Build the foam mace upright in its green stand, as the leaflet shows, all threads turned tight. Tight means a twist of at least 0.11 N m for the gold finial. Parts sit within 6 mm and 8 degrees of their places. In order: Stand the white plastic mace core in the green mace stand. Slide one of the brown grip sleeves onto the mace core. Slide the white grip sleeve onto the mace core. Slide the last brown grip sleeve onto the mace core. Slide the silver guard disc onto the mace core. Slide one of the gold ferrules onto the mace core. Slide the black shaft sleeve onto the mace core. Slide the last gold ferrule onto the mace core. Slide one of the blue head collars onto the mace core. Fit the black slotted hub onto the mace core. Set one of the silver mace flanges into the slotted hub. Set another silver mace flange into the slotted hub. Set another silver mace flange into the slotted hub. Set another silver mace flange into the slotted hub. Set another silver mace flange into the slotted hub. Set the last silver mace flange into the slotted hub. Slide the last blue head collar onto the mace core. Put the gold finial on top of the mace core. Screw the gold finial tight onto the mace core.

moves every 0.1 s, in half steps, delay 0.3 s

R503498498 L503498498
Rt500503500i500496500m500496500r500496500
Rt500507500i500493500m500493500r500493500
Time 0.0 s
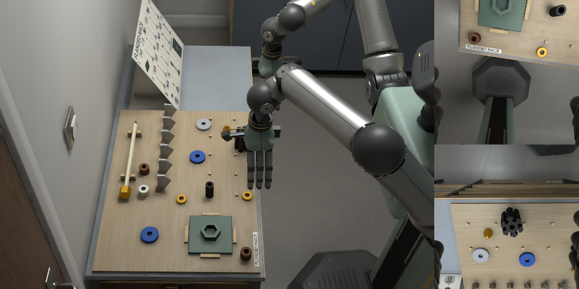C548 R543777561499600500506500400126t500425645i523574647m500574647r477574647e609691597 L528762472500600500493500600126t500576645i523426647m500426647r477426647e580683415

Rt500510500i500490500m500490500r500490500
Rt500511500i500490500m500490500r500490500
Rt500509499i500490499m500490499r500490499
Rt500507500i500489500m500489500r500489500
Rt500506500i500489500m500489500r500489500
Rt500506500i500489500m500489500r500489500
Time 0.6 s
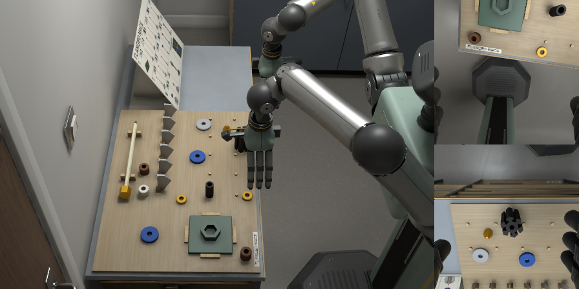C548 R543777561499600500507500400108t500436646i523562647m500562647r477562647e609691597 L528762472500600500493500600126t500576645i523426647m500426647r477426647e580683415

Rt500507500i500489500m500489500r500489500
R505496497t500508500i500489500m500489500r500489500
Rt500509499i500488500m500488500r500488500
Rt500509499i500488500m500488500r500488500
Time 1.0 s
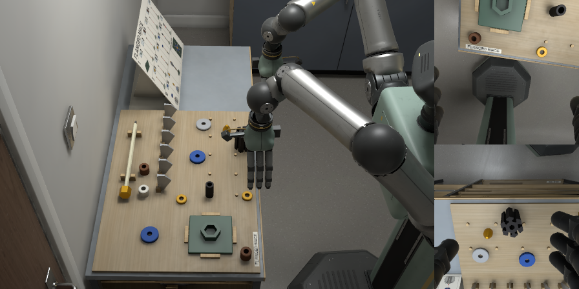C548 R543777561499600500507500400091t500442646i523551647m500551647r477551647e609691597 L528762472500600500493500600126t500576645i523426647m500426647r477426647e580683415

Rt500510500i500488500m500488500r500488500
Rt500510500i500488500m500488500r500488500
Rt500510500i500488500m500488500r500488500
Rt500510500i500494500m500494500r500494500
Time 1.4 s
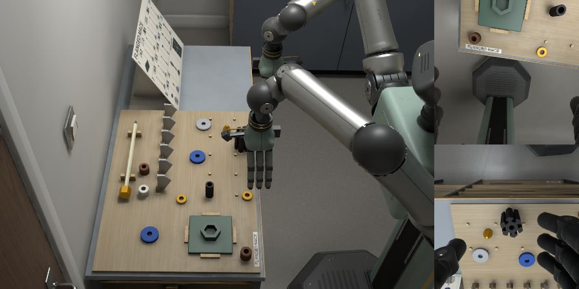C548 R543776561499600500507500400069t500450645i523537647m500537647r477537647e609691597 L528762472500600500493500600126t500576645i523426647m500426647r477426647e580683415

Rt500511500i500495500m500495500r500495500
Rt500512500i500497500m500497500r500497500
Rt500512500i500497500m500497500r500497500
R501490497t500502500e496492498 L502492499e497494502
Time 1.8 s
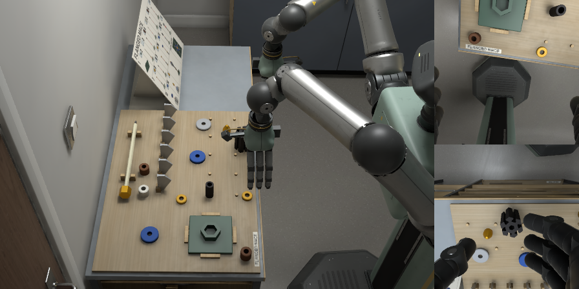C548 R543777561499600499507500400045t500462645i523524647m500524647r477524647e609691597 L528762472500600500493500600126t500576645i523426647m500426647r477426647e580683415

R501480497t500507498i500495499m500495499r500495499e496480498 L502480499e497484502
R503468498t500502500i500499500m500499500r500499500e496470498 L503470498e498472501
R503460498t500505500e497462499 L505462497e499464503
R503452498t500501500i500501500m500501500r500501500e498458497 L503452498e501458504
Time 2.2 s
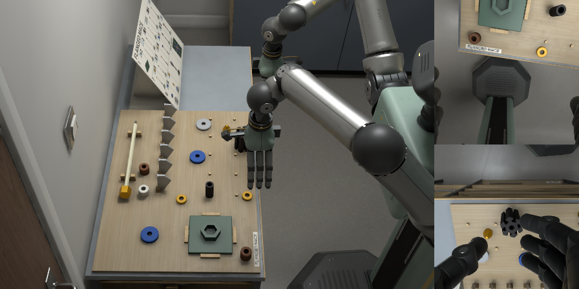C548 R543776561499600499506499400032t500472645i523522647m500522647r477522647e609690597 L527761472500600500493500600126t500576645i523426647m500426647r477426647e580682415

R503446498t500508498i500497499m500497499r500497499e499454496 L501446497e502456506
R503448498t500502500i500501500m500501500r500501500e499454496 L502448496e502456506
R502454499e496456498 L503456498e501458504
R502458499e494460499 L503460498e498460504
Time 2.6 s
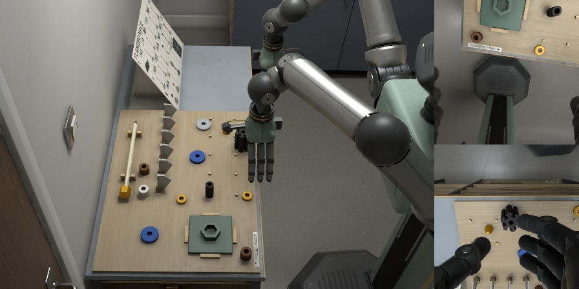C548 R543768561499600500507500400027t500475645i523520647m500520647r477520647e609682597 L528753472500600500493500600126t500576645i523426647m500426647r477426647e580674415

R502456499e496458498 L503458498e497460502
R503460498e496460498 L503460498e496462501
R502458496e496458498 L502458496e497462502
R502456496e496458498 L502456496e498460504
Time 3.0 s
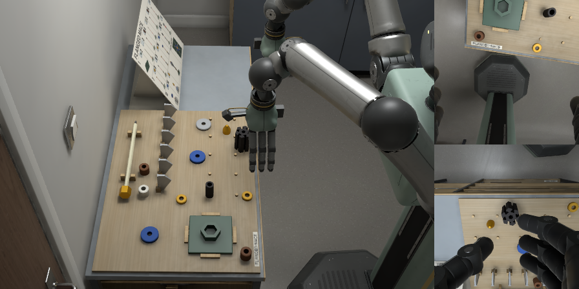C548 R543757561499600499507500400025t500477645i523520646m500520646r477520646e610673596 L528743472500600500493500600126t500576645i523426647m500426647r477426647e581664415

R503454498e496458498 L503456498e501460504
R503460498e496462501 L503460498e498462504
R503462498e496462501 L503462498e497462502
R502456499e496456498 L502458499e498460504
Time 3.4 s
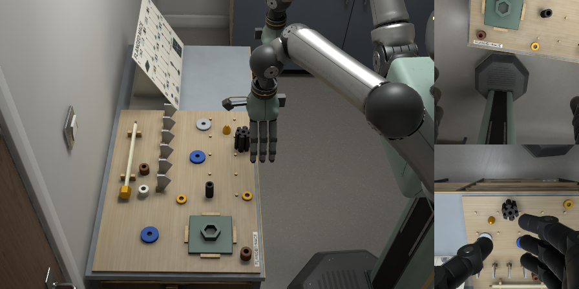C548 R543748561499600499507500400026t500477645i523521647m500521647r477521647e610664596 L527733472500600500493500600126t500576645i523426647m500426647r477426647e581655415

R503458498e496458498 L503458498e498460504
R503456498e496458498 L503458498e498460504
R503456498e496458498 L502456496e497460502
R503458498e494458499 L502458496e497460502
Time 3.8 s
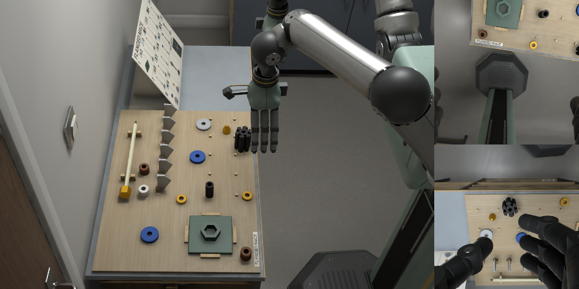C548 R543739561499600499507500400026t500477645i523521647m500521647r477521647e610655596 L527725472500600500493500600126t500576645i523426647m500426647r477426647e581646415

R502462496e493460500 L503462498e496462501
R502470496e492464503 L503472498e493466500
R503480498e494476502 L503480498e494478502
hold
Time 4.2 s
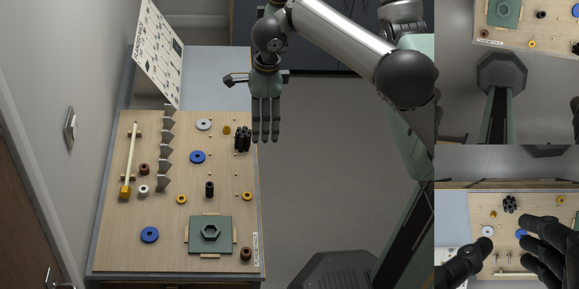C548 R543730561499600500506500400026t500477645i523521647m500521647r477521647e610645596 L527715472500600500493500600126t500576645i523426647m500426647r477426647e581637415

hold
hold
hold
hold
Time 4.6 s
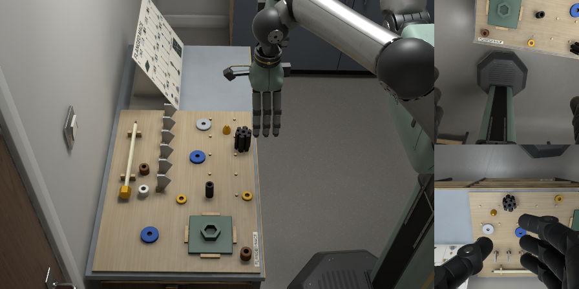C548 R543726561499600499507499400026t500477645i523521647m500521647r477521647e609640597 L528712472500600500493500600126t500576645i523426647m500426647r477426647e580632415

B500500501
B502498508
B506495521
R499498498 B510492535
B514490548
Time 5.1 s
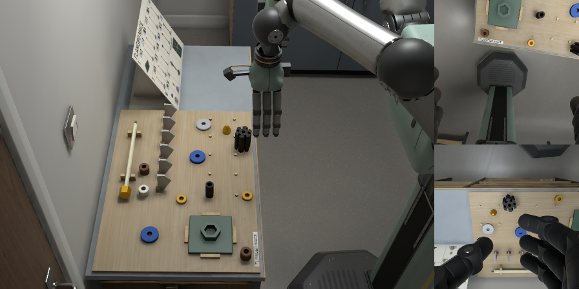C548 R543726561499600499507500400026t500477645i523521647m500521647r477521647e609641597 L528711472500600500492500600126t500576645i523426647m500426647r477426647e580632415

B517487560
R499498496 B519486566
B521485572
B521485571
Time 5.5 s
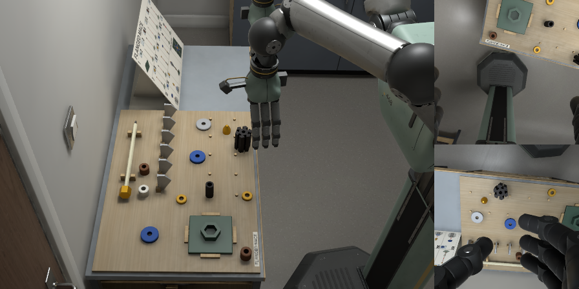C548 R529726551499600499519499402026t500477645i523521647m500521647r477521647e593640595 L524711460499600500481500598126t500576645i523426647m500426647r477426647e582632411

B520486568
B518487564
B515489554
B512491542
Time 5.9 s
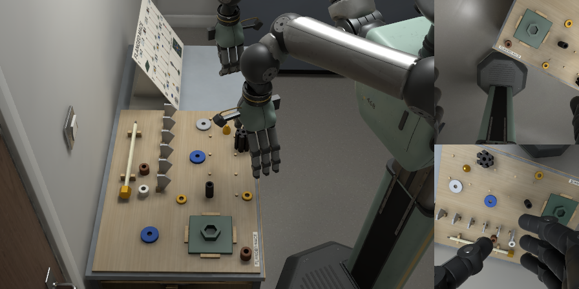C548 R506726529500600499539500408026t500477645i523521647m500521647r477521647e560640586 L520712439500600500460500592126t500576645i523426647m500426647r477426647e588632403

B508494528
B504497515
hold
hold
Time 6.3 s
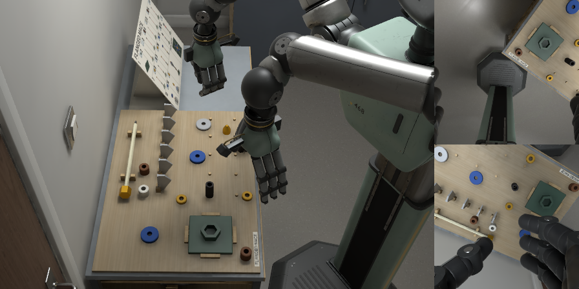C548 R493726510500600500553500415026t500477645i523521647m500521647r477521647e536640574 L521712424500600500447500585126t500576645i523426647m500426647r477426647e594632398

hold
hold
hold
hold
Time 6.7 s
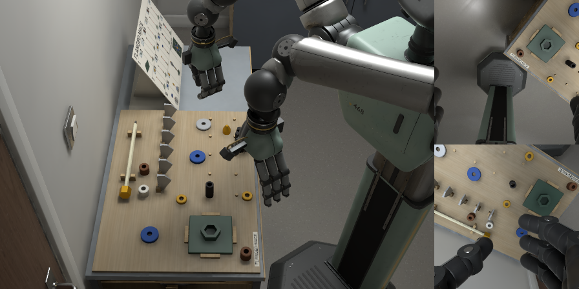C548 R492726508500600499554500416026t500477645i523521647m500521647r477521647e533640572 L522711423500600500445500584126t500576645i523426647m500426647r477426647e595632398

R499500503
R495502511498498504500
R486504519496496508500
R475508531495494511500e508514523
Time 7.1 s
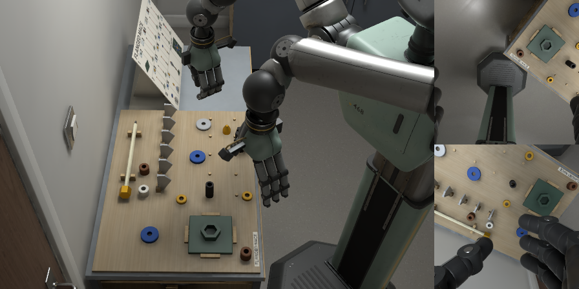C548 R492726508500600499554500416026t500477645i523521647m500521647r477521647e533640571 L521711422500600500445500584126t500576645i523426647m500426647r477426647e595632398

R465516538496492512500e510516527
R461522543496490515500e508526533
R457528550497488517500e509536542
R456534553498486518500e510540544
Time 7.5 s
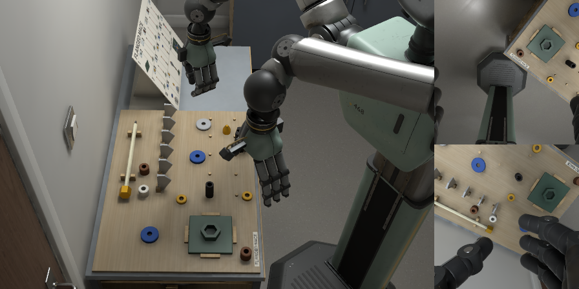C548 R487728514494600496557500418026t500477645i523521647m500521647r477521647e534643576 L522711423500600500445500584126t500576645i523426647m500426647r477426647e595632398

R457544558499484520500e508548545
R459550558502482521500e507554543
R462560554504478521500e504564543
R468568545506476520500e501566538
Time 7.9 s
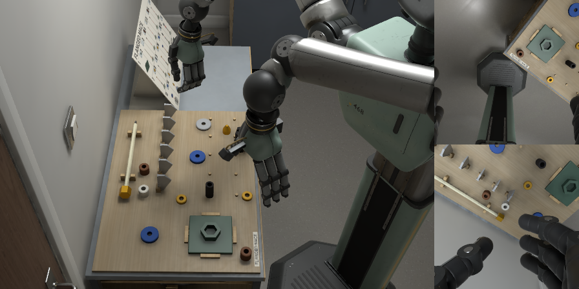C548 R476736525483598492565505424026t500477645i523521647m500521647r477521647e536651585 L521711422500600500445500584126t500576645i523426647m500426647r477426647e595632398

R472574538509476521500e495572532
R477576527512474518500e490574525
R482578517515470516500e486576519
R487578506517470515500e482576512
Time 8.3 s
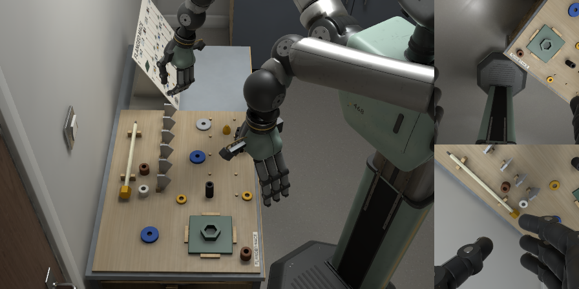C548 R466752537469595491576519438026t500477645i523521647m500521647r477521647e537668596 L521711423500600500445500584126t500576645i523426647m500426647r477426647e595632398

R491574497517470515500e480572506
R493568490519470514500e478564500
R496560483520470513500e474560493
R498552479519472511500e476556492
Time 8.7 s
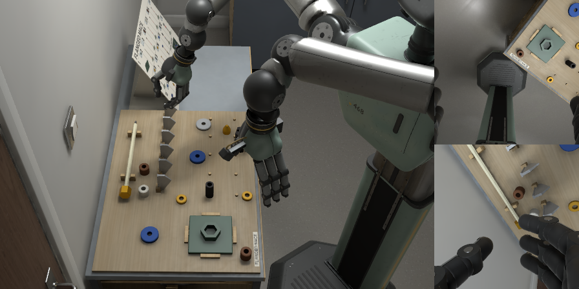C548 R462768539461592494584532456026t500477645i523521647m500521647r477521647e535680599 L521711422500600500445500584126t500576645i523426647m500426647r477426647e595632398

R500544478518474509500e479546490
R501536480516476509500e481534489
R502526482514482507500
R504520485511486505500
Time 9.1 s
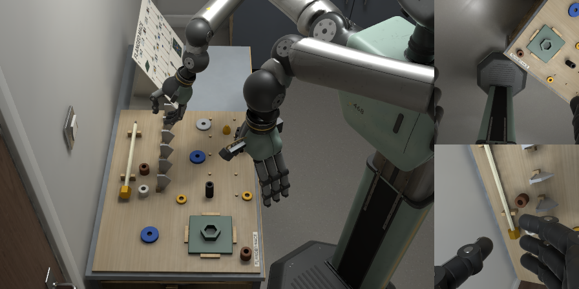C548 R460781536455589498588544482026t500477645i523521647m500521647r477521647e531693598 L521711422500600500445500584126t500576645i523426647m500426647r477426647e595632398

R501510487508490504500
R503506493504494502500
hold
hold
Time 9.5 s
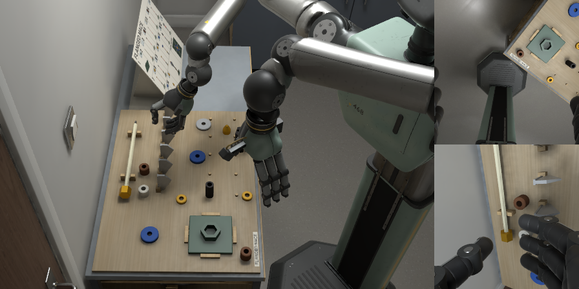C548 R460787532451587500587549498026t500477645i523521647m500521647r477521647e527699596 L521711422500600500445500584126t500576645i523426647m500426647r477426647e595632398

R501500502 L508498497
R490514507501500502500 L524498486
R474534515 L542498472
R458556523 L560498456
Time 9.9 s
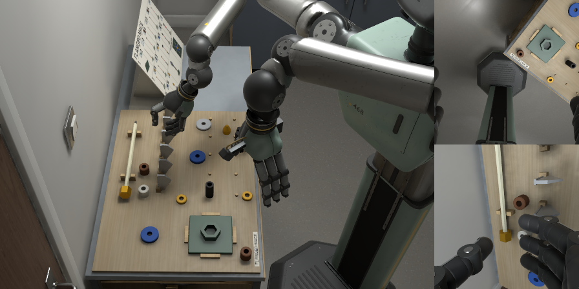C548 R460788532450587500587550500026t500477645i523521647m500521647r477521647e527700596 L522711422500600500445500584126t500576645i523426647m500426647r477426647e595632398

R445574529 L573498447
R442578531 L577498446
R443578533 L578498444
R451562528 L576498448
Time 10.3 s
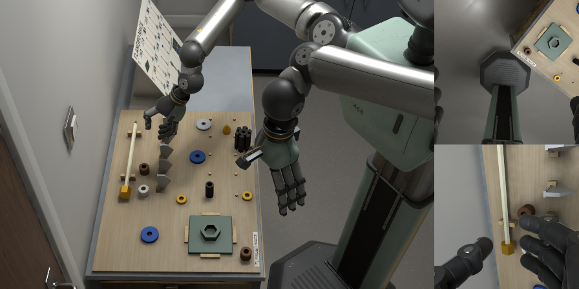C548 R452797536450587500587550500026t500477645i523521647m500521647r477521647e525702595 L531711416500600500445500584126t500576645i523426647m500426647r477426647e602632390

R461550521 L576498448
R472534516 L577498446e571504465
R485520510 L575498446
R495508503 L569498452
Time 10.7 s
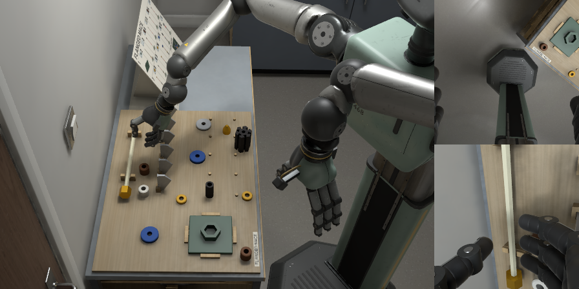C548 R440813542450587500587550500026t500477645i523521647m500521647r477521647e522711591 L548711404499600500446500584126t500576645i523426647m500426647r477426647e617632378

L559500459
L542500470
L528498481
L516498492
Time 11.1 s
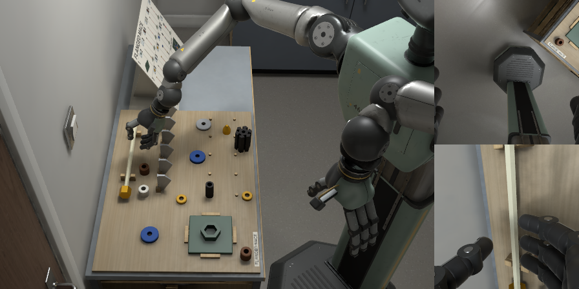C548 R436818544450587500587550500026t500477645i523521647m500521647r477521647e521715589 L563711393499600500445499584126t500576645i523426647m500426647r477426647e634634370

hold
R503498501
L503500498
R502500499
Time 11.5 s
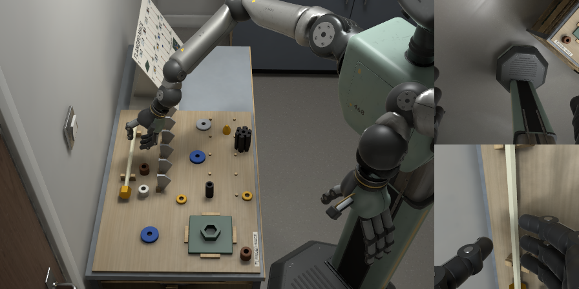C548 R436818544450587500587550500026t500477645i523521647m500521647r477521647e521716589 L568711390500600500446500584126t500576645i523426647m500426647r477426647e640636367

R494516499
R487534499500502500500
R484544498
R483544499
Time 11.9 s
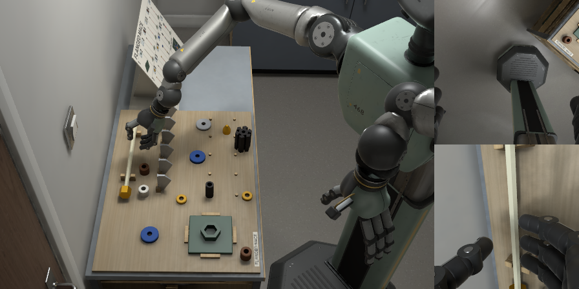C548 R435820544450586500586550500026t500477645i523521647m500521647r477521647e520717588 L568711390500600500445500584126t500576645i523426647m500426647r477426647e640636367

R486544500
R487540499
R492532498
R494522499
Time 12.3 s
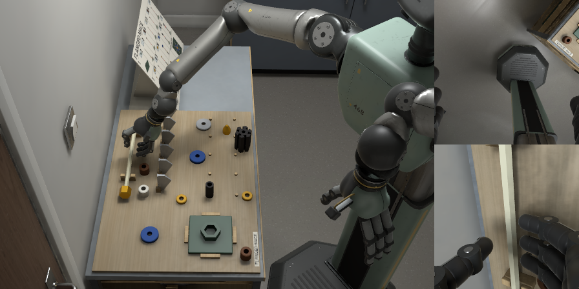C548 R432829544450587501587550499026t500477645i523521647m500521647r477521647e519723584 L567711390500600500445500584126t500576645i523426647m500426647r477426647e640636367

R498512501
hold
hold
hold
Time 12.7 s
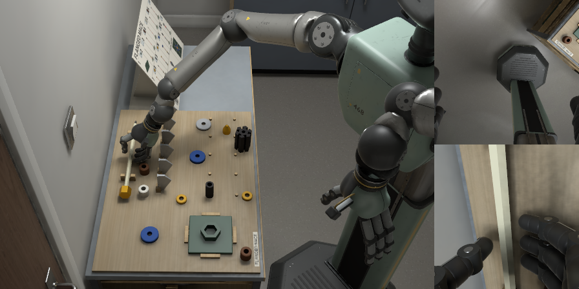C548 R430836544450587501587550499026t500477645i523521647m500521647r477521647e518729580 L568711390500600500446500584126t500576645i523426647m500426647r477426647e640636367

R502496499
hold
R501496497
hold
R502496499
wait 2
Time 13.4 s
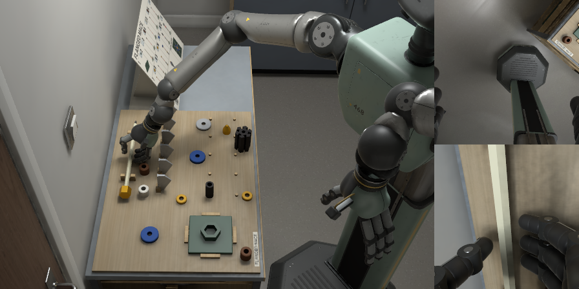C548 R429836544450587501587550499026t500477645i523521647m500521647r477521647e517729580 L568711390500600500445500584126t500576645i523426647m500426647r477426647e640636367

Rt500503500i500497500m500497500r500497500
Rt500505500i500495500m500495500r500495500
hold
Rt500505500i500495500m500495500r500495500
Rt500505500i500495500m500495500r500495500
Rt500505500i500495500m500495500r500495500
Rt500505500i500495500m500495500r500495500
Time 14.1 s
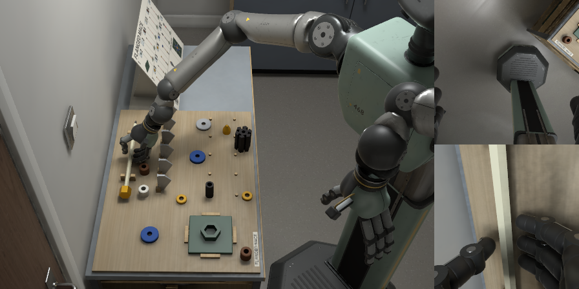C548 R429836544450587501587550499019t500480645i523517647m500517647r477517647e517729580 L568711390500600500446500584126t500576645i523426647m500426647r477426647e640636367

Rt500505500i500495500m500495500r500495500
Rt500501500i500499500m500499500r500499500
Rt500508497i500496498m500496498r500496498
Rt500515492i500493496m500493496r500493496
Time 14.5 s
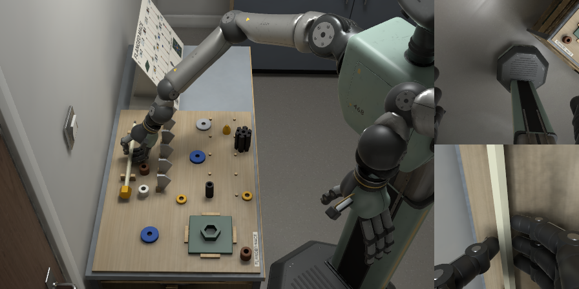C548 R429836544450587501587550499009t500485645i523512647m500512647r477512647e517729580 L568711390500600500445500584126t500576645i523426647m500426647r477426647e640636367

Rt500520489i500490495m500490495r500489495
R502488499t500519490m500490496r500490496
R502472499i500489496
R503454501m500489496r500489496
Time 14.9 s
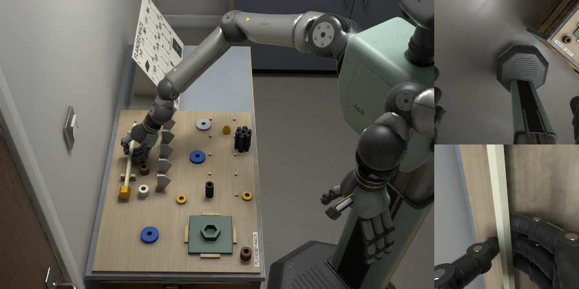C548 R429836544450587501587550499007t500486645i523511646m500511646r477511646e517729579 L568711390500600500445500584126t500576645i523426647m500426647r477426647e640636367

R503440501t500518492r500488495
R503422501
R503400498
R513384498497506495500
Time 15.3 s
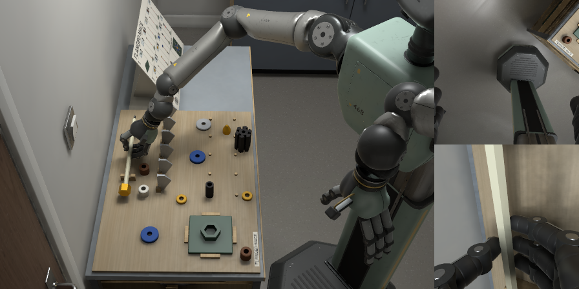C548 R429829544450587501587550500006t500487644i523511646m500511646r477512647e518726581 L568711390500600500446500584126t500576645i523426647m500426647r477426647e640636367

R536386500492516484500
R563398501483528471500
R592426504475542459500
R607454506471550449500
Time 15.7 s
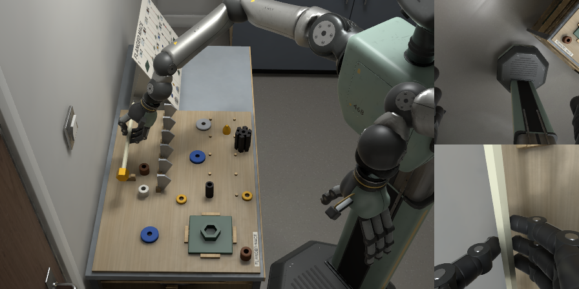C548 R431808544452588501588548496006t500487644i523510646m500511646r477512647e519716587 L568711390500600500445500584126t500576645i523426647m500426647r477426647e640636367

R613470504469552446500
R608476496468554444500
R596478489468554444500
R586478477467554443500
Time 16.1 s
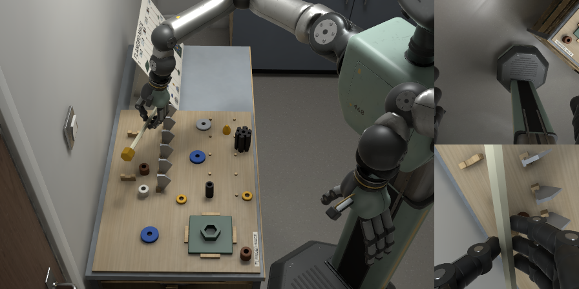C548 R451794545481598494591515461006t500487644i523510646m500511646r477512647e522706591 L568711390500600500445500584126t500576645i523426647m500426647r477426647e640636367

R573480466468554444500
R561480455466554446500
R552480444466556446500
R539482436467554447500
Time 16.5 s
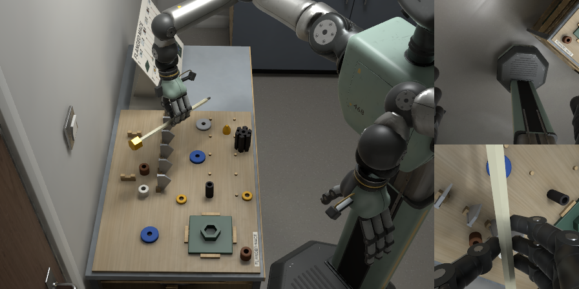C548 R472790541514595472565469430006t500487644i523511646m500511646r477511647e525702594 L568711390500600500446500584126t500576645i523426647m500426647r477426647e640636367

R531482427466554446500
R525482426469550449500
R523484430471548452500
R522486435471546457500
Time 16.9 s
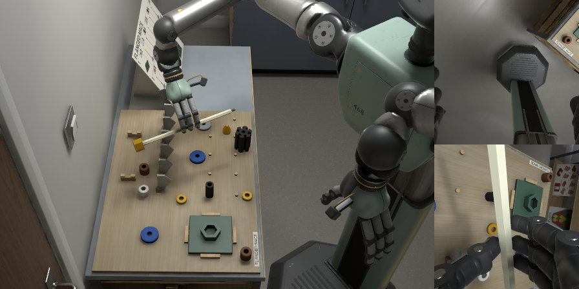C548 R481785528531575441514435425006t500487644i523511646m500511646r477511647e526701595 L568711390500600500445500584126t500576645i523426647m500426647r477426647e640636367

R525484436472544458500
R525482436472544458500
R524482431470548455500
R526482423468552452500
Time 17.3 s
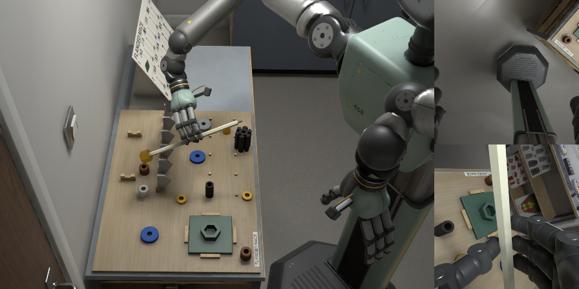C548 R485782512528550418465425443006t500487644i523511646m500511646r477511647e528698597 L568711390500600500445500584126t500576645i523426647m500426647r477426647e640636367

R527480417466554448500
R529478416465556447500
R530478415466558446500
R528478419467556447500
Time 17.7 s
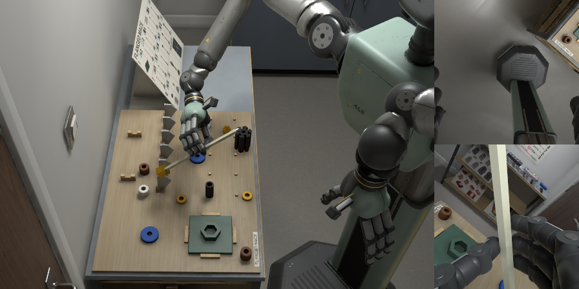C548 R490778496509524403426436477006t500487644i523511646m500511646r477511646e530699598 L568711390500600500445500584126t500576645i523426647m500426647r477426647e640636367

R527484422469554449500e480580470
R525496426471550452500e480598458
R519514442477538465500
R515542464487524477500
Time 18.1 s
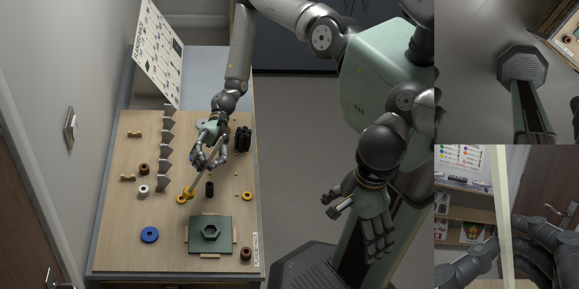C548 R495774478473504404407472525006t500487644i523511647m500511646r477511646e528710596 L568711390500600500445500584126t500576645i523426647m500426647r477426647e640636367

R509548482492514488500
R506538494497506495500 L504498502498500501500
R504524499
hold
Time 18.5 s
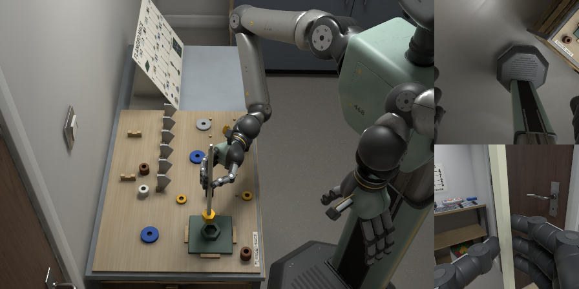C548 R498779467451500413413498549006t500487644i523511647m500511646r477511646e525729587 L568711389500600500446500584126t500576645i523426647m500426647r477426647e640636367

hold
hold
hold
R503498501
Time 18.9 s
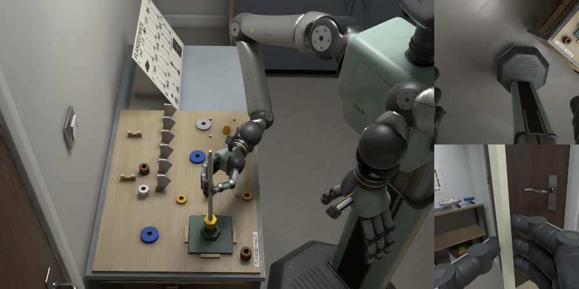C548 R498783467450500413413500550006t500487644i523511647m500511646r477511646e525735585 L568711390500600499446500584126t500576645i523426647m500426647r477426647e640636367

R504500502
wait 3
R502510496501502502500
R502520492501504502500
R503522491500504500500
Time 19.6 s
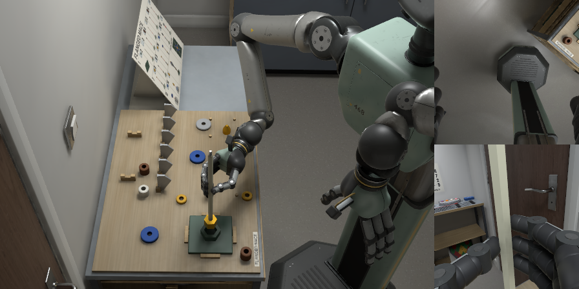C548 R498784467450500413413500550006t500487644i523511647m500511646r477511646e526735585 L568711390500600499446500584126t500576645i523426647m500426647r477426647e640636367

R504518492500504500500
R502510496
R502502499
R503498501
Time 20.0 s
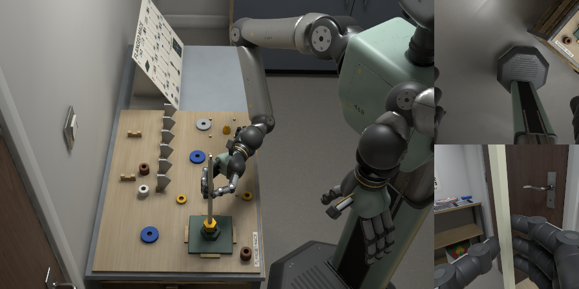C548 R498787466448500414414499552006t500487644i523511647m500511646r477511646e526739583 L568711390500600499446500584126t500576645i523426647m500426647r477426647e640636367

hold
hold
R503502501
R503508501
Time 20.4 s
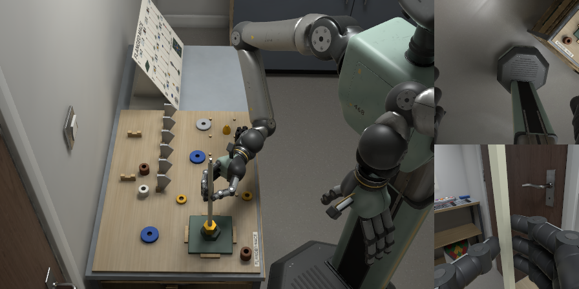C548 R498789465447500415415499553006t500487644i523511647m500511646r477511646e526740582 L568711390500600499446500584126t500576645i523426647m500426647r477426647e640636367

R503510501
R502508499
R502508499
R503510501
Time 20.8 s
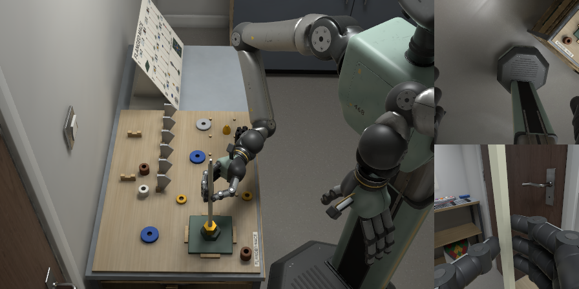C548 R498790466447500415415499553006t500487644i523511647m500511646r477511646e527741581 L568711390500600499446500584126t500576645i523426647m500426647r477426647e640636367

R503510501
R503508501
R503508501
R503510501
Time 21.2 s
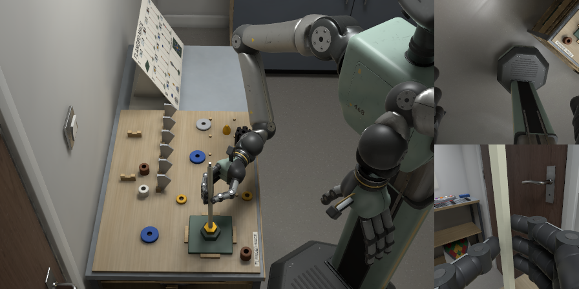C548 R498793465447500415415499553006t500487644i523511647m500511646r477511646e527742581 L568711390500600499445500584126t500576645i523426647m500426647r477426647e640636367

R503510501
R502508499
hold
R503498501500500500500
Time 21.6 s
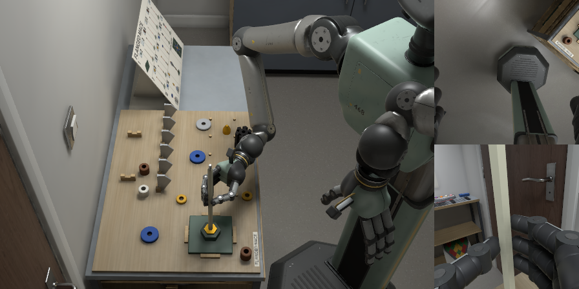C548 R498795466447500415415499553006t500487644i523511647m500511646r477511646e527744580 L568711390500600499446500584126t500576645i523426647m500426647r477426647e640636367

hold
hold
hold
hold
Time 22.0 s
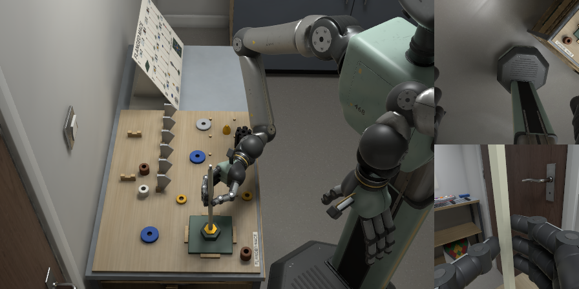C548 R498795465447499415415499553006t500487644i523511647m500511646r477511646e528744579 L568711390500600499446500584126t500576645i523426647m500426647r477426647e640636367

hold
Rt500515493i500495498m500490496r500495498
Rt500507498i500503501m500500501r500503501
Rt500483507i500533506m500520505r500530506
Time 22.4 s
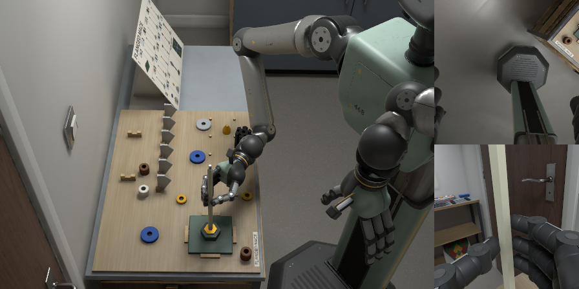C548 R498795465447500415415499553006t500487644i523511647m500511646r477511646e528744580 L568711390500600499446500584126t500576645i523426647m500426647r477426647e640636367

Rt500459507i500570496m500545504r500570497
Rt500445502i500575488m500548501r500576488
Rt500456498i500555483m500545495r500565476
Rt500467493i500527486m500528494
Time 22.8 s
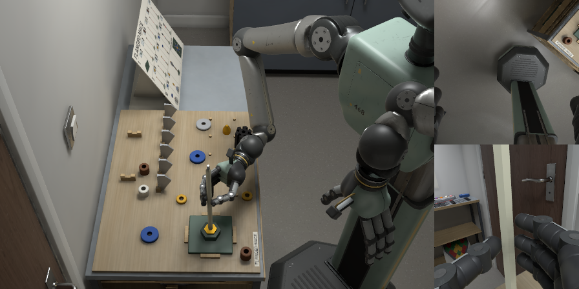C548 R498795465447500415415499553019t500482647i523526651m500520650r477525651e528744580 L568711390500600499446500584126t500576645i523426647m500426647r477426647e640636367

Rt500481494i500513491
Rt500491497i500511492
R504498502t500496498i500509493m500499500
R513496516503500501500t500502499m500494500
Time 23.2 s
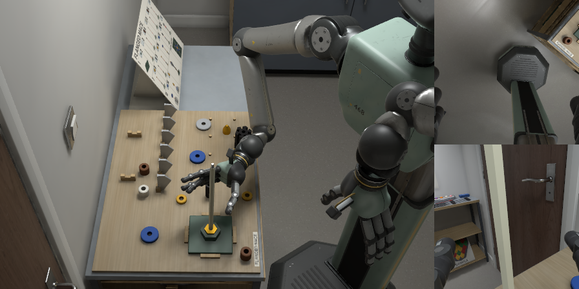C548 R498795465447499415415499553119t500433648i523592637m500570648r477599632e528744580 L568711390500600499445500584126t500576645i523426647m500426647r477426647e640636367

R525496531504498502500t500506499m500491500
R543498543513492506500t500509499m500490500
R561502548527484511500t500510499m500490499
R574508542540474517500t500509500m500489500
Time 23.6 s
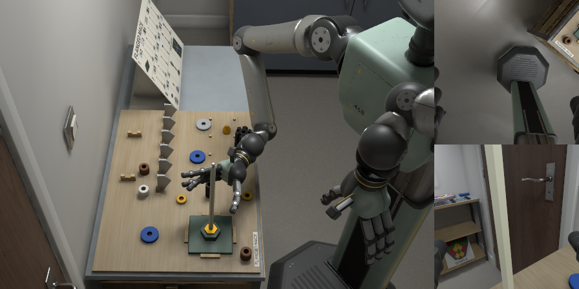C548 R500795468447501415415498553122t500429646i523601631m500569647r477602629e528744581 L568711389500600499446500584126t500576645i523426647m500426647r477426647e640636367

R578514530550468522500t500507500m500489500
R578518523554464524500t500506500m500489500
R578518520557462525500t500506500m500489500
R571518513556464523500t500507500m500489500
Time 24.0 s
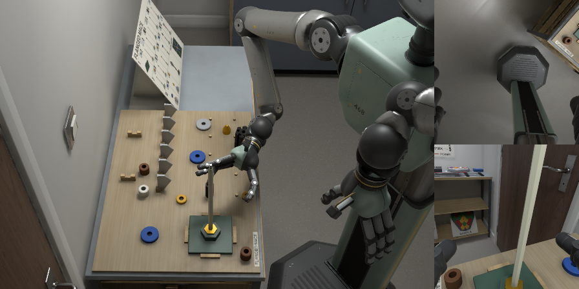C548 R513797477459517410410479537099t500440645i523600632m500556647r477602629e529732589 L568711390500600499446500584126t500576645i523426647m500426647r477426647e640636367

R564520506556464523500t500508499m500488500
R554520495557464525500t500509499m500488500
R545520485556464523500t500509500m500495500
R533518473555464521500t500509500m500495500
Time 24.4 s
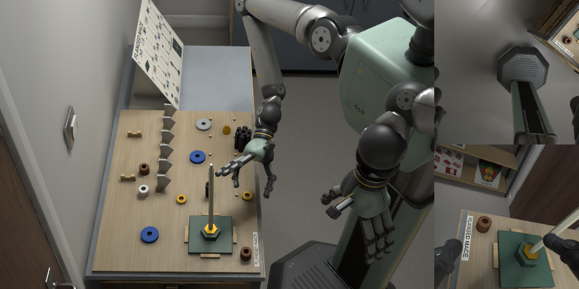C548 R529802481477549416411454498080t500446646i523600632m500544647r477602629e529717595 L568711390500600499445500584126t500576645i523426647m500426647r477426647e640636367

R521518467552466521500t500509500m500496500e455548446
R510516465545470518500t500509500e440552424
R501512466537476516500t500509500e431546407
R499512469532482512500t500503500i500502498m500493499r500500501e423538383
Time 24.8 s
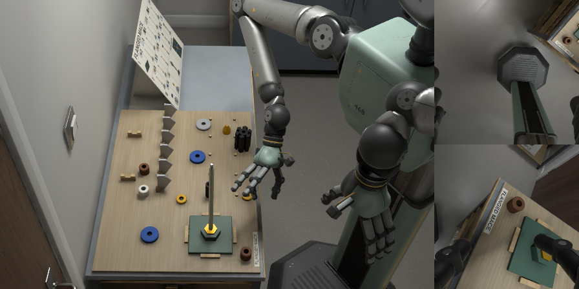C548 R538807478485576437426449456062t500455645i523600632m500535647r477602629e526719592 L568711390500600499445500584126t500576645i523426647m500426647r477426647e640636367

R500514467531482511500m500499500e414528348
R493516461532482512500t500502500i500503497m500501500e412512309
R486516457534480516500t500504500e426498287
R483516456537480516500m500502500e456494296
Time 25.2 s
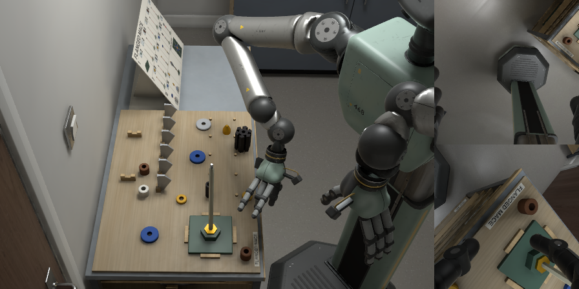C548 R538810470485589456442456431049t500463645i523600632m500530646r477603629e512729573 L568711390500600499446500584126t500576645i523426647m500426647r477426647e640635367

R483518449542480516500i500503497r500500499e483490300
R485520441545476518500e502460285
R485526441545476518500r500501499e521434292
R480536444543478517500i500503498e541442322
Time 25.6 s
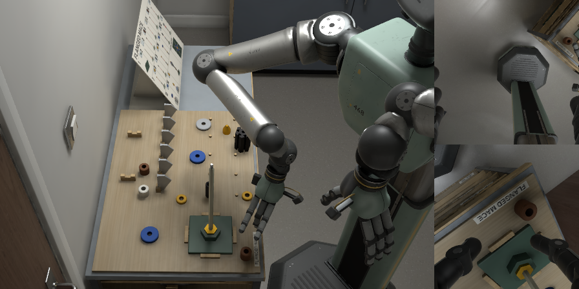C548 R534814461480595476459469414049t500465645i523599632m500532647r477602630e498730533 L568711389500600499445500584126t500576645i523426647m500426647r477426647e640636368

R481544457533482514500e548466370
R488546479520488508500i500504496e535490426
R489542495i500502498e522500464
R492532503e509498484
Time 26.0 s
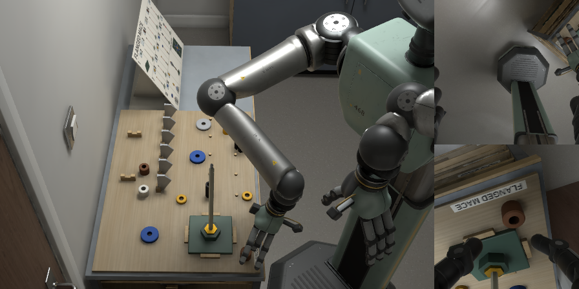C548 R530820448469595502478494403048t500466645i523600632m500532647r477603629e502720491 L568711389500600499446500584126t500576645i523426647m500426647r477426647e640635368

R496518505500500500500e503498493
R499508503e501498497
hold
hold
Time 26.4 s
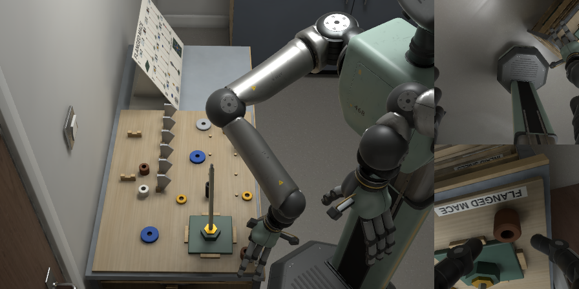C548 R527829446466594506482500402048t500466645i523602629m500532647r477603629e508718480 L568711389500600499446500584126t500576645i523426647m500426647r477426647e640635368

hold
hold
hold
R499500506
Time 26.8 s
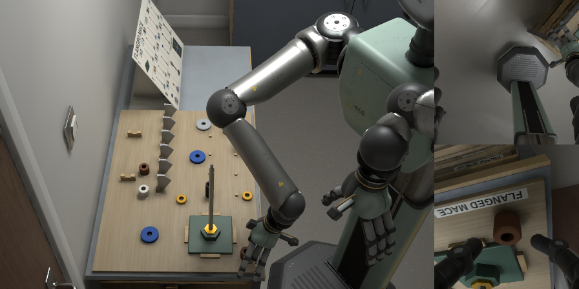C548 R527829446466594507482500402048t500466645i523602629m500532647r477603629e508718479 L568711389500600499445500584126t500576645i523426647m500426647r477426647e640635367

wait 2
R502498503
hold
R499500503
R494512502
R488528501
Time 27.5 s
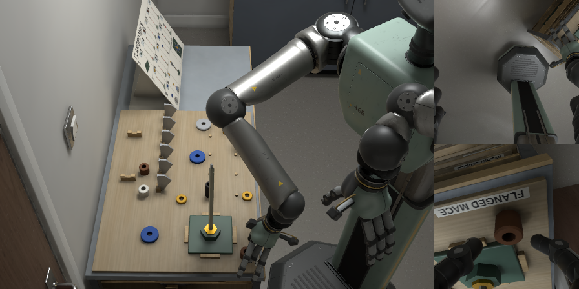C548 R527829447466594507482500402048t500466645i523602629m500532647r477603629e508718479 L568711389500600499446500584126t500576645i523426647m500426647r477426647e640636367

R489534502
R492528503
R497516502
hold
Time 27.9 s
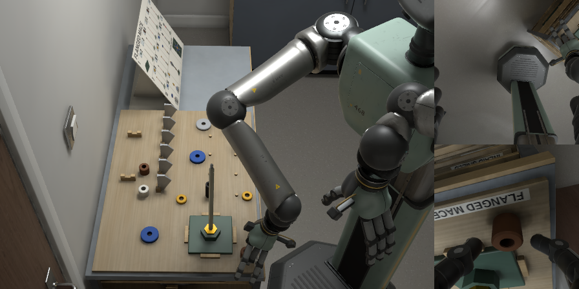C548 R525834446466594507482500402048t500466645i523602629m500532647r477603629e508720480 L568711389500600499446500584126t500576645i523426647m500426647r477426647e640636367

hold
hold
R499498503t500501500m500499500
Rt500505500m500495500
hold
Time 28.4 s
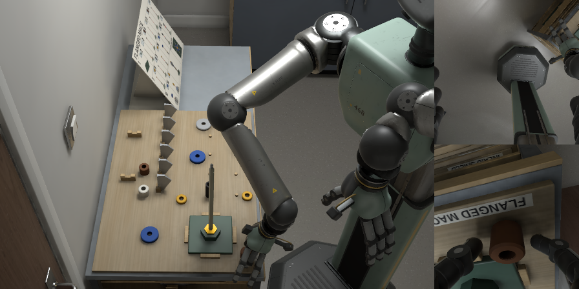C548 R524837447466594507482500402048t500466645i523602629m500532647r477603629e509722481 L568711389500600499446500584126t500576645i523426647m500426647r477426647e640635367

Rt500505500m500495500
Rt500506500m500495500
Rt500506500m500495500
Rt500506500m500495500
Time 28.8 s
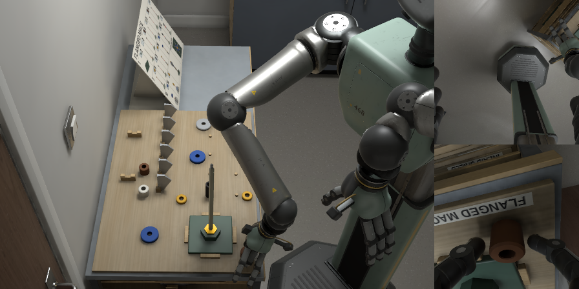C548 R524837447466594507482500402041t500469645i523602629m500528647r477603629e509722481 L568711389500600499446500584126t500576645i523426647m500426647r477426647e640636367

Rt500506500m500495500
Rt500501500m500498500
Rt500503499i500498501m500495499r500498502
R501498502t500504498i500494505m500494498r500494505
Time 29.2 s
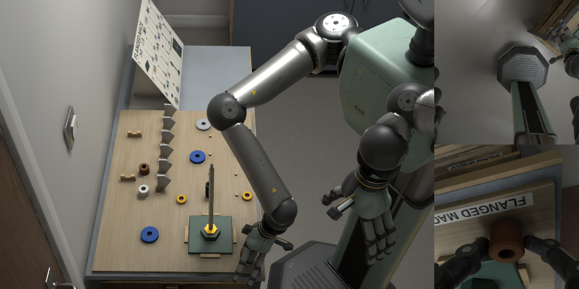C548 R524837447466594507482500402030t500476645i523602629m500523647r477603629e509722481 L568711389500600499446500584126t500576645i523426647m500426647r477426647e640636367

R501480502t500505498i500494505m500492498
R497458499500498500500i500495504r500494505
R479436490500488500500i500494505r500494505e481446508
R458418477500476500500i500493505r500494505e472426519
R441410469500468500500t500505499i500493504e468418531
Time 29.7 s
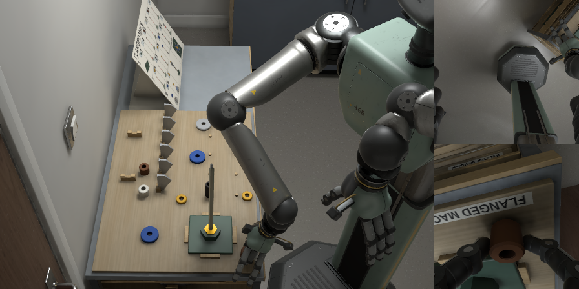C548 R524835447466594506482500402028t500477645i523598633m500522647r477599632e508721481 L568711389500600499446500584126t500576645i523426647m500426647r477426647e640636367

R431408464500464500500r500499501e469414537
R427406462500460500500i500496502r500501499
R431406464500460500500
R435398474500458500500
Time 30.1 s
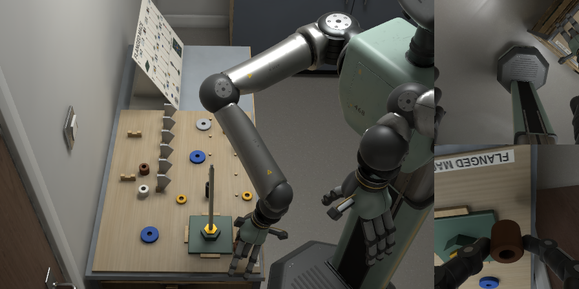C548 R516819442465594501497500400027t500477645i523591638m500521647r477593637e503707485 L568711389500600500446500584126t500576645i523426647m500426647r477426647e640636367

R439390488498454501500e484420573
R453388509497452499500e487420590
R466382528499450498500e493424605
R482386548500452500500e500436615
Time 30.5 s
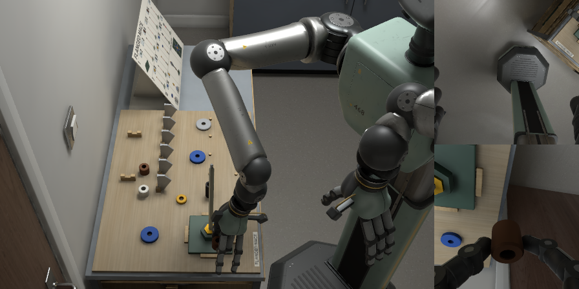C548 R501797434467594491528501404026t500478645i523587640m500521647r477591639e498690496 L568711389500600500446500584126t500576645i523426647m500426647r477426647e640635367

R497394564500454500500e507450620
R508400574500456500500e516458626
R515404581500460500500e525468628
R517414580500464500500e531480616
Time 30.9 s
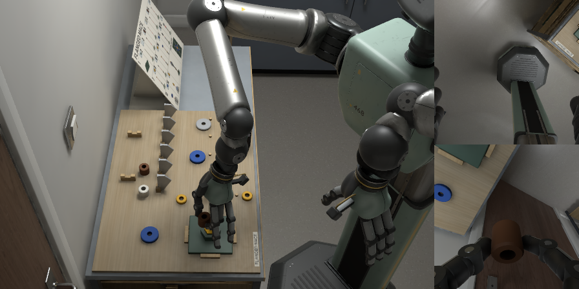C548 R493773438473594479561500421026t500478645i523587640m500521647r477590639e496673518 L568711389500600500446500584126t500576645i523426647m500426647r477426647e640636367

R517422573502466499500
R514444561502472499500
R511464550502476499500
R507492532503486501500
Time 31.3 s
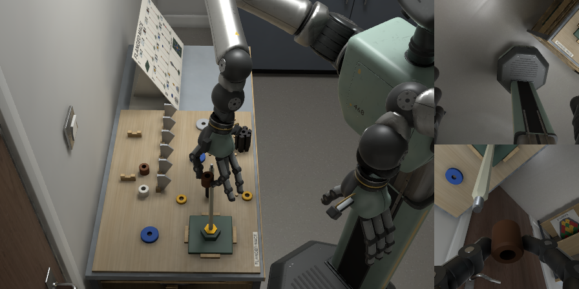C548 R496752455480593470582499443026t500478645i523587640m500521647r477590639e502665547 L568711390500600500446500584126t500576645i523426647m500426647r477426647e640635367

R504512514
R502516503
R502506499500500500500
hold
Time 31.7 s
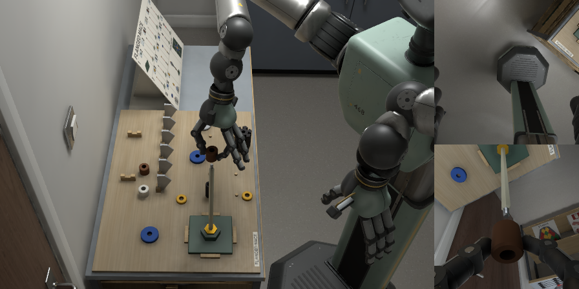C548 R498743466486594468591500459026t500478645i523587640m500521647r477590639e506667562 L568711390500600499445500584126t500576645i523426647m500426647r477426647e640636367

hold
R504498502
hold
hold
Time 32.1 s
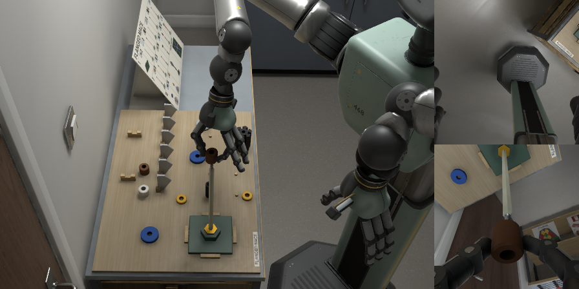C548 R498746466486594468591500459026t500478645i523587640m500521647r477590639e506668562 L568711389500600499446500584126t500576645i523426647m500426647r477426647e640636367

R503498498
hold
hold
hold
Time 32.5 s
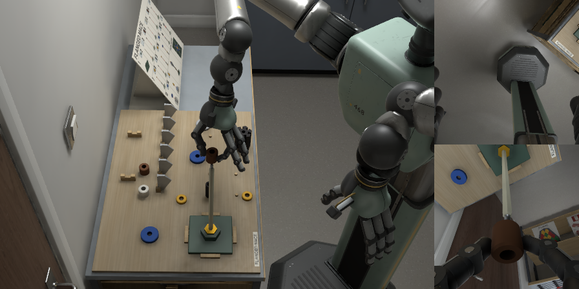C548 R498746466486594468591500459026t500478645i523587640m500521647r477590639e506668562 L568711390500600499446500584126t500576645i523426647m500426647r477426647e640636367

R503514498
R502532496
R502542496
R502544499
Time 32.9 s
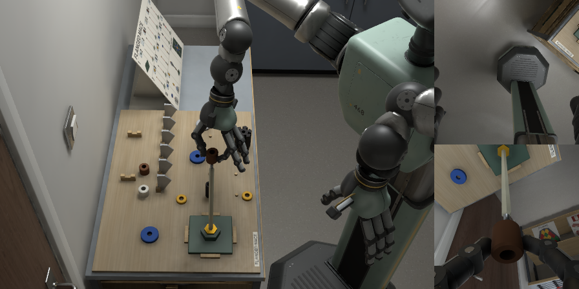C548 R498746466486594468591500459026t500478645i523587640m500521647r477590639e506668562 L568711389500600499446500584126t500576645i523426647m500426647r477426647e640636367

R503544501e491516497
R504546502494500502500e495522503
R504552502483500507500t500503500m500493498
R506562506474500512500
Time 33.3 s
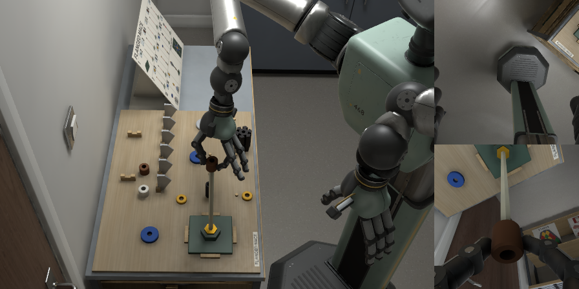C548 R498754465486594468591500459026t500478645i523587640m500521647r477590639e504672560 L568711389500600499445500584126t500576645i523426647m500426647r477426647e640636367

R506566506474500512500
R505570504478500510500e514576546
R502586503487500506500t500505499m500493498e505574526
R503598501e496562501
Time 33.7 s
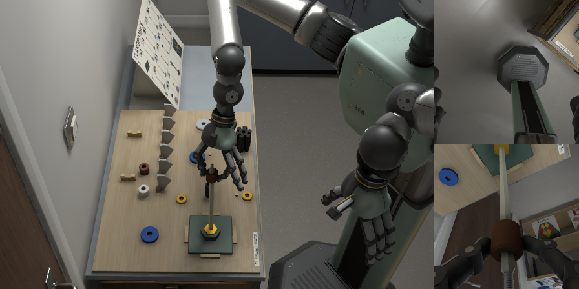C548 R498767465482589459591500459026t500477645i523587640m500521646r477590639e504681566 L568711389500600499446500584126t500576645i523426647m500426647r477426647e640635367

R503608501498500501500e490560492
R503606501e493558486
R503600501e490550481
R503590501e492548477
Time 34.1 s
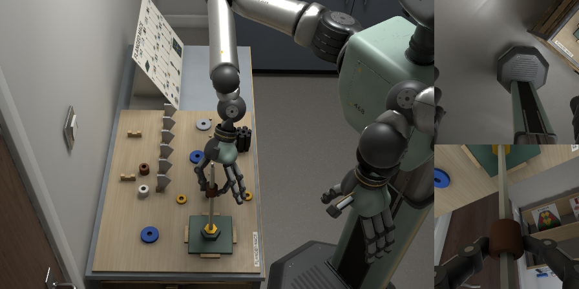C548 R498785465478584451591500459026t500477646i523587640m500521646r477590639e504695571 L568711390500600499445500584126t500576645i523426647m500426647r477426647e640635367

R503576501e497550485
R503560501e497538485
R503544501e498526489
R503526501e499516491
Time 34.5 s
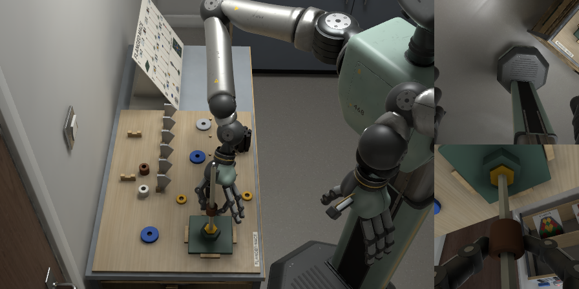C548 R498810466478584451591500459027t500477646i523587640m500521647r477590639e503710566 L568711390500600499446500584126t500576645i523426647m500426647r477426647e640636367

R504514499
hold
hold
hold
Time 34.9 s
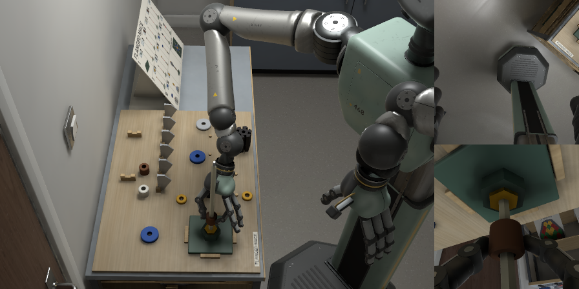C548 R498818466478584450591500460027t500477646i523587640m500522647r477590639e502713564 L568711390500600499446500584126t500576645i523426647m500426647r477426647e640635367

R501516502
R499536503
R499538503
R498526501
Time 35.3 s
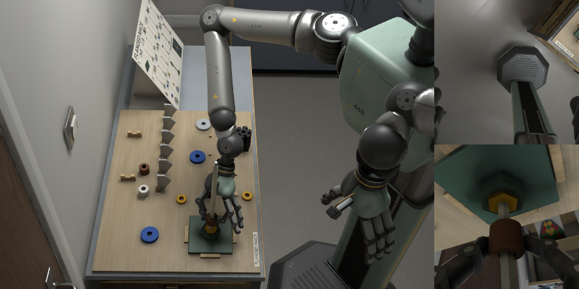C548 R498819465478584450591500460027t500477646i523587640m500522647r477590639e502714564 L568711390500600499446500584126t500576645i523426647m500426647r477426647e640635367

R501514502
hold
hold
hold
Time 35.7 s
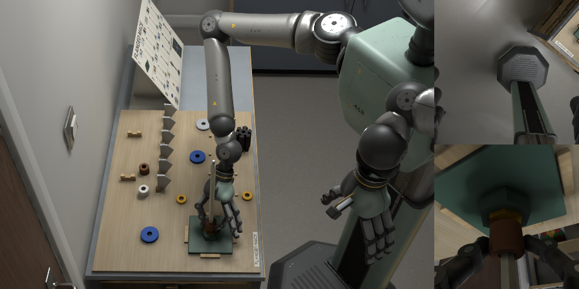C548 R498826466478584450592500460027t500477646i523587640m500522647r477590639e502718562 L568711389500600499445500584126t500576645i523426647m500426647r477426647e640635367

hold
Rt500504498m500494498r500502498
Rt500502500m500498500r500501499
Rt500499500m500501500r500501500
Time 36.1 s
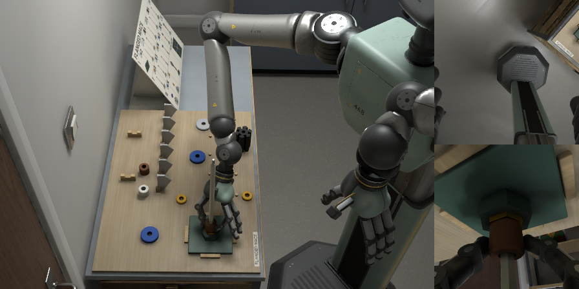C548 R498827466478584450591500460027t500477646i523587640m500522647r477590639e502718562 L568711390500600499446500584126t500576645i523426647m500426647r477426647e640635367

hold
Rt500499500
R502496503t500499500m500501500
R510488519t500496500m500503500
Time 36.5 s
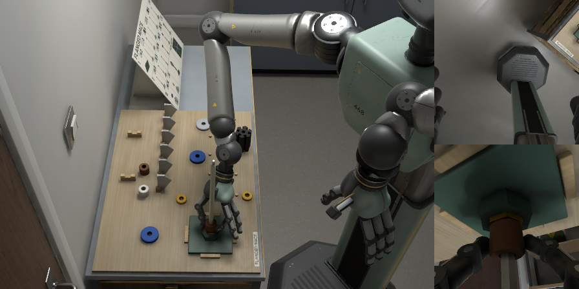C548 R498827466478584450591500460030t500476646i523587640m500523647r477589640e502718562 L568711390500600499445500584126t500576645i523426647m500426647r477426647e640635367

R517476539t500492499i500505497m500507499r500504497
R511464567501508497500t500490499i500509494m500510499r500508494e537478574
R495456587502520496500t500493499i500512492m500506500r500509493
R465456593504532495500i500511492r500508493
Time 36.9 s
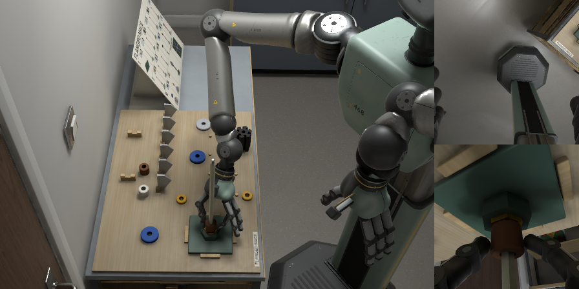C548 R499825469478584450591500460034t500473646i523587640m500525647r477590639e503717564 L568711389500600499446500584126t500576645i523426647m500426647r477426647e640635367

R435458591507544493500t500499500i500507495r500505495
R421462588508548490500i500504497r500504497
R416464587509550489500i500502498
R412472580509552489500i500501499
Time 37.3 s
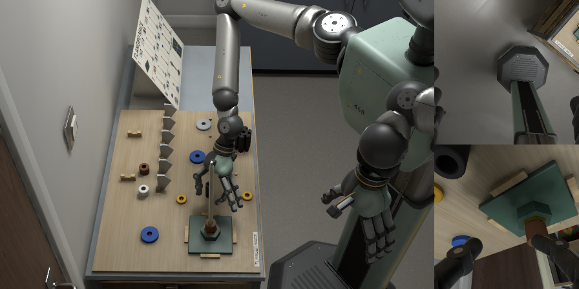C548 R494817488472586456583498444049t500466645i523599632m500533647r477599632e513711581 L568711390500600499446500584126t500576645i523426647m500426647r477426647e640636367

R403484567511552491500
R393506535511548491500e450500447
R388528502509544492500e428506416
R399544481507536493500
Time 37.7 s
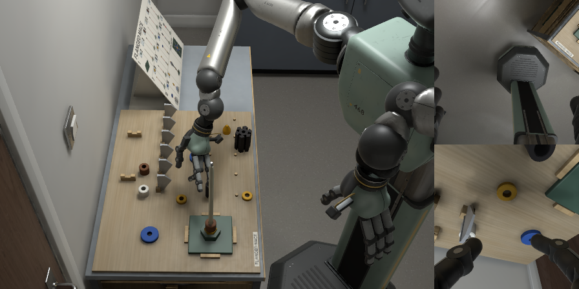C548 R475810506466590474555496417049t500466645i523602630m500532647r477603629e519706588 L568711390500600499445500584126t500576645i523426647m500426647r477426647e640636367

R419554475507528496500
R446556480503516498500
R469554489502508499500
R486544497501504502500
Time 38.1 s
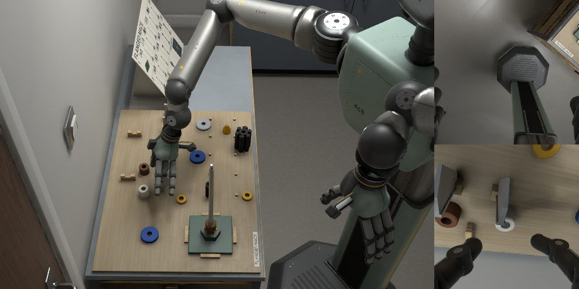C548 R452817507466594489527499404049t500466645i523602629m500532647r477602629e507707573 L567711390500600499446500584126t500576645i523426647m500426647r477426647e640635367

R496528498
R499514498
hold
hold
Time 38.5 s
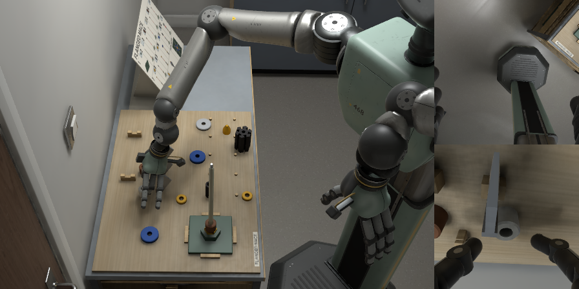C548 R445828505466594493521500402049t500466645i523602629m500532647r477602629e501713562 L568711390500600499446500584126t500576645i523426647m500426647r477426647e640635367

hold
hold
hold
R502496499
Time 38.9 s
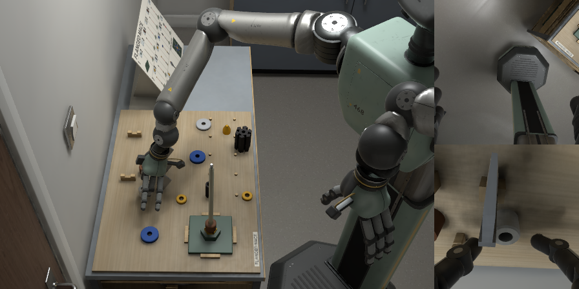C548 R445830505466594493521500402049t500466645i523602629m500532647r477602629e501714561 L568711390500600499445500584126t500576645i523426647m500426647r477426647e640635367

R502496499
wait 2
R498514501
R496530501
R497532499
R496524498
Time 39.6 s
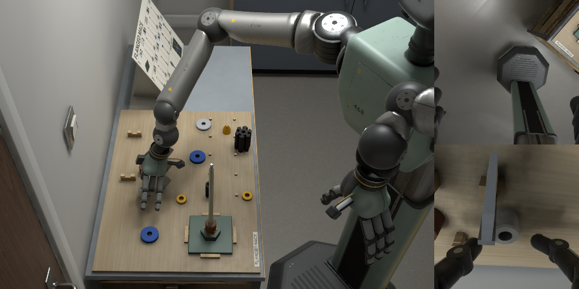C548 R444831505466594493521500402049t500466645i523602629m500532647r477602629e501715560 L568711390500600499445500584126t500576645i523426647m500426647r477426647e640635367

R498512501
hold
hold
hold
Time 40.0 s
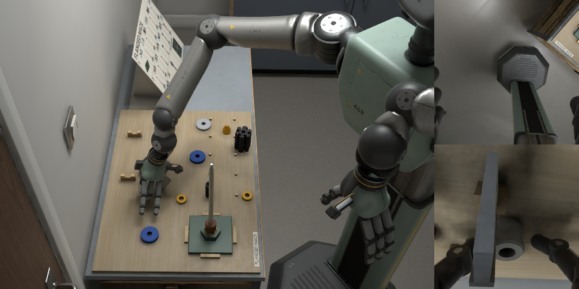C548 R443836505466594493521500402049t500466645i523602629m500532647r477602629e500718557 L568711390500600499446500584126t500576645i523426647m500426647r477426647e640635367

Rt500502500m500498500
Rt500505500m500495500
Rt500505500m500495500
Rt500505500m500495500
Rt500505500m500495500
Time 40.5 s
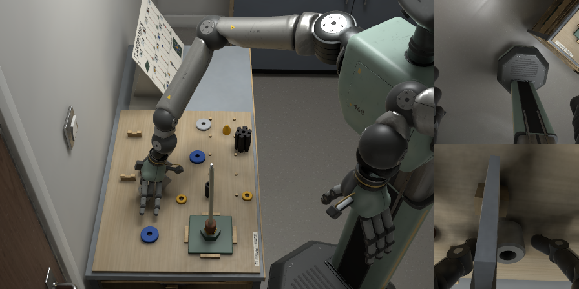C548 R443836505466594493521500402048t500466645i523602629m500532647r477602629e500718557 L568711390500600499446500584126t500576645i523426647m500426647r477426647e640635367

Rt500506500m500495500
Rt500506500m500495500
Rt500506500m500495500
R502498499t500501500m500498500
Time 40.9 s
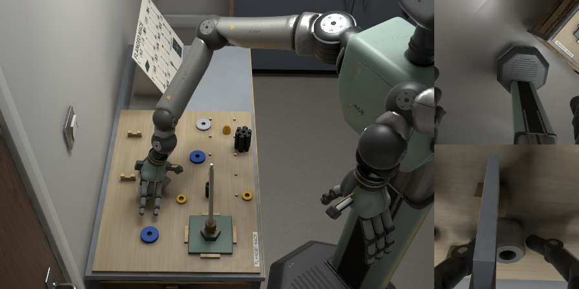C548 R443836505466594493521500402038t500471645i523602629m500526647r477602629e500718557 L568711390500600499445500584126t500576645i523426647m500426647r477426647e640635367

Rt500504499i500498502m500493498r500498501
R503494498t500504498i500494505m500492497r500495504
R503476498t500506498m500491497r500494505e497482502
R503452498i500494505r500494505
R511426483500498500500i500494505m500493499r500494505
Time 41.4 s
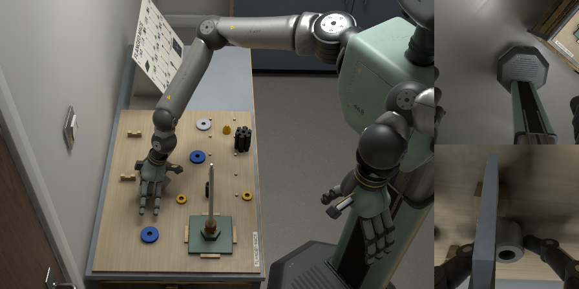C548 R443836505466594493521500402030t500475645i523602629m500523647r477602630e500718557 L568711390500600499446500584126t500576645i523426647m500426647r477426647e640635367

R519408471500494500500i500493505r500493505
R523396458500490500500i500496503
R526390452500488500500i500499500m500493498
R526388449502488499500i500499500r500497502e493454497
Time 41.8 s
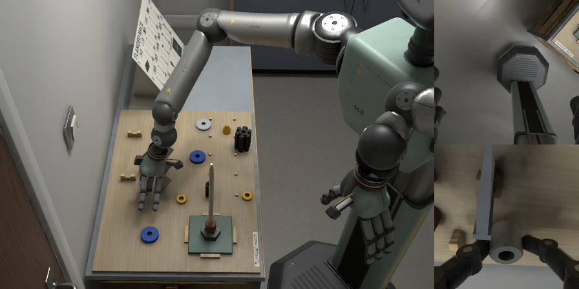C548 R444827503466594492522500402028t500476645i523596635m500521646r477595635e500713560 L568711390500600499445500584126t500576645i523426647m500426647r477426647e640636367

R528388448502488499500e491454487
R528390448502488499500i500496503r500497502e492460481
R527390451502488499500e492462481
R526386449500488500500e491456475
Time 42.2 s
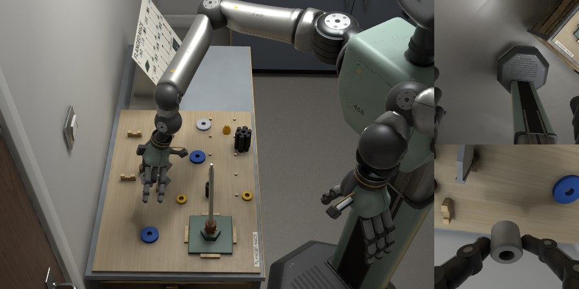C548 R450801492467594489531500405027t500476645i523591638m500521647r477590639e500701563 L568711390500600499446500584126t500576645i523426647m500426647r477426647e640635367

R529388450500488500500i500499500
R536390450502484499500
R546396453502478499500e497438473
R564404455500470500500i500499500e507418486
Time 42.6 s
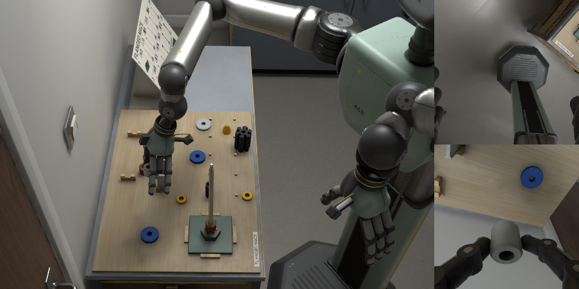C548 R454780482468594486538500408026t500477645i523588640m500521647r477588640e499695560 L568711390500600499445500584126t500576645i523426647m500426647r477426647e640636367

R581414463500462500500e516420495
R597428472502454499500e521434506
R602442480501450497500e520454513
R600454484499450498500e517472518
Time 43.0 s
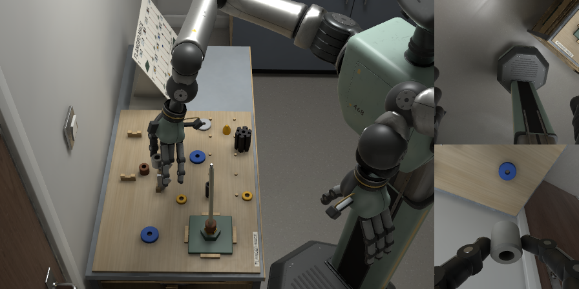C548 R464757472470594481553500415026t500477645i523587640m500521647r477587641e500681557 L568711389500600499446500584126t500576645i523426647m500426647r477426647e640635367

R592466487499452498500
R574484489501462497500
R558500490501470497500
R534514494499482498500
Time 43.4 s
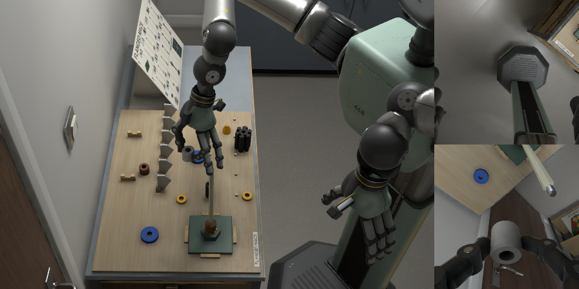C548 R486744467478594472580501440026t500477645i523586641m500521647r477587641e504670560 L568711390500600499446500584126t500576645i523426647m500426647r477426647e640635367

R515520497
R506514501
R503504501
hold
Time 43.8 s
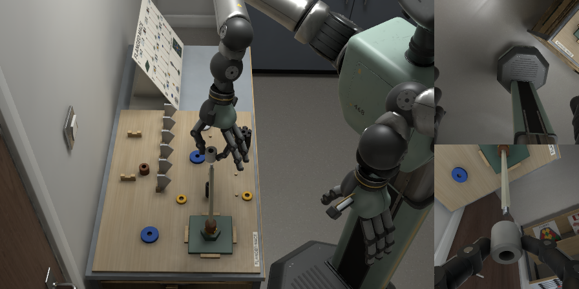C548 R498744465486594468591500459026t500477645i523586641m500521647r477587641e505670561 L568711389500600499446500584126t500576645i523426647m500426647r477426647e640635367

hold
R501514502
R501532502
R502542503
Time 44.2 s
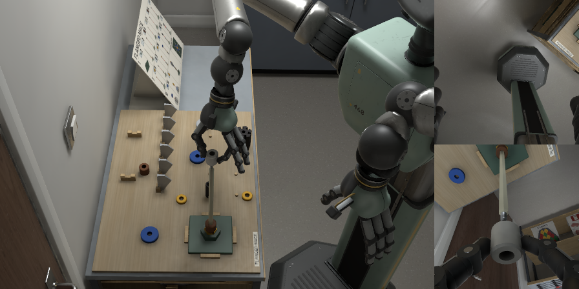C548 R499746465486594468591500459026t500477645i523586641m500521647r477587641e504671561 L568711390500600499446500584126t500576645i523426647m500426647r477426647e640635367

R502544503
R501544502498500501500
R503546501495500503500e496520505
R504554502486500507500
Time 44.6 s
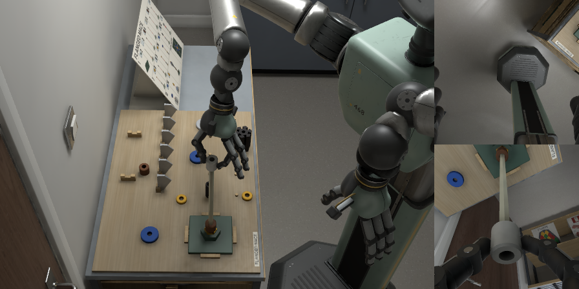C548 R498753465486594468591499459026t500477645i523586641m500521647r477587641e503674561 L568711389500600499446500584126t500576645i523426647m500426647r477426647e640635367

R505560504474500512500
R506568506472500512500
R504570507478500510500
R502584503487500506500
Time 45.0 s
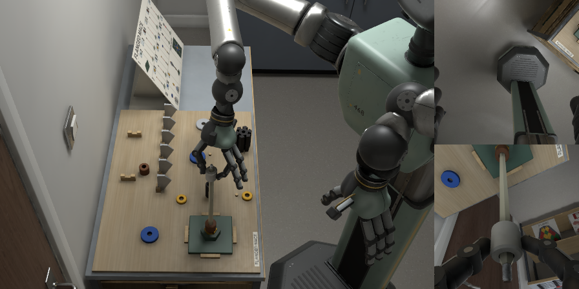C548 R498765465483591461591500460026t500477645i523586641m500521646r477587641e502680563 L568711389500600499446500584126t500576645i523426647m500426647r477426647e640636367

R503598501e492542496
R502606499
R500604500e493556486
R501602502
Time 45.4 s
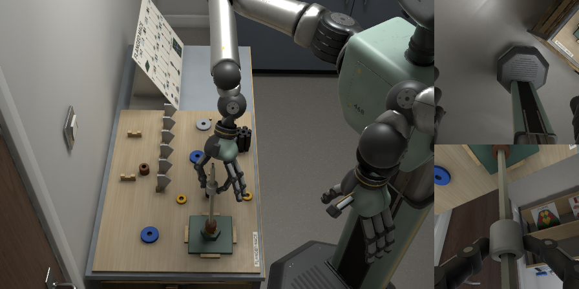C548 R498782466478584450591500459027t500476645i523586641m500522647r477587641e505694572 L568711390500600499445500584126t500576645i523426647m500426647r477426647e640636367

R502590503
R504576502
R503560501
R502542499
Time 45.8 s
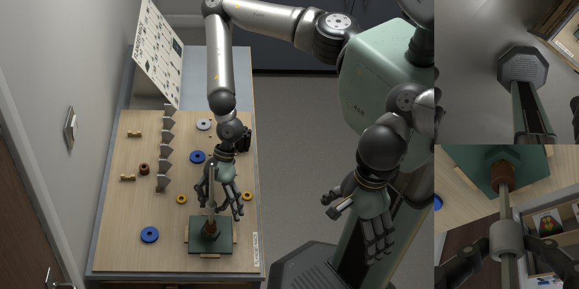C548 R498805466478584450591500460028t500476645i523586641m500522647r477587641e503705568 L568711389500600499445500584126t500576645i523426647m500426647r477426647e640636367

R503528501
R503514501
hold
hold
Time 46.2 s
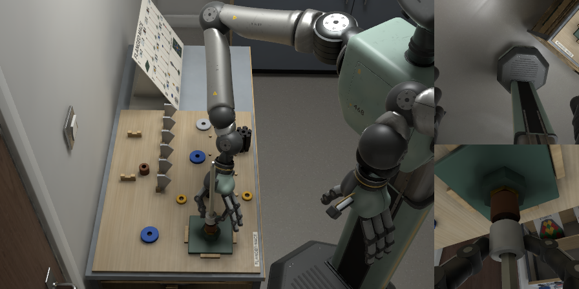C548 R498818466478584450592500460028t500476645i523586641m500522647r477587641e502713564 L568711390500600499446500584126t500576645i523426647m500426647r477426647e640636367

hold
hold
Rt500502500m500496499
Rt500501500m500499500
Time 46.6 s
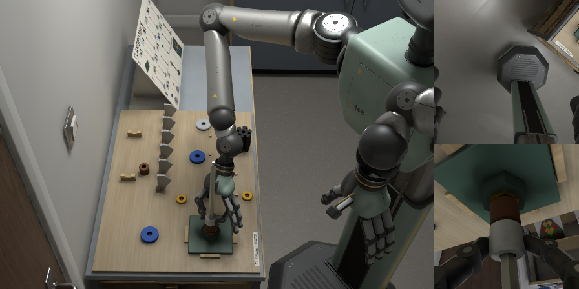C548 R498819466478584450592500460028t500476645i523586641m500522647r477587641e502713564 L568711390500600499446500584126t500576645i523426647m500426647r477426647e640636367

Rt500499500m500501500e503506505
hold
R503498501t500499500m500501500
R504496502t500498500m500501500
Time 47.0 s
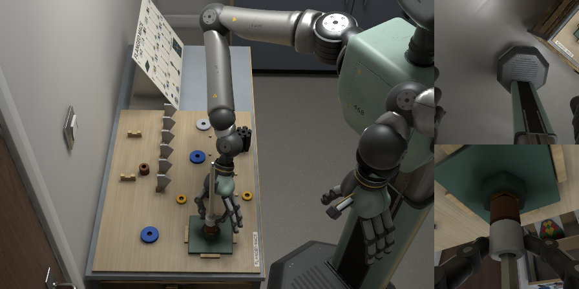C548 R498819466478584450592500460030t500476645i523586641m500523647r477587641e502713564 L568711390500600499445500584126t500576645i523426647m500426647r477426647e640636367

R511488517t500495500i500501499m500505500r500501499
R515478538t500491500i500509495m500508500r500508495
R509466564502504499500t500493500i500510494r500511492
R494458581502510496500i500510493r500511491
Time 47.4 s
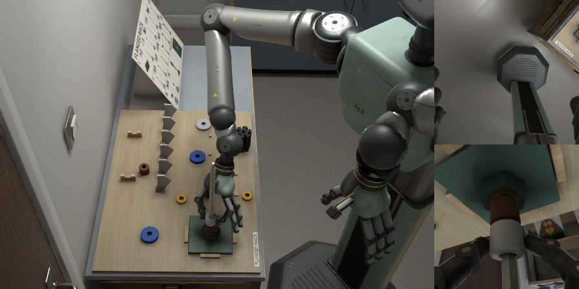C548 R498818466478584450592500460033t500474645i523586641m500525647r477587641e503714565 L568711390500600499446500584126t500576645i523426647m500426647r477426647e640635367

R459460580504518492500i500508493r500505495
R427468577508524487500i500507494r500506495
R409474572510528486500
R404478573512530485500r500506495
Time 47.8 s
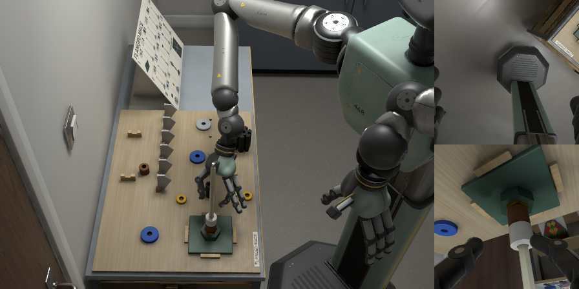C548 R498811481477585452589498455047t500467645i523596634m500532647r477596635e511709579 L568711390500600499446500584126t500576645i523426647m500426647r477426647e640635367

R409488572514536481500
R407498573516542480500r500502498
R409512572517548479500e465494461
R409522570518552476500r500501499e451494444
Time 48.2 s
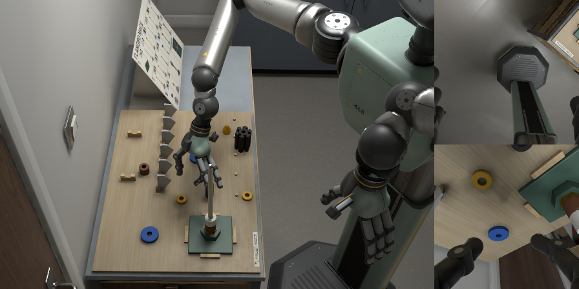C548 R478806498478590463577493436048t500467645i523602630m500532647r477601631e517704586 L568711390500600499445500584126t500576645i523426647m500426647r477426647e640635367

R408532571521556474500r500503498
R411538568523558473500
R426544559519552475500r500502498
R442550546514540481500
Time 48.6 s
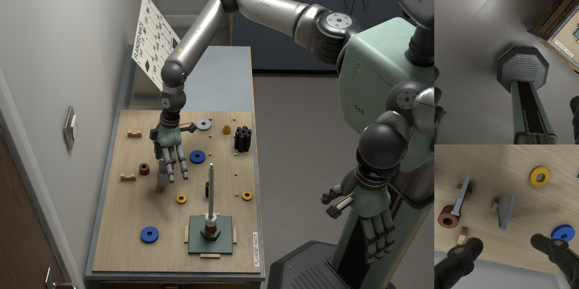C548 R457810514485597482547491412048t500467645i523602629m500532647r477600631e511703580 L568711390500600499445500584126t500576645i523426647m500426647r477426647e640636367

R465554530509526489500
R484552515507514496500
R496542508
R501528502
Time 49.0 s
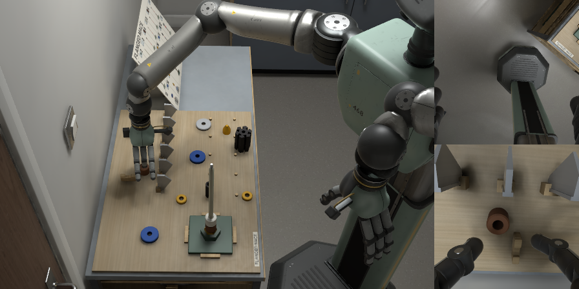C548 R442820526498600497512497401048t500467645i523602629m500532647r477603629e500707561 L567711390500600499446500584126t500576645i523426647m500426647r477426647e640636368

R502512499
R504502499
R504498499500500500500
hold
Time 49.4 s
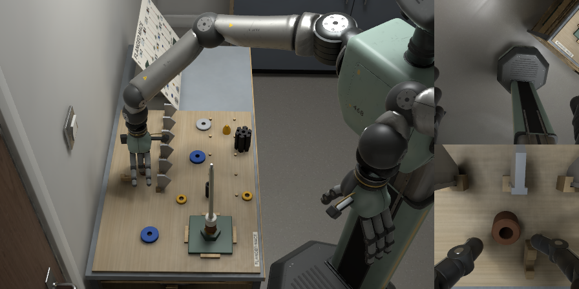C548 R440829528500600499508499400048t500467645i523602629m500532647r477603629e498713553 L568711390500600499446500584126t500576645i523426647m500426647r477426647e640636368

hold
R503516501
R504532502
R504534499
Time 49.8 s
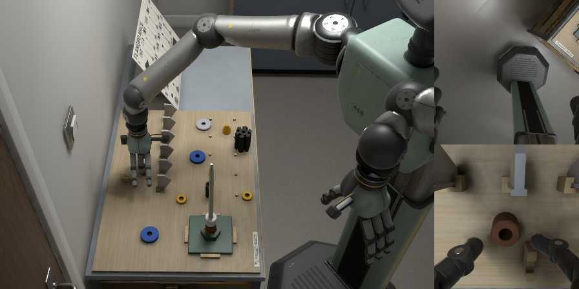C548 R441829528500600499508499400048t500467645i523602629m500532647r477603629e498714553 L568711390500600499445500584126t500576645i523426647m500426647r477426647e640636368

R503526498
R503514501501502502500
hold
R504496499500500500500
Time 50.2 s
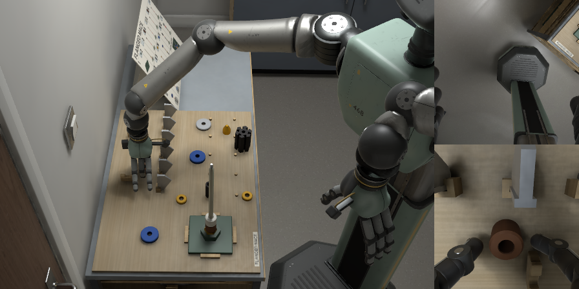C548 R441835528500600499508499400048t500467645i523602629m500532647r477603629e498718551 L568711390500600499445500584126t500576645i523426647m500426647r477426647e640636368

hold
hold
Rt500502500m500497500
Rt500505500m500494500
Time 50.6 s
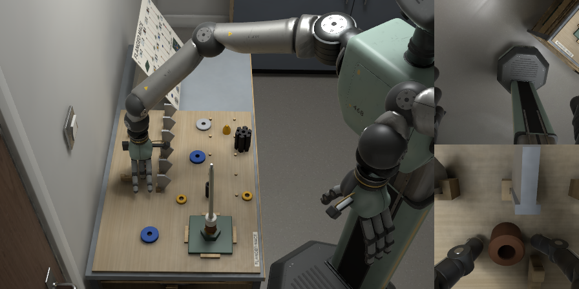C548 R441837528500600499508499400048t500467645i523602629m500532647r477603629e498719550 L568711390500600499446500584126t500576645i523426647m500426647r477426647e640636368

hold
R503498501t500505500m500494500
Rt500506500m500494500
Rt500506500m500494500
Rt500506500m500494500
Rt500506500m500493500
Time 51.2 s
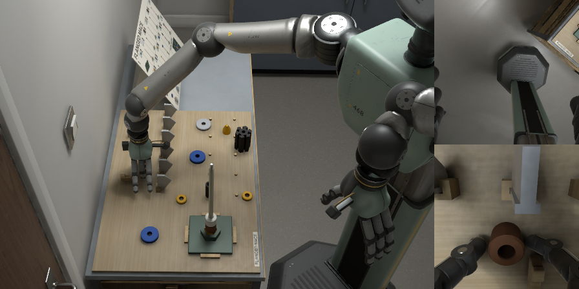C548 R441837528500600499508499400038t500471645i523602629m500527647r477603629e498719550 L568711390500600499445500584126t500576645i523426647m500426647r477426647e640636368

Rt500503499i500500501m500494498r500498501
Rt500504498i500496503m500492497r500494505
R503494498i500494505r500494505
R503474498t500507498i500494505m500491497r500494504
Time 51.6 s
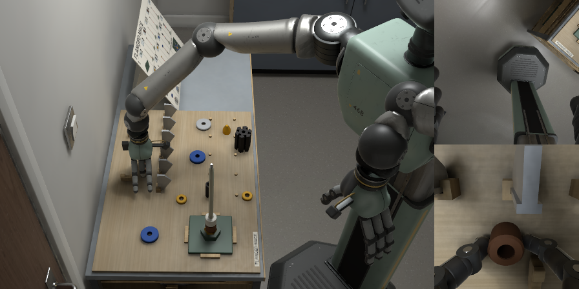C548 R441837528500600499508499400029t500475646i523602629m500522648r477603629e498719550 L568711390500600499446500584126t500576645i523426647m500426647r477426647e640636368

R502452492i500494505r500494505
R502430470500494500500i500494505m500492498r500494504
R503416443500490500500i500493505e492452491
R504408423500488500500r500493504
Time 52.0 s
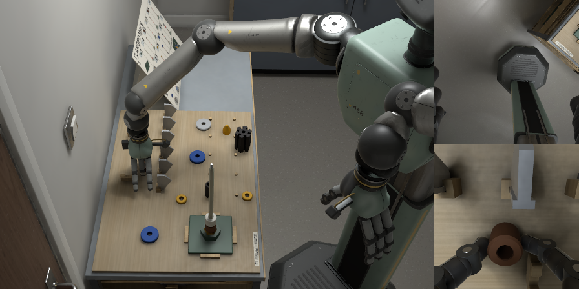C548 R441833527500600499508500400027t500476645i523597634m500520647r477596634e498718551 L567711390500600499446500584126t500576645i523426647m500426647r477426647e640636368

R504406411500486500500
R504410411502486499500
R504410411502486499500t500505499i500498501r500498502
R504408411500486500500
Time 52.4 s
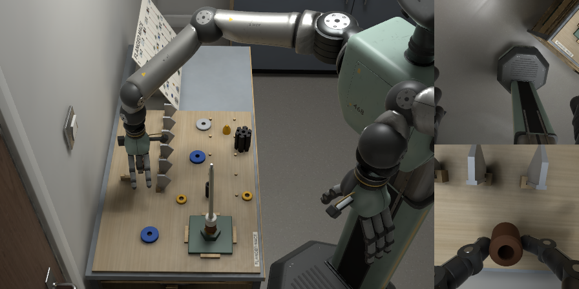C548 R441815514499600499515499401026t500477645i523590639m500520647r477589639e496708551 L568711390500600499446500584126t500576645i523426647m500426647r477426647e640635367

R506406412500484500500
R512406413500482500500e492444438
R520408415500480500500e496438436
R535406422500476500500e503428450
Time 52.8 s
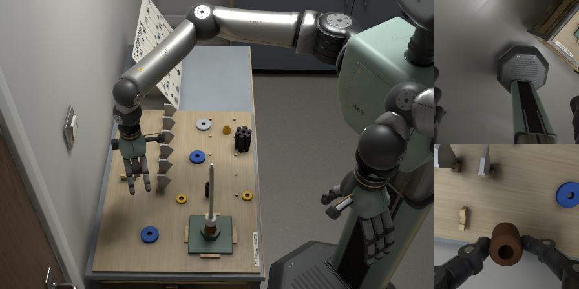C548 R441796495499600499526499403025t500477645i523588640m500520647r477587641e494699543 L568711390500600499446500584126t500576645i523426647m500426647r477426647e640635367

R552410434502472499500e508432466
R568410448500468500500e513430484
R582416458500464500500e517434496
R596422468499462498500e521430503
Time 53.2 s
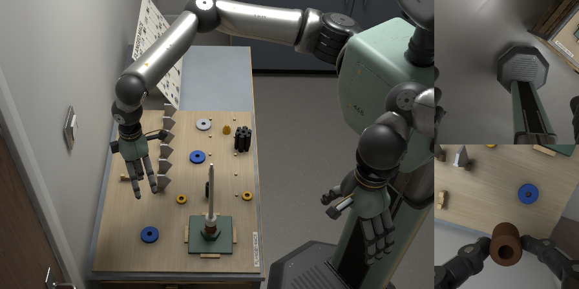C548 R448773475499600499545500411025t500477645i523587640m500520647r477587641e494682531 L568711389500600499446500584126t500576645i523426647m500426647r477426647e640635367

R605430478501460497500e523436509
R607434484502458499500e525442512
R609436488499458498500e528442510
R602442490499462498500e527450508
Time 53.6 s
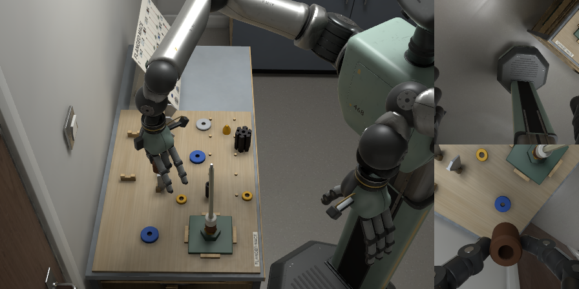C548 R465758468499600499565500424025t500477645i523587640m500520647r477587641e497670533 L568711390500600499446500584126t500576645i523426647m500426647r477426647e640635367

R592450490501466497500e521462503
R575470491501472497500
R560488494501478497500
R534508497499488498500
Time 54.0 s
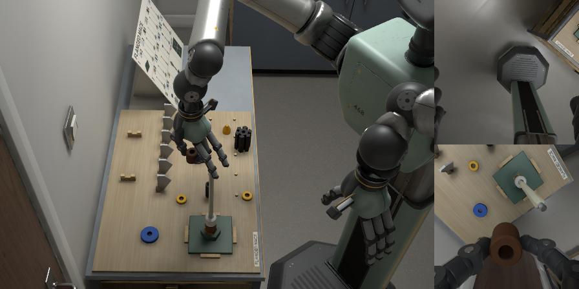C548 R488745466499600499585500447025t500477645i523588640m500520647r477587641e503657537 L568711389500600499446500584126t500576645i523426647m500426647r477426647e640636367

R513518498500494500500
R506514501
R503504501499500498500
hold
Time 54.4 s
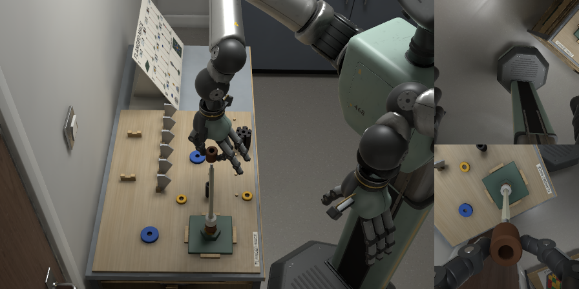C548 R498744464500600499591500459025t500477645i523588640m500520647r477587641e505655537 L568711389500600499445500584126t500576645i523426647m500426647r477426647e640636367

hold
R499514503
R499532503
R499544503
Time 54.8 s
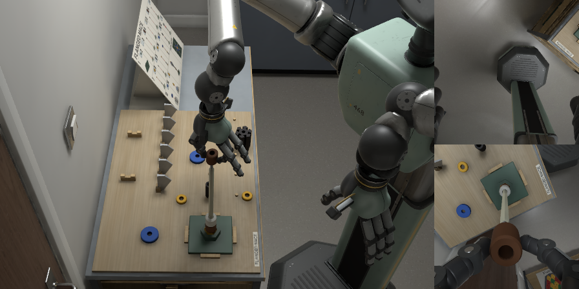C548 R498746464501600499591499459025t500477645i523588640m500520647r477587641e504656537 L568711389500600499446500584126t500576645i523426647m500426647r477426647e640636367

R501546502
R504544502495500503500
R505544504487500506500e492524520
R504544507470500513500
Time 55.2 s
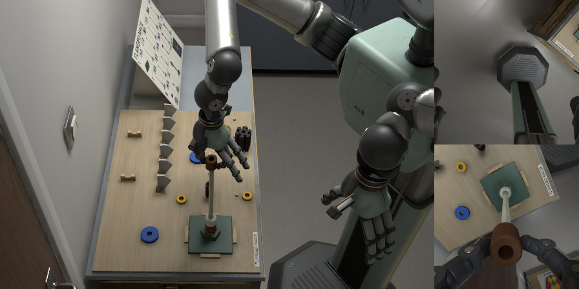C548 R498753464501600499591499459025t500477645i523588640m500520647r477587641e503659536 L568711389500600499445500584126t500576645i523426647m500426647r477426647e640636367

R506544508454500521500
R508544512446500524500e510594630
R507546510446500524500e522614634
R504556507457500519500e526606600
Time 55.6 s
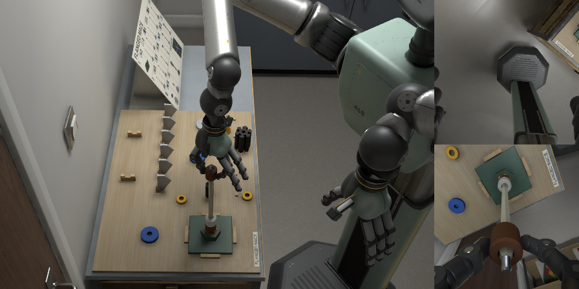C548 R498763464493598484591500460025t500477645i523588640m500520647r477587641e501665543 L568711389500600500446500584126t500576645i523426647m500426647r477426647e640635367

R502568503473502513500e520592563
R501588502e508574526
R501602502497500502500e496560501
R503602501e493556490
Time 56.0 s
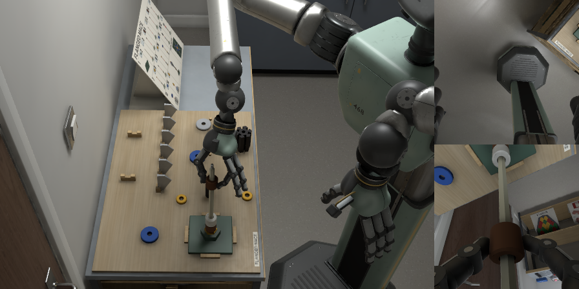C548 R498775466480586453592499460027t500476645i523588640m500521647r477587641e504686568 L568711390500600499445500584126t500576645i523426647m500426647r477426647e640636367

R502592503
R502576503
R504562502
R503544501
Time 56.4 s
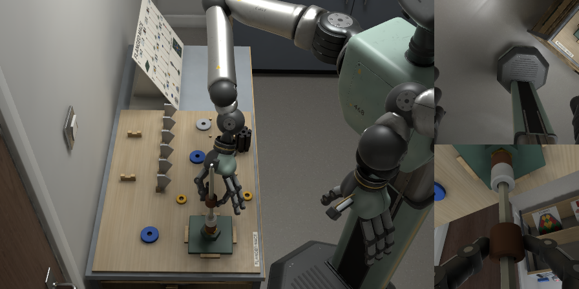C548 R498797466478584450591500459028t500476645i523588640m500522647r477587641e504700570 L568711389500600499445500584126t500576645i523426647m500426647r477426647e640635367

R503530501
R503512501
R503502501
hold
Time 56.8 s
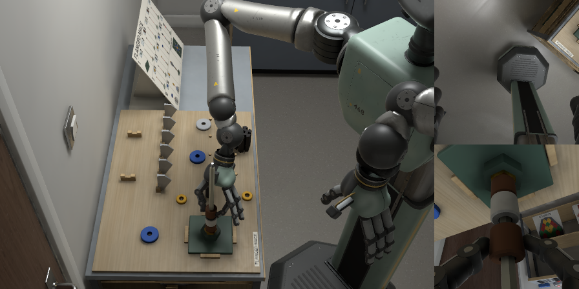C548 R498809466478584450591500459028t500476645i523588640m500522647r477587641e503707567 L568711390500600499446500584126t500576645i523426647m500426647r477426647e640635367

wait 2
Rt500503499m500495499
Rt500499500m500499500
Rm500501500
Rt500499500
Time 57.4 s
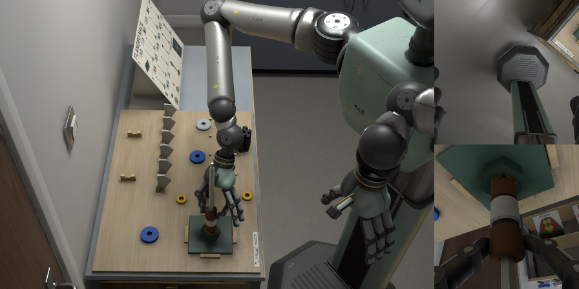C548 R498810466478584450591500460028t500476645i523588640m500522647r477587641e503708567 L568711390500600499446500584126t500576645i523426647m500426647r477426647e640635367

Rt500499500m500501500
R504496502m500501500
R511488517t500495500i500501499m500505500r500501499
R517480537t500492500i500508495m500508499r500508495e528500549
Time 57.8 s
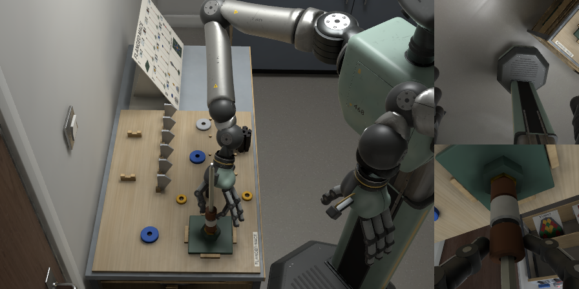C548 R498810466478584450591500460031t500475645i523588640m500524648r477587641e503708567 L568711390500600499445500584126t500576645i523426647m500426647r477426647e640635367

R523474567501504497500t500490500i500511492m500510499r500512492
R523476593504510495500t500489499i500511492m500510499r500512491
R509490607506520491500t500488499i500508494m500511499r500508493
R497508615508528487500t500488500i500505496m500511500
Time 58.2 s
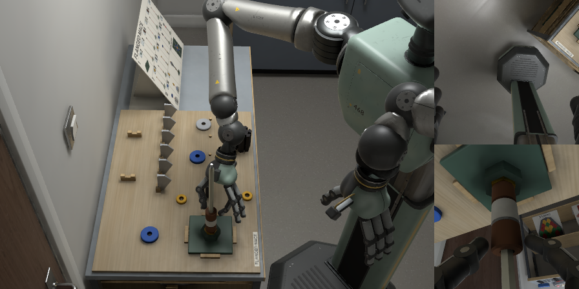C548 R500808470478584450591500460038t500471645i523589639m500527648r477588640e506708572 L568711389500600499446500584126t500576645i523426647m500426647r477426647e640636367

R490518615511532483500t500492500i500503497r500507494
R487520614511534483500
R489520613512532485500i500503497
R491520616513532484500i500504496r500502498
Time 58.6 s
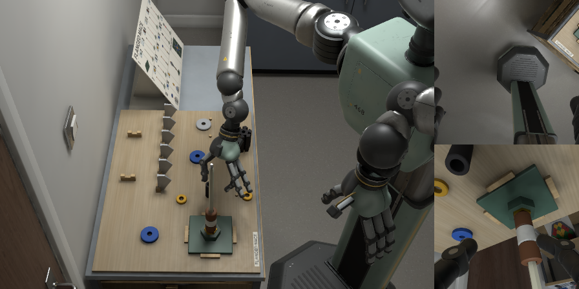C548 R502807493477587457585496447063t500459645i523601630m500540647r477597634e521705590 L568711390500600499445500584126t500576645i523426647m500426647r477426647e640636367

R489518618513534484500i500504496
R487518619512534485500i500504496e551496526
R486518617511534483500
R487518614511532483500i500504496
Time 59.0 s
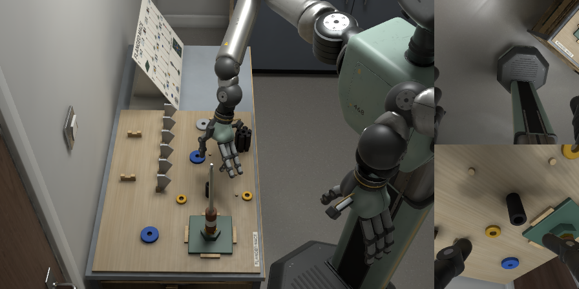C548 R498811518479593470568491427071t500455645i523600632m500544647r477603628e534702601 L568711390500600499445500584126t500576645i523426647m500426647r477426647e640636367

R490520615513532484500
R488520616513534484500
R486520617512534485500e508502502
R487518611512532485500e500506500
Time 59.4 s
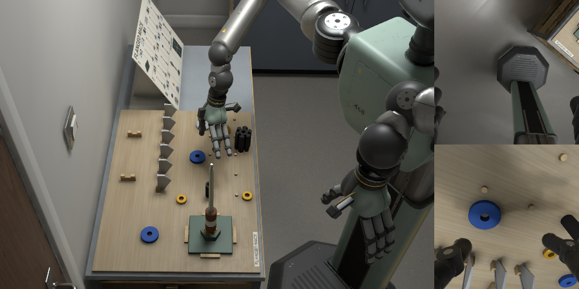C548 R495816545485597482546491412071t500455645i523599632m500544647r477603629e544701606 L568711390500600499446500584126t500576645i523426647m500426647r477426647e640636367

R491524599510528486500i500504496
R493532584508524487500
R495542554507516493500
R499548527505508497500i500504496
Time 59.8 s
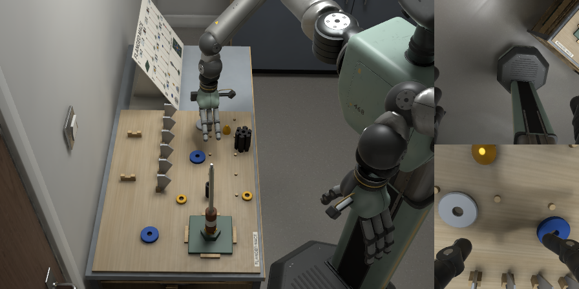C548 R492820571494600493521495402071t500455645i523599633m500544647r477603629e546701607 L568711390500600499445500584126t500576645i523426647m500426647r477426647e640636367

R502542511
R503528501
R504512499i500504496
hold
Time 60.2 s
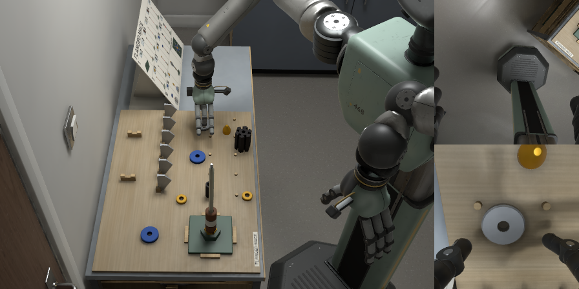C548 R491830584500600498508498400071t500455645i523598633m500544647r477603629e539702603 L568711390500600499445500584126t500576645i523426647m500426647r477426647e640636367

R503498501
hold
R502500499i500504496
R499512498
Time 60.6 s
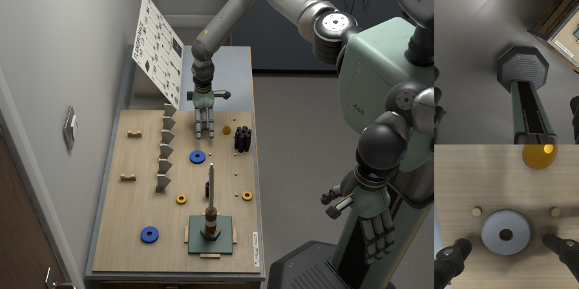C548 R491834584500600498508498400071t500455645i523598633m500544647r477603629e536703602 L568711390500600499446500584126t500576645i523426647m500426647r477426647e640636367

R499522498500502500500
R501524497
R502518499i500506494
R502508499
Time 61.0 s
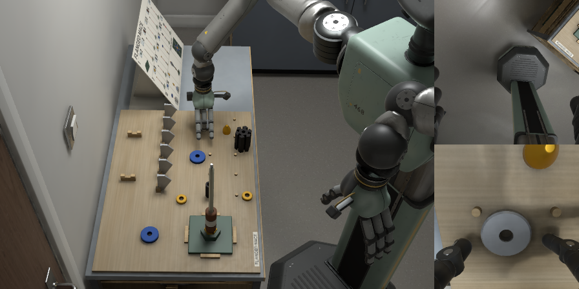C548 R491835584500600498508498400071t500455645i523598633m500544647r477603629e535703601 L568711390500600499445500584126t500576645i523426647m500426647r477426647e640636367

R504504499500500500500
Ri500504496
R503504501
Rt500502500m500498500
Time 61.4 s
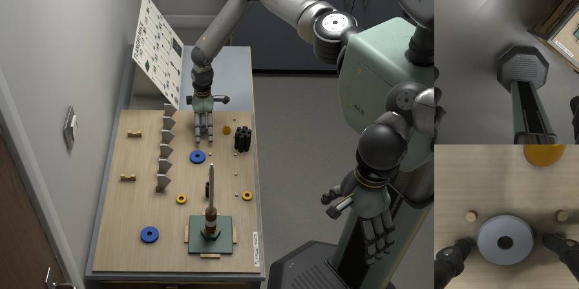C548 R490839584500600499507499400071t500455645i523599633m500544647r477603629e531704599 L568711390500600499446500584126t500576645i523426647m500426647r477426647e640636367

R503500501t500505500m500495500
R503498501
hold
R503498498t500505500i500504496m500495500
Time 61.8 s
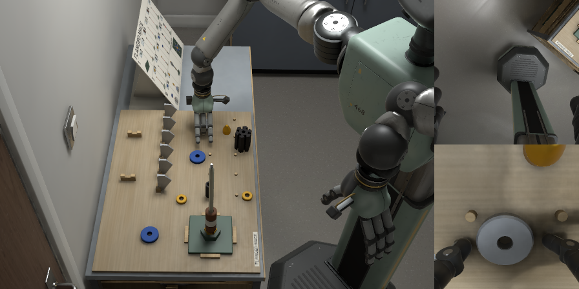C548 R490839584500600499507499400071t500455645i523598633m500544647r477603629e531704598 L568711390500600499446500584126t500576645i523426647m500426647r477426647e640636367

Rt500505500m500495500
Rm500495500
Rt500505500m500495500
Rt500505500m500495500
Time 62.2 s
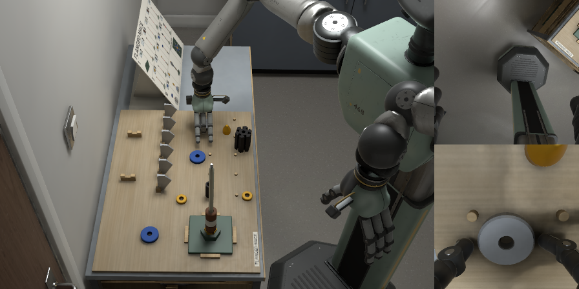C548 R490839584500600499507499400064t500457645i523598633m500539647r477603629e531704599 L568711390500600499446500584126t500576645i523426647m500426647r477426647e640636367

Rt500505500m500495500
Rt500505500m500495500
Rt500501500m500499500
Rt500504500i500503497m500494499r500497502
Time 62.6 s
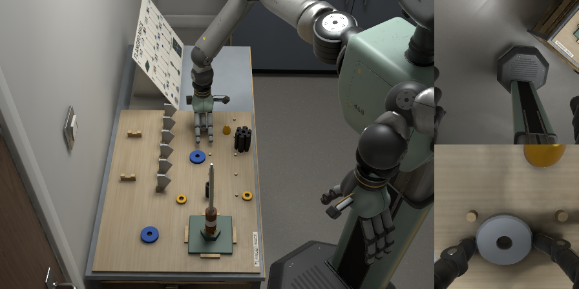C548 R490839584500600499507499400056t500460645i523598633m500534647r477603629e531704599 L568711390500600499445500584126t500576645i523426647m500426647r477426647e640636367

Rt500505499i500500499m500493498r500494505
Rt500506499i500498501r500494505
Ri500498501m500494499r500494505
R503496501r500494505
R502490499i500501499r500493505
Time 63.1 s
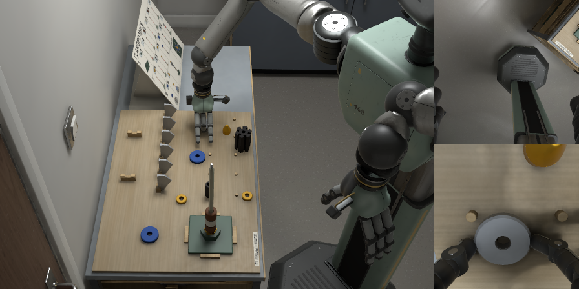C548 R490839584500600499507499400053t500460645i523596635m500531646r477599632e531704599 L568711390500600499446500584126t500576645i523426647m500426647r477426647e640636367

R501472497r500494504
R499452491500498500500e521484517
R490436466500492500500t500505500m500493499r500497502
R481424438500484500500r500497502
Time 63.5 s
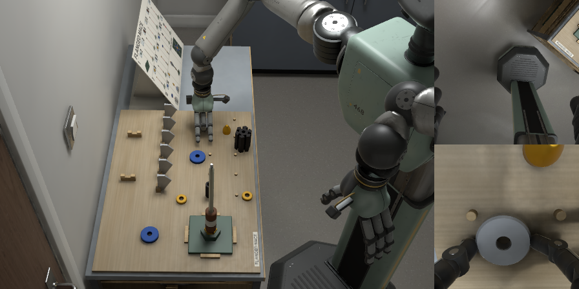C548 R490837584500600499507499400051t500462645i523590639m500531646r477592638e532704599 L568711390500600499445500584126t500576645i523426647m500426647r477426647e640636367

R470418419501480502500
R468420411500478500500
R466422409500476500500
R465420408502476499500
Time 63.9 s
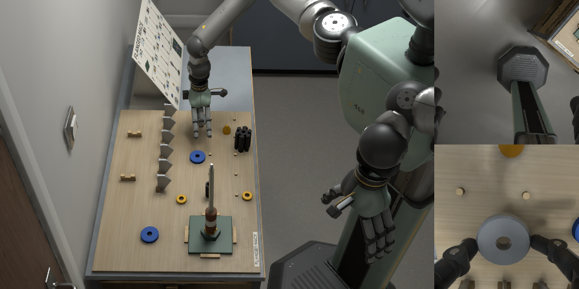C548 R487823574500600498515499401050t500462645i523590640m500530646r477588640e536701602 L568711390500600499445500584126t500576645i523426647m500426647r477426647e640636367

R468418408502478499500
R468418408500478500500
R468418408500476500500
R470422412499478498500
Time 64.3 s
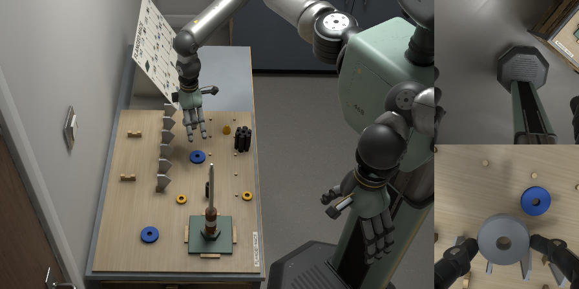C548 R479806555500600499532499405050t500462645i523590640m500530646r477587641e531701599 L568711390500600499445500584126t500576645i523426647m500426647r477426647e640636367

R473432422500482500500
R480446437502484499500e453480454 Le496500501
R483452442502486499500e459464455
R476440434500484500500e455448443
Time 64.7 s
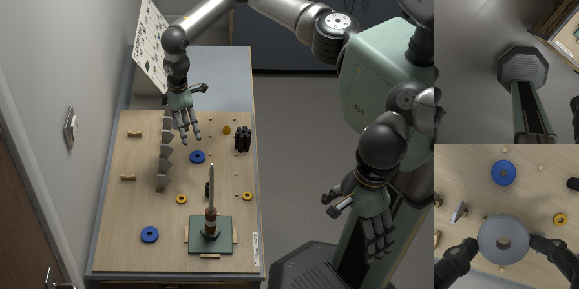C548 R472789535500600498548498412049t500463645i523590640m500530646r477587641e520701590 L568711390500600499446500584126t500576645i523426647m500426647r477426647e640636367

R474430421500480500500e453438433
R476422410500478500500e455430422
R486422403500476500500e464420416
R503426402500476500500e476412417
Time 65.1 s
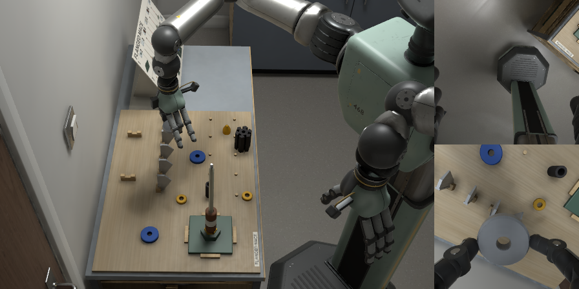C548 R467776521501600499558499419049t500463645i523590640m500530646r477587641e511694580 L568711390500600499446501584126t500576645i523426647m500426647r477426647e640636367

R523426401500474500500e486412418
R547434404500474500500e495426427
R565446409500476500500e498446439
R578454415499476498500t500505499m500494499e503450443
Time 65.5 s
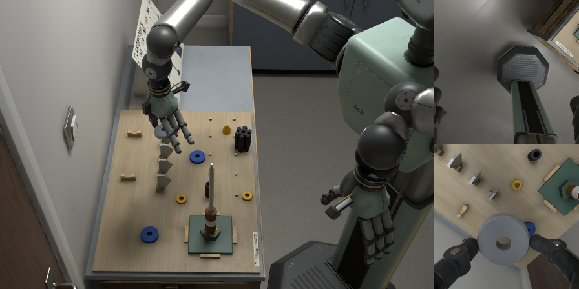C548 R465760500501600499572499431049t500463645i523590640m500530646r477587641e504676563 L567711390500600499445500584126t500576645i523426647m500426647r477426647e640636367

R587460418499476498500e507452445
R586466427499480498500e505464449
R580470435499482498500e502474453
R565484445499484498500e500484457
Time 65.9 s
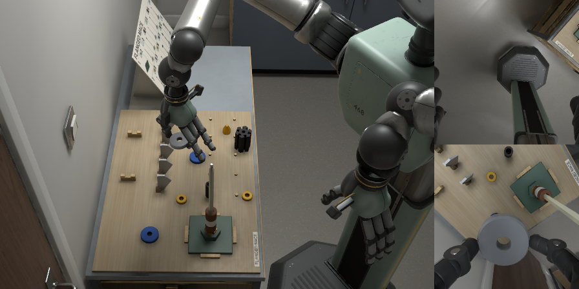C548 R479748480501600500584499446049t500463645i523590640m500530646r477587641e504662549 L568711390500600499446500584126t500576645i523426647m500426647r477426647e640636367

R553502457500488500500e497494459
R532516476500494500500e493504476
R515522490e492510488
R504516499e493510497
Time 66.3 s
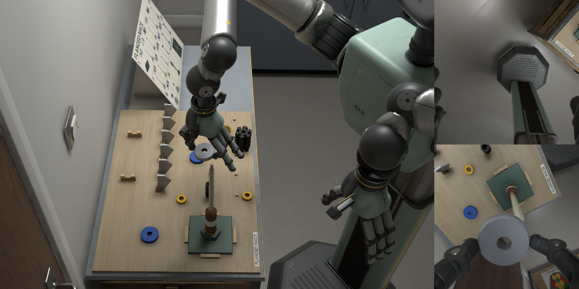C548 R495744466501600500590499457048t500463645i523590640m500530646r477587641e505655539 L568711389500600499446500584126t500576645i523426647m500426647r477426647e640636367

R502506503e497504499
hold
hold
R503514498
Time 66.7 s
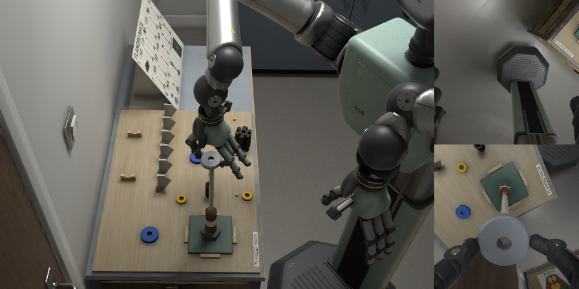C548 R498748463501600500591499459048t500464645i523590640m500530646r477587641e504657535 L568711389500600499445500584126t500576645i523426647m500426647r477426647e640636367

R505528497
R503532498
R503528501497500499500
R502522503494500502500
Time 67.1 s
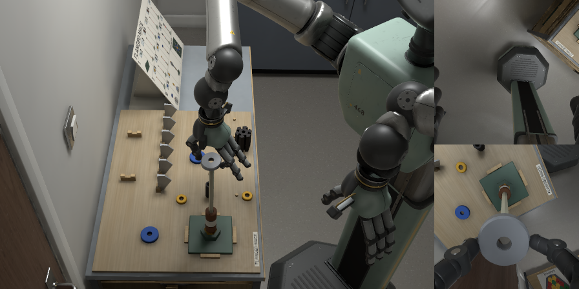C548 R498750463501600500591499459048t500464645i523590640m500530646r477587641e503657535 L568711390500600499446500584126t500576645i523426647m500426647r477426647e640636367

R502514503493500504500
R505508504487500506500
R505506504481500508500
R503506505473500513500
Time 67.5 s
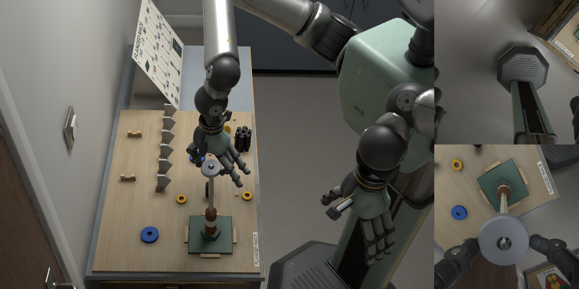C548 R498756463500600497591499459048t500464645i523590640m500530646r477587641e501661535 L568711389500600499445500584126t500576645i523426647m500426647r477426647e640636367

R504508507467500515500
R506508508462500515500e514540589
R506508508463500517500e518546589
R505504504467500515500
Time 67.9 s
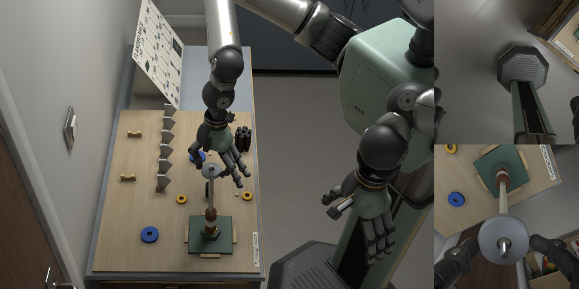C548 R498758463493598481591499459048t500464645i523590640m500530646r477587641e501665545 L568711389500600500446500584126t500576645i523426647m500426647r477426647e640636367

R505506504472500512500
R503508501484500508500
R503514501497500502500t500505500m500493499
R502520499508500497500e486508478
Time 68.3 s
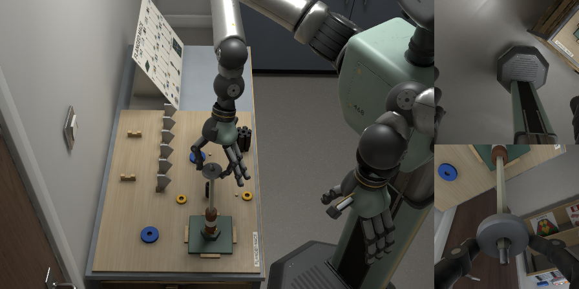C548 R498759464482589457591499459047t500464644i523590640m500529646r477587641e505675564 L568711390500600499445500584126t500576645i523426647m500426647r477426647e640636367

R501524497513500494500e480504466
R503526498509500496500
R503526501504500499500
R504528502
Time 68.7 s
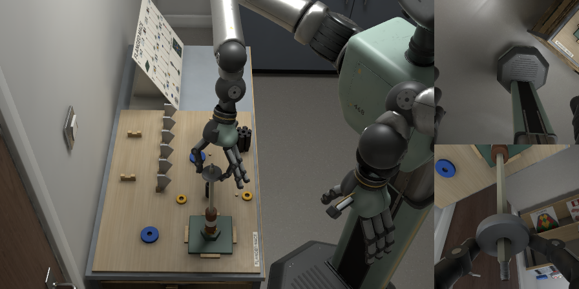C548 R498763464482588457591499459046t500464645i523590640m500529647r477587641e505680568 L568711390500600499445500584126t500576645i523426647m500426647r477426647e640636367

R502528503
R502528503
R503530501
R502530499
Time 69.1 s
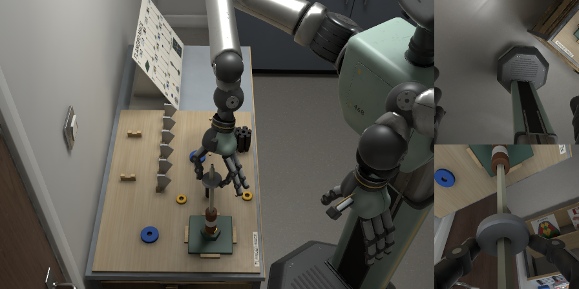C548 R498770464483590460591499459046t500465645i523590640m500529647r477587641e502681563 L568711390500600499446500584126t500576645i523426647m500426647r477426647e640636367

R503528501
R504528502
R504528502
R501528502e497528502
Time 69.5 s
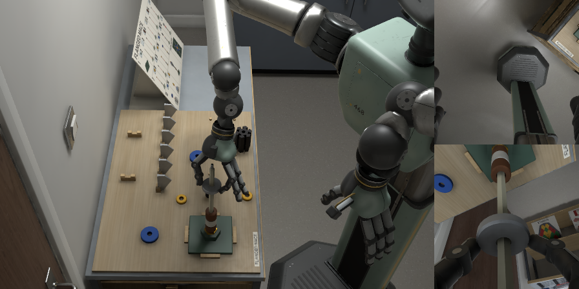C548 R498777464483590460591499459046t500465645i523590640m500529647r477587641e501685562 L568711389500600499446500584126t500576645i523426647m500426647r477426647e640636367

R500528500
R503530501
R503528501
R503528501
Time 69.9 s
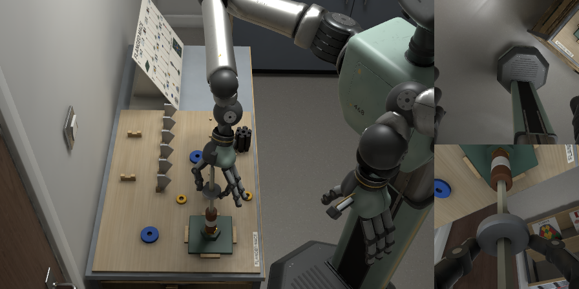C548 R498783464483590460591499459046t500465645i523590640m500528647r477587641e500689562 L568711390500600499446500584126t500576645i523426647m500426647r477426647e640636367

R503528501
R504528502
R502530503
R501530502
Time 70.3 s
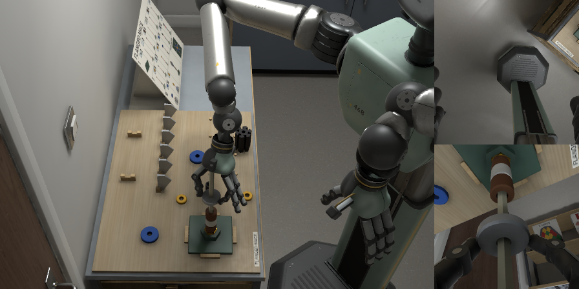C548 R498790464483590460591499459046t500465645i523590640m500528647r477587641e500693561 L568711389500600499445500584126t500576645i523426647m500426647r477426647e640636367

R503530501
R503530501499500498500
R501528502
R501524502
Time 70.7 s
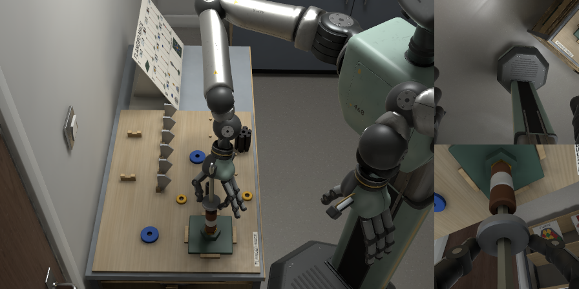C548 R498797465483590460591499459046t500465645i523590640m500528647r477587641e499697560 L568711390500600499446500584126t500576645i523426647m500426647r477426647e640636367

R503520501
R504514502
hold
hold
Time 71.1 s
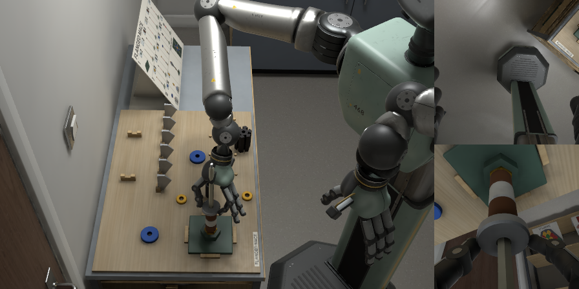C548 R498803465483590459591499459046t500465645i523590640m500528647r477587641e499700559 L568711390500600499446500584126t500576645i523426647m500426647r477426647e640636367

R503498501
Rt500503499i500503498m500495499
Rt500501500i500501499m500498500
Rt500499500i500501500m500501500
hold
Rt500499500i500501499m500501500
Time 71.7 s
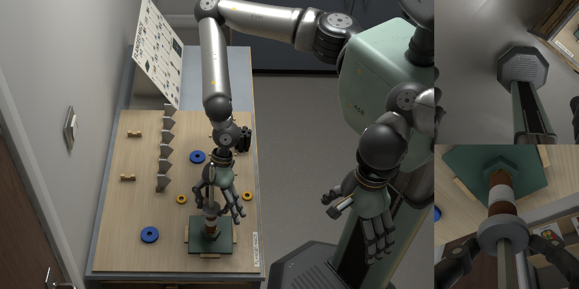C548 R498805465483590459591499459046t500465645i523590640m500528647r477587641e499701559 L568711390500600499446500584126t500576645i523426647m500426647r477426647e640636367

Rt500499500m500501500
R502496503t500497500m500503500
R510488519t500493500i500505497m500509500r500505497
R521480539t500488500i500509494m500514499r500510493
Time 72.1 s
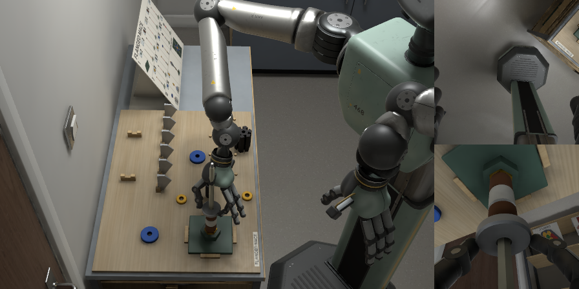C548 R498805465483590459591499459050t500463645i523589640m500531647r477587641e499701559 L568711390500600499445500584126t500576645i523426647m500426647r477426647e640636367

R536482562505510497500t500490500i500510492r500511492e528506556
R551494581511524491500t500496500i500507494m500506500r500510492e530512552
R561524582517542482500t500501500m500501500r500507494e509510513
R567554573524558475500i500507494r500505496e481516467
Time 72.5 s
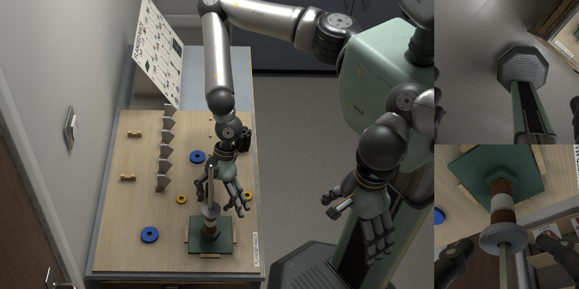C548 R501802471483590460591498458067t500456645i523596635m500540647r477593637e501701564 L568711389500600499446500584126t500576645i523426647m500426647r477426647e640636367

R570568569527566472500i500506495e472524447
R567568566527564472500i500504496e475526447
R559566560524556475500i500502498e487538466
R550566551520546480500e496550483
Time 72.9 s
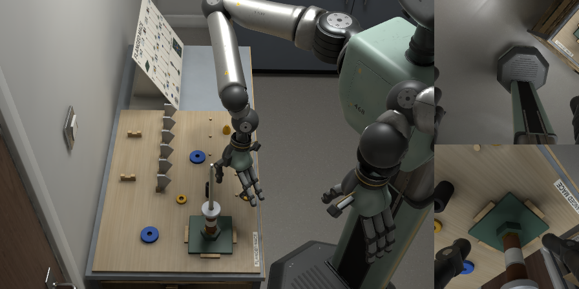C548 R515810489487597478570494429072t500454645i523599632m500544646r477602630e503704568 L568711390500600499445500584126t500576645i523426647m500426647r477426647e640636367

R534562533511528488500e500542486
R518560517506514494500e499534484
R507546507503506498500
R503530501
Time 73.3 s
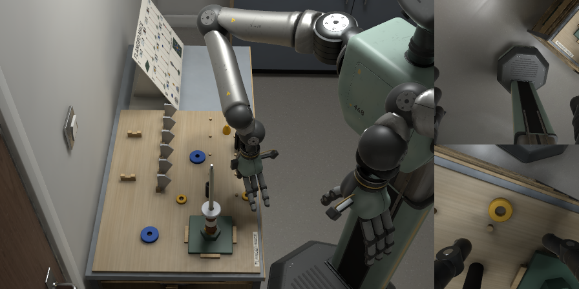C548 R526825501499600497537498407071t500455645i523602630m500544646r477602629e501712561 L568711389500600499446500584126t500576645i523426647m500426647r477426647e640636367

R502514499
hold
R503498501
hold
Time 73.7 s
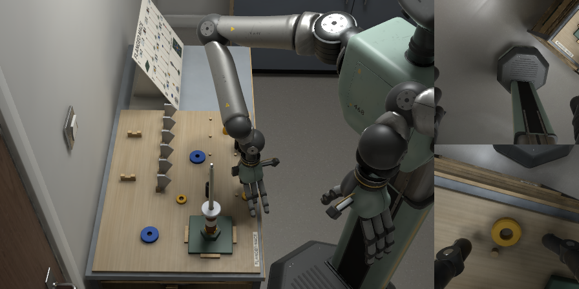C548 R528834502500600499533499406071t500455645i523602629m500544646r477602629e501718558 L568711389500600499445500584126t500576645i523426647m500426647r477426647e640636367

hold
hold
R500500500
hold
hold
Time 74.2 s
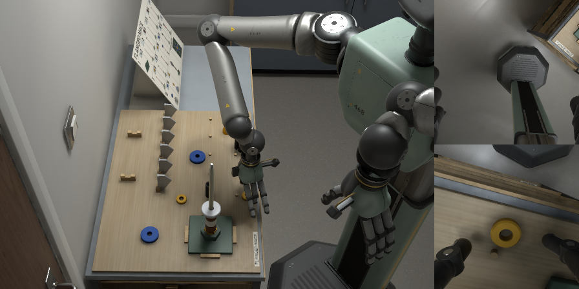C548 R528834502500600499533499406071t500455645i523602629m500544646r477602629e501719558 L568711390500600499446500584126t500576645i523426647m500426647r477426647e640636367

hold
R502512499t500503500m500496500
R499526496t500506500m500493500
R499526498t500510500m500495500
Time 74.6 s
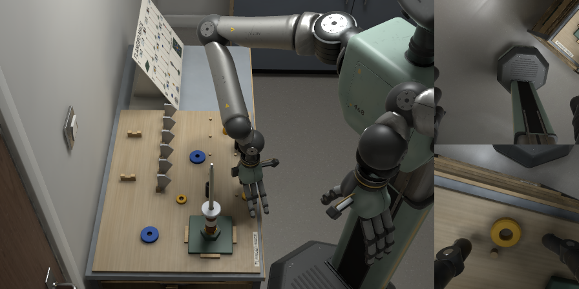C548 R527834502500600499533499406071t500455645i523602629m500544646r477602629e501719558 L568711390500600499445500584126t500576645i523426647m500426647r477426647e640636367

R500518500500502500500t500504500m500495500
R503510501t500505500m500495500
Rt500505500m500495500
Rt500504500i500499501m500495500r500499501
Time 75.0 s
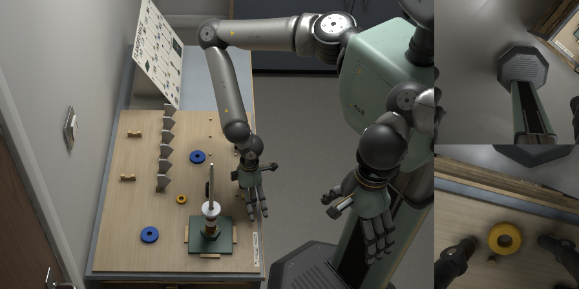C548 R527839502500600499533499406060t500460645i523602629m500538646r477602629e501721557 L568711389500600499446500584126t500576645i523426647m500426647r477426647e640636367

Rt500506499i500494505m500494499r500496503
R503504501r500494505
R503500501i500494505m500494499r500494505
R503498498t500507500i500494505m500495500r500494505
R503496498t500507500i500493505m500496500r500494504
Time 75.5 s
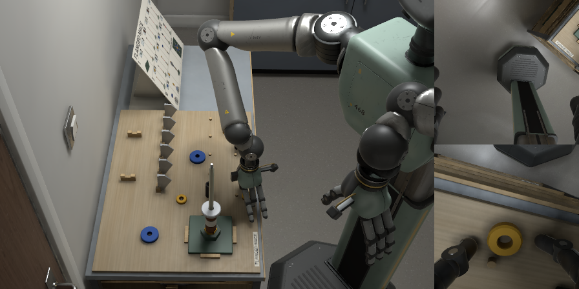C548 R527839501500600500533500406058t500460645i523601630m500536646r477601631e501721556 L568711389500600499446500584126t500576645i523426647m500426647r477426647e640636367

R503496501497498499500t500506500i500496503m500496500r500497502
Rt500506500i500499501m500496500
R503498501500500500500t500500501i500504497m500501501r500502498
Rt500502501i500511491m500499501r500510492
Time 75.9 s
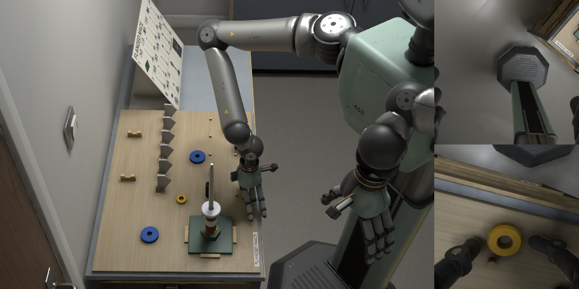C548 R527839501500600499533499405045t500466644i523594637m500529646r477594636e501721556 L568711390500600499445500584126t500576645i523426647m500426647r477426647e640636367

Rt500504501m500497501
Rt500505500
Rt500506500m500495500
Rt500506500m500495500
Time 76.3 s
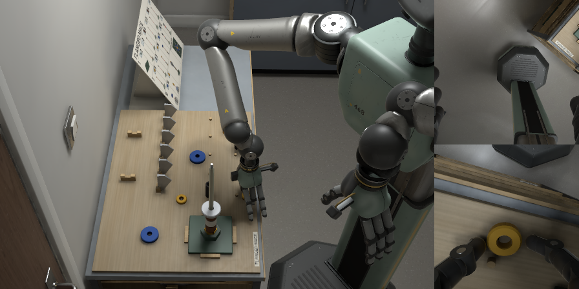C548 R527839501500600499533499406040t500469645i523594636m500527646r477594636e501721557 L568711390500600499446500584126t500576645i523426647m500426647r477426647e640636367

Rt500506500m500495500
R503498501t500503499i500501499m500495499r500499501
Rt500504498i500498502m500493497r500495504
Rt500506498i500496503m500490497r500494505
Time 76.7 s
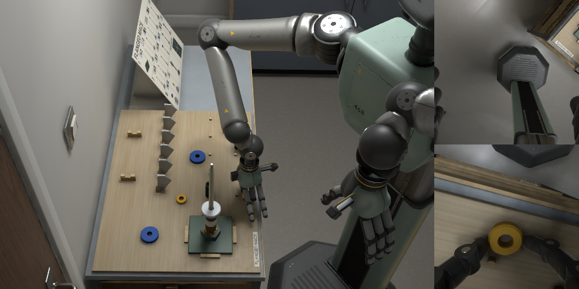C548 R527839501500600499533499406032t500474645i523601631m500524647r477602630e501721557 L568711390500600499446500584126t500576645i523426647m500426647r477426647e640636367

Ri500495504m500492498r500494505
Rm500494499r500494505
Rt500505499i500496503r500495504
Rr500497502
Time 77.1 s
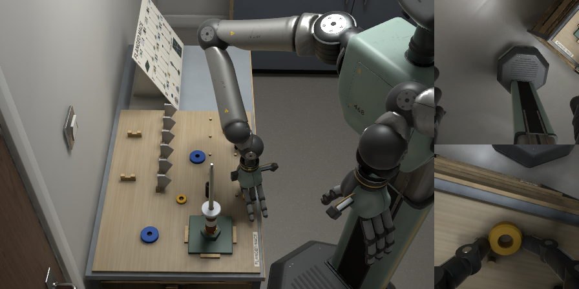C548 R527839501500600499533499406029t500475645i523599632m500522646r477599633e501721557 L568711390500600499446500584126t500576645i523426647m500426647r477426647e640636367

R503496501m500493498r500500499
R503488501
R501470502i500498501r500498501
R497450499500498500500
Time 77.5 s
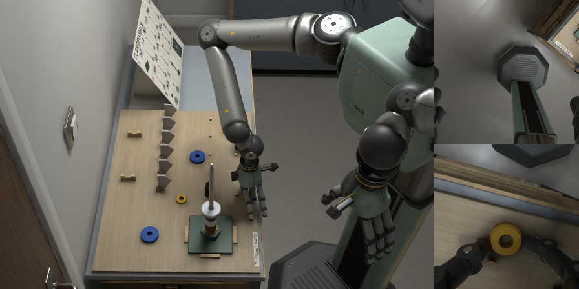C548 R527839501500600499533499406028t500476645i523594636m500522647r477592637e501721557 L568711390500600499445500584126t500576645i523426647m500426647r477426647e640636367

R493424490500492500500
R488406482500488500500
R482392476500484500500e488440493
R480386473501482502500
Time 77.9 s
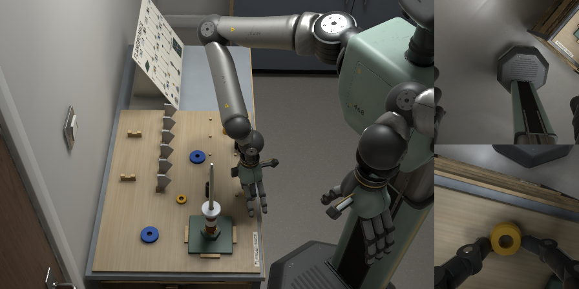C548 R527832501500600499534498406028t500476645i523592638m500522647r477592637e501718559 L568711390500600499446500584126t500576645i523426647m500426647r477426647e640636367

R480388473503482501500i500499501m500493498
R478384471502482499500t500505499i500498501m500492498r500499501
R478384471502482499500i500497502r500498501e493420483
R478384471503482501500i500497502r500497502e495398477
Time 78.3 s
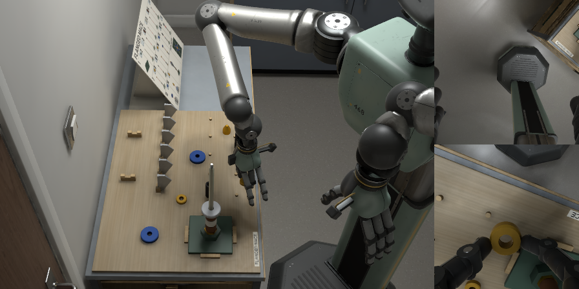C548 R523810497500600498544498410028t500476645i523592638m500521647r477590638e499706559 L568711390500600499445500584126t500576645i523426647m500426647r477426647e640636367

R478386471503482501500i500497502e503394476
R477386469500482500500r500498501e515400483
R474388464500478500500e520402480
R469396461502474499500e521410470
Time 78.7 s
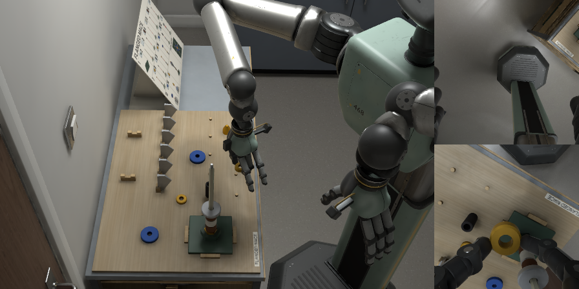C548 R518785490501600498556498417027t500476645i523589639m500521647r477589639e498689557 L568711390500600499445500584126t500576645i523426647m500426647r477426647e640636367

R460402447502468499500e520414458
R455418439500464500500e515434450
R451434434500462500500e506452441
R453452440500462500500e502468438
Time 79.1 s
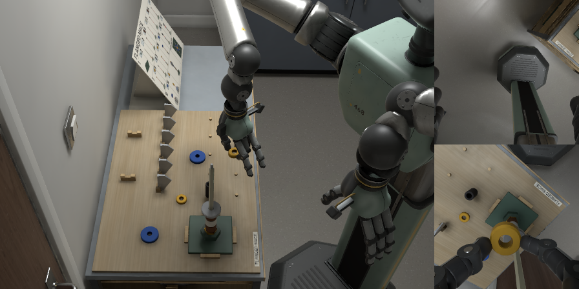C548 R512760482501600499569499428027t500476645i523587640m500521647r477587640e502668553 L568711390500600499445500584126t500576645i523426647m500426647r477426647e640636367

R461476449500468500500
R474496464498478501500
R488512482498488501500
R498518497
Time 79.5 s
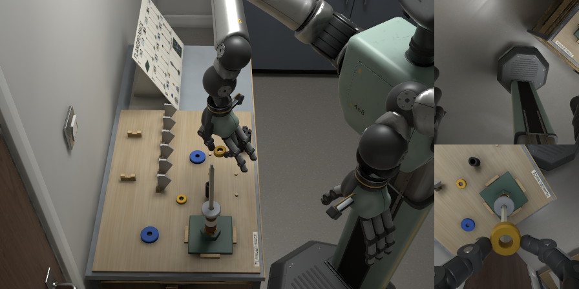C548 R502746469502600499586498450027t500476645i523587641m500521647r477587640e505656541 L568711389500600499446500584126t500576645i523426647m500426647r477426647e640635367

hold
hold
R501498502
hold
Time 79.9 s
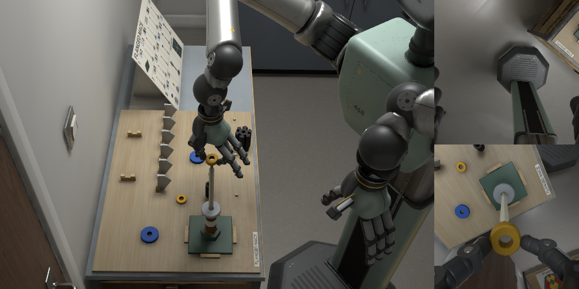C548 R498747464502600499591498459026t500476645i523587641m500521647r477587640e504657536 L568711389500600499446500584126t500576645i523426647m500426647r477426647e640636367

R502504499
R502516499
R500528500
R501532502
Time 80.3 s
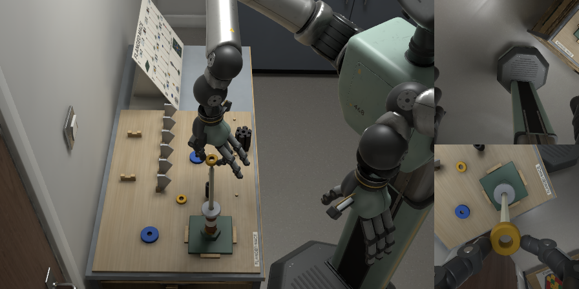C548 R498748464501600499591498459026t500476645i523587641m500521647r477587640e503657536 L568711389500600499446500584126t500576645i523426647m500426647r477426647e640636367

R501528502498500501500
R504518502497500502500
R504512502492500506500
R504508502484500508500
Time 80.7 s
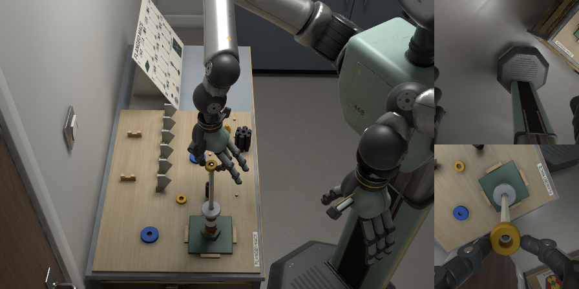C548 R497754463501600499591498459026t500476645i523587641m500521647r477587640e502660535 L568711389500600499445500584126t500576645i523426647m500426647r477426647e640636367

R504506507478500510500
R504506507470500513500e506524575
R504506507465500516500
R504506507461500517500
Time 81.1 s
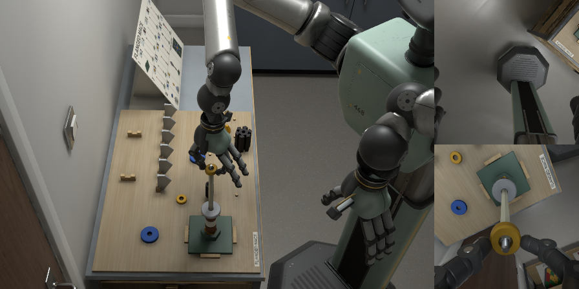C548 R498757463497600491591499459026t500476645i523587641m500521647r477587640e501663539 L568711389500600499446500584126t500576645i523426647m500426647r477426647e640636367

R506508506462500515500
R506508506468500514500e518564574
R504506502476500511500t500504499m500496499e515558559
R503508501t500499501i500506496m500503502r500506496
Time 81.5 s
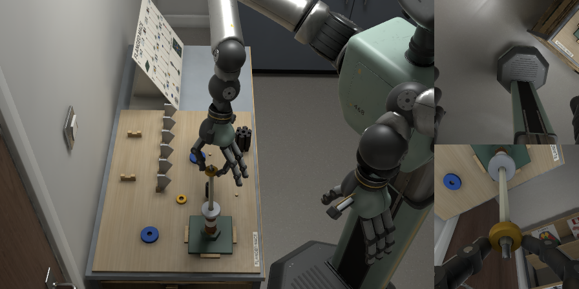C548 R498758464486593465591499459025t500477645i523587641m500519646r477587640e503670558 L568711390500600499446500584126t500576645i523426647m500426647r477426647e640636367

R503508501498500501500t500502501i500516489m500500502r500516489
Rt500503501m500498502
Rt500505500m500496500
Rt500505500m500494500
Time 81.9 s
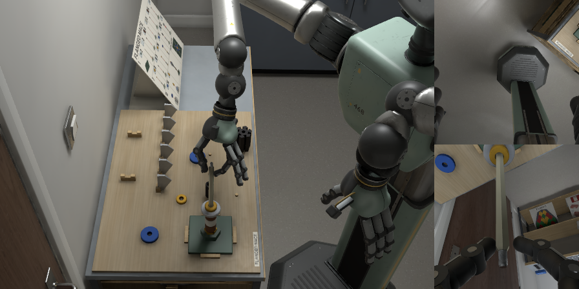C548 R498760465480586453591499459017t500480644i523589639m500515646r477589639e506681570 L568711390500600499445500584126t500576645i523426647m500426647r477426647e640636367

Rt500505500m500494500
Rt500505500m500495500
R503504501t500500499m500503500
R503518501t500499499m500504498
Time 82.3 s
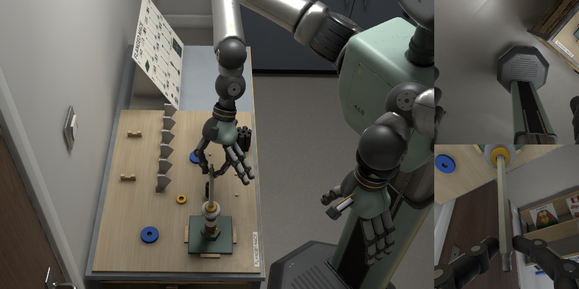C548 R498761464480586453591499459009t500484645i523602629m500512647r477602630e506681570 L568711389500600499446500584126t500576645i523426647m500426647r477426647e640636367

R502530499502500499500m500504499
R500532500m500502500
R503530501502500499500
R504530502
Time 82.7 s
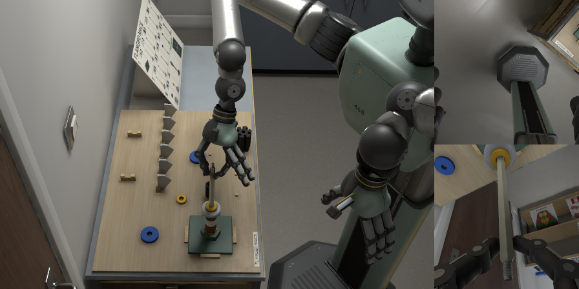C548 R498764465481586453591499459010t500485645i523602629m500513646r477602630e506682570 L568711390500600499446500584126t500576645i523426647m500426647r477426647e640636367

R503532501503500501500
R503532501
R503530501502500499500
R501532502502500499500
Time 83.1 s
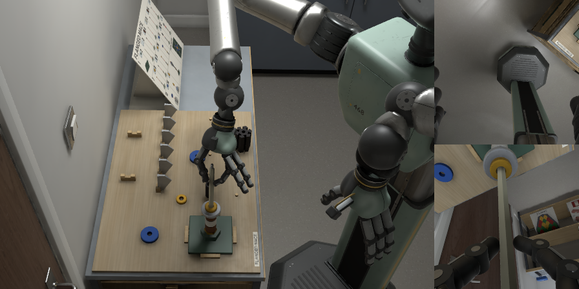C548 R498771465481587455591499459012t500484645i523602629m500514647r477602630e504685568 L568711390500600499446500584126t500576645i523426647m500426647r477426647e640636367

R501532502e494524494
R503532501502500499500e493524493
R503530501
R503530501503500501500
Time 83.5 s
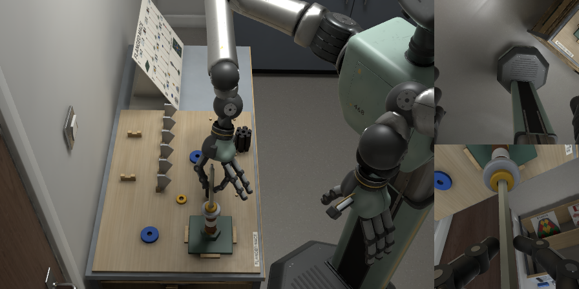C548 R497778465482588456591499460012t500484645i523602629m500514647r477602630e503687566 L568711390500600499446500584126t500576645i523426647m500426647r477426647e640636367

R503532501
R503532501502500499500
R503532501
R503532501502500499500
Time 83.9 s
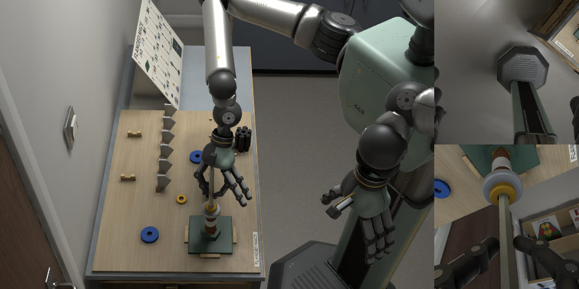C548 R498786465482589458591499460012t500484645i523602629m500514647r477602630e501692564 L568711390500600499446500584126t500576645i523426647m500426647r477426647e640635367

R504530502
R501526502
R503518501
R503506501
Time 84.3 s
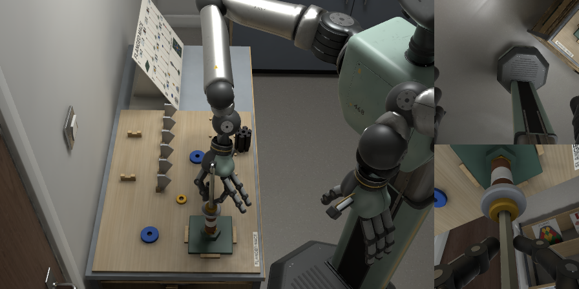C548 R498793465483590459591499459012t500484645i523602629m500514647r477602630e500695562 L568711390500600499446500584126t500576645i523426647m500426647r477426647e640635367

hold
hold
Rt500497500m500503500
Rt500493500m500507500
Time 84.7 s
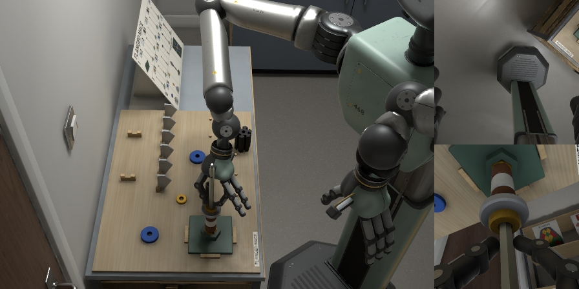C548 R498797465483590459591499460012t500484645i523602629m500514647r477602630e499697561 L568711390500600499446500584126t500576645i523426647m500426647r477426647e640635367

Rt500490500m500510500
Rt500488500m500512500
Rt500488500m500512500
Rt500490500m500509500
hold
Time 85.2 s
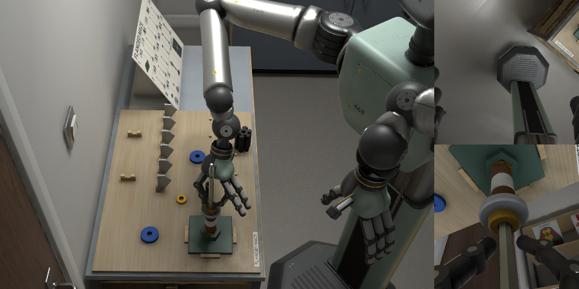C548 R498797465483590459591499459022t500479645i523602629m500519647r477602630e499697561 L568711390500600499446500584126t500576645i523426647m500426647r477426647e640635367

hold
hold
hold
hold
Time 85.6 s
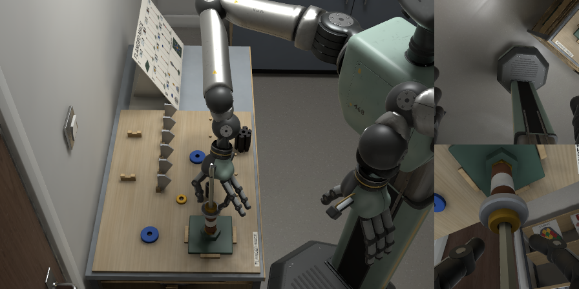C548 R498797465483590459591499459047t500467645i523602629m500531647r477602630e499697561 L568711390500600499446500584126t500576645i523426647m500426647r477426647e640635367

hold
R508490516
R516482535502502499500e515504538
R524480561502510499500e534508562
R526488583502522499500
R517516592505542497500
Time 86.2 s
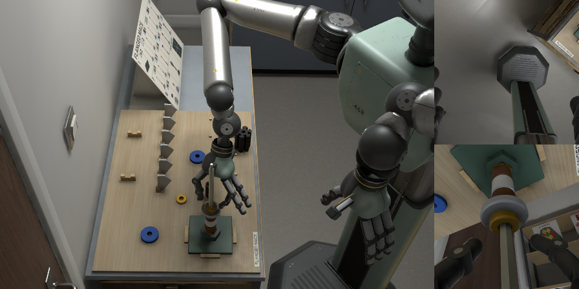C548 R498795467483590459591499459047t500466645i523602629m500532647r477602630e500697563 L568711389500600499446500584126t500576645i523426647m500426647r477426647e640635367

R509546593508562494500
R502560587508570494500
R499564582508570494500
R496562567507558496500
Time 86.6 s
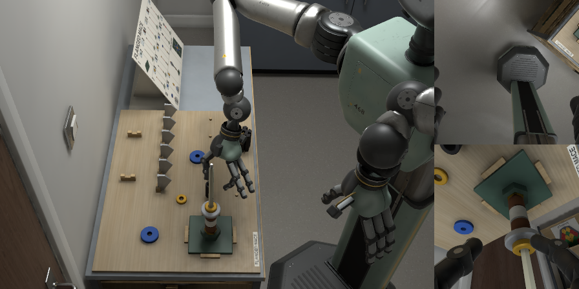C548 R502797485476591466579498439048t500466645i523602629m500532647r477602630e509699577 L568711390500600499446500584126t500576645i523426647m500426647r477426647e640635367

R496562553505546497500
R494556530503526498500e494528487
R494552513502512499500e497532492
R495540503
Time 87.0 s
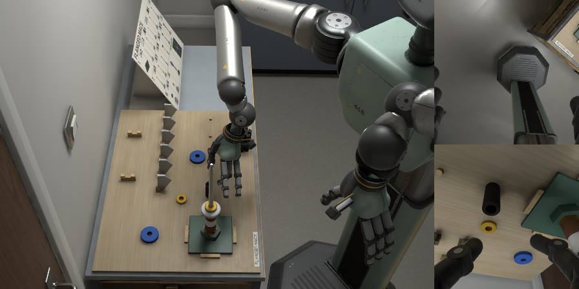C548 R501811502468593485542499409048t500466645i523602629m500532647r477602630e510704578 L568711389500600499445500584126t500576645i523426647m500426647r477426647e640635367

R497524499500502500500
R499510498
R502502499
hold
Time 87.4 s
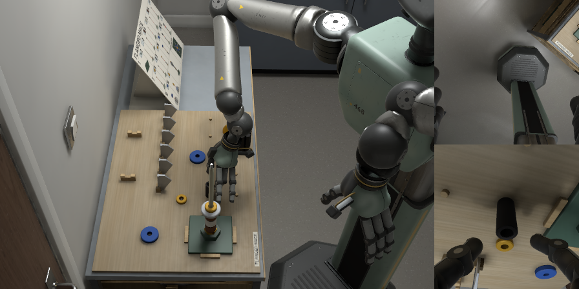C548 R499821505467594489533500406048t500466645i523602629m500532647r477602630e509710577 L568711390500600499446500584126t500576645i523426647m500426647r477426647e640635367

hold
hold
hold
R496514498t500503500m500497500
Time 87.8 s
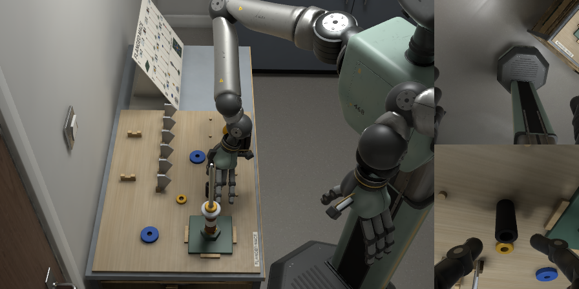C548 R499822505467594489532500405048t500466645i523602629m500532647r477602630e509711576 L568711390500600499446500584126t500576645i523426647m500426647r477426647e640635367

R492528498i500499501m500495499
R493536497t500504499i500495504m500492498r500497503
R493534497t500502500i500501500m500499500r500500499
R496530498t500502500i500501500m500497500r500500499
R499520498t500501501i500503498m500503501r500502498
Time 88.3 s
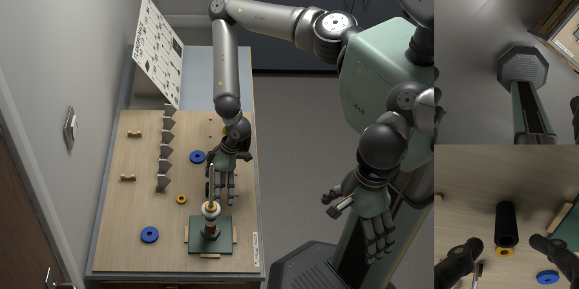C548 R498827505467594489532500405043t500468645i523602629m500529646r477602630e508713574 L568711390500600499445500584126t500576645i523426647m500426647r477426647e640635367

hold
R501500502
Rm500501500
hold
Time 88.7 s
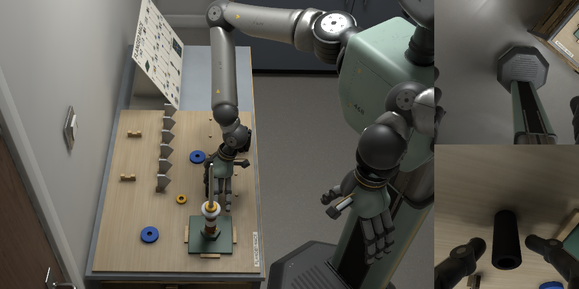C548 R497832504468594489533500405039t500470645i523603629m500526646r477601630e507715572 L568711390500600499446500584126t500576645i523426647m500426647r477426647e640635367

Rt500502500m500498500
Rt500506500m500495500
hold
Rt500506500m500495500
Rt500506500m500495500
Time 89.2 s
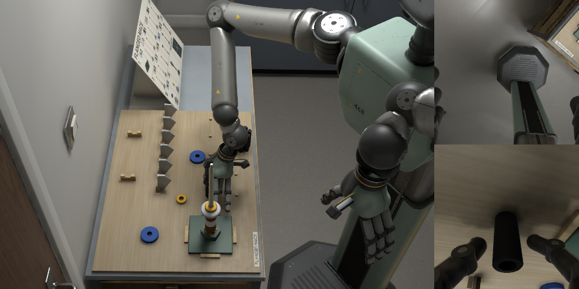C548 R497833504467594489533500405039t500471645i523603629m500528647r477603629e507715572 L568711390500600499446500584126t500576645i523426647m500426647r477426647e640635367

Rt500506500m500495500
Rt500506500m500495500
Rt500506500m500495500
Rt500503499i500499501m500495499r500499501
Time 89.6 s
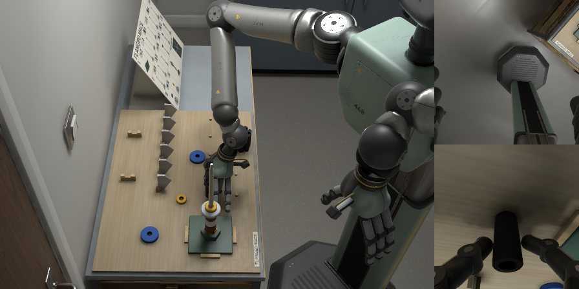C548 R497833504467594489533500405025t500478645i523603629m500521647r477603629e507715572 L568711390500600499445500584126t500576645i523426647m500426647r477426647e640635367

Rt500504498i500496503m500493497r500494505
R503496501i500494505
R502480499t500506498i500494505m500491497r500494505
R501456497500498500500i500494505m500492498r500494505
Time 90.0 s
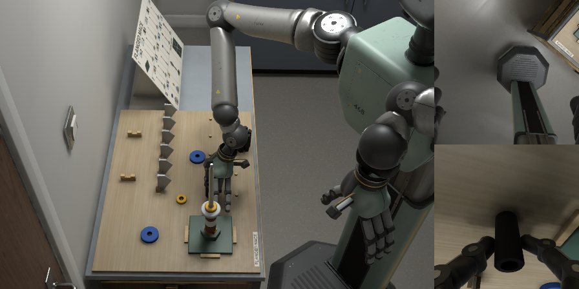C548 R497833504467594489533500405022t500480646i523602629m500520647r477602629e507715572 L568711390500600499446500584126t500576645i523426647m500426647r477426647e640635367

R502430492500492500500i500494505r500494505
R502410484500486500500i500496503r500494504e505462516
R503398476500482500500i500499501r500497502e502460513
R503390472500478500500r500500499e504460509
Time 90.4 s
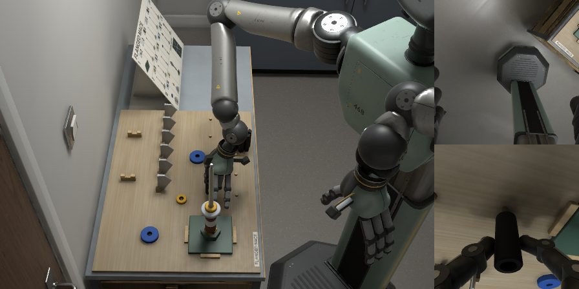C548 R497826504468594488534500406020t500481645i523595635m500519646r477595635e508713574 L568711390500600499446500584126t500576645i523426647m500426647r477426647e640635367

R501388473501476502500r500498501
R502386470501474502500
R503386472502474499500r500496503
R502384470502474499500
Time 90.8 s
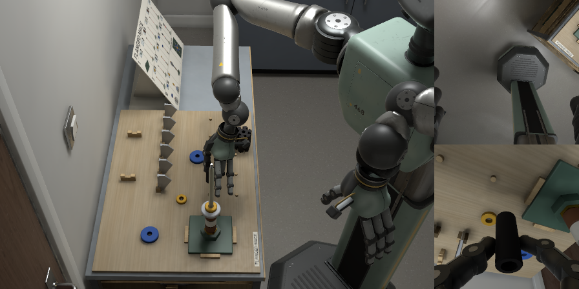C548 R497803498470594483548499412019t500482645i523592638m500519646r477591638e510705578 L568711390500600499445500584126t500576645i523426647m500426647r477426647e640636367

R502388470502476499500
R501386468501476502500e492452484
R502386467501474502500
R502388463502474499500r500501499e490446478
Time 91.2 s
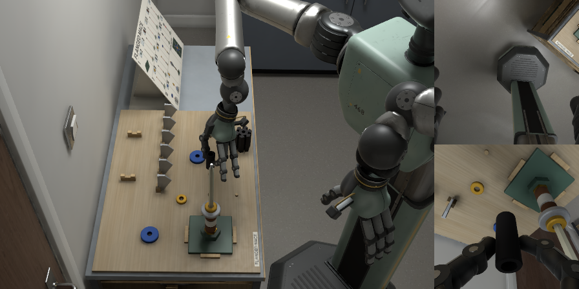C548 R497779492474594478564500423019t500482645i523593637m500518646r477588640e510697579 L568711390500600499446500584126t500576645i523426647m500426647r477426647e640635367

R505396449502472499500e487426463
R503408436500472500500e490412452
R502424431500472500500r500499500e489426447
R504438430500474500500
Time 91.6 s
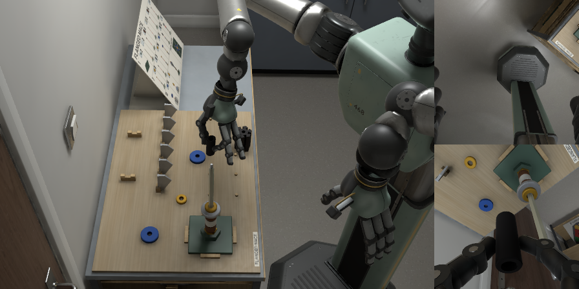C548 R497754484478594473577500437019t500482645i523593637m500518646r477587641e509687576 L568711390500600499445500584126t500576645i523426647m500426647r477426647e640636367

R505466439500478500500
R503490455500484500500
R503506476499490498500
R504514492
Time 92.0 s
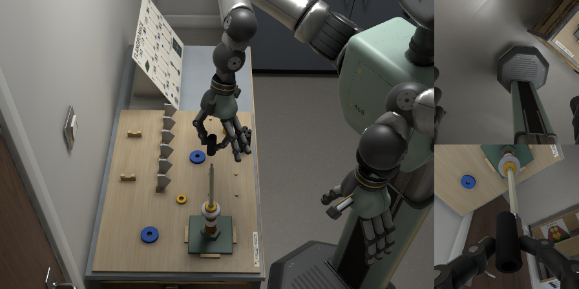C548 R498739469483594470588501453019t500482645i523593637m500518646r477586641e507671566 L568711389500600499446500584126t500576645i523426647m500426647r477426647e640635367

R503512501
hold
R503500501
hold
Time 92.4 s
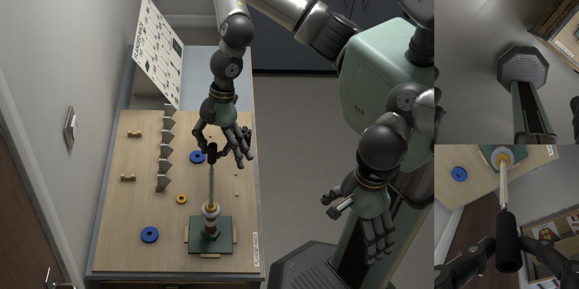C548 R498741465486594469591500459019t500482645i523593637m500518646r477586641e504670560 L568711389500600499446500584126t500576645i523426647m500426647r477426647e640635367

R503502501
R501514502
R501528502
R501538502
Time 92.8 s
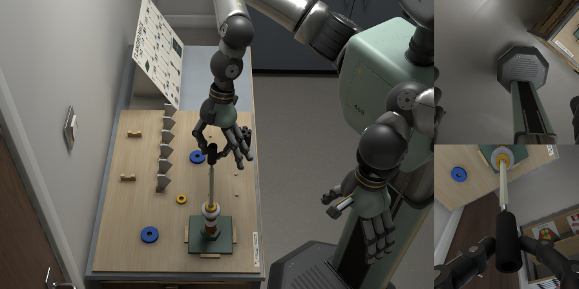C548 R498742465486594469591500459019t500482645i523593637m500518646r477586641e504670560 L568711390500600499446500584126t500576645i523426647m500426647r477426647e640635367

R501542502
R503544501e494512494
R503544501
R504544502
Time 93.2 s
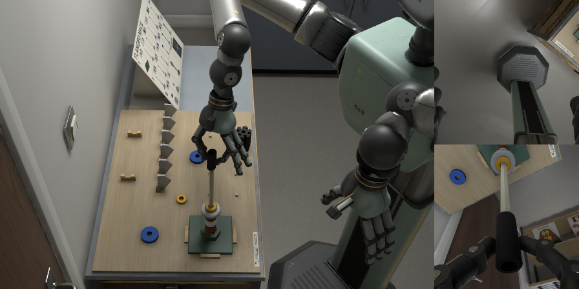C548 R498750465486594469591500459019t500482645i523593637m500518646r477586641e503674560 L568711390500600499445500584126t500576645i523426647m500426647r477426647e640635367

R504548502498500501500
R503548501489500505500
R504552502478500510500
R506558506473500513500
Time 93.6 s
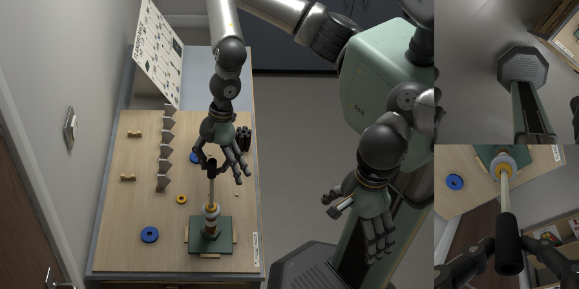C548 R498759465486594469591500459020t500481645i523593637m500519647r477586641e502677559 L568711389500600499446500584126t500576645i523426647m500426647r477426647e640636367

R504564507473500513500
R503570505481500508500
R502576503e500536507
R500570500
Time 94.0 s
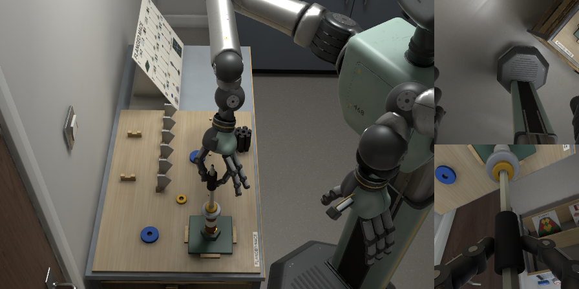C548 R498772465480587455591500459021t500481645i523593637m500520647r477586641e503688567 L568711390500600499446500584126t500576645i523426647m500426647r477426647e640636367

R501558497
R503542501
R504524502t500504499m500493498r500501500
R504512502i500501499m500494498r500502499
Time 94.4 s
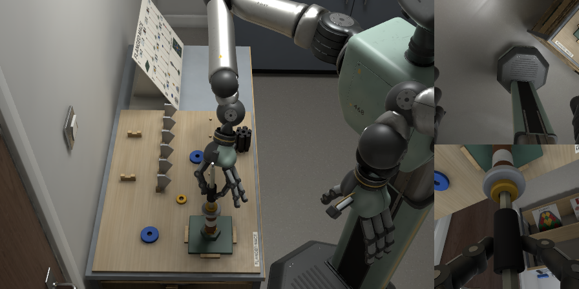C548 R497787465478584450591500459020t500481645i523593637m500519647r477586641e505697571 L568711390500600499445500584126t500576645i523426647m500426647r477426647e640636367

Ri500502499r500503499
Rr500502499
Ri500503498r500502499
Rt500503499i500501499m500495499
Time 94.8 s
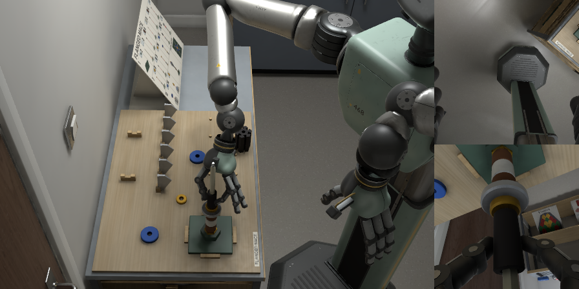C548 R498793465478584450591500459020t500481645i523593637m500519647r477588640e504700570 L568711390500600499446500584126t500576645i523426647m500426647r477426647e640636367

Rt500501500i500499500m500498500
Rt500499500i500498502m500501500r500499500
hold
Rt500499500m500501500
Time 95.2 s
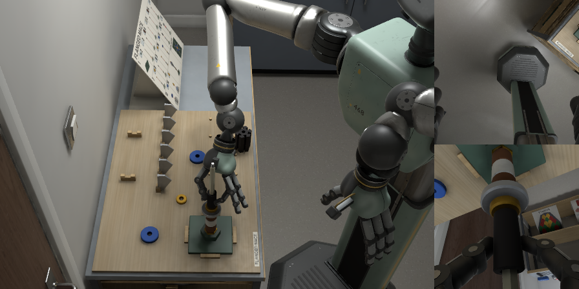C548 R498793465478584450591500459020t500481645i523594636m500519647r477590639e504700570 L568711389500600499445500584126t500576645i523426647m500426647r477426647e640636367

Rt500499500
R504496502t500496500m500503500r500501500
R511488517t500492500i500503497m500506500r500505497
R518480538500502500500t500490500i500506495m500509500r500508495
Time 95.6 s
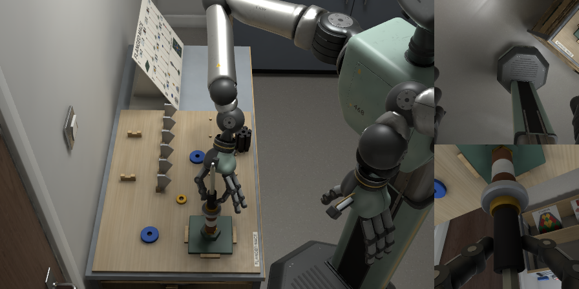C548 R498793465478584450591500459023t500480645i523593637m500521647r477588639e504700570 L568711390500600499446500584126t500576645i523426647m500426647r477426647e640636367

R525480567502510496500t500488500i500508494m500511500r500510493
R528490589503522491500i500507494r500509493
R521516601508542483500t500494499m500504499r500506495
R514544604511560476500i500503498r500503497
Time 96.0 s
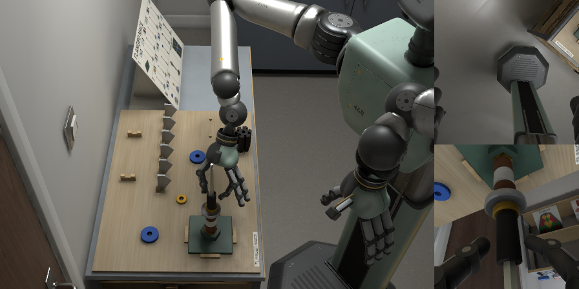C548 R501790474477584451590499456040t500471646i523598633m500529647r477596635e510700579 L568711389500600499446500584126t500576645i523426647m500426647r477426647e640636367

R509558604513568472500
R504558600513566472500r500502498
R495562594513570470500r500504496
R484562580513572470500r500503497
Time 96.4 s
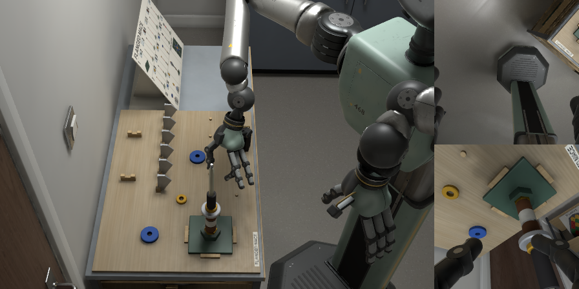C548 R504796494475590464570491429049t500466645i523602630m500533646r477600631e519702589 L568711390500600499445500584126t500576645i523426647m500426647r477426647e640636367

R455562544515572471500r500504496
R428558504513566472500
R412548465511554476500r500504496
R410536440509544482500e417504378
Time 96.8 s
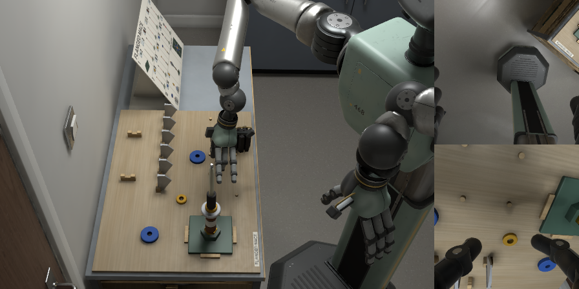C548 R499811514484598487514489402050t500465645i523603629m500533646r477599632e518703587 L568711390500600499445500584126t500576645i523426647m500426647r477426647e640636367

R419536436507534486500
R433540449506526491500
R457548468504518495500
R481548486501510497500
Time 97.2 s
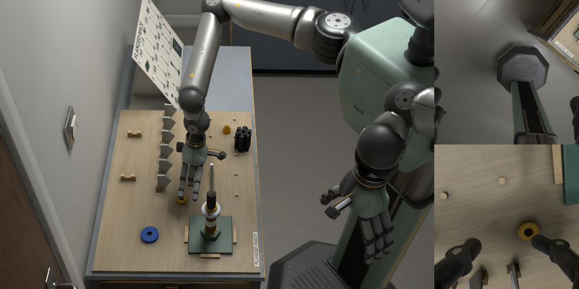C548 R482820505495600496480495402050t500465645i523602629m500533646r477599632e504704569 L567711389500600499446501584126t500576645i523426647m500426647r477426647e640636367

R495542496
R500530500
R501514502
R502502499
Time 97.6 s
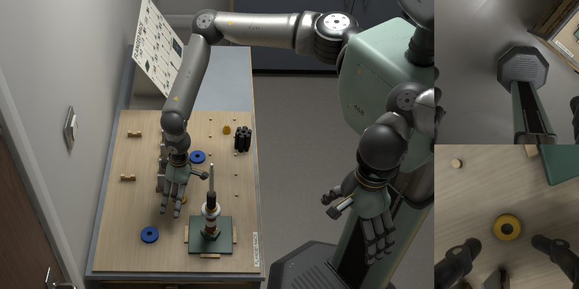C548 R473832499500600499469499405050t500465645i523603629m500533646r477599632e497712551 L568711390500600499446500584126t500576645i523426647m500426647r477426647e640635367

hold
hold
hold
hold
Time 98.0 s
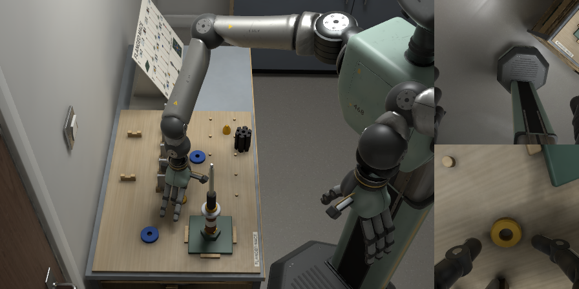C548 R473834499500600499469499405050t500465645i523602629m500533646r477599632e497713551 L568711390500600499446500584126t500576645i523426647m500426647r477426647e640635367

R501510502
R502520503
R504520502
R502514499e495506482
R502508499
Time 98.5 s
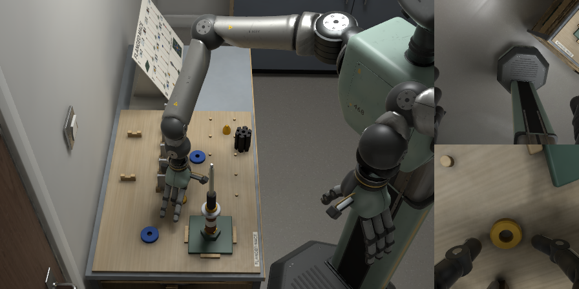C548 R473836499500600499469499405050t500465645i523603629m500533646r477599632e497714550 L568711390500600499446500584126t500576645i523426647m500426647r477426647e640636367

hold
hold
hold
Rt500503500m500497500r500503497
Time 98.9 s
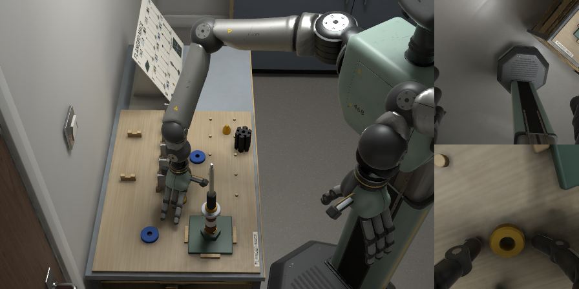C548 R473839499500600499469499405050t500465645i523602629m500533646r477599632e497714549 L568711390500600499446500584126t500576645i523426647m500426647r477426647e640635367

Rt500505500m500496500
Rm500496500
Rm500496500
Rt500505500m500496500
R502500499500500500500m500496500
Rt500505500m500496500
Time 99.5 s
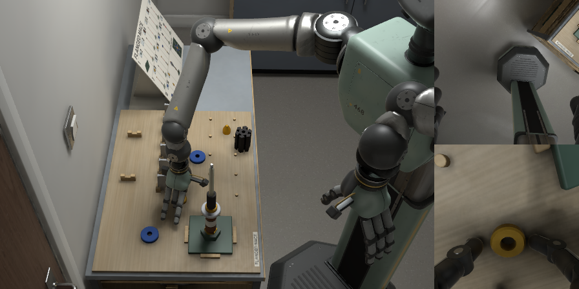C548 R473839499500600499469499405044t500467645i523603629m500529646r477599633e497715549 L568711390500600499446500584126t500576645i523426647m500426647r477426647e640636367

Rt500505500m500496500
Rt500505500m500496500
Rt500505500m500496500
Rt500505500m500496501
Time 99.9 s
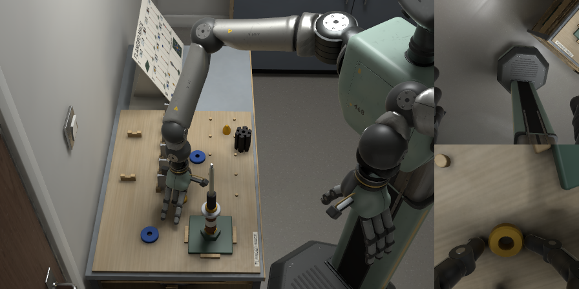C548 R473839499500600500469500405038t500469645i523603629m500525646r477599633e496715548 L568711390500600499446500584126t500576645i523426647m500426647r477426647e640635367

Rt500506500m500496501
Rm500495500
R502500499t500502499m500498499
Rt500505498i500497502m500493497r500502498
R502500499t500506498i500494505r500499501
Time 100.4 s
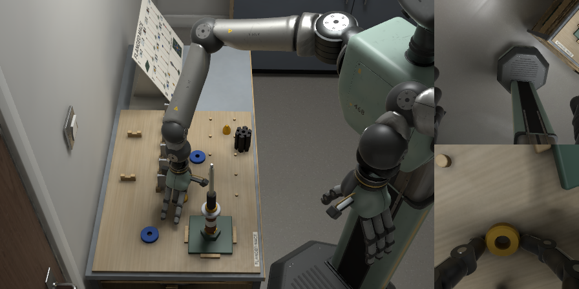C548 R473838499500600500469500405033t500470646i523602629m500521647r477599633e496714548 L568711390500600499446500584126t500576645i523426647m500426647r477426647e640636367

Ri500494505r500498502
Ri500494505r500498502
Rt500505499i500494505m500495499
R503498501t500504499i500494504m500496499
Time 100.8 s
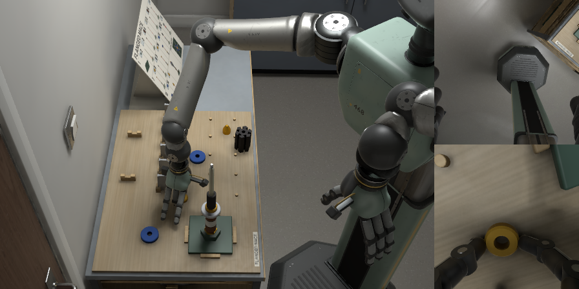C548 R473838499500600499469499405030t500470645i523599632m500519646r477597634e496715548 L568711390500600499445500584126t500576645i523426647m500426647r477426647e640636367

R503496501i500497502
R503492501i500499500
R502474499i500499500
R501452497500498500500
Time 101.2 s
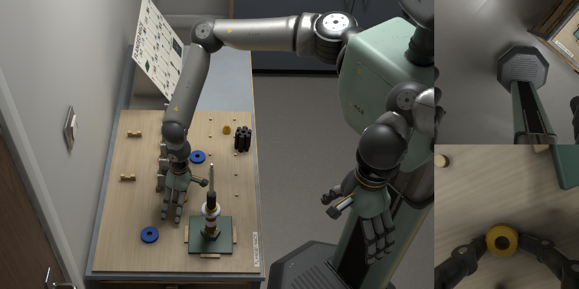C548 R473838499500600499469499405030t500471645i523593637m500519646r477595636e496715548 L568711390500600499445500584126t500576645i523426647m500426647r477426647e640636367

R500424486500488500500
R500404474500480500500
R497390463500474500500e493444493
R498386461500468500500
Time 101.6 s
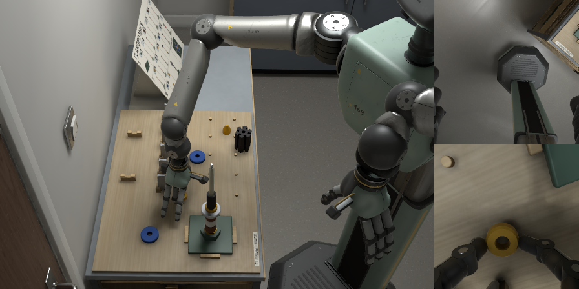C548 R473831498500600499471499404029t500471645i523590638m500519646r477594636e497709552 L568711390500600499445500584126t500576645i523426647m500426647r477426647e640635367

R498384458502468499500
R500386460502468499500
R497384456501468502500t500504500i500500501m500494499
R498384458500468500500i500499501m500494498e498438468
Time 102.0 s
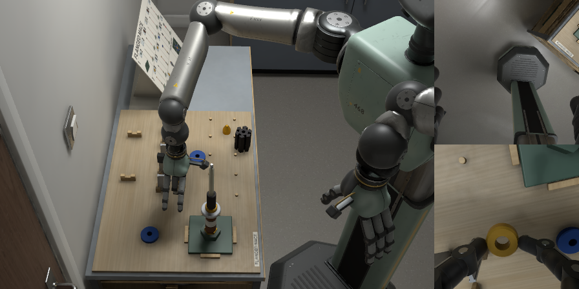C548 R472810491499600498489498401029t500472645i523590638m500519646r477594636e496700552 L568711390500600499445500584126t500576645i523426647m500426647r477426647e640635367

R498384458502468499500t500504499i500497502r500500499e501418458
R502382456502466499500t500505499m500494498e506412455
R513386458502460499500t500504499m500495499e511416459
R527390458500450500500t500504499r500502498e519416463
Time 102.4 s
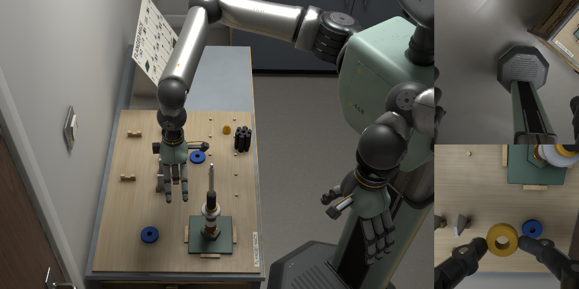C548 R472785482500600498513498401029t500472645i523591638m500518646r477594636e496688548 L568711390500600499446500584126t500576645i523426647m500426647r477426647e640635367

R551400461500440500500i500501500r500504497e525418469
R573418466500432500500m500494498e523436477
R582434472500430500500t500505499i500499500m500493498e521450481
R579450479502436499500i500499500r500503497e527446482
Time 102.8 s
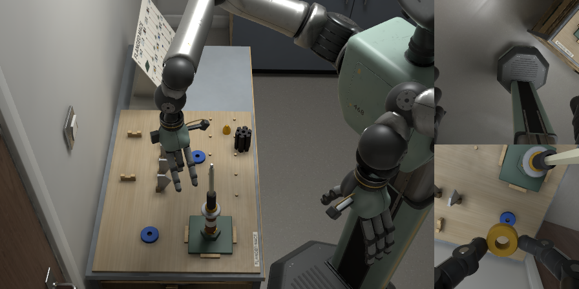C548 R476758471500600499548499412028t500472645i523588640m500518647r477590639e500665540 L568711389500600499446500584126t500576645i523426647m500426647r477426647e640636367

R564476484502450499500e519460482
R551496486499460498500i500499500e507482486
R529512493499478498500t500504499i500499500m500495498
R512520499t500503500i500501500r500505496
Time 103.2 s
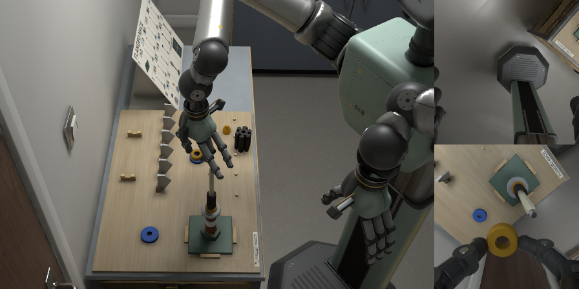C548 R491745466500600499582500442028t500472645i523587640m500518646r477591639e504656538 L568711390500600499446500584126t500576645i523426647m500426647r477426647e640636367

R504514502499498498500i500503499r500506496
Rm500495499
Ri500502499r500506496
hold
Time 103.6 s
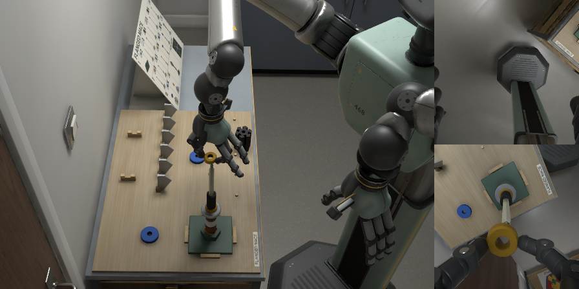C548 R498747464500600500591499459028t500472645i523587640m500518646r477589640e505654536 L568711389500600499446500584126t500576645i523426647m500426647r477426647e640635367

hold
hold
R504514499
R508528497
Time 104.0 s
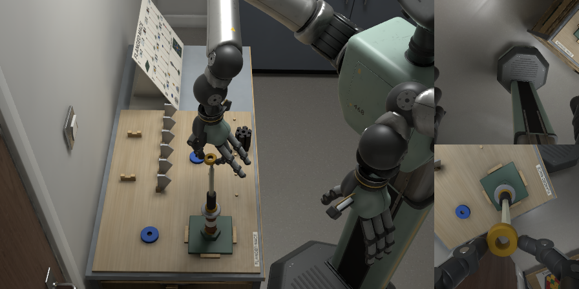C548 R498748464501600499591499459028t500472645i523590639m500518647r477595636e505654536 L568711390500600499446500584126t500576645i523426647m500426647r477426647e640635367

R506530498
R504528499
R504522502497500502500
R504516502493500504500
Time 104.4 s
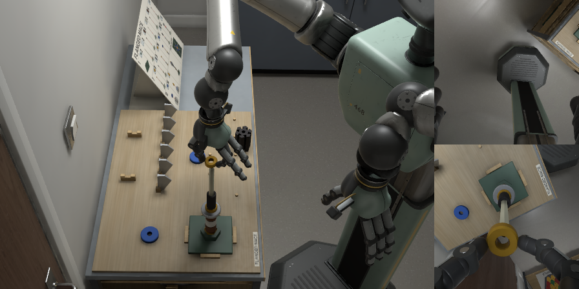C548 R498751464501600499591499459028t500472645i523590639m500518647r477595635e504656535 L568711389500600499445500584126t500576645i523426647m500426647r477426647e640635367

R503510505489500505500
R503506505484500508500
R503506505476500511500
R503506505470500513500e507526572
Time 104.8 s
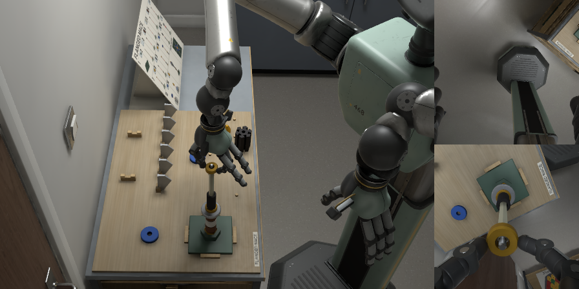C548 R499756463500600497591499459028t500472645i523590639m500518647r477595635e502659536 L568711389500600499446500584126t500576645i523426647m500426647r477426647e640635367

R504506507467500515500
R506506506467500515500e506558582
R505506504468500514500e507568579
R503508505474500512500
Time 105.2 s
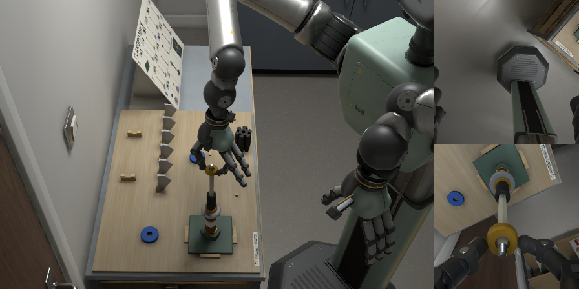C548 R499758464492598480591499459028t500472645i523590639m500518647r477595635e503664548 L568711389500600500446500584126t500576645i523426647m500426647r477426647e640636367

R502508503
R503512501
R502518496507500496500
R502522496513500494500
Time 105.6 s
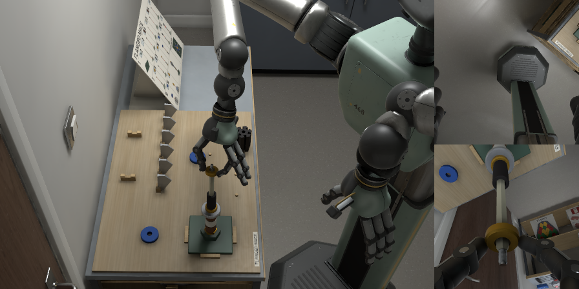C548 R499759464482589459592499460029t500472645i523590639m500519647r477595635e505675565 L568711390500600499445500584126t500576645i523426647m500426647r477426647e640635367

R502526499509500496500
R503530501
R504528502502500499500
R504528502e490522492
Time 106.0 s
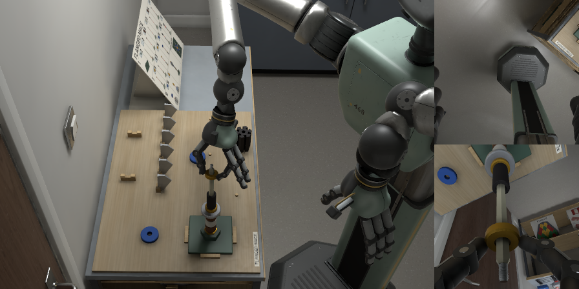C548 R499763464484591462591499460030t500472646i523590639m500519647r477595635e503676562 L568711390500600499445500584126t500576645i523426647m500426647r477426647e640635367

R501528502e491530494
R501528502e493528500
R503528501e494518494
R503528501
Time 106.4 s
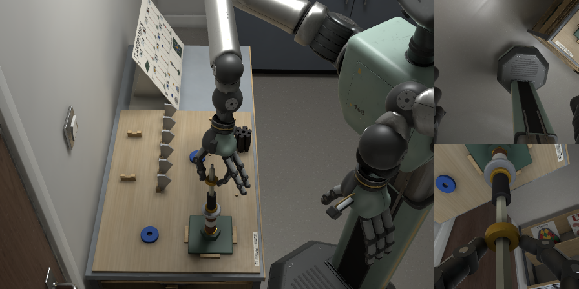C548 R499770464485592464592499460030t500472646i523590639m500519647r477595635e501679560 L568711390500600499446500584126t500576645i523426647m500426647r477426647e640635367

R503528501
R503528501
R503526501
R503522501
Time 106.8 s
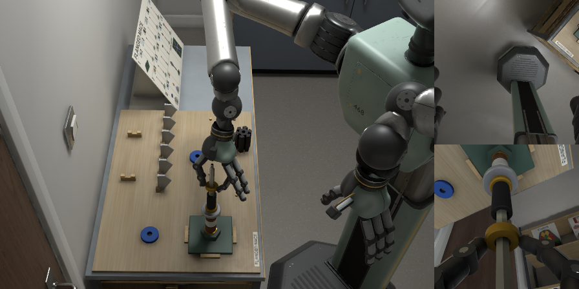C548 R499777464485592464591499460030t500472646i523590639m500519647r477595635e500683559 L568711390500600499445500584126t500576645i523426647m500426647r477426647e640636367

hold
R501502502
hold
hold
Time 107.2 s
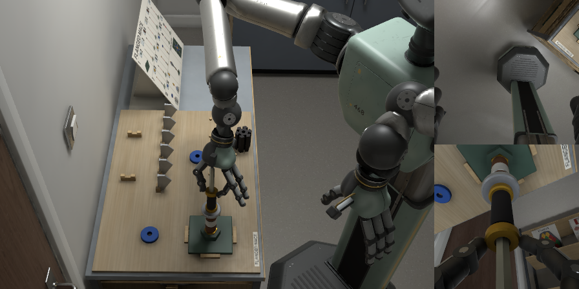C548 R499783464485592464592499460030t500471646i523590639m500519647r477595635e499687558 L568711390500600499445500584126t500576645i523426647m500426647r477426647e640636367

Rt500503499m500495498
Rt500501500m500498500
Rt500499500m500501500
hold
Rt500499500m500501500
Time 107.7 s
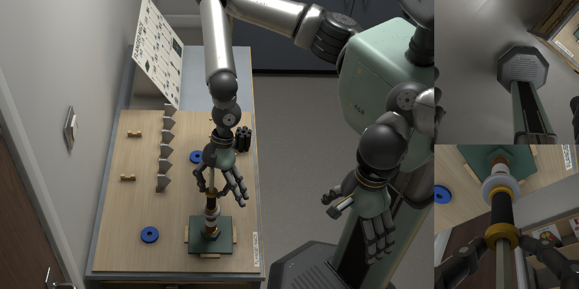C548 R499783465485592464592499460030t500471646i523590639m500519647r477595635e499687558 L568711390500600499446500584126t500576645i523426647m500426647r477426647e640636367

R504498502t500499500m500501500
R511490517t500496500m500503500
R515480538t500493499i500504497m500508499r500502498
R509474564500504500500t500491499i500508494m500512499r500505496e535520575
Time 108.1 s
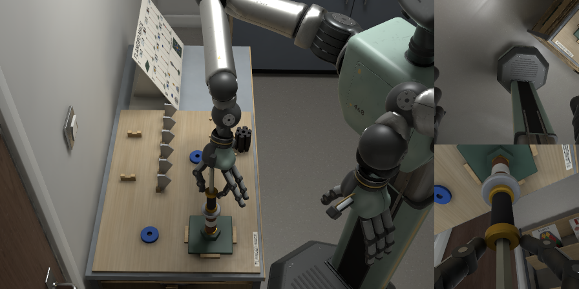C548 R499783465485592464592499460033t500470646i523590639m500521647r477595635e499687558 L568711390500600499445500584126t500576645i523426647m500426647r477426647e640636367

R496478584500512500500t500490499i500509493m500513499r500506495
R464496591500520500500t500489500i500508494m500513500
R433516587502526499500t500490500i500506495m500512500r500503497
R420528579503530498500t500493500m500508500
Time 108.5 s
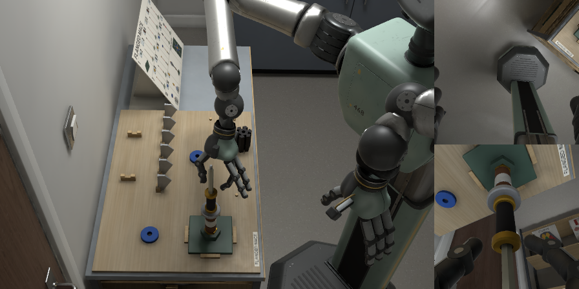C548 R500779475484592464591499457048t500464645i523595635m500529647r477598633e507691574 L568711389500600500446500584126t500576645i523426647m500426647r477426647e640636367

R415534571504534499500t500497500
R414546547503538501500t500501500i500502498r500503497
R414560523503540501500r500503498
R427568481502536499500
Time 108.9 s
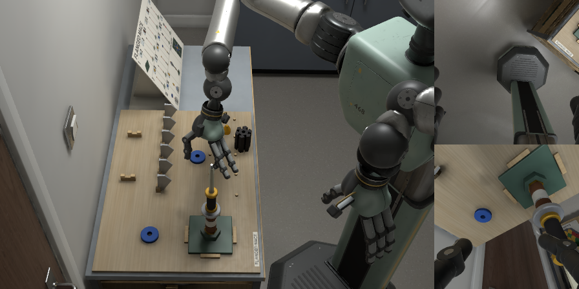C548 R488782492480592468582498443069t500454645i523601630m500541647r477600631e515696585 L568711390500600499445500584126t500576645i523426647m500426647r477426647e640636367

R444574444502532499500r500503497
R455576422503530501500
R465572411503526501500r500501499
R467570407501524502500
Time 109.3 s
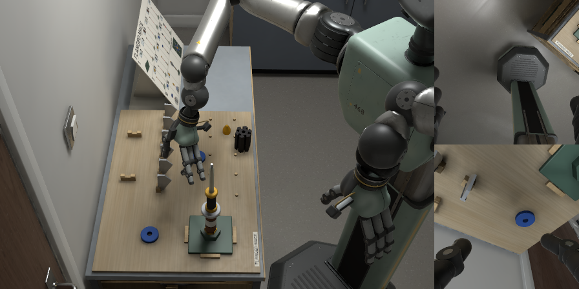C548 R469795497473593476563498422070t500455645i523600631m500543646r477601631e510697579 L568711390500600499445500584126t500576645i523426647m500426647r477426647e640636367

R471568413500524500500
R476568424500520500500
R479566439500514500500e488544402
R483562461500508500500e496540426
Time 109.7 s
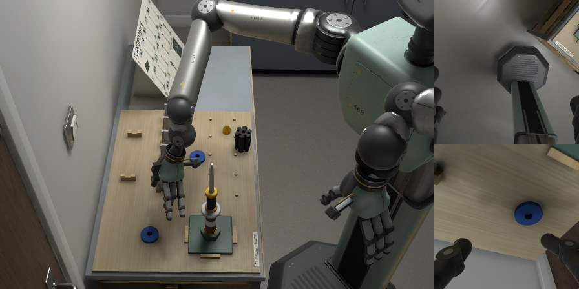C548 R459812479469594484545500411070t500455645i523601631m500543646r477602629e496703552 L567711389500600499446500584126t500576645i523426647m500426647r477426647e640636367

R487554477498504501500e502538453
R494540492e504530473
R496526498e503520479
R500512500
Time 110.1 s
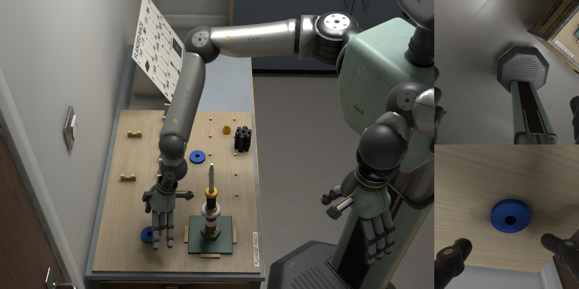C548 R453827466468594489534500406070t500455645i523601631m500543646r477603629e493712532 L568711389500600499446500584126t500576645i523426647m500426647r477426647e640636367

hold
hold
hold
hold
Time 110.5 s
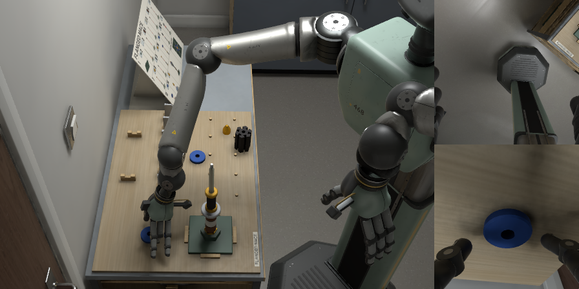C548 R452834465468594488534500406070t500455645i523601631m500543646r477603629e494716528 L568711390500600499446500584126t500576645i523426647m500426647r477426647e640635367

hold
hold
R501498502
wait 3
R499508498501502502500
R496518498
R498520497
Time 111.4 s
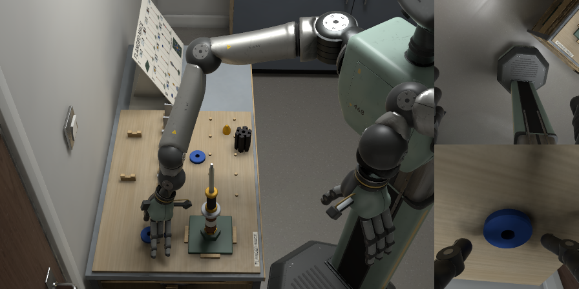C548 R452834465468594488534500406070t500455645i523601631m500543646r477603629e494716529 L568711389500600499446500584126t500576645i523426647m500426647r477426647e640635367

R499516498
R500508500
hold
hold
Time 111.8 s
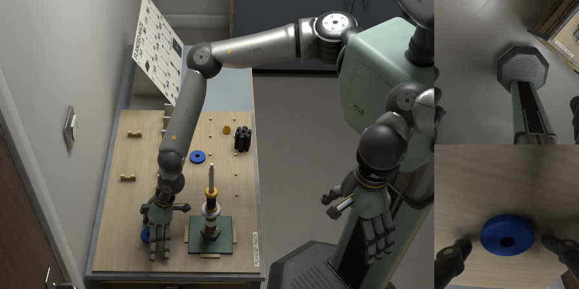C548 R451837465467594489533500406070t500455645i523601631m500543646r477603629e494719526 L568711389500600499446500584126t500576645i523426647m500426647r477426647e640635367

Rt500501500i500502498m500498500
Rt500505500m500495500
hold
Rm500495500
Rt500505500m500495500
Rt500505500m500495500
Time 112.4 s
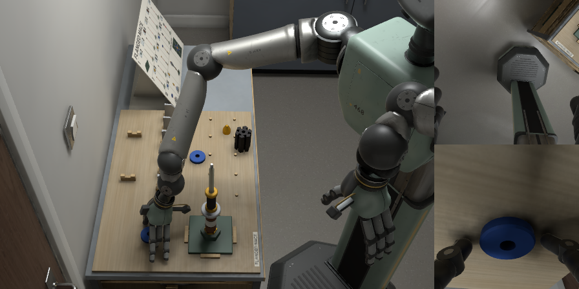C548 R451838465467594489533500406068t500456645i523600631m500542646r477603629e495720526 L568711389500600499446500584126t500576645i523426647m500426647r477426647e640635367

Rt500505500m500495500
Rt500505500m500495500
Rt500505500m500495500
Rt500505500m500495500
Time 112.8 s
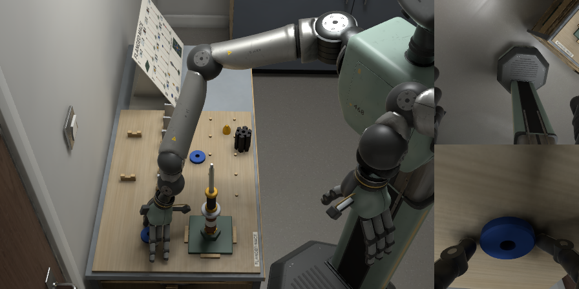C548 R451838465467594489533500406058t500460645i523600632m500536646r477603629e495720526 L568711389500600499446500584126t500576645i523426647m500426647r477426647e640635367

Rt500502500m500498500
Rt500505499i500500499m500493499r500496504
R502494499i500498502r500494505
R503476501t500506499i500497503m500492499r500494505
R503452501i500497502r500494505
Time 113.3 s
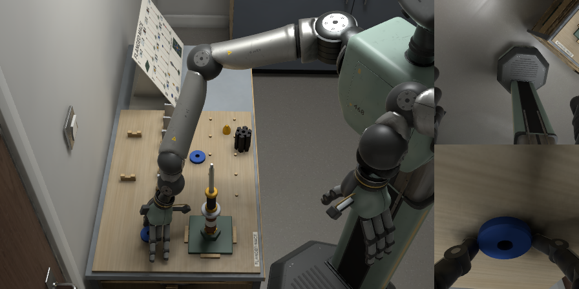C548 R451838465467594489533500406052t500463645i523600632m500532647r477603629e495720526 L568711390500600499446500584126t500576645i523426647m500426647r477426647e640635367

R507422503500496500500r500494505
R514400503500492500500i500499501r500494504e492440534
R520384501500492500500i500501499r500498501e493428533
R524376501502490499500
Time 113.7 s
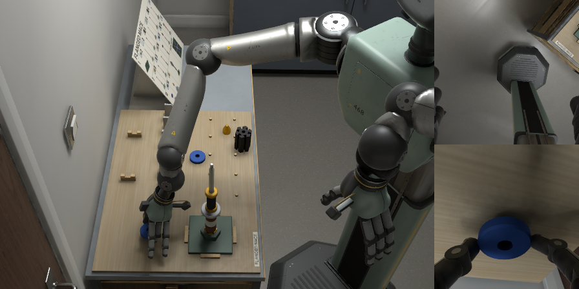C548 R451831464467594489533500406049t500464645i523594636m500531647r477596635e494717528 L568711389500600499445500584126t500576645i523426647m500426647r477426647e640635367

R524374501502488499500r500498501
R523374502501490497500i500498501r500495503
R523378502502490499500i500496502
R524374501500488500500e510436527
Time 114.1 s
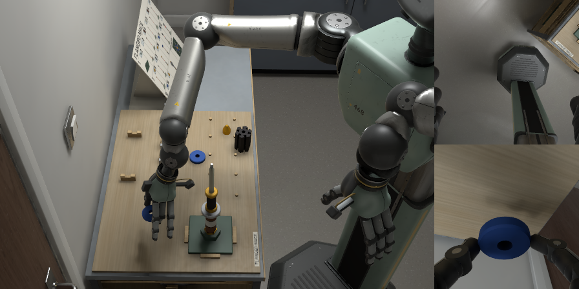C548 R455806465468594486541500409048t500464645i523593637m500530647r477593637e493702537 L568711390500600499445500584126t500576645i523426647m500426647r477426647e640636367

R527376501500488500500i500496502r500498501
R530374502502486499500
R542386501502480499500
R559390499502472499500t500506499i500499501m500493498
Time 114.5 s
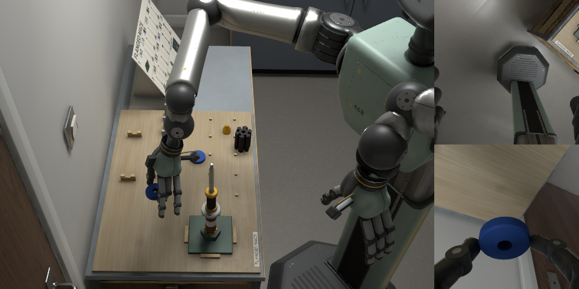C548 R460779465469594483548500412048t500465645i523589639m500530647r477588640e495689545 L568711390500600499446500584126t500576645i523426647m500426647r477426647e640636367

R580410502502462499500e522454529
R598426503500452500500e527450533
R602446502502450499500e521466532
R597462501502454499500e514482522
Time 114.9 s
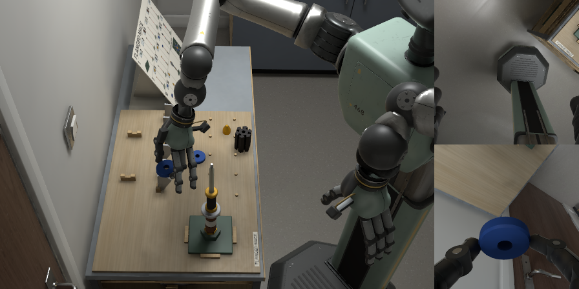C548 R471755465473594478563500422047t500465645i523587640m500529647r477586641e498679552 L568711390500600499446500584126t500576645i523426647m500426647r477426647e640636367

R580482502501462497500e510494515
R560500501501470497500
R535514498499482498500
R514522500
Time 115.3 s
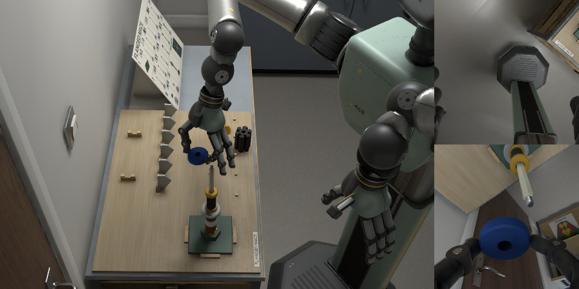C548 R492744465481594470586501449046t500465645i523587641m500529646r477586641e503672559 L568711390500600499446500584126t500576645i523426647m500426647r477426647e640636367

R506514501
hold
hold
hold
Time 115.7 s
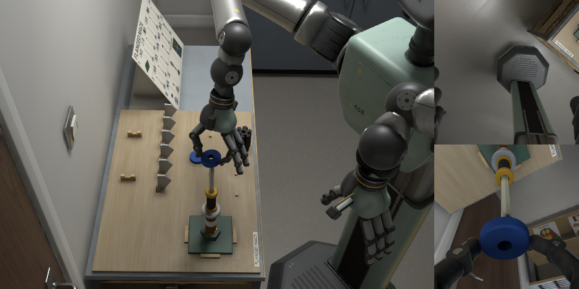C548 R498747465486594468591500459046t500466645i523587641m500529646r477586641e504673561 L568711389500600499445500584126t500576645i523426647m500426647r477426647e640636367

hold
R504514499
R504530499
R504534499
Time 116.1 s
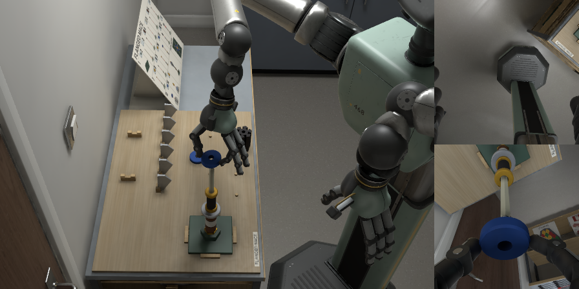C548 R498747465486594468591500459046t500466645i523587641m500529646r477586641e503673561 L568711390500600499446500584126t500576645i523426647m500426647r477426647e640636367

R503532501
R503530501
R504536502498500501500
R504542502497500502500
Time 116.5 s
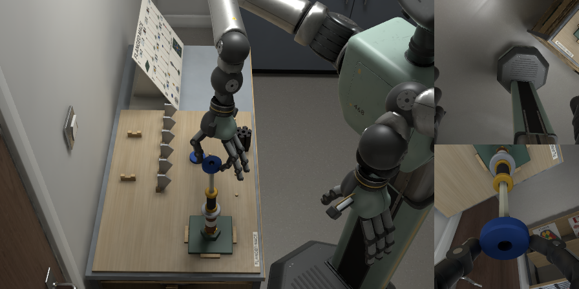C548 R498754465486594468591500459046t500466645i523587641m500529646r477586641e502676560 L568711389500600499445500584126t500576645i523426647m500426647r477426647e640636367

R504548502495500503500e496522505
R503552501494500502500
R503552501496500501500
R502552503497500502500
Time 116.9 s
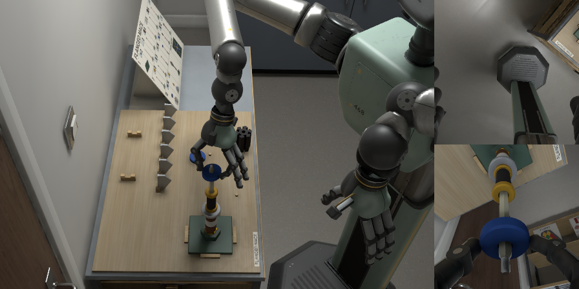C548 R498763465485593467591500459045t500466645i523587641m500529646r477586641e501680560 L568711390500600499446500584126t500576645i523426647m500426647r477426647e640636367

R501548502
R503540501
R503530501
R503516501
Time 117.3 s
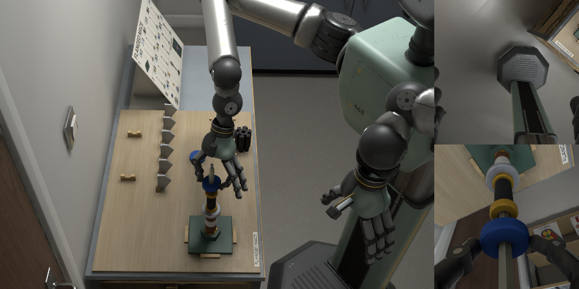C548 R498775465484592464591500459045t500466645i523587641m500529646r477586641e500686561 L568711390500600499446500584126t500576645i523426647m500426647r477426647e640635367

hold
hold
hold
hold
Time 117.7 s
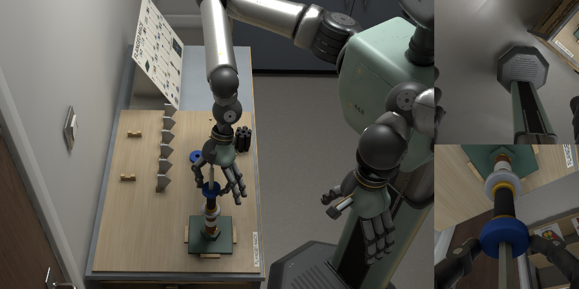C548 R498780465484592464591500459045t500466645i523587641m500529646r477586641e500690560 L568711390500600499446500584126t500576645i523426647m500426647r477426647e640635367

R503498501500498500500t500502500m500497500
Rt500501500m500499500
Rt500499500m500501500
Rt500499500
Rt500498500m500501500
R504496502m500501500
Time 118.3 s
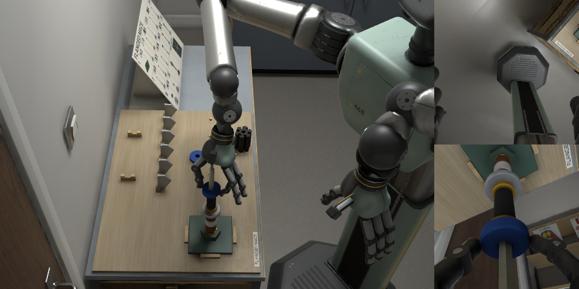C548 R498780465484592464591500459047t500465645i523587641m500530646r477586641e500690560 L568711390500600499446500584126t500576645i523426647m500426647r477426647e640635367

R509488518t500494500i500501499m500505500r500501499
R518480538500498500500t500491500i500508495m500510500r500508495
R521476568500490500500i500512492m500510500r500511493
R519482593500480500500t500496500i500511492r500512491
R505504609501464502500i500508493r500509493
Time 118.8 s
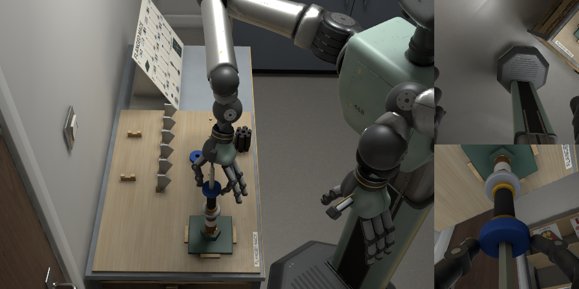C548 R499779467484592464591500459051t500463645i523587640m500532646r477586641e501690562 L568711389500600499446500584126t500576645i523426647m500426647r477426647e640635367

R490526612503450501500i500505496r500506495
R482538615504444499500i500504497r500504497
R483540612503442501500
R491540614503444501500e564530542
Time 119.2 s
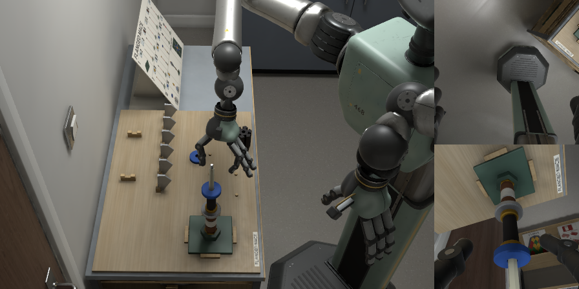C548 R502777485489592462597501475067t500456645i523598633m500541646r477598632e515695585 L568711390500600499446500584126t500576645i523426647m500426647r477426647e640635367

R504538610504448502500
R518540610504450502500
R532542613503454501500
R542540607503462501500
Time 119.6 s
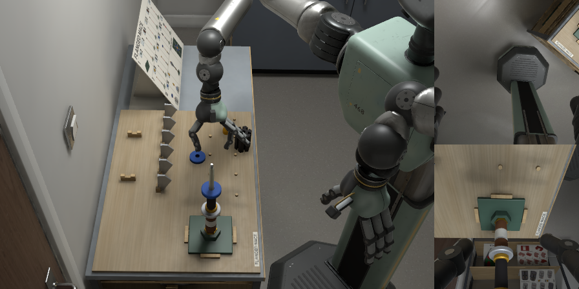C548 R499786511506593463599500516067t500457645i523602629m500542646r477603629e532703599 L567711390500600499445500584126t500576645i523426647m500426647r477426647e640636367

R552538600503468501500e552488523
R561538596503472501500
R565536591503474501500
R559538578501478502500
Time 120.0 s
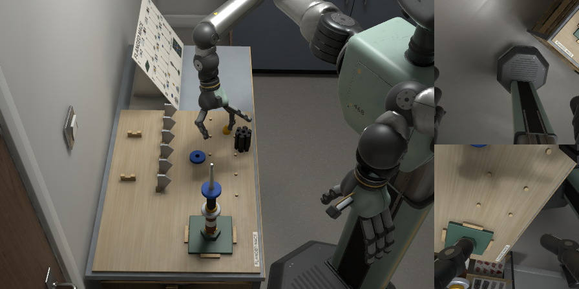C548 R504795535517593468588500548067t500457645i523602629m500542646r477602629e544706606 L568711390500600499446500584126t500576645i523426647m500426647r477426647e640636367

R551544562501482502500
R537552538503488501500e508502502
R523552513501494502500e492508498
R513542501e483504497
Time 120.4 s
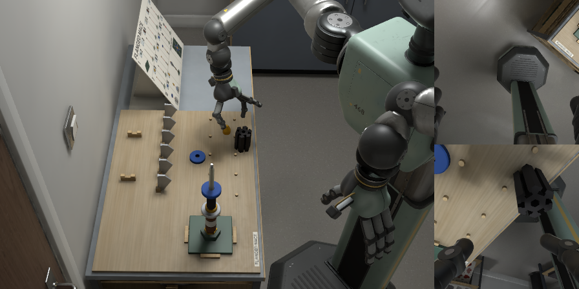C548 R517804555522594473577500564067t500457645i523602629m500542646r477602629e557703610 L568711390500600499445500584126t500576645i523426647m500426647r477426647e640636367

R509528496e483504497
R505512497e492506498
hold
R503498501500500500500
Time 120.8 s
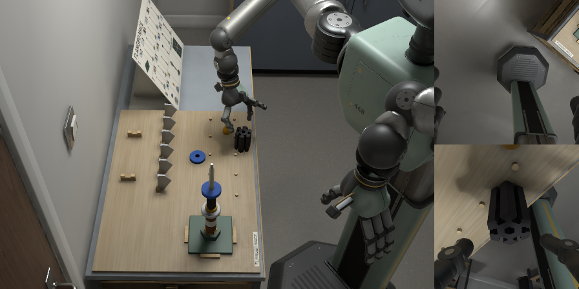C548 R523815560524594475572500569067t500457645i523602629m500542646r477602629e557703610 L568711390500600499445500584126t500576645i523426647m500426647r477426647e640636367

hold
R504500499t500501500m500499500
R511508495
R520520494503502501500
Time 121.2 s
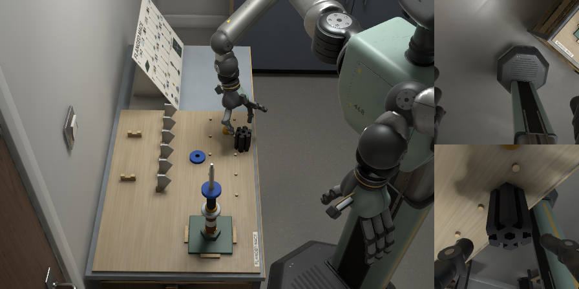C548 R523817560524594475573500569067t500457645i523602629m500542646r477602629e556703610 L568711390500600499445500584126t500576645i523426647m500426647r477426647e640636367

R517530493e474492493
R513534494500502500500e459486489
R508528494e466490489
R505520497e473496492
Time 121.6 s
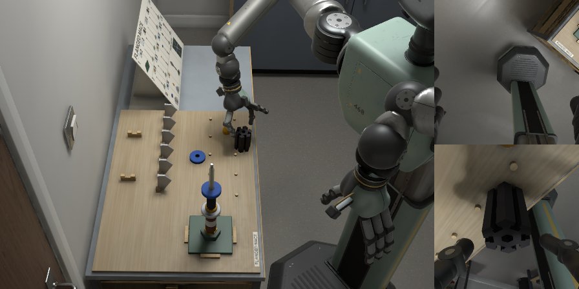C548 R525819560524594475573500569066t500457645i523602629m500541646r477602629e555703610 L568711390500600499446500584126t500576645i523426647m500426647r477426647e640636367

R503510498e487498494
hold
hold
hold
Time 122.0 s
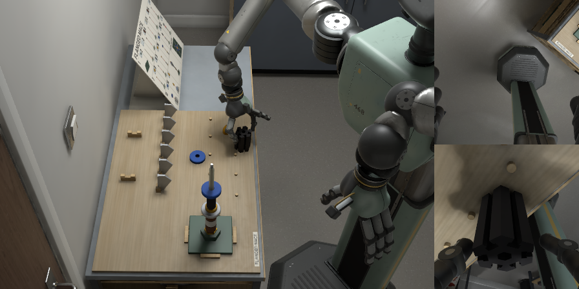C548 R527826559524594475573499568066t500457645i523602629m500541646r477602629e548701607 L567711390500600499445500584126t500576645i523426647m500426647r477426647e640636367

hold
hold
R502500499
R503500498
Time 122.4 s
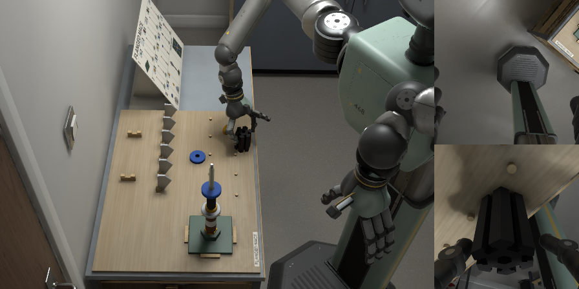C548 R527827559524594475573499568066t500457645i523602629m500541646r477602629e547701607 L568711390500600499446500584126t500576645i523426647m500426647r477426647e640635367

R503498498
hold
hold
hold
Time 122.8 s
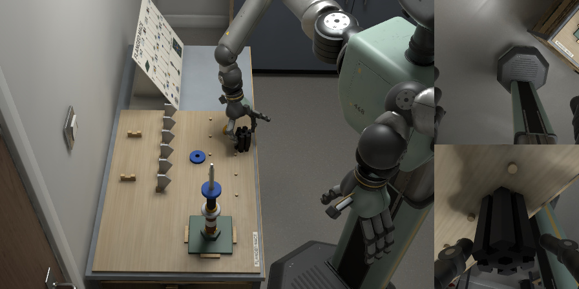C548 R527827558524594475573499568066t500457645i523602629m500541646r477602629e547701607 L568711390500600499445500584126t500576645i523426647m500426647r477426647e640635367

Rt500503500m500496500
Rt500505500m500495500
Rm500495500
Rt500505500m500495500
Rt500505500m500495500
Rt500505500m500495500
Rt500505500m500495500
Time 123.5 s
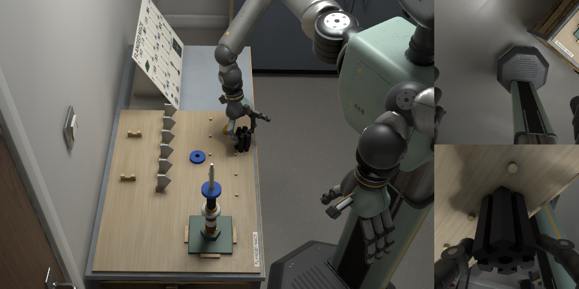C548 R527827558524594475573499568058t500461645i523602629m500537646r477602629e547701607 L568711390500600499446500584126t500576645i523426647m500426647r477426647e640635367

Rt500505500m500495500
Rt500501500m500498500
Rt500504499i500499501m500493499r500498502
Rt500507498i500496504m500488497r500494505
Rt500509498i500492506m500486497
R502488499t500510498i500492506m500486497r500494505
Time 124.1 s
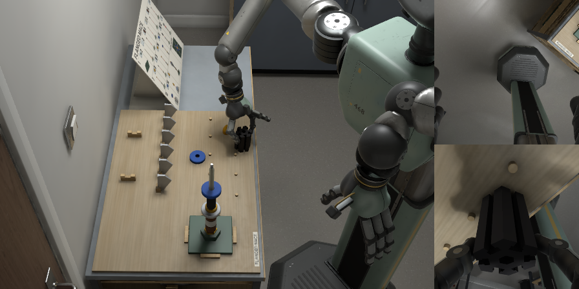C548 R527827558524594475573499568049t500465645i523602629m500532647r477602629e547701607 L568711390500600499445500584126t500576645i523426647m500426647r477426647e640635367

R501466497i500494505r500494505e514486507
R488446489500502500500i500493504r500494505e516482506
R465434473500508500500i500493504r500493505
R444430458500512500500i500493504
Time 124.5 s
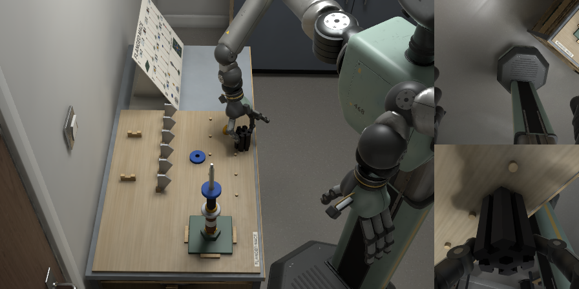C548 R526825558523594475573500568045t500467645i523595636m500529646r477596634e548701607 L568711390500600499446500584126t500576645i523426647m500426647r477426647e640635367

R430428448500516500500i500493504
R421428442500518500500i500493504r500497502
R422430444500516500500i500493504
R425430444500516500500t500509499i500494503m500487497
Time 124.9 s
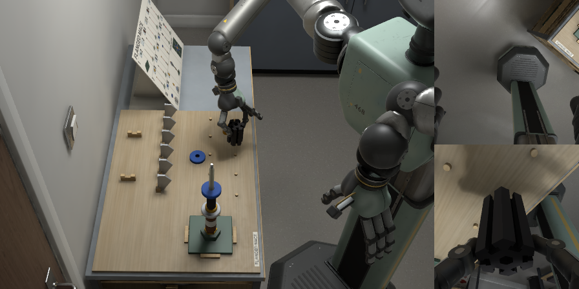C548 R517811551521594474578500563043t500468644i523587640m500528646r477589640e550699608 L568711390500600499445500584126t500576645i523426647m500426647r477426647e640636367

R424426443500518500500
R430428441500518500500
R433424434500522500500
R446424430500524500500
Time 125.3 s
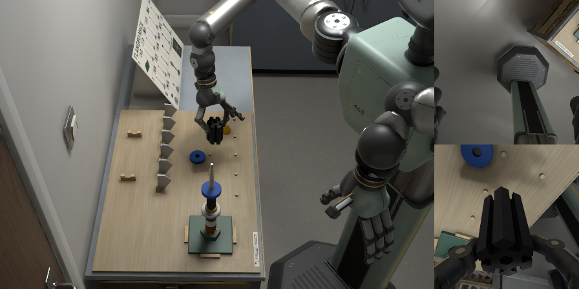C548 R500795539518594471586500552041t500469645i523580644m500528646r477587641e541699604 L567711390500600499446500584126t500576645i523426647m500426647r477426647e640636367

R458420422500528500500
R475420418500532500500
R491422415500534500500
R504420408500538500500
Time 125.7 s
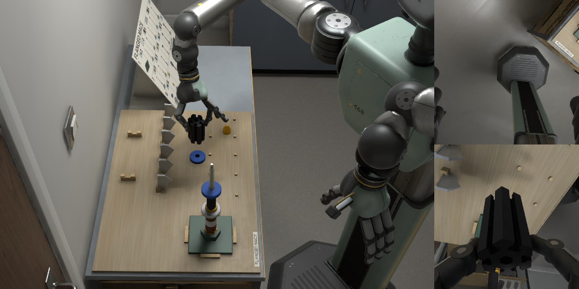C548 R485779524513594468593500536040t500470645i523578645m500527646r477587641e530699598 L568711390500600499446500584126t500576645i523426647m500426647r477426647e640636367

R519422409500540500500e462478465
R529424406500540500500e459468460
R535428407500540500500e454466452
R537430408500540500500e449462438
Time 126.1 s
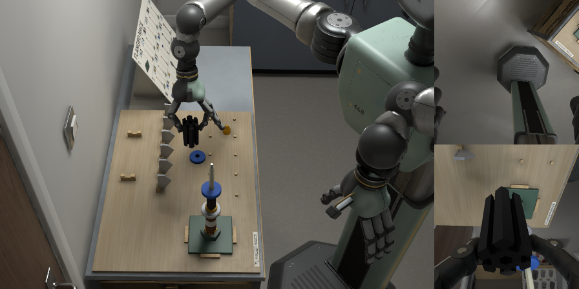C548 R484759502502594466600499506039t500470645i523578645m500527646r477587641e520696590 L568711390500600499446501584126t500576645i523426647m500426647r477426647e640635367

R539430410500540500500e453436428
R537432411500540500500e461412423
R534438420499536498500e475408423
R531452434499530498500e486420432
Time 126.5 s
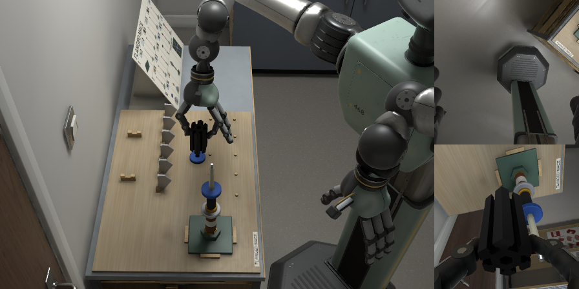C548 R491746484493594467598500479039t500470645i523578645m500527646r477587641e512690581 L568711390500600499445500584126t500576645i523426647m500426647r477426647e640636367

R524466446500524500500e494430440
R516486463500518500500e498450453
R509508482e498478479
R505516497e498498494
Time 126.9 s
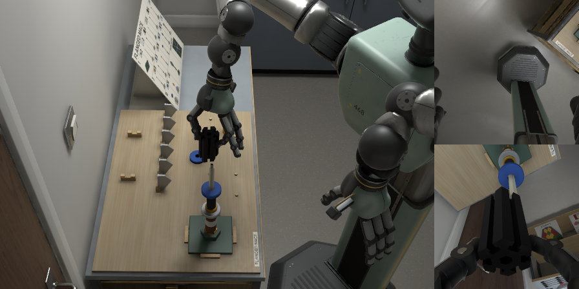C548 R497734468485594470589500455038t500470645i523578645m500526646r477587641e506671565 L568711389500600499446500584126t500576645i523426647m500426647r477426647e640636367

Rt500509498m500487497e498502501
hold
hold
hold
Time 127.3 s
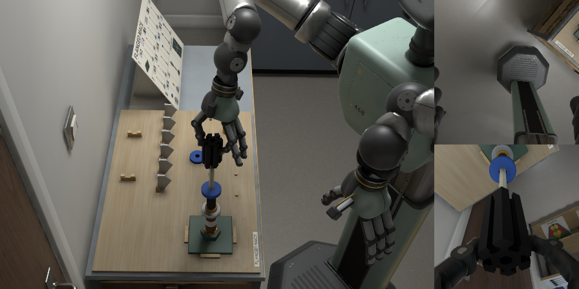C548 R498735464483594471587500450038t500470645i523578645m500526646r477587641e506664558 L568711389500600499446500584126t500576645i523426647m500426647r477426647e640636367

hold
R500510500499502498500
R500520500499504496500
R501524502
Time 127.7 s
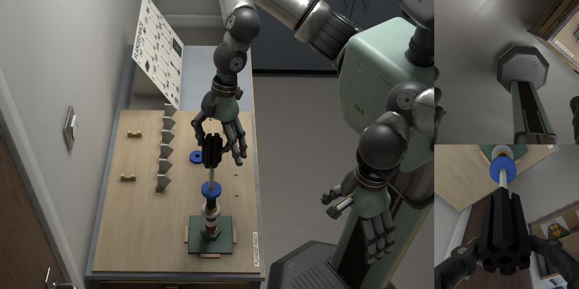C548 R498735464483594470587500450038t500470645i523578645m500526646r477587641e506665559 L568711390500600499446500584126t500576645i523426647m500426647r477426647e640636367

R501522502
R503520501
R506520501
R503518501
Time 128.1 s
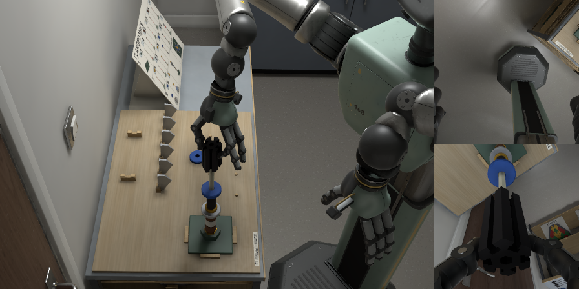C548 R498740464485594471586498449037t500470645i523578645m500526646r477587641e505667558 L568711389500600499445500584126t500576645i523426647m500426647r477426647e640636367

R503516501
R504510502
hold
R501504502
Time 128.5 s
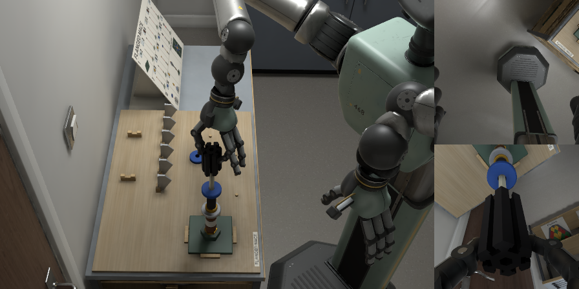C548 R498744464484594470586498449038t500471645i523578645m500526646r477587641e504669558 L568711390500600499446500584126t500576645i523426647m500426647r477426647e640636367

hold
hold
hold
R504496502
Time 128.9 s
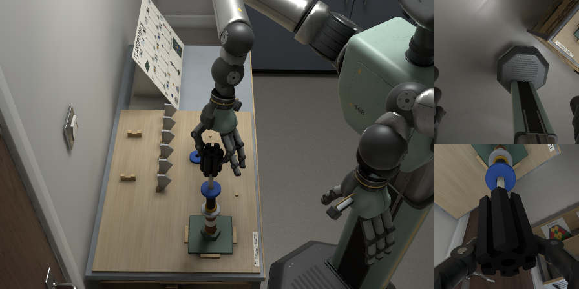C548 R498745464485594471586498449040t500470645i523578645m500528647r477587641e504669558 L568711389500600499446500584126t500576645i523426647m500426647r477426647e640636367

R505496504
hold
hold
hold
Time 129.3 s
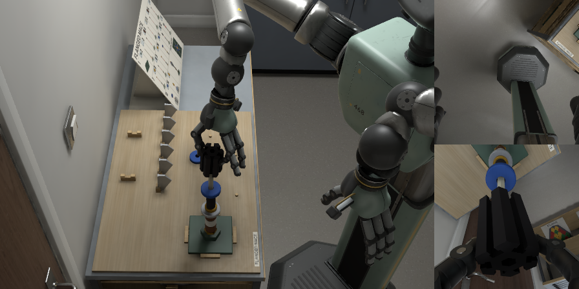C548 R498745464485594471586498449042t500469645i523578645m500529647r477587641e504669558 L568711390500600499446500584126t500576645i523426647m500426647r477426647e640636367

R503526501t500505499m500491498
R503554501500498500500t500501500m500499500e491518494
R503570501500496500500t500501500m500499500
R503568501t500500499m500499500
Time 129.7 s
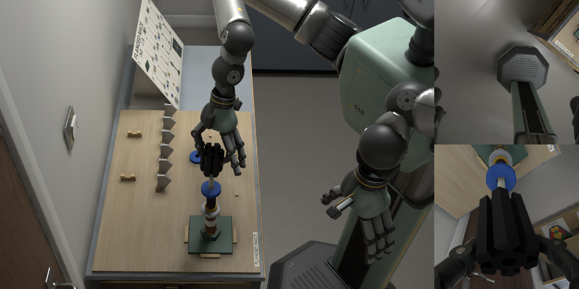C548 R498745464484594470586498449045t500468645i523578645m500531647r477587641e504670558 L568711390500600499446500584126t500576645i523426647m500426647r477426647e640636367

R504558502498498501500t500500499m500499500
R504542502t500499500m500499500
R504520502500498500500t500496500i500502499m500504499r500501499
R503504501t500492500i500513493m500507499r500508494
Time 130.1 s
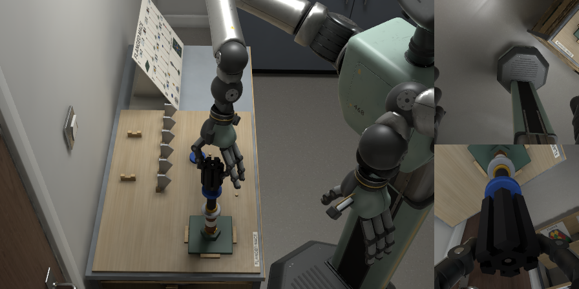C548 R498760464485594471587498450049t500466645i523578645m500533648r477587641e501675557 L568711389500600499445500584126t500576645i523426647m500426647r477426647e640636367

Rt500490500i500516491m500508499
Rt500494500i500516490m500505500r500510492
Rt500498500i500513491m500502500r500510492
Ri500509493
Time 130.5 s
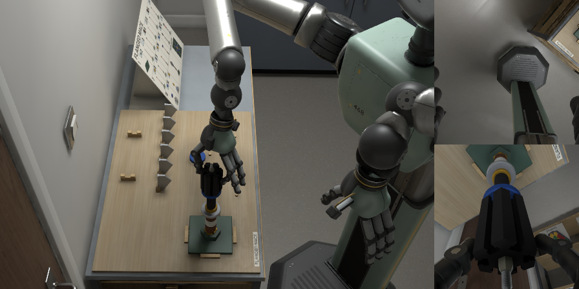C548 R498765465485594470587498451058t500462645i523584642m500537647r477590639e500678557 L568711390500600499446500584126t500576645i523426647m500426647r477426647e640636367

Ri500506495
Ri500503497
R505488504i500502498r500501499
R506468508r500501499
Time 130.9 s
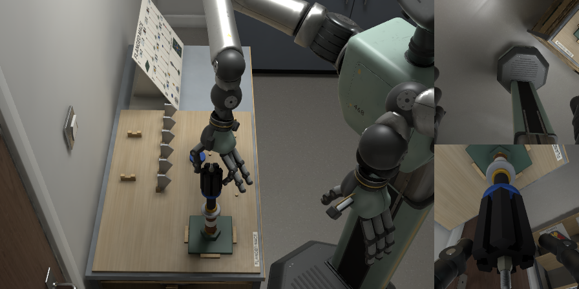C548 R498765464485594470587498451065t500458645i523600632m500541647r477601631e500678557 L568711389500600499445500584126t500576645i523426647m500426647r477426647e640636367

R508452512
R509444513e514474517
R509450513
R507462510
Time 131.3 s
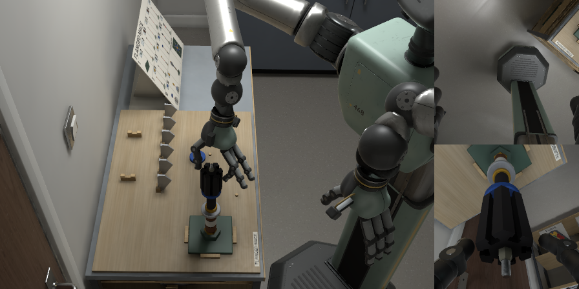C548 R499760466485594470587498451065t500458645i523602630m500541647r477602629e501677558 L568711389500600499446500584126t500576645i523426647m500426647r477426647e640636367

R505478504
R503488501
hold
hold
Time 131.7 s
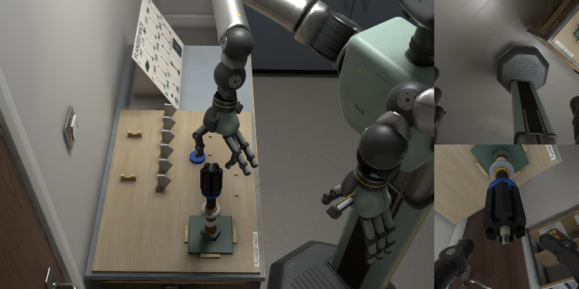C548 R500751468485594470587498451065t500458645i523602629m500541647r477602629e504673562 L568711390500600499446500584126t500576645i523426647m500426647r477426647e640635367

R503500501
hold
hold
R502500499
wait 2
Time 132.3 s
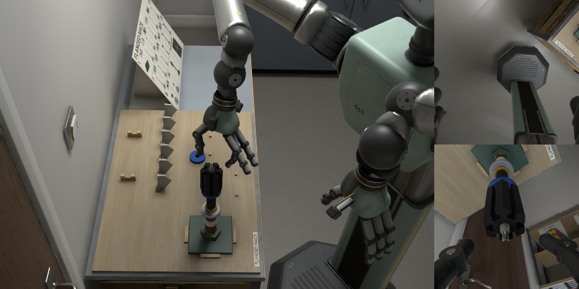C548 R500750468486594470587498451065t500458645i523602629m500541647r477602629e504672562 L568711390500600499446500584126t500576645i523426647m500426647r477426647e640635367

hold
R497508521502490503500t500503500m500497500
R490518543508480504500t500507500m500493500
R481530570511470505500t500510500m500490500
R473540590513460506500t500512500m500488500
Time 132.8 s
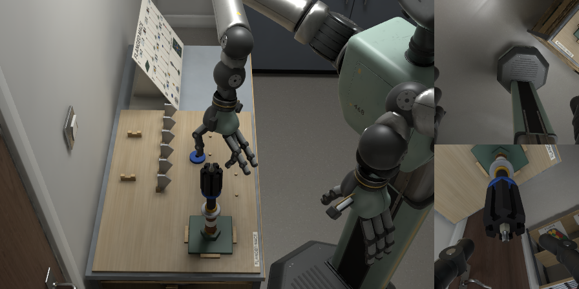C548 R500751468486594470587498451065t500458645i523602629m500541647r477602629e504672562 L568711389500600499446500584126t500576645i523426647m500426647r477426647e640635367

R469546602517454508500t500512500m500488500
R470548606518452509500t500512500m500488500e535542561
R470550606518450509500t500512500m500489500e539542558
R469548605517450508500t500504499m500494499r500499501e538542547
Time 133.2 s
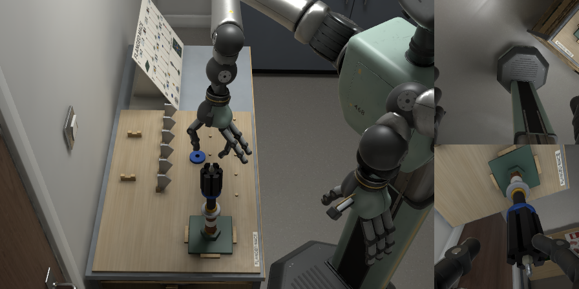C548 R495757482488596474596504472048t500466645i523602629m500532647r477602629e508680573 L568711389500600499446500584126t500576645i523426647m500426647r477426647e640635367

R469548605520452508500t500501500m500498500r500501500
R470550606518450509500t500503500m500497500
R470550606518450509500t500503499m500497499
R470550606519450511500t500506498i500497502m500492497r500497502
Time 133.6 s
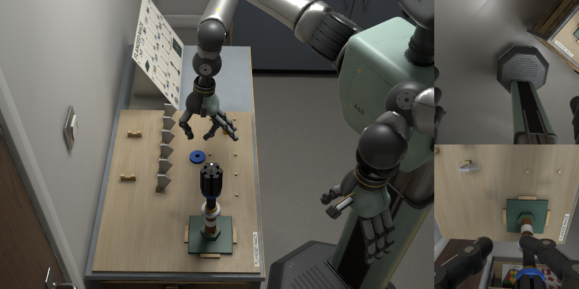C548 R488769505490598483599511510024t500478645i523602629m500520647r477602629e517690586 L568711390500600499445500584126t500576645i523426647m500426647r477426647e640636367

R468548608521450510500t500502500i500501500m500499500r500500499
R468548608520450508500t500502500m500498500r500501499
R470548606518450509500t500504499i500498502m500495499r500501499e539514527
R469548605519450511500t500499500i500501500m500501500r500504496e540508524
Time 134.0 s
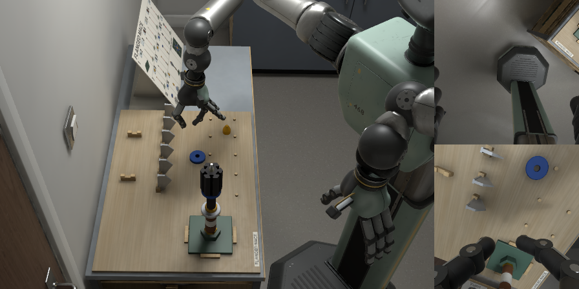C548 R481780529489599493587514547018t500480644i523602630m500516646r477601630e527700595 L568711390500600499445500584126t500576645i523426647m500426647r477426647e640636367

R469548605519452511500t500500501m500503501e539506522
R467548606519450511500r500503498e537508519
R469548605518450509500e532506515
R469548605518450509500r500504496e528504513
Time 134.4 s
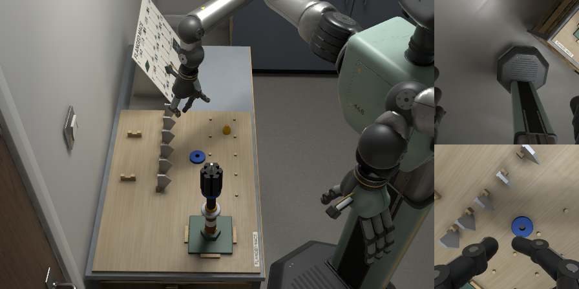C548 R473792553484599501563509577012t500483644i523601631m500512645r477598633e536704601 L568711390500600499445500584126t500576645i523426647m500426647r477426647e640636367

R471546598517454511500e524500511
R475544586514460510500e511494505
R483544557510472508500e491486497
R488544532508482504500e475484490
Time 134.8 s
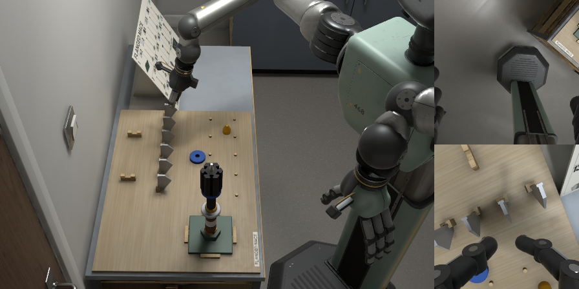C548 R466803577477597507530500595017t500481645i523602629m500517647r477600631e543706605 L568711390500600499445500584126t500576645i523426647m500426647r477426647e640636367

R493538514e473488489
R499528503501496502500e480492492
R501512497
R503502498
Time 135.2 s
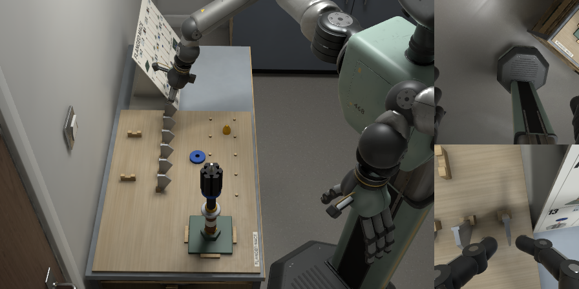C548 R461814592471595509508493599017t500482645i523602629m500517647r477602629e542703605 L568711390500600499446500584126t500576645i523426647m500426647r477426647e640636367

hold
hold
hold
hold
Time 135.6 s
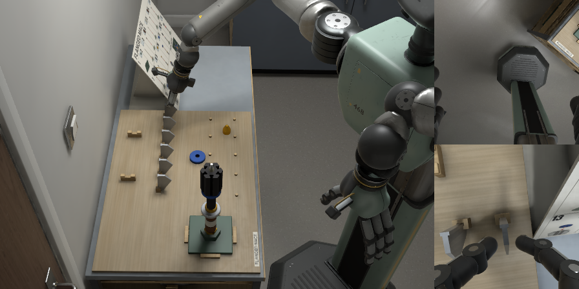C548 R461818592470595509506492600017t500482645i523602629m500517647r477602629e539702603 L568711390500600499446500584126t500576645i523426647m500426647r477426647e640636367

R501496497
R499496496
hold
hold
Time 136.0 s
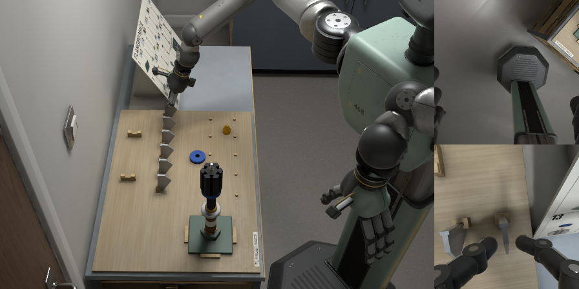C548 R461818592470595509506492600017t500482645i523602629m500517647r477602629e539702604 L568711390500600499446500584126t500576645i523426647m500426647r477426647e640636367

hold
R508514504
R512530507498502501500
R511532505
R506524501
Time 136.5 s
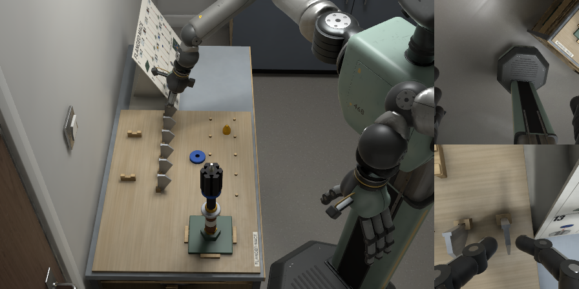C548 R461818591470595509506492600017t500482645i523602629m500517647r477602629e539702603 L568711390500600499446500584126t500576645i523426647m500426647r477426647e640636367

R504514499e484496494
hold
hold
hold
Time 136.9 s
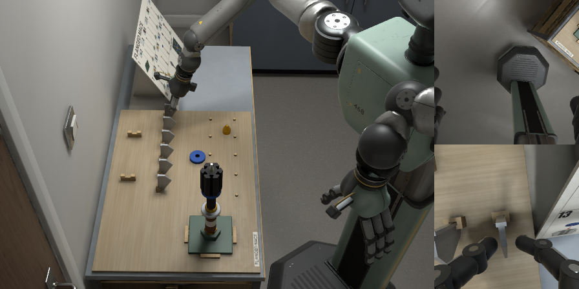C548 R462824593470595509507493600017t500482645i523602629m500517647r477602629e536703602 L568711390500600499445500584126t500576645i523426647m500426647r477426647e640636367

hold
hold
hold
R501498502
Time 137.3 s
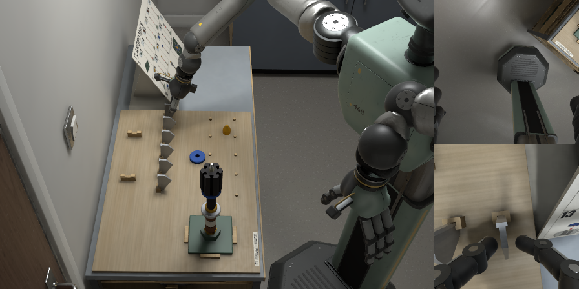C548 R462825592470595509507493600017t500482645i523602629m500517647r477602629e535702601 L568711390500600499445500584126t500576645i523426647m500426647r477426647e640636367

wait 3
Rt500504500m500497500
Rt500506500m500495500
hold
Rt500506500m500495500
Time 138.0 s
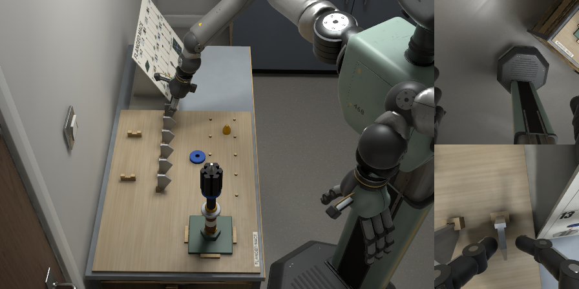C548 R462825593470595509507493600017t500482645i523602629m500517647r477602629e535702601 L568711390500600499446500584126t500576645i523426647m500426647r477426647e640636367

Rt500506500m500495500
Rt500506500m500495500
Rt500501500m500495500
Rt500504498i500499501m500494497r500499501
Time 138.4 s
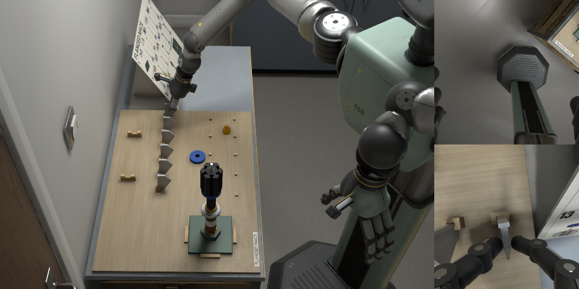C548 R462825593470595509507493600006t500488645i523602629m500511647r477602629e535702601 L568711390500600499446500584126t500576645i523426647m500426647r477426647e640636367

Rt500507496i500495504m500488494r500496503
Rt500512494i500494505m500484491r500494505
R503486498t500511495i500494505r500494505
R503464498t500511495i500494505m500485493r500494505
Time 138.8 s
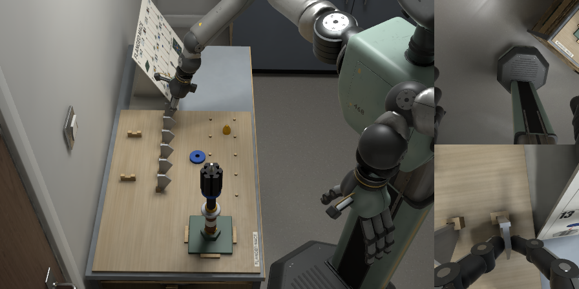C548 R462825593470595509507493600002t500489646i523602630m500509647r477602629e535702601 L568711390500600499445500584126t500576645i523426647m500426647r477426647e640636367

R497448492501502502500i500494505r500494505
R486440483504508502500i500493505r500493504
R470438462508520502500i500493505r500493504
R452440438511532502500i500496503r500493504
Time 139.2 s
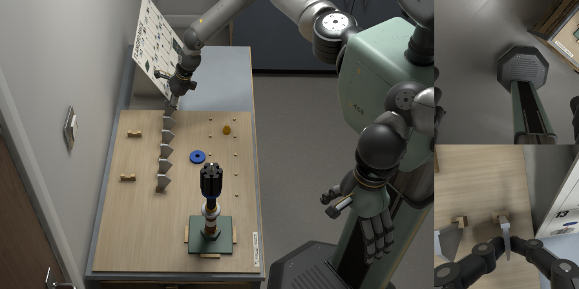C548 R462820593469595509507493599000t500491645i523595635m500508646r477595635e537702603 L567711390500600499446500584126t500576645i523426647m500426647r477426647e640636367

R437440419514538503500i500497502r500493504
R435440413515540504500i500499500
R440436410513536508500r500494503
R450436406511528509500i500499500r500494503e413494419
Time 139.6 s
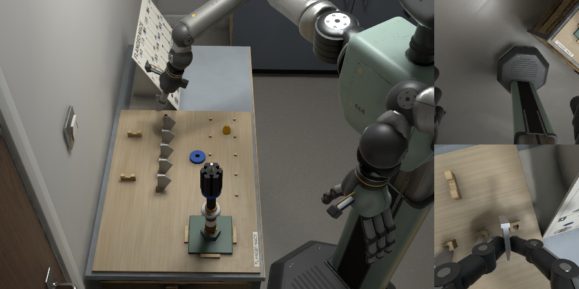C548 R454807583470593520525488596000t500491645i523589640m500508646r477587640e534701601 L568711390500600499445500584126t500576645i523426647m500426647r477426647e640636367

R458434403508520512500i500496502
R466434402505512516500i500494503
R473436398502504518500
R478440397500498519500i500495502r500499501e459470438
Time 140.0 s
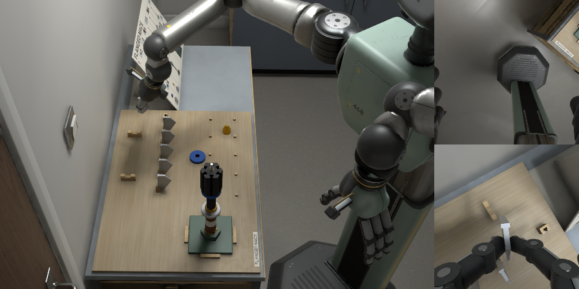C548 R441794563471589534548483586000t500491645i523587641m500508646r477580644e515702585 L567711390500600499446501584126t500576645i523426647m500426647r477426647e640636367

R481440395500496519500i500496502e463446433
R481438395500494519500e464440428
R489440397498496516500e469442424
R498440396497502514500e473436412
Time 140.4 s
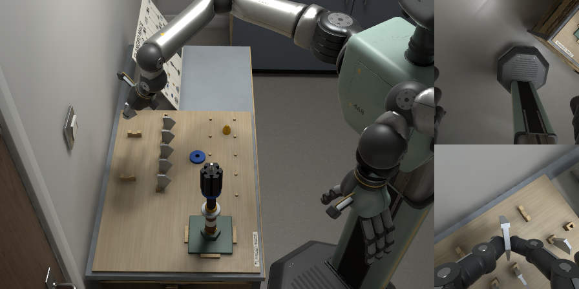C548 R435780541460584536552489585000t500491645i523581644m500508646r477578645e505698572 L568711390500600499446500584126t500576645i523426647m500426647r477426647e640636367

R511440397496508512500e479428399
R526440399494514509500e489418390
R544442399493522504500e500416385
R559448408492528498500e510430388
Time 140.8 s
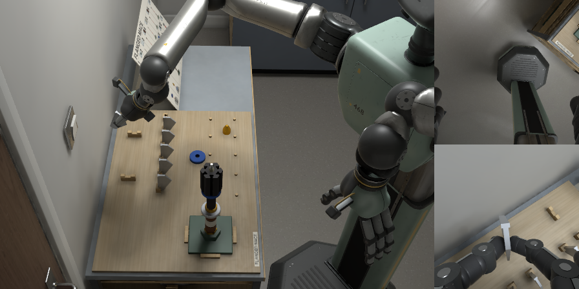C548 R432767518450579534552496585000t500491645i523579645m500508646r477578645e498684555 L568711390500600499445500584126t500576645i523426647m500426647r477426647e640635367

R574452413488534493500e520432393
R585456422486540490500e528438405
R591462430485542488500e531448420
R593464431484542487500e532454429
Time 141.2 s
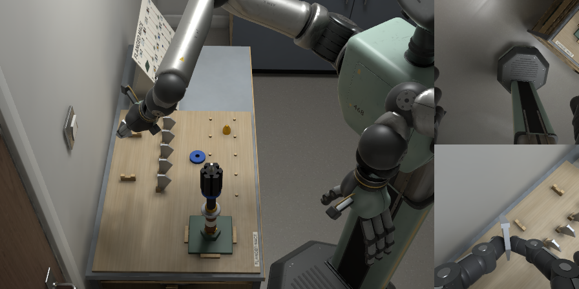C548 R442755496454581538566503575000t500491645i523578645m500508646r477578645e498667532 L568711389500600499446500584126t500576645i523426647m500426647r477426647e640636367

R595466433486542486500e535458436
R596466432486544486500e544454440
R595468433483542485500e548454449
R595466433483542485500e545458463
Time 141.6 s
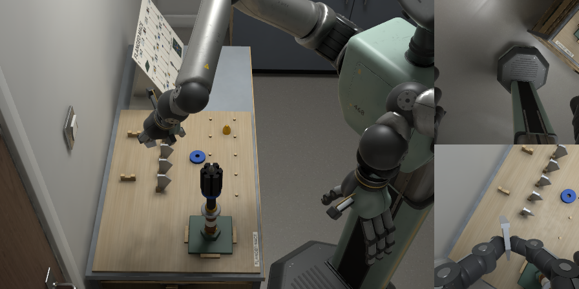C548 R462747481473588540586504550000t500491645i523578645m500508646r477578645e505654515 L568711389500600499446500584126t500576645i523426647m500426647r477426647e640635367

R591466438484540487500e528476477
R584470442484538487500e512490490
R569484452487532487500e507496496
R554500462489524491500e499502496
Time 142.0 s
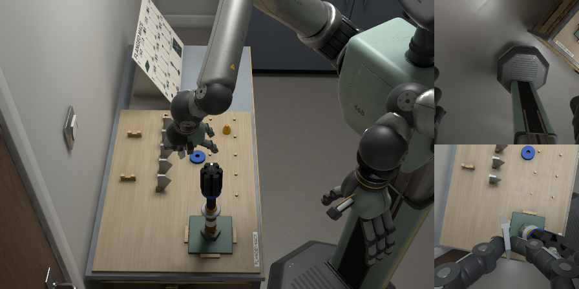C548 R483740466493594535598500520000t500491645i523578645m500508646r477578645e516643504 L568711389500600499445500584126t500576645i523426647m500426647r477426647e640636367

R537514476493516493500e490512499
R519522490
R506520498498502497500
hold
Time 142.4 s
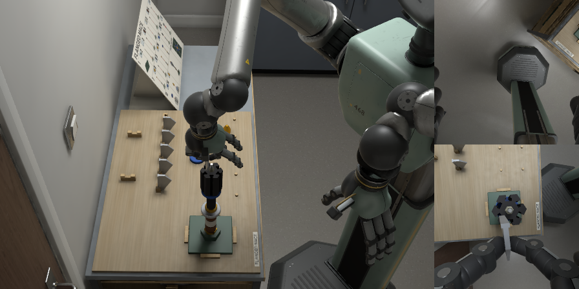C548 R497738455507596527600494498000t500491645i523578645m500508646r477578645e518642503 L568711389500600499445500584126t500576645i523426647m500426647r477426647e640636367

hold
R504498502
hold
R501500502
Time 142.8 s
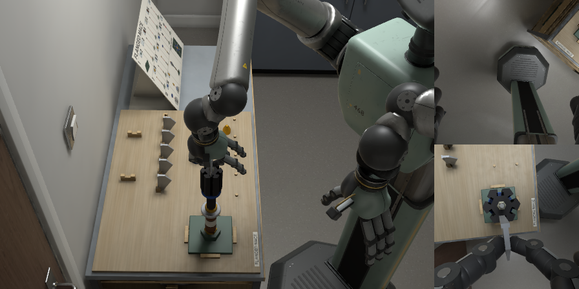C548 R498741455508596526600492497000t500491645i523578645m500508646r477578645e516643503 L568711389500600499445500584126t500576645i523426647m500426647r477426647e640636367

R500502500499500498500
R502506499498500497500
R501508502
R502512503
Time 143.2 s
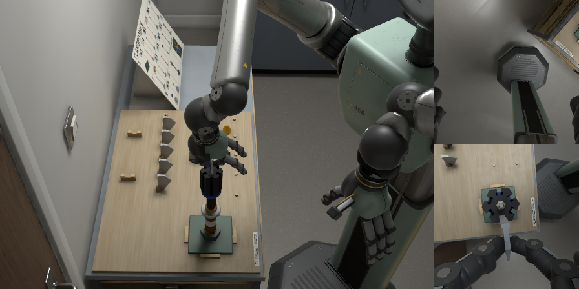C548 R498741454508596526600492497000t500491645i523578645m500508646r477578645e516643504 L568711389500600499446500584126t500576645i523426647m500426647r477426647e640636367

R502514503
R502510503
hold
hold
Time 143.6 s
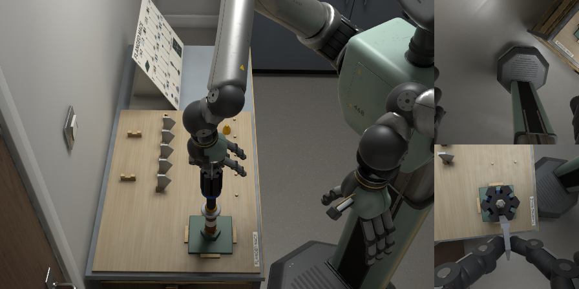C548 R498744454510596525600491497000t500491645i523578645m500508646r477578645e515645504 L568711389500600499445500584126t500576645i523426647m500426647r477426647e640636367

hold
hold
hold
R502500506
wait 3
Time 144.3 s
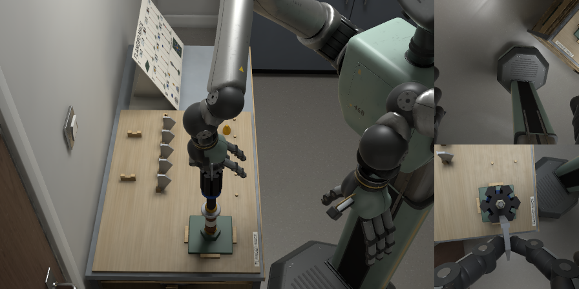C548 R498745454510596525600491497000t500491645i523578645m500508646r477578645e514646504 L568711389500600499446500584126t500576645i523426647m500426647r477426647e640636367

R504524502t500505498m500492497
R504550502500498500500t500501500m500499500
R502564503t500499500m500501500
R501564502500498500500
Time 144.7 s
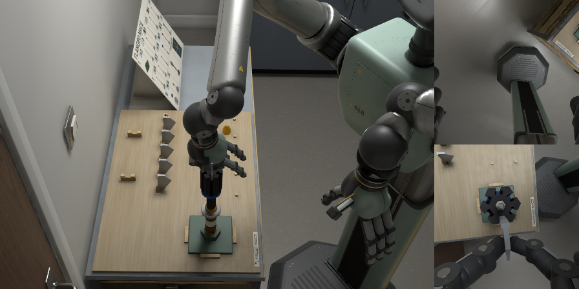C548 R498745455510596525600491497000t500491645i523578645m500508646r477578645e514646504 L568711389500600499445500584126t500576645i523426647m500426647r477426647e640636367

R501552502t500499499m500500499
R504536502498498501500t500499499m500500499e479534494
R504518502t500495499i500502499m500504499r500502499e484526501
R502506503t500491500i500513493m500508500r500513493
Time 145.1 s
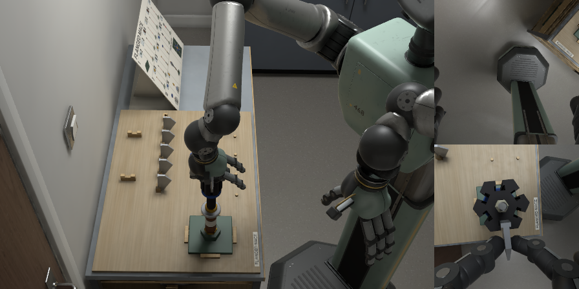C548 R498759455510596526600490499003t500489645i523578645m500510647r477578645e509653502 L568711389500600499445500584126t500576645i523426647m500426647r477426647e640636367

Ri500516491r500516491
Rt500495501i500515491m500504501r500515491
Ri500511492r500512491
Ri500508493r500510492
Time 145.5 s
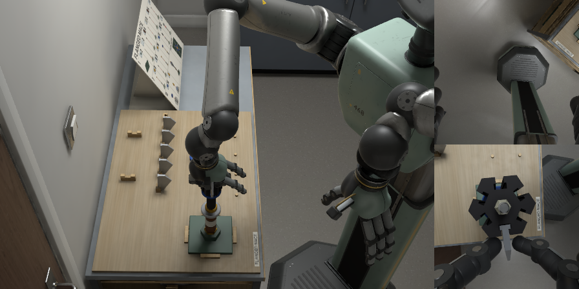C548 R498763455509596525600491499013t500484644i523585642m500515646r477584642e507657502 L568711389500600499446500584126t500576645i523426647m500426647r477426647e640636367

R501494502i500506494
R502476503t500501500i500505496r500505496
R501456504500498500500
R494436509500494500500
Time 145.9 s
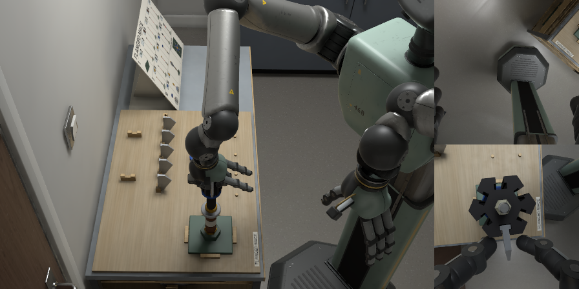C548 R498763455509596525600491499019t500481645i523598633m500517647r477599632e506657502 L568711389500600499446500584126t500576645i523426647m500426647r477426647e640636367

R483430518500490500500
R457452543500474500500
R430480568499458498500e508476533
R417498581499452498500e502484539
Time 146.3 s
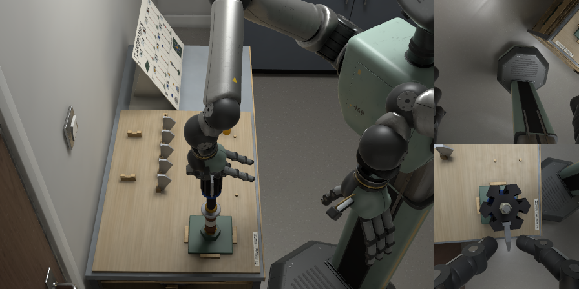C548 R497752456508596525600491503018t500481645i523603629m500517647r477603629e509652504 L568711389500600499446500584126t500576645i523426647m500426647r477426647e640636367

R412500585497450499500e498492547
R414500583497448499500e487508557
R415502582498448501500e484514559
R416504587498448501500e481520565
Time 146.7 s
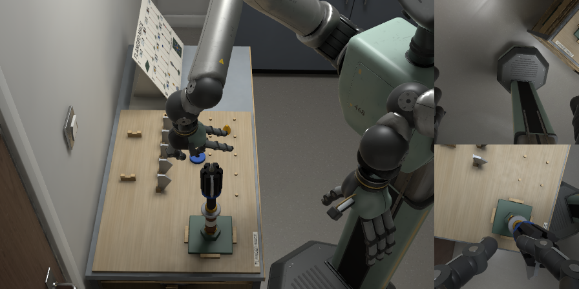C548 R481748470501597526594490533018t500482645i523602629m500517647r477603629e511647512 L568711389500600499446500584126t500576645i523426647m500426647r477426647e640636367

R421508588498448501500e479530574
R429518595498450501500e480542585
R439528600498452501500e484550592
R457540602498458501500e492554596
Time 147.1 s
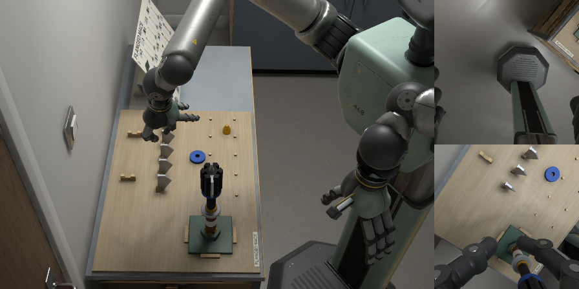C548 R462749488492597523574490566018t500482645i523602629m500517647r477603629e508649526 L568711389500600499446500584126t500576645i523426647m500426647r477426647e640635367

R475550603498462501500e499560599
R492560601498468501500e507564601
R507566594499474503500e514572597
R516572590501478502500e519590598
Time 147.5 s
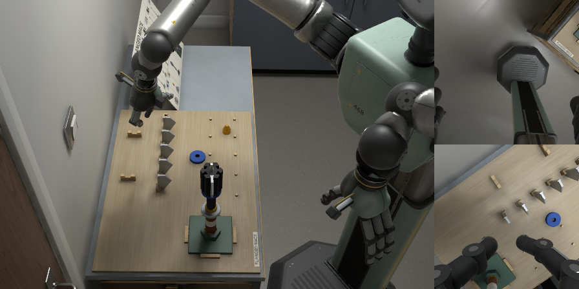C548 R449757510486597518547491588018t500482645i523602629m500517647r477603629e505659547 L568711390500600499446500584126t500576645i523426647m500426647r477426647e640636367

R522574588500482500500e529600594
R526574591500484500500e540604589
R526574591498484501500e552592583
R526574593498484501500e557576572
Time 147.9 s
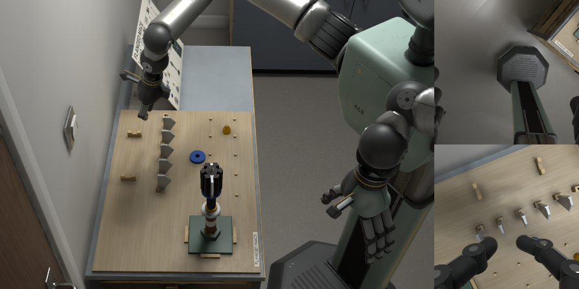C548 R451774534482597514528492596018t500482645i523602629m500517647r477603629e510681576 L568711390500600499446500584126t500576645i523426647m500426647r477426647e640636367

R525574592501482502500
R525572589501484502500
R524572587500484500500e551528541
R521568579498484501500e541512530 Le493496497
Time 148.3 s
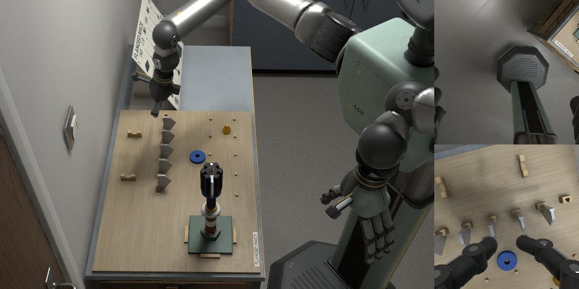C548 R455790552481598511517493598018t500482645i523602629m500517647r477603629e519696589 L568711390500600499445500584126t500576645i523426647m500426647r477426647e640636367

R520564566499488503500e528504520
R518562553501490502500
R511552531
R505540511
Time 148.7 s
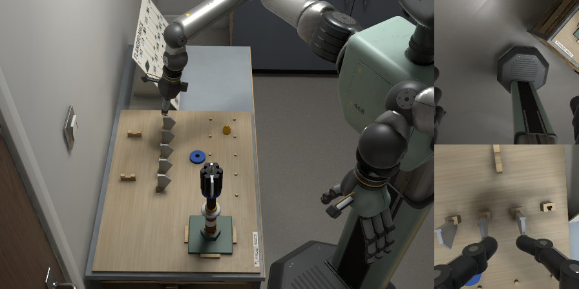C548 R459805569480598508506493600018t500482645i523602629m500517647r477603629e530703598 L568711390500600499446500584126t500576645i523426647m500426647r477426647e640635367

R505528504
R504512499
hold
R504498499500498500500
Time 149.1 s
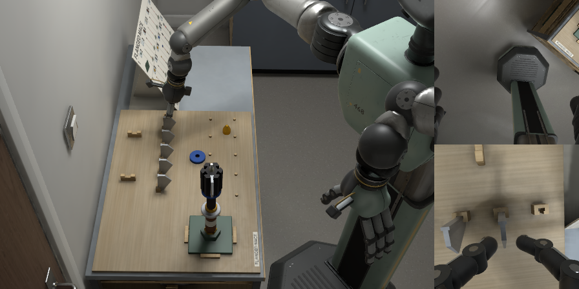C548 R461816576479597508502492600018t500482645i523602629m500517647r477603629e531703598 L568711390500600499445500584126t500576645i523426647m500426647r477426647e640636367

hold
hold
hold
hold
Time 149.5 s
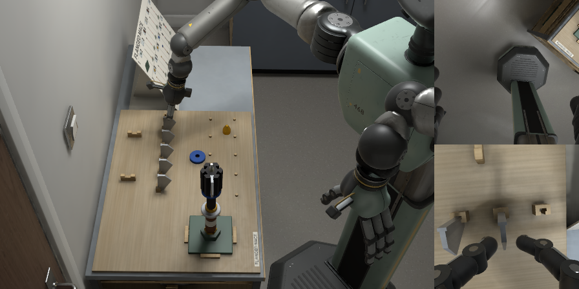C548 R461818576479597508501492600018t500482645i523602629m500517647r477603629e530703598 L568711390500600499446500584126t500576645i523426647m500426647r477426647e640636367

R502496496
R503496493
hold
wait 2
R507514500
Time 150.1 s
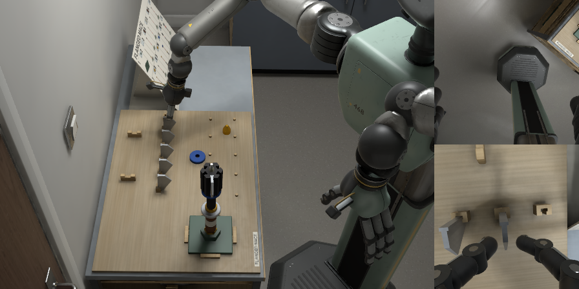C548 R461818575479597508501492600018t500482645i523602629m500517647r477603629e530703598 L568711390500600499445500584126t500576645i523426647m500426647r477426647e640636367

R511530502500502500500
R508532502
R504524499
R502512499
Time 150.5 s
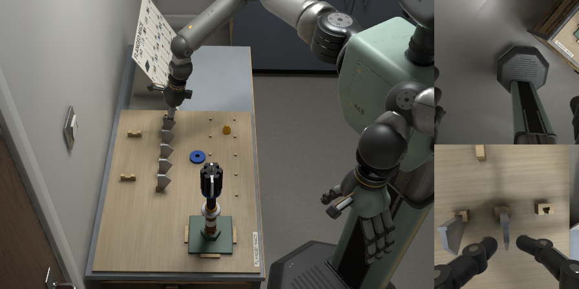C548 R462820575479598508501492600018t500482645i523602629m500517647r477603629e529703597 L568711390500600499446500584126t500576645i523426647m500426647r477426647e640636367

hold
hold
hold
Rt500504500m500496500
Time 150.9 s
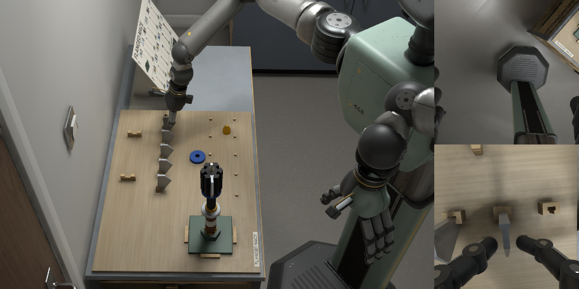C548 R462825575479598508502492600018t500482645i523602629m500517647r477603629e527704595 L568711390500600499446500584126t500576645i523426647m500426647r477426647e640636367

R503498501t500505500m500495500
Rt500505500m500495500
Rt500505500m500495500
Rt500505500m500495500
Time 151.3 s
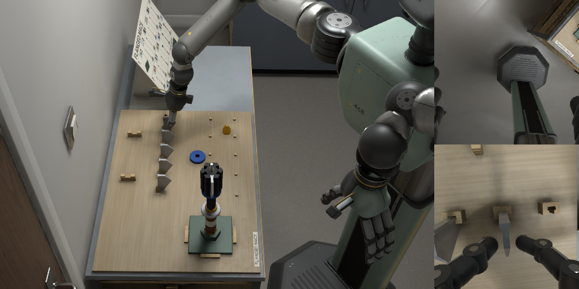C548 R462825575479598508502492600015t500483645i523602629m500516647r477603629e527704595 L568711390500600499446500584126t500576645i523426647m500426647r477426647e640636367

Rt500505500m500495500
Rt500505500m500495500
Rt500502499m500496498
Rt500506497i500498502m500490495r500498502
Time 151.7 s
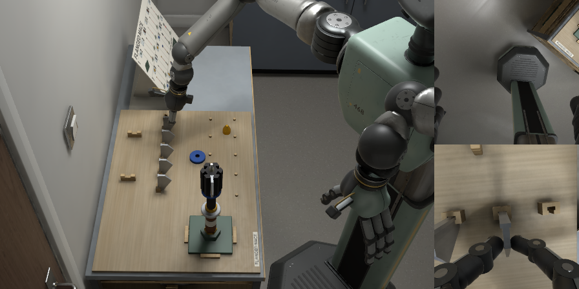C548 R462825576479598508502492600004t500488645i523602629m500510647r477603629e527704595 L568711390500600499445500584126t500576645i523426647m500426647r477426647e640636367

Rt500509495i500495505m500484492r500494505
R502486499t500510495i500492506m500484492r500493506
R502466499t500510495i500493506r500493506
R498448494500502500500i500494505r500494505
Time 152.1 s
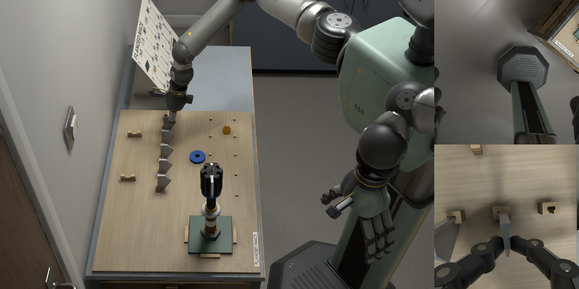C548 R462825576479598508502492600001t500490645i523602630m500509646r477602630e527704595 L568711390500600499446500584126t500576645i523426647m500426647r477426647e640636367

R494436487500506500500i500493505r500493505
R485428469500514500500
R470422451500526500500
R459416434500534500500r500496502
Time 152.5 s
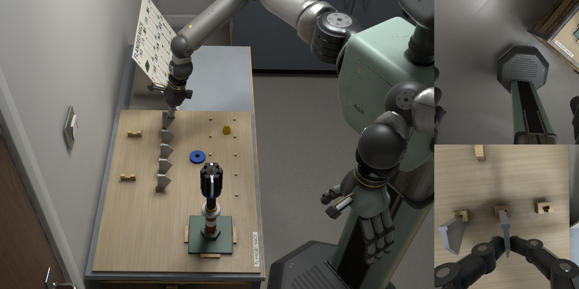C548 R461817575479598508503492600000t500491644i523594637m500508646r477594636e530703598 L568711390500600499446500584126t500576645i523426647m500426647r477426647e640636367

R454412427499536498500
R457414428499536498500r500496502
R458414429500536500500r500495503
R460412428500536500500r500494503
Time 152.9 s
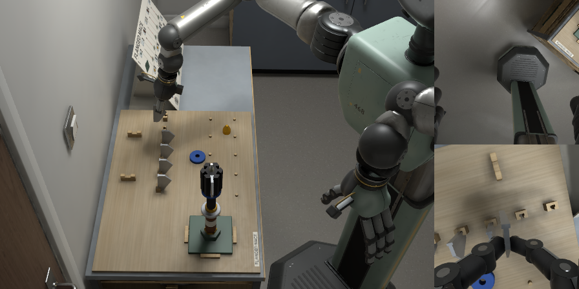C548 R454800563481598511524493597000t500491644i523584643m500508646r477588640e525701595 L568711390500600499445500584126t500576645i523426647m500426647r477426647e640636367

R463414426499538498500e438452421
R470414419499542498500e439426408
R483416416502548499500r500497501e452410402
R498420410500554500500e462410398
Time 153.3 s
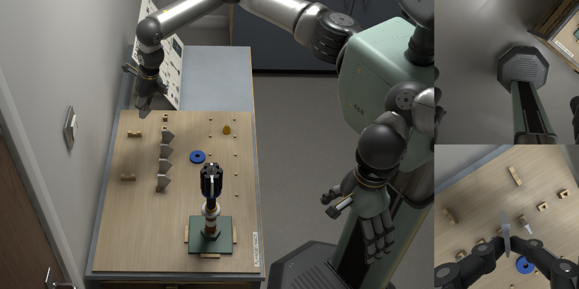C548 R445781548485598515549494587000t500491644i523584643m500508646r477582643e513697583 L568711390500600499446500584126t500576645i523426647m500426647r477426647e640636367

R516426408500560500500e475418401
R532436407499562498500e486426406
R547444404499566498500e493436413
R559454408499566498500e499450426
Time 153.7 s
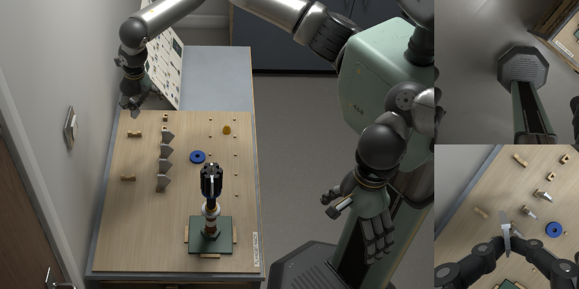C548 R441763529492598518578495562000t500491644i523584643m500508646r477578645e503679563 L568711389500600499445500584126t500576645i523426647m500426647r477426647e640636367

R567464410497566499500e504458440
R571466408497568499500e505466446
R571466412499566498500e504472452
R574466408497566499500e511464452
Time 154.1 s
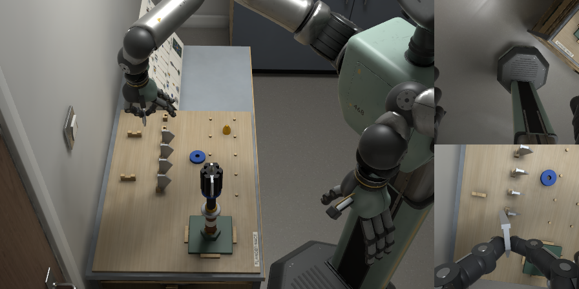C548 R452752508502598519598495517000t500491644i523584643m500508646r477578645e502664546 L568711390500600499446500584126t500576645i523426647m500426647r477426647e640636367

R574466408496566498500e516462456
R573466411496566498500e515468461
R573466411497568499500e511478469
R569468416497564499500e505490475
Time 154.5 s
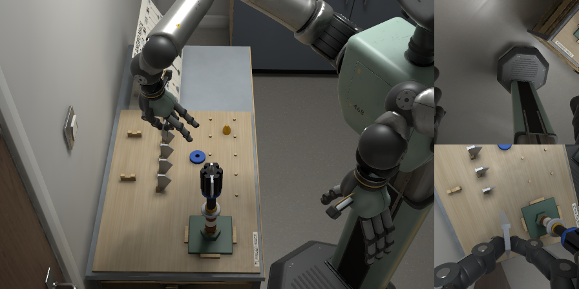C548 R467745488510599514595495468000t500491644i523584643m500508646r477578645e504656536 L568711390500600499446500584126t500576645i523426647m500426647r477426647e640636367

R562472423496556498500e506490477
R550484438496546498500e502494482
R540502452497536499500
R528516470497524499500
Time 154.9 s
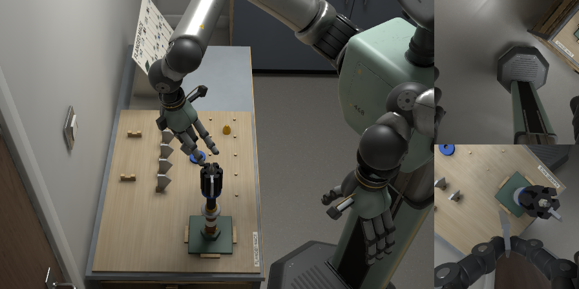C548 R483738469515599506569494427000t500491644i523584643m500508646r477578645e507650530 L568711389500600499446500584126t500576645i523426647m500426647r477426647e640636367

R513522487499512498500
R503516498
hold
R504500502
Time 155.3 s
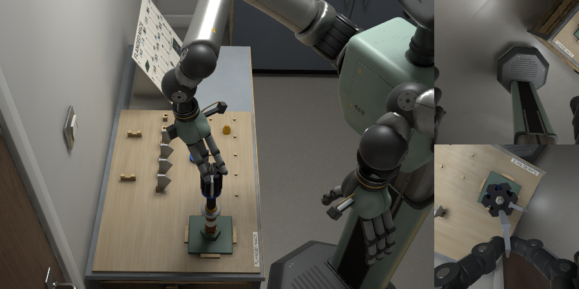C548 R490739459517599501550493413000t500491644i523584643m500508646r477578645e506651527 L568711389500600499446500584126t500576645i523426647m500426647r477426647e640636367

hold
hold
R501498502
hold
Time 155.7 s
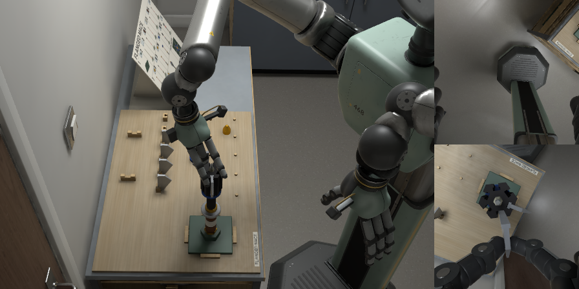C548 R490741459517599501549493413000t500491644i523584643m500508646r477578645e505652527 L568711389500600499446500584126t500576645i523426647m500426647r477426647e640636367

R498502504497498499500
R495504503496496498500
R495504503496496498500
R498502504
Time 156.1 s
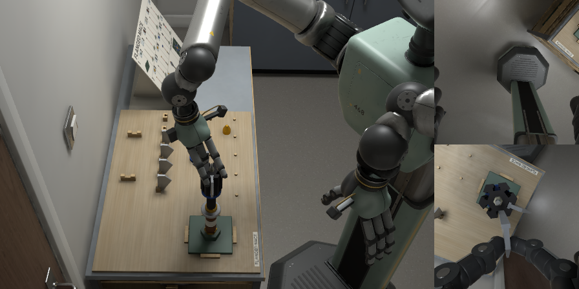C548 R490741459517599501549492413000t500491644i523584643m500508646r477578645e505652527 L568711389500600499446500584126t500576645i523426647m500426647r477426647e640636367

R499504503499498498500
R501508502
R503512501
R504512502
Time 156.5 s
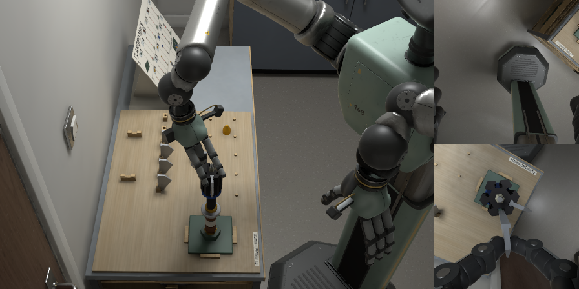C548 R489742459518598499551490415000t500491644i523584643m500508646r477578645e505653528 L568711389500600499446500584126t500576645i523426647m500426647r477426647e640636367

R502508503
hold
hold
hold
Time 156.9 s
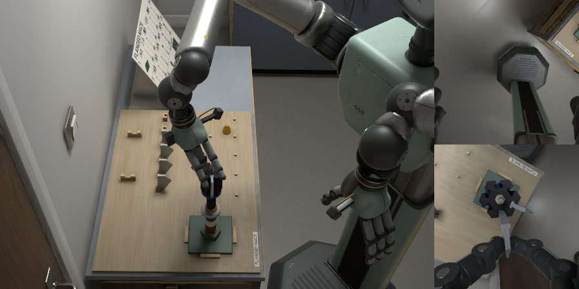C548 R489745459519598499551489415000t500491644i523584643m500508646r477578645e504655528 L568711389500600499446500584126t500576645i523426647m500426647r477426647e640636367

hold
hold
R502498503
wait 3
R503524501t500505498i500503499m500492497
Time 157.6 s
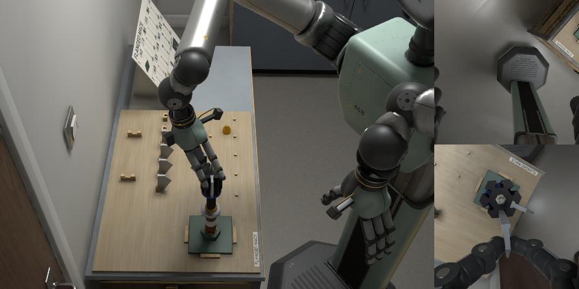C548 R489745460519598499551489415000t500491644i523584643m500508646r477578645e504655528 L568711389500600499446500584126t500576645i523426647m500426647r477426647e640636367

R503550501t500501500i500501500m500499500
R504562502t500499500m500501500
R502562503i500498501
R503554501t500499499i500499500m500500499
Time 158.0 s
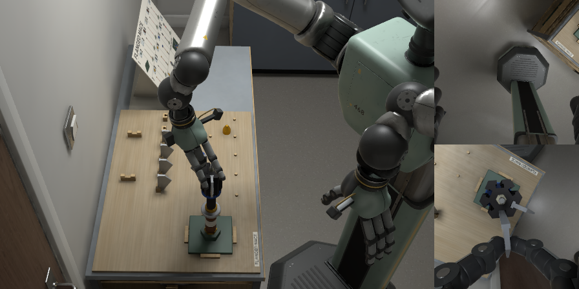C548 R489747460519598499551489415000t500491644i523584643m500508646r477578645e503656528 L568711389500600499446500584126t500576645i523426647m500426647r477426647e640636367

R503540501t500499499i500499501m500501499r500502499e486532497
R503518501t500494500i500503498m500505500r500506497e490524499
Rt500491500i500511493m500507500r500513493
Rt500493500r500514492
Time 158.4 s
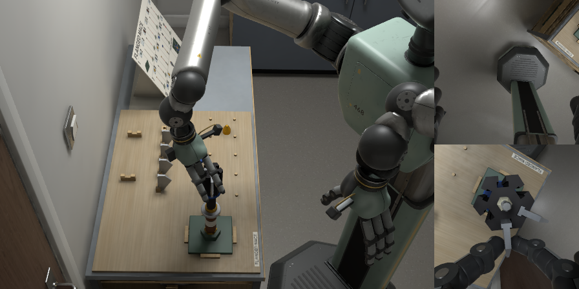C548 R489760460519598500551490415003t500489645i523583643m500510647r477578645e500663527 L568711389500600499445500584126t500576645i523426647m500426647r477426647e640636367

Rt500496500i500510493m500503500r500513491
Ri500508494r500512491
Ri500507494r500509493
R501494502i500507494
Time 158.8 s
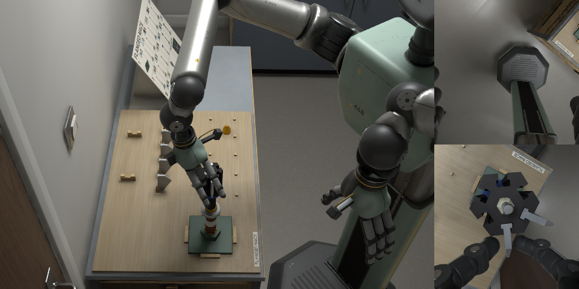C548 R489763460519598499551489415015t500483644i523591639m500516646r477589639e498666528 L568711389500600499446500584126t500576645i523426647m500426647r477426647e640636367

R502476503r500504497
R501454502
R492436506500494500500i500504497
R476434514501484502500
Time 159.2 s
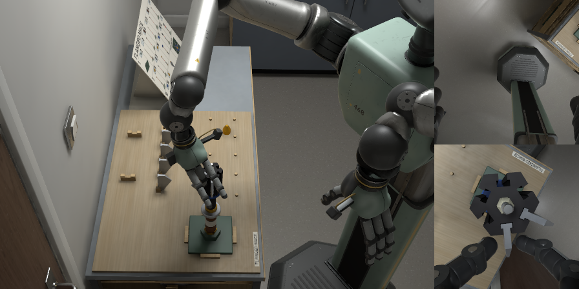C548 R489762460519598499551490415018t500481644i523599633m500517646r477601631e499665528 L568711389500600499446500584126t500576645i523426647m500426647r477426647e640636367

R439462528501468502500
R407494540500454500500i500501499e509484456
R392512547500446500500e506492443
R391518553501442502500e502502438
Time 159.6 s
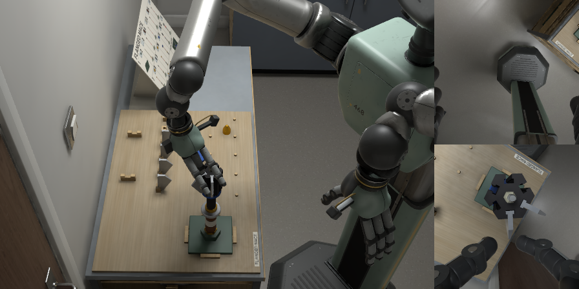C548 R486751461518598500556490418018t500481644i523602630m500517646r477603629e501660528 L568711390500600499446500584126t500576645i523426647m500426647r477426647e640636367

R400528566502434503500e496516450
R418534576502430503500e486534478
R441546589502426503500e481540518
R464558601501424504500e480534554
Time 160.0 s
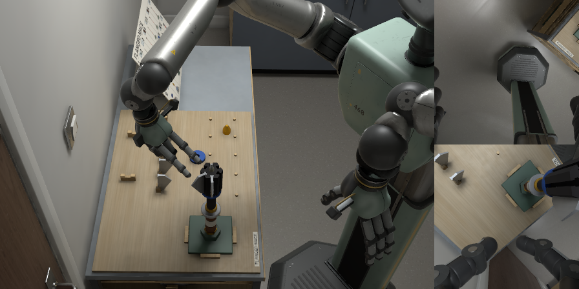C548 R463752471517598508583490446018t500481644i523603629m500517646r477603629e502658518 L568711389500600499445500584126t500576645i523426647m500426647r477426647e640636367

R492564604501426504500e488522580
R512568605501428502500e492526596
R522566598501434502500e497540608
R525568599499434503500e502560619
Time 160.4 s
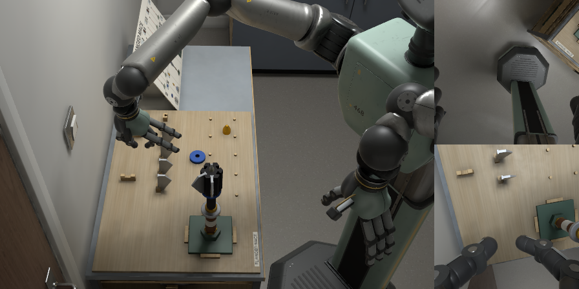C548 R449762490508598516600492497018t500481644i523603629m500517646r477603629e499665522 L568711389500600499446500584126t500576645i523426647m500426647r477426647e640636367

R526570598499434503500e512576627
R526570600502434503500e524580623
R525566599502434503500e538584619
R527566599501434502500e553586616
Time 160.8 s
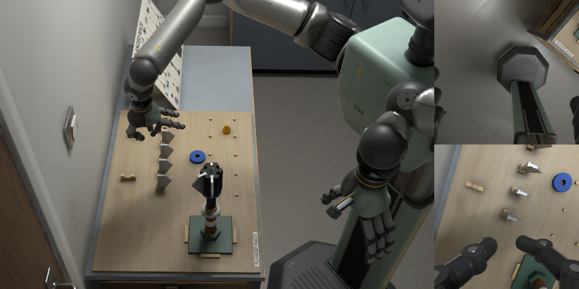C548 R451777512498598518588493547018t500481644i523603629m500517646r477603629e499673547 L568711390500600499446500584126t500576645i523426647m500426647r477426647e640636367

R527566602501434502500e565578608
R525564599502436503500e573556593
R523562593502440503500e571538575
R520558578499446503500
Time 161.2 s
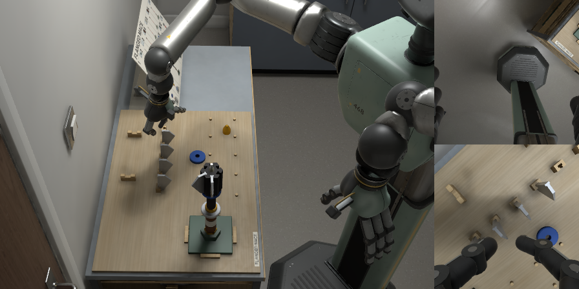C548 R456793534488598516554493584018t500481644i523603629m500517646r477603629e507692574 L568711390500600499445500584126t500576645i523426647m500426647r477426647e640635367

R515556555501462502500
R509552532501478502500
R505540511498490501500
R505530504500496500500
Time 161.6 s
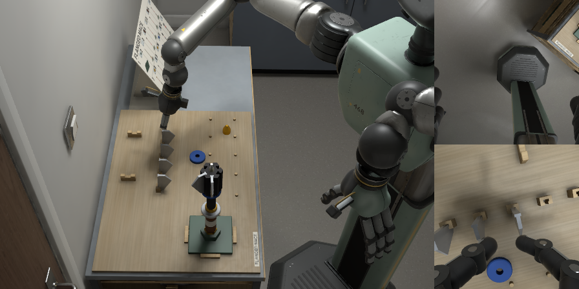C548 R460807555481598510512493599018t500481644i523603629m500517646r477603629e522701592 L568711390500600499445500584126t500576645i523426647m500426647r477426647e640636367

R503512501
hold
R504498499
hold
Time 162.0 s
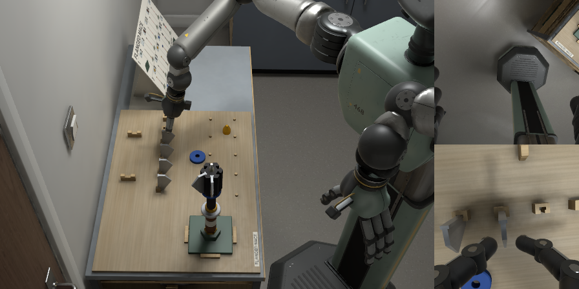C548 R461817559479598508502492600018t500481644i523603629m500517646r477603629e523703592 L567711390500600499445500584126t500576645i523426647m500426647r477426647e640636367

R504500499
R504514499
R507530500
R507532500
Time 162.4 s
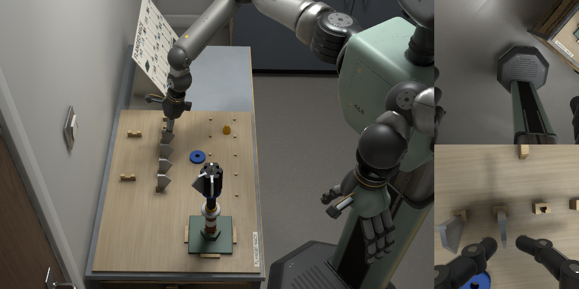C548 R461818559479598508502492600018t500481644i523603629m500517646r477603629e523703592 L568711390500600499446500584126t500576645i523426647m500426647r477426647e640636367

R504524499
R502512499e498510494
Re500508500
hold
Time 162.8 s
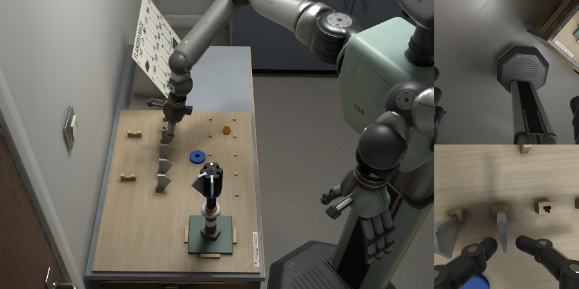C548 R462824559479598508502492600018t500481644i523603629m500517646r477603629e520704590 L568711390500600499445500584126t500576645i523426647m500426647r477426647e640636367

hold
hold
hold
R503498498
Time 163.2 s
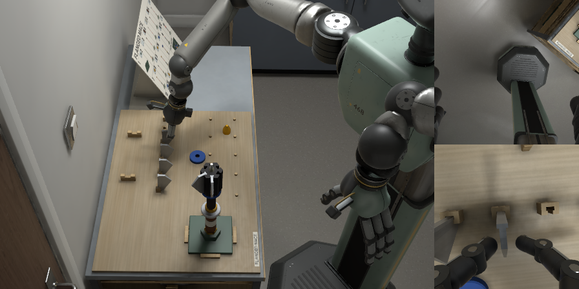C548 R462825559479597508502492600018t500481644i523603629m500517646r477603629e520705590 L568711390500600499446500584126t500576645i523426647m500426647r477426647e640636367

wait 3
Rt500502500m500497500
Rt500504500m500496500
Rm500496500
Rt500504500m500496500
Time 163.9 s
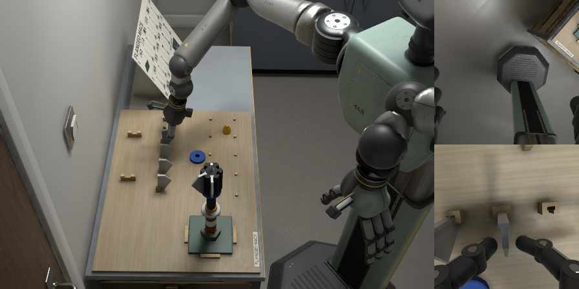C548 R462825559479598508502492600017t500482644i523603629m500516646r477603629e520705590 L568711390500600499446500584126t500576645i523426647m500426647r477426647e640636367

Rt500504500m500496500
Rt500504500m500496500
Rt500504500m500496500
Rt500504500m500496500
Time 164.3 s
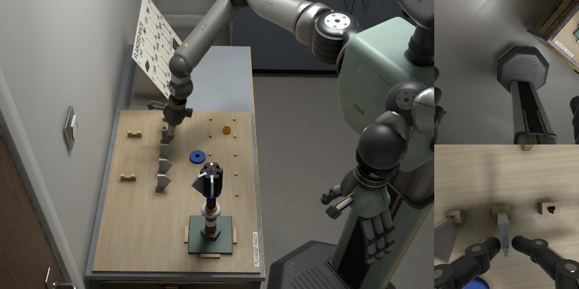C548 R462825559479598508502492600009t500485644i523603629m500512646r477603629e520705590 L568711390500600499446500584126t500576645i523426647m500426647r477426647e640636367

Rt500499500m500499500
Rt500503499i500498502m500494497r500498501
Rt500506497i500494505m500488494r500495504
Rt500510495m500485492r500494505
R502484499i500494505m500486494r500494505
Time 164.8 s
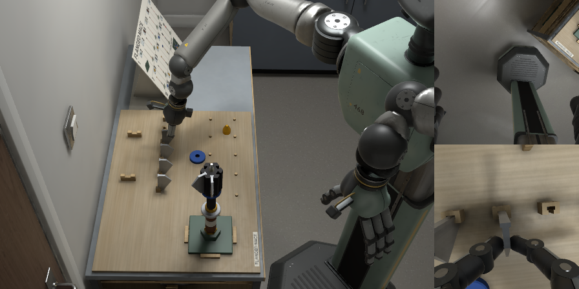C548 R462825559479598508502492600004t500488645i523603629m500509647r477603629e520705590 L568711390500600499446500584126t500576645i523426647m500426647r477426647e640636367

R502462499i500494505r500494505
R503444493498508501500i500494505r500494505
R502432484498522501500i500493505r500493504
R499428469500542500500t500509497r500493504
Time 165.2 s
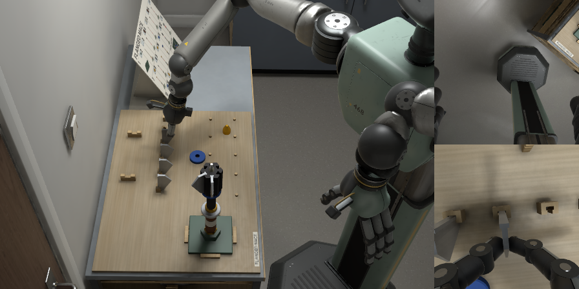C548 R462823559479598508502492600000t500490644i523597634m500507645r477596634e521704590 L568711390500600499446500584126t500576645i523426647m500426647r477426647e640636367

R496426455500562500500r500494504
R497424445500576500500i500496502r500493504
R496420440499582498500
R497426445497576499500i500495503e451478448 Le497500499
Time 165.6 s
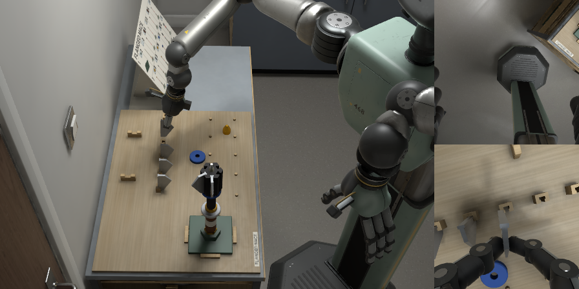C548 R462808555481598511525494597000t500490644i523589640m500507646r477588640e523702592 L568711390500600499445500584126t500576645i523426647m500426647r477426647e640636367

R499438455500564500500i500495503r500496502e459474453
R501444461500558500500r500496502e464464452
R501444458499560498500e462440443
R499432451499570498500e464422435
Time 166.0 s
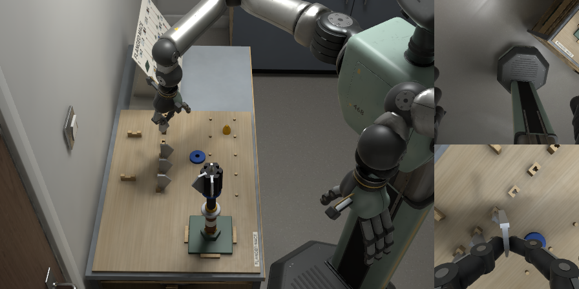C548 R461793543489598518573496568000t500490644i523585642m500507646r477582643e514699583 L567711389500600499446500584126t500576645i523426647m500426647r477426647e640636367

R495420446500580500500e469416427
R497418442500582500500e477420429
R499420443498582501500e485428433
R500422445498582501500e492436441
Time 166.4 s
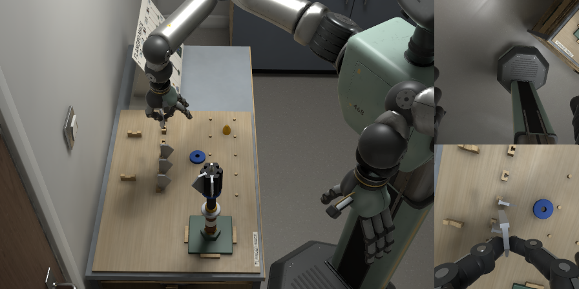C548 R460779533499598519597496524000t500490644i523582644m500507646r477579645e506687573 L568711390500600499445501584126t500576645i523426647m500426647r477426647e640636367

R502424446497582499500e497442445
R508426440497584499500e500450450
R517432436498582501500e503460462
R525436429498582501500e506468472
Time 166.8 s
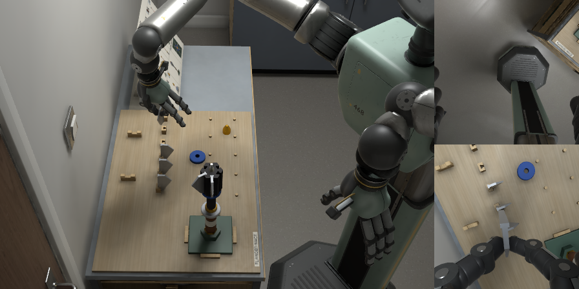C548 R460762520510598515593497463000t500490644i523582644m500507646r477579645e504671559 L568711390500600499446500584126t500576645i523426647m500426647r477426647e640636367

R537442422497582499500e505474482
R548452420497582499500e508476490
R558458414498582501500e508484497
R568464407498580501500e503498501
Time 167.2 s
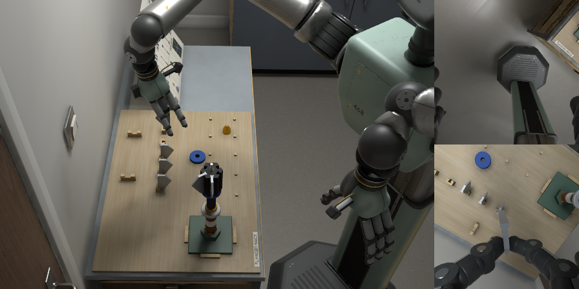C548 R463747505515599505553496415000t500490644i523582644m500507646r477579645e505662552 L568711390500600499446500584126t500576645i523426647m500426647r477426647e640636367

R572470407497578499500e498504501
R571476412497572499500e497502495
R563486425497562499500
R550502441497550499500
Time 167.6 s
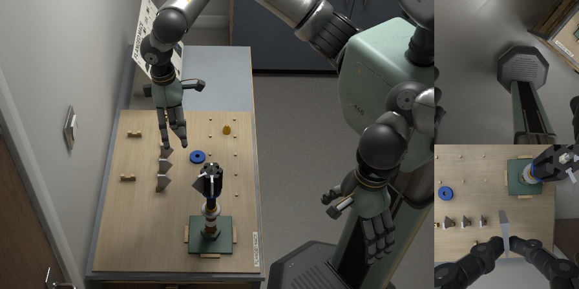C548 R476739485514599494495494400000t500490644i523582644m500507646r477579645e507658552 L568711390500600499445500584126t500576645i523426647m500426647r477426647e640636367

R534514461497534499500
R517522482497516499500
R507520496
hold
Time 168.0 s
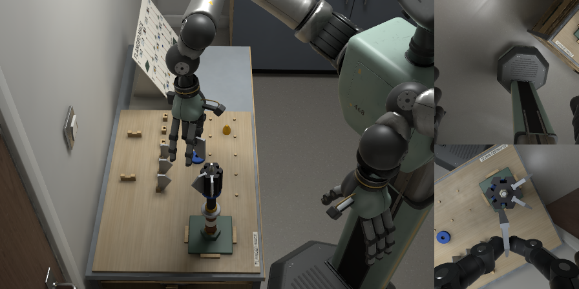C548 R488737470510599487455493411000t500490644i523582644m500507646r477579645e505659550 L568711389500600499445500584126t500576645i523426647m500426647r477426647e640636367

hold
R503498501
hold
R501500502
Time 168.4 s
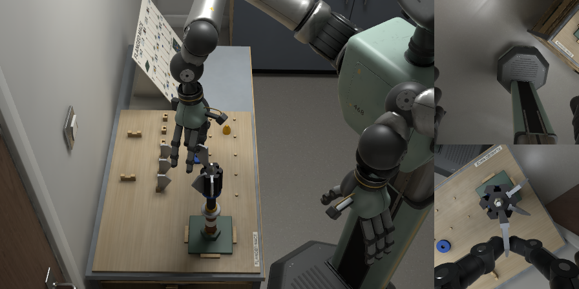C548 R489741469510599486451493413000t500490644i523582644m500507646r477579645e504661550 L568711390500600499446500584126t500576645i523426647m500426647r477426647e640636367

R499502506498500501500
R498502508
R498502508498500501500
R501502504
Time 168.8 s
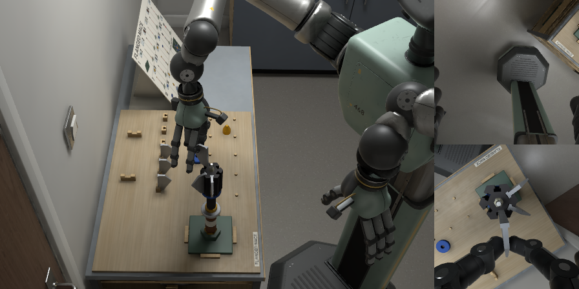C548 R489741469510598486451492413000t500490644i523582644m500507646r477579645e504662550 L568711389500600499446500584126t500576645i523426647m500426647r477426647e640636367

R504506502
R503510501
R503512501
R503510501
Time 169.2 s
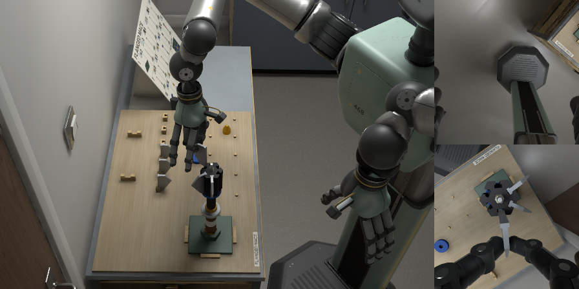C548 R489742470509598485451491413000t500490644i523582644m500507646r477579645e504663552 L568711390500600499445500584126t500576645i523426647m500426647r477426647e640636367

hold
hold
hold
hold
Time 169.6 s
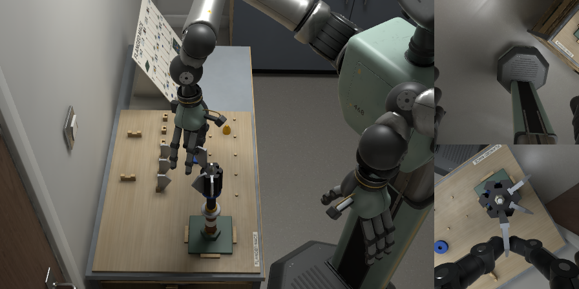C548 R489745470509598485451491413000t500490644i523582644m500507646r477579645e504664552 L568711389500600499445500584126t500576645i523426647m500426647r477426647e640636367

R503524501t500507497m500490496r500499500e495506496
R503550501t500503499m500496499e491516494
R503562501t500499500m500501500r500501500e487526494
R503564501r500501500e487526494
R504554502t500499500
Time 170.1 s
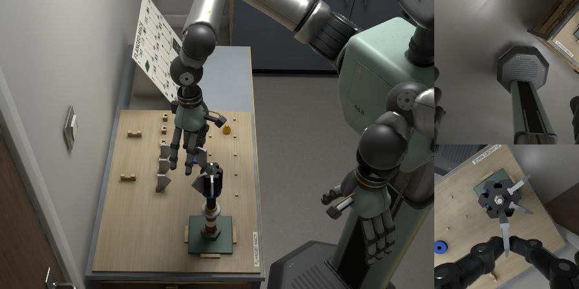C548 R489747470509598485451491413000t500490644i523582644m500507646r477579645e503664552 L568711390500600499446500584126t500576645i523426647m500426647r477426647e640636367

R504536502t500499499m500500499
R503518501498498501500t500497500m500502500
Rt500493500i500506497m500507500r500506496
Rt500493500i500511493m500508500r500513492
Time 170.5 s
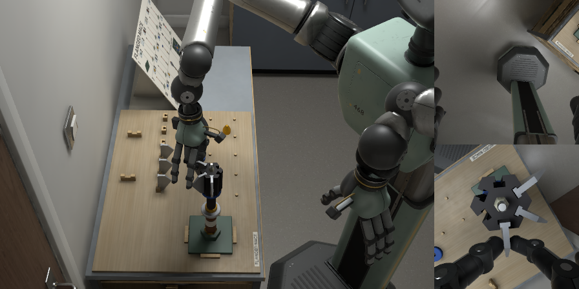C548 R489760470509598485451491413003t500488645i523582644m500509646r477579645e501669550 L568711389500600499445500584126t500576645i523426647m500426647r477426647e640636367

Rt500495500i500511493m500506500r500517489
R503498501t500498500i500507495
Ri500513490r500510493
Ri500511491r500507495
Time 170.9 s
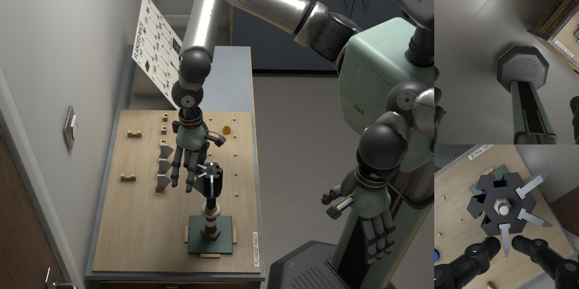C548 R489763470509598485452491413015t500483644i523589640m500515646r477586641e500671551 L568711390500600499446500584126t500576645i523426647m500426647r477426647e640636367

Ri500508493r500506496
R504498502r500504497
Ri500504496
Ri500504496
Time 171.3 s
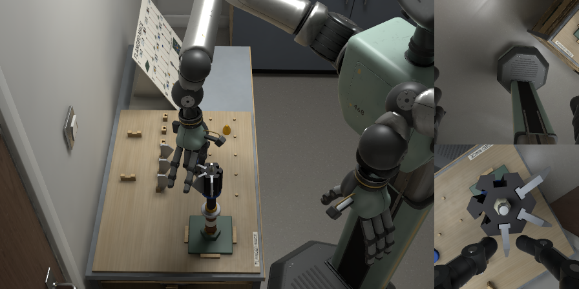C548 R489763470509598484452491413018t500481645i523598634m500517646r477598632e500671551 L568711389500600499445500584126t500576645i523426647m500426647r477426647e640636367

Ri500504496
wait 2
R503478501
R501454502500498500500
R494436506500490500500i500504496
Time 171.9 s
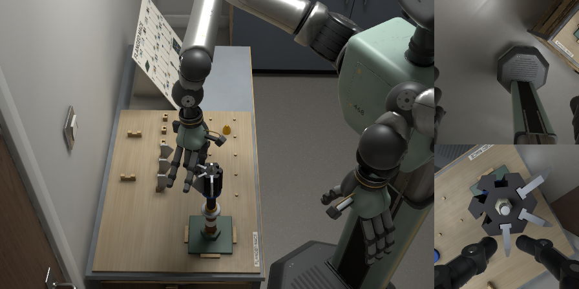C548 R489763470509598484452491413018t500481645i523598633m500517646r477602630e500671551 L568711390500600499446500584126t500576645i523426647m500426647r477426647e640636367

R484436508502480499500
R462466518502458499500e503474476
R441504527502436499500e497480463
R430522532503426501500
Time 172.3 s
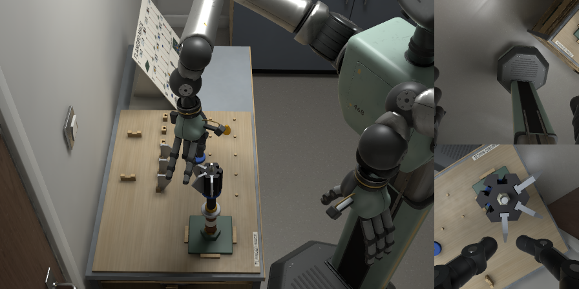C548 R488753471510598485457491410018t500481645i523597634m500517646r477602630e502668552 L568711390500600499446500584126t500576645i523426647m500426647r477426647e640636367

R427528534503422501500i500504497
R428528533503422501500
R433524532501422502500
R437524535501422502500i500504496
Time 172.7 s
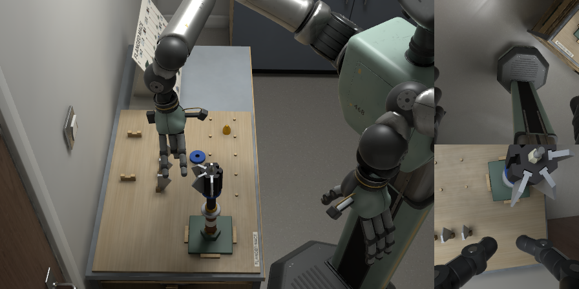C548 R474753477516598493503492400018t500481645i523597634m500517646r477602630e502664546 L568711389500600499445500584126t500576645i523426647m500426647r477426647e640636367

R439528535501422502500e490514437
R448532537501422502500i500504497e487526451
R454534543503422501500e488530467
R463536546501424502500e487530487
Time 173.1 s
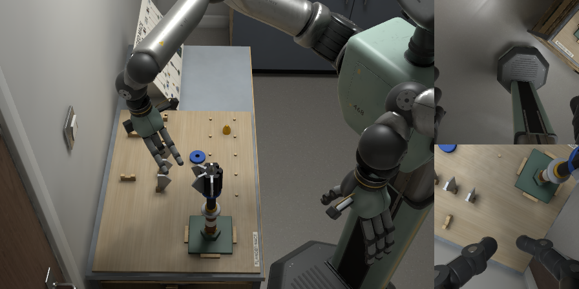C548 R459759485517598504558493419018t500481645i523600632m500517646r477602630e500663532 L568711390500600499446500584126t500576645i523426647m500426647r477426647e640636367

R474542551501422502500i500501499e488532508
R486544555501422502500e490532528
R496546555501422502500e492532546
R506548560501424502500e495534561
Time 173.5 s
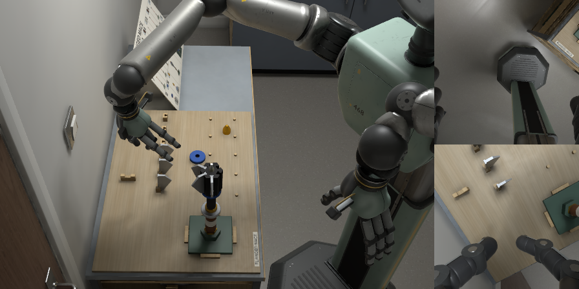C548 R448768494511598514594494465018t500481645i523603629m500517646r477602630e497669526 L568711389500600499446500584126t500576645i523426647m500426647r477426647e640636367

R514554565501422502500e500540577 L503500501
R523556567501422502500e507540584
R530560571501422502500e515548595
R536562572501422502500e523556600
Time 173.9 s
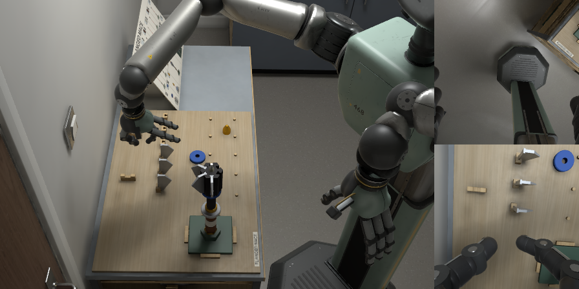C548 R448780509499598519595495530018t500481645i523602629m500517646r477602630e496678542 L568711390500600499446500584126t500576645i523426647m500426647r477426647e640636367

R536560572501422502500e533568605
R536560572501424502500e545572604
R535560575503424501500e554560596
R531558566503430501500e553544580
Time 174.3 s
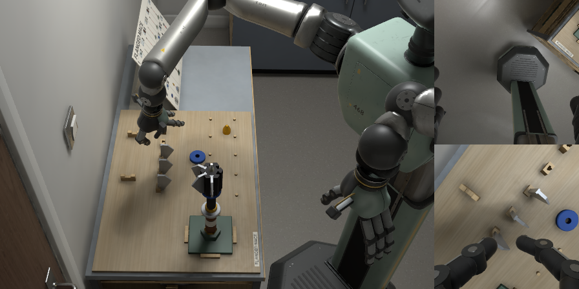C548 R453793523489598517567494574018t500481645i523602629m500517646r477602630e499686559 L568711390500600499446500584126t500576645i523426647m500426647r477426647e640636367

R526552554501440502500
R522554541500456500500
R514550524500472500500
R508540512
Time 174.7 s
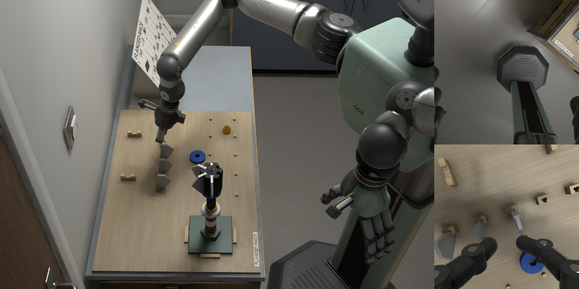C548 R459806538481598511520493598018t500481645i523602629m500517646r477602630e510699579 L568711390500600499445500584126t500576645i523426647m500426647r477426647e640636367

R505528504500496500500
R504512499
R504502499
hold
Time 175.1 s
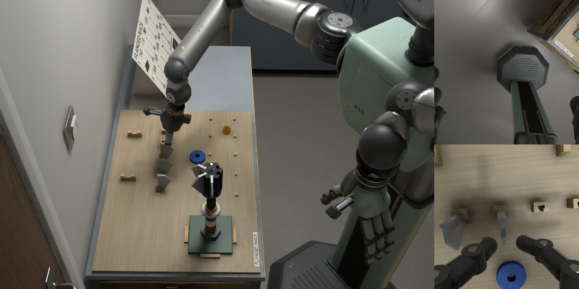C548 R461816543479598508502492600018t500481645i523602629m500517646r477602630e514702584 L568711390500600499445500584126t500576645i523426647m500426647r477426647e640636367

hold
hold
hold
R501496497
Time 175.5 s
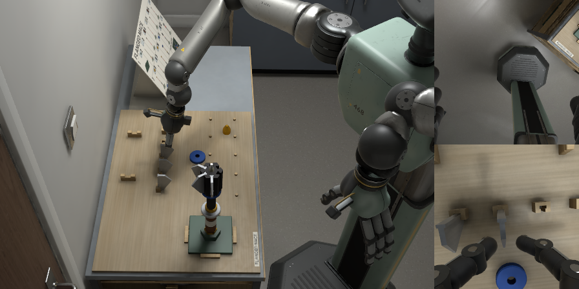C548 R461818543480598508502492600018t500481645i523602629m500517646r477602630e514702584 L568711390500600499446500584126t500576645i523426647m500426647r477426647e640636367

hold
hold
R503498498
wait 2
R502514499
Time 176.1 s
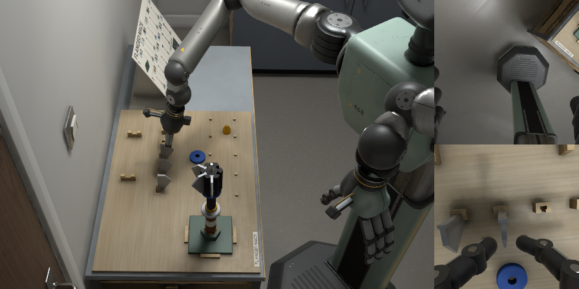C548 R461818543480598508502492600018t500481645i523602629m500517646r477602630e514702584 L568711390500600499445500584126t500576645i523426647m500426647r477426647e640636367

R502532499
R502534499
R502524499
R503512501
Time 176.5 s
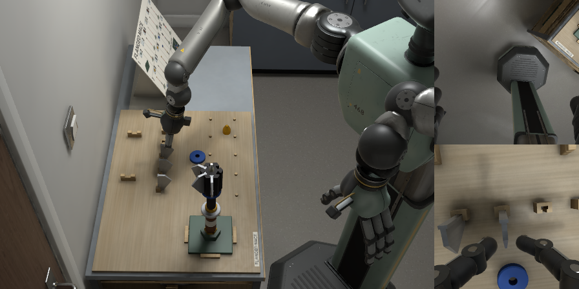C548 R461819542480598508502492600018t500481645i523602629m500517646r477602630e513703583 L568711390500600499446500584126t500576645i523426647m500426647r477426647e640636367

hold
hold
hold
Rt500501500m500499500
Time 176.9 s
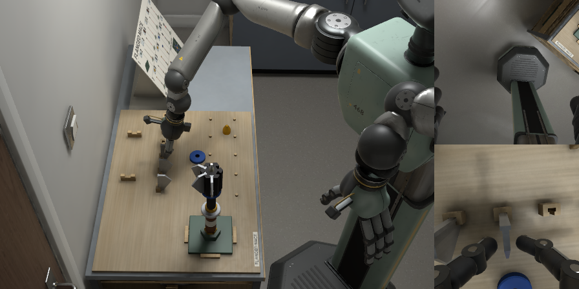C548 R461825542480598508502492600018t500481645i523602629m500517646r477602630e511704580 L567711390500600499446500584126t500576645i523426647m500426647r477426647e640636367

Rt500504500m500496500
hold
Rt500504500m500496500
Rt500504500m500496500
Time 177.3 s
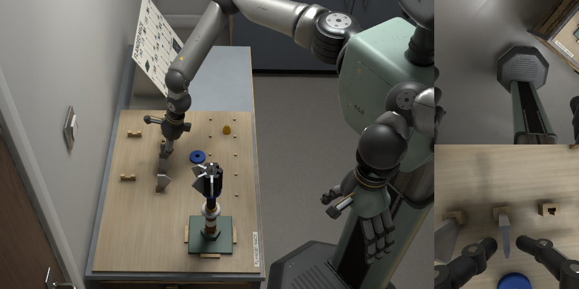C548 R461825542480598508502492600017t500482645i523602629m500517646r477602630e511704580 L568711390500600499445500584126t500576645i523426647m500426647r477426647e640636367

Rt500504500m500496500
Rt500504500m500496500
Rt500504500m500495500
Rt500504500m500495500
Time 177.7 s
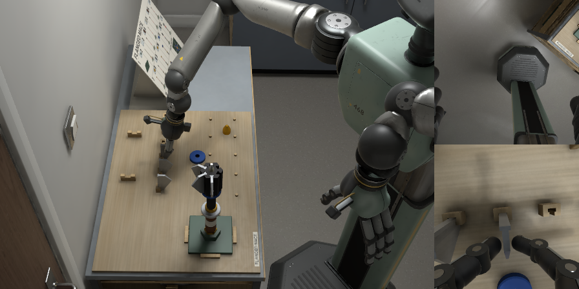C548 R461825542480598508502492600007t500487645i523602629m500512646r477602630e511704580 L568711390500600499446500584126t500576645i523426647m500426647r477426647e640636367

Rt500501500m500497499
Rt500504498i500497503m500492496r500498501
Rt500508496i500494505m500486493r500495504
R503494501t500510495i500494505m500485492r500494505
R503476501t500510496i500494505m500485493r500494505
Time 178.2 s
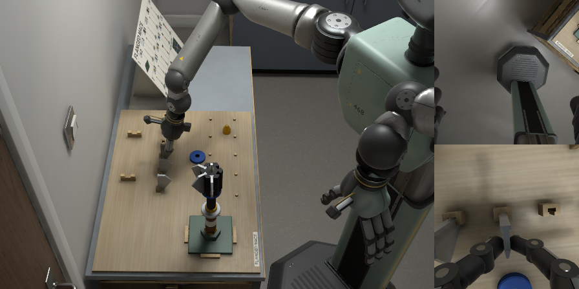C548 R461825542480598508502492600003t500489645i523602629m500509647r477602630e511704580 L568711390500600499446500584126t500576645i523426647m500426647r477426647e640636367

R501454497i500494505r500494505
R497438488500496500500i500494505r500493505
R490426478500492500500i500494504r500493505
R478416459500486500500i500496503r500494504
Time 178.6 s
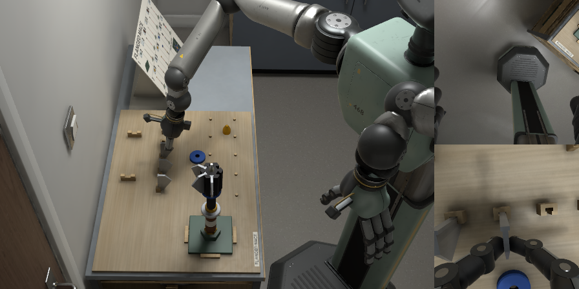C548 R461820542479598508502492600000t500490644i523595635m500508646r477595636e513703582 L567711390500600499446500584126t500576645i523426647m500426647r477426647e640636367

R469410442502480499500i500497502r500494504
R462406432502476499500i500496502
R462402432502474499500i500499501
R463400433502474499500i500498501
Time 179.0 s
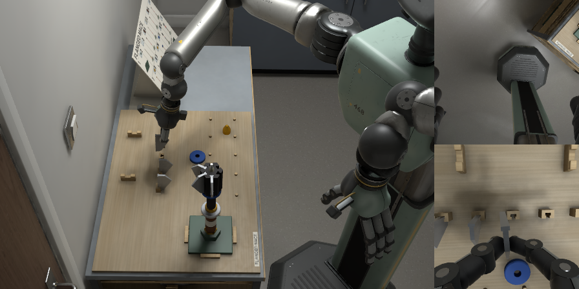C548 R457805536479598506493493600000t500490644i523590639m500508646r477589640e514701583 L568711390500600499445500584126t500576645i523426647m500426647r477426647e640636367

R466400431502474499500i500497501
R479400428502470499500t500509496i500498501
R494400425500464500500i500497501e478446452
R514402423500456500500i500496502e488432460
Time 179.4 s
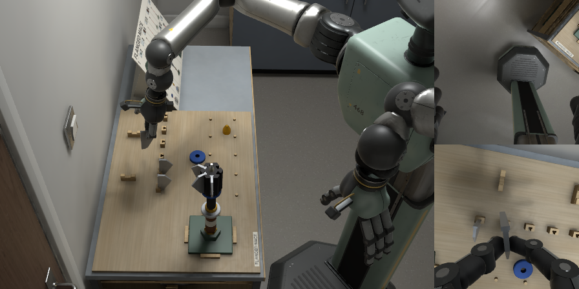C548 R448784521479598502474492596000t500490644i523587641m500508646r477585642e508695576 L567711390500600499445500584126t500576645i523426647m500426647r477426647e640636367

R537408425502450499500e497426466
R563420429503446498500i500496502e504432473
R581430434503444498500e509438482
R592442444501446497500e511456491
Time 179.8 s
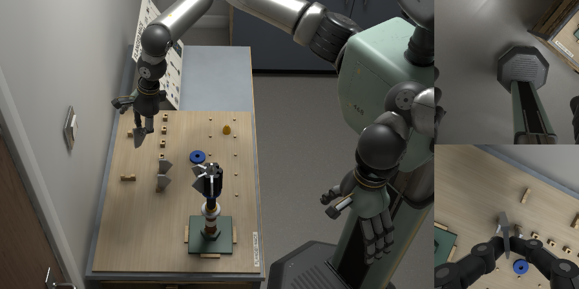C548 R449763504479598497447492584000t500490644i523583643m500508646r477585642e504684567 L567711390500600499446500584126t500576645i523426647m500426647r477426647e640636367

R602446444501444497500i500498501e512458492
R603454449502444496500e513456487
R601454450502444496500e511458483
R595458452501448497500e507468481
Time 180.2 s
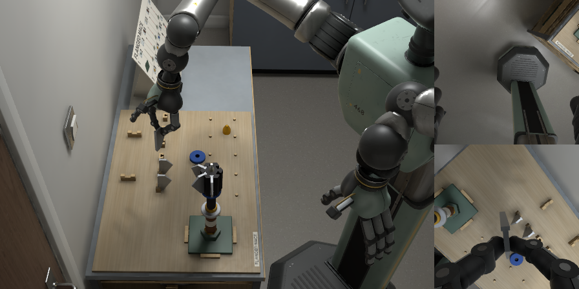C548 R467748490483598490417491555000t500490644i523580644m500508646r477585642e506670564 L568711389500600499446500584126t500576645i523426647m500426647r477426647e640636367

R587464454501454497500e503472479
R572480464501462497500e500480478
R554498474501470497500
R531514485499484496500
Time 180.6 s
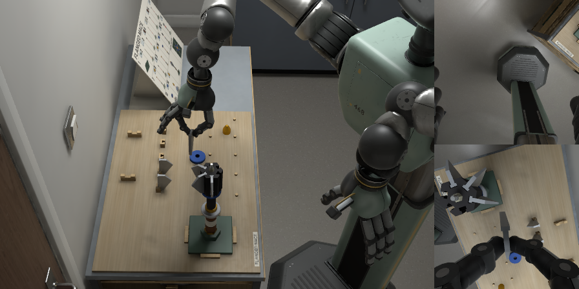C548 R488739479488598486402491518000t500490644i523579645m500508646r477585642e509662562 L568711389500600499445500584126t500576645i523426647m500426647r477426647e640636367

R513520494
R504514499
hold
R503498501498500501500
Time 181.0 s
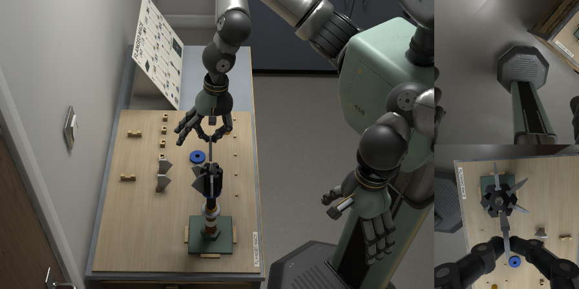C548 R497739474493599485400492499000t500490644i523579645m500508646r477585642e509659558 L568711389500600499446500584126t500576645i523426647m500426647r477426647e640636367

hold
R503498501
R503502505500498500500
R503508508500496500500
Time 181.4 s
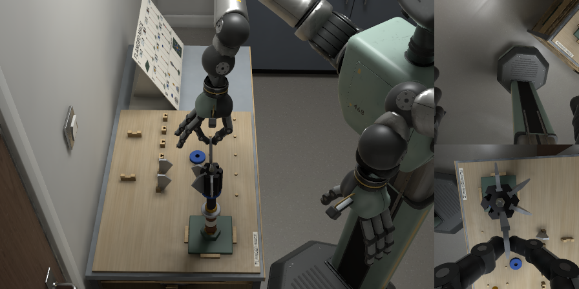C548 R497741474493599485400493499000t500490644i523579645m500508646r477585642e508660558 L568711390500600499446500584126t500576645i523426647m500426647r477426647e640636367

R503510505
R504510502
R504510502
R503512501
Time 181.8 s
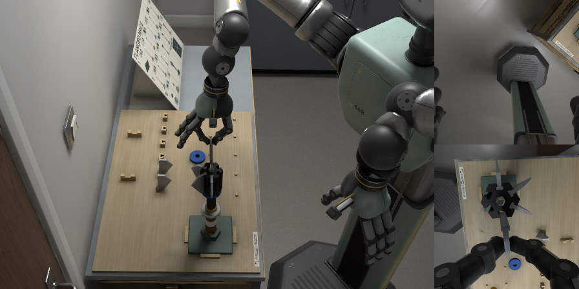C548 R498742475493599484400493498000t500490644i523579645m500508646r477585642e508661559 L568711389500600499445500584126t500576645i523426647m500426647r477426647e640636367

R503508501
hold
hold
hold
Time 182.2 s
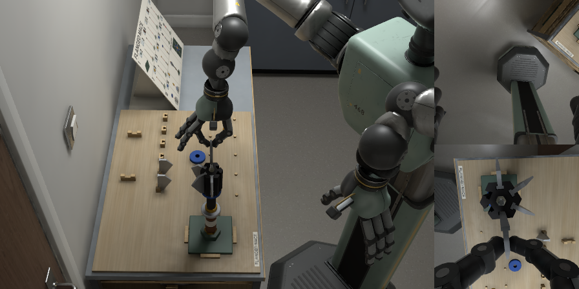C548 R498745475493599485400493498000t500490644i523579645m500508646r477585642e507662559 L568711389500600499445500584126t500576645i523426647m500426647r477426647e640636367

hold
hold
R504498502
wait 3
R503524501t500505498m500493497
R503550501t500499500m500499500
R503562501m500501500e485522488
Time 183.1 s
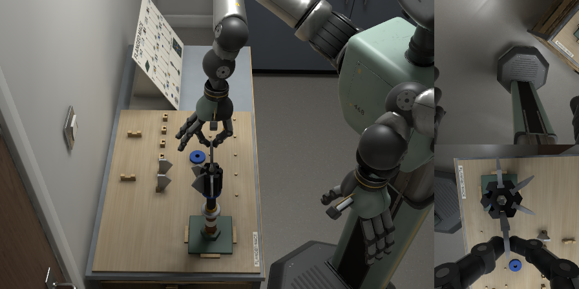C548 R498745475493599484400493498000t500490644i523579645m500508646r477585642e507662559 L568711389500600499446500584126t500576645i523426647m500426647r477426647e640636367

R501564502t500499500e486522490
R503552501t500499500m500501500e487520492
R506538501
R504520502t500495499i500502499m500505499r500501499
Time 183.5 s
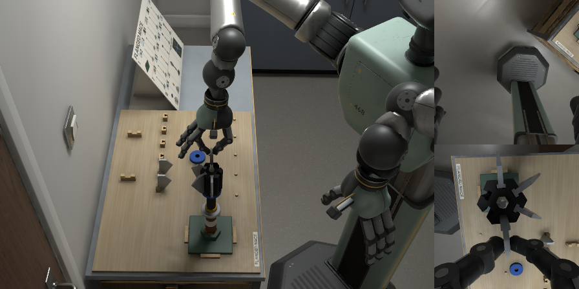C548 R498754475493599485400493498002t500489645i523579645m500509647r477585642e505666558 L568711389500600499445500584126t500576645i523426647m500426647r477426647e640636367

Rt500492500i500512493m500507500r500509494
Rt500493500i500514492r500513491
Rt500496501i500515491r500514490
Ri500513491r500508494
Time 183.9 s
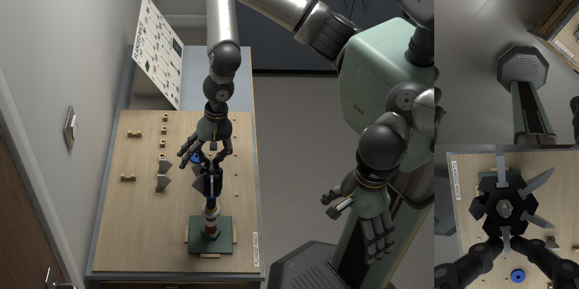C548 R498763475493599485400493498005t500487645i523579645m500511646r477585642e503669557 L568711389500600499446500584126t500576645i523426647m500426647r477426647e640636367

Ri500510492r500505495
R503494501i500507494r500504496
R503476501
R501456502
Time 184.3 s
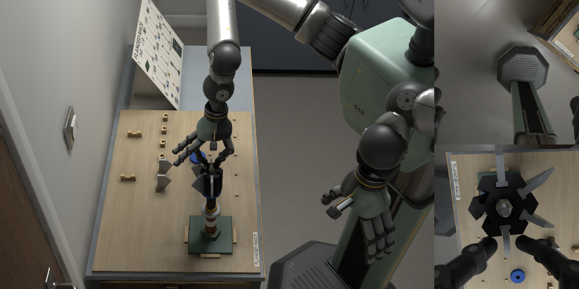C548 R498763475493599485400492498018t500481645i523595636m500517646r477598633e503669557 L568711389500600499446500584126t500576645i523426647m500426647r477426647e640636367

R493448512498510501500
R484458527499524503500i500501499
R472506548499542503500
R458560564498558501500e503540534
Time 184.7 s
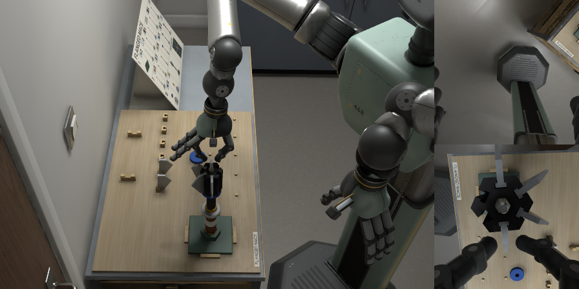C548 R498758475493599484400492498018t500481645i523601630m500517646r477598633e504668558 L568711389500600499445500584126t500576645i523426647m500426647r477426647e640636367

R451584571498564501500e502548535
R451586571498566501500e502556535
R452588573498566501500e502566532
R454586571499566503500e502562525
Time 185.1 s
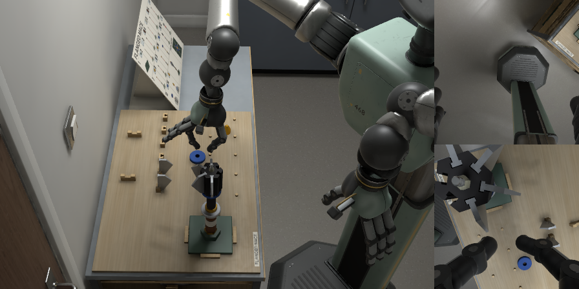C548 R491759485487598486404492527018t500481645i523602629m500517646r477598633e507672566 L568711389500600499446500584126t500576645i523426647m500426647r477426647e640636367

R454584571499566503500e505560526
R452582568498564504500e504556517
R453584570499566506500e502548511
R453586570501566504500e498548504
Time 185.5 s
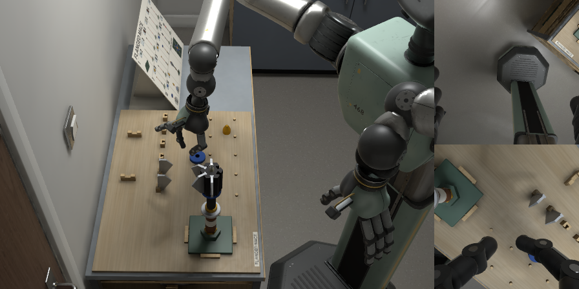C548 R479779501482598493430492571018t500481645i523602629m500517646r477598633e507685573 L568711390500600499445500584126t500576645i523426647m500426647r477426647e640636367

R454580564499560503500
R463574556498550504500
R475566538498536504500
R487556520498522501500
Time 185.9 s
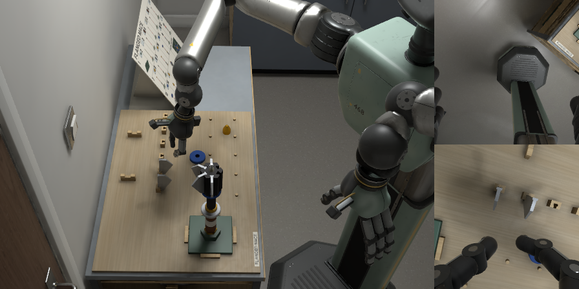C548 R468798517479598502472492596018t500481645i523602629m500517646r477598633e508696577 L568711390500600499445500584126t500576645i523426647m500426647r477426647e640636367

R496540508500510500500
R499528503
hold
R504502499
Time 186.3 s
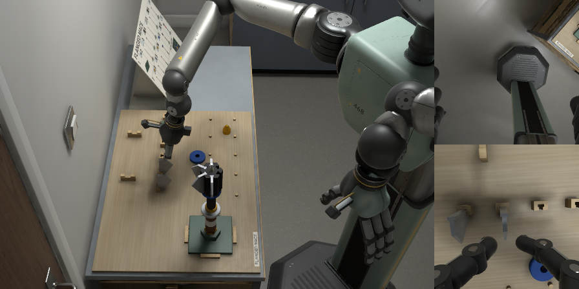C548 R462814526480598507500493600018t500481645i523602629m500517646r477598633e507702574 L568711390500600499446500584126t500576645i523426647m500426647r477426647e640636367

hold
hold
hold
hold
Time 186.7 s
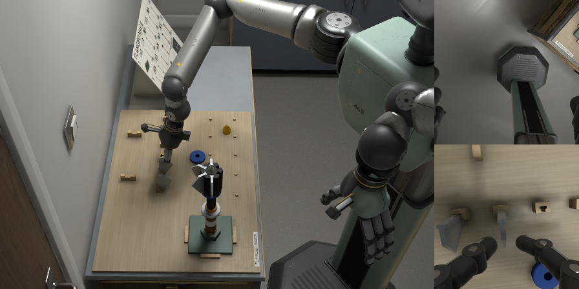C548 R461818526480598508502492600018t500481645i523602629m500517646r477598633e506703573 L568711390500600499445500584126t500576645i523426647m500426647r477426647e640636367

R501496497
hold
hold
hold
R504514499
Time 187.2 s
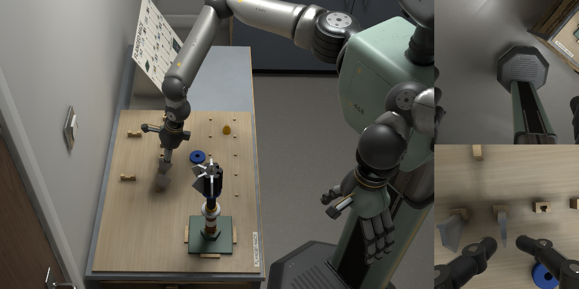C548 R461818526480598508501492600018t500481645i523602629m500517646r477598633e506703573 L568711390500600499446500584126t500576645i523426647m500426647r477426647e640636367

R504532499
R504534499
R502524499
R504512499e500512500
hold
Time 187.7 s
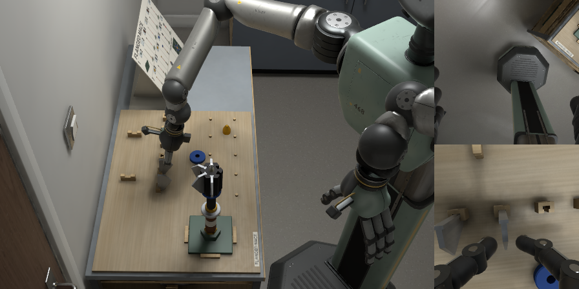C548 R461821526480598508501492600018t500481645i523602629m500517646r477598633e505704571 L568711390500600499446500584126t500576645i523426647m500426647r477426647e640636367

hold
R502496499
Rt500502500m500499500
Rt500505500m500495500
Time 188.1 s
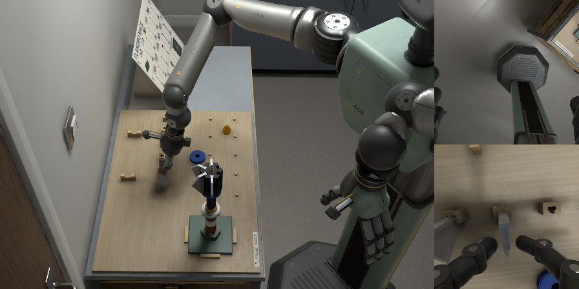C548 R461825526480598508501492600018t500481645i523602629m500517646r477598633e505707571 L568711390500600499445500584126t500576645i523426647m500426647r477426647e640636367

Rt500505500
Rt500505500m500495500
Rt500505500m500495500
Rt500505500m500495500
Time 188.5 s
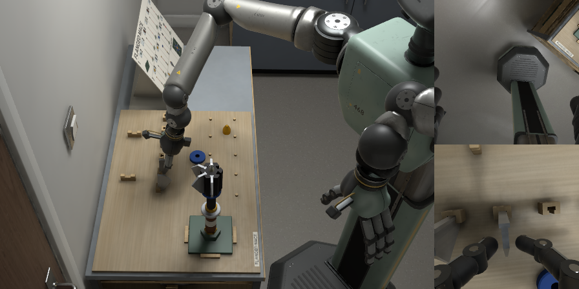C548 R461825526480598508501492600016t500483645i523602629m500516647r477598633e505707571 L568711390500600499445500584126t500576645i523426647m500426647r477426647e640636367

Rt500505500m500495500
Rt500501500m500499500
Rt500504498i500499501m500493497r500503497
Rt500508496i500495504m500487494r500501500
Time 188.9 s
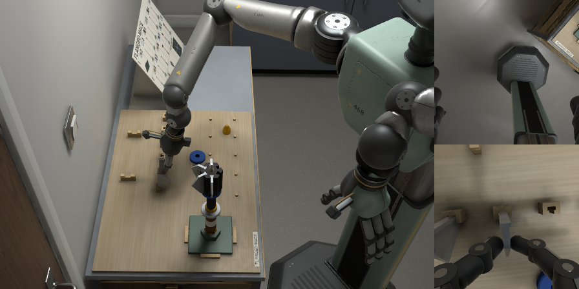C548 R461825526480598508501492600004t500488645i523602629m500510647r477598633e505707571 L568711390500600499446500584126t500576645i523426647m500426647r477426647e640636367

R502496499t500511495i500494505m500483492r500497503
R502478499t500510495i500494505m500485492r500495504
R503456498t500510495i500494505m500484492r500494505
R508440494500498500500i500494505m500485493r500493505
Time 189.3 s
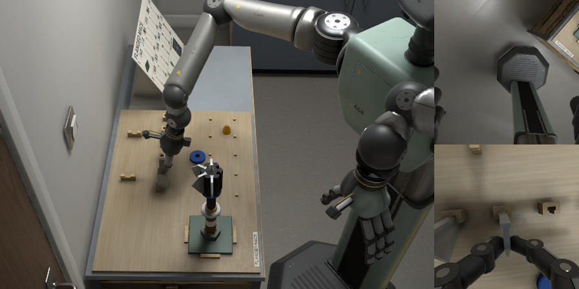C548 R461825526480598508501492600001t500490645i523600631m500508646r477598633e505707571 L568711390500600499445500584126t500576645i523426647m500426647r477426647e640636367

R513432487500496500500i500493505
R525422469500492500500t500510496i500493504
R536412457502488499500i500493504r500497502
R542406448502486499500i500493504r500496502
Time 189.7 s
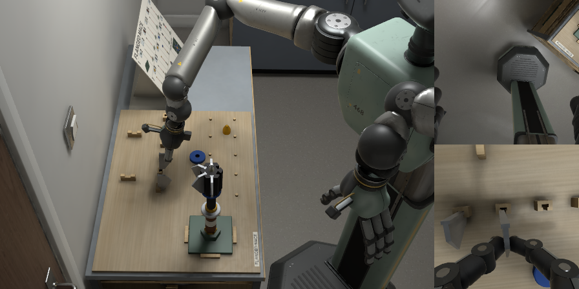C548 R462815525479598507500493600000t500491644i523593637m500508646r477591638e506704574 L568711390500600499446500584126t500576645i523426647m500426647r477426647e640636367

R544406447502484499500i500493504
R545404444501484497500e486462476
R545404444502486496500i500495502r500496502e482442469
R545402444501484497500r500495502e485426462
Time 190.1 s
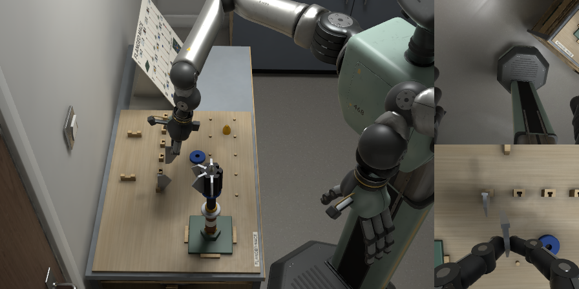C548 R470796515479598505491493599000t500491644i523585642m500508646r477587641e508699576 L568711390500600499445500584126t500576645i523426647m500426647r477426647e640636367

R546406446501484497500i500497501r500495502e490410456
R546404446502484496500r500496502e494406451
R546402446502484496500r500497502e501406451
R547404445501484497500e511404452
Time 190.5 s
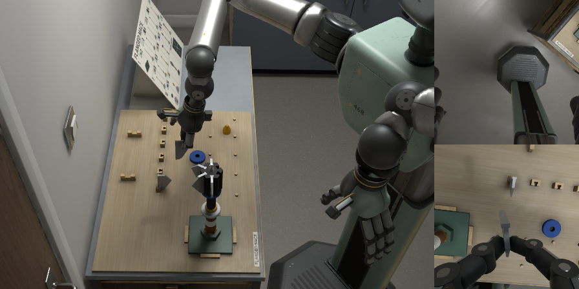C548 R479775503480598503479493598000t500491645i523579644m500508646r477582643e505688571 L568711390500600499446500584126t500576645i523426647m500426647r477426647e640636367

R548406442501484497500e518402447
R551416440502484496500e520414443
R554422433502482496500e518428440
R554438433501480497500e513446443
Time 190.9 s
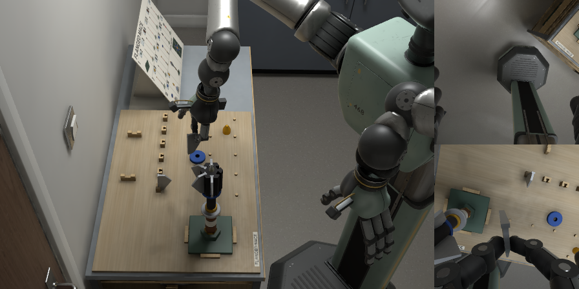C548 R489755491481598501468492594000t500491645i523578645m500508646r477579645e506667562 L568711389500600499446500584126t500576645i523426647m500426647r477426647e640636367

R552452437501482497500e515448447
R542478451501486497500e517454450
R531498463499488498500e510474460
R520512480
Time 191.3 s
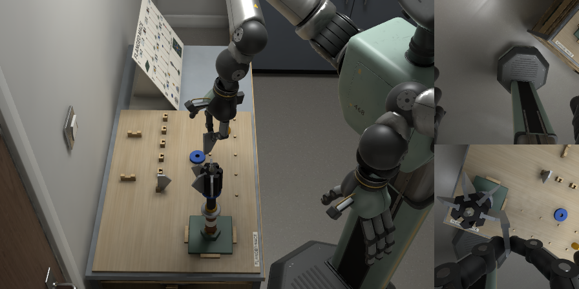C548 R500739477482598500455492589000t500491645i523578645m500508646r477578645e510651550 L568711389500600499446500584126t500576645i523426647m500426647r477426647e640636367

R510518493499498498500
R501512502
R499504503
hold
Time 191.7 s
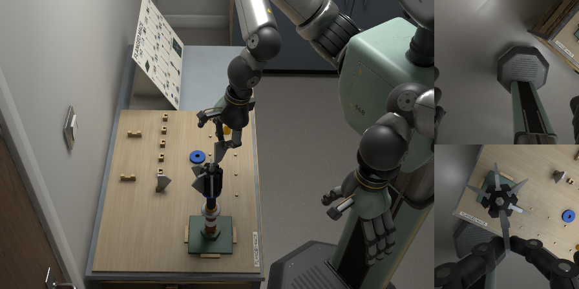C548 R506739470483599499449492586000t500491645i523578645m500508646r477578645e513644541 L568711389500600499446500584126t500576645i523426647m500426647r477426647e640636367

hold
hold
hold
hold
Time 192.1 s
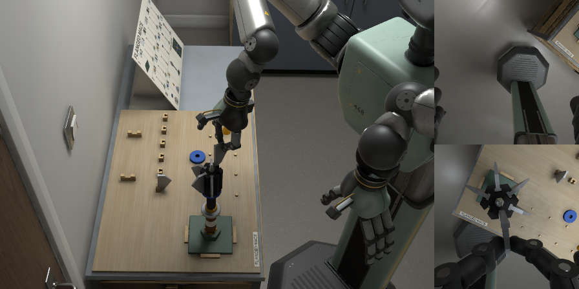C548 R506741470483599499449492586000t500491645i523578645m500508646r477578645e512645541 L568711389500600499446500584126t500576645i523426647m500426647r477426647e640636367

R502500503
hold
hold
hold
R506500501
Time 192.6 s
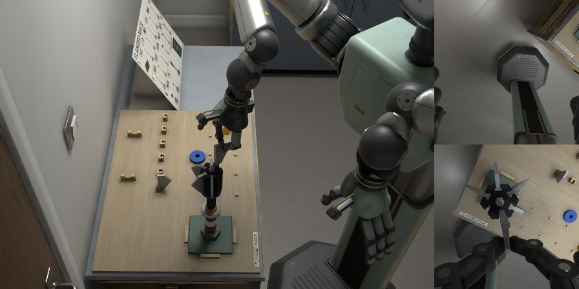C548 R506741470483599499449492586000t500491645i523578645m500508646r477578645e512646541 L568711389500600499445500584126t500576645i523426647m500426647r477426647e640636367

R508502502501498502500
R510502501
R508500502501500502500
R504504502
R503508501
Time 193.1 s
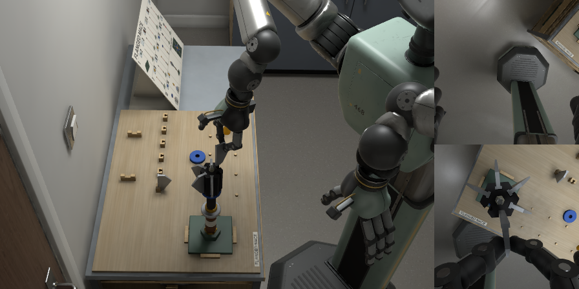C548 R507741470483599499448492585000t500491645i523578645m500508646r477578645e512645541 L568711389500600499446500584126t500576645i523426647m500426647r477426647e640636367

R503512501
R501512502
R501508502
hold
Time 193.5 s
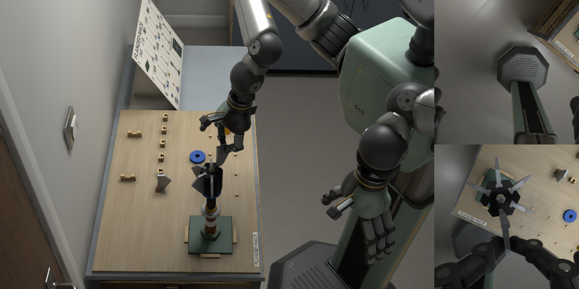C548 R507743470482598500449491585000t500491645i523578645m500508646r477578645e511646539 L568711389500600499446500584126t500576645i523426647m500426647r477426647e640636367

hold
hold
R504522502t500505498m500492497
R504550502t500501500m500499500
R501564502t500499500m500501500e478526474
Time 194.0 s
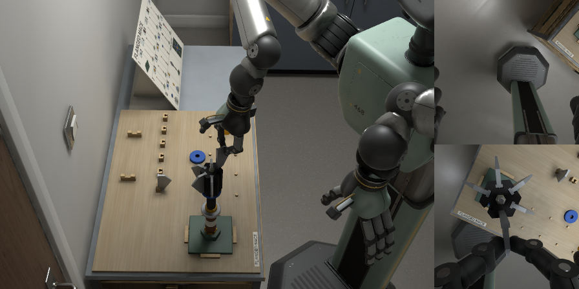C548 R507745470482598500449491585000t500491645i523578645m500508646r477578645e511646539 L568711389500600499446500584126t500576645i523426647m500426647r477426647e640636367

R501564502
R503552501t500499499m500500499
R506538501t500499499m500500499
R504518502t500495499i500502499m500504499r500502499
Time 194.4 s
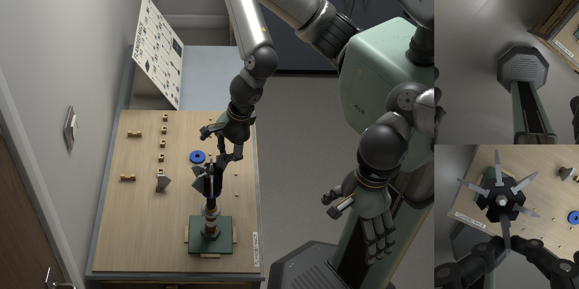C548 R507754470482598500449491585002t500490645i523578645m500510647r477578645e507650535 L568711389500600499445500584126t500576645i523426647m500426647r477426647e640636367

Rt500492500i500512494m500508500r500513493
Ri500514492m500507500r500517489
Ri500514492m500504501r500517489
Rt500498500i500513491r500513490
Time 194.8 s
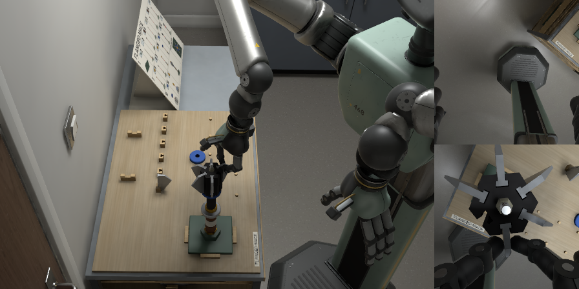C548 R507763470482598500449491585005t500488644i523578645m500511646r477578645e504655532 L568711389500600499446500584126t500576645i523426647m500426647r477426647e640636367

Ri500511492r500509493
R501496502i500508494r500506495
R501478502
R502458503i500502498
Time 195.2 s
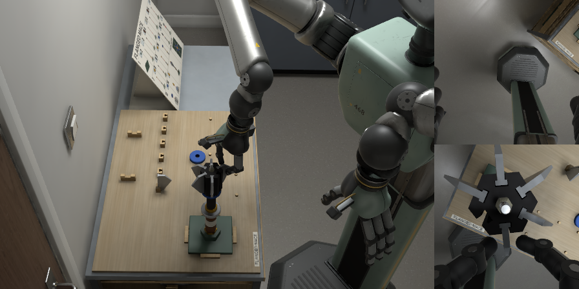C548 R507762470482598500449491585018t500481645i523596635m500517647r477598633e504655532 L568711389500600499446500584126t500576645i523426647m500426647r477426647e640636367

R499442513500502500500
R493440526500506500500e523476542
R484482556499514503500i500503497e511500557
R473526583499520503500i500503497e498532573
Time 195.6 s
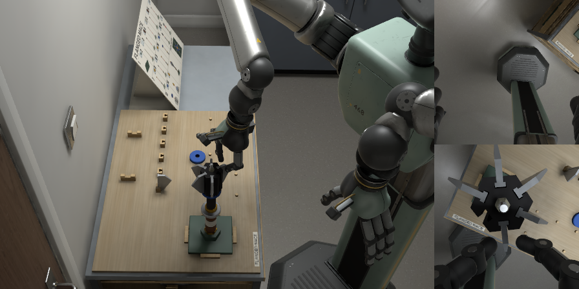C548 R507758470482598500449491585018t500481644i523601630m500517647r477602630e506653534 L568711389500600499446500584126t500576645i523426647m500426647r477426647e640636367

R465552595498522501500e494552581
R459560594498524501500
R455568585499524503500
R451574571501524504500e489582560
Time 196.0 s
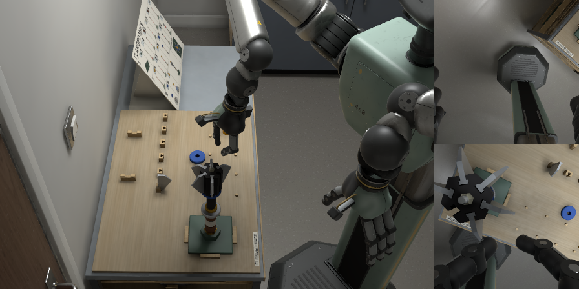C548 R504754482481598501457491590018t500481644i523600631m500517647r477602630e508653548 L568711389499600500446500584126t500576645i523426647m500426647r477426647e640636367

R444580554501522504500e484594542
R438584536499520503500e484590527
R433588525499518503500e484576508
R430592518499518503500e482568495
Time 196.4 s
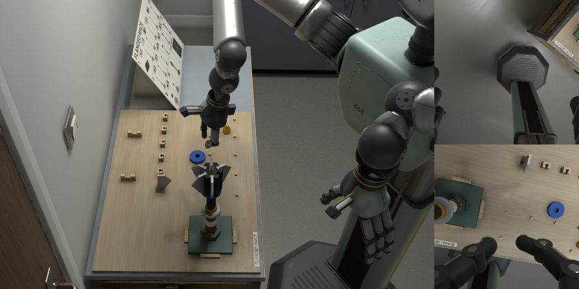C548 R493769500481598503474492596018t500481644i523600631m500517647r477602630e507669564 L568711390500600499445500584126t500576645i523426647m500426647r477426647e640636367

R428590511498518504500e482568488
R430588510499518506500e482564481
R439582509498514504500e483548475
R451574506498512504500e484538472
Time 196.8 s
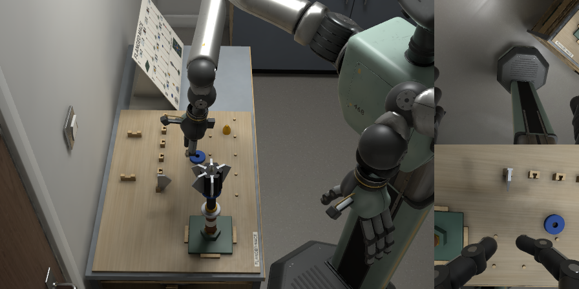C548 R478789507481598506488492599018t500481644i523600631m500517647r477602629e503686567 L568711390500600499445500584126t500576645i523426647m500426647r477426647e640636367

R468562502499508503500
R482554498499504503500
R493540497
R499526498
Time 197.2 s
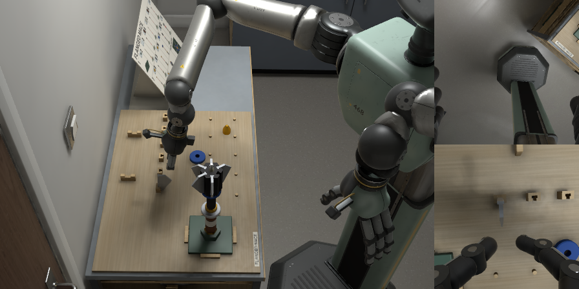C548 R464807510480598508500492600018t500481644i523600631m500517647r477602629e500697563 L568711390500600499446500584126t500576645i523426647m500426647r477426647e640636367

R502512499498500501500
hold
hold
hold
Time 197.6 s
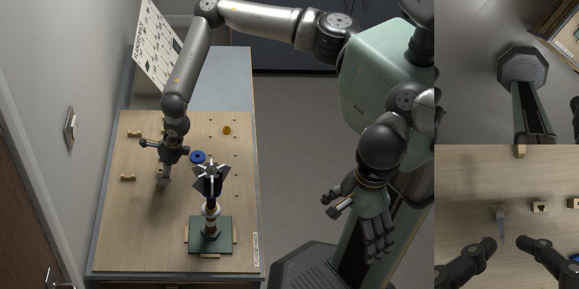C548 R461818510479597508502492600018t500481644i523600631m500517647r477602629e499702559 L568711390500600499446500584126t500576645i523426647m500426647r477426647e640636367

hold
hold
R503496498
R502496496
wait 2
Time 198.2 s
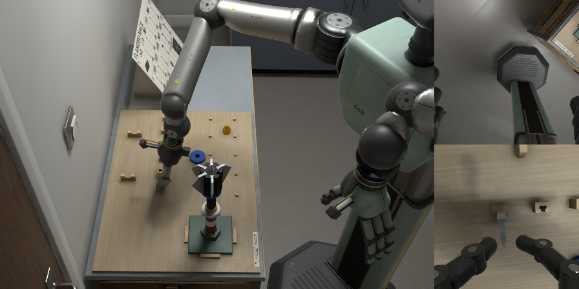C548 R461818510479597508502492600018t500481644i523600631m500517647r477602629e499702559 L568711390500600499445500584126t500576645i523426647m500426647r477426647e640636367

hold
R503516501
R504532499e498528489
R503532498e499532491
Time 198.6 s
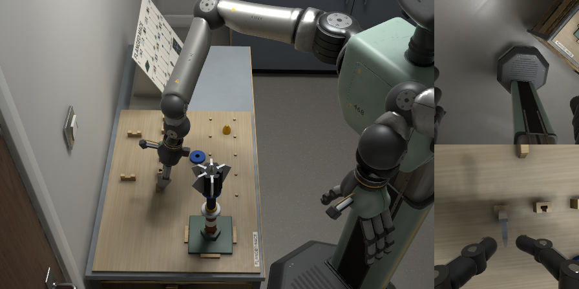C548 R461818509479597508502492600018t500481644i523600631m500517647r477602629e498702559 L568711390500600499446500584126t500576645i523426647m500426647r477426647e640636367

R503524501
R503510501
R501500502
hold
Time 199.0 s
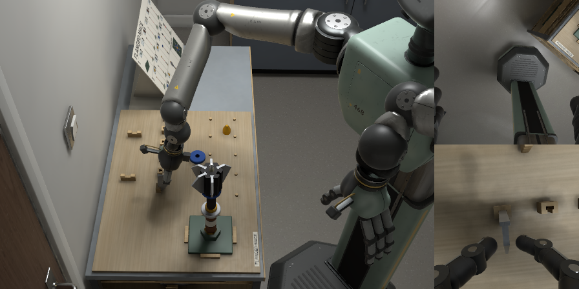C548 R461824509479598508502492600018t500481644i523600631m500517647r477602629e498707557 L568711390500600499445500584126t500576645i523426647m500426647r477426647e640636367

hold
Rt500501501i500502498m500498500
Rt500504501m500495500
Rm500494500
Rt500505500i500503497m500494500
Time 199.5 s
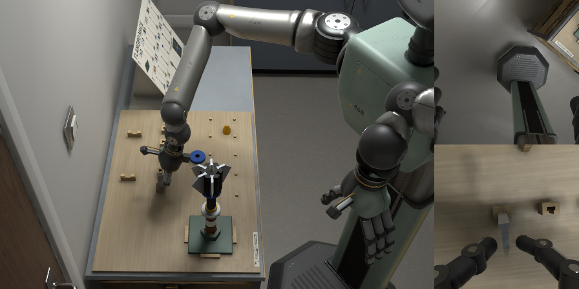C548 R461825509479597508502492600018t500481644i523600631m500517647r477602629e498707557 L568711390500600499446500584126t500576645i523426647m500426647r477426647e640636367

Rt500506500m500494500
Rt500506500m500494500
Rt500506500m500494500
Rt500502499m500497499
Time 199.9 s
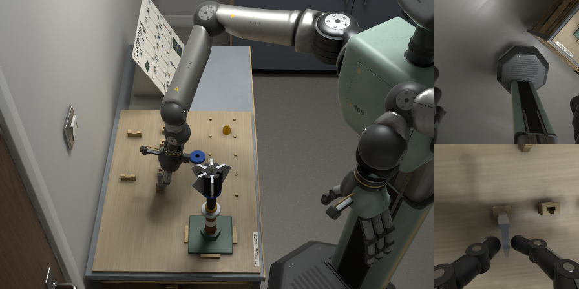C548 R461825509479597508502492600008t500485645i523599632m500511647r477602629e498707557 L568711390500600499445500584126t500576645i523426647m500426647r477426647e640636367

Rt500505497i500502498m500491495r500498501
Rt500508495i500499501m500485492r500494505
R502496499t500511495i500496503m500483491r500494505
R502476499i500494505m500485492r500494505
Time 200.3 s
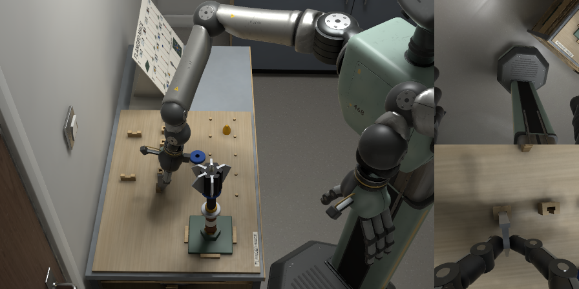C548 R461825509479597508502492600002t500488645i523599632m500508647r477602630e498707557 L568711390500600499446500584126t500576645i523426647m500426647r477426647e640636367

R503454498i500494505m500485493r500494505
R508438494500502500500i500493505r500493505
R516426487500504500500i500496503r500493504
R527410475502508499500r500493504
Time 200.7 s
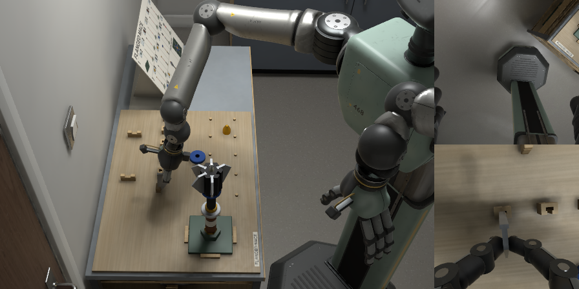C548 R461821509479597508502492600000t500490644i523594636m500507646r477596635e498706558 L568711390500600499446500584126t500576645i523426647m500426647r477426647e640636367

R535398462501510497500r500493504
R541394456501512497500r500493504e492454477
R542390455501514497500i500499500r500493504e491432468
R543390457501512497500e493418461
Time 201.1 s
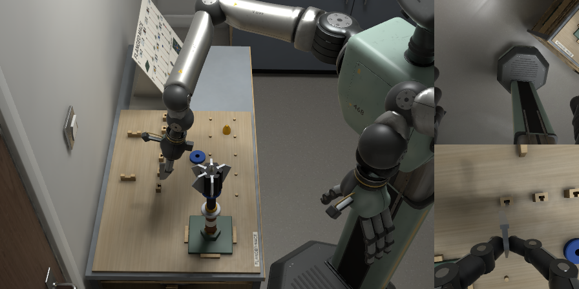C548 R465804505480598508506493600000t500490644i523589640m500507646r477588640e499700561 L568711390500600499445500584126t500576645i523426647m500426647r477426647e640636367

R544386454501512497500r500496502e499402455
R543388457502514496500i500496502e508388447
R542388458502514496500i500494503e518388447
R543388457501512497500e527392451
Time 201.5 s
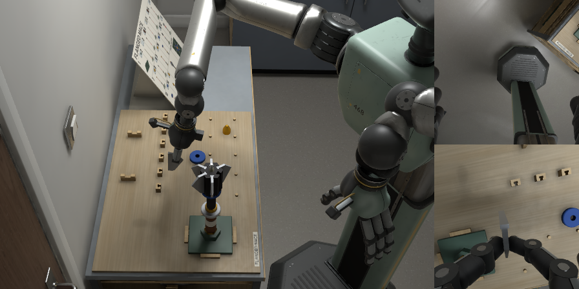C548 R474780496482598509515494599000t500490644i523588641m500507646r477581644e499687557 L568711390500600499445500584126t500576645i523426647m500426647r477426647e640636367

R543390457501512497500i500495503r500499500e537396451
R542390458501512497500i500495502e543404452
R542392455501514497500e547410452
R551404447501516497500e551416442
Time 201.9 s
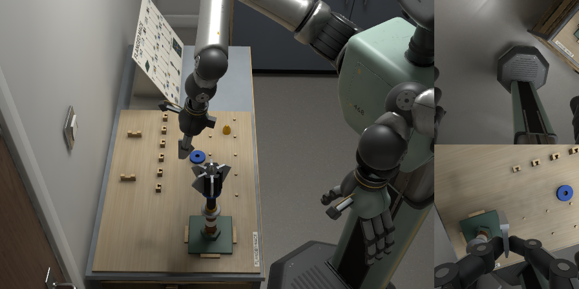C548 R483756486484598511524493597000t500490644i523582643m500507646r477579645e503663547 L568711389500600499446500584126t500576645i523426647m500426647r477426647e640636367

R561422436501518497500e547432433
R565464431501520497500e523466430
R562504435499520496500e501494430
R551530447499516496500
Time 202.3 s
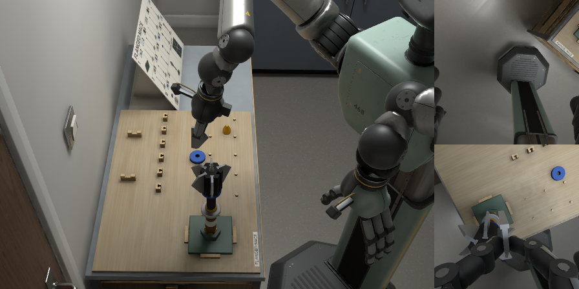C548 R493734475486598512535493593000t500490644i523578645m500507646r477578645e513643538 L568711390500600499446500584126t500576645i523426647m500426647r477426647e640636367

R535538465499510498500
R519534485499506498500
R509528496
R504514502
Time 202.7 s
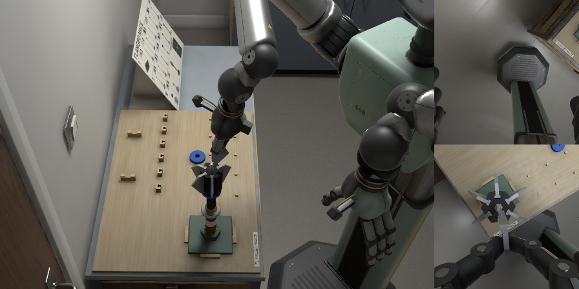C548 R506737461490598514547492588000t500490644i523578645m500507646r477578645e515640522 L568711389500600499445500584126t500576645i523426647m500426647r477426647e640636367

R502502503
hold
hold
R501500502
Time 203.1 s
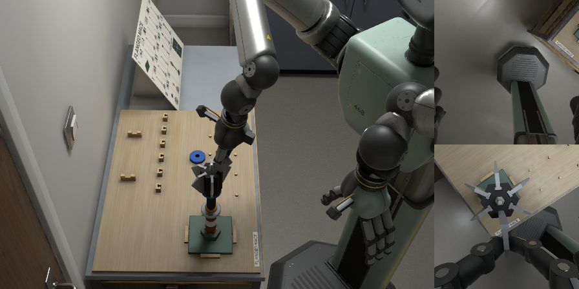C548 R507741460491599514549492587000t500490644i523578645m500507646r477578645e514642520 L568711389500600499446500584126t500576645i523426647m500426647r477426647e640636367

hold
R501500504
R501500504
R501500504
hold
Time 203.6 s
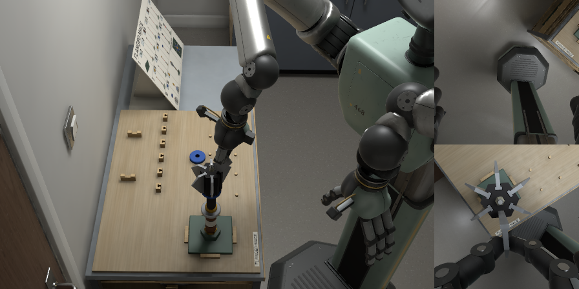C548 R507741460491599514548492587000t500490644i523578645m500507646r477578645e513642520 L568711389500600499445500584126t500576645i523426647m500426647r477426647e640636367

hold
R504502499
R508502497503498501500
R508502497
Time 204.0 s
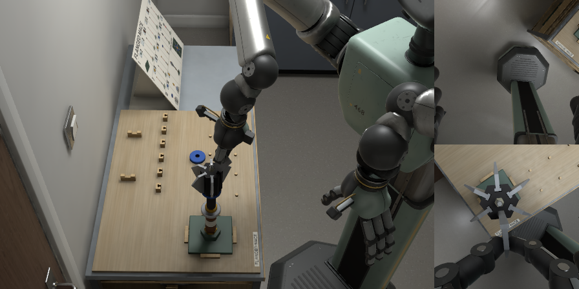C548 R507741461491599514548492587000t500490644i523578645m500507646r477578645e513642520 L568711389500600499446500584126t500576645i523426647m500426647r477426647e640636367

R505502497
R503504501
R501508502
R502512503
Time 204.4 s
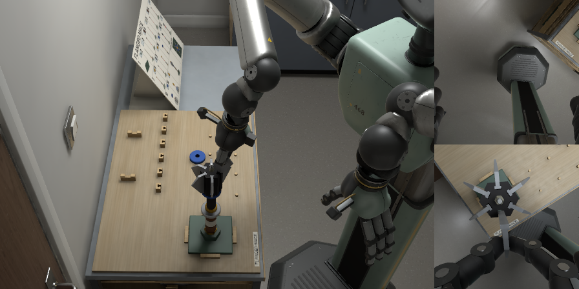C548 R507742460490598515548491587000t500490644i523578645m500507646r477578645e513642518 L568711389500600499446500584126t500576645i523426647m500426647r477426647e640636367

R502512503
R501508502
R501502502
hold
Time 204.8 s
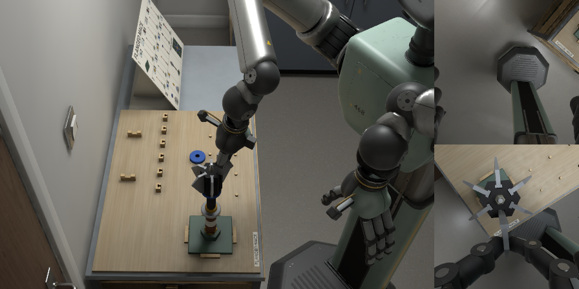C548 R508744460490598515548491587000t500490644i523578645m500507646r477578645e513643518 L568711389500600499446500584126t500576645i523426647m500426647r477426647e640636367

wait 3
R502498503
hold
hold
R503522501t500507497m500488495
R503548501t500502499m500496498
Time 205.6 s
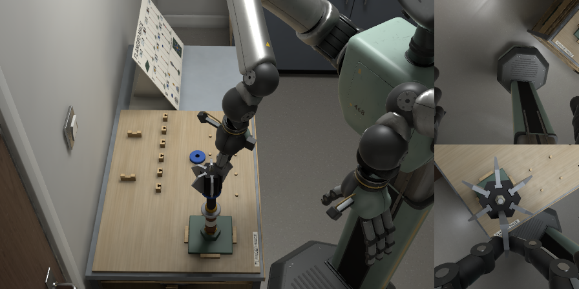C548 R507745460490598515548491587000t500490644i523578645m500507646r477578645e512644518 L568711389500600499446500584126t500576645i523426647m500426647r477426647e640636367

R501562502t500499500m500501500e482530476
R501564502e482530476
R504554502t500499500e484528479
R504538502t500499500m500500499
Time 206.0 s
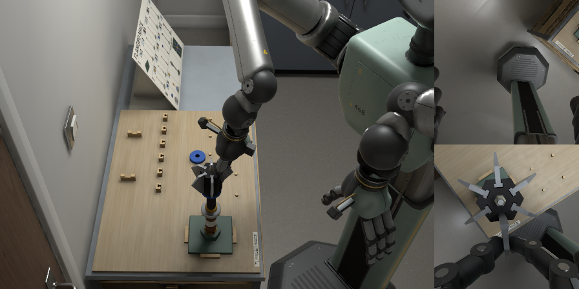C548 R508752460491598515548491587001t500489645i523578645m500508646r477578645e510646516 L568711389500600499446500584126t500576645i523426647m500426647r477426647e640636367

R504518502t500497500m500502500
R502506503t500493500i500508496m500508500r500508496
Rt500492500i500514492m500508500r500516491
Rt500495500i500514492m500506500r500517490
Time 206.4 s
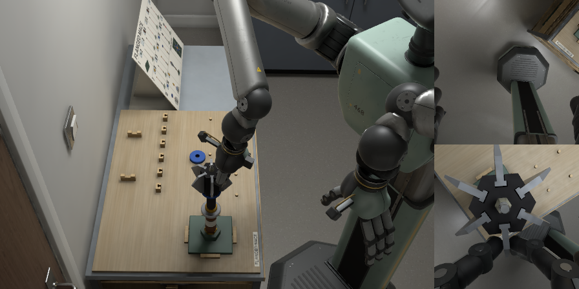C548 R508762460491598516548491587004t500487645i523578645m500509646r477578645e507652512 L568711389500600499446500584126t500576645i523426647m500426647r477426647e640636367

Rt500498500i500513491r500516490
Ri500510493r500510492
R501494502t500498500i500508494m500502500r500507494
R502478503t500495500m500506500
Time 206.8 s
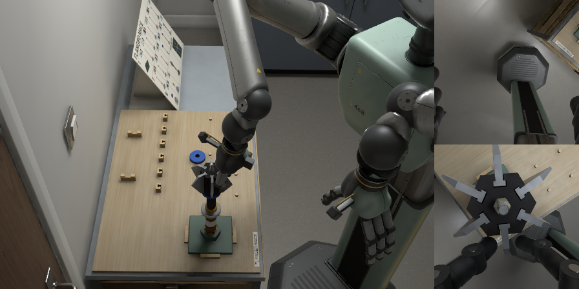C548 R508763460490598515548491587018t500481645i523590638m500517647r477593637e507652512 L568711389500600499446500584126t500576645i523426647m500426647r477426647e640636367

R502458503t500492500i500504497m500509500r500503498
R501436509500504500500t500489500i500503497m500511500
R497426521498510501500t500488500i500503498m500512500
R489436553497528502500t500487500m500512500
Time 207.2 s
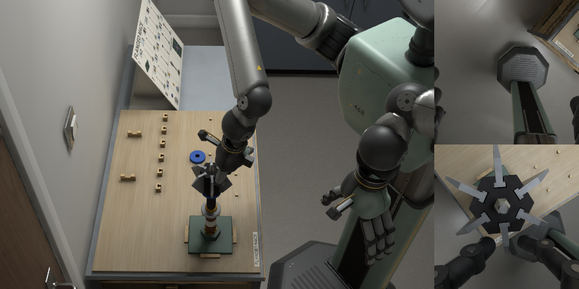C548 R507760460490598515548491587023t500479645i523599632m500520647r477601630e507651513 L568711389500600499445500584126t500576645i523426647m500426647r477426647e640636367

R480452585496548501500t500487500m500512500e507490598
R475474608494558502500t500488500m500511500e504506615
R474498613494562502500t500491500m500508500e499526618
R477534604494556502500e491546602
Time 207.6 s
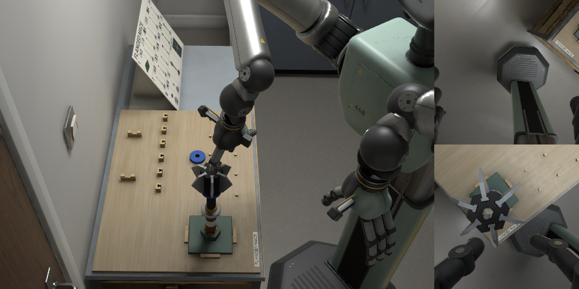C548 R506746468492599515561493579049t500466645i523603629m500533647r477603629e510646523 L568711389500600500446500584126t500576645i523426647m500426647r477426647e640636367

R481564587496550501500e486560584
R484584578497544502500e486568569
R485592572497540502500e490570564
R486590567497538502500
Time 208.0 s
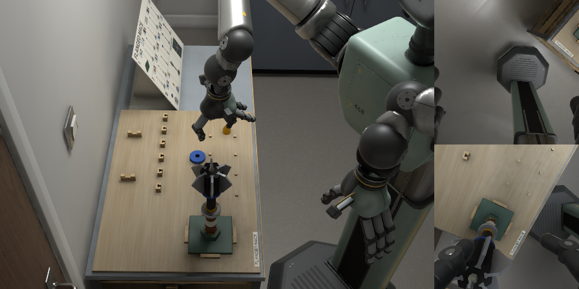C548 R500749491497599511589498546068t500457645i523603629m500542647r477602629e510651549 L568711390500600499446500584126t500576645i523426647m500426647r477426647e640636367

R488590565497538502500e496586563
R488594568495538503500e505602569
R486592569495538503500e516604568
R486592569497538502500e525600563
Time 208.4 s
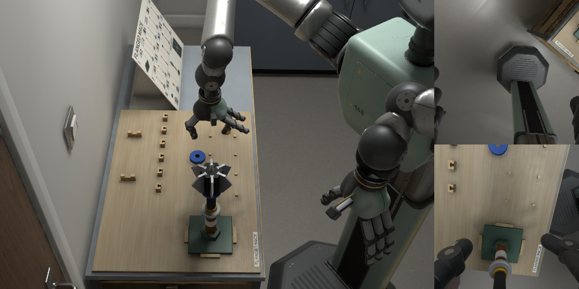C548 R496769506500600509599499517069t500456645i523603629m500543647r477602629e508666564 L568711389500600499445500584126t500576645i523426647m500426647r477426647e640636367

R486592569497540502500e534590562
R486592569495540503500e538572554
R486590567495538503500e535546539
R486592567495538503500e530538531 Le497500502
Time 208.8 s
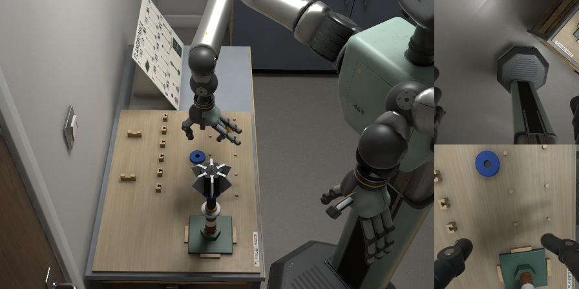C548 R492791521501600506599500487069t500456645i523603629m500543647r477602629e511689580 L568711390500600499445500584126t500576645i523426647m500426647r477426647e640636367

R487590564495536503500
R492582553497530502500
R492578539497524502500
R497566521498514501500
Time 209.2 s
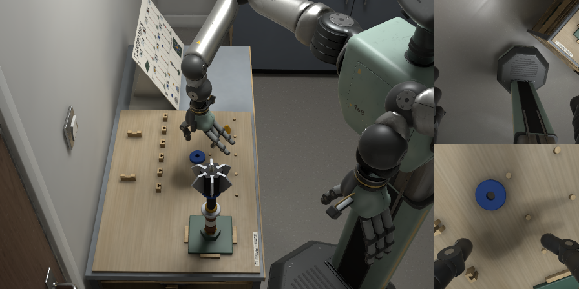C548 R489811536501600502591500459069t500456645i523603629m500543647r477602629e519701589 L568711390500600499445500584126t500576645i523426647m500426647r477426647e640636367

R502556511499506503500
R501540502e487516484
R503526501e493518490
R504512499500500500500
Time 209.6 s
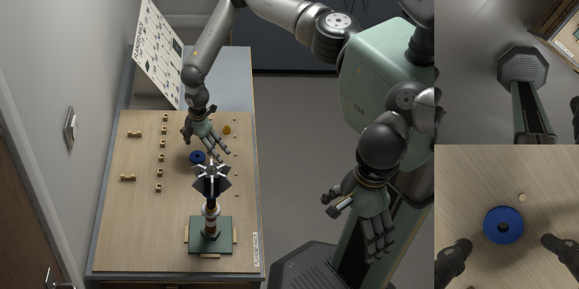C548 R487828544501600501584500446069t500456645i523603629m500543647r477602629e519704589 L568711390500600499446500584126t500576645i523426647m500426647r477426647e640636367

hold
hold
hold
hold
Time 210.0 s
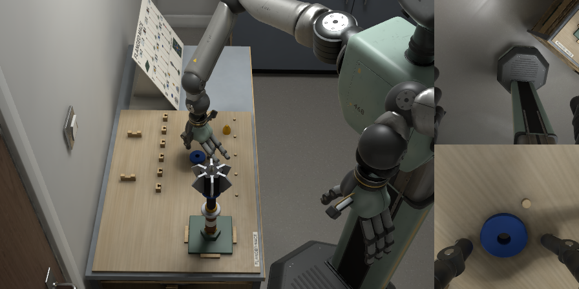C548 R487833544500600501584500445069t500456645i523603629m500543647r477602629e517707587 L568711390500600499446500584126t500576645i523426647m500426647r477426647e640636367

hold
R503498498
R502498496
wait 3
R497510499
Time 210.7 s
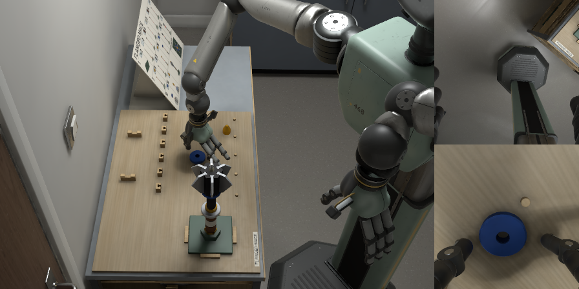C548 R487833544500600500584500445069t500456645i523603629m500543647r477602629e517707586 L568711390500600499445500584126t500576645i523426647m500426647r477426647e640636367

R494522499
R497524499
R500518500
R502508499
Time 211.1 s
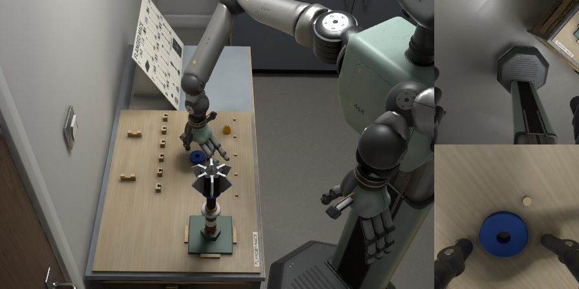C548 R486835544500600500584500445069t500456645i523603629m500543647r477602629e516708586 L568711390500600499445500584126t500576645i523426647m500426647r477426647e640636367

hold
hold
hold
Rt500502500m500498500
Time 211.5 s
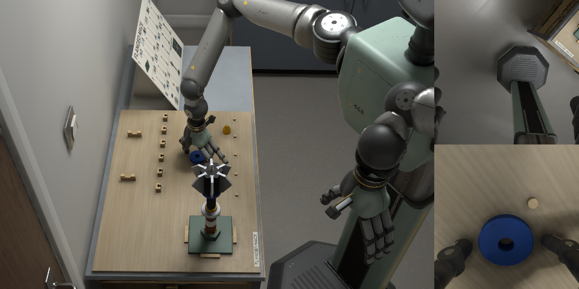C548 R486839544500600501584500445069t500456645i523603629m500543647r477602629e514709583 L567711390500600499446500584126t500576645i523426647m500426647r477426647e640636367

Rt500505500m500495500
hold
Rt500505500m500495500
Rt500505500m500495500
Rt500505500m500495500
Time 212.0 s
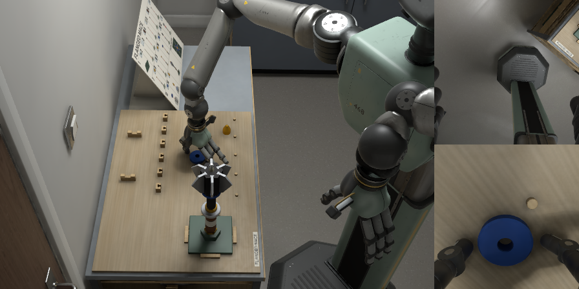C548 R486839544500600500584500445066t500457645i523603629m500541647r477602629e514709583 L568711390500600499446500584126t500576645i523426647m500426647r477426647e640636367

Rt500505500m500495500
Rt500505500m500495500
Rt500501500m500499500
Rt500503499i500499501m500494499r500499501
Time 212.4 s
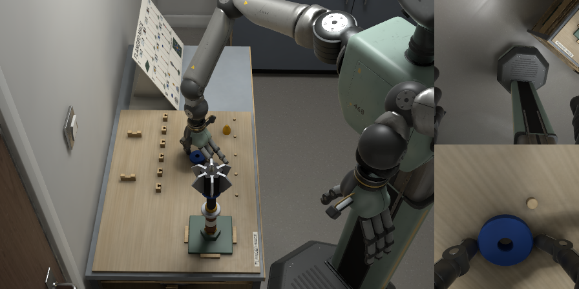C548 R486839544500600500584500445055t500462645i523603629m500535647r477602629e514709583 L568711390500600499446500584126t500576645i523426647m500426647r477426647e640636367

R502494499t500504499i500496504m500493499r500496503
R503476498t500505499i500494505m500492498r500494505
R506452494i500494505m500493499r500494505
R513428477500498500500i500495504r500494505
R523412456t500505499i500495504r500494504
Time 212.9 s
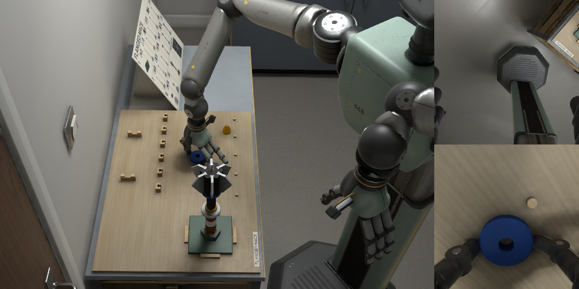C548 R486838544500600501584500445050t500465645i523601631m500533647r477600632e515709583 L568711390500600499446500584126t500576645i523426647m500426647r477426647e640636367

R531402439500496500500i500495503r500497502
R534402432500496500500
R535402429502496499500i500498501r500497502
R536398428502496499500i500496503
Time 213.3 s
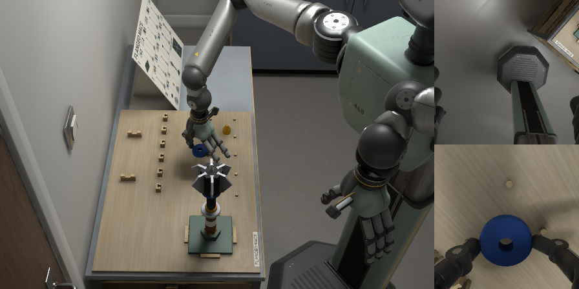C548 R489821537500600500584500446049t500465645i523594636m500532646r477593637e518705588 L568711390500600499446500584126t500576645i523426647m500426647r477426647e640636367

R536398428500496500500e468476470
R536400428500496500500e463470462
R536398428501494497500i500499500m500493499r500498501e458464451 Le496500498
R537400430501494497500e459448441
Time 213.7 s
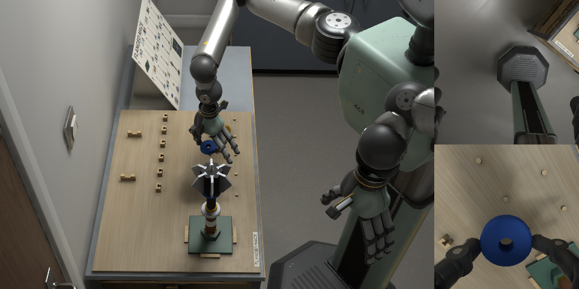C548 R497797520499600500586501449048t500466644i523589639m500532646r477590639e516701586 L568711390500600499445500584126t500576645i523426647m500426647r477426647e640635367

R536400428502496499500e459422434
R535398426502496499500t500505500i500499501m500494499r500498501e466400427
R529404424501496497500e479386421
R516410420502496499500e490386416
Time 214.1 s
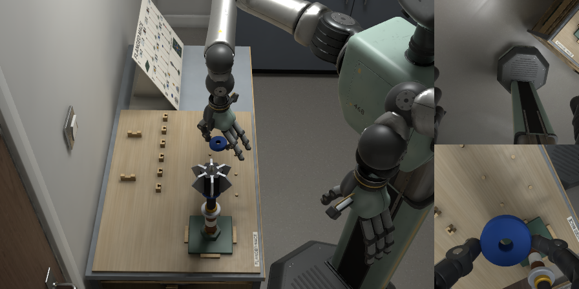C548 R504778506499600500588500452047t500466644i523588640m500531646r477588640e510694578 L568712390500600499445500584126t500576645i523426647m500426647r477426647e640636367

R496416411502494499500e499392407
R479422403i500501499e501410408
R465438408499496498500e500440413
R463456419499494498500
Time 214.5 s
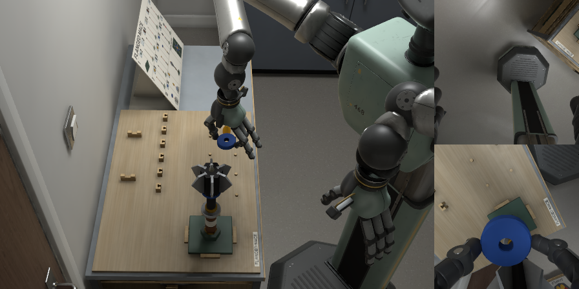C548 R508758489499600501589501455047t500466645i523587641m500531646r477586641e505671562 L568711390500600499446500584126t500576645i523426647m500426647r477426647e640636367

R465474432i500499500
R473494448498498501500
R487510473498498501500
R499518491
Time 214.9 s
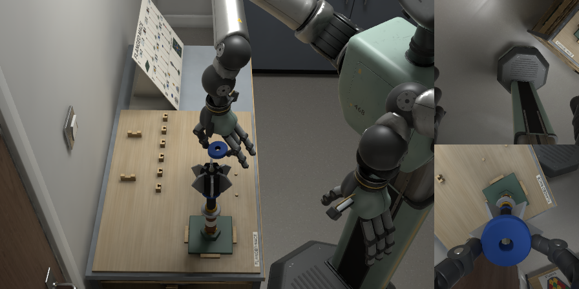C548 R501745469501600501591500458046t500467645i523588640m500531646r477586641e505656543 L568711389500600499446500584126t500576645i523426647m500426647r477426647e640636367

R501514502
hold
hold
R503498501
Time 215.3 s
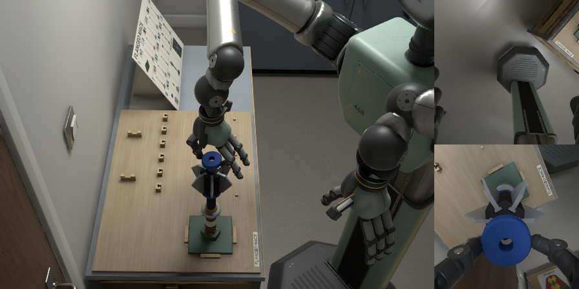C548 R498748464500600500591500459046t500467645i523586641m500531646r477586641e504656535 L568711389500600499446500584126t500576645i523426647m500426647r477426647e640636367

R503500501
R502510503
R504522507
R504526507
R502528503
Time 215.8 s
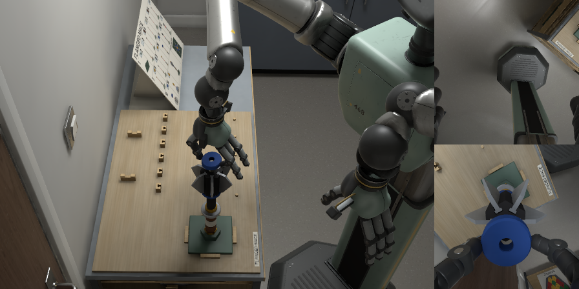C548 R498748464500600500591500459046t500467645i523586641m500531646r477586641e503657535 L568711389500600499445500584126t500576645i523426647m500426647r477426647e640636367

R503524501
R503516501e499504491
R503508501
hold
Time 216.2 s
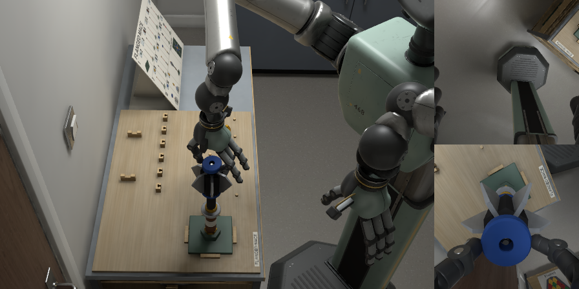C548 R498754465500600500591500459046t500467645i523586641m500531646r477586641e502660535 L568711389500600499445500584126t500576645i523426647m500426647r477426647e640636367

hold
hold
hold
hold
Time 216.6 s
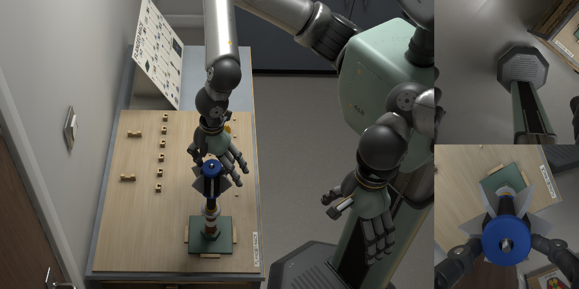C548 R498756464500600500591500459046t500467645i523586641m500531646r477586641e502660534 L568711389500600499445500584126t500576645i523426647m500426647r477426647e640636367

R502500503
hold
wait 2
R501498502
Rt500502500m500497500
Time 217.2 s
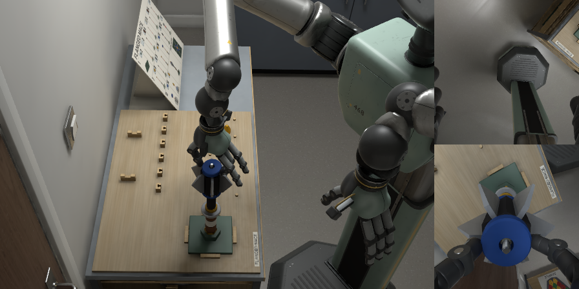C548 R498757465500600500591500459046t500467645i523586641m500531646r477586641e502660535 L568711389500600499445500584126t500576645i523426647m500426647r477426647e640636367

Rt500499500m500499500
Rm500501500
Rt500499500
Rt500499500m500501500
Rt500498500m500501500
Rt500494500i500501499m500505500r500501499
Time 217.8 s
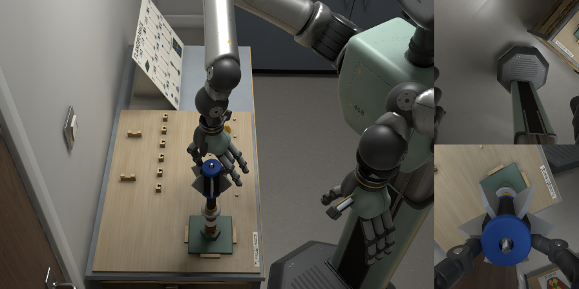C548 R498757465500600500591500459049t500466645i523586641m500532647r477586641e502660535 L568711389500600499446500584126t500576645i523426647m500426647r477426647e640636367

Rt500492500i500508495m500509500r500508495
R503488501i500510493m500507500r500512492
R503470501t500496500i500510493r500513491
R503454501i500508494r500509493
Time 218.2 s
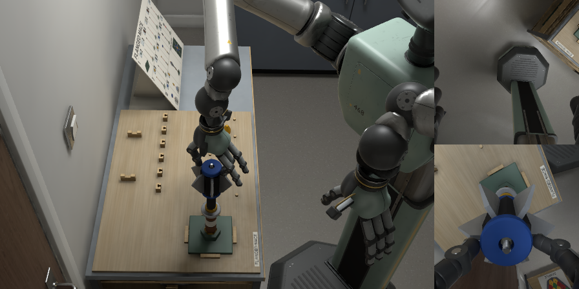C548 R498757465500600500591500459054t500463645i523587640m500535647r477587641e502660535 L568711389500600499446500584126t500576645i523426647m500426647r477426647e640636367

R502446503m500501500
R502450503i500504497r500503497
R501464502i500503498
R502478499i500503498
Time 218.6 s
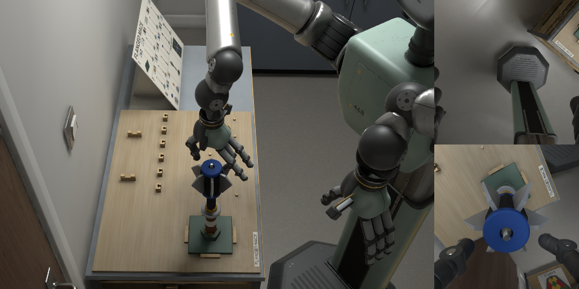C548 R498750465500600500591500459064t500458645i523598633m500540647r477600632e503658536 L568711389500600499446500584126t500576645i523426647m500426647r477426647e640636367

R502490499
hold
hold
hold
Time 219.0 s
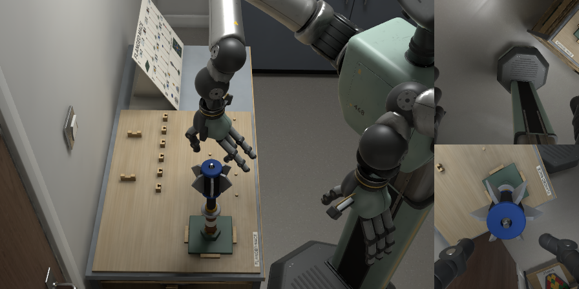C548 R498743465500600500591500459065t500458645i523602629m500541647r477602629e505655537 L568711389500600499445500584126t500576645i523426647m500426647r477426647e640636367

R497510521500496500500t500503500m500497500
R492522542500490500500t500507500m500493500e498510530
R483538564500484500500t500510500m500490500e498520552
R476548583500480500500t500503499m500495499r500499501e498534566
R472556595500478500500t500501500m500499500r500501500e501544578
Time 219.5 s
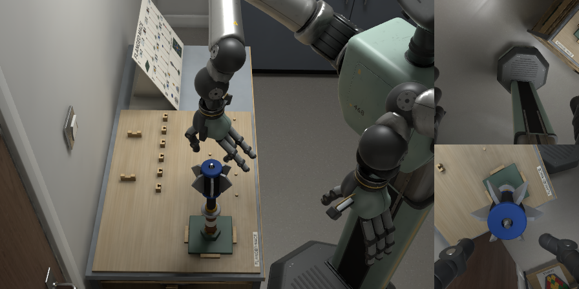C548 R498744466500600500592500460065t500458645i523602629m500540647r477602629e505655538 L568711389500600499446500584126t500576645i523426647m500426647r477426647e640636367

R469560602498476501500t500502500m500498500e506550582
R471560601498474501500t500501500e512550580
R472560600501474502500t500505499i500498502m500493499r500497502
R471562601501476502500t500502500i500500499m500498500r500501499
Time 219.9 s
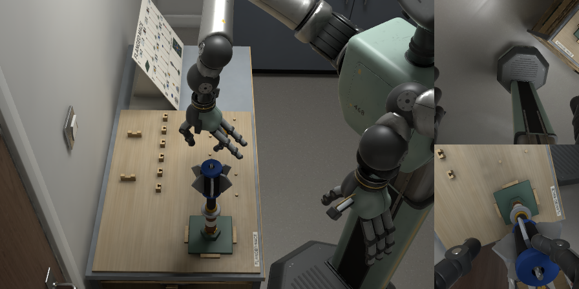C548 R492754483500600500597500474051t500464645i523602629m500533646r477602629e505662553 L568711389500600499446500584126t500576645i523426647m500426647r477426647e640636367

R471562601500476500500t500502500m500497500r500501499
R471560601501476502500t500505500i500498502m500494499r500501499e529572569
R471560598501474502500t500500501i500502498m500499500r500503497e531580561
R475560600501474502500t500501500i500504496m500502500r500504496e538580561
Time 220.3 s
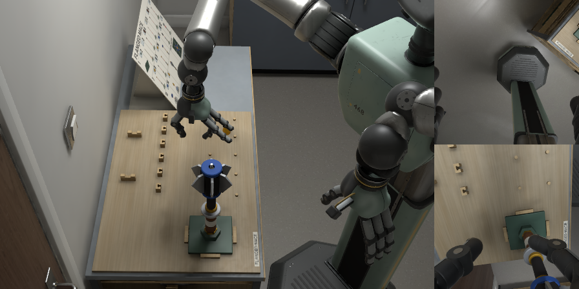C548 R485768505500600500600500493044t500467644i523602630m500529646r477599632e509674571 L568711390500600499446500584126t500576645i523426647m500426647r477426647e640636367

R481560601501474502500i500504496r500504496e544568555
R498562602501474502500
R515564598501474502500
R535560592499476503500e566532550 Le496498501
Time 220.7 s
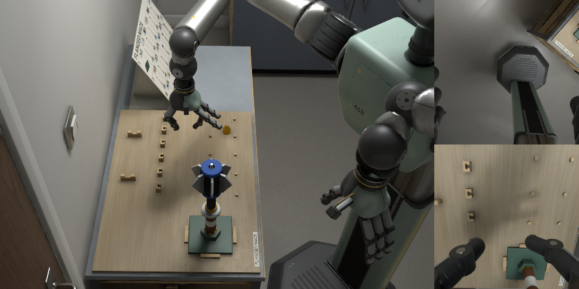C548 R478782527501600500599499512041t500468645i523599632m500527646r477599632e517692586 L568711390500600499445500584126t500576645i523426647m500426647r477426647e640636367

R556558588501476502500
R579560594501474502500
R590554582501476502500
R593548568499478503500
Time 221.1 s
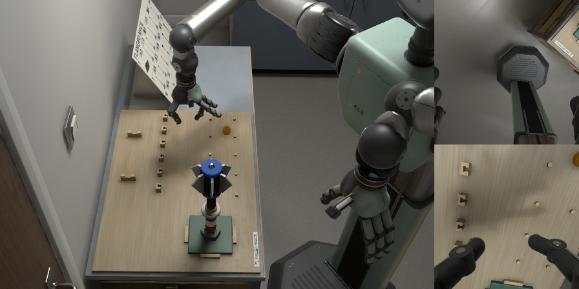C548 R480796548501600499595500530043t500469645i523599632m500530646r477599633e529703597 L568711390500600499445500584126t500576645i523426647m500426647r477426647e640636367

R590546560498482501500e586506529
R583550553500484500500e574506521
R567552540500486500500e552502513
R544556526500492500500e521500506
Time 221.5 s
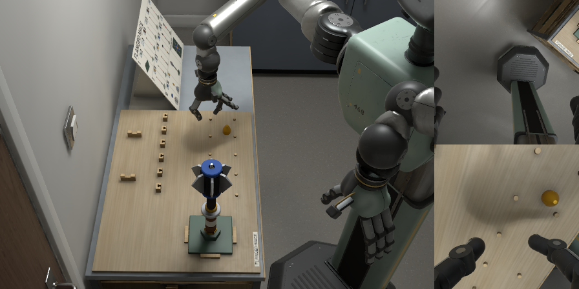C548 R497809566500600500588500547043t500469645i523599632m500530646r477598633e549704608 L568711390500600499445500584126t500576645i523426647m500426647r477426647e640636367

R524556515500496500500e489498498
R509542503e470490494
R506530501e471494493
R504512499e485496496
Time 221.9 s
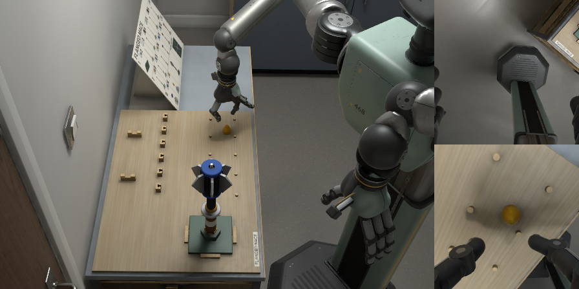C548 R512821576500600500583500556043t500469645i523599632m500530646r477598633e560705611 L568711390500600499445500584126t500576645i523426647m500426647r477426647e639636367

R504502499e497500499
hold
hold
hold
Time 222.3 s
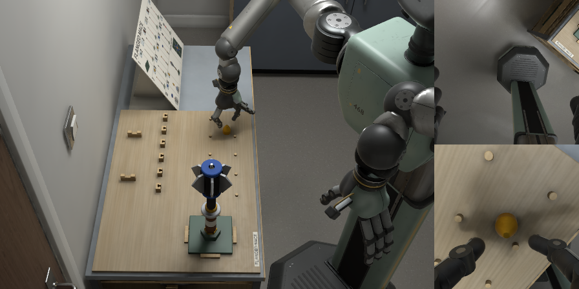C548 R513828577500600500582500557043t500469645i523599632m500530646r477598633e555704610 L567711390500600499445500584126t500576645i523426647m500426647r477426647e640636367

hold
R501498497
hold
hold
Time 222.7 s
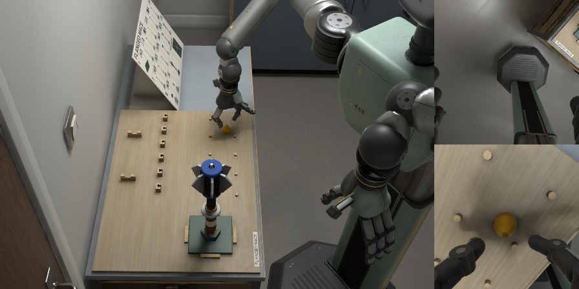C548 R513828577500600500582500557043t500469645i523599632m500530646r477598633e556704610 L568711390500600499445500584126t500576645i523426647m500426647r477426647e640636367

hold
R503512501e478496493
R503530501e458490487
R504536499e447490482
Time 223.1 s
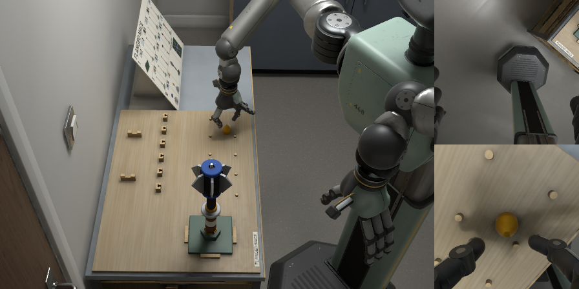C548 R513828576500600500582500557043t500469645i523599632m500530646r477598633e555704610 L568711390500600499445500584126t500576645i523426647m500426647r477426647e640636367

R504536499e452496482
R503528498e464500485
R503518501e472502487
R504508499
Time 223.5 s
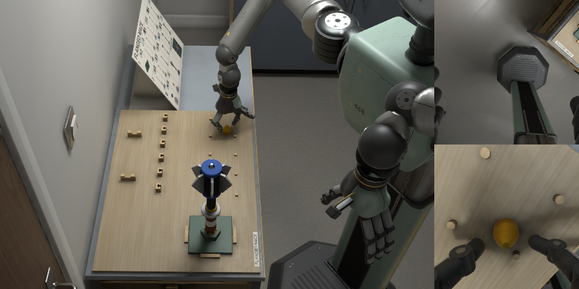C548 R513835576500600500582500557043t500469645i523599632m500530646r477598633e548702607 L568711390500600499446500584126t500576645i523426647m500426647r477426647e639636367

hold
hold
hold
Rt500501500m500499500
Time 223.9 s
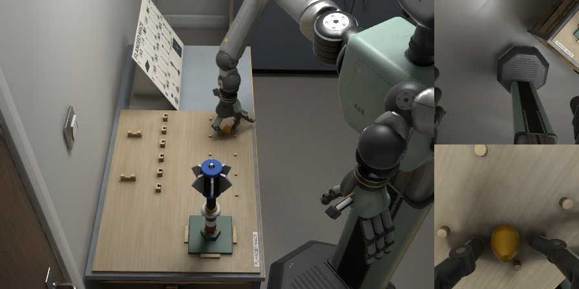C548 R513839576500600500582500557043t500469645i523599632m500530646r477598633e542702605 L568711390500600499446500584126t500576645i523426647m500426647r477426647e640636367

Rt500505500m500496500
hold
Rt500505500m500496500
Rt500505500m500496500
Rt500505500m500496500
Rt500505500m500496500
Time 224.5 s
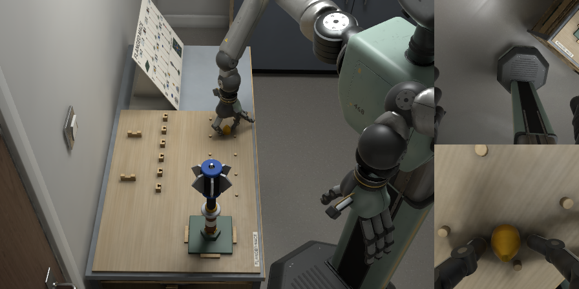C548 R513839576500600500582500557038t500472645i523599632m500527646r477598633e542702605 L568711390500600499445500584126t500576645i523426647m500426647r477426647e640636367

Rt500505500m500496500
Rt500505500m500496500
Rt500501500m500498500
Rt500504499i500502498m500492498r500503498
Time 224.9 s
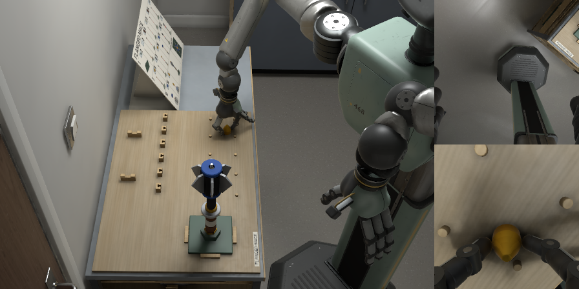C548 R513839576500600500582500557028t500477645i523599632m500523646r477598633e542702605 L568711390500600499446500584126t500576645i523426647m500426647r477426647e640636367

Rt500508497i500499501m500486495r500499501
R503496501t500510496i500495504m500484494r500495504
R502478499t500512496i500494505m500484495r500493506
R497456492500496500500i500494505r500493506e521482510 Le500500500
R484440472500482500500i500495504r500494504
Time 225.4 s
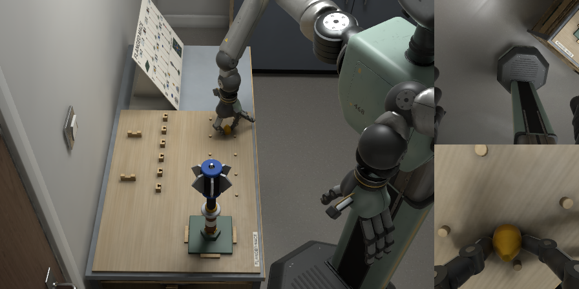C548 R513838576500600500582500557024t500479645i523597634m500520646r477599632e542702605 L568711390500600499445500584126t500576645i523426647m500426647r477426647e640636367

R471430449500466500500
R456428431500456500500t500510497r500496502
R450430421500448500500i500498501m500484494r500495503
R448432417500446500500r500494503
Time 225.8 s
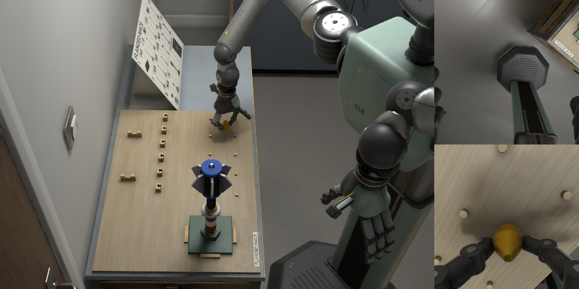C548 R510829572500600500577500564023t500480645i523591639m500521646r477590639e546699606 L568711390500600499446500584126t500576645i523426647m500426647r477426647e640636367

R446430418500446500500r500494503
R446428416500446500500
R448430417500446500500r500496502
R448430417500446500500r500496502
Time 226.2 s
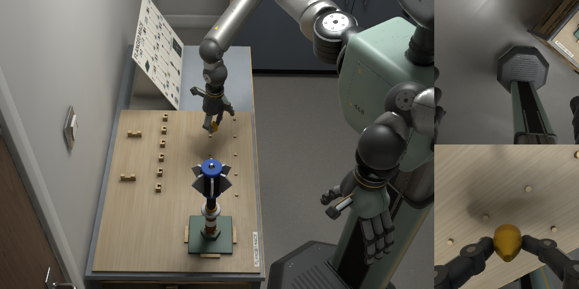C548 R499813555500600499547501588023t500480645i523585642m500520646r477585642e540700604 L567711390500600499445500584126t500576645i523426647m500426647r477426647e640636367

R450432421502446499500
R446428416501446502500e427494440
R448430417501448502500e431484435 Le496498498
R453430418500446500500e435476430 Le497502499
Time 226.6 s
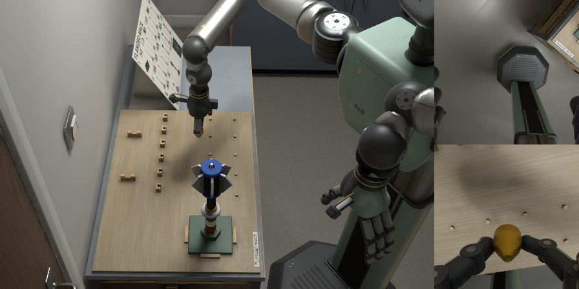C548 R487798537500600499508501600023t500479645i523584643m500520646r477580644e527701596 L568711390500600499446500584126t500576645i523426647m500426647r477426647e640636367

R460432418500448500500e443462428
R471428413500446500500e446446423
R484426410500444500500e454432420
R502424405500444500500e465418418
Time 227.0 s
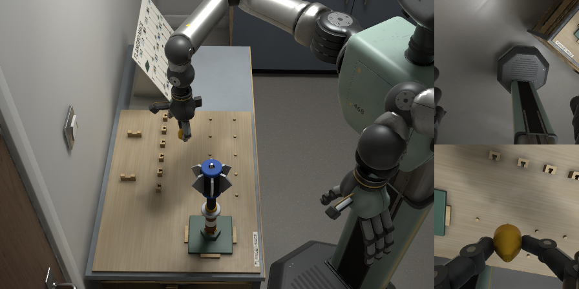C548 R476783519500600500467500594023t500479645i523584643m500520646r477579645e513698582 L568711390500600499445501584126t500576645i523426647m500426647r477426647e640636367

R520428407500446500500e479408421
R536430409500448500500e490406423
R551436414500452500500e501410425
R562440416499454498500e505426432
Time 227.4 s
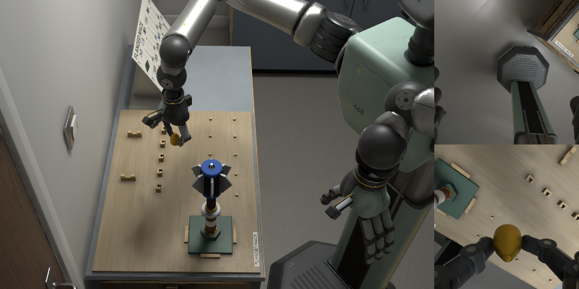C548 R473767499500600500431500573023t500479645i523584643m500520646r477579645e503684566 L568711390500600499445500584126t500576645i523426647m500426647r477426647e640636367

R566442418499456498500e504444437
R564448426499462498500e508450440
R556456436500466500500e515448442
R547474447500472500500e510464450
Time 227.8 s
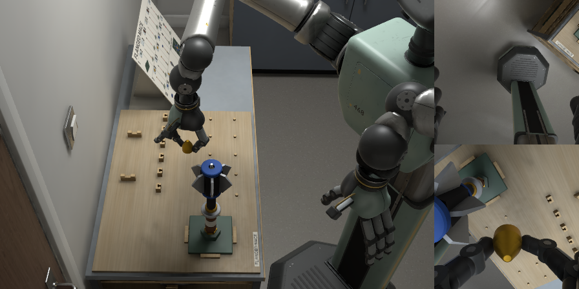C548 R484753479500600500409500542023t500479645i523584643m500520646r477579645e503664550 L568711389500600499446500584126t500576645i523426647m500426647r477426647e640636367

R537494461499478498500e501486461
R523510477499486498500e495500474
R507520493e494508487
R503514501
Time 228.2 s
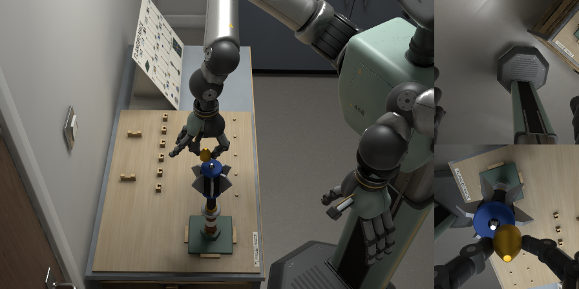C548 R496746466500600500402500519023t500479645i523584643m500520646r477579645e505654538 L568711389500600499446500584126t500576645i523426647m500426647r477426647e640636367

R502504503
hold
hold
hold
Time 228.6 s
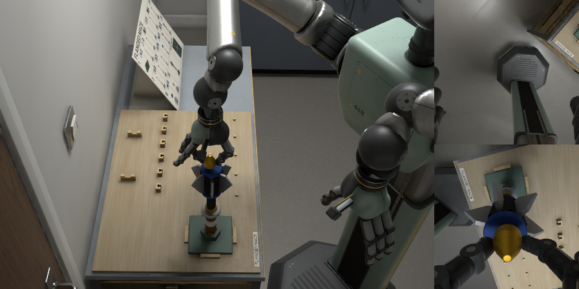C548 R497749464500600500401500515023t500479645i523584643m500520646r477579645e505654534 L568711389500600499445500584126t500576645i523426647m500426647r477426647e640636367

hold
hold
hold
hold
R503498505
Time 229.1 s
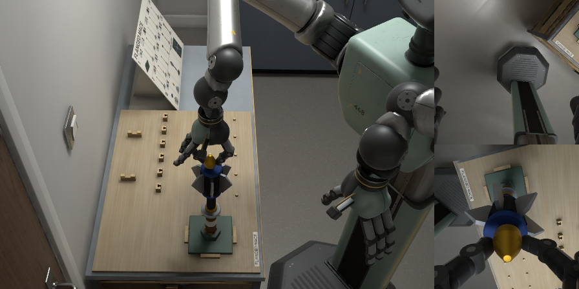C548 R497749464500600500401500516023t500479645i523584643m500520646r477579645e505654535 L568711389500600499445500584126t500576645i523426647m500426647r477426647e640636367

R506500508
R508502509
R508502509
R506504506
R502506503
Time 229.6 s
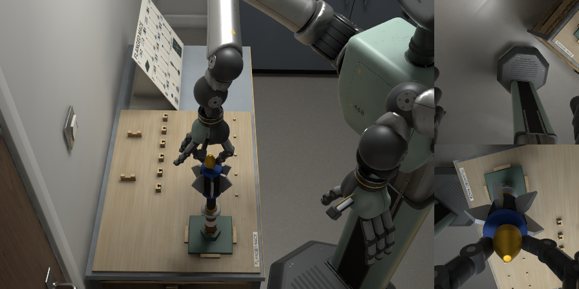C548 R498749465500600500401500516023t500479645i523584643m500520646r477579645e505655536 L568711389500600499445500584126t500576645i523426647m500426647r477426647e640636367

R501506502
R503506501
R503506501
R503506501
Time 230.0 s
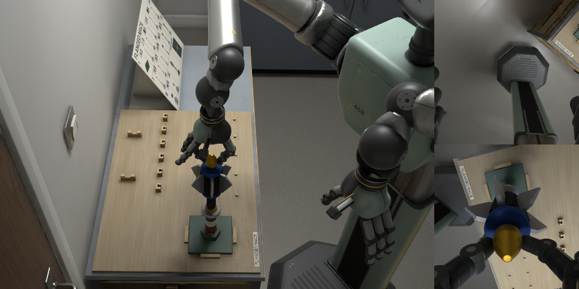C548 R498750466500600500401500516023t500479645i523584643m500520646r477579645e504655536 L568711389500600499446500584126t500576645i523426647m500426647r477426647e640636367

hold
R503498501
R501498502
hold
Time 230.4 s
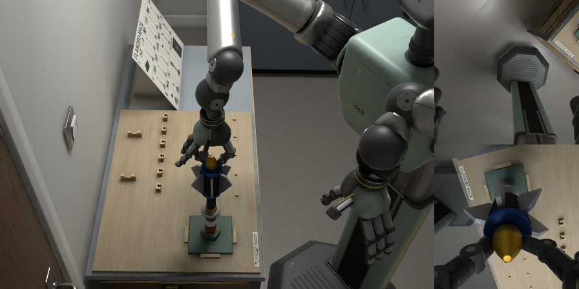C548 R498752465500600500401500516023t500479645i523584643m500520646r477579645e504656536 L568711389500600499445500584126t500576645i523426647m500426647r477426647e640636367

hold
hold
hold
R504498502500544500500
R504500502501588502500t500512496m500482494r500499500
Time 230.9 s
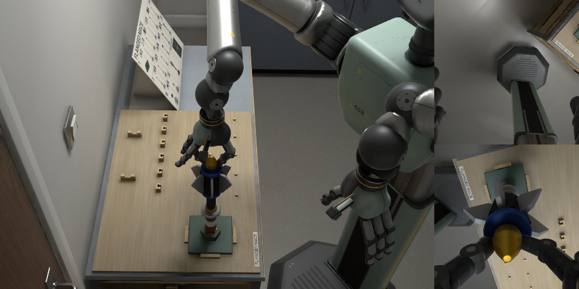C548 R498752465500600500401500516023t500479645i523584643m500520646r477579645e504656536 L568711389500600499445500584126t500576645i523426647m500426647r477426647e640636367

R501500502501604502500t500513495
R501498502501604502500e494510499
R503498501500606500500
R503498501500604500500
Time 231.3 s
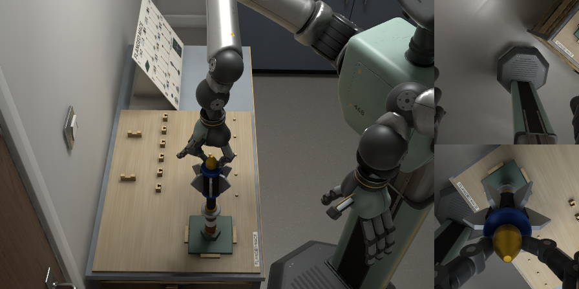C548 R498752466500600500422500563023t500480645i523584643m500520646r477578645e503658537 L568711389500600499446500584126t500576645i523426647m500426647r477426647e640636367

R501500502501604502500e503492493
R501500502501604502500e506484491
R504498502503606501500
R503500501502606499500
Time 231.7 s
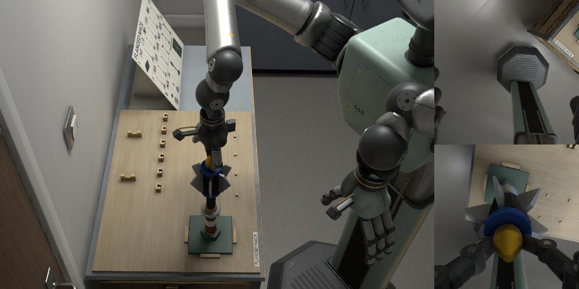C548 R498752465500600500481500598023t500480644i523584643m500520646r477578645e502661537 L568711389500600499445500584126t500576645i523426647m500426647r477426647e640636367

R501500502500606500500t500512496m500481493e501500497
R501500502501604502500e506488494
R504498502501604502500
R503498501500604500500e496508501
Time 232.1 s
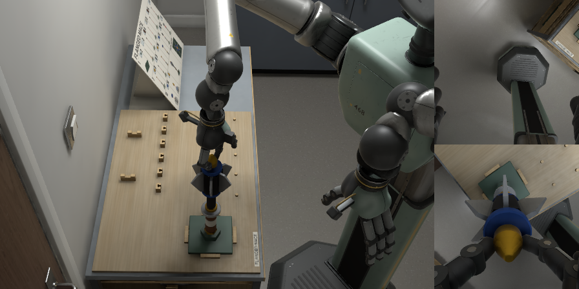C548 R498752465501600501558499582022t500480644i523584643m500521646r477578645e502660536 L568711389500600499446500584126t500576645i523426647m500426647r477426647e640636367

R501500502500604500500e498504497
R501500502502608499500e503492493
R504500502502606499500
R503498501501604502500e496508498
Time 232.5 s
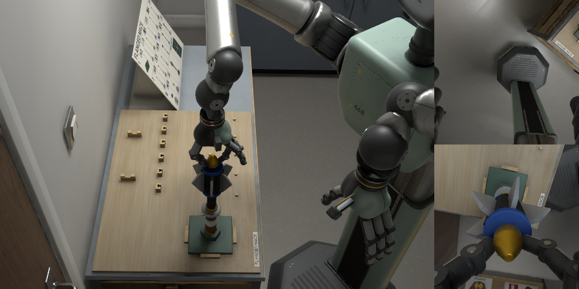C548 R498752465501600500599499516023t500480644i523584643m500521646r477578645e502660537 L568711389500600499445500584126t500576645i523426647m500426647r477426647e640636367

R501498502501604502500
R501500502501606502500e501498497
R503500501500606500500e504490495
R504498502502606499500
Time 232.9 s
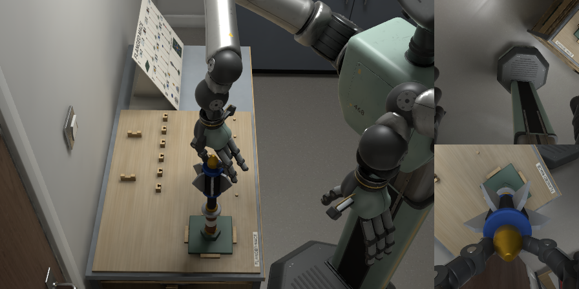C548 R498752465501600500581500441023t500480644i523584643m500521646r477578645e502660537 L568711389500600499446500584126t500576645i523426647m500426647r477426647e640636367

R504500502502606499500e494510499
R501500502501606502500e499504498
R501500502501606502500e505490497
R503498501500606500500
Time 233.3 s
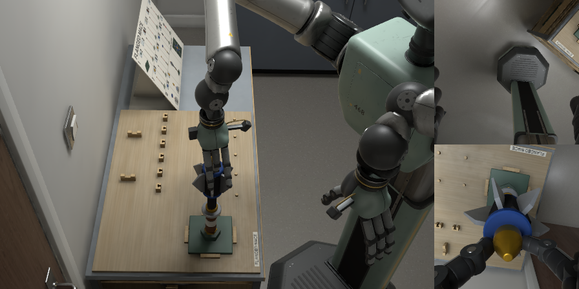C548 R498752466501600500514500401023t500480644i523584643m500520646r477578645e502660537 L568711389500600499446500584126t500576645i523426647m500426647r477426647e640636367

R503498501500604500500e496506498
R501500502502598499500
R501500502503562501500
R504498502500522500500
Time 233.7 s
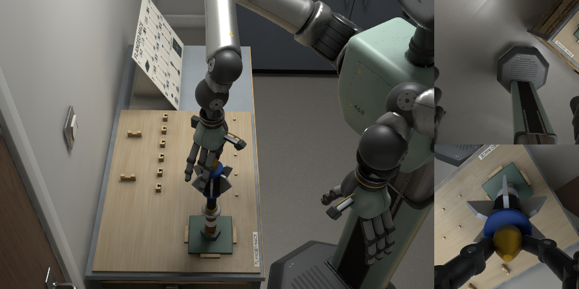C548 R498752465501600499439500421023t500480645i523584643m500520646r477578645e502659537 L568711389500600499445500584126t500576645i523426647m500426647r477426647e640636367

hold
R503498501500500500500
hold
Rt500509497i500504498m500485495
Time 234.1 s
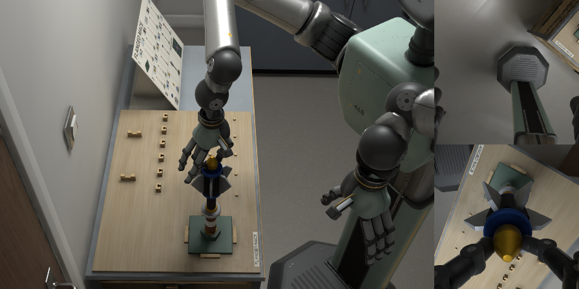C548 R498752466501600500414500449023t500480645i523584643m500520646r477578645e502661537 L568711389500600499446500584126t500576645i523426647m500426647r477426647e640636367

Rt500503499i500501499m500495499
Rt500499500i500499500m500501500
Ri500499501
Rt500499500i500497502m500501500
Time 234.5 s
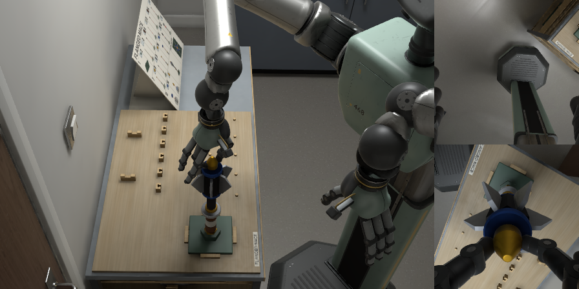C548 R498752465501600500414500449023t500480645i523585642m500520646r477578645e502661537 L568711389500600499446500584126t500576645i523426647m500426647r477426647e640636367

Rt500499500
R501500502500492500500t500496500i500503498m500503500r500505498
R501500502500452500500t500492500i500509494m500506500r500511494
R503500501498410501500t500493500r500516491e506488494
R503498501498390501500i500510493m500503500r500516490
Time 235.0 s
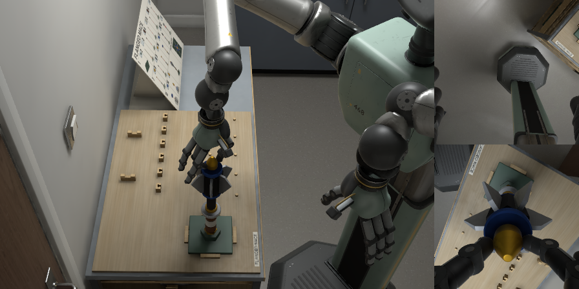C548 R498752465501600500414501449027t500478645i523583644m500523647r477578645e502661537 L568711389500600499446500584126t500576645i523426647m500426647r477426647e640636367

R504498502500390500500t500498500i500510493r500514490e506486494
R502498503499386498500i500509493r500510493
R501498502499386498500i500507494r500506495e507486493
R501500502499390498500
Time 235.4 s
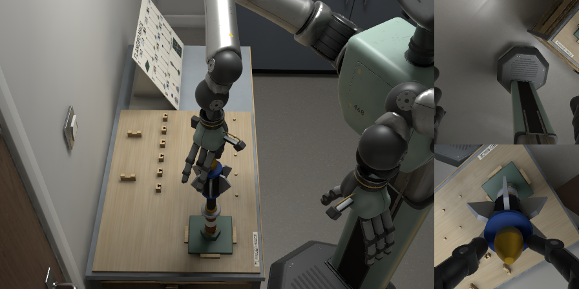C548 R498752465500600500454500411039t500471645i523592638m500528647r477592637e502659537 L568711389500600499446500584126t500576645i523426647m500426647r477426647e640636367

R503498501498388501500i500504496e508484490
R503500501498386501500r500501499
R503498501498388501500
R501498502499388498500e498504497
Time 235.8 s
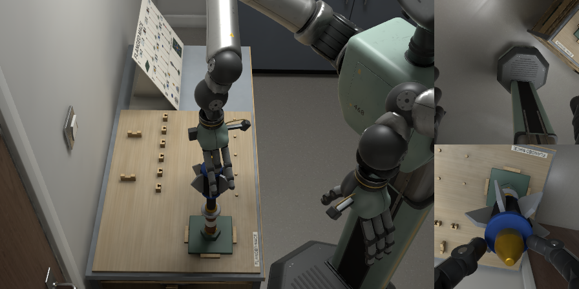C548 R498752466501600500537500407039t500471645i523599632m500528647r477601630e504656536 L568711389500600499446500584126t500576645i523426647m500426647r477426647e640636367

R501500502499386498500
R501500502500388500500
R503498501498388501500
R503498501497388499500e496506498
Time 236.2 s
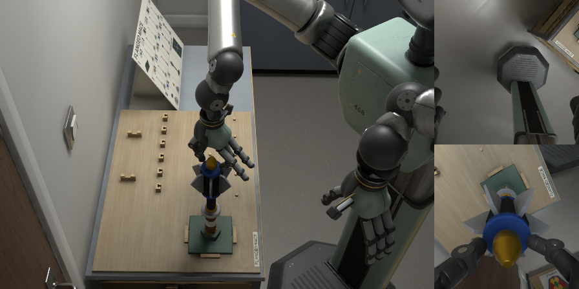C548 R498752466501600500595499468039t500471645i523599633m500528647r477602629e505654535 L568711389500600499446500584126t500576645i523426647m500426647r477426647e640636367

R503500501500388500500
R501500502500390500500
R501498502497386499500e497506499
R503498501497386499500
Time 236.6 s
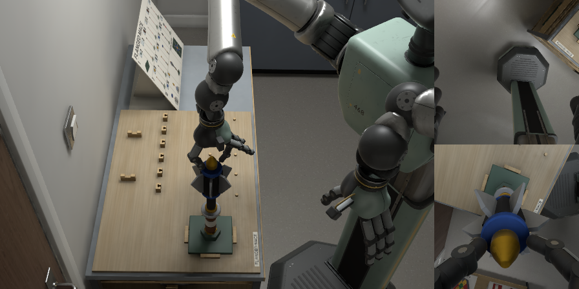C548 R498752466501600500586499551039t500471645i523599633m500528647r477602629e505654535 L568711389500600499445500584126t500576645i523426647m500426647r477426647e640636367

R504500502498386501500
R501500502498388501500e498504497
R501498502499390498500
R503498501499386498500
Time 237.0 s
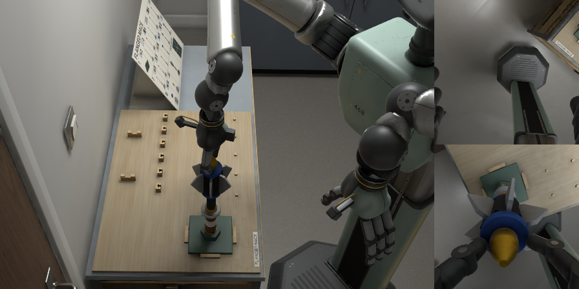C548 R498753465500600500519500598039t500471645i523599633m500528647r477602629e505654535 L568711389500600499446500584126t500576645i523426647m500426647r477426647e640636367

R503498501498392501500
R501500502500434500500
R501498502500478500500
hold
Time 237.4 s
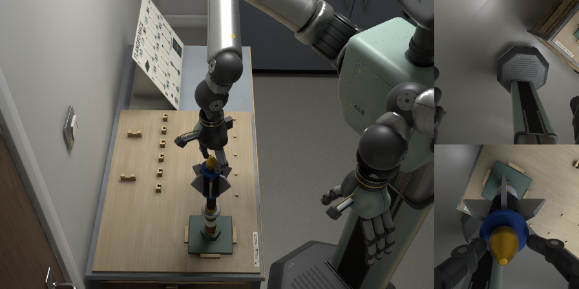C548 R498753465500600500439500579039t500471645i523599633m500528647r477602629e505654535 L568711389500600499446500584126t500576645i523426647m500426647r477426647e640636367

hold
Rt500502500m500498500
Rt500505500m500495500
Rt500509500m500491500
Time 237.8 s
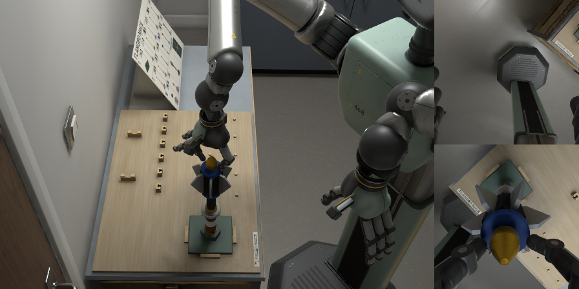C548 R498753466500600500418500557039t500471645i523599633m500528647r477602629e506653535 L568711389500600499446500584126t500576645i523426647m500426647r477426647e640636367

R503500501500508500500t500511500m500489500
R503500501500544500500t500502499i500504497m500496499
R501498502500584500500t500506498i500502498m500491497r500497503
R502500503501602502500t500510496i500498501m500483493r500494505
R501500502501602502500t500513496i500494505m500482493e495510496
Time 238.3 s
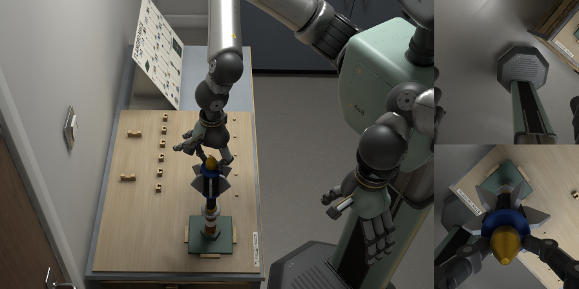C548 R498753465500600500419500559026t500477645i523599633m500521647r477602629e505653535 L568711389500600499446500584126t500576645i523426647m500426647r477426647e640636367

R503498501502602499500t500513496i500494505m500483494r500494505
R503498501502602499500i500494505r500494505
R501498502501602502500i500494505r500493505
R503498501501602502500i500493504r500493505e494508499
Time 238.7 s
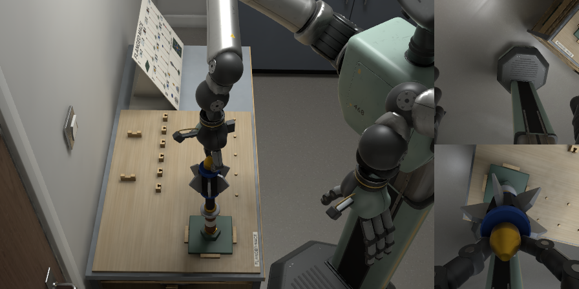C548 R498753466500600500477500597021t500479644i523598633m500518645r477598633e504656536 L568711389500600499445500584126t500576645i523426647m500426647r477426647e640636367

R504498502500604500500
R503498501501606502500i500498501r500494504
R501498502503602501500e494510494
R503498501502602499500e503492493
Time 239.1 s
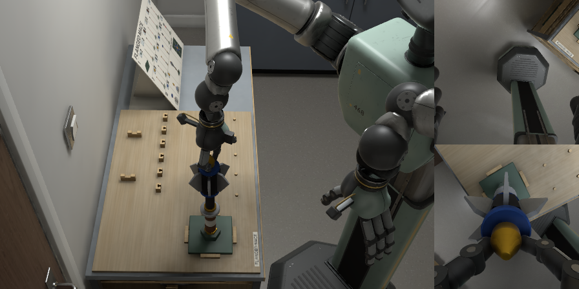C548 R498753466500600500552499586020t500480644i523591639m500518646r477591639e502659536 L568711389500600499445500584126t500576645i523426647m500426647r477426647e640636367

R503498501500604500500e505490497
R504498502501604502500
R502498503501602502500
R501500502501602502500e501498497
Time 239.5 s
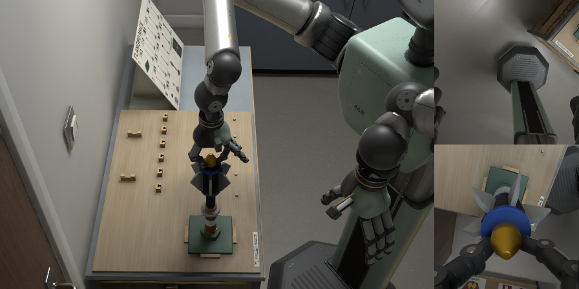C548 R498753465501600501597499523020t500480644i523584643m500518646r477585642e502660536 L568711389500600499446500584126t500576645i523426647m500426647r477426647e640636367

R501500502500604500500e506486494
R503498501500604500500
R503498501500606500500
R501498502502604499500e496510498
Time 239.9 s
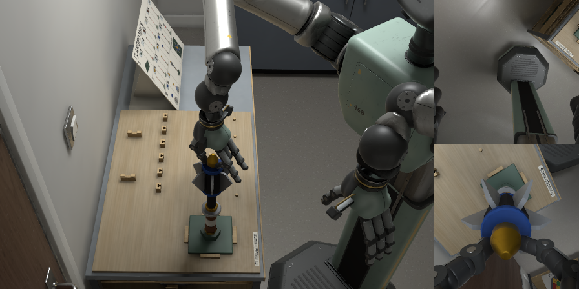C548 R498753466501600500585500447020t500480644i523584643m500518646r477585643e502660536 L568711389500600499446500584126t500576645i523426647m500426647r477426647e640636367

R502498503503602501500e506490494
R504498502501604502500e506490494
R503498501501606502500
R503498501500606500500e493512497
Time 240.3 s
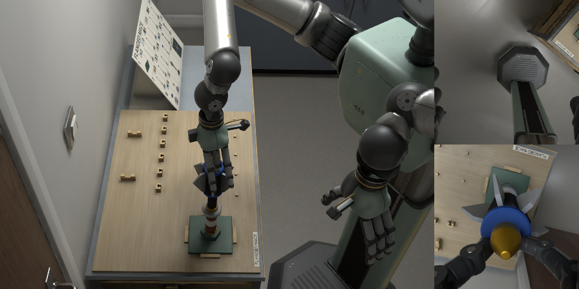C548 R498753465501600500522499403020t500480644i523584643m500518646r477585643e501661537 L568711389500600499446500584126t500576645i523426647m500426647r477426647e640636367

R501498502500604500500
R501498502502598499500
R503498501502562499500e497504495
hold
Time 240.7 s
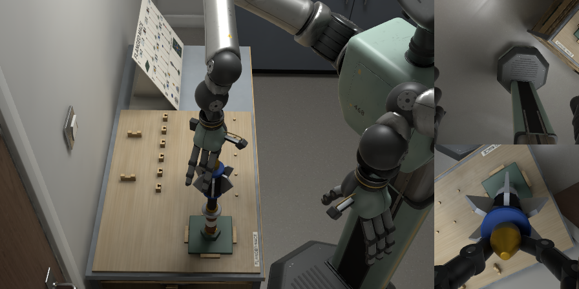C548 R498753465500600500447500415020t500480644i523584643m500518646r477585643e501661537 L568711389500600499445500584126t500576645i523426647m500426647r477426647e640636367

Rt500510496m500486495
R504498502500500500500t500506498m500492498
Rt500505498m500494498r500501499
Ri500505497
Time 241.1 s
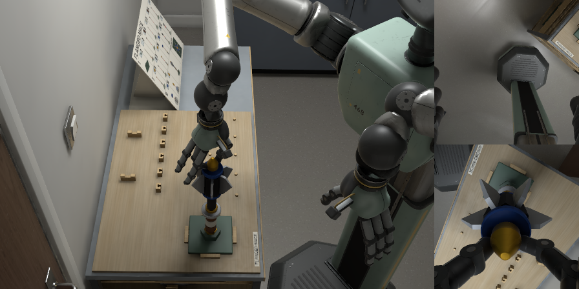C548 R498753465501600500414500448020t500480644i523584643m500518646r477585643e501662537 L568711389500600499446500584126t500576645i523426647m500426647r477426647e640636367

Rt500504499m500495499
Rt500501500i500501499m500498500
Rt500499500i500498501m500499500r500499501
Rm500501500r500499501
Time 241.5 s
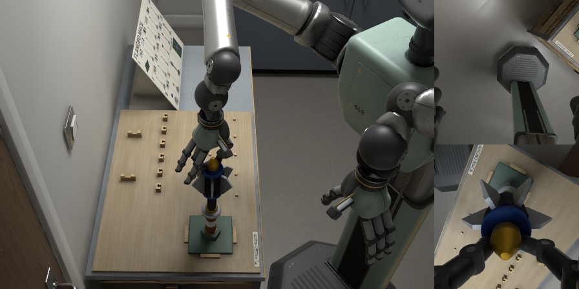C548 R498753466501600500414500448022t500479644i523585643m500519646r477585642e501662537 L568711389500600499446500584126t500576645i523426647m500426647r477426647e640636367

Rt500499500i500496503
Rm500501500
R503500501500492500500t500497500i500502499m500504500r500503498
R503500501500452500500t500493500i500508495m500507500r500508495
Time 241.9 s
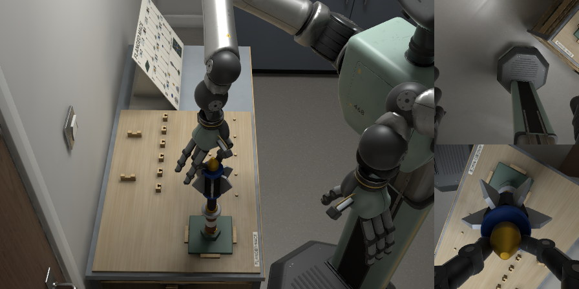C548 R498753466501600500414500448024t500478645i523585642m500520646r477585642e501662537 L568711389500600499445500584126t500576645i523426647m500426647r477426647e640636367

R503498501498410501500t500494500i500511493r500509494e504490495
R503498501498390501500i500513490r500509494
R504498502499388498500i500508494e507486496
R502498503499386498500r500504497
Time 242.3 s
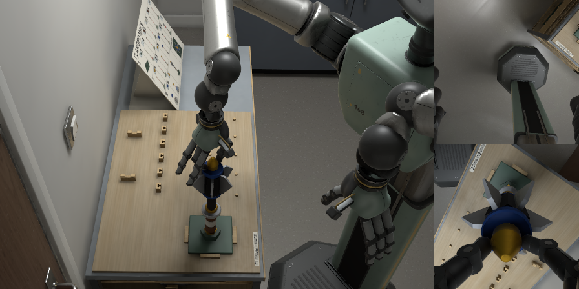C548 R498753466501600500423501436030t500475645i523585643m500523646r477587641e501662537 L568711389500600499446500584126t500576645i523426647m500426647r477426647e640636367

R501498502498388501500i500505496r500505496
R503498501498386501500i500509492r500505496e506484491
R503498501500388500500r500505496
R503498501500388500500i500508493r500504496
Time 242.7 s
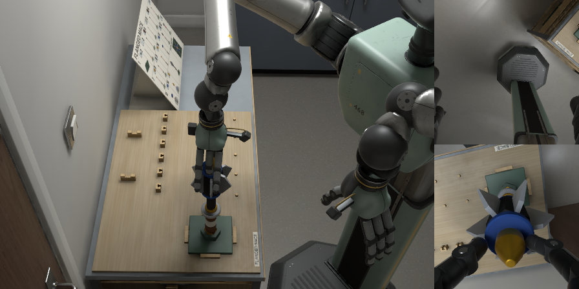C548 R498753466501600500496500400038t500471645i523594637m500527646r477596635e502659537 L568711389500600499445500584126t500576645i523426647m500426647r477426647e640636367

R501498502499388498500i500507494r500503497e509486492
R501498502499388498500i500504496r500503497
R501498502498388501500i500503497r500503498
R504498502498386501500i500501499e497502499
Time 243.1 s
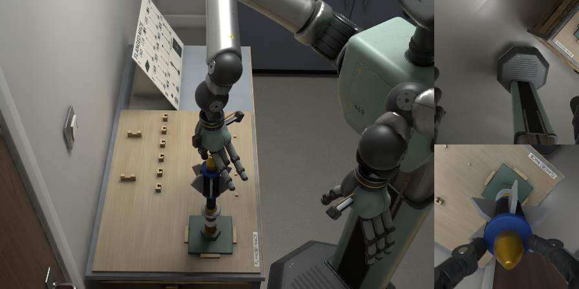C548 R498753466501600501574500432038t500471645i523598633m500527646r477600631e504656536 L568711389500600499446500584126t500576645i523426647m500426647r477426647e640636367

R504500502499386498500r500503497
R503500501499388498500
R500498500498386501500r500501499e498502497
R503498501498388501500
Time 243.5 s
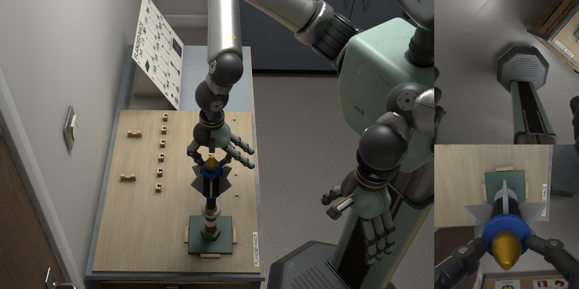C548 R498753466500600501599500511038t500471645i523603629m500527646r477601631e505655535 L568711389500600499445500584126t500576645i523426647m500426647r477426647e640636367

R504500502499390498500
R504498502499388498500e501500497
R501498502498388501500e496508501
R501498502498388501500
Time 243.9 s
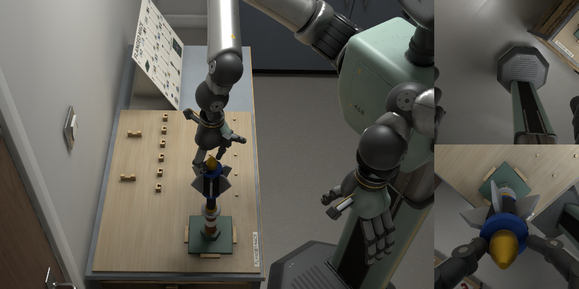C548 R498753466500600501557500582038t500471645i523603629m500527646r477603629e505654535 L568711389500600499446500584126t500576645i523426647m500426647r477426647e640636367

R503498501499388498500
R504498502499386498500e499502498
R503498501497394499500
R503500501498436501500
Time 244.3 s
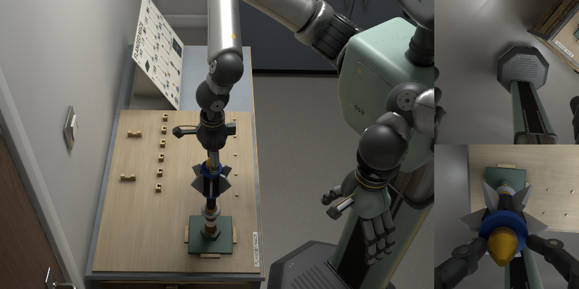C548 R498753466500600500476500597038t500471645i523603629m500527646r477603629e505655535 L568711389500600499445500584126t500576645i523426647m500426647r477426647e640636367

R501498502500478500500
hold
hold
Rt500502500m500499500
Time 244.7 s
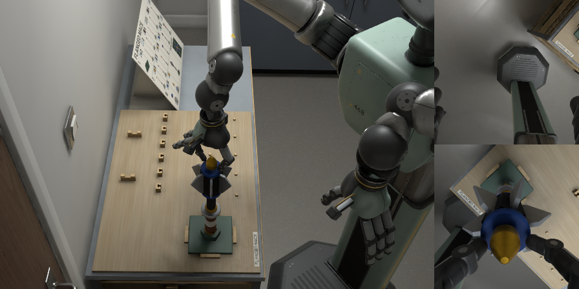C548 R498753466500600500419500558038t500471645i523603629m500527646r477603629e505654536 L568711389500600499446500584126t500576645i523426647m500426647r477426647e640636367

Rt500505500m500495500
Rt500509500m500492500
R504500502500508500500t500511500m500489500
R504500502501544502500t500503499i500499501m500495499r500499501
R503498501501582502500t500507497i500496504m500489496r500495504
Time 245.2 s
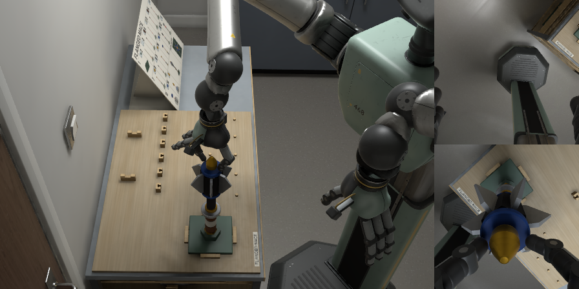C548 R498753466500600500418500557036t500472645i523603629m500526646r477603629e505654536 L568711389500600499445500584126t500576645i523426647m500426647r477426647e640636367

R501498502500600500500t500511496i500494505m500482493r500494505
R501498502500606500500t500513496i500494505m500482493r500494505
R501498502501604502500t500513496i500494505m500482493r500494505
R503498501501604502500i500494505m500482493r500494505e495508496
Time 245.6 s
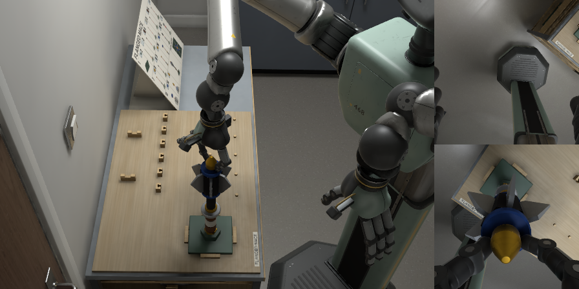C548 R498753466500600500440500580024t500478645i523602630m500520646r477602630e504656536 L568711389500600499446500584126t500576645i523426647m500426647r477426647e640636367

R503498501501604502500i500494505r500493505
R503498501503602501500i500494504r500493504
R501498502502604499500i500496503r500494504e495510496
R501498502500606500500i500497502r500493504e505492497
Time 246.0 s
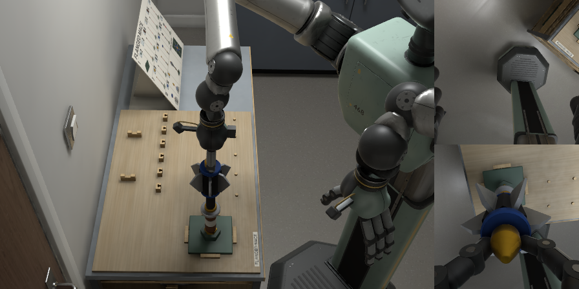C548 R498753466500600500515500599022t500479645i523595635m500519646r477595636e502659537 L568711389500600499445500584126t500576645i523426647m500426647r477426647e640636367

R501498502501604502500i500496502r500493504
R504498502501602502500i500499501r500495503e498502497
R504498502500604500500i500498501r500496502
R503498501500604500500i500497502e501498497
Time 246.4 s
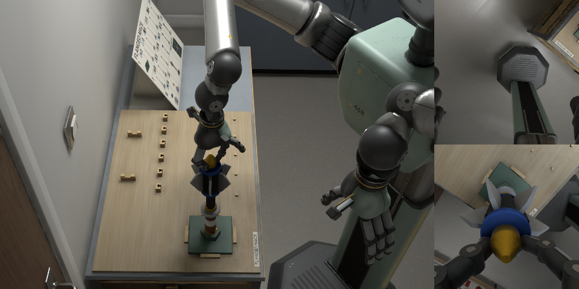C548 R498753466500600501586499551022t500479645i523589640m500519646r477586642e502660536 L568711389500600499445500584126t500576645i523426647m500426647r477426647e640636367

R501498502502604499500i500498501e504490492
R501498502502604499500
R503496501501606502500i500499500r500498500
R503498501501606502500e496508498
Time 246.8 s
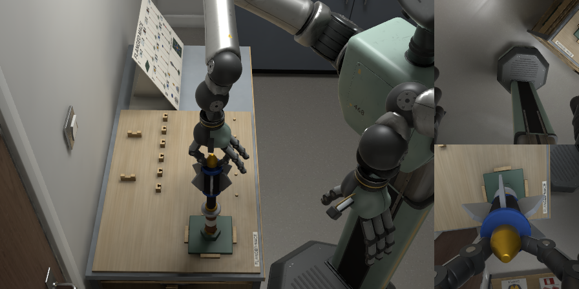C548 R498753466501600500599500484022t500479645i523587641m500519646r477581644e502660537 L568711389500600499446500584126t500576645i523426647m500426647r477426647e640636367

R504498502500602500500i500497501r500498501e505490497
R504496502500606500500i500496502e505488497
R503496501503604501500
R501498502502604499500i500496502
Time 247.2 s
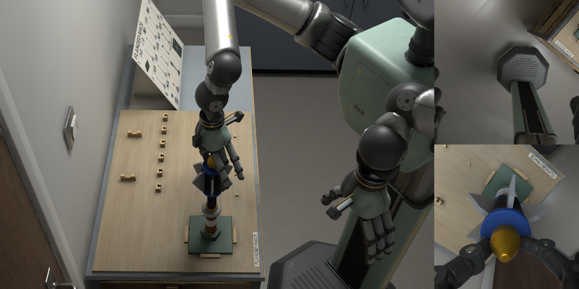C548 R498753466501600500559500419022t500479645i523585642m500519646r477579645e501661537 L568711389500600499446500584126t500576645i523426647m500426647r477426647e640636367

R501498502500604500500e498506501
R501498502501606502500e507488496
R504496502501602502500
R506496501500594500500e498504497
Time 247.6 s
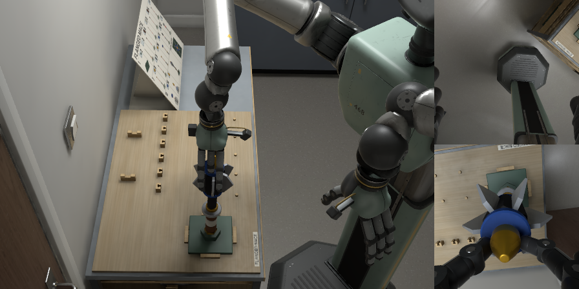C548 R498753466501600500483500401022t500479645i523581644m500519646r477578645e501661537 L568711389500600499446500584126t500576645i523426647m500426647r477426647e640636367

R503496501500560500500
R501496502500522500500
hold
hold
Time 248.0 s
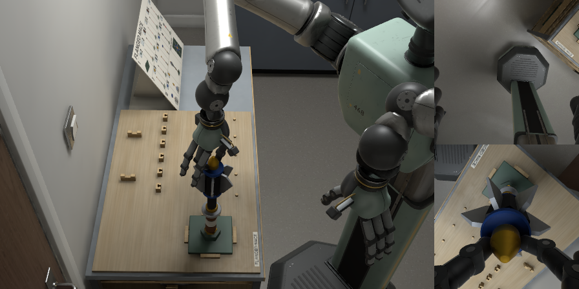C548 R498753466500600499420500441022t500479645i523579645m500519646r477578645e502661538 L568711389500600499445500584126t500576645i523426647m500426647r477426647e640636367

hold
hold
R506496501
hold
hold
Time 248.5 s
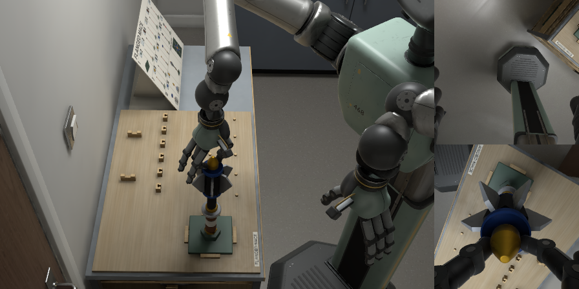C548 R498753466500600499414500449022t500479645i523579645m500519646r477578645e502661538 L568711389500600499446500584126t500576645i523426647m500426647r477426647e640636367

hold
Rt500506498i500499500m500491497
Rt500499500i500501500m500499500
Ri500501500m500501500
hold
Rt500499500i500499500m500501500
R503498501500492500500
R503498501500452500500t500495500i500501499m500504500r500502499
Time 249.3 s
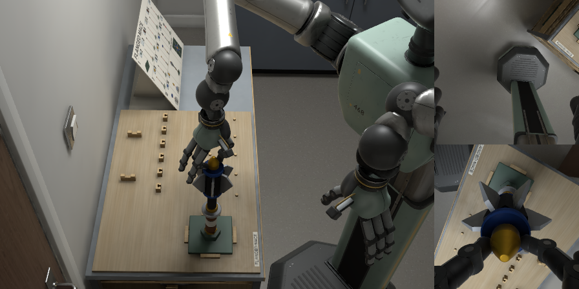C548 R498753466500600499414500449026t500477645i523580645m500521647r477578645e502661538 L568711389500600499445500584126t500576645i523426647m500426647r477426647e640636367

R501498502500408500500t500493500i500512493m500507500r500513493e504490492
R501498502500388500500t500495500i500516491m500505500r500518489
R503498501500388500500i500516490r500518488e506486491
R503498501499388498500i500513491r500512491
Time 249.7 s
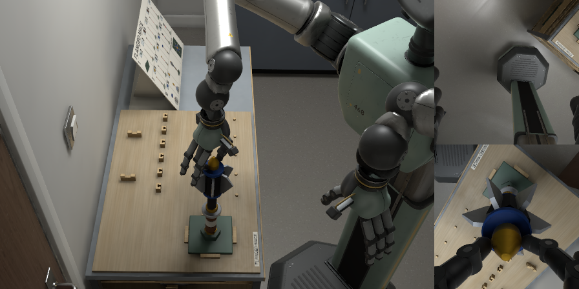C548 R499753466501600500430500429030t500475645i523580644m500523647r477579645e502661538 L568711389500600499445500584126t500576645i523426647m500426647r477426647e640636367

R503498501499386498500i500509493r500509493e507484493
R503498501497384499500i500506495
R501500502498388501500e507484493
R501500502498386501500
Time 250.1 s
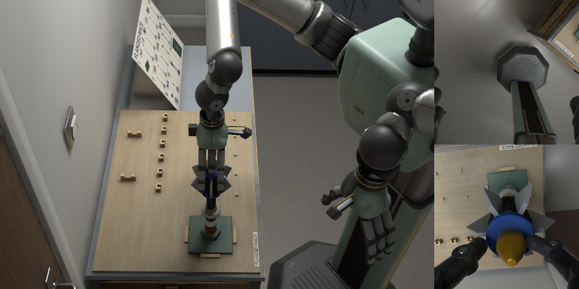C548 R499753466501600500508500400038t500471645i523598633m500527647r477598633e503658536 L568711389500600499445500584126t500576645i523426647m500426647r477426647e640636367

R501498502500388500500i500502498r500501499
R503498501500384500500e497504495
R503498501499386498500
R501500502499390498500
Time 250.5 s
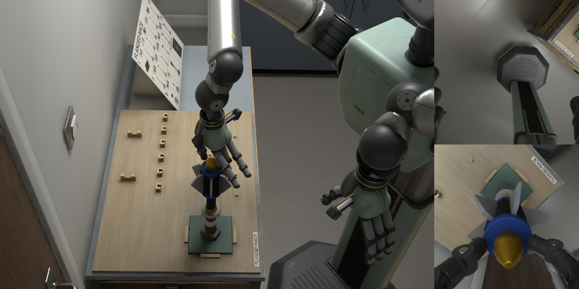C548 R498753466501600500581500441038t500471645i523601631m500527647r477602630e505654536 L568711389500600499446500584126t500576645i523426647m500426647r477426647e640636367

R501498502498388501500e496504498
R503498501498384501500
R503498501497386499500
R503498501499388498500
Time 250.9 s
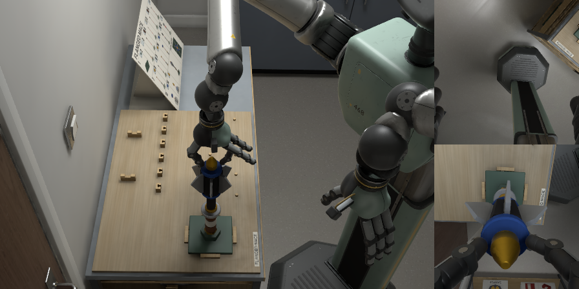C548 R498753466501600501597499523038t500471645i523601631m500527647r477603629e505654535 L568711389500600499445500584126t500576645i523426647m500426647r477426647e640636367

R503498501500386500500e498504497
R501498502498388501500
R501500502497388499500
R501498502497388499500e497504499
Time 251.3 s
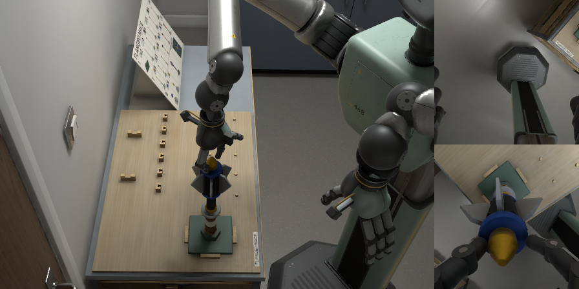C548 R498753466500600501545499589038t500471645i523601631m500527647r477603629e505654535 L568711389500600499446500584126t500576645i523426647m500426647r477426647e640636367

R503498501500386500500
R503500501500388500500
R503498501498394501500
R503498501497434499500e498504501
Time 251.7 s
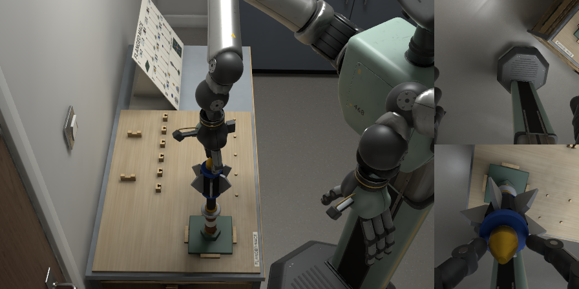C548 R498753466500600500463500593038t500471645i523601631m500527647r477603629e505655536 L568711389500600499445500584126t500576645i523426647m500426647r477426647e640636367

R502498503500476500500
hold
hold
hold
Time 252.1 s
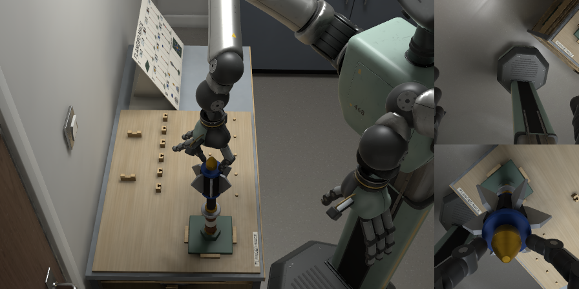C548 R498753465500600500416500554038t500471645i523601631m500527647r477603629e505654536 L568711389500600499446500584126t500576645i523426647m500426647r477426647e640636367

hold
R503500501
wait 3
Rt500504500i500502498m500496500
Rt500507500m500493500
Rt500511500m500490500
R503498501500508500500t500502499m500497499
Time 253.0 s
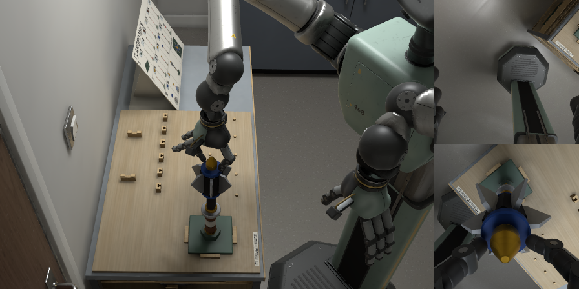C548 R498753466500600500416500554038t500471645i523601631m500527647r477603629e505654535 L568711389500600499445500584126t500576645i523426647m500426647r477426647e640636367

R503498501500544500500t500507498i500501499m500491497r500497502
R501500502500584500500t500509497i500497502m500485495r500494505
R500500500500602500500t500512496i500494505m500483494r500494505
R501498502501602502500t500513496i500493505m500483494r500494505
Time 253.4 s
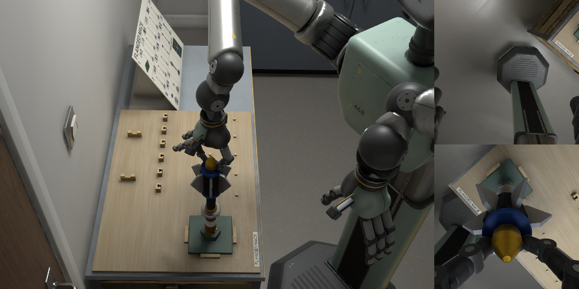C548 R498753466500600500420500559026t500477645i523600631m500521647r477603629e505654535 L568711389500600499446500584126t500576645i523426647m500426647r477426647e640636367

R501498502501604502500i500495504r500494505e495510496
R503498501501606502500m500483494r500493505
R503498501500604500500i500495503r500493504
R503498501500606500500i500497502r500493504e493512497
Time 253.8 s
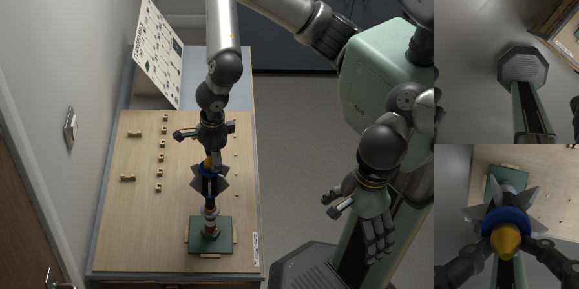C548 R498753466500600500482500598022t500479645i523593637m500518646r477596635e503658536 L568711389500600499446500584126t500576645i523426647m500426647r477426647e640636367

R501498502502606499500m500482493r500493504
R501498502503604501500i500497502r500493504e500498493
R503498501501604502500i500498501r500493504e506488494
R504498502501602502500r500493504
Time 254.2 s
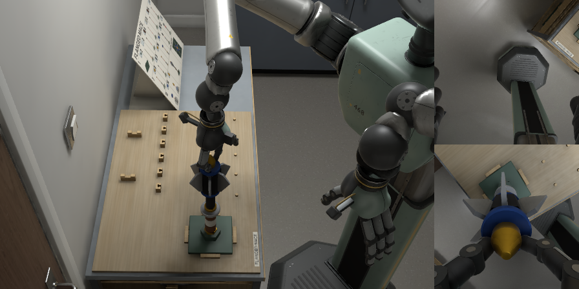C548 R498753465500600500558500582022t500479645i523588640m500519646r477588640e502660536 L568711389500600499445500584126t500576645i523426647m500426647r477426647e640636367

R504498502500604500500
R501498502500606500500i500498501e494510499
R501498502502606499500e503490493
R503498501502606499500i500497502e506488494
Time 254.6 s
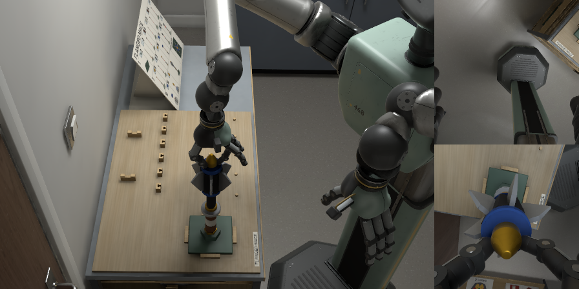C548 R498753466500600501599500517022t500479645i523586642m500519646r477580644e502660536 L568711389500600499445500584126t500576645i523426647m500426647r477426647e640636367

R503498501501604502500
R503498501501604502500
R502498503501602502500e501498497
R502498503500604500500i500501499e505488497
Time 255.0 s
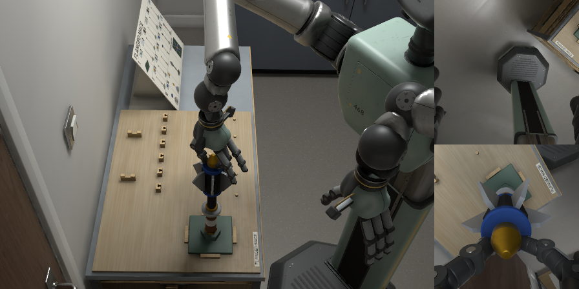C548 R498753466501600500580499440022t500479645i523584643m500519646r477578645e502660536 L568711389500600499446500584126t500576645i523426647m500426647r477426647e640636367

R503498501500604500500
R503498501502606499500e496508498
R501498502502606499500i500498501
R503496501501604502500e502494496
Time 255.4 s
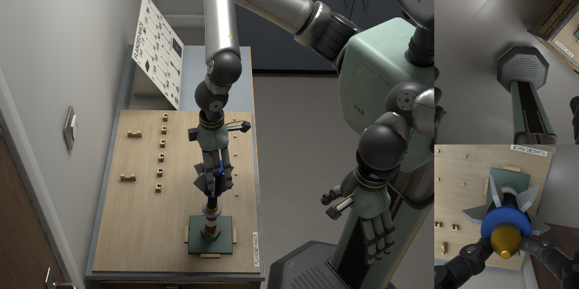C548 R498753466501600500515500401022t500479645i523583643m500519646r477578645e502660537 L568711389500600499446500584126t500576645i523426647m500426647r477426647e640636367

R503498501501604502500e504488495
R504498502501598502500
R504496502500562500500
hold
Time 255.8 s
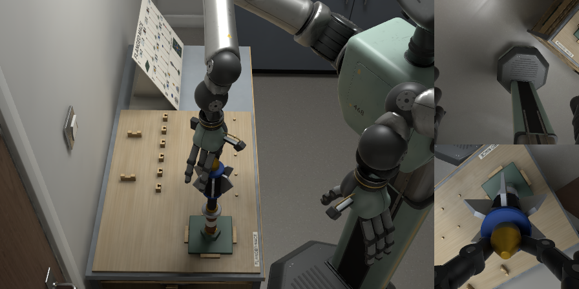C548 R498753465500600500440500420022t500479645i523583643m500519646r477578645e502661537 L568711389500600499445500584126t500576645i523426647m500426647r477426647e640636367

hold
hold
hold
hold
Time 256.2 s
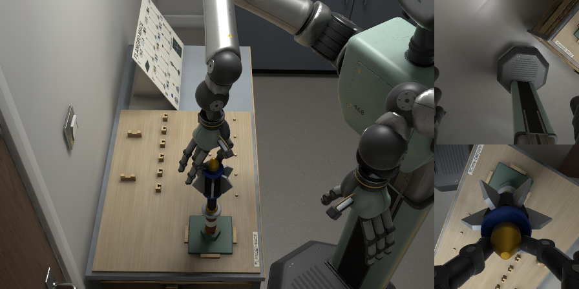C548 R498753466500600499415500448022t500479645i523582644m500519646r477578645e501661537 L568711389500600499446500584126t500576645i523426647m500426647r477426647e640636367

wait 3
Rt500506498m500491497
R503496501t500499500m500499500
Rm500501500
hold
Rt500499500m500501500
R501498502500492500500
R501498502500452500500t500495500i500501499m500505500r500502499e504490492
R504498502500408500500t500494500i500511493m500506500r500513493
R504498502499388498500i500513492r500514492
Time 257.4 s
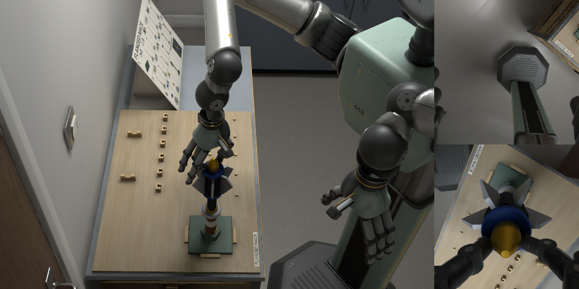C548 R498753466500600499415500447026t500477645i523582644m500521646r477578645e502661537 L568711389500600499446500584126t500576645i523426647m500426647r477426647e640636367

R503498501499386498500i500513491r500514492e507486493
R503498501498386501500i500512491m500502500r500512492
R503500501498388501500r500510492e506484491
R501500502500388500500i500506495
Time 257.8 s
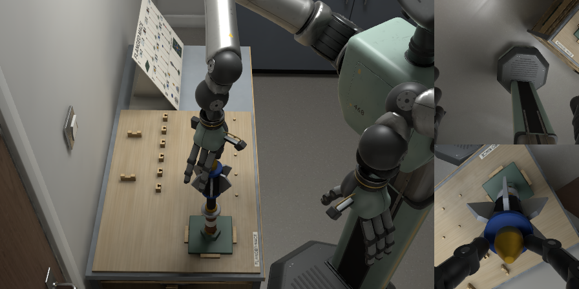C548 R498753466501600500457500410036t500472645i523589639m500526646r477587641e502659537 L568711389500600499446500584126t500576645i523426647m500426647r477426647e640636367

R501498502499386498500i500503497
R501498502499388498500r500505495
R501498502498386501500
R503498501498384501500
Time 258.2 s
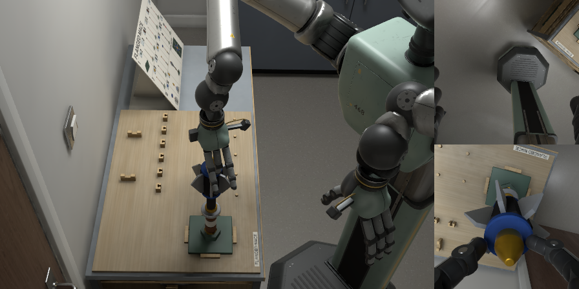C548 R498753466501600500542500409039t500471645i523601631m500527646r477597634e504655535 L568711389500600499446500584126t500576645i523426647m500426647r477426647e640636367

R503498501500386500500
R503498501500388500500e496508498
R503498501497386499500
R502500503499384498500
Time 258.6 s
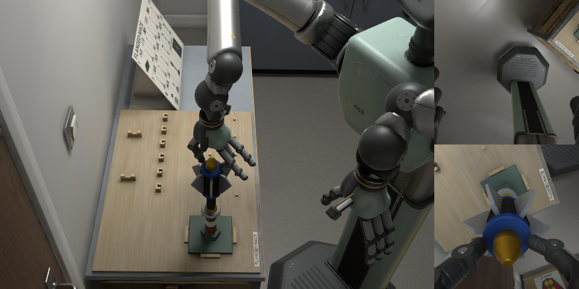C548 R498753466501600500596500473039t500471645i523602629m500528646r477597634e505654535 L568711389500600499446500584126t500576645i523426647m500426647r477426647e640636367

R501498502500384500500
R503498501497388499500e494508499
R503498501497388499500
R502500503498388501500
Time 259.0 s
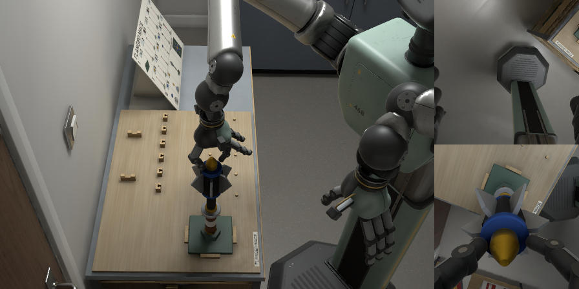C548 R498753466501600501583499556039t500471645i523602629m500528646r477598634e505654535 L568711389500600499445500584126t500576645i523426647m500426647r477426647e640636367

R503500501498386501500e499500496
R503498501500384500500
R503498501499384498500
R503498501499386498500
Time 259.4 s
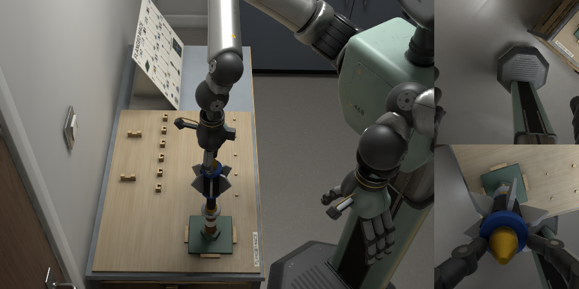C548 R498753466500600500512500599039t500471645i523602629m500528646r477598634e505654535 L568711389500600499446500584126t500576645i523426647m500426647r477426647e640636367

R501498502498394501500e492514503
R501498502498432501500
hold
hold
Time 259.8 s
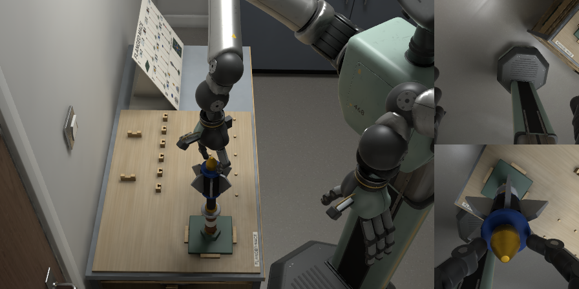C548 R498753466500600500432500573039t500471645i523602629m500528646r477598634e506653535 L568711389500600499446500584126t500576645i523426647m500426647r477426647e640636367

R504498502500500500500
hold
R503498501t500502500m500499500
Rt500506500m500495500
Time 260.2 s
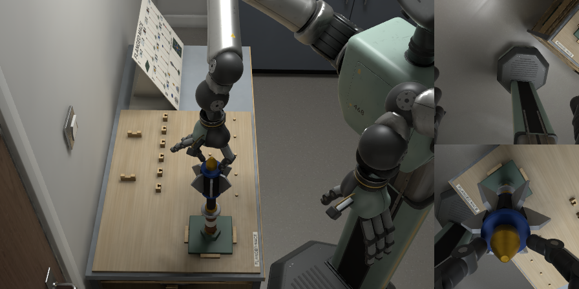C548 R498753466500600500413500550039t500471645i523602629m500528646r477598634e504655536 L568711389500600499445500584126t500576645i523426647m500426647r477426647e640636367

Rt500509500m500492500
Rt500511500m500489500
Rt500503499i500500501m500496499
Rt500510496i500497503m500485494r500503498
Rt500518492i500495505m500473487r500499500
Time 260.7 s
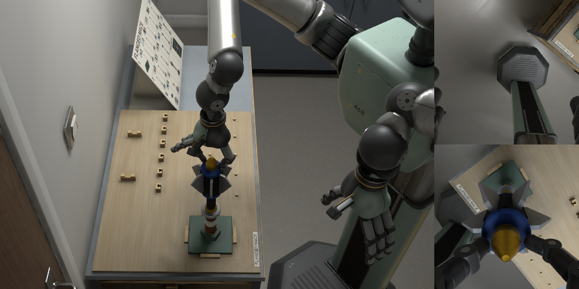C548 R498753466500600500413500549031t500475645i523602629m500524646r477598634e504655536 L568711389500600499446500584126t500576645i523426647m500426647r477426647e640636367

Rt500523490i500494505m500467484r500496503
R503498501500508500500i500494505r500494505
R503496501500544500500i500494505r500493505
R503496501500582500500i500494505r500493505
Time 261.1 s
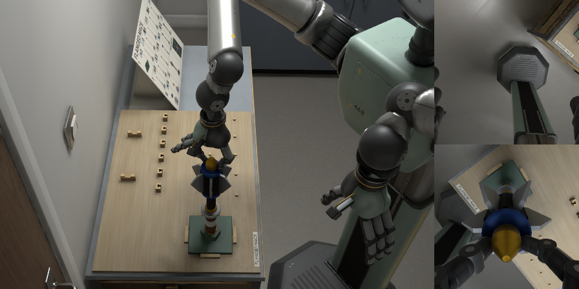C548 R498753466500600500413500549023t500479644i523600632m500520645r477597634e504655536 L568711389500600499446500584126t500576645i523426647m500426647r477426647e640636367

R501496502500602500500i500493505r500494504
R501496502500602500500i500495503r500494504e494510499
R503496501501604502500
R503496501501606502500i500497502
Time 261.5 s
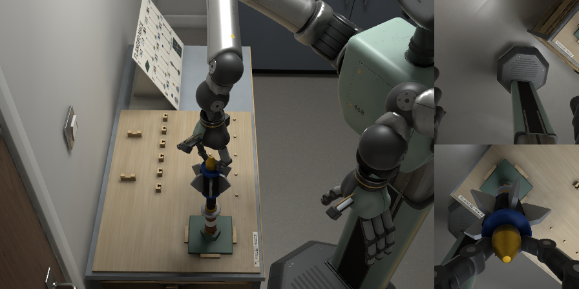C548 R498753465500600500434500575022t500480644i523594637m500519645r477591639e504657536 L568711389500600499446500584126t500576645i523426647m500426647r477426647e640636367

R503498501500604500500i500495503
R503498501500602500500e496510498
R503498501502602499500i500497501e503494493
R503496501501602502500i500498501e504488492
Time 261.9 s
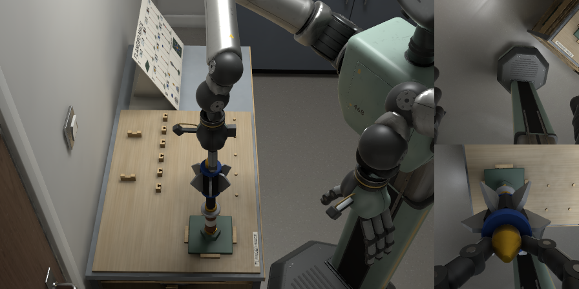C548 R498753466500600500516500599022t500480644i523588640m500519645r477585642e502660537 L568711389500600499446500584126t500576645i523426647m500426647r477426647e640636367

R501496502501604502500i500498501
R503496501500602500500i500496502e496508498
R502498503500604500500e498506497
R502498503501602502500e504490495
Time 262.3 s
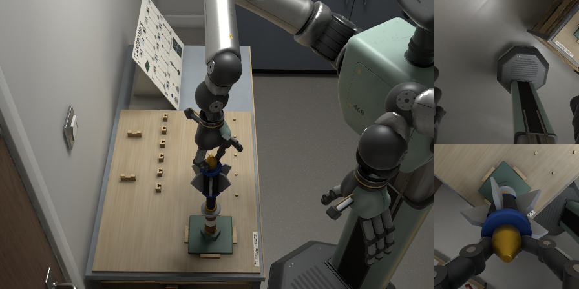C548 R498753466500600501575499566022t500480644i523584643m500519646r477585643e502659536 L568711389500600499445500584126t500576645i523426647m500426647r477426647e640636367

R504498502503606501500
R503496501500604500500e498506497
R503496501500606500500
R501496502501604502500i500498500e501498497
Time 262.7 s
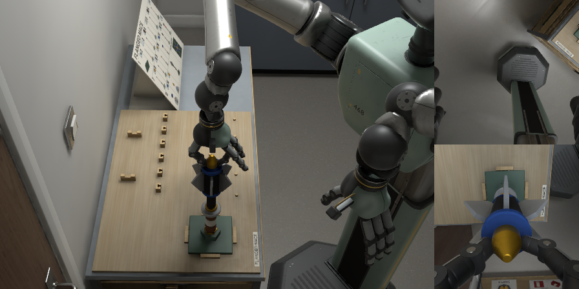C548 R498753466501600500600500494022t500480644i523580644m500519645r477585643e502660536 L568711389500600499445500584126t500576645i523426647m500426647r477426647e640636367

R501498502503602501500e506486494
R504498502501600502500
R504496502501580502500
R501496502500556500500
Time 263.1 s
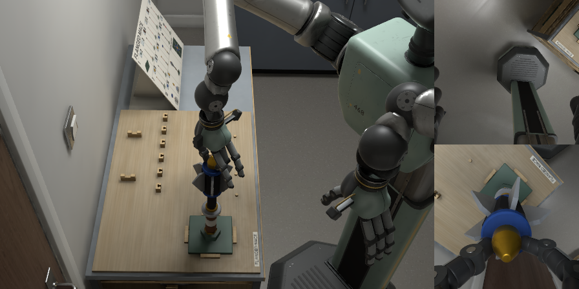C548 R498753466501600500558500419022t500480644i523579645m500519645r477585643e502659536 L568711389500600499445500584126t500576645i523426647m500426647r477426647e640636367

R501496502500548500500
R503498501502542499500e499500491
R503498501502526499500
hold
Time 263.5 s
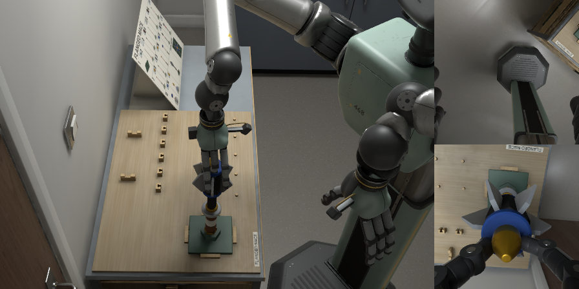C548 R498753465501600499511499401022t500480644i523578645m500519645r477585643e501661537 L568711389500600499445500584126t500576645i523426647m500426647r477426647e640636367

hold
R504496502501500502500
hold
hold
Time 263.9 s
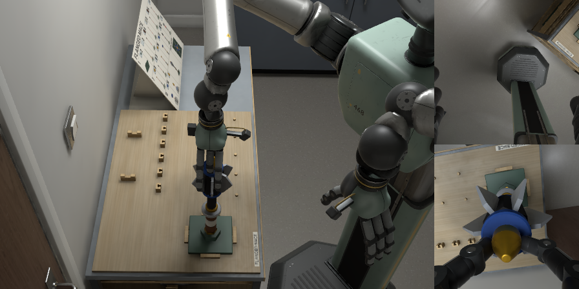C548 R498753465501600499491500400022t500480644i523578645m500519645r477585643e501661537 L568711389500600499445500584126t500576645i523426647m500426647r477426647e640636367

R503498501502512499500
R503498501502524499500
R504496502500528500500e504492495
R502496503500528500500e508482494
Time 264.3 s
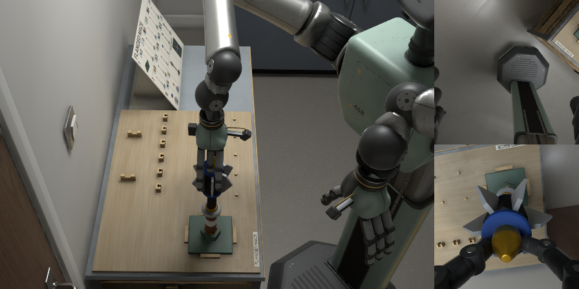C548 R498753466501600500491500400022t500480644i523578645m500519645r477585643e501661537 L568711389500600499446500584126t500576645i523426647m500426647r477426647e640636367

R502498503501528502500
R503498501501526502500
R503496501502516499500
hold
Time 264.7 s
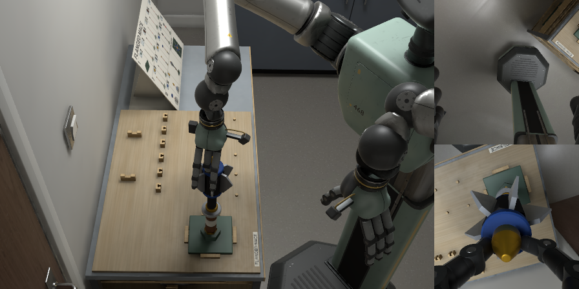C548 R498753466501600499472500404022t500480644i523578645m500519645r477585643e502660537 L568711389500600499445500584126t500576645i523426647m500426647r477426647e640636367

hold
hold
R504496502500512500500t500518493i500498501m500473488
R504498502500524500500t500512496i500496502m500482494r500498501
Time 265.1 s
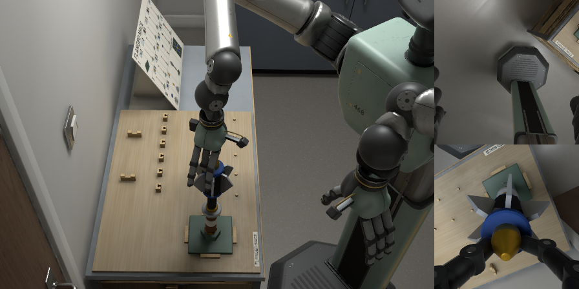C548 R498753466501600500460500408022t500480644i523578645m500519645r477585643e502660537 L568711389500600499446500584126t500576645i523426647m500426647r477426647e640636367

R501498502500528500500t500509497i500497502m500487496r500499501
R501498502503528501500i500499501r500499500e501496490
R503498501503528501500i500501500r500501499
R503498501500526500500r500502498
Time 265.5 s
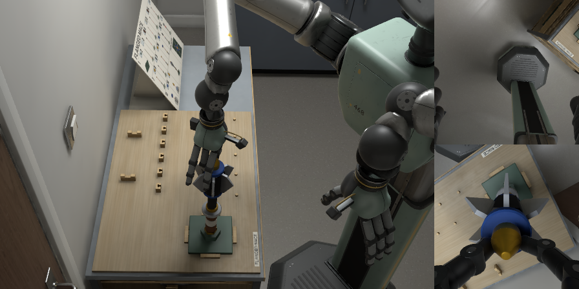C548 R498753466501600499452500412021t500480644i523577645m500519645r477585643e502660537 L568711389500600499446500584126t500576645i523426647m500426647r477426647e640636367

R503498501500516500500i500501499r500499500
Rt500511496i500501499m500484494r500497501
Rt500513495m500481492r500496502
Rt500515494m500477490r500496502
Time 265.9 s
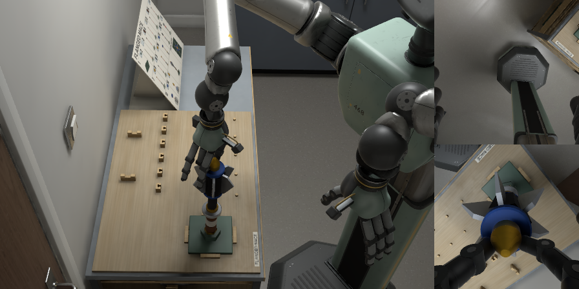C548 R498753466501600500436500424020t500480644i523576646m500518646r477584643e502661537 L568711389500600499446500584126t500576645i523426647m500426647r477426647e640636367

Rt500518492i500501500m500473487r500496502
Rt500520491m500470485
R504496502500502500500
R504496502500512500500t500521491m500470485
R503496501500522500500
R501496502500528500500
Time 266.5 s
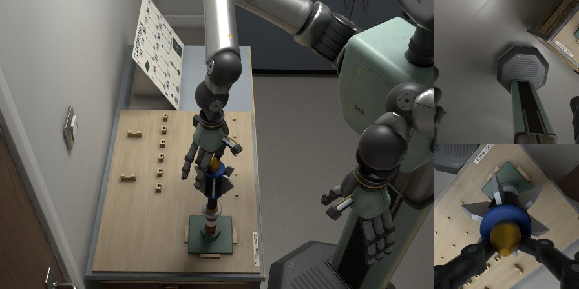C548 R498753466501600500434500425018t500481644i523578645m500517645r477579645e502661537 L568711389500600499446500584126t500576645i523426647m500426647r477426647e640636367

R501496502500528500500
R503498501500528500500t500515494m500483492
R503500501500526500500t500512495m500487494r500499500
R503498501500516500500t500492504i500525484m500512507r500524484
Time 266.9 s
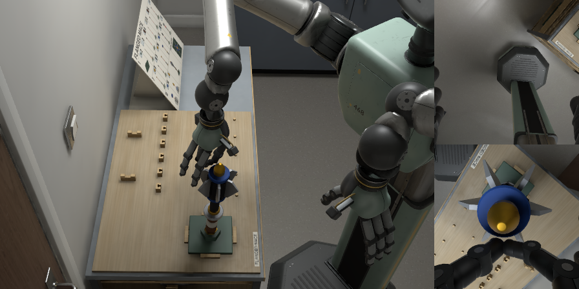C548 R498753466500600499423500437000t500490641i523578645m500502639r477578645e501661537 L568711389500600499446500584126t500576645i523426647m500426647r477426647e640636367

Rt500493504i500516491r500517490
Rt500494503i500514491r500514491
Ri500509492m500505502r500509493
Rr500508494
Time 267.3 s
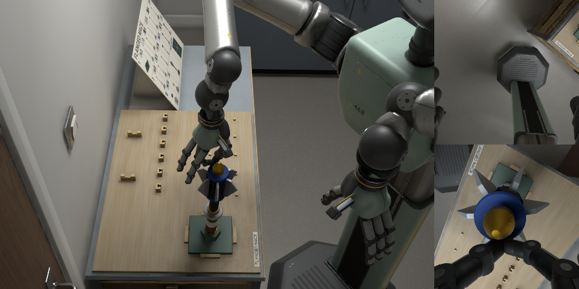C548 R498753466501600499414500449000t500489643i523589640m500506643r477588640e501662538 L568711389500600499445500584126t500576645i523426647m500426647r477426647e640636367

Rr500506495
Rt500497500m500503500r500503498
Rt500494500m500507500
Rt500491500m500510500
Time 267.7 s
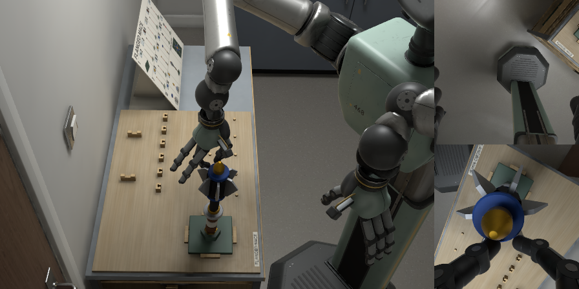C548 R498753466501600499414500449011t500485645i523601630m500513646r477601630e501662538 L568711389500600499445500584126t500576645i523426647m500426647r477426647e640636367

Rt500489500m500511500
Rt500489500m500510500
hold
hold
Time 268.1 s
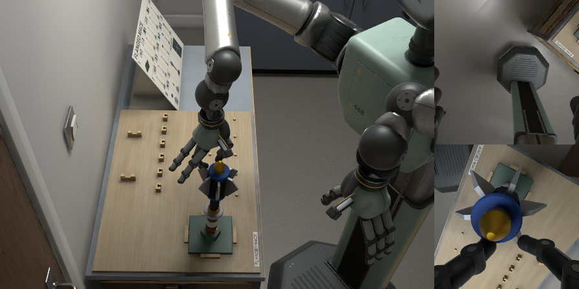C548 R498753466501600499414500449024t500479645i523602629m500520646r477603629e501662538 L568711389500600499446500584126t500576645i523426647m500426647r477426647e640636367

hold
hold
hold
hold
hold
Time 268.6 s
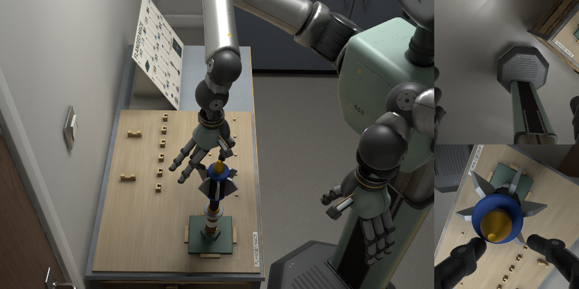C548 R498753466501600499414500449041t500470645i523602629m500528646r477603629e501662538 L568711389500600499446500584126t500576645i523426647m500426647r477426647e640636367

hold
hold
hold
hold
hold
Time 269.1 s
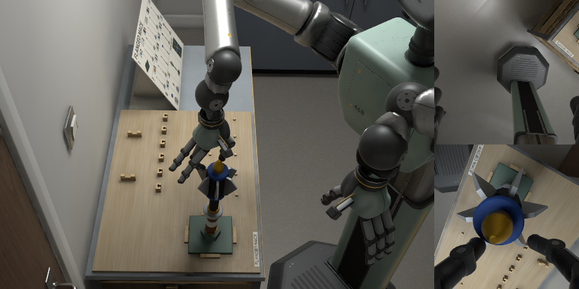C548 R498753466501600499414500449041t500469645i523602629m500529646r477603629e501662538 L568711389500600499446500584126t500576645i523426647m500426647r477426647e640636367

hold
hold
hold
hold
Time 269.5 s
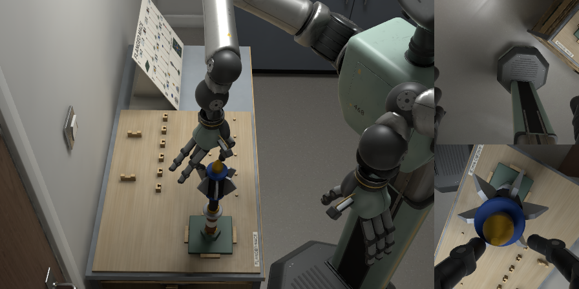C548 R498753466501600499414500449041t500469645i523602629m500529646r477603629e501662538 L568711389500600499445500584126t500576645i523426647m500426647r477426647e640636367

hold
hold
hold
R501500502
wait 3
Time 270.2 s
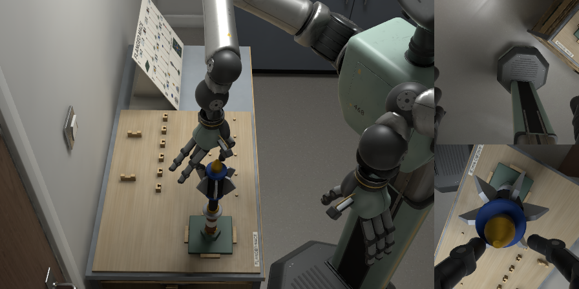C548 R498753466501600499414500449041t500469645i523602629m500529646r477603629e501662538 L568711389500600499445500584126t500576645i523426647m500426647r477426647e640636367

hold
hold
hold
hold
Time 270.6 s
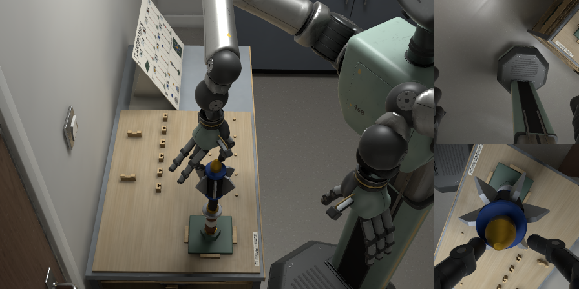C548 R498753466501600499414500449041t500469645i523602629m500529646r477603629e501662538 L568711389500600499446500584126t500576645i523426647m500426647r477426647e640636367

hold
hold
hold
hold
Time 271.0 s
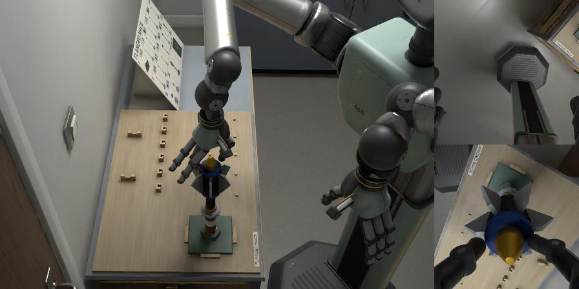C548 R498753466501600499414500449041t500469645i523602629m500529646r477603629e501662538 L568711389500600499446500584126t500576645i523426647m500426647r477426647e640636367

hold
hold
R503498501498452501500
R503498501498404501500e504490495
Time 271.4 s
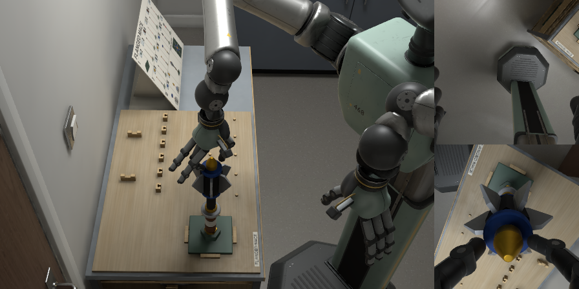C548 R498753466501600499414500449041t500469645i523602629m500529646r477603629e501662538 L568711389500600499445500584126t500576645i523426647m500426647r477426647e640636367

R503498501498386501500
R503498501498384501500e506486494
R501500502500386500500
R501498502498384501500
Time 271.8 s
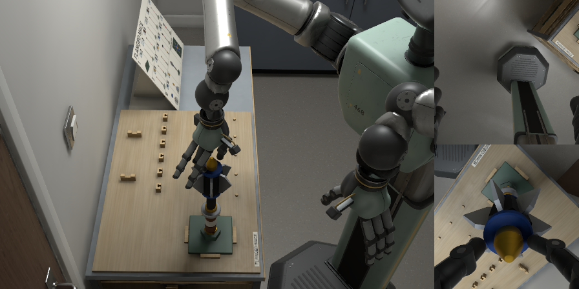C548 R498753466500600499437499423041t500469645i523602629m500529646r477603629e501661538 L568711389500600499445500584126t500576645i523426647m500426647r477426647e640636367

R501498502498384501500e508486494
R503498501498386501500
R503498501498384501500e508484490
R504498502498394501500
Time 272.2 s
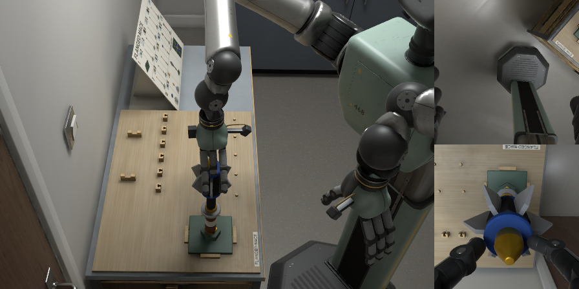C548 R498753466501600499519499402041t500469645i523602629m500529646r477603629e502659537 L568711389500600499446500584126t500576645i523426647m500426647r477426647e640636367

R503500501500434500500
R501500502
hold
hold
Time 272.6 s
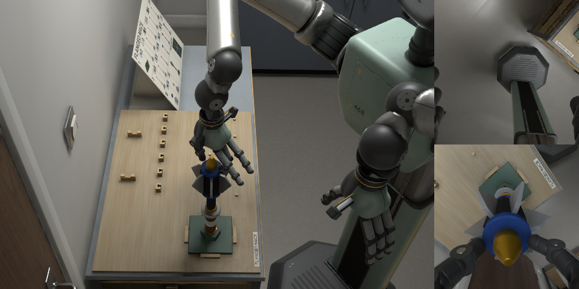C548 R498753466501600499586499450041t500469645i523602629m500529646r477603629e504656537 L568711389500600499446500584126t500576645i523426647m500426647r477426647e640636367

R502498499498500501500t500502500m500499500
R503498498t500505500m500495500
R503498498t500508500m500492500
Rt500511500m500489500
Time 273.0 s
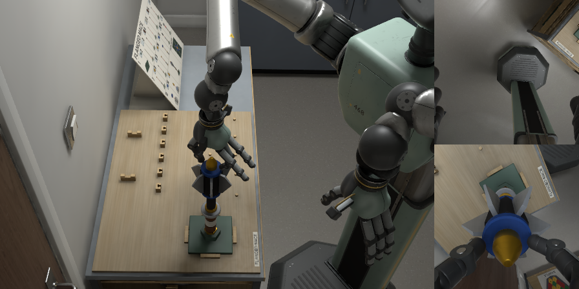C548 R498753466501600499591499459041t500469645i523602629m500529646r477603629e504655536 L568711389500600499445500584126t500576645i523426647m500426647r477426647e640636367

Rt500502500m500497500
Rt500509497i500499502m500487495r500498502
Rt500517494i500497503m500475489r500495504
Rt500523490i500494505m500467483r500494505
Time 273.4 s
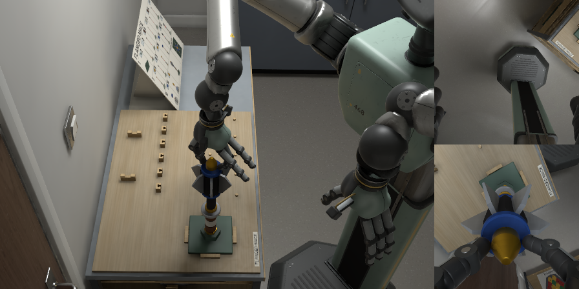C548 R498753465501600499591499459029t500476645i523602629m500522646r477603629e504655536 L568711389500600499446500584126t500576645i523426647m500426647r477426647e640636367

Ri500494505m500469485r500494505
Rt500522491i500494505m500468485r500494505
Ri500494505r500494505
Ri500493505r500493505
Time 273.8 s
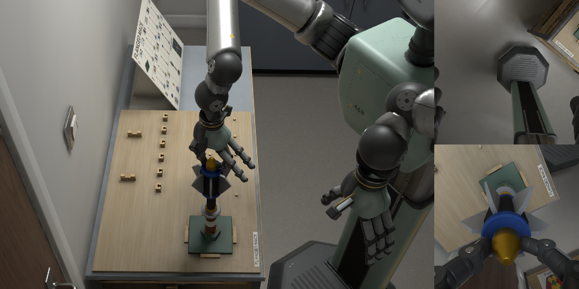C548 R498753465501600499591499459023t500478644i523600631m500519645r477599633e504656536 L568711389500600499445500584126t500576645i523426647m500426647r477426647e640636367

Ri500493504
Ri500493504
Ri500493504r500497502
Ri500493504r500497502
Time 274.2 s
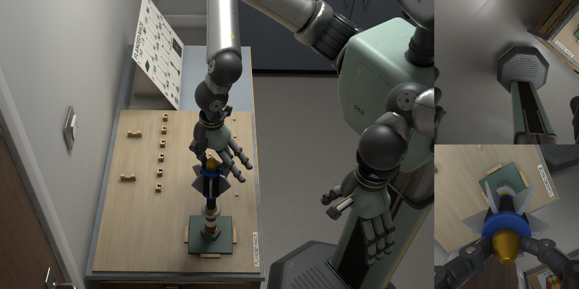C548 R498753465501600499591499459022t500479644i523593637m500519646r477592638e504656536 L568711389500600499446500584126t500576645i523426647m500426647r477426647e640636367

Ri500493504
Ri500494503
hold
hold
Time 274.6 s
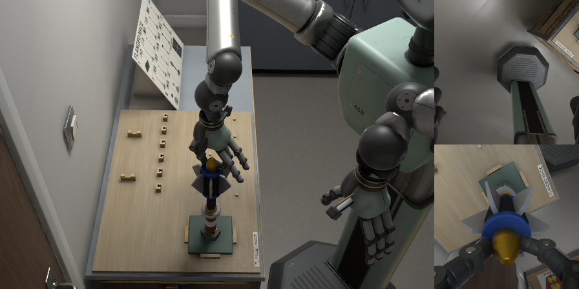C548 R498753465501600499591499459022t500479644i523585642m500519646r477588641e504656536 L568711389500600499446500584126t500576645i523426647m500426647r477426647e640636367

R501496502500510500500
R501496502500522500500
R503498501500528500500
R504498502501526502500
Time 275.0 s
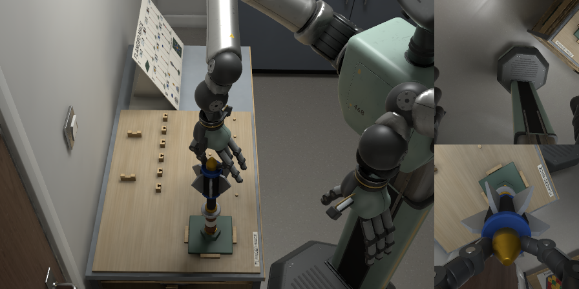C548 R498753465501600499591499458022t500479644i523579645m500519646r477586642e504656536 L568711389500600499445500584126t500576645i523426647m500426647r477426647e640636367

R504498502503516501500
R503498501500506500500
hold
R501498502500502500500
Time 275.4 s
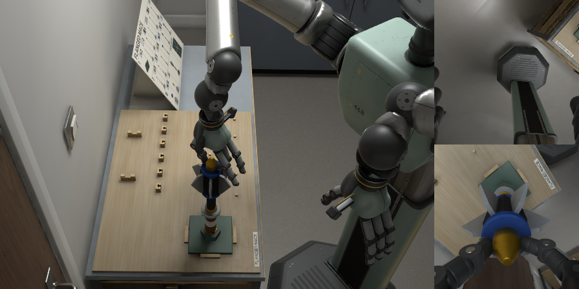C548 R498753465501600499582499443022t500479644i523579645m500519646r477586642e504657536 L568711389500600499445500584126t500576645i523426647m500426647r477426647e640636367

hold
Rt500517493i500499500m500475489
Rt500506498m500491497
R504498502500500500500t500499500i500501500m500500501
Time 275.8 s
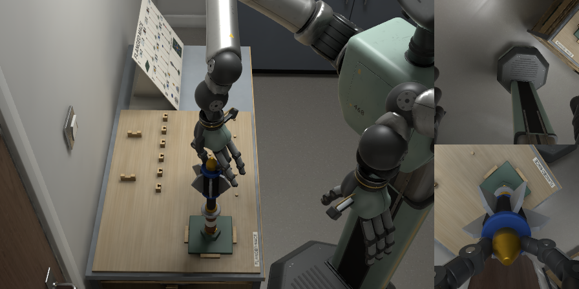C548 R498753465501600499581499441022t500479644i523579645m500519646r477586642e504657536 L568711389500600499446500584126t500576645i523426647m500426647r477426647e640636367

Ri500501500m500501500
R503498501t500499500
Rm500500499
Rt500497500m500502500
Rt500493500i500508496m500507500r500505496
R501496502t500487500i500514492m500512500r500508494
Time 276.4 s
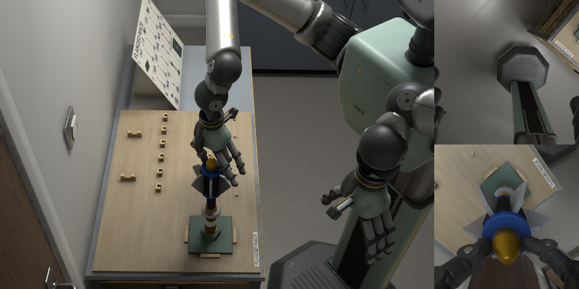C548 R498753465501600499581499441027t500477645i523579645m500522646r477586642e504657536 L568711389500600499446500584126t500576645i523426647m500426647r477426647e640636367

R501480502t500487500i500517489m500513500r500512491e508486497
R504462502t500487500i500515489m500512500r500512491
R505442504t500488500i500511492m500512500r500509493
R508430509
R513426516i500504497r500503498
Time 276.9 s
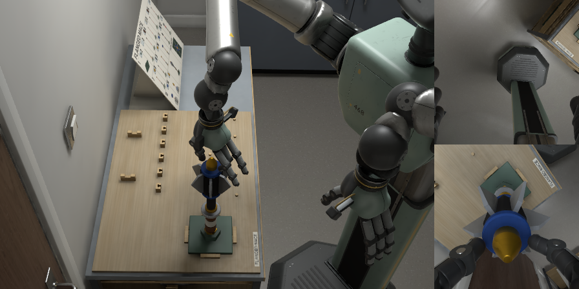C548 R498751465501600499581499441046t500467645i523591638m500531646r477593637e504655536 L568711389500600499445500584126t500576645i523426647m500426647r477426647e640636367

R516430521m500502500e527468518
R516440521e525470517
R515452519e526472514
R512464514r500502498e524474508
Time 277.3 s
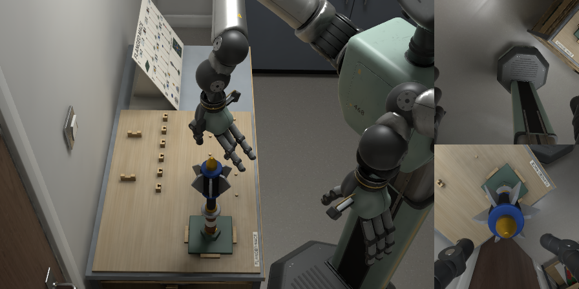C548 R499738467501600499581498441068t500457645i523602630m500542646r477602630e509650540 L568711389500600499446500584126t500576645i523426647m500426647r477426647e640636367

R508478509e518480502
R506490506
R502496503
R501498502
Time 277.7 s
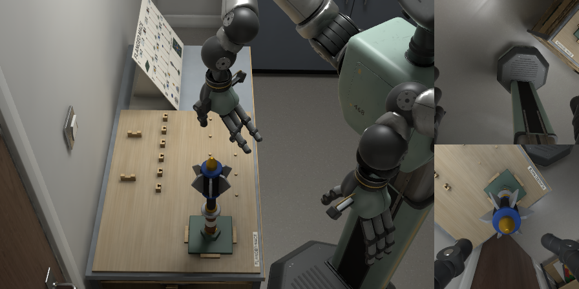C548 R502727470501600498581498441069t500456645i523603629m500543646r477601631e515643545 L568711389500600499446500584126t500576645i523426647m500426647r477426647e640636367

hold
R504502502t500502500m500498500r500502498
R502514506497492502500t500505500m500495500
R499528513495484503500t500509500m500491500
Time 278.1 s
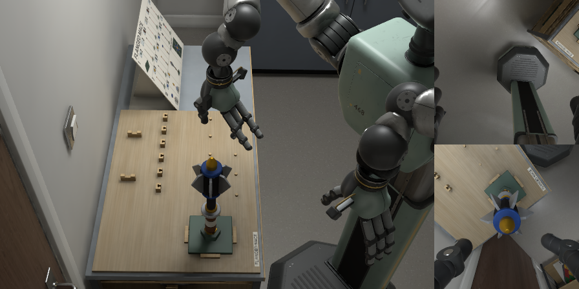C548 R502725471501600499581498441069t500456645i523603629m500543646r477601631e516642545 L568711389500600499445500584126t500576645i523426647m500426647r477426647e640636367

R496548519492474506500t500511500m500489500r500502498
R495564525489466505500t500512500m500488500
R494570528487464506500t500512500m500488500
R495568525487464506500t500512500m500488500e478564550
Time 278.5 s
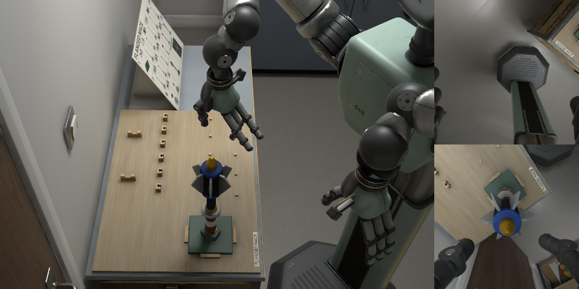C548 R502729472500600497584498446062t500459645i523603629m500539646r477601631e515644548 L568711389500600499446500584126t500576645i523426647m500426647r477426647e640636367

R497560521489468505500t500506500m500496500e480564542
R497552514491474504500t500506499i500499501m500491498r500501499e483558533
R497542507495484503500t500501500i500500499m500499500r500503498e483546518
R501536502497492502500t500504500m500497500
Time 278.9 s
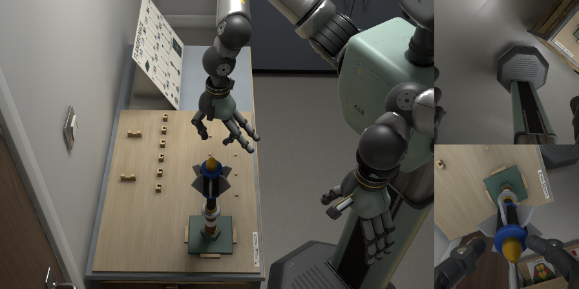C548 R500744477498599488595499470036t500472645i523603629m500525646r477600631e511656558 L568711390500600499446500584126t500576645i523426647m500426647r477426647e640636367

R501532494498496501500t500505499i500500499m500495499r500502498
R502532492t500513496i500499501m500481493r500497502e485520488
R503532491t500501501i500504497m500499501r500501499e481528486
R503530491t500503499i500504497m500496499r500501500
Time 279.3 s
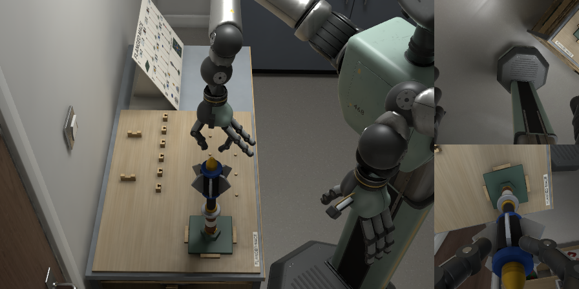C548 R499754479498599483599500484027t500476645i523600631m500521646r477601631e507666563 L568711390500600499445500584126t500576645i523426647m500426647r477426647e640636367

R503524493498500501500t500496502m500510504r500503498
R504516495i500502498m500506502
R503508498
Ri500501499
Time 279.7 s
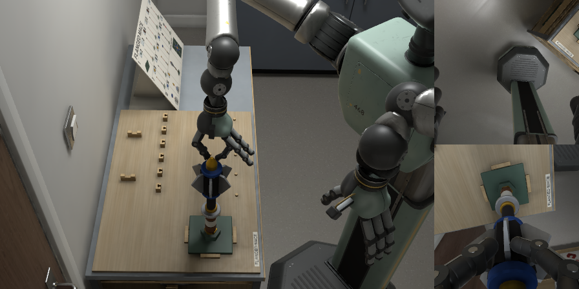C548 R499761477498599483599500485013t500482644i523600631m500513645r477602630e504671560 L568711389500600499445500584126t500576645i523426647m500426647r477426647e640636367

hold
hold
Rt500503500m500496500
Rt500505500m500495500
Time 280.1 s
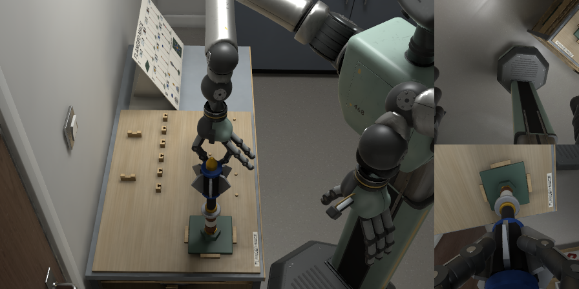C548 R499764476497598483599500485021t500480645i523602629m500519647r477603629e503672559 L568711390500600499446500584126t500576645i523426647m500426647r477426647e640636367

Rm500495500
Rt500505500m500495500
Rt500505500m500495500
Rm500495500
Rt500505500m500495500
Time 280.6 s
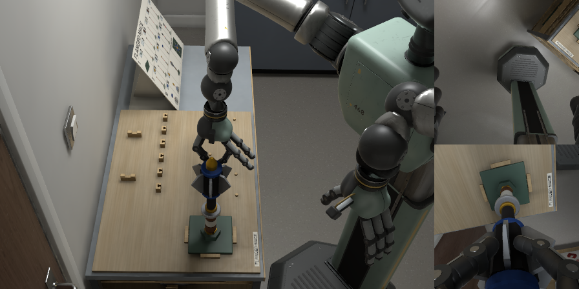C548 R499764476497598483599500485013t500483645i523602629m500514647r477603629e503672559 L568711389500600499445500584126t500576645i523426647m500426647r477426647e640636367

Rt500505500m500495500
Rt500501500m500499500
Rt500502499i500498501m500494497r500499501
Rt500503498i500494505m500492496r500496503
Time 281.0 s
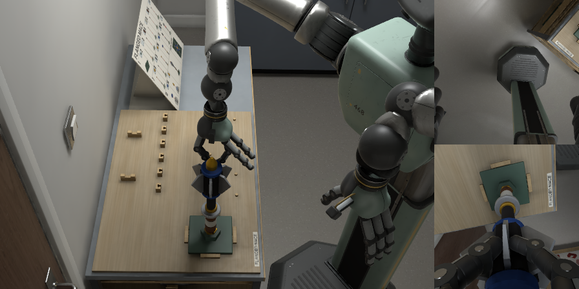C548 R499764476497598483599500485004t500488645i523602629m500509647r477603629e503672559 L568711389500600499446500584126t500576645i523426647m500426647r477426647e640636367

Rt500505498i500494505m500491496r500494505
R501498502500496500500i500494505m500493497r500494505
R500498500500486500500i500494505r500494505
R498498501500482500500i500493505r500494505
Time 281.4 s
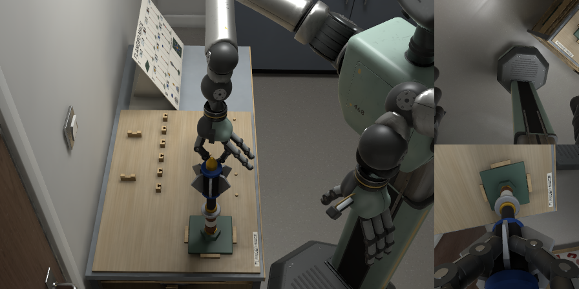C548 R499764476497598483599500485002t500488645i523599632m500508646r477600631e503672559 L568711389500600499446500584126t500576645i523426647m500426647r477426647e640636367

R498498501500486500500r500496503
R498500501500490500500i500497502r500499501
Ri500497502
R503498501
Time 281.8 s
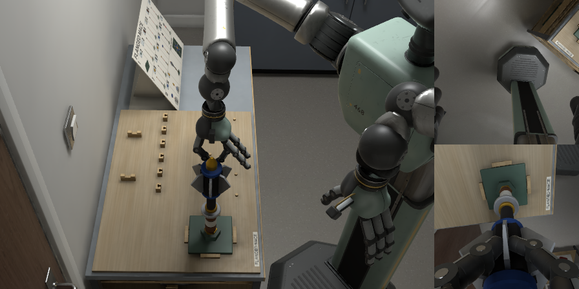C548 R499764476499598483600500494001t500489645i523592638m500508646r477594637e503672560 L568711389500600499446500584126t500576645i523426647m500426647r477426647e640636367

hold
hold
Rt500502499m500497499
Rt500501500i500501500m500499500
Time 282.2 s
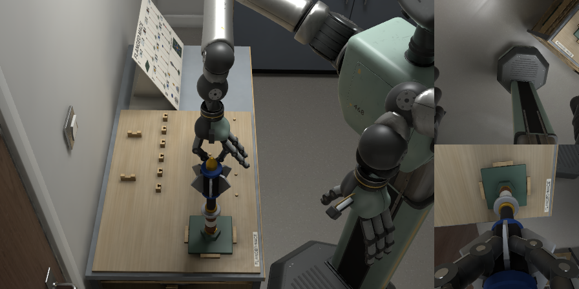C548 R498764476500598483600500497001t500489645i523589640m500508646r477593637e503672560 L568711389500600499446500584126t500576645i523426647m500426647r477426647e640636367

Rt500499500m500501500
Rt500499500
Rt500498500m500501500
Ri500501499m500501500
Rt500494500i500503498m500505500
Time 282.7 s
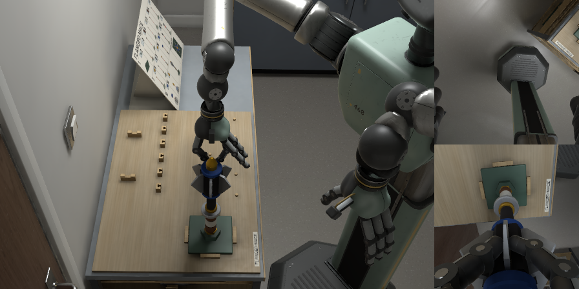C548 R498764476500598483600500497003t500488645i523590640m500509647r477593637e503672560 L568711390500600499446500584126t500576645i523426647m500426647r477426647e640636367

R503496501t500492500i500504497m500509500r500505496
R503478505t500489500i500507495m500512500
R503456508t500488500i500505496m500513500
R502434511501500502500t500492500i500505496r500504497
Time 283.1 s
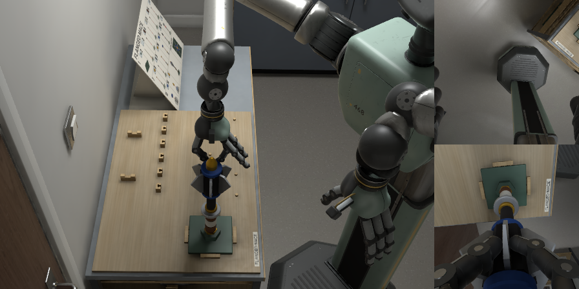C548 R498764476500598483600500497007t500486645i523590639m500511647r477593637e503672560 L568711389500600499445500584126t500576645i523426647m500426647r477426647e640636367

R503422508503500501500t500495500i500504497r500504497e517464503
R502416499507500500500i500504497r500504497e514450481
R500416486512498499500r500504496e509440456
R500416474516498499500i500504496r500504496e515422440
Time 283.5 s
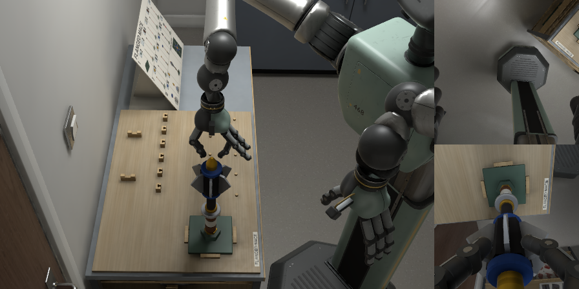C548 R498755478499598483600500497031t500475645i523595636m500524647r477596635e505670562 L568711390500600499446500584126t500576645i523426647m500426647r477426647e640636367

R500420471516498499500i500504496r500503497e527410432
R501430476514498500500e531420439
R502442482512498499500e525442447
R502458489509498499500e521460460
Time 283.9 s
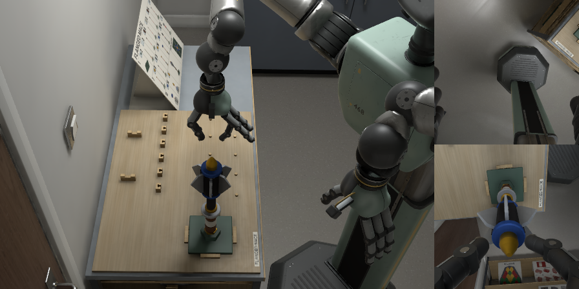C548 R498737475500599490600500498036t500473645i523598633m500526647r477601631e509656555 L568711390500600499445500584126t500576645i523426647m500426647r477426647e640636367

R501472494e517472472
R501484497503500501500
hold
hold
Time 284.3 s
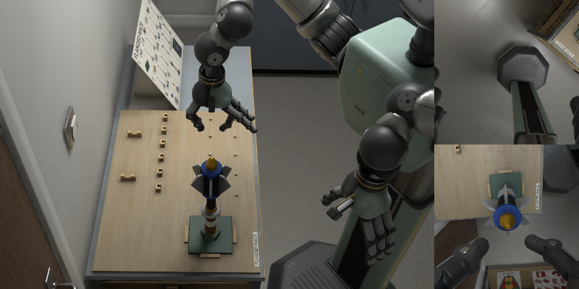C548 R498724471501600499600499499036t500473645i523598634m500526647r477602629e515643544 L568711389500600499446500584126t500576645i523426647m500426647r477426647e640636367

hold
hold
hold
hold
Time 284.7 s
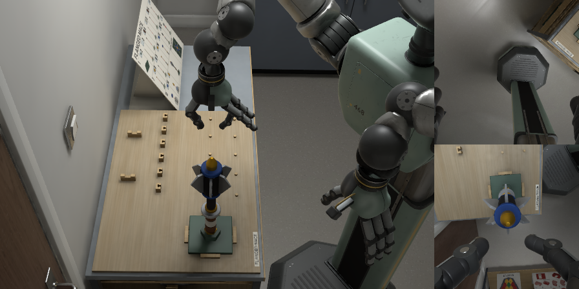C548 R498722470500600500600500499036t500473645i523598634m500526647r477602629e517640543 L568711389500600499446500584126t500576645i523426647m500426647r477426647e640636367

hold
hold
hold
hold
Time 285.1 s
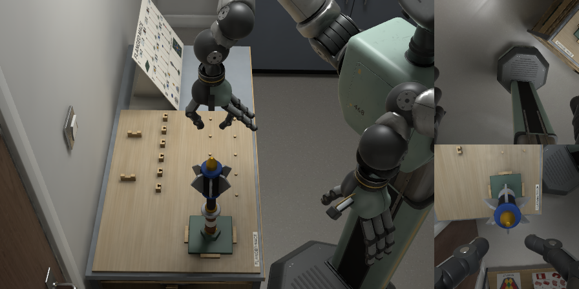C548 R498722470500600500600500499036t500473645i523598634m500526647r477602629e517640543 L568711389500600499446500584126t500576645i523426647m500426647r477426647e640636367

hold
hold
hold
hold
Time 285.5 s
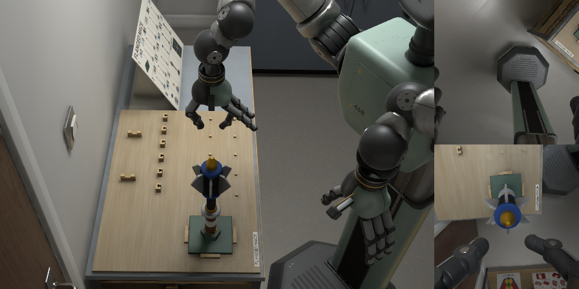C548 R498722470500600500600500500036t500473645i523598634m500526647r477602629e517640543 L568711389500600499446500584126t500576645i523426647m500426647r477426647e640636367

done
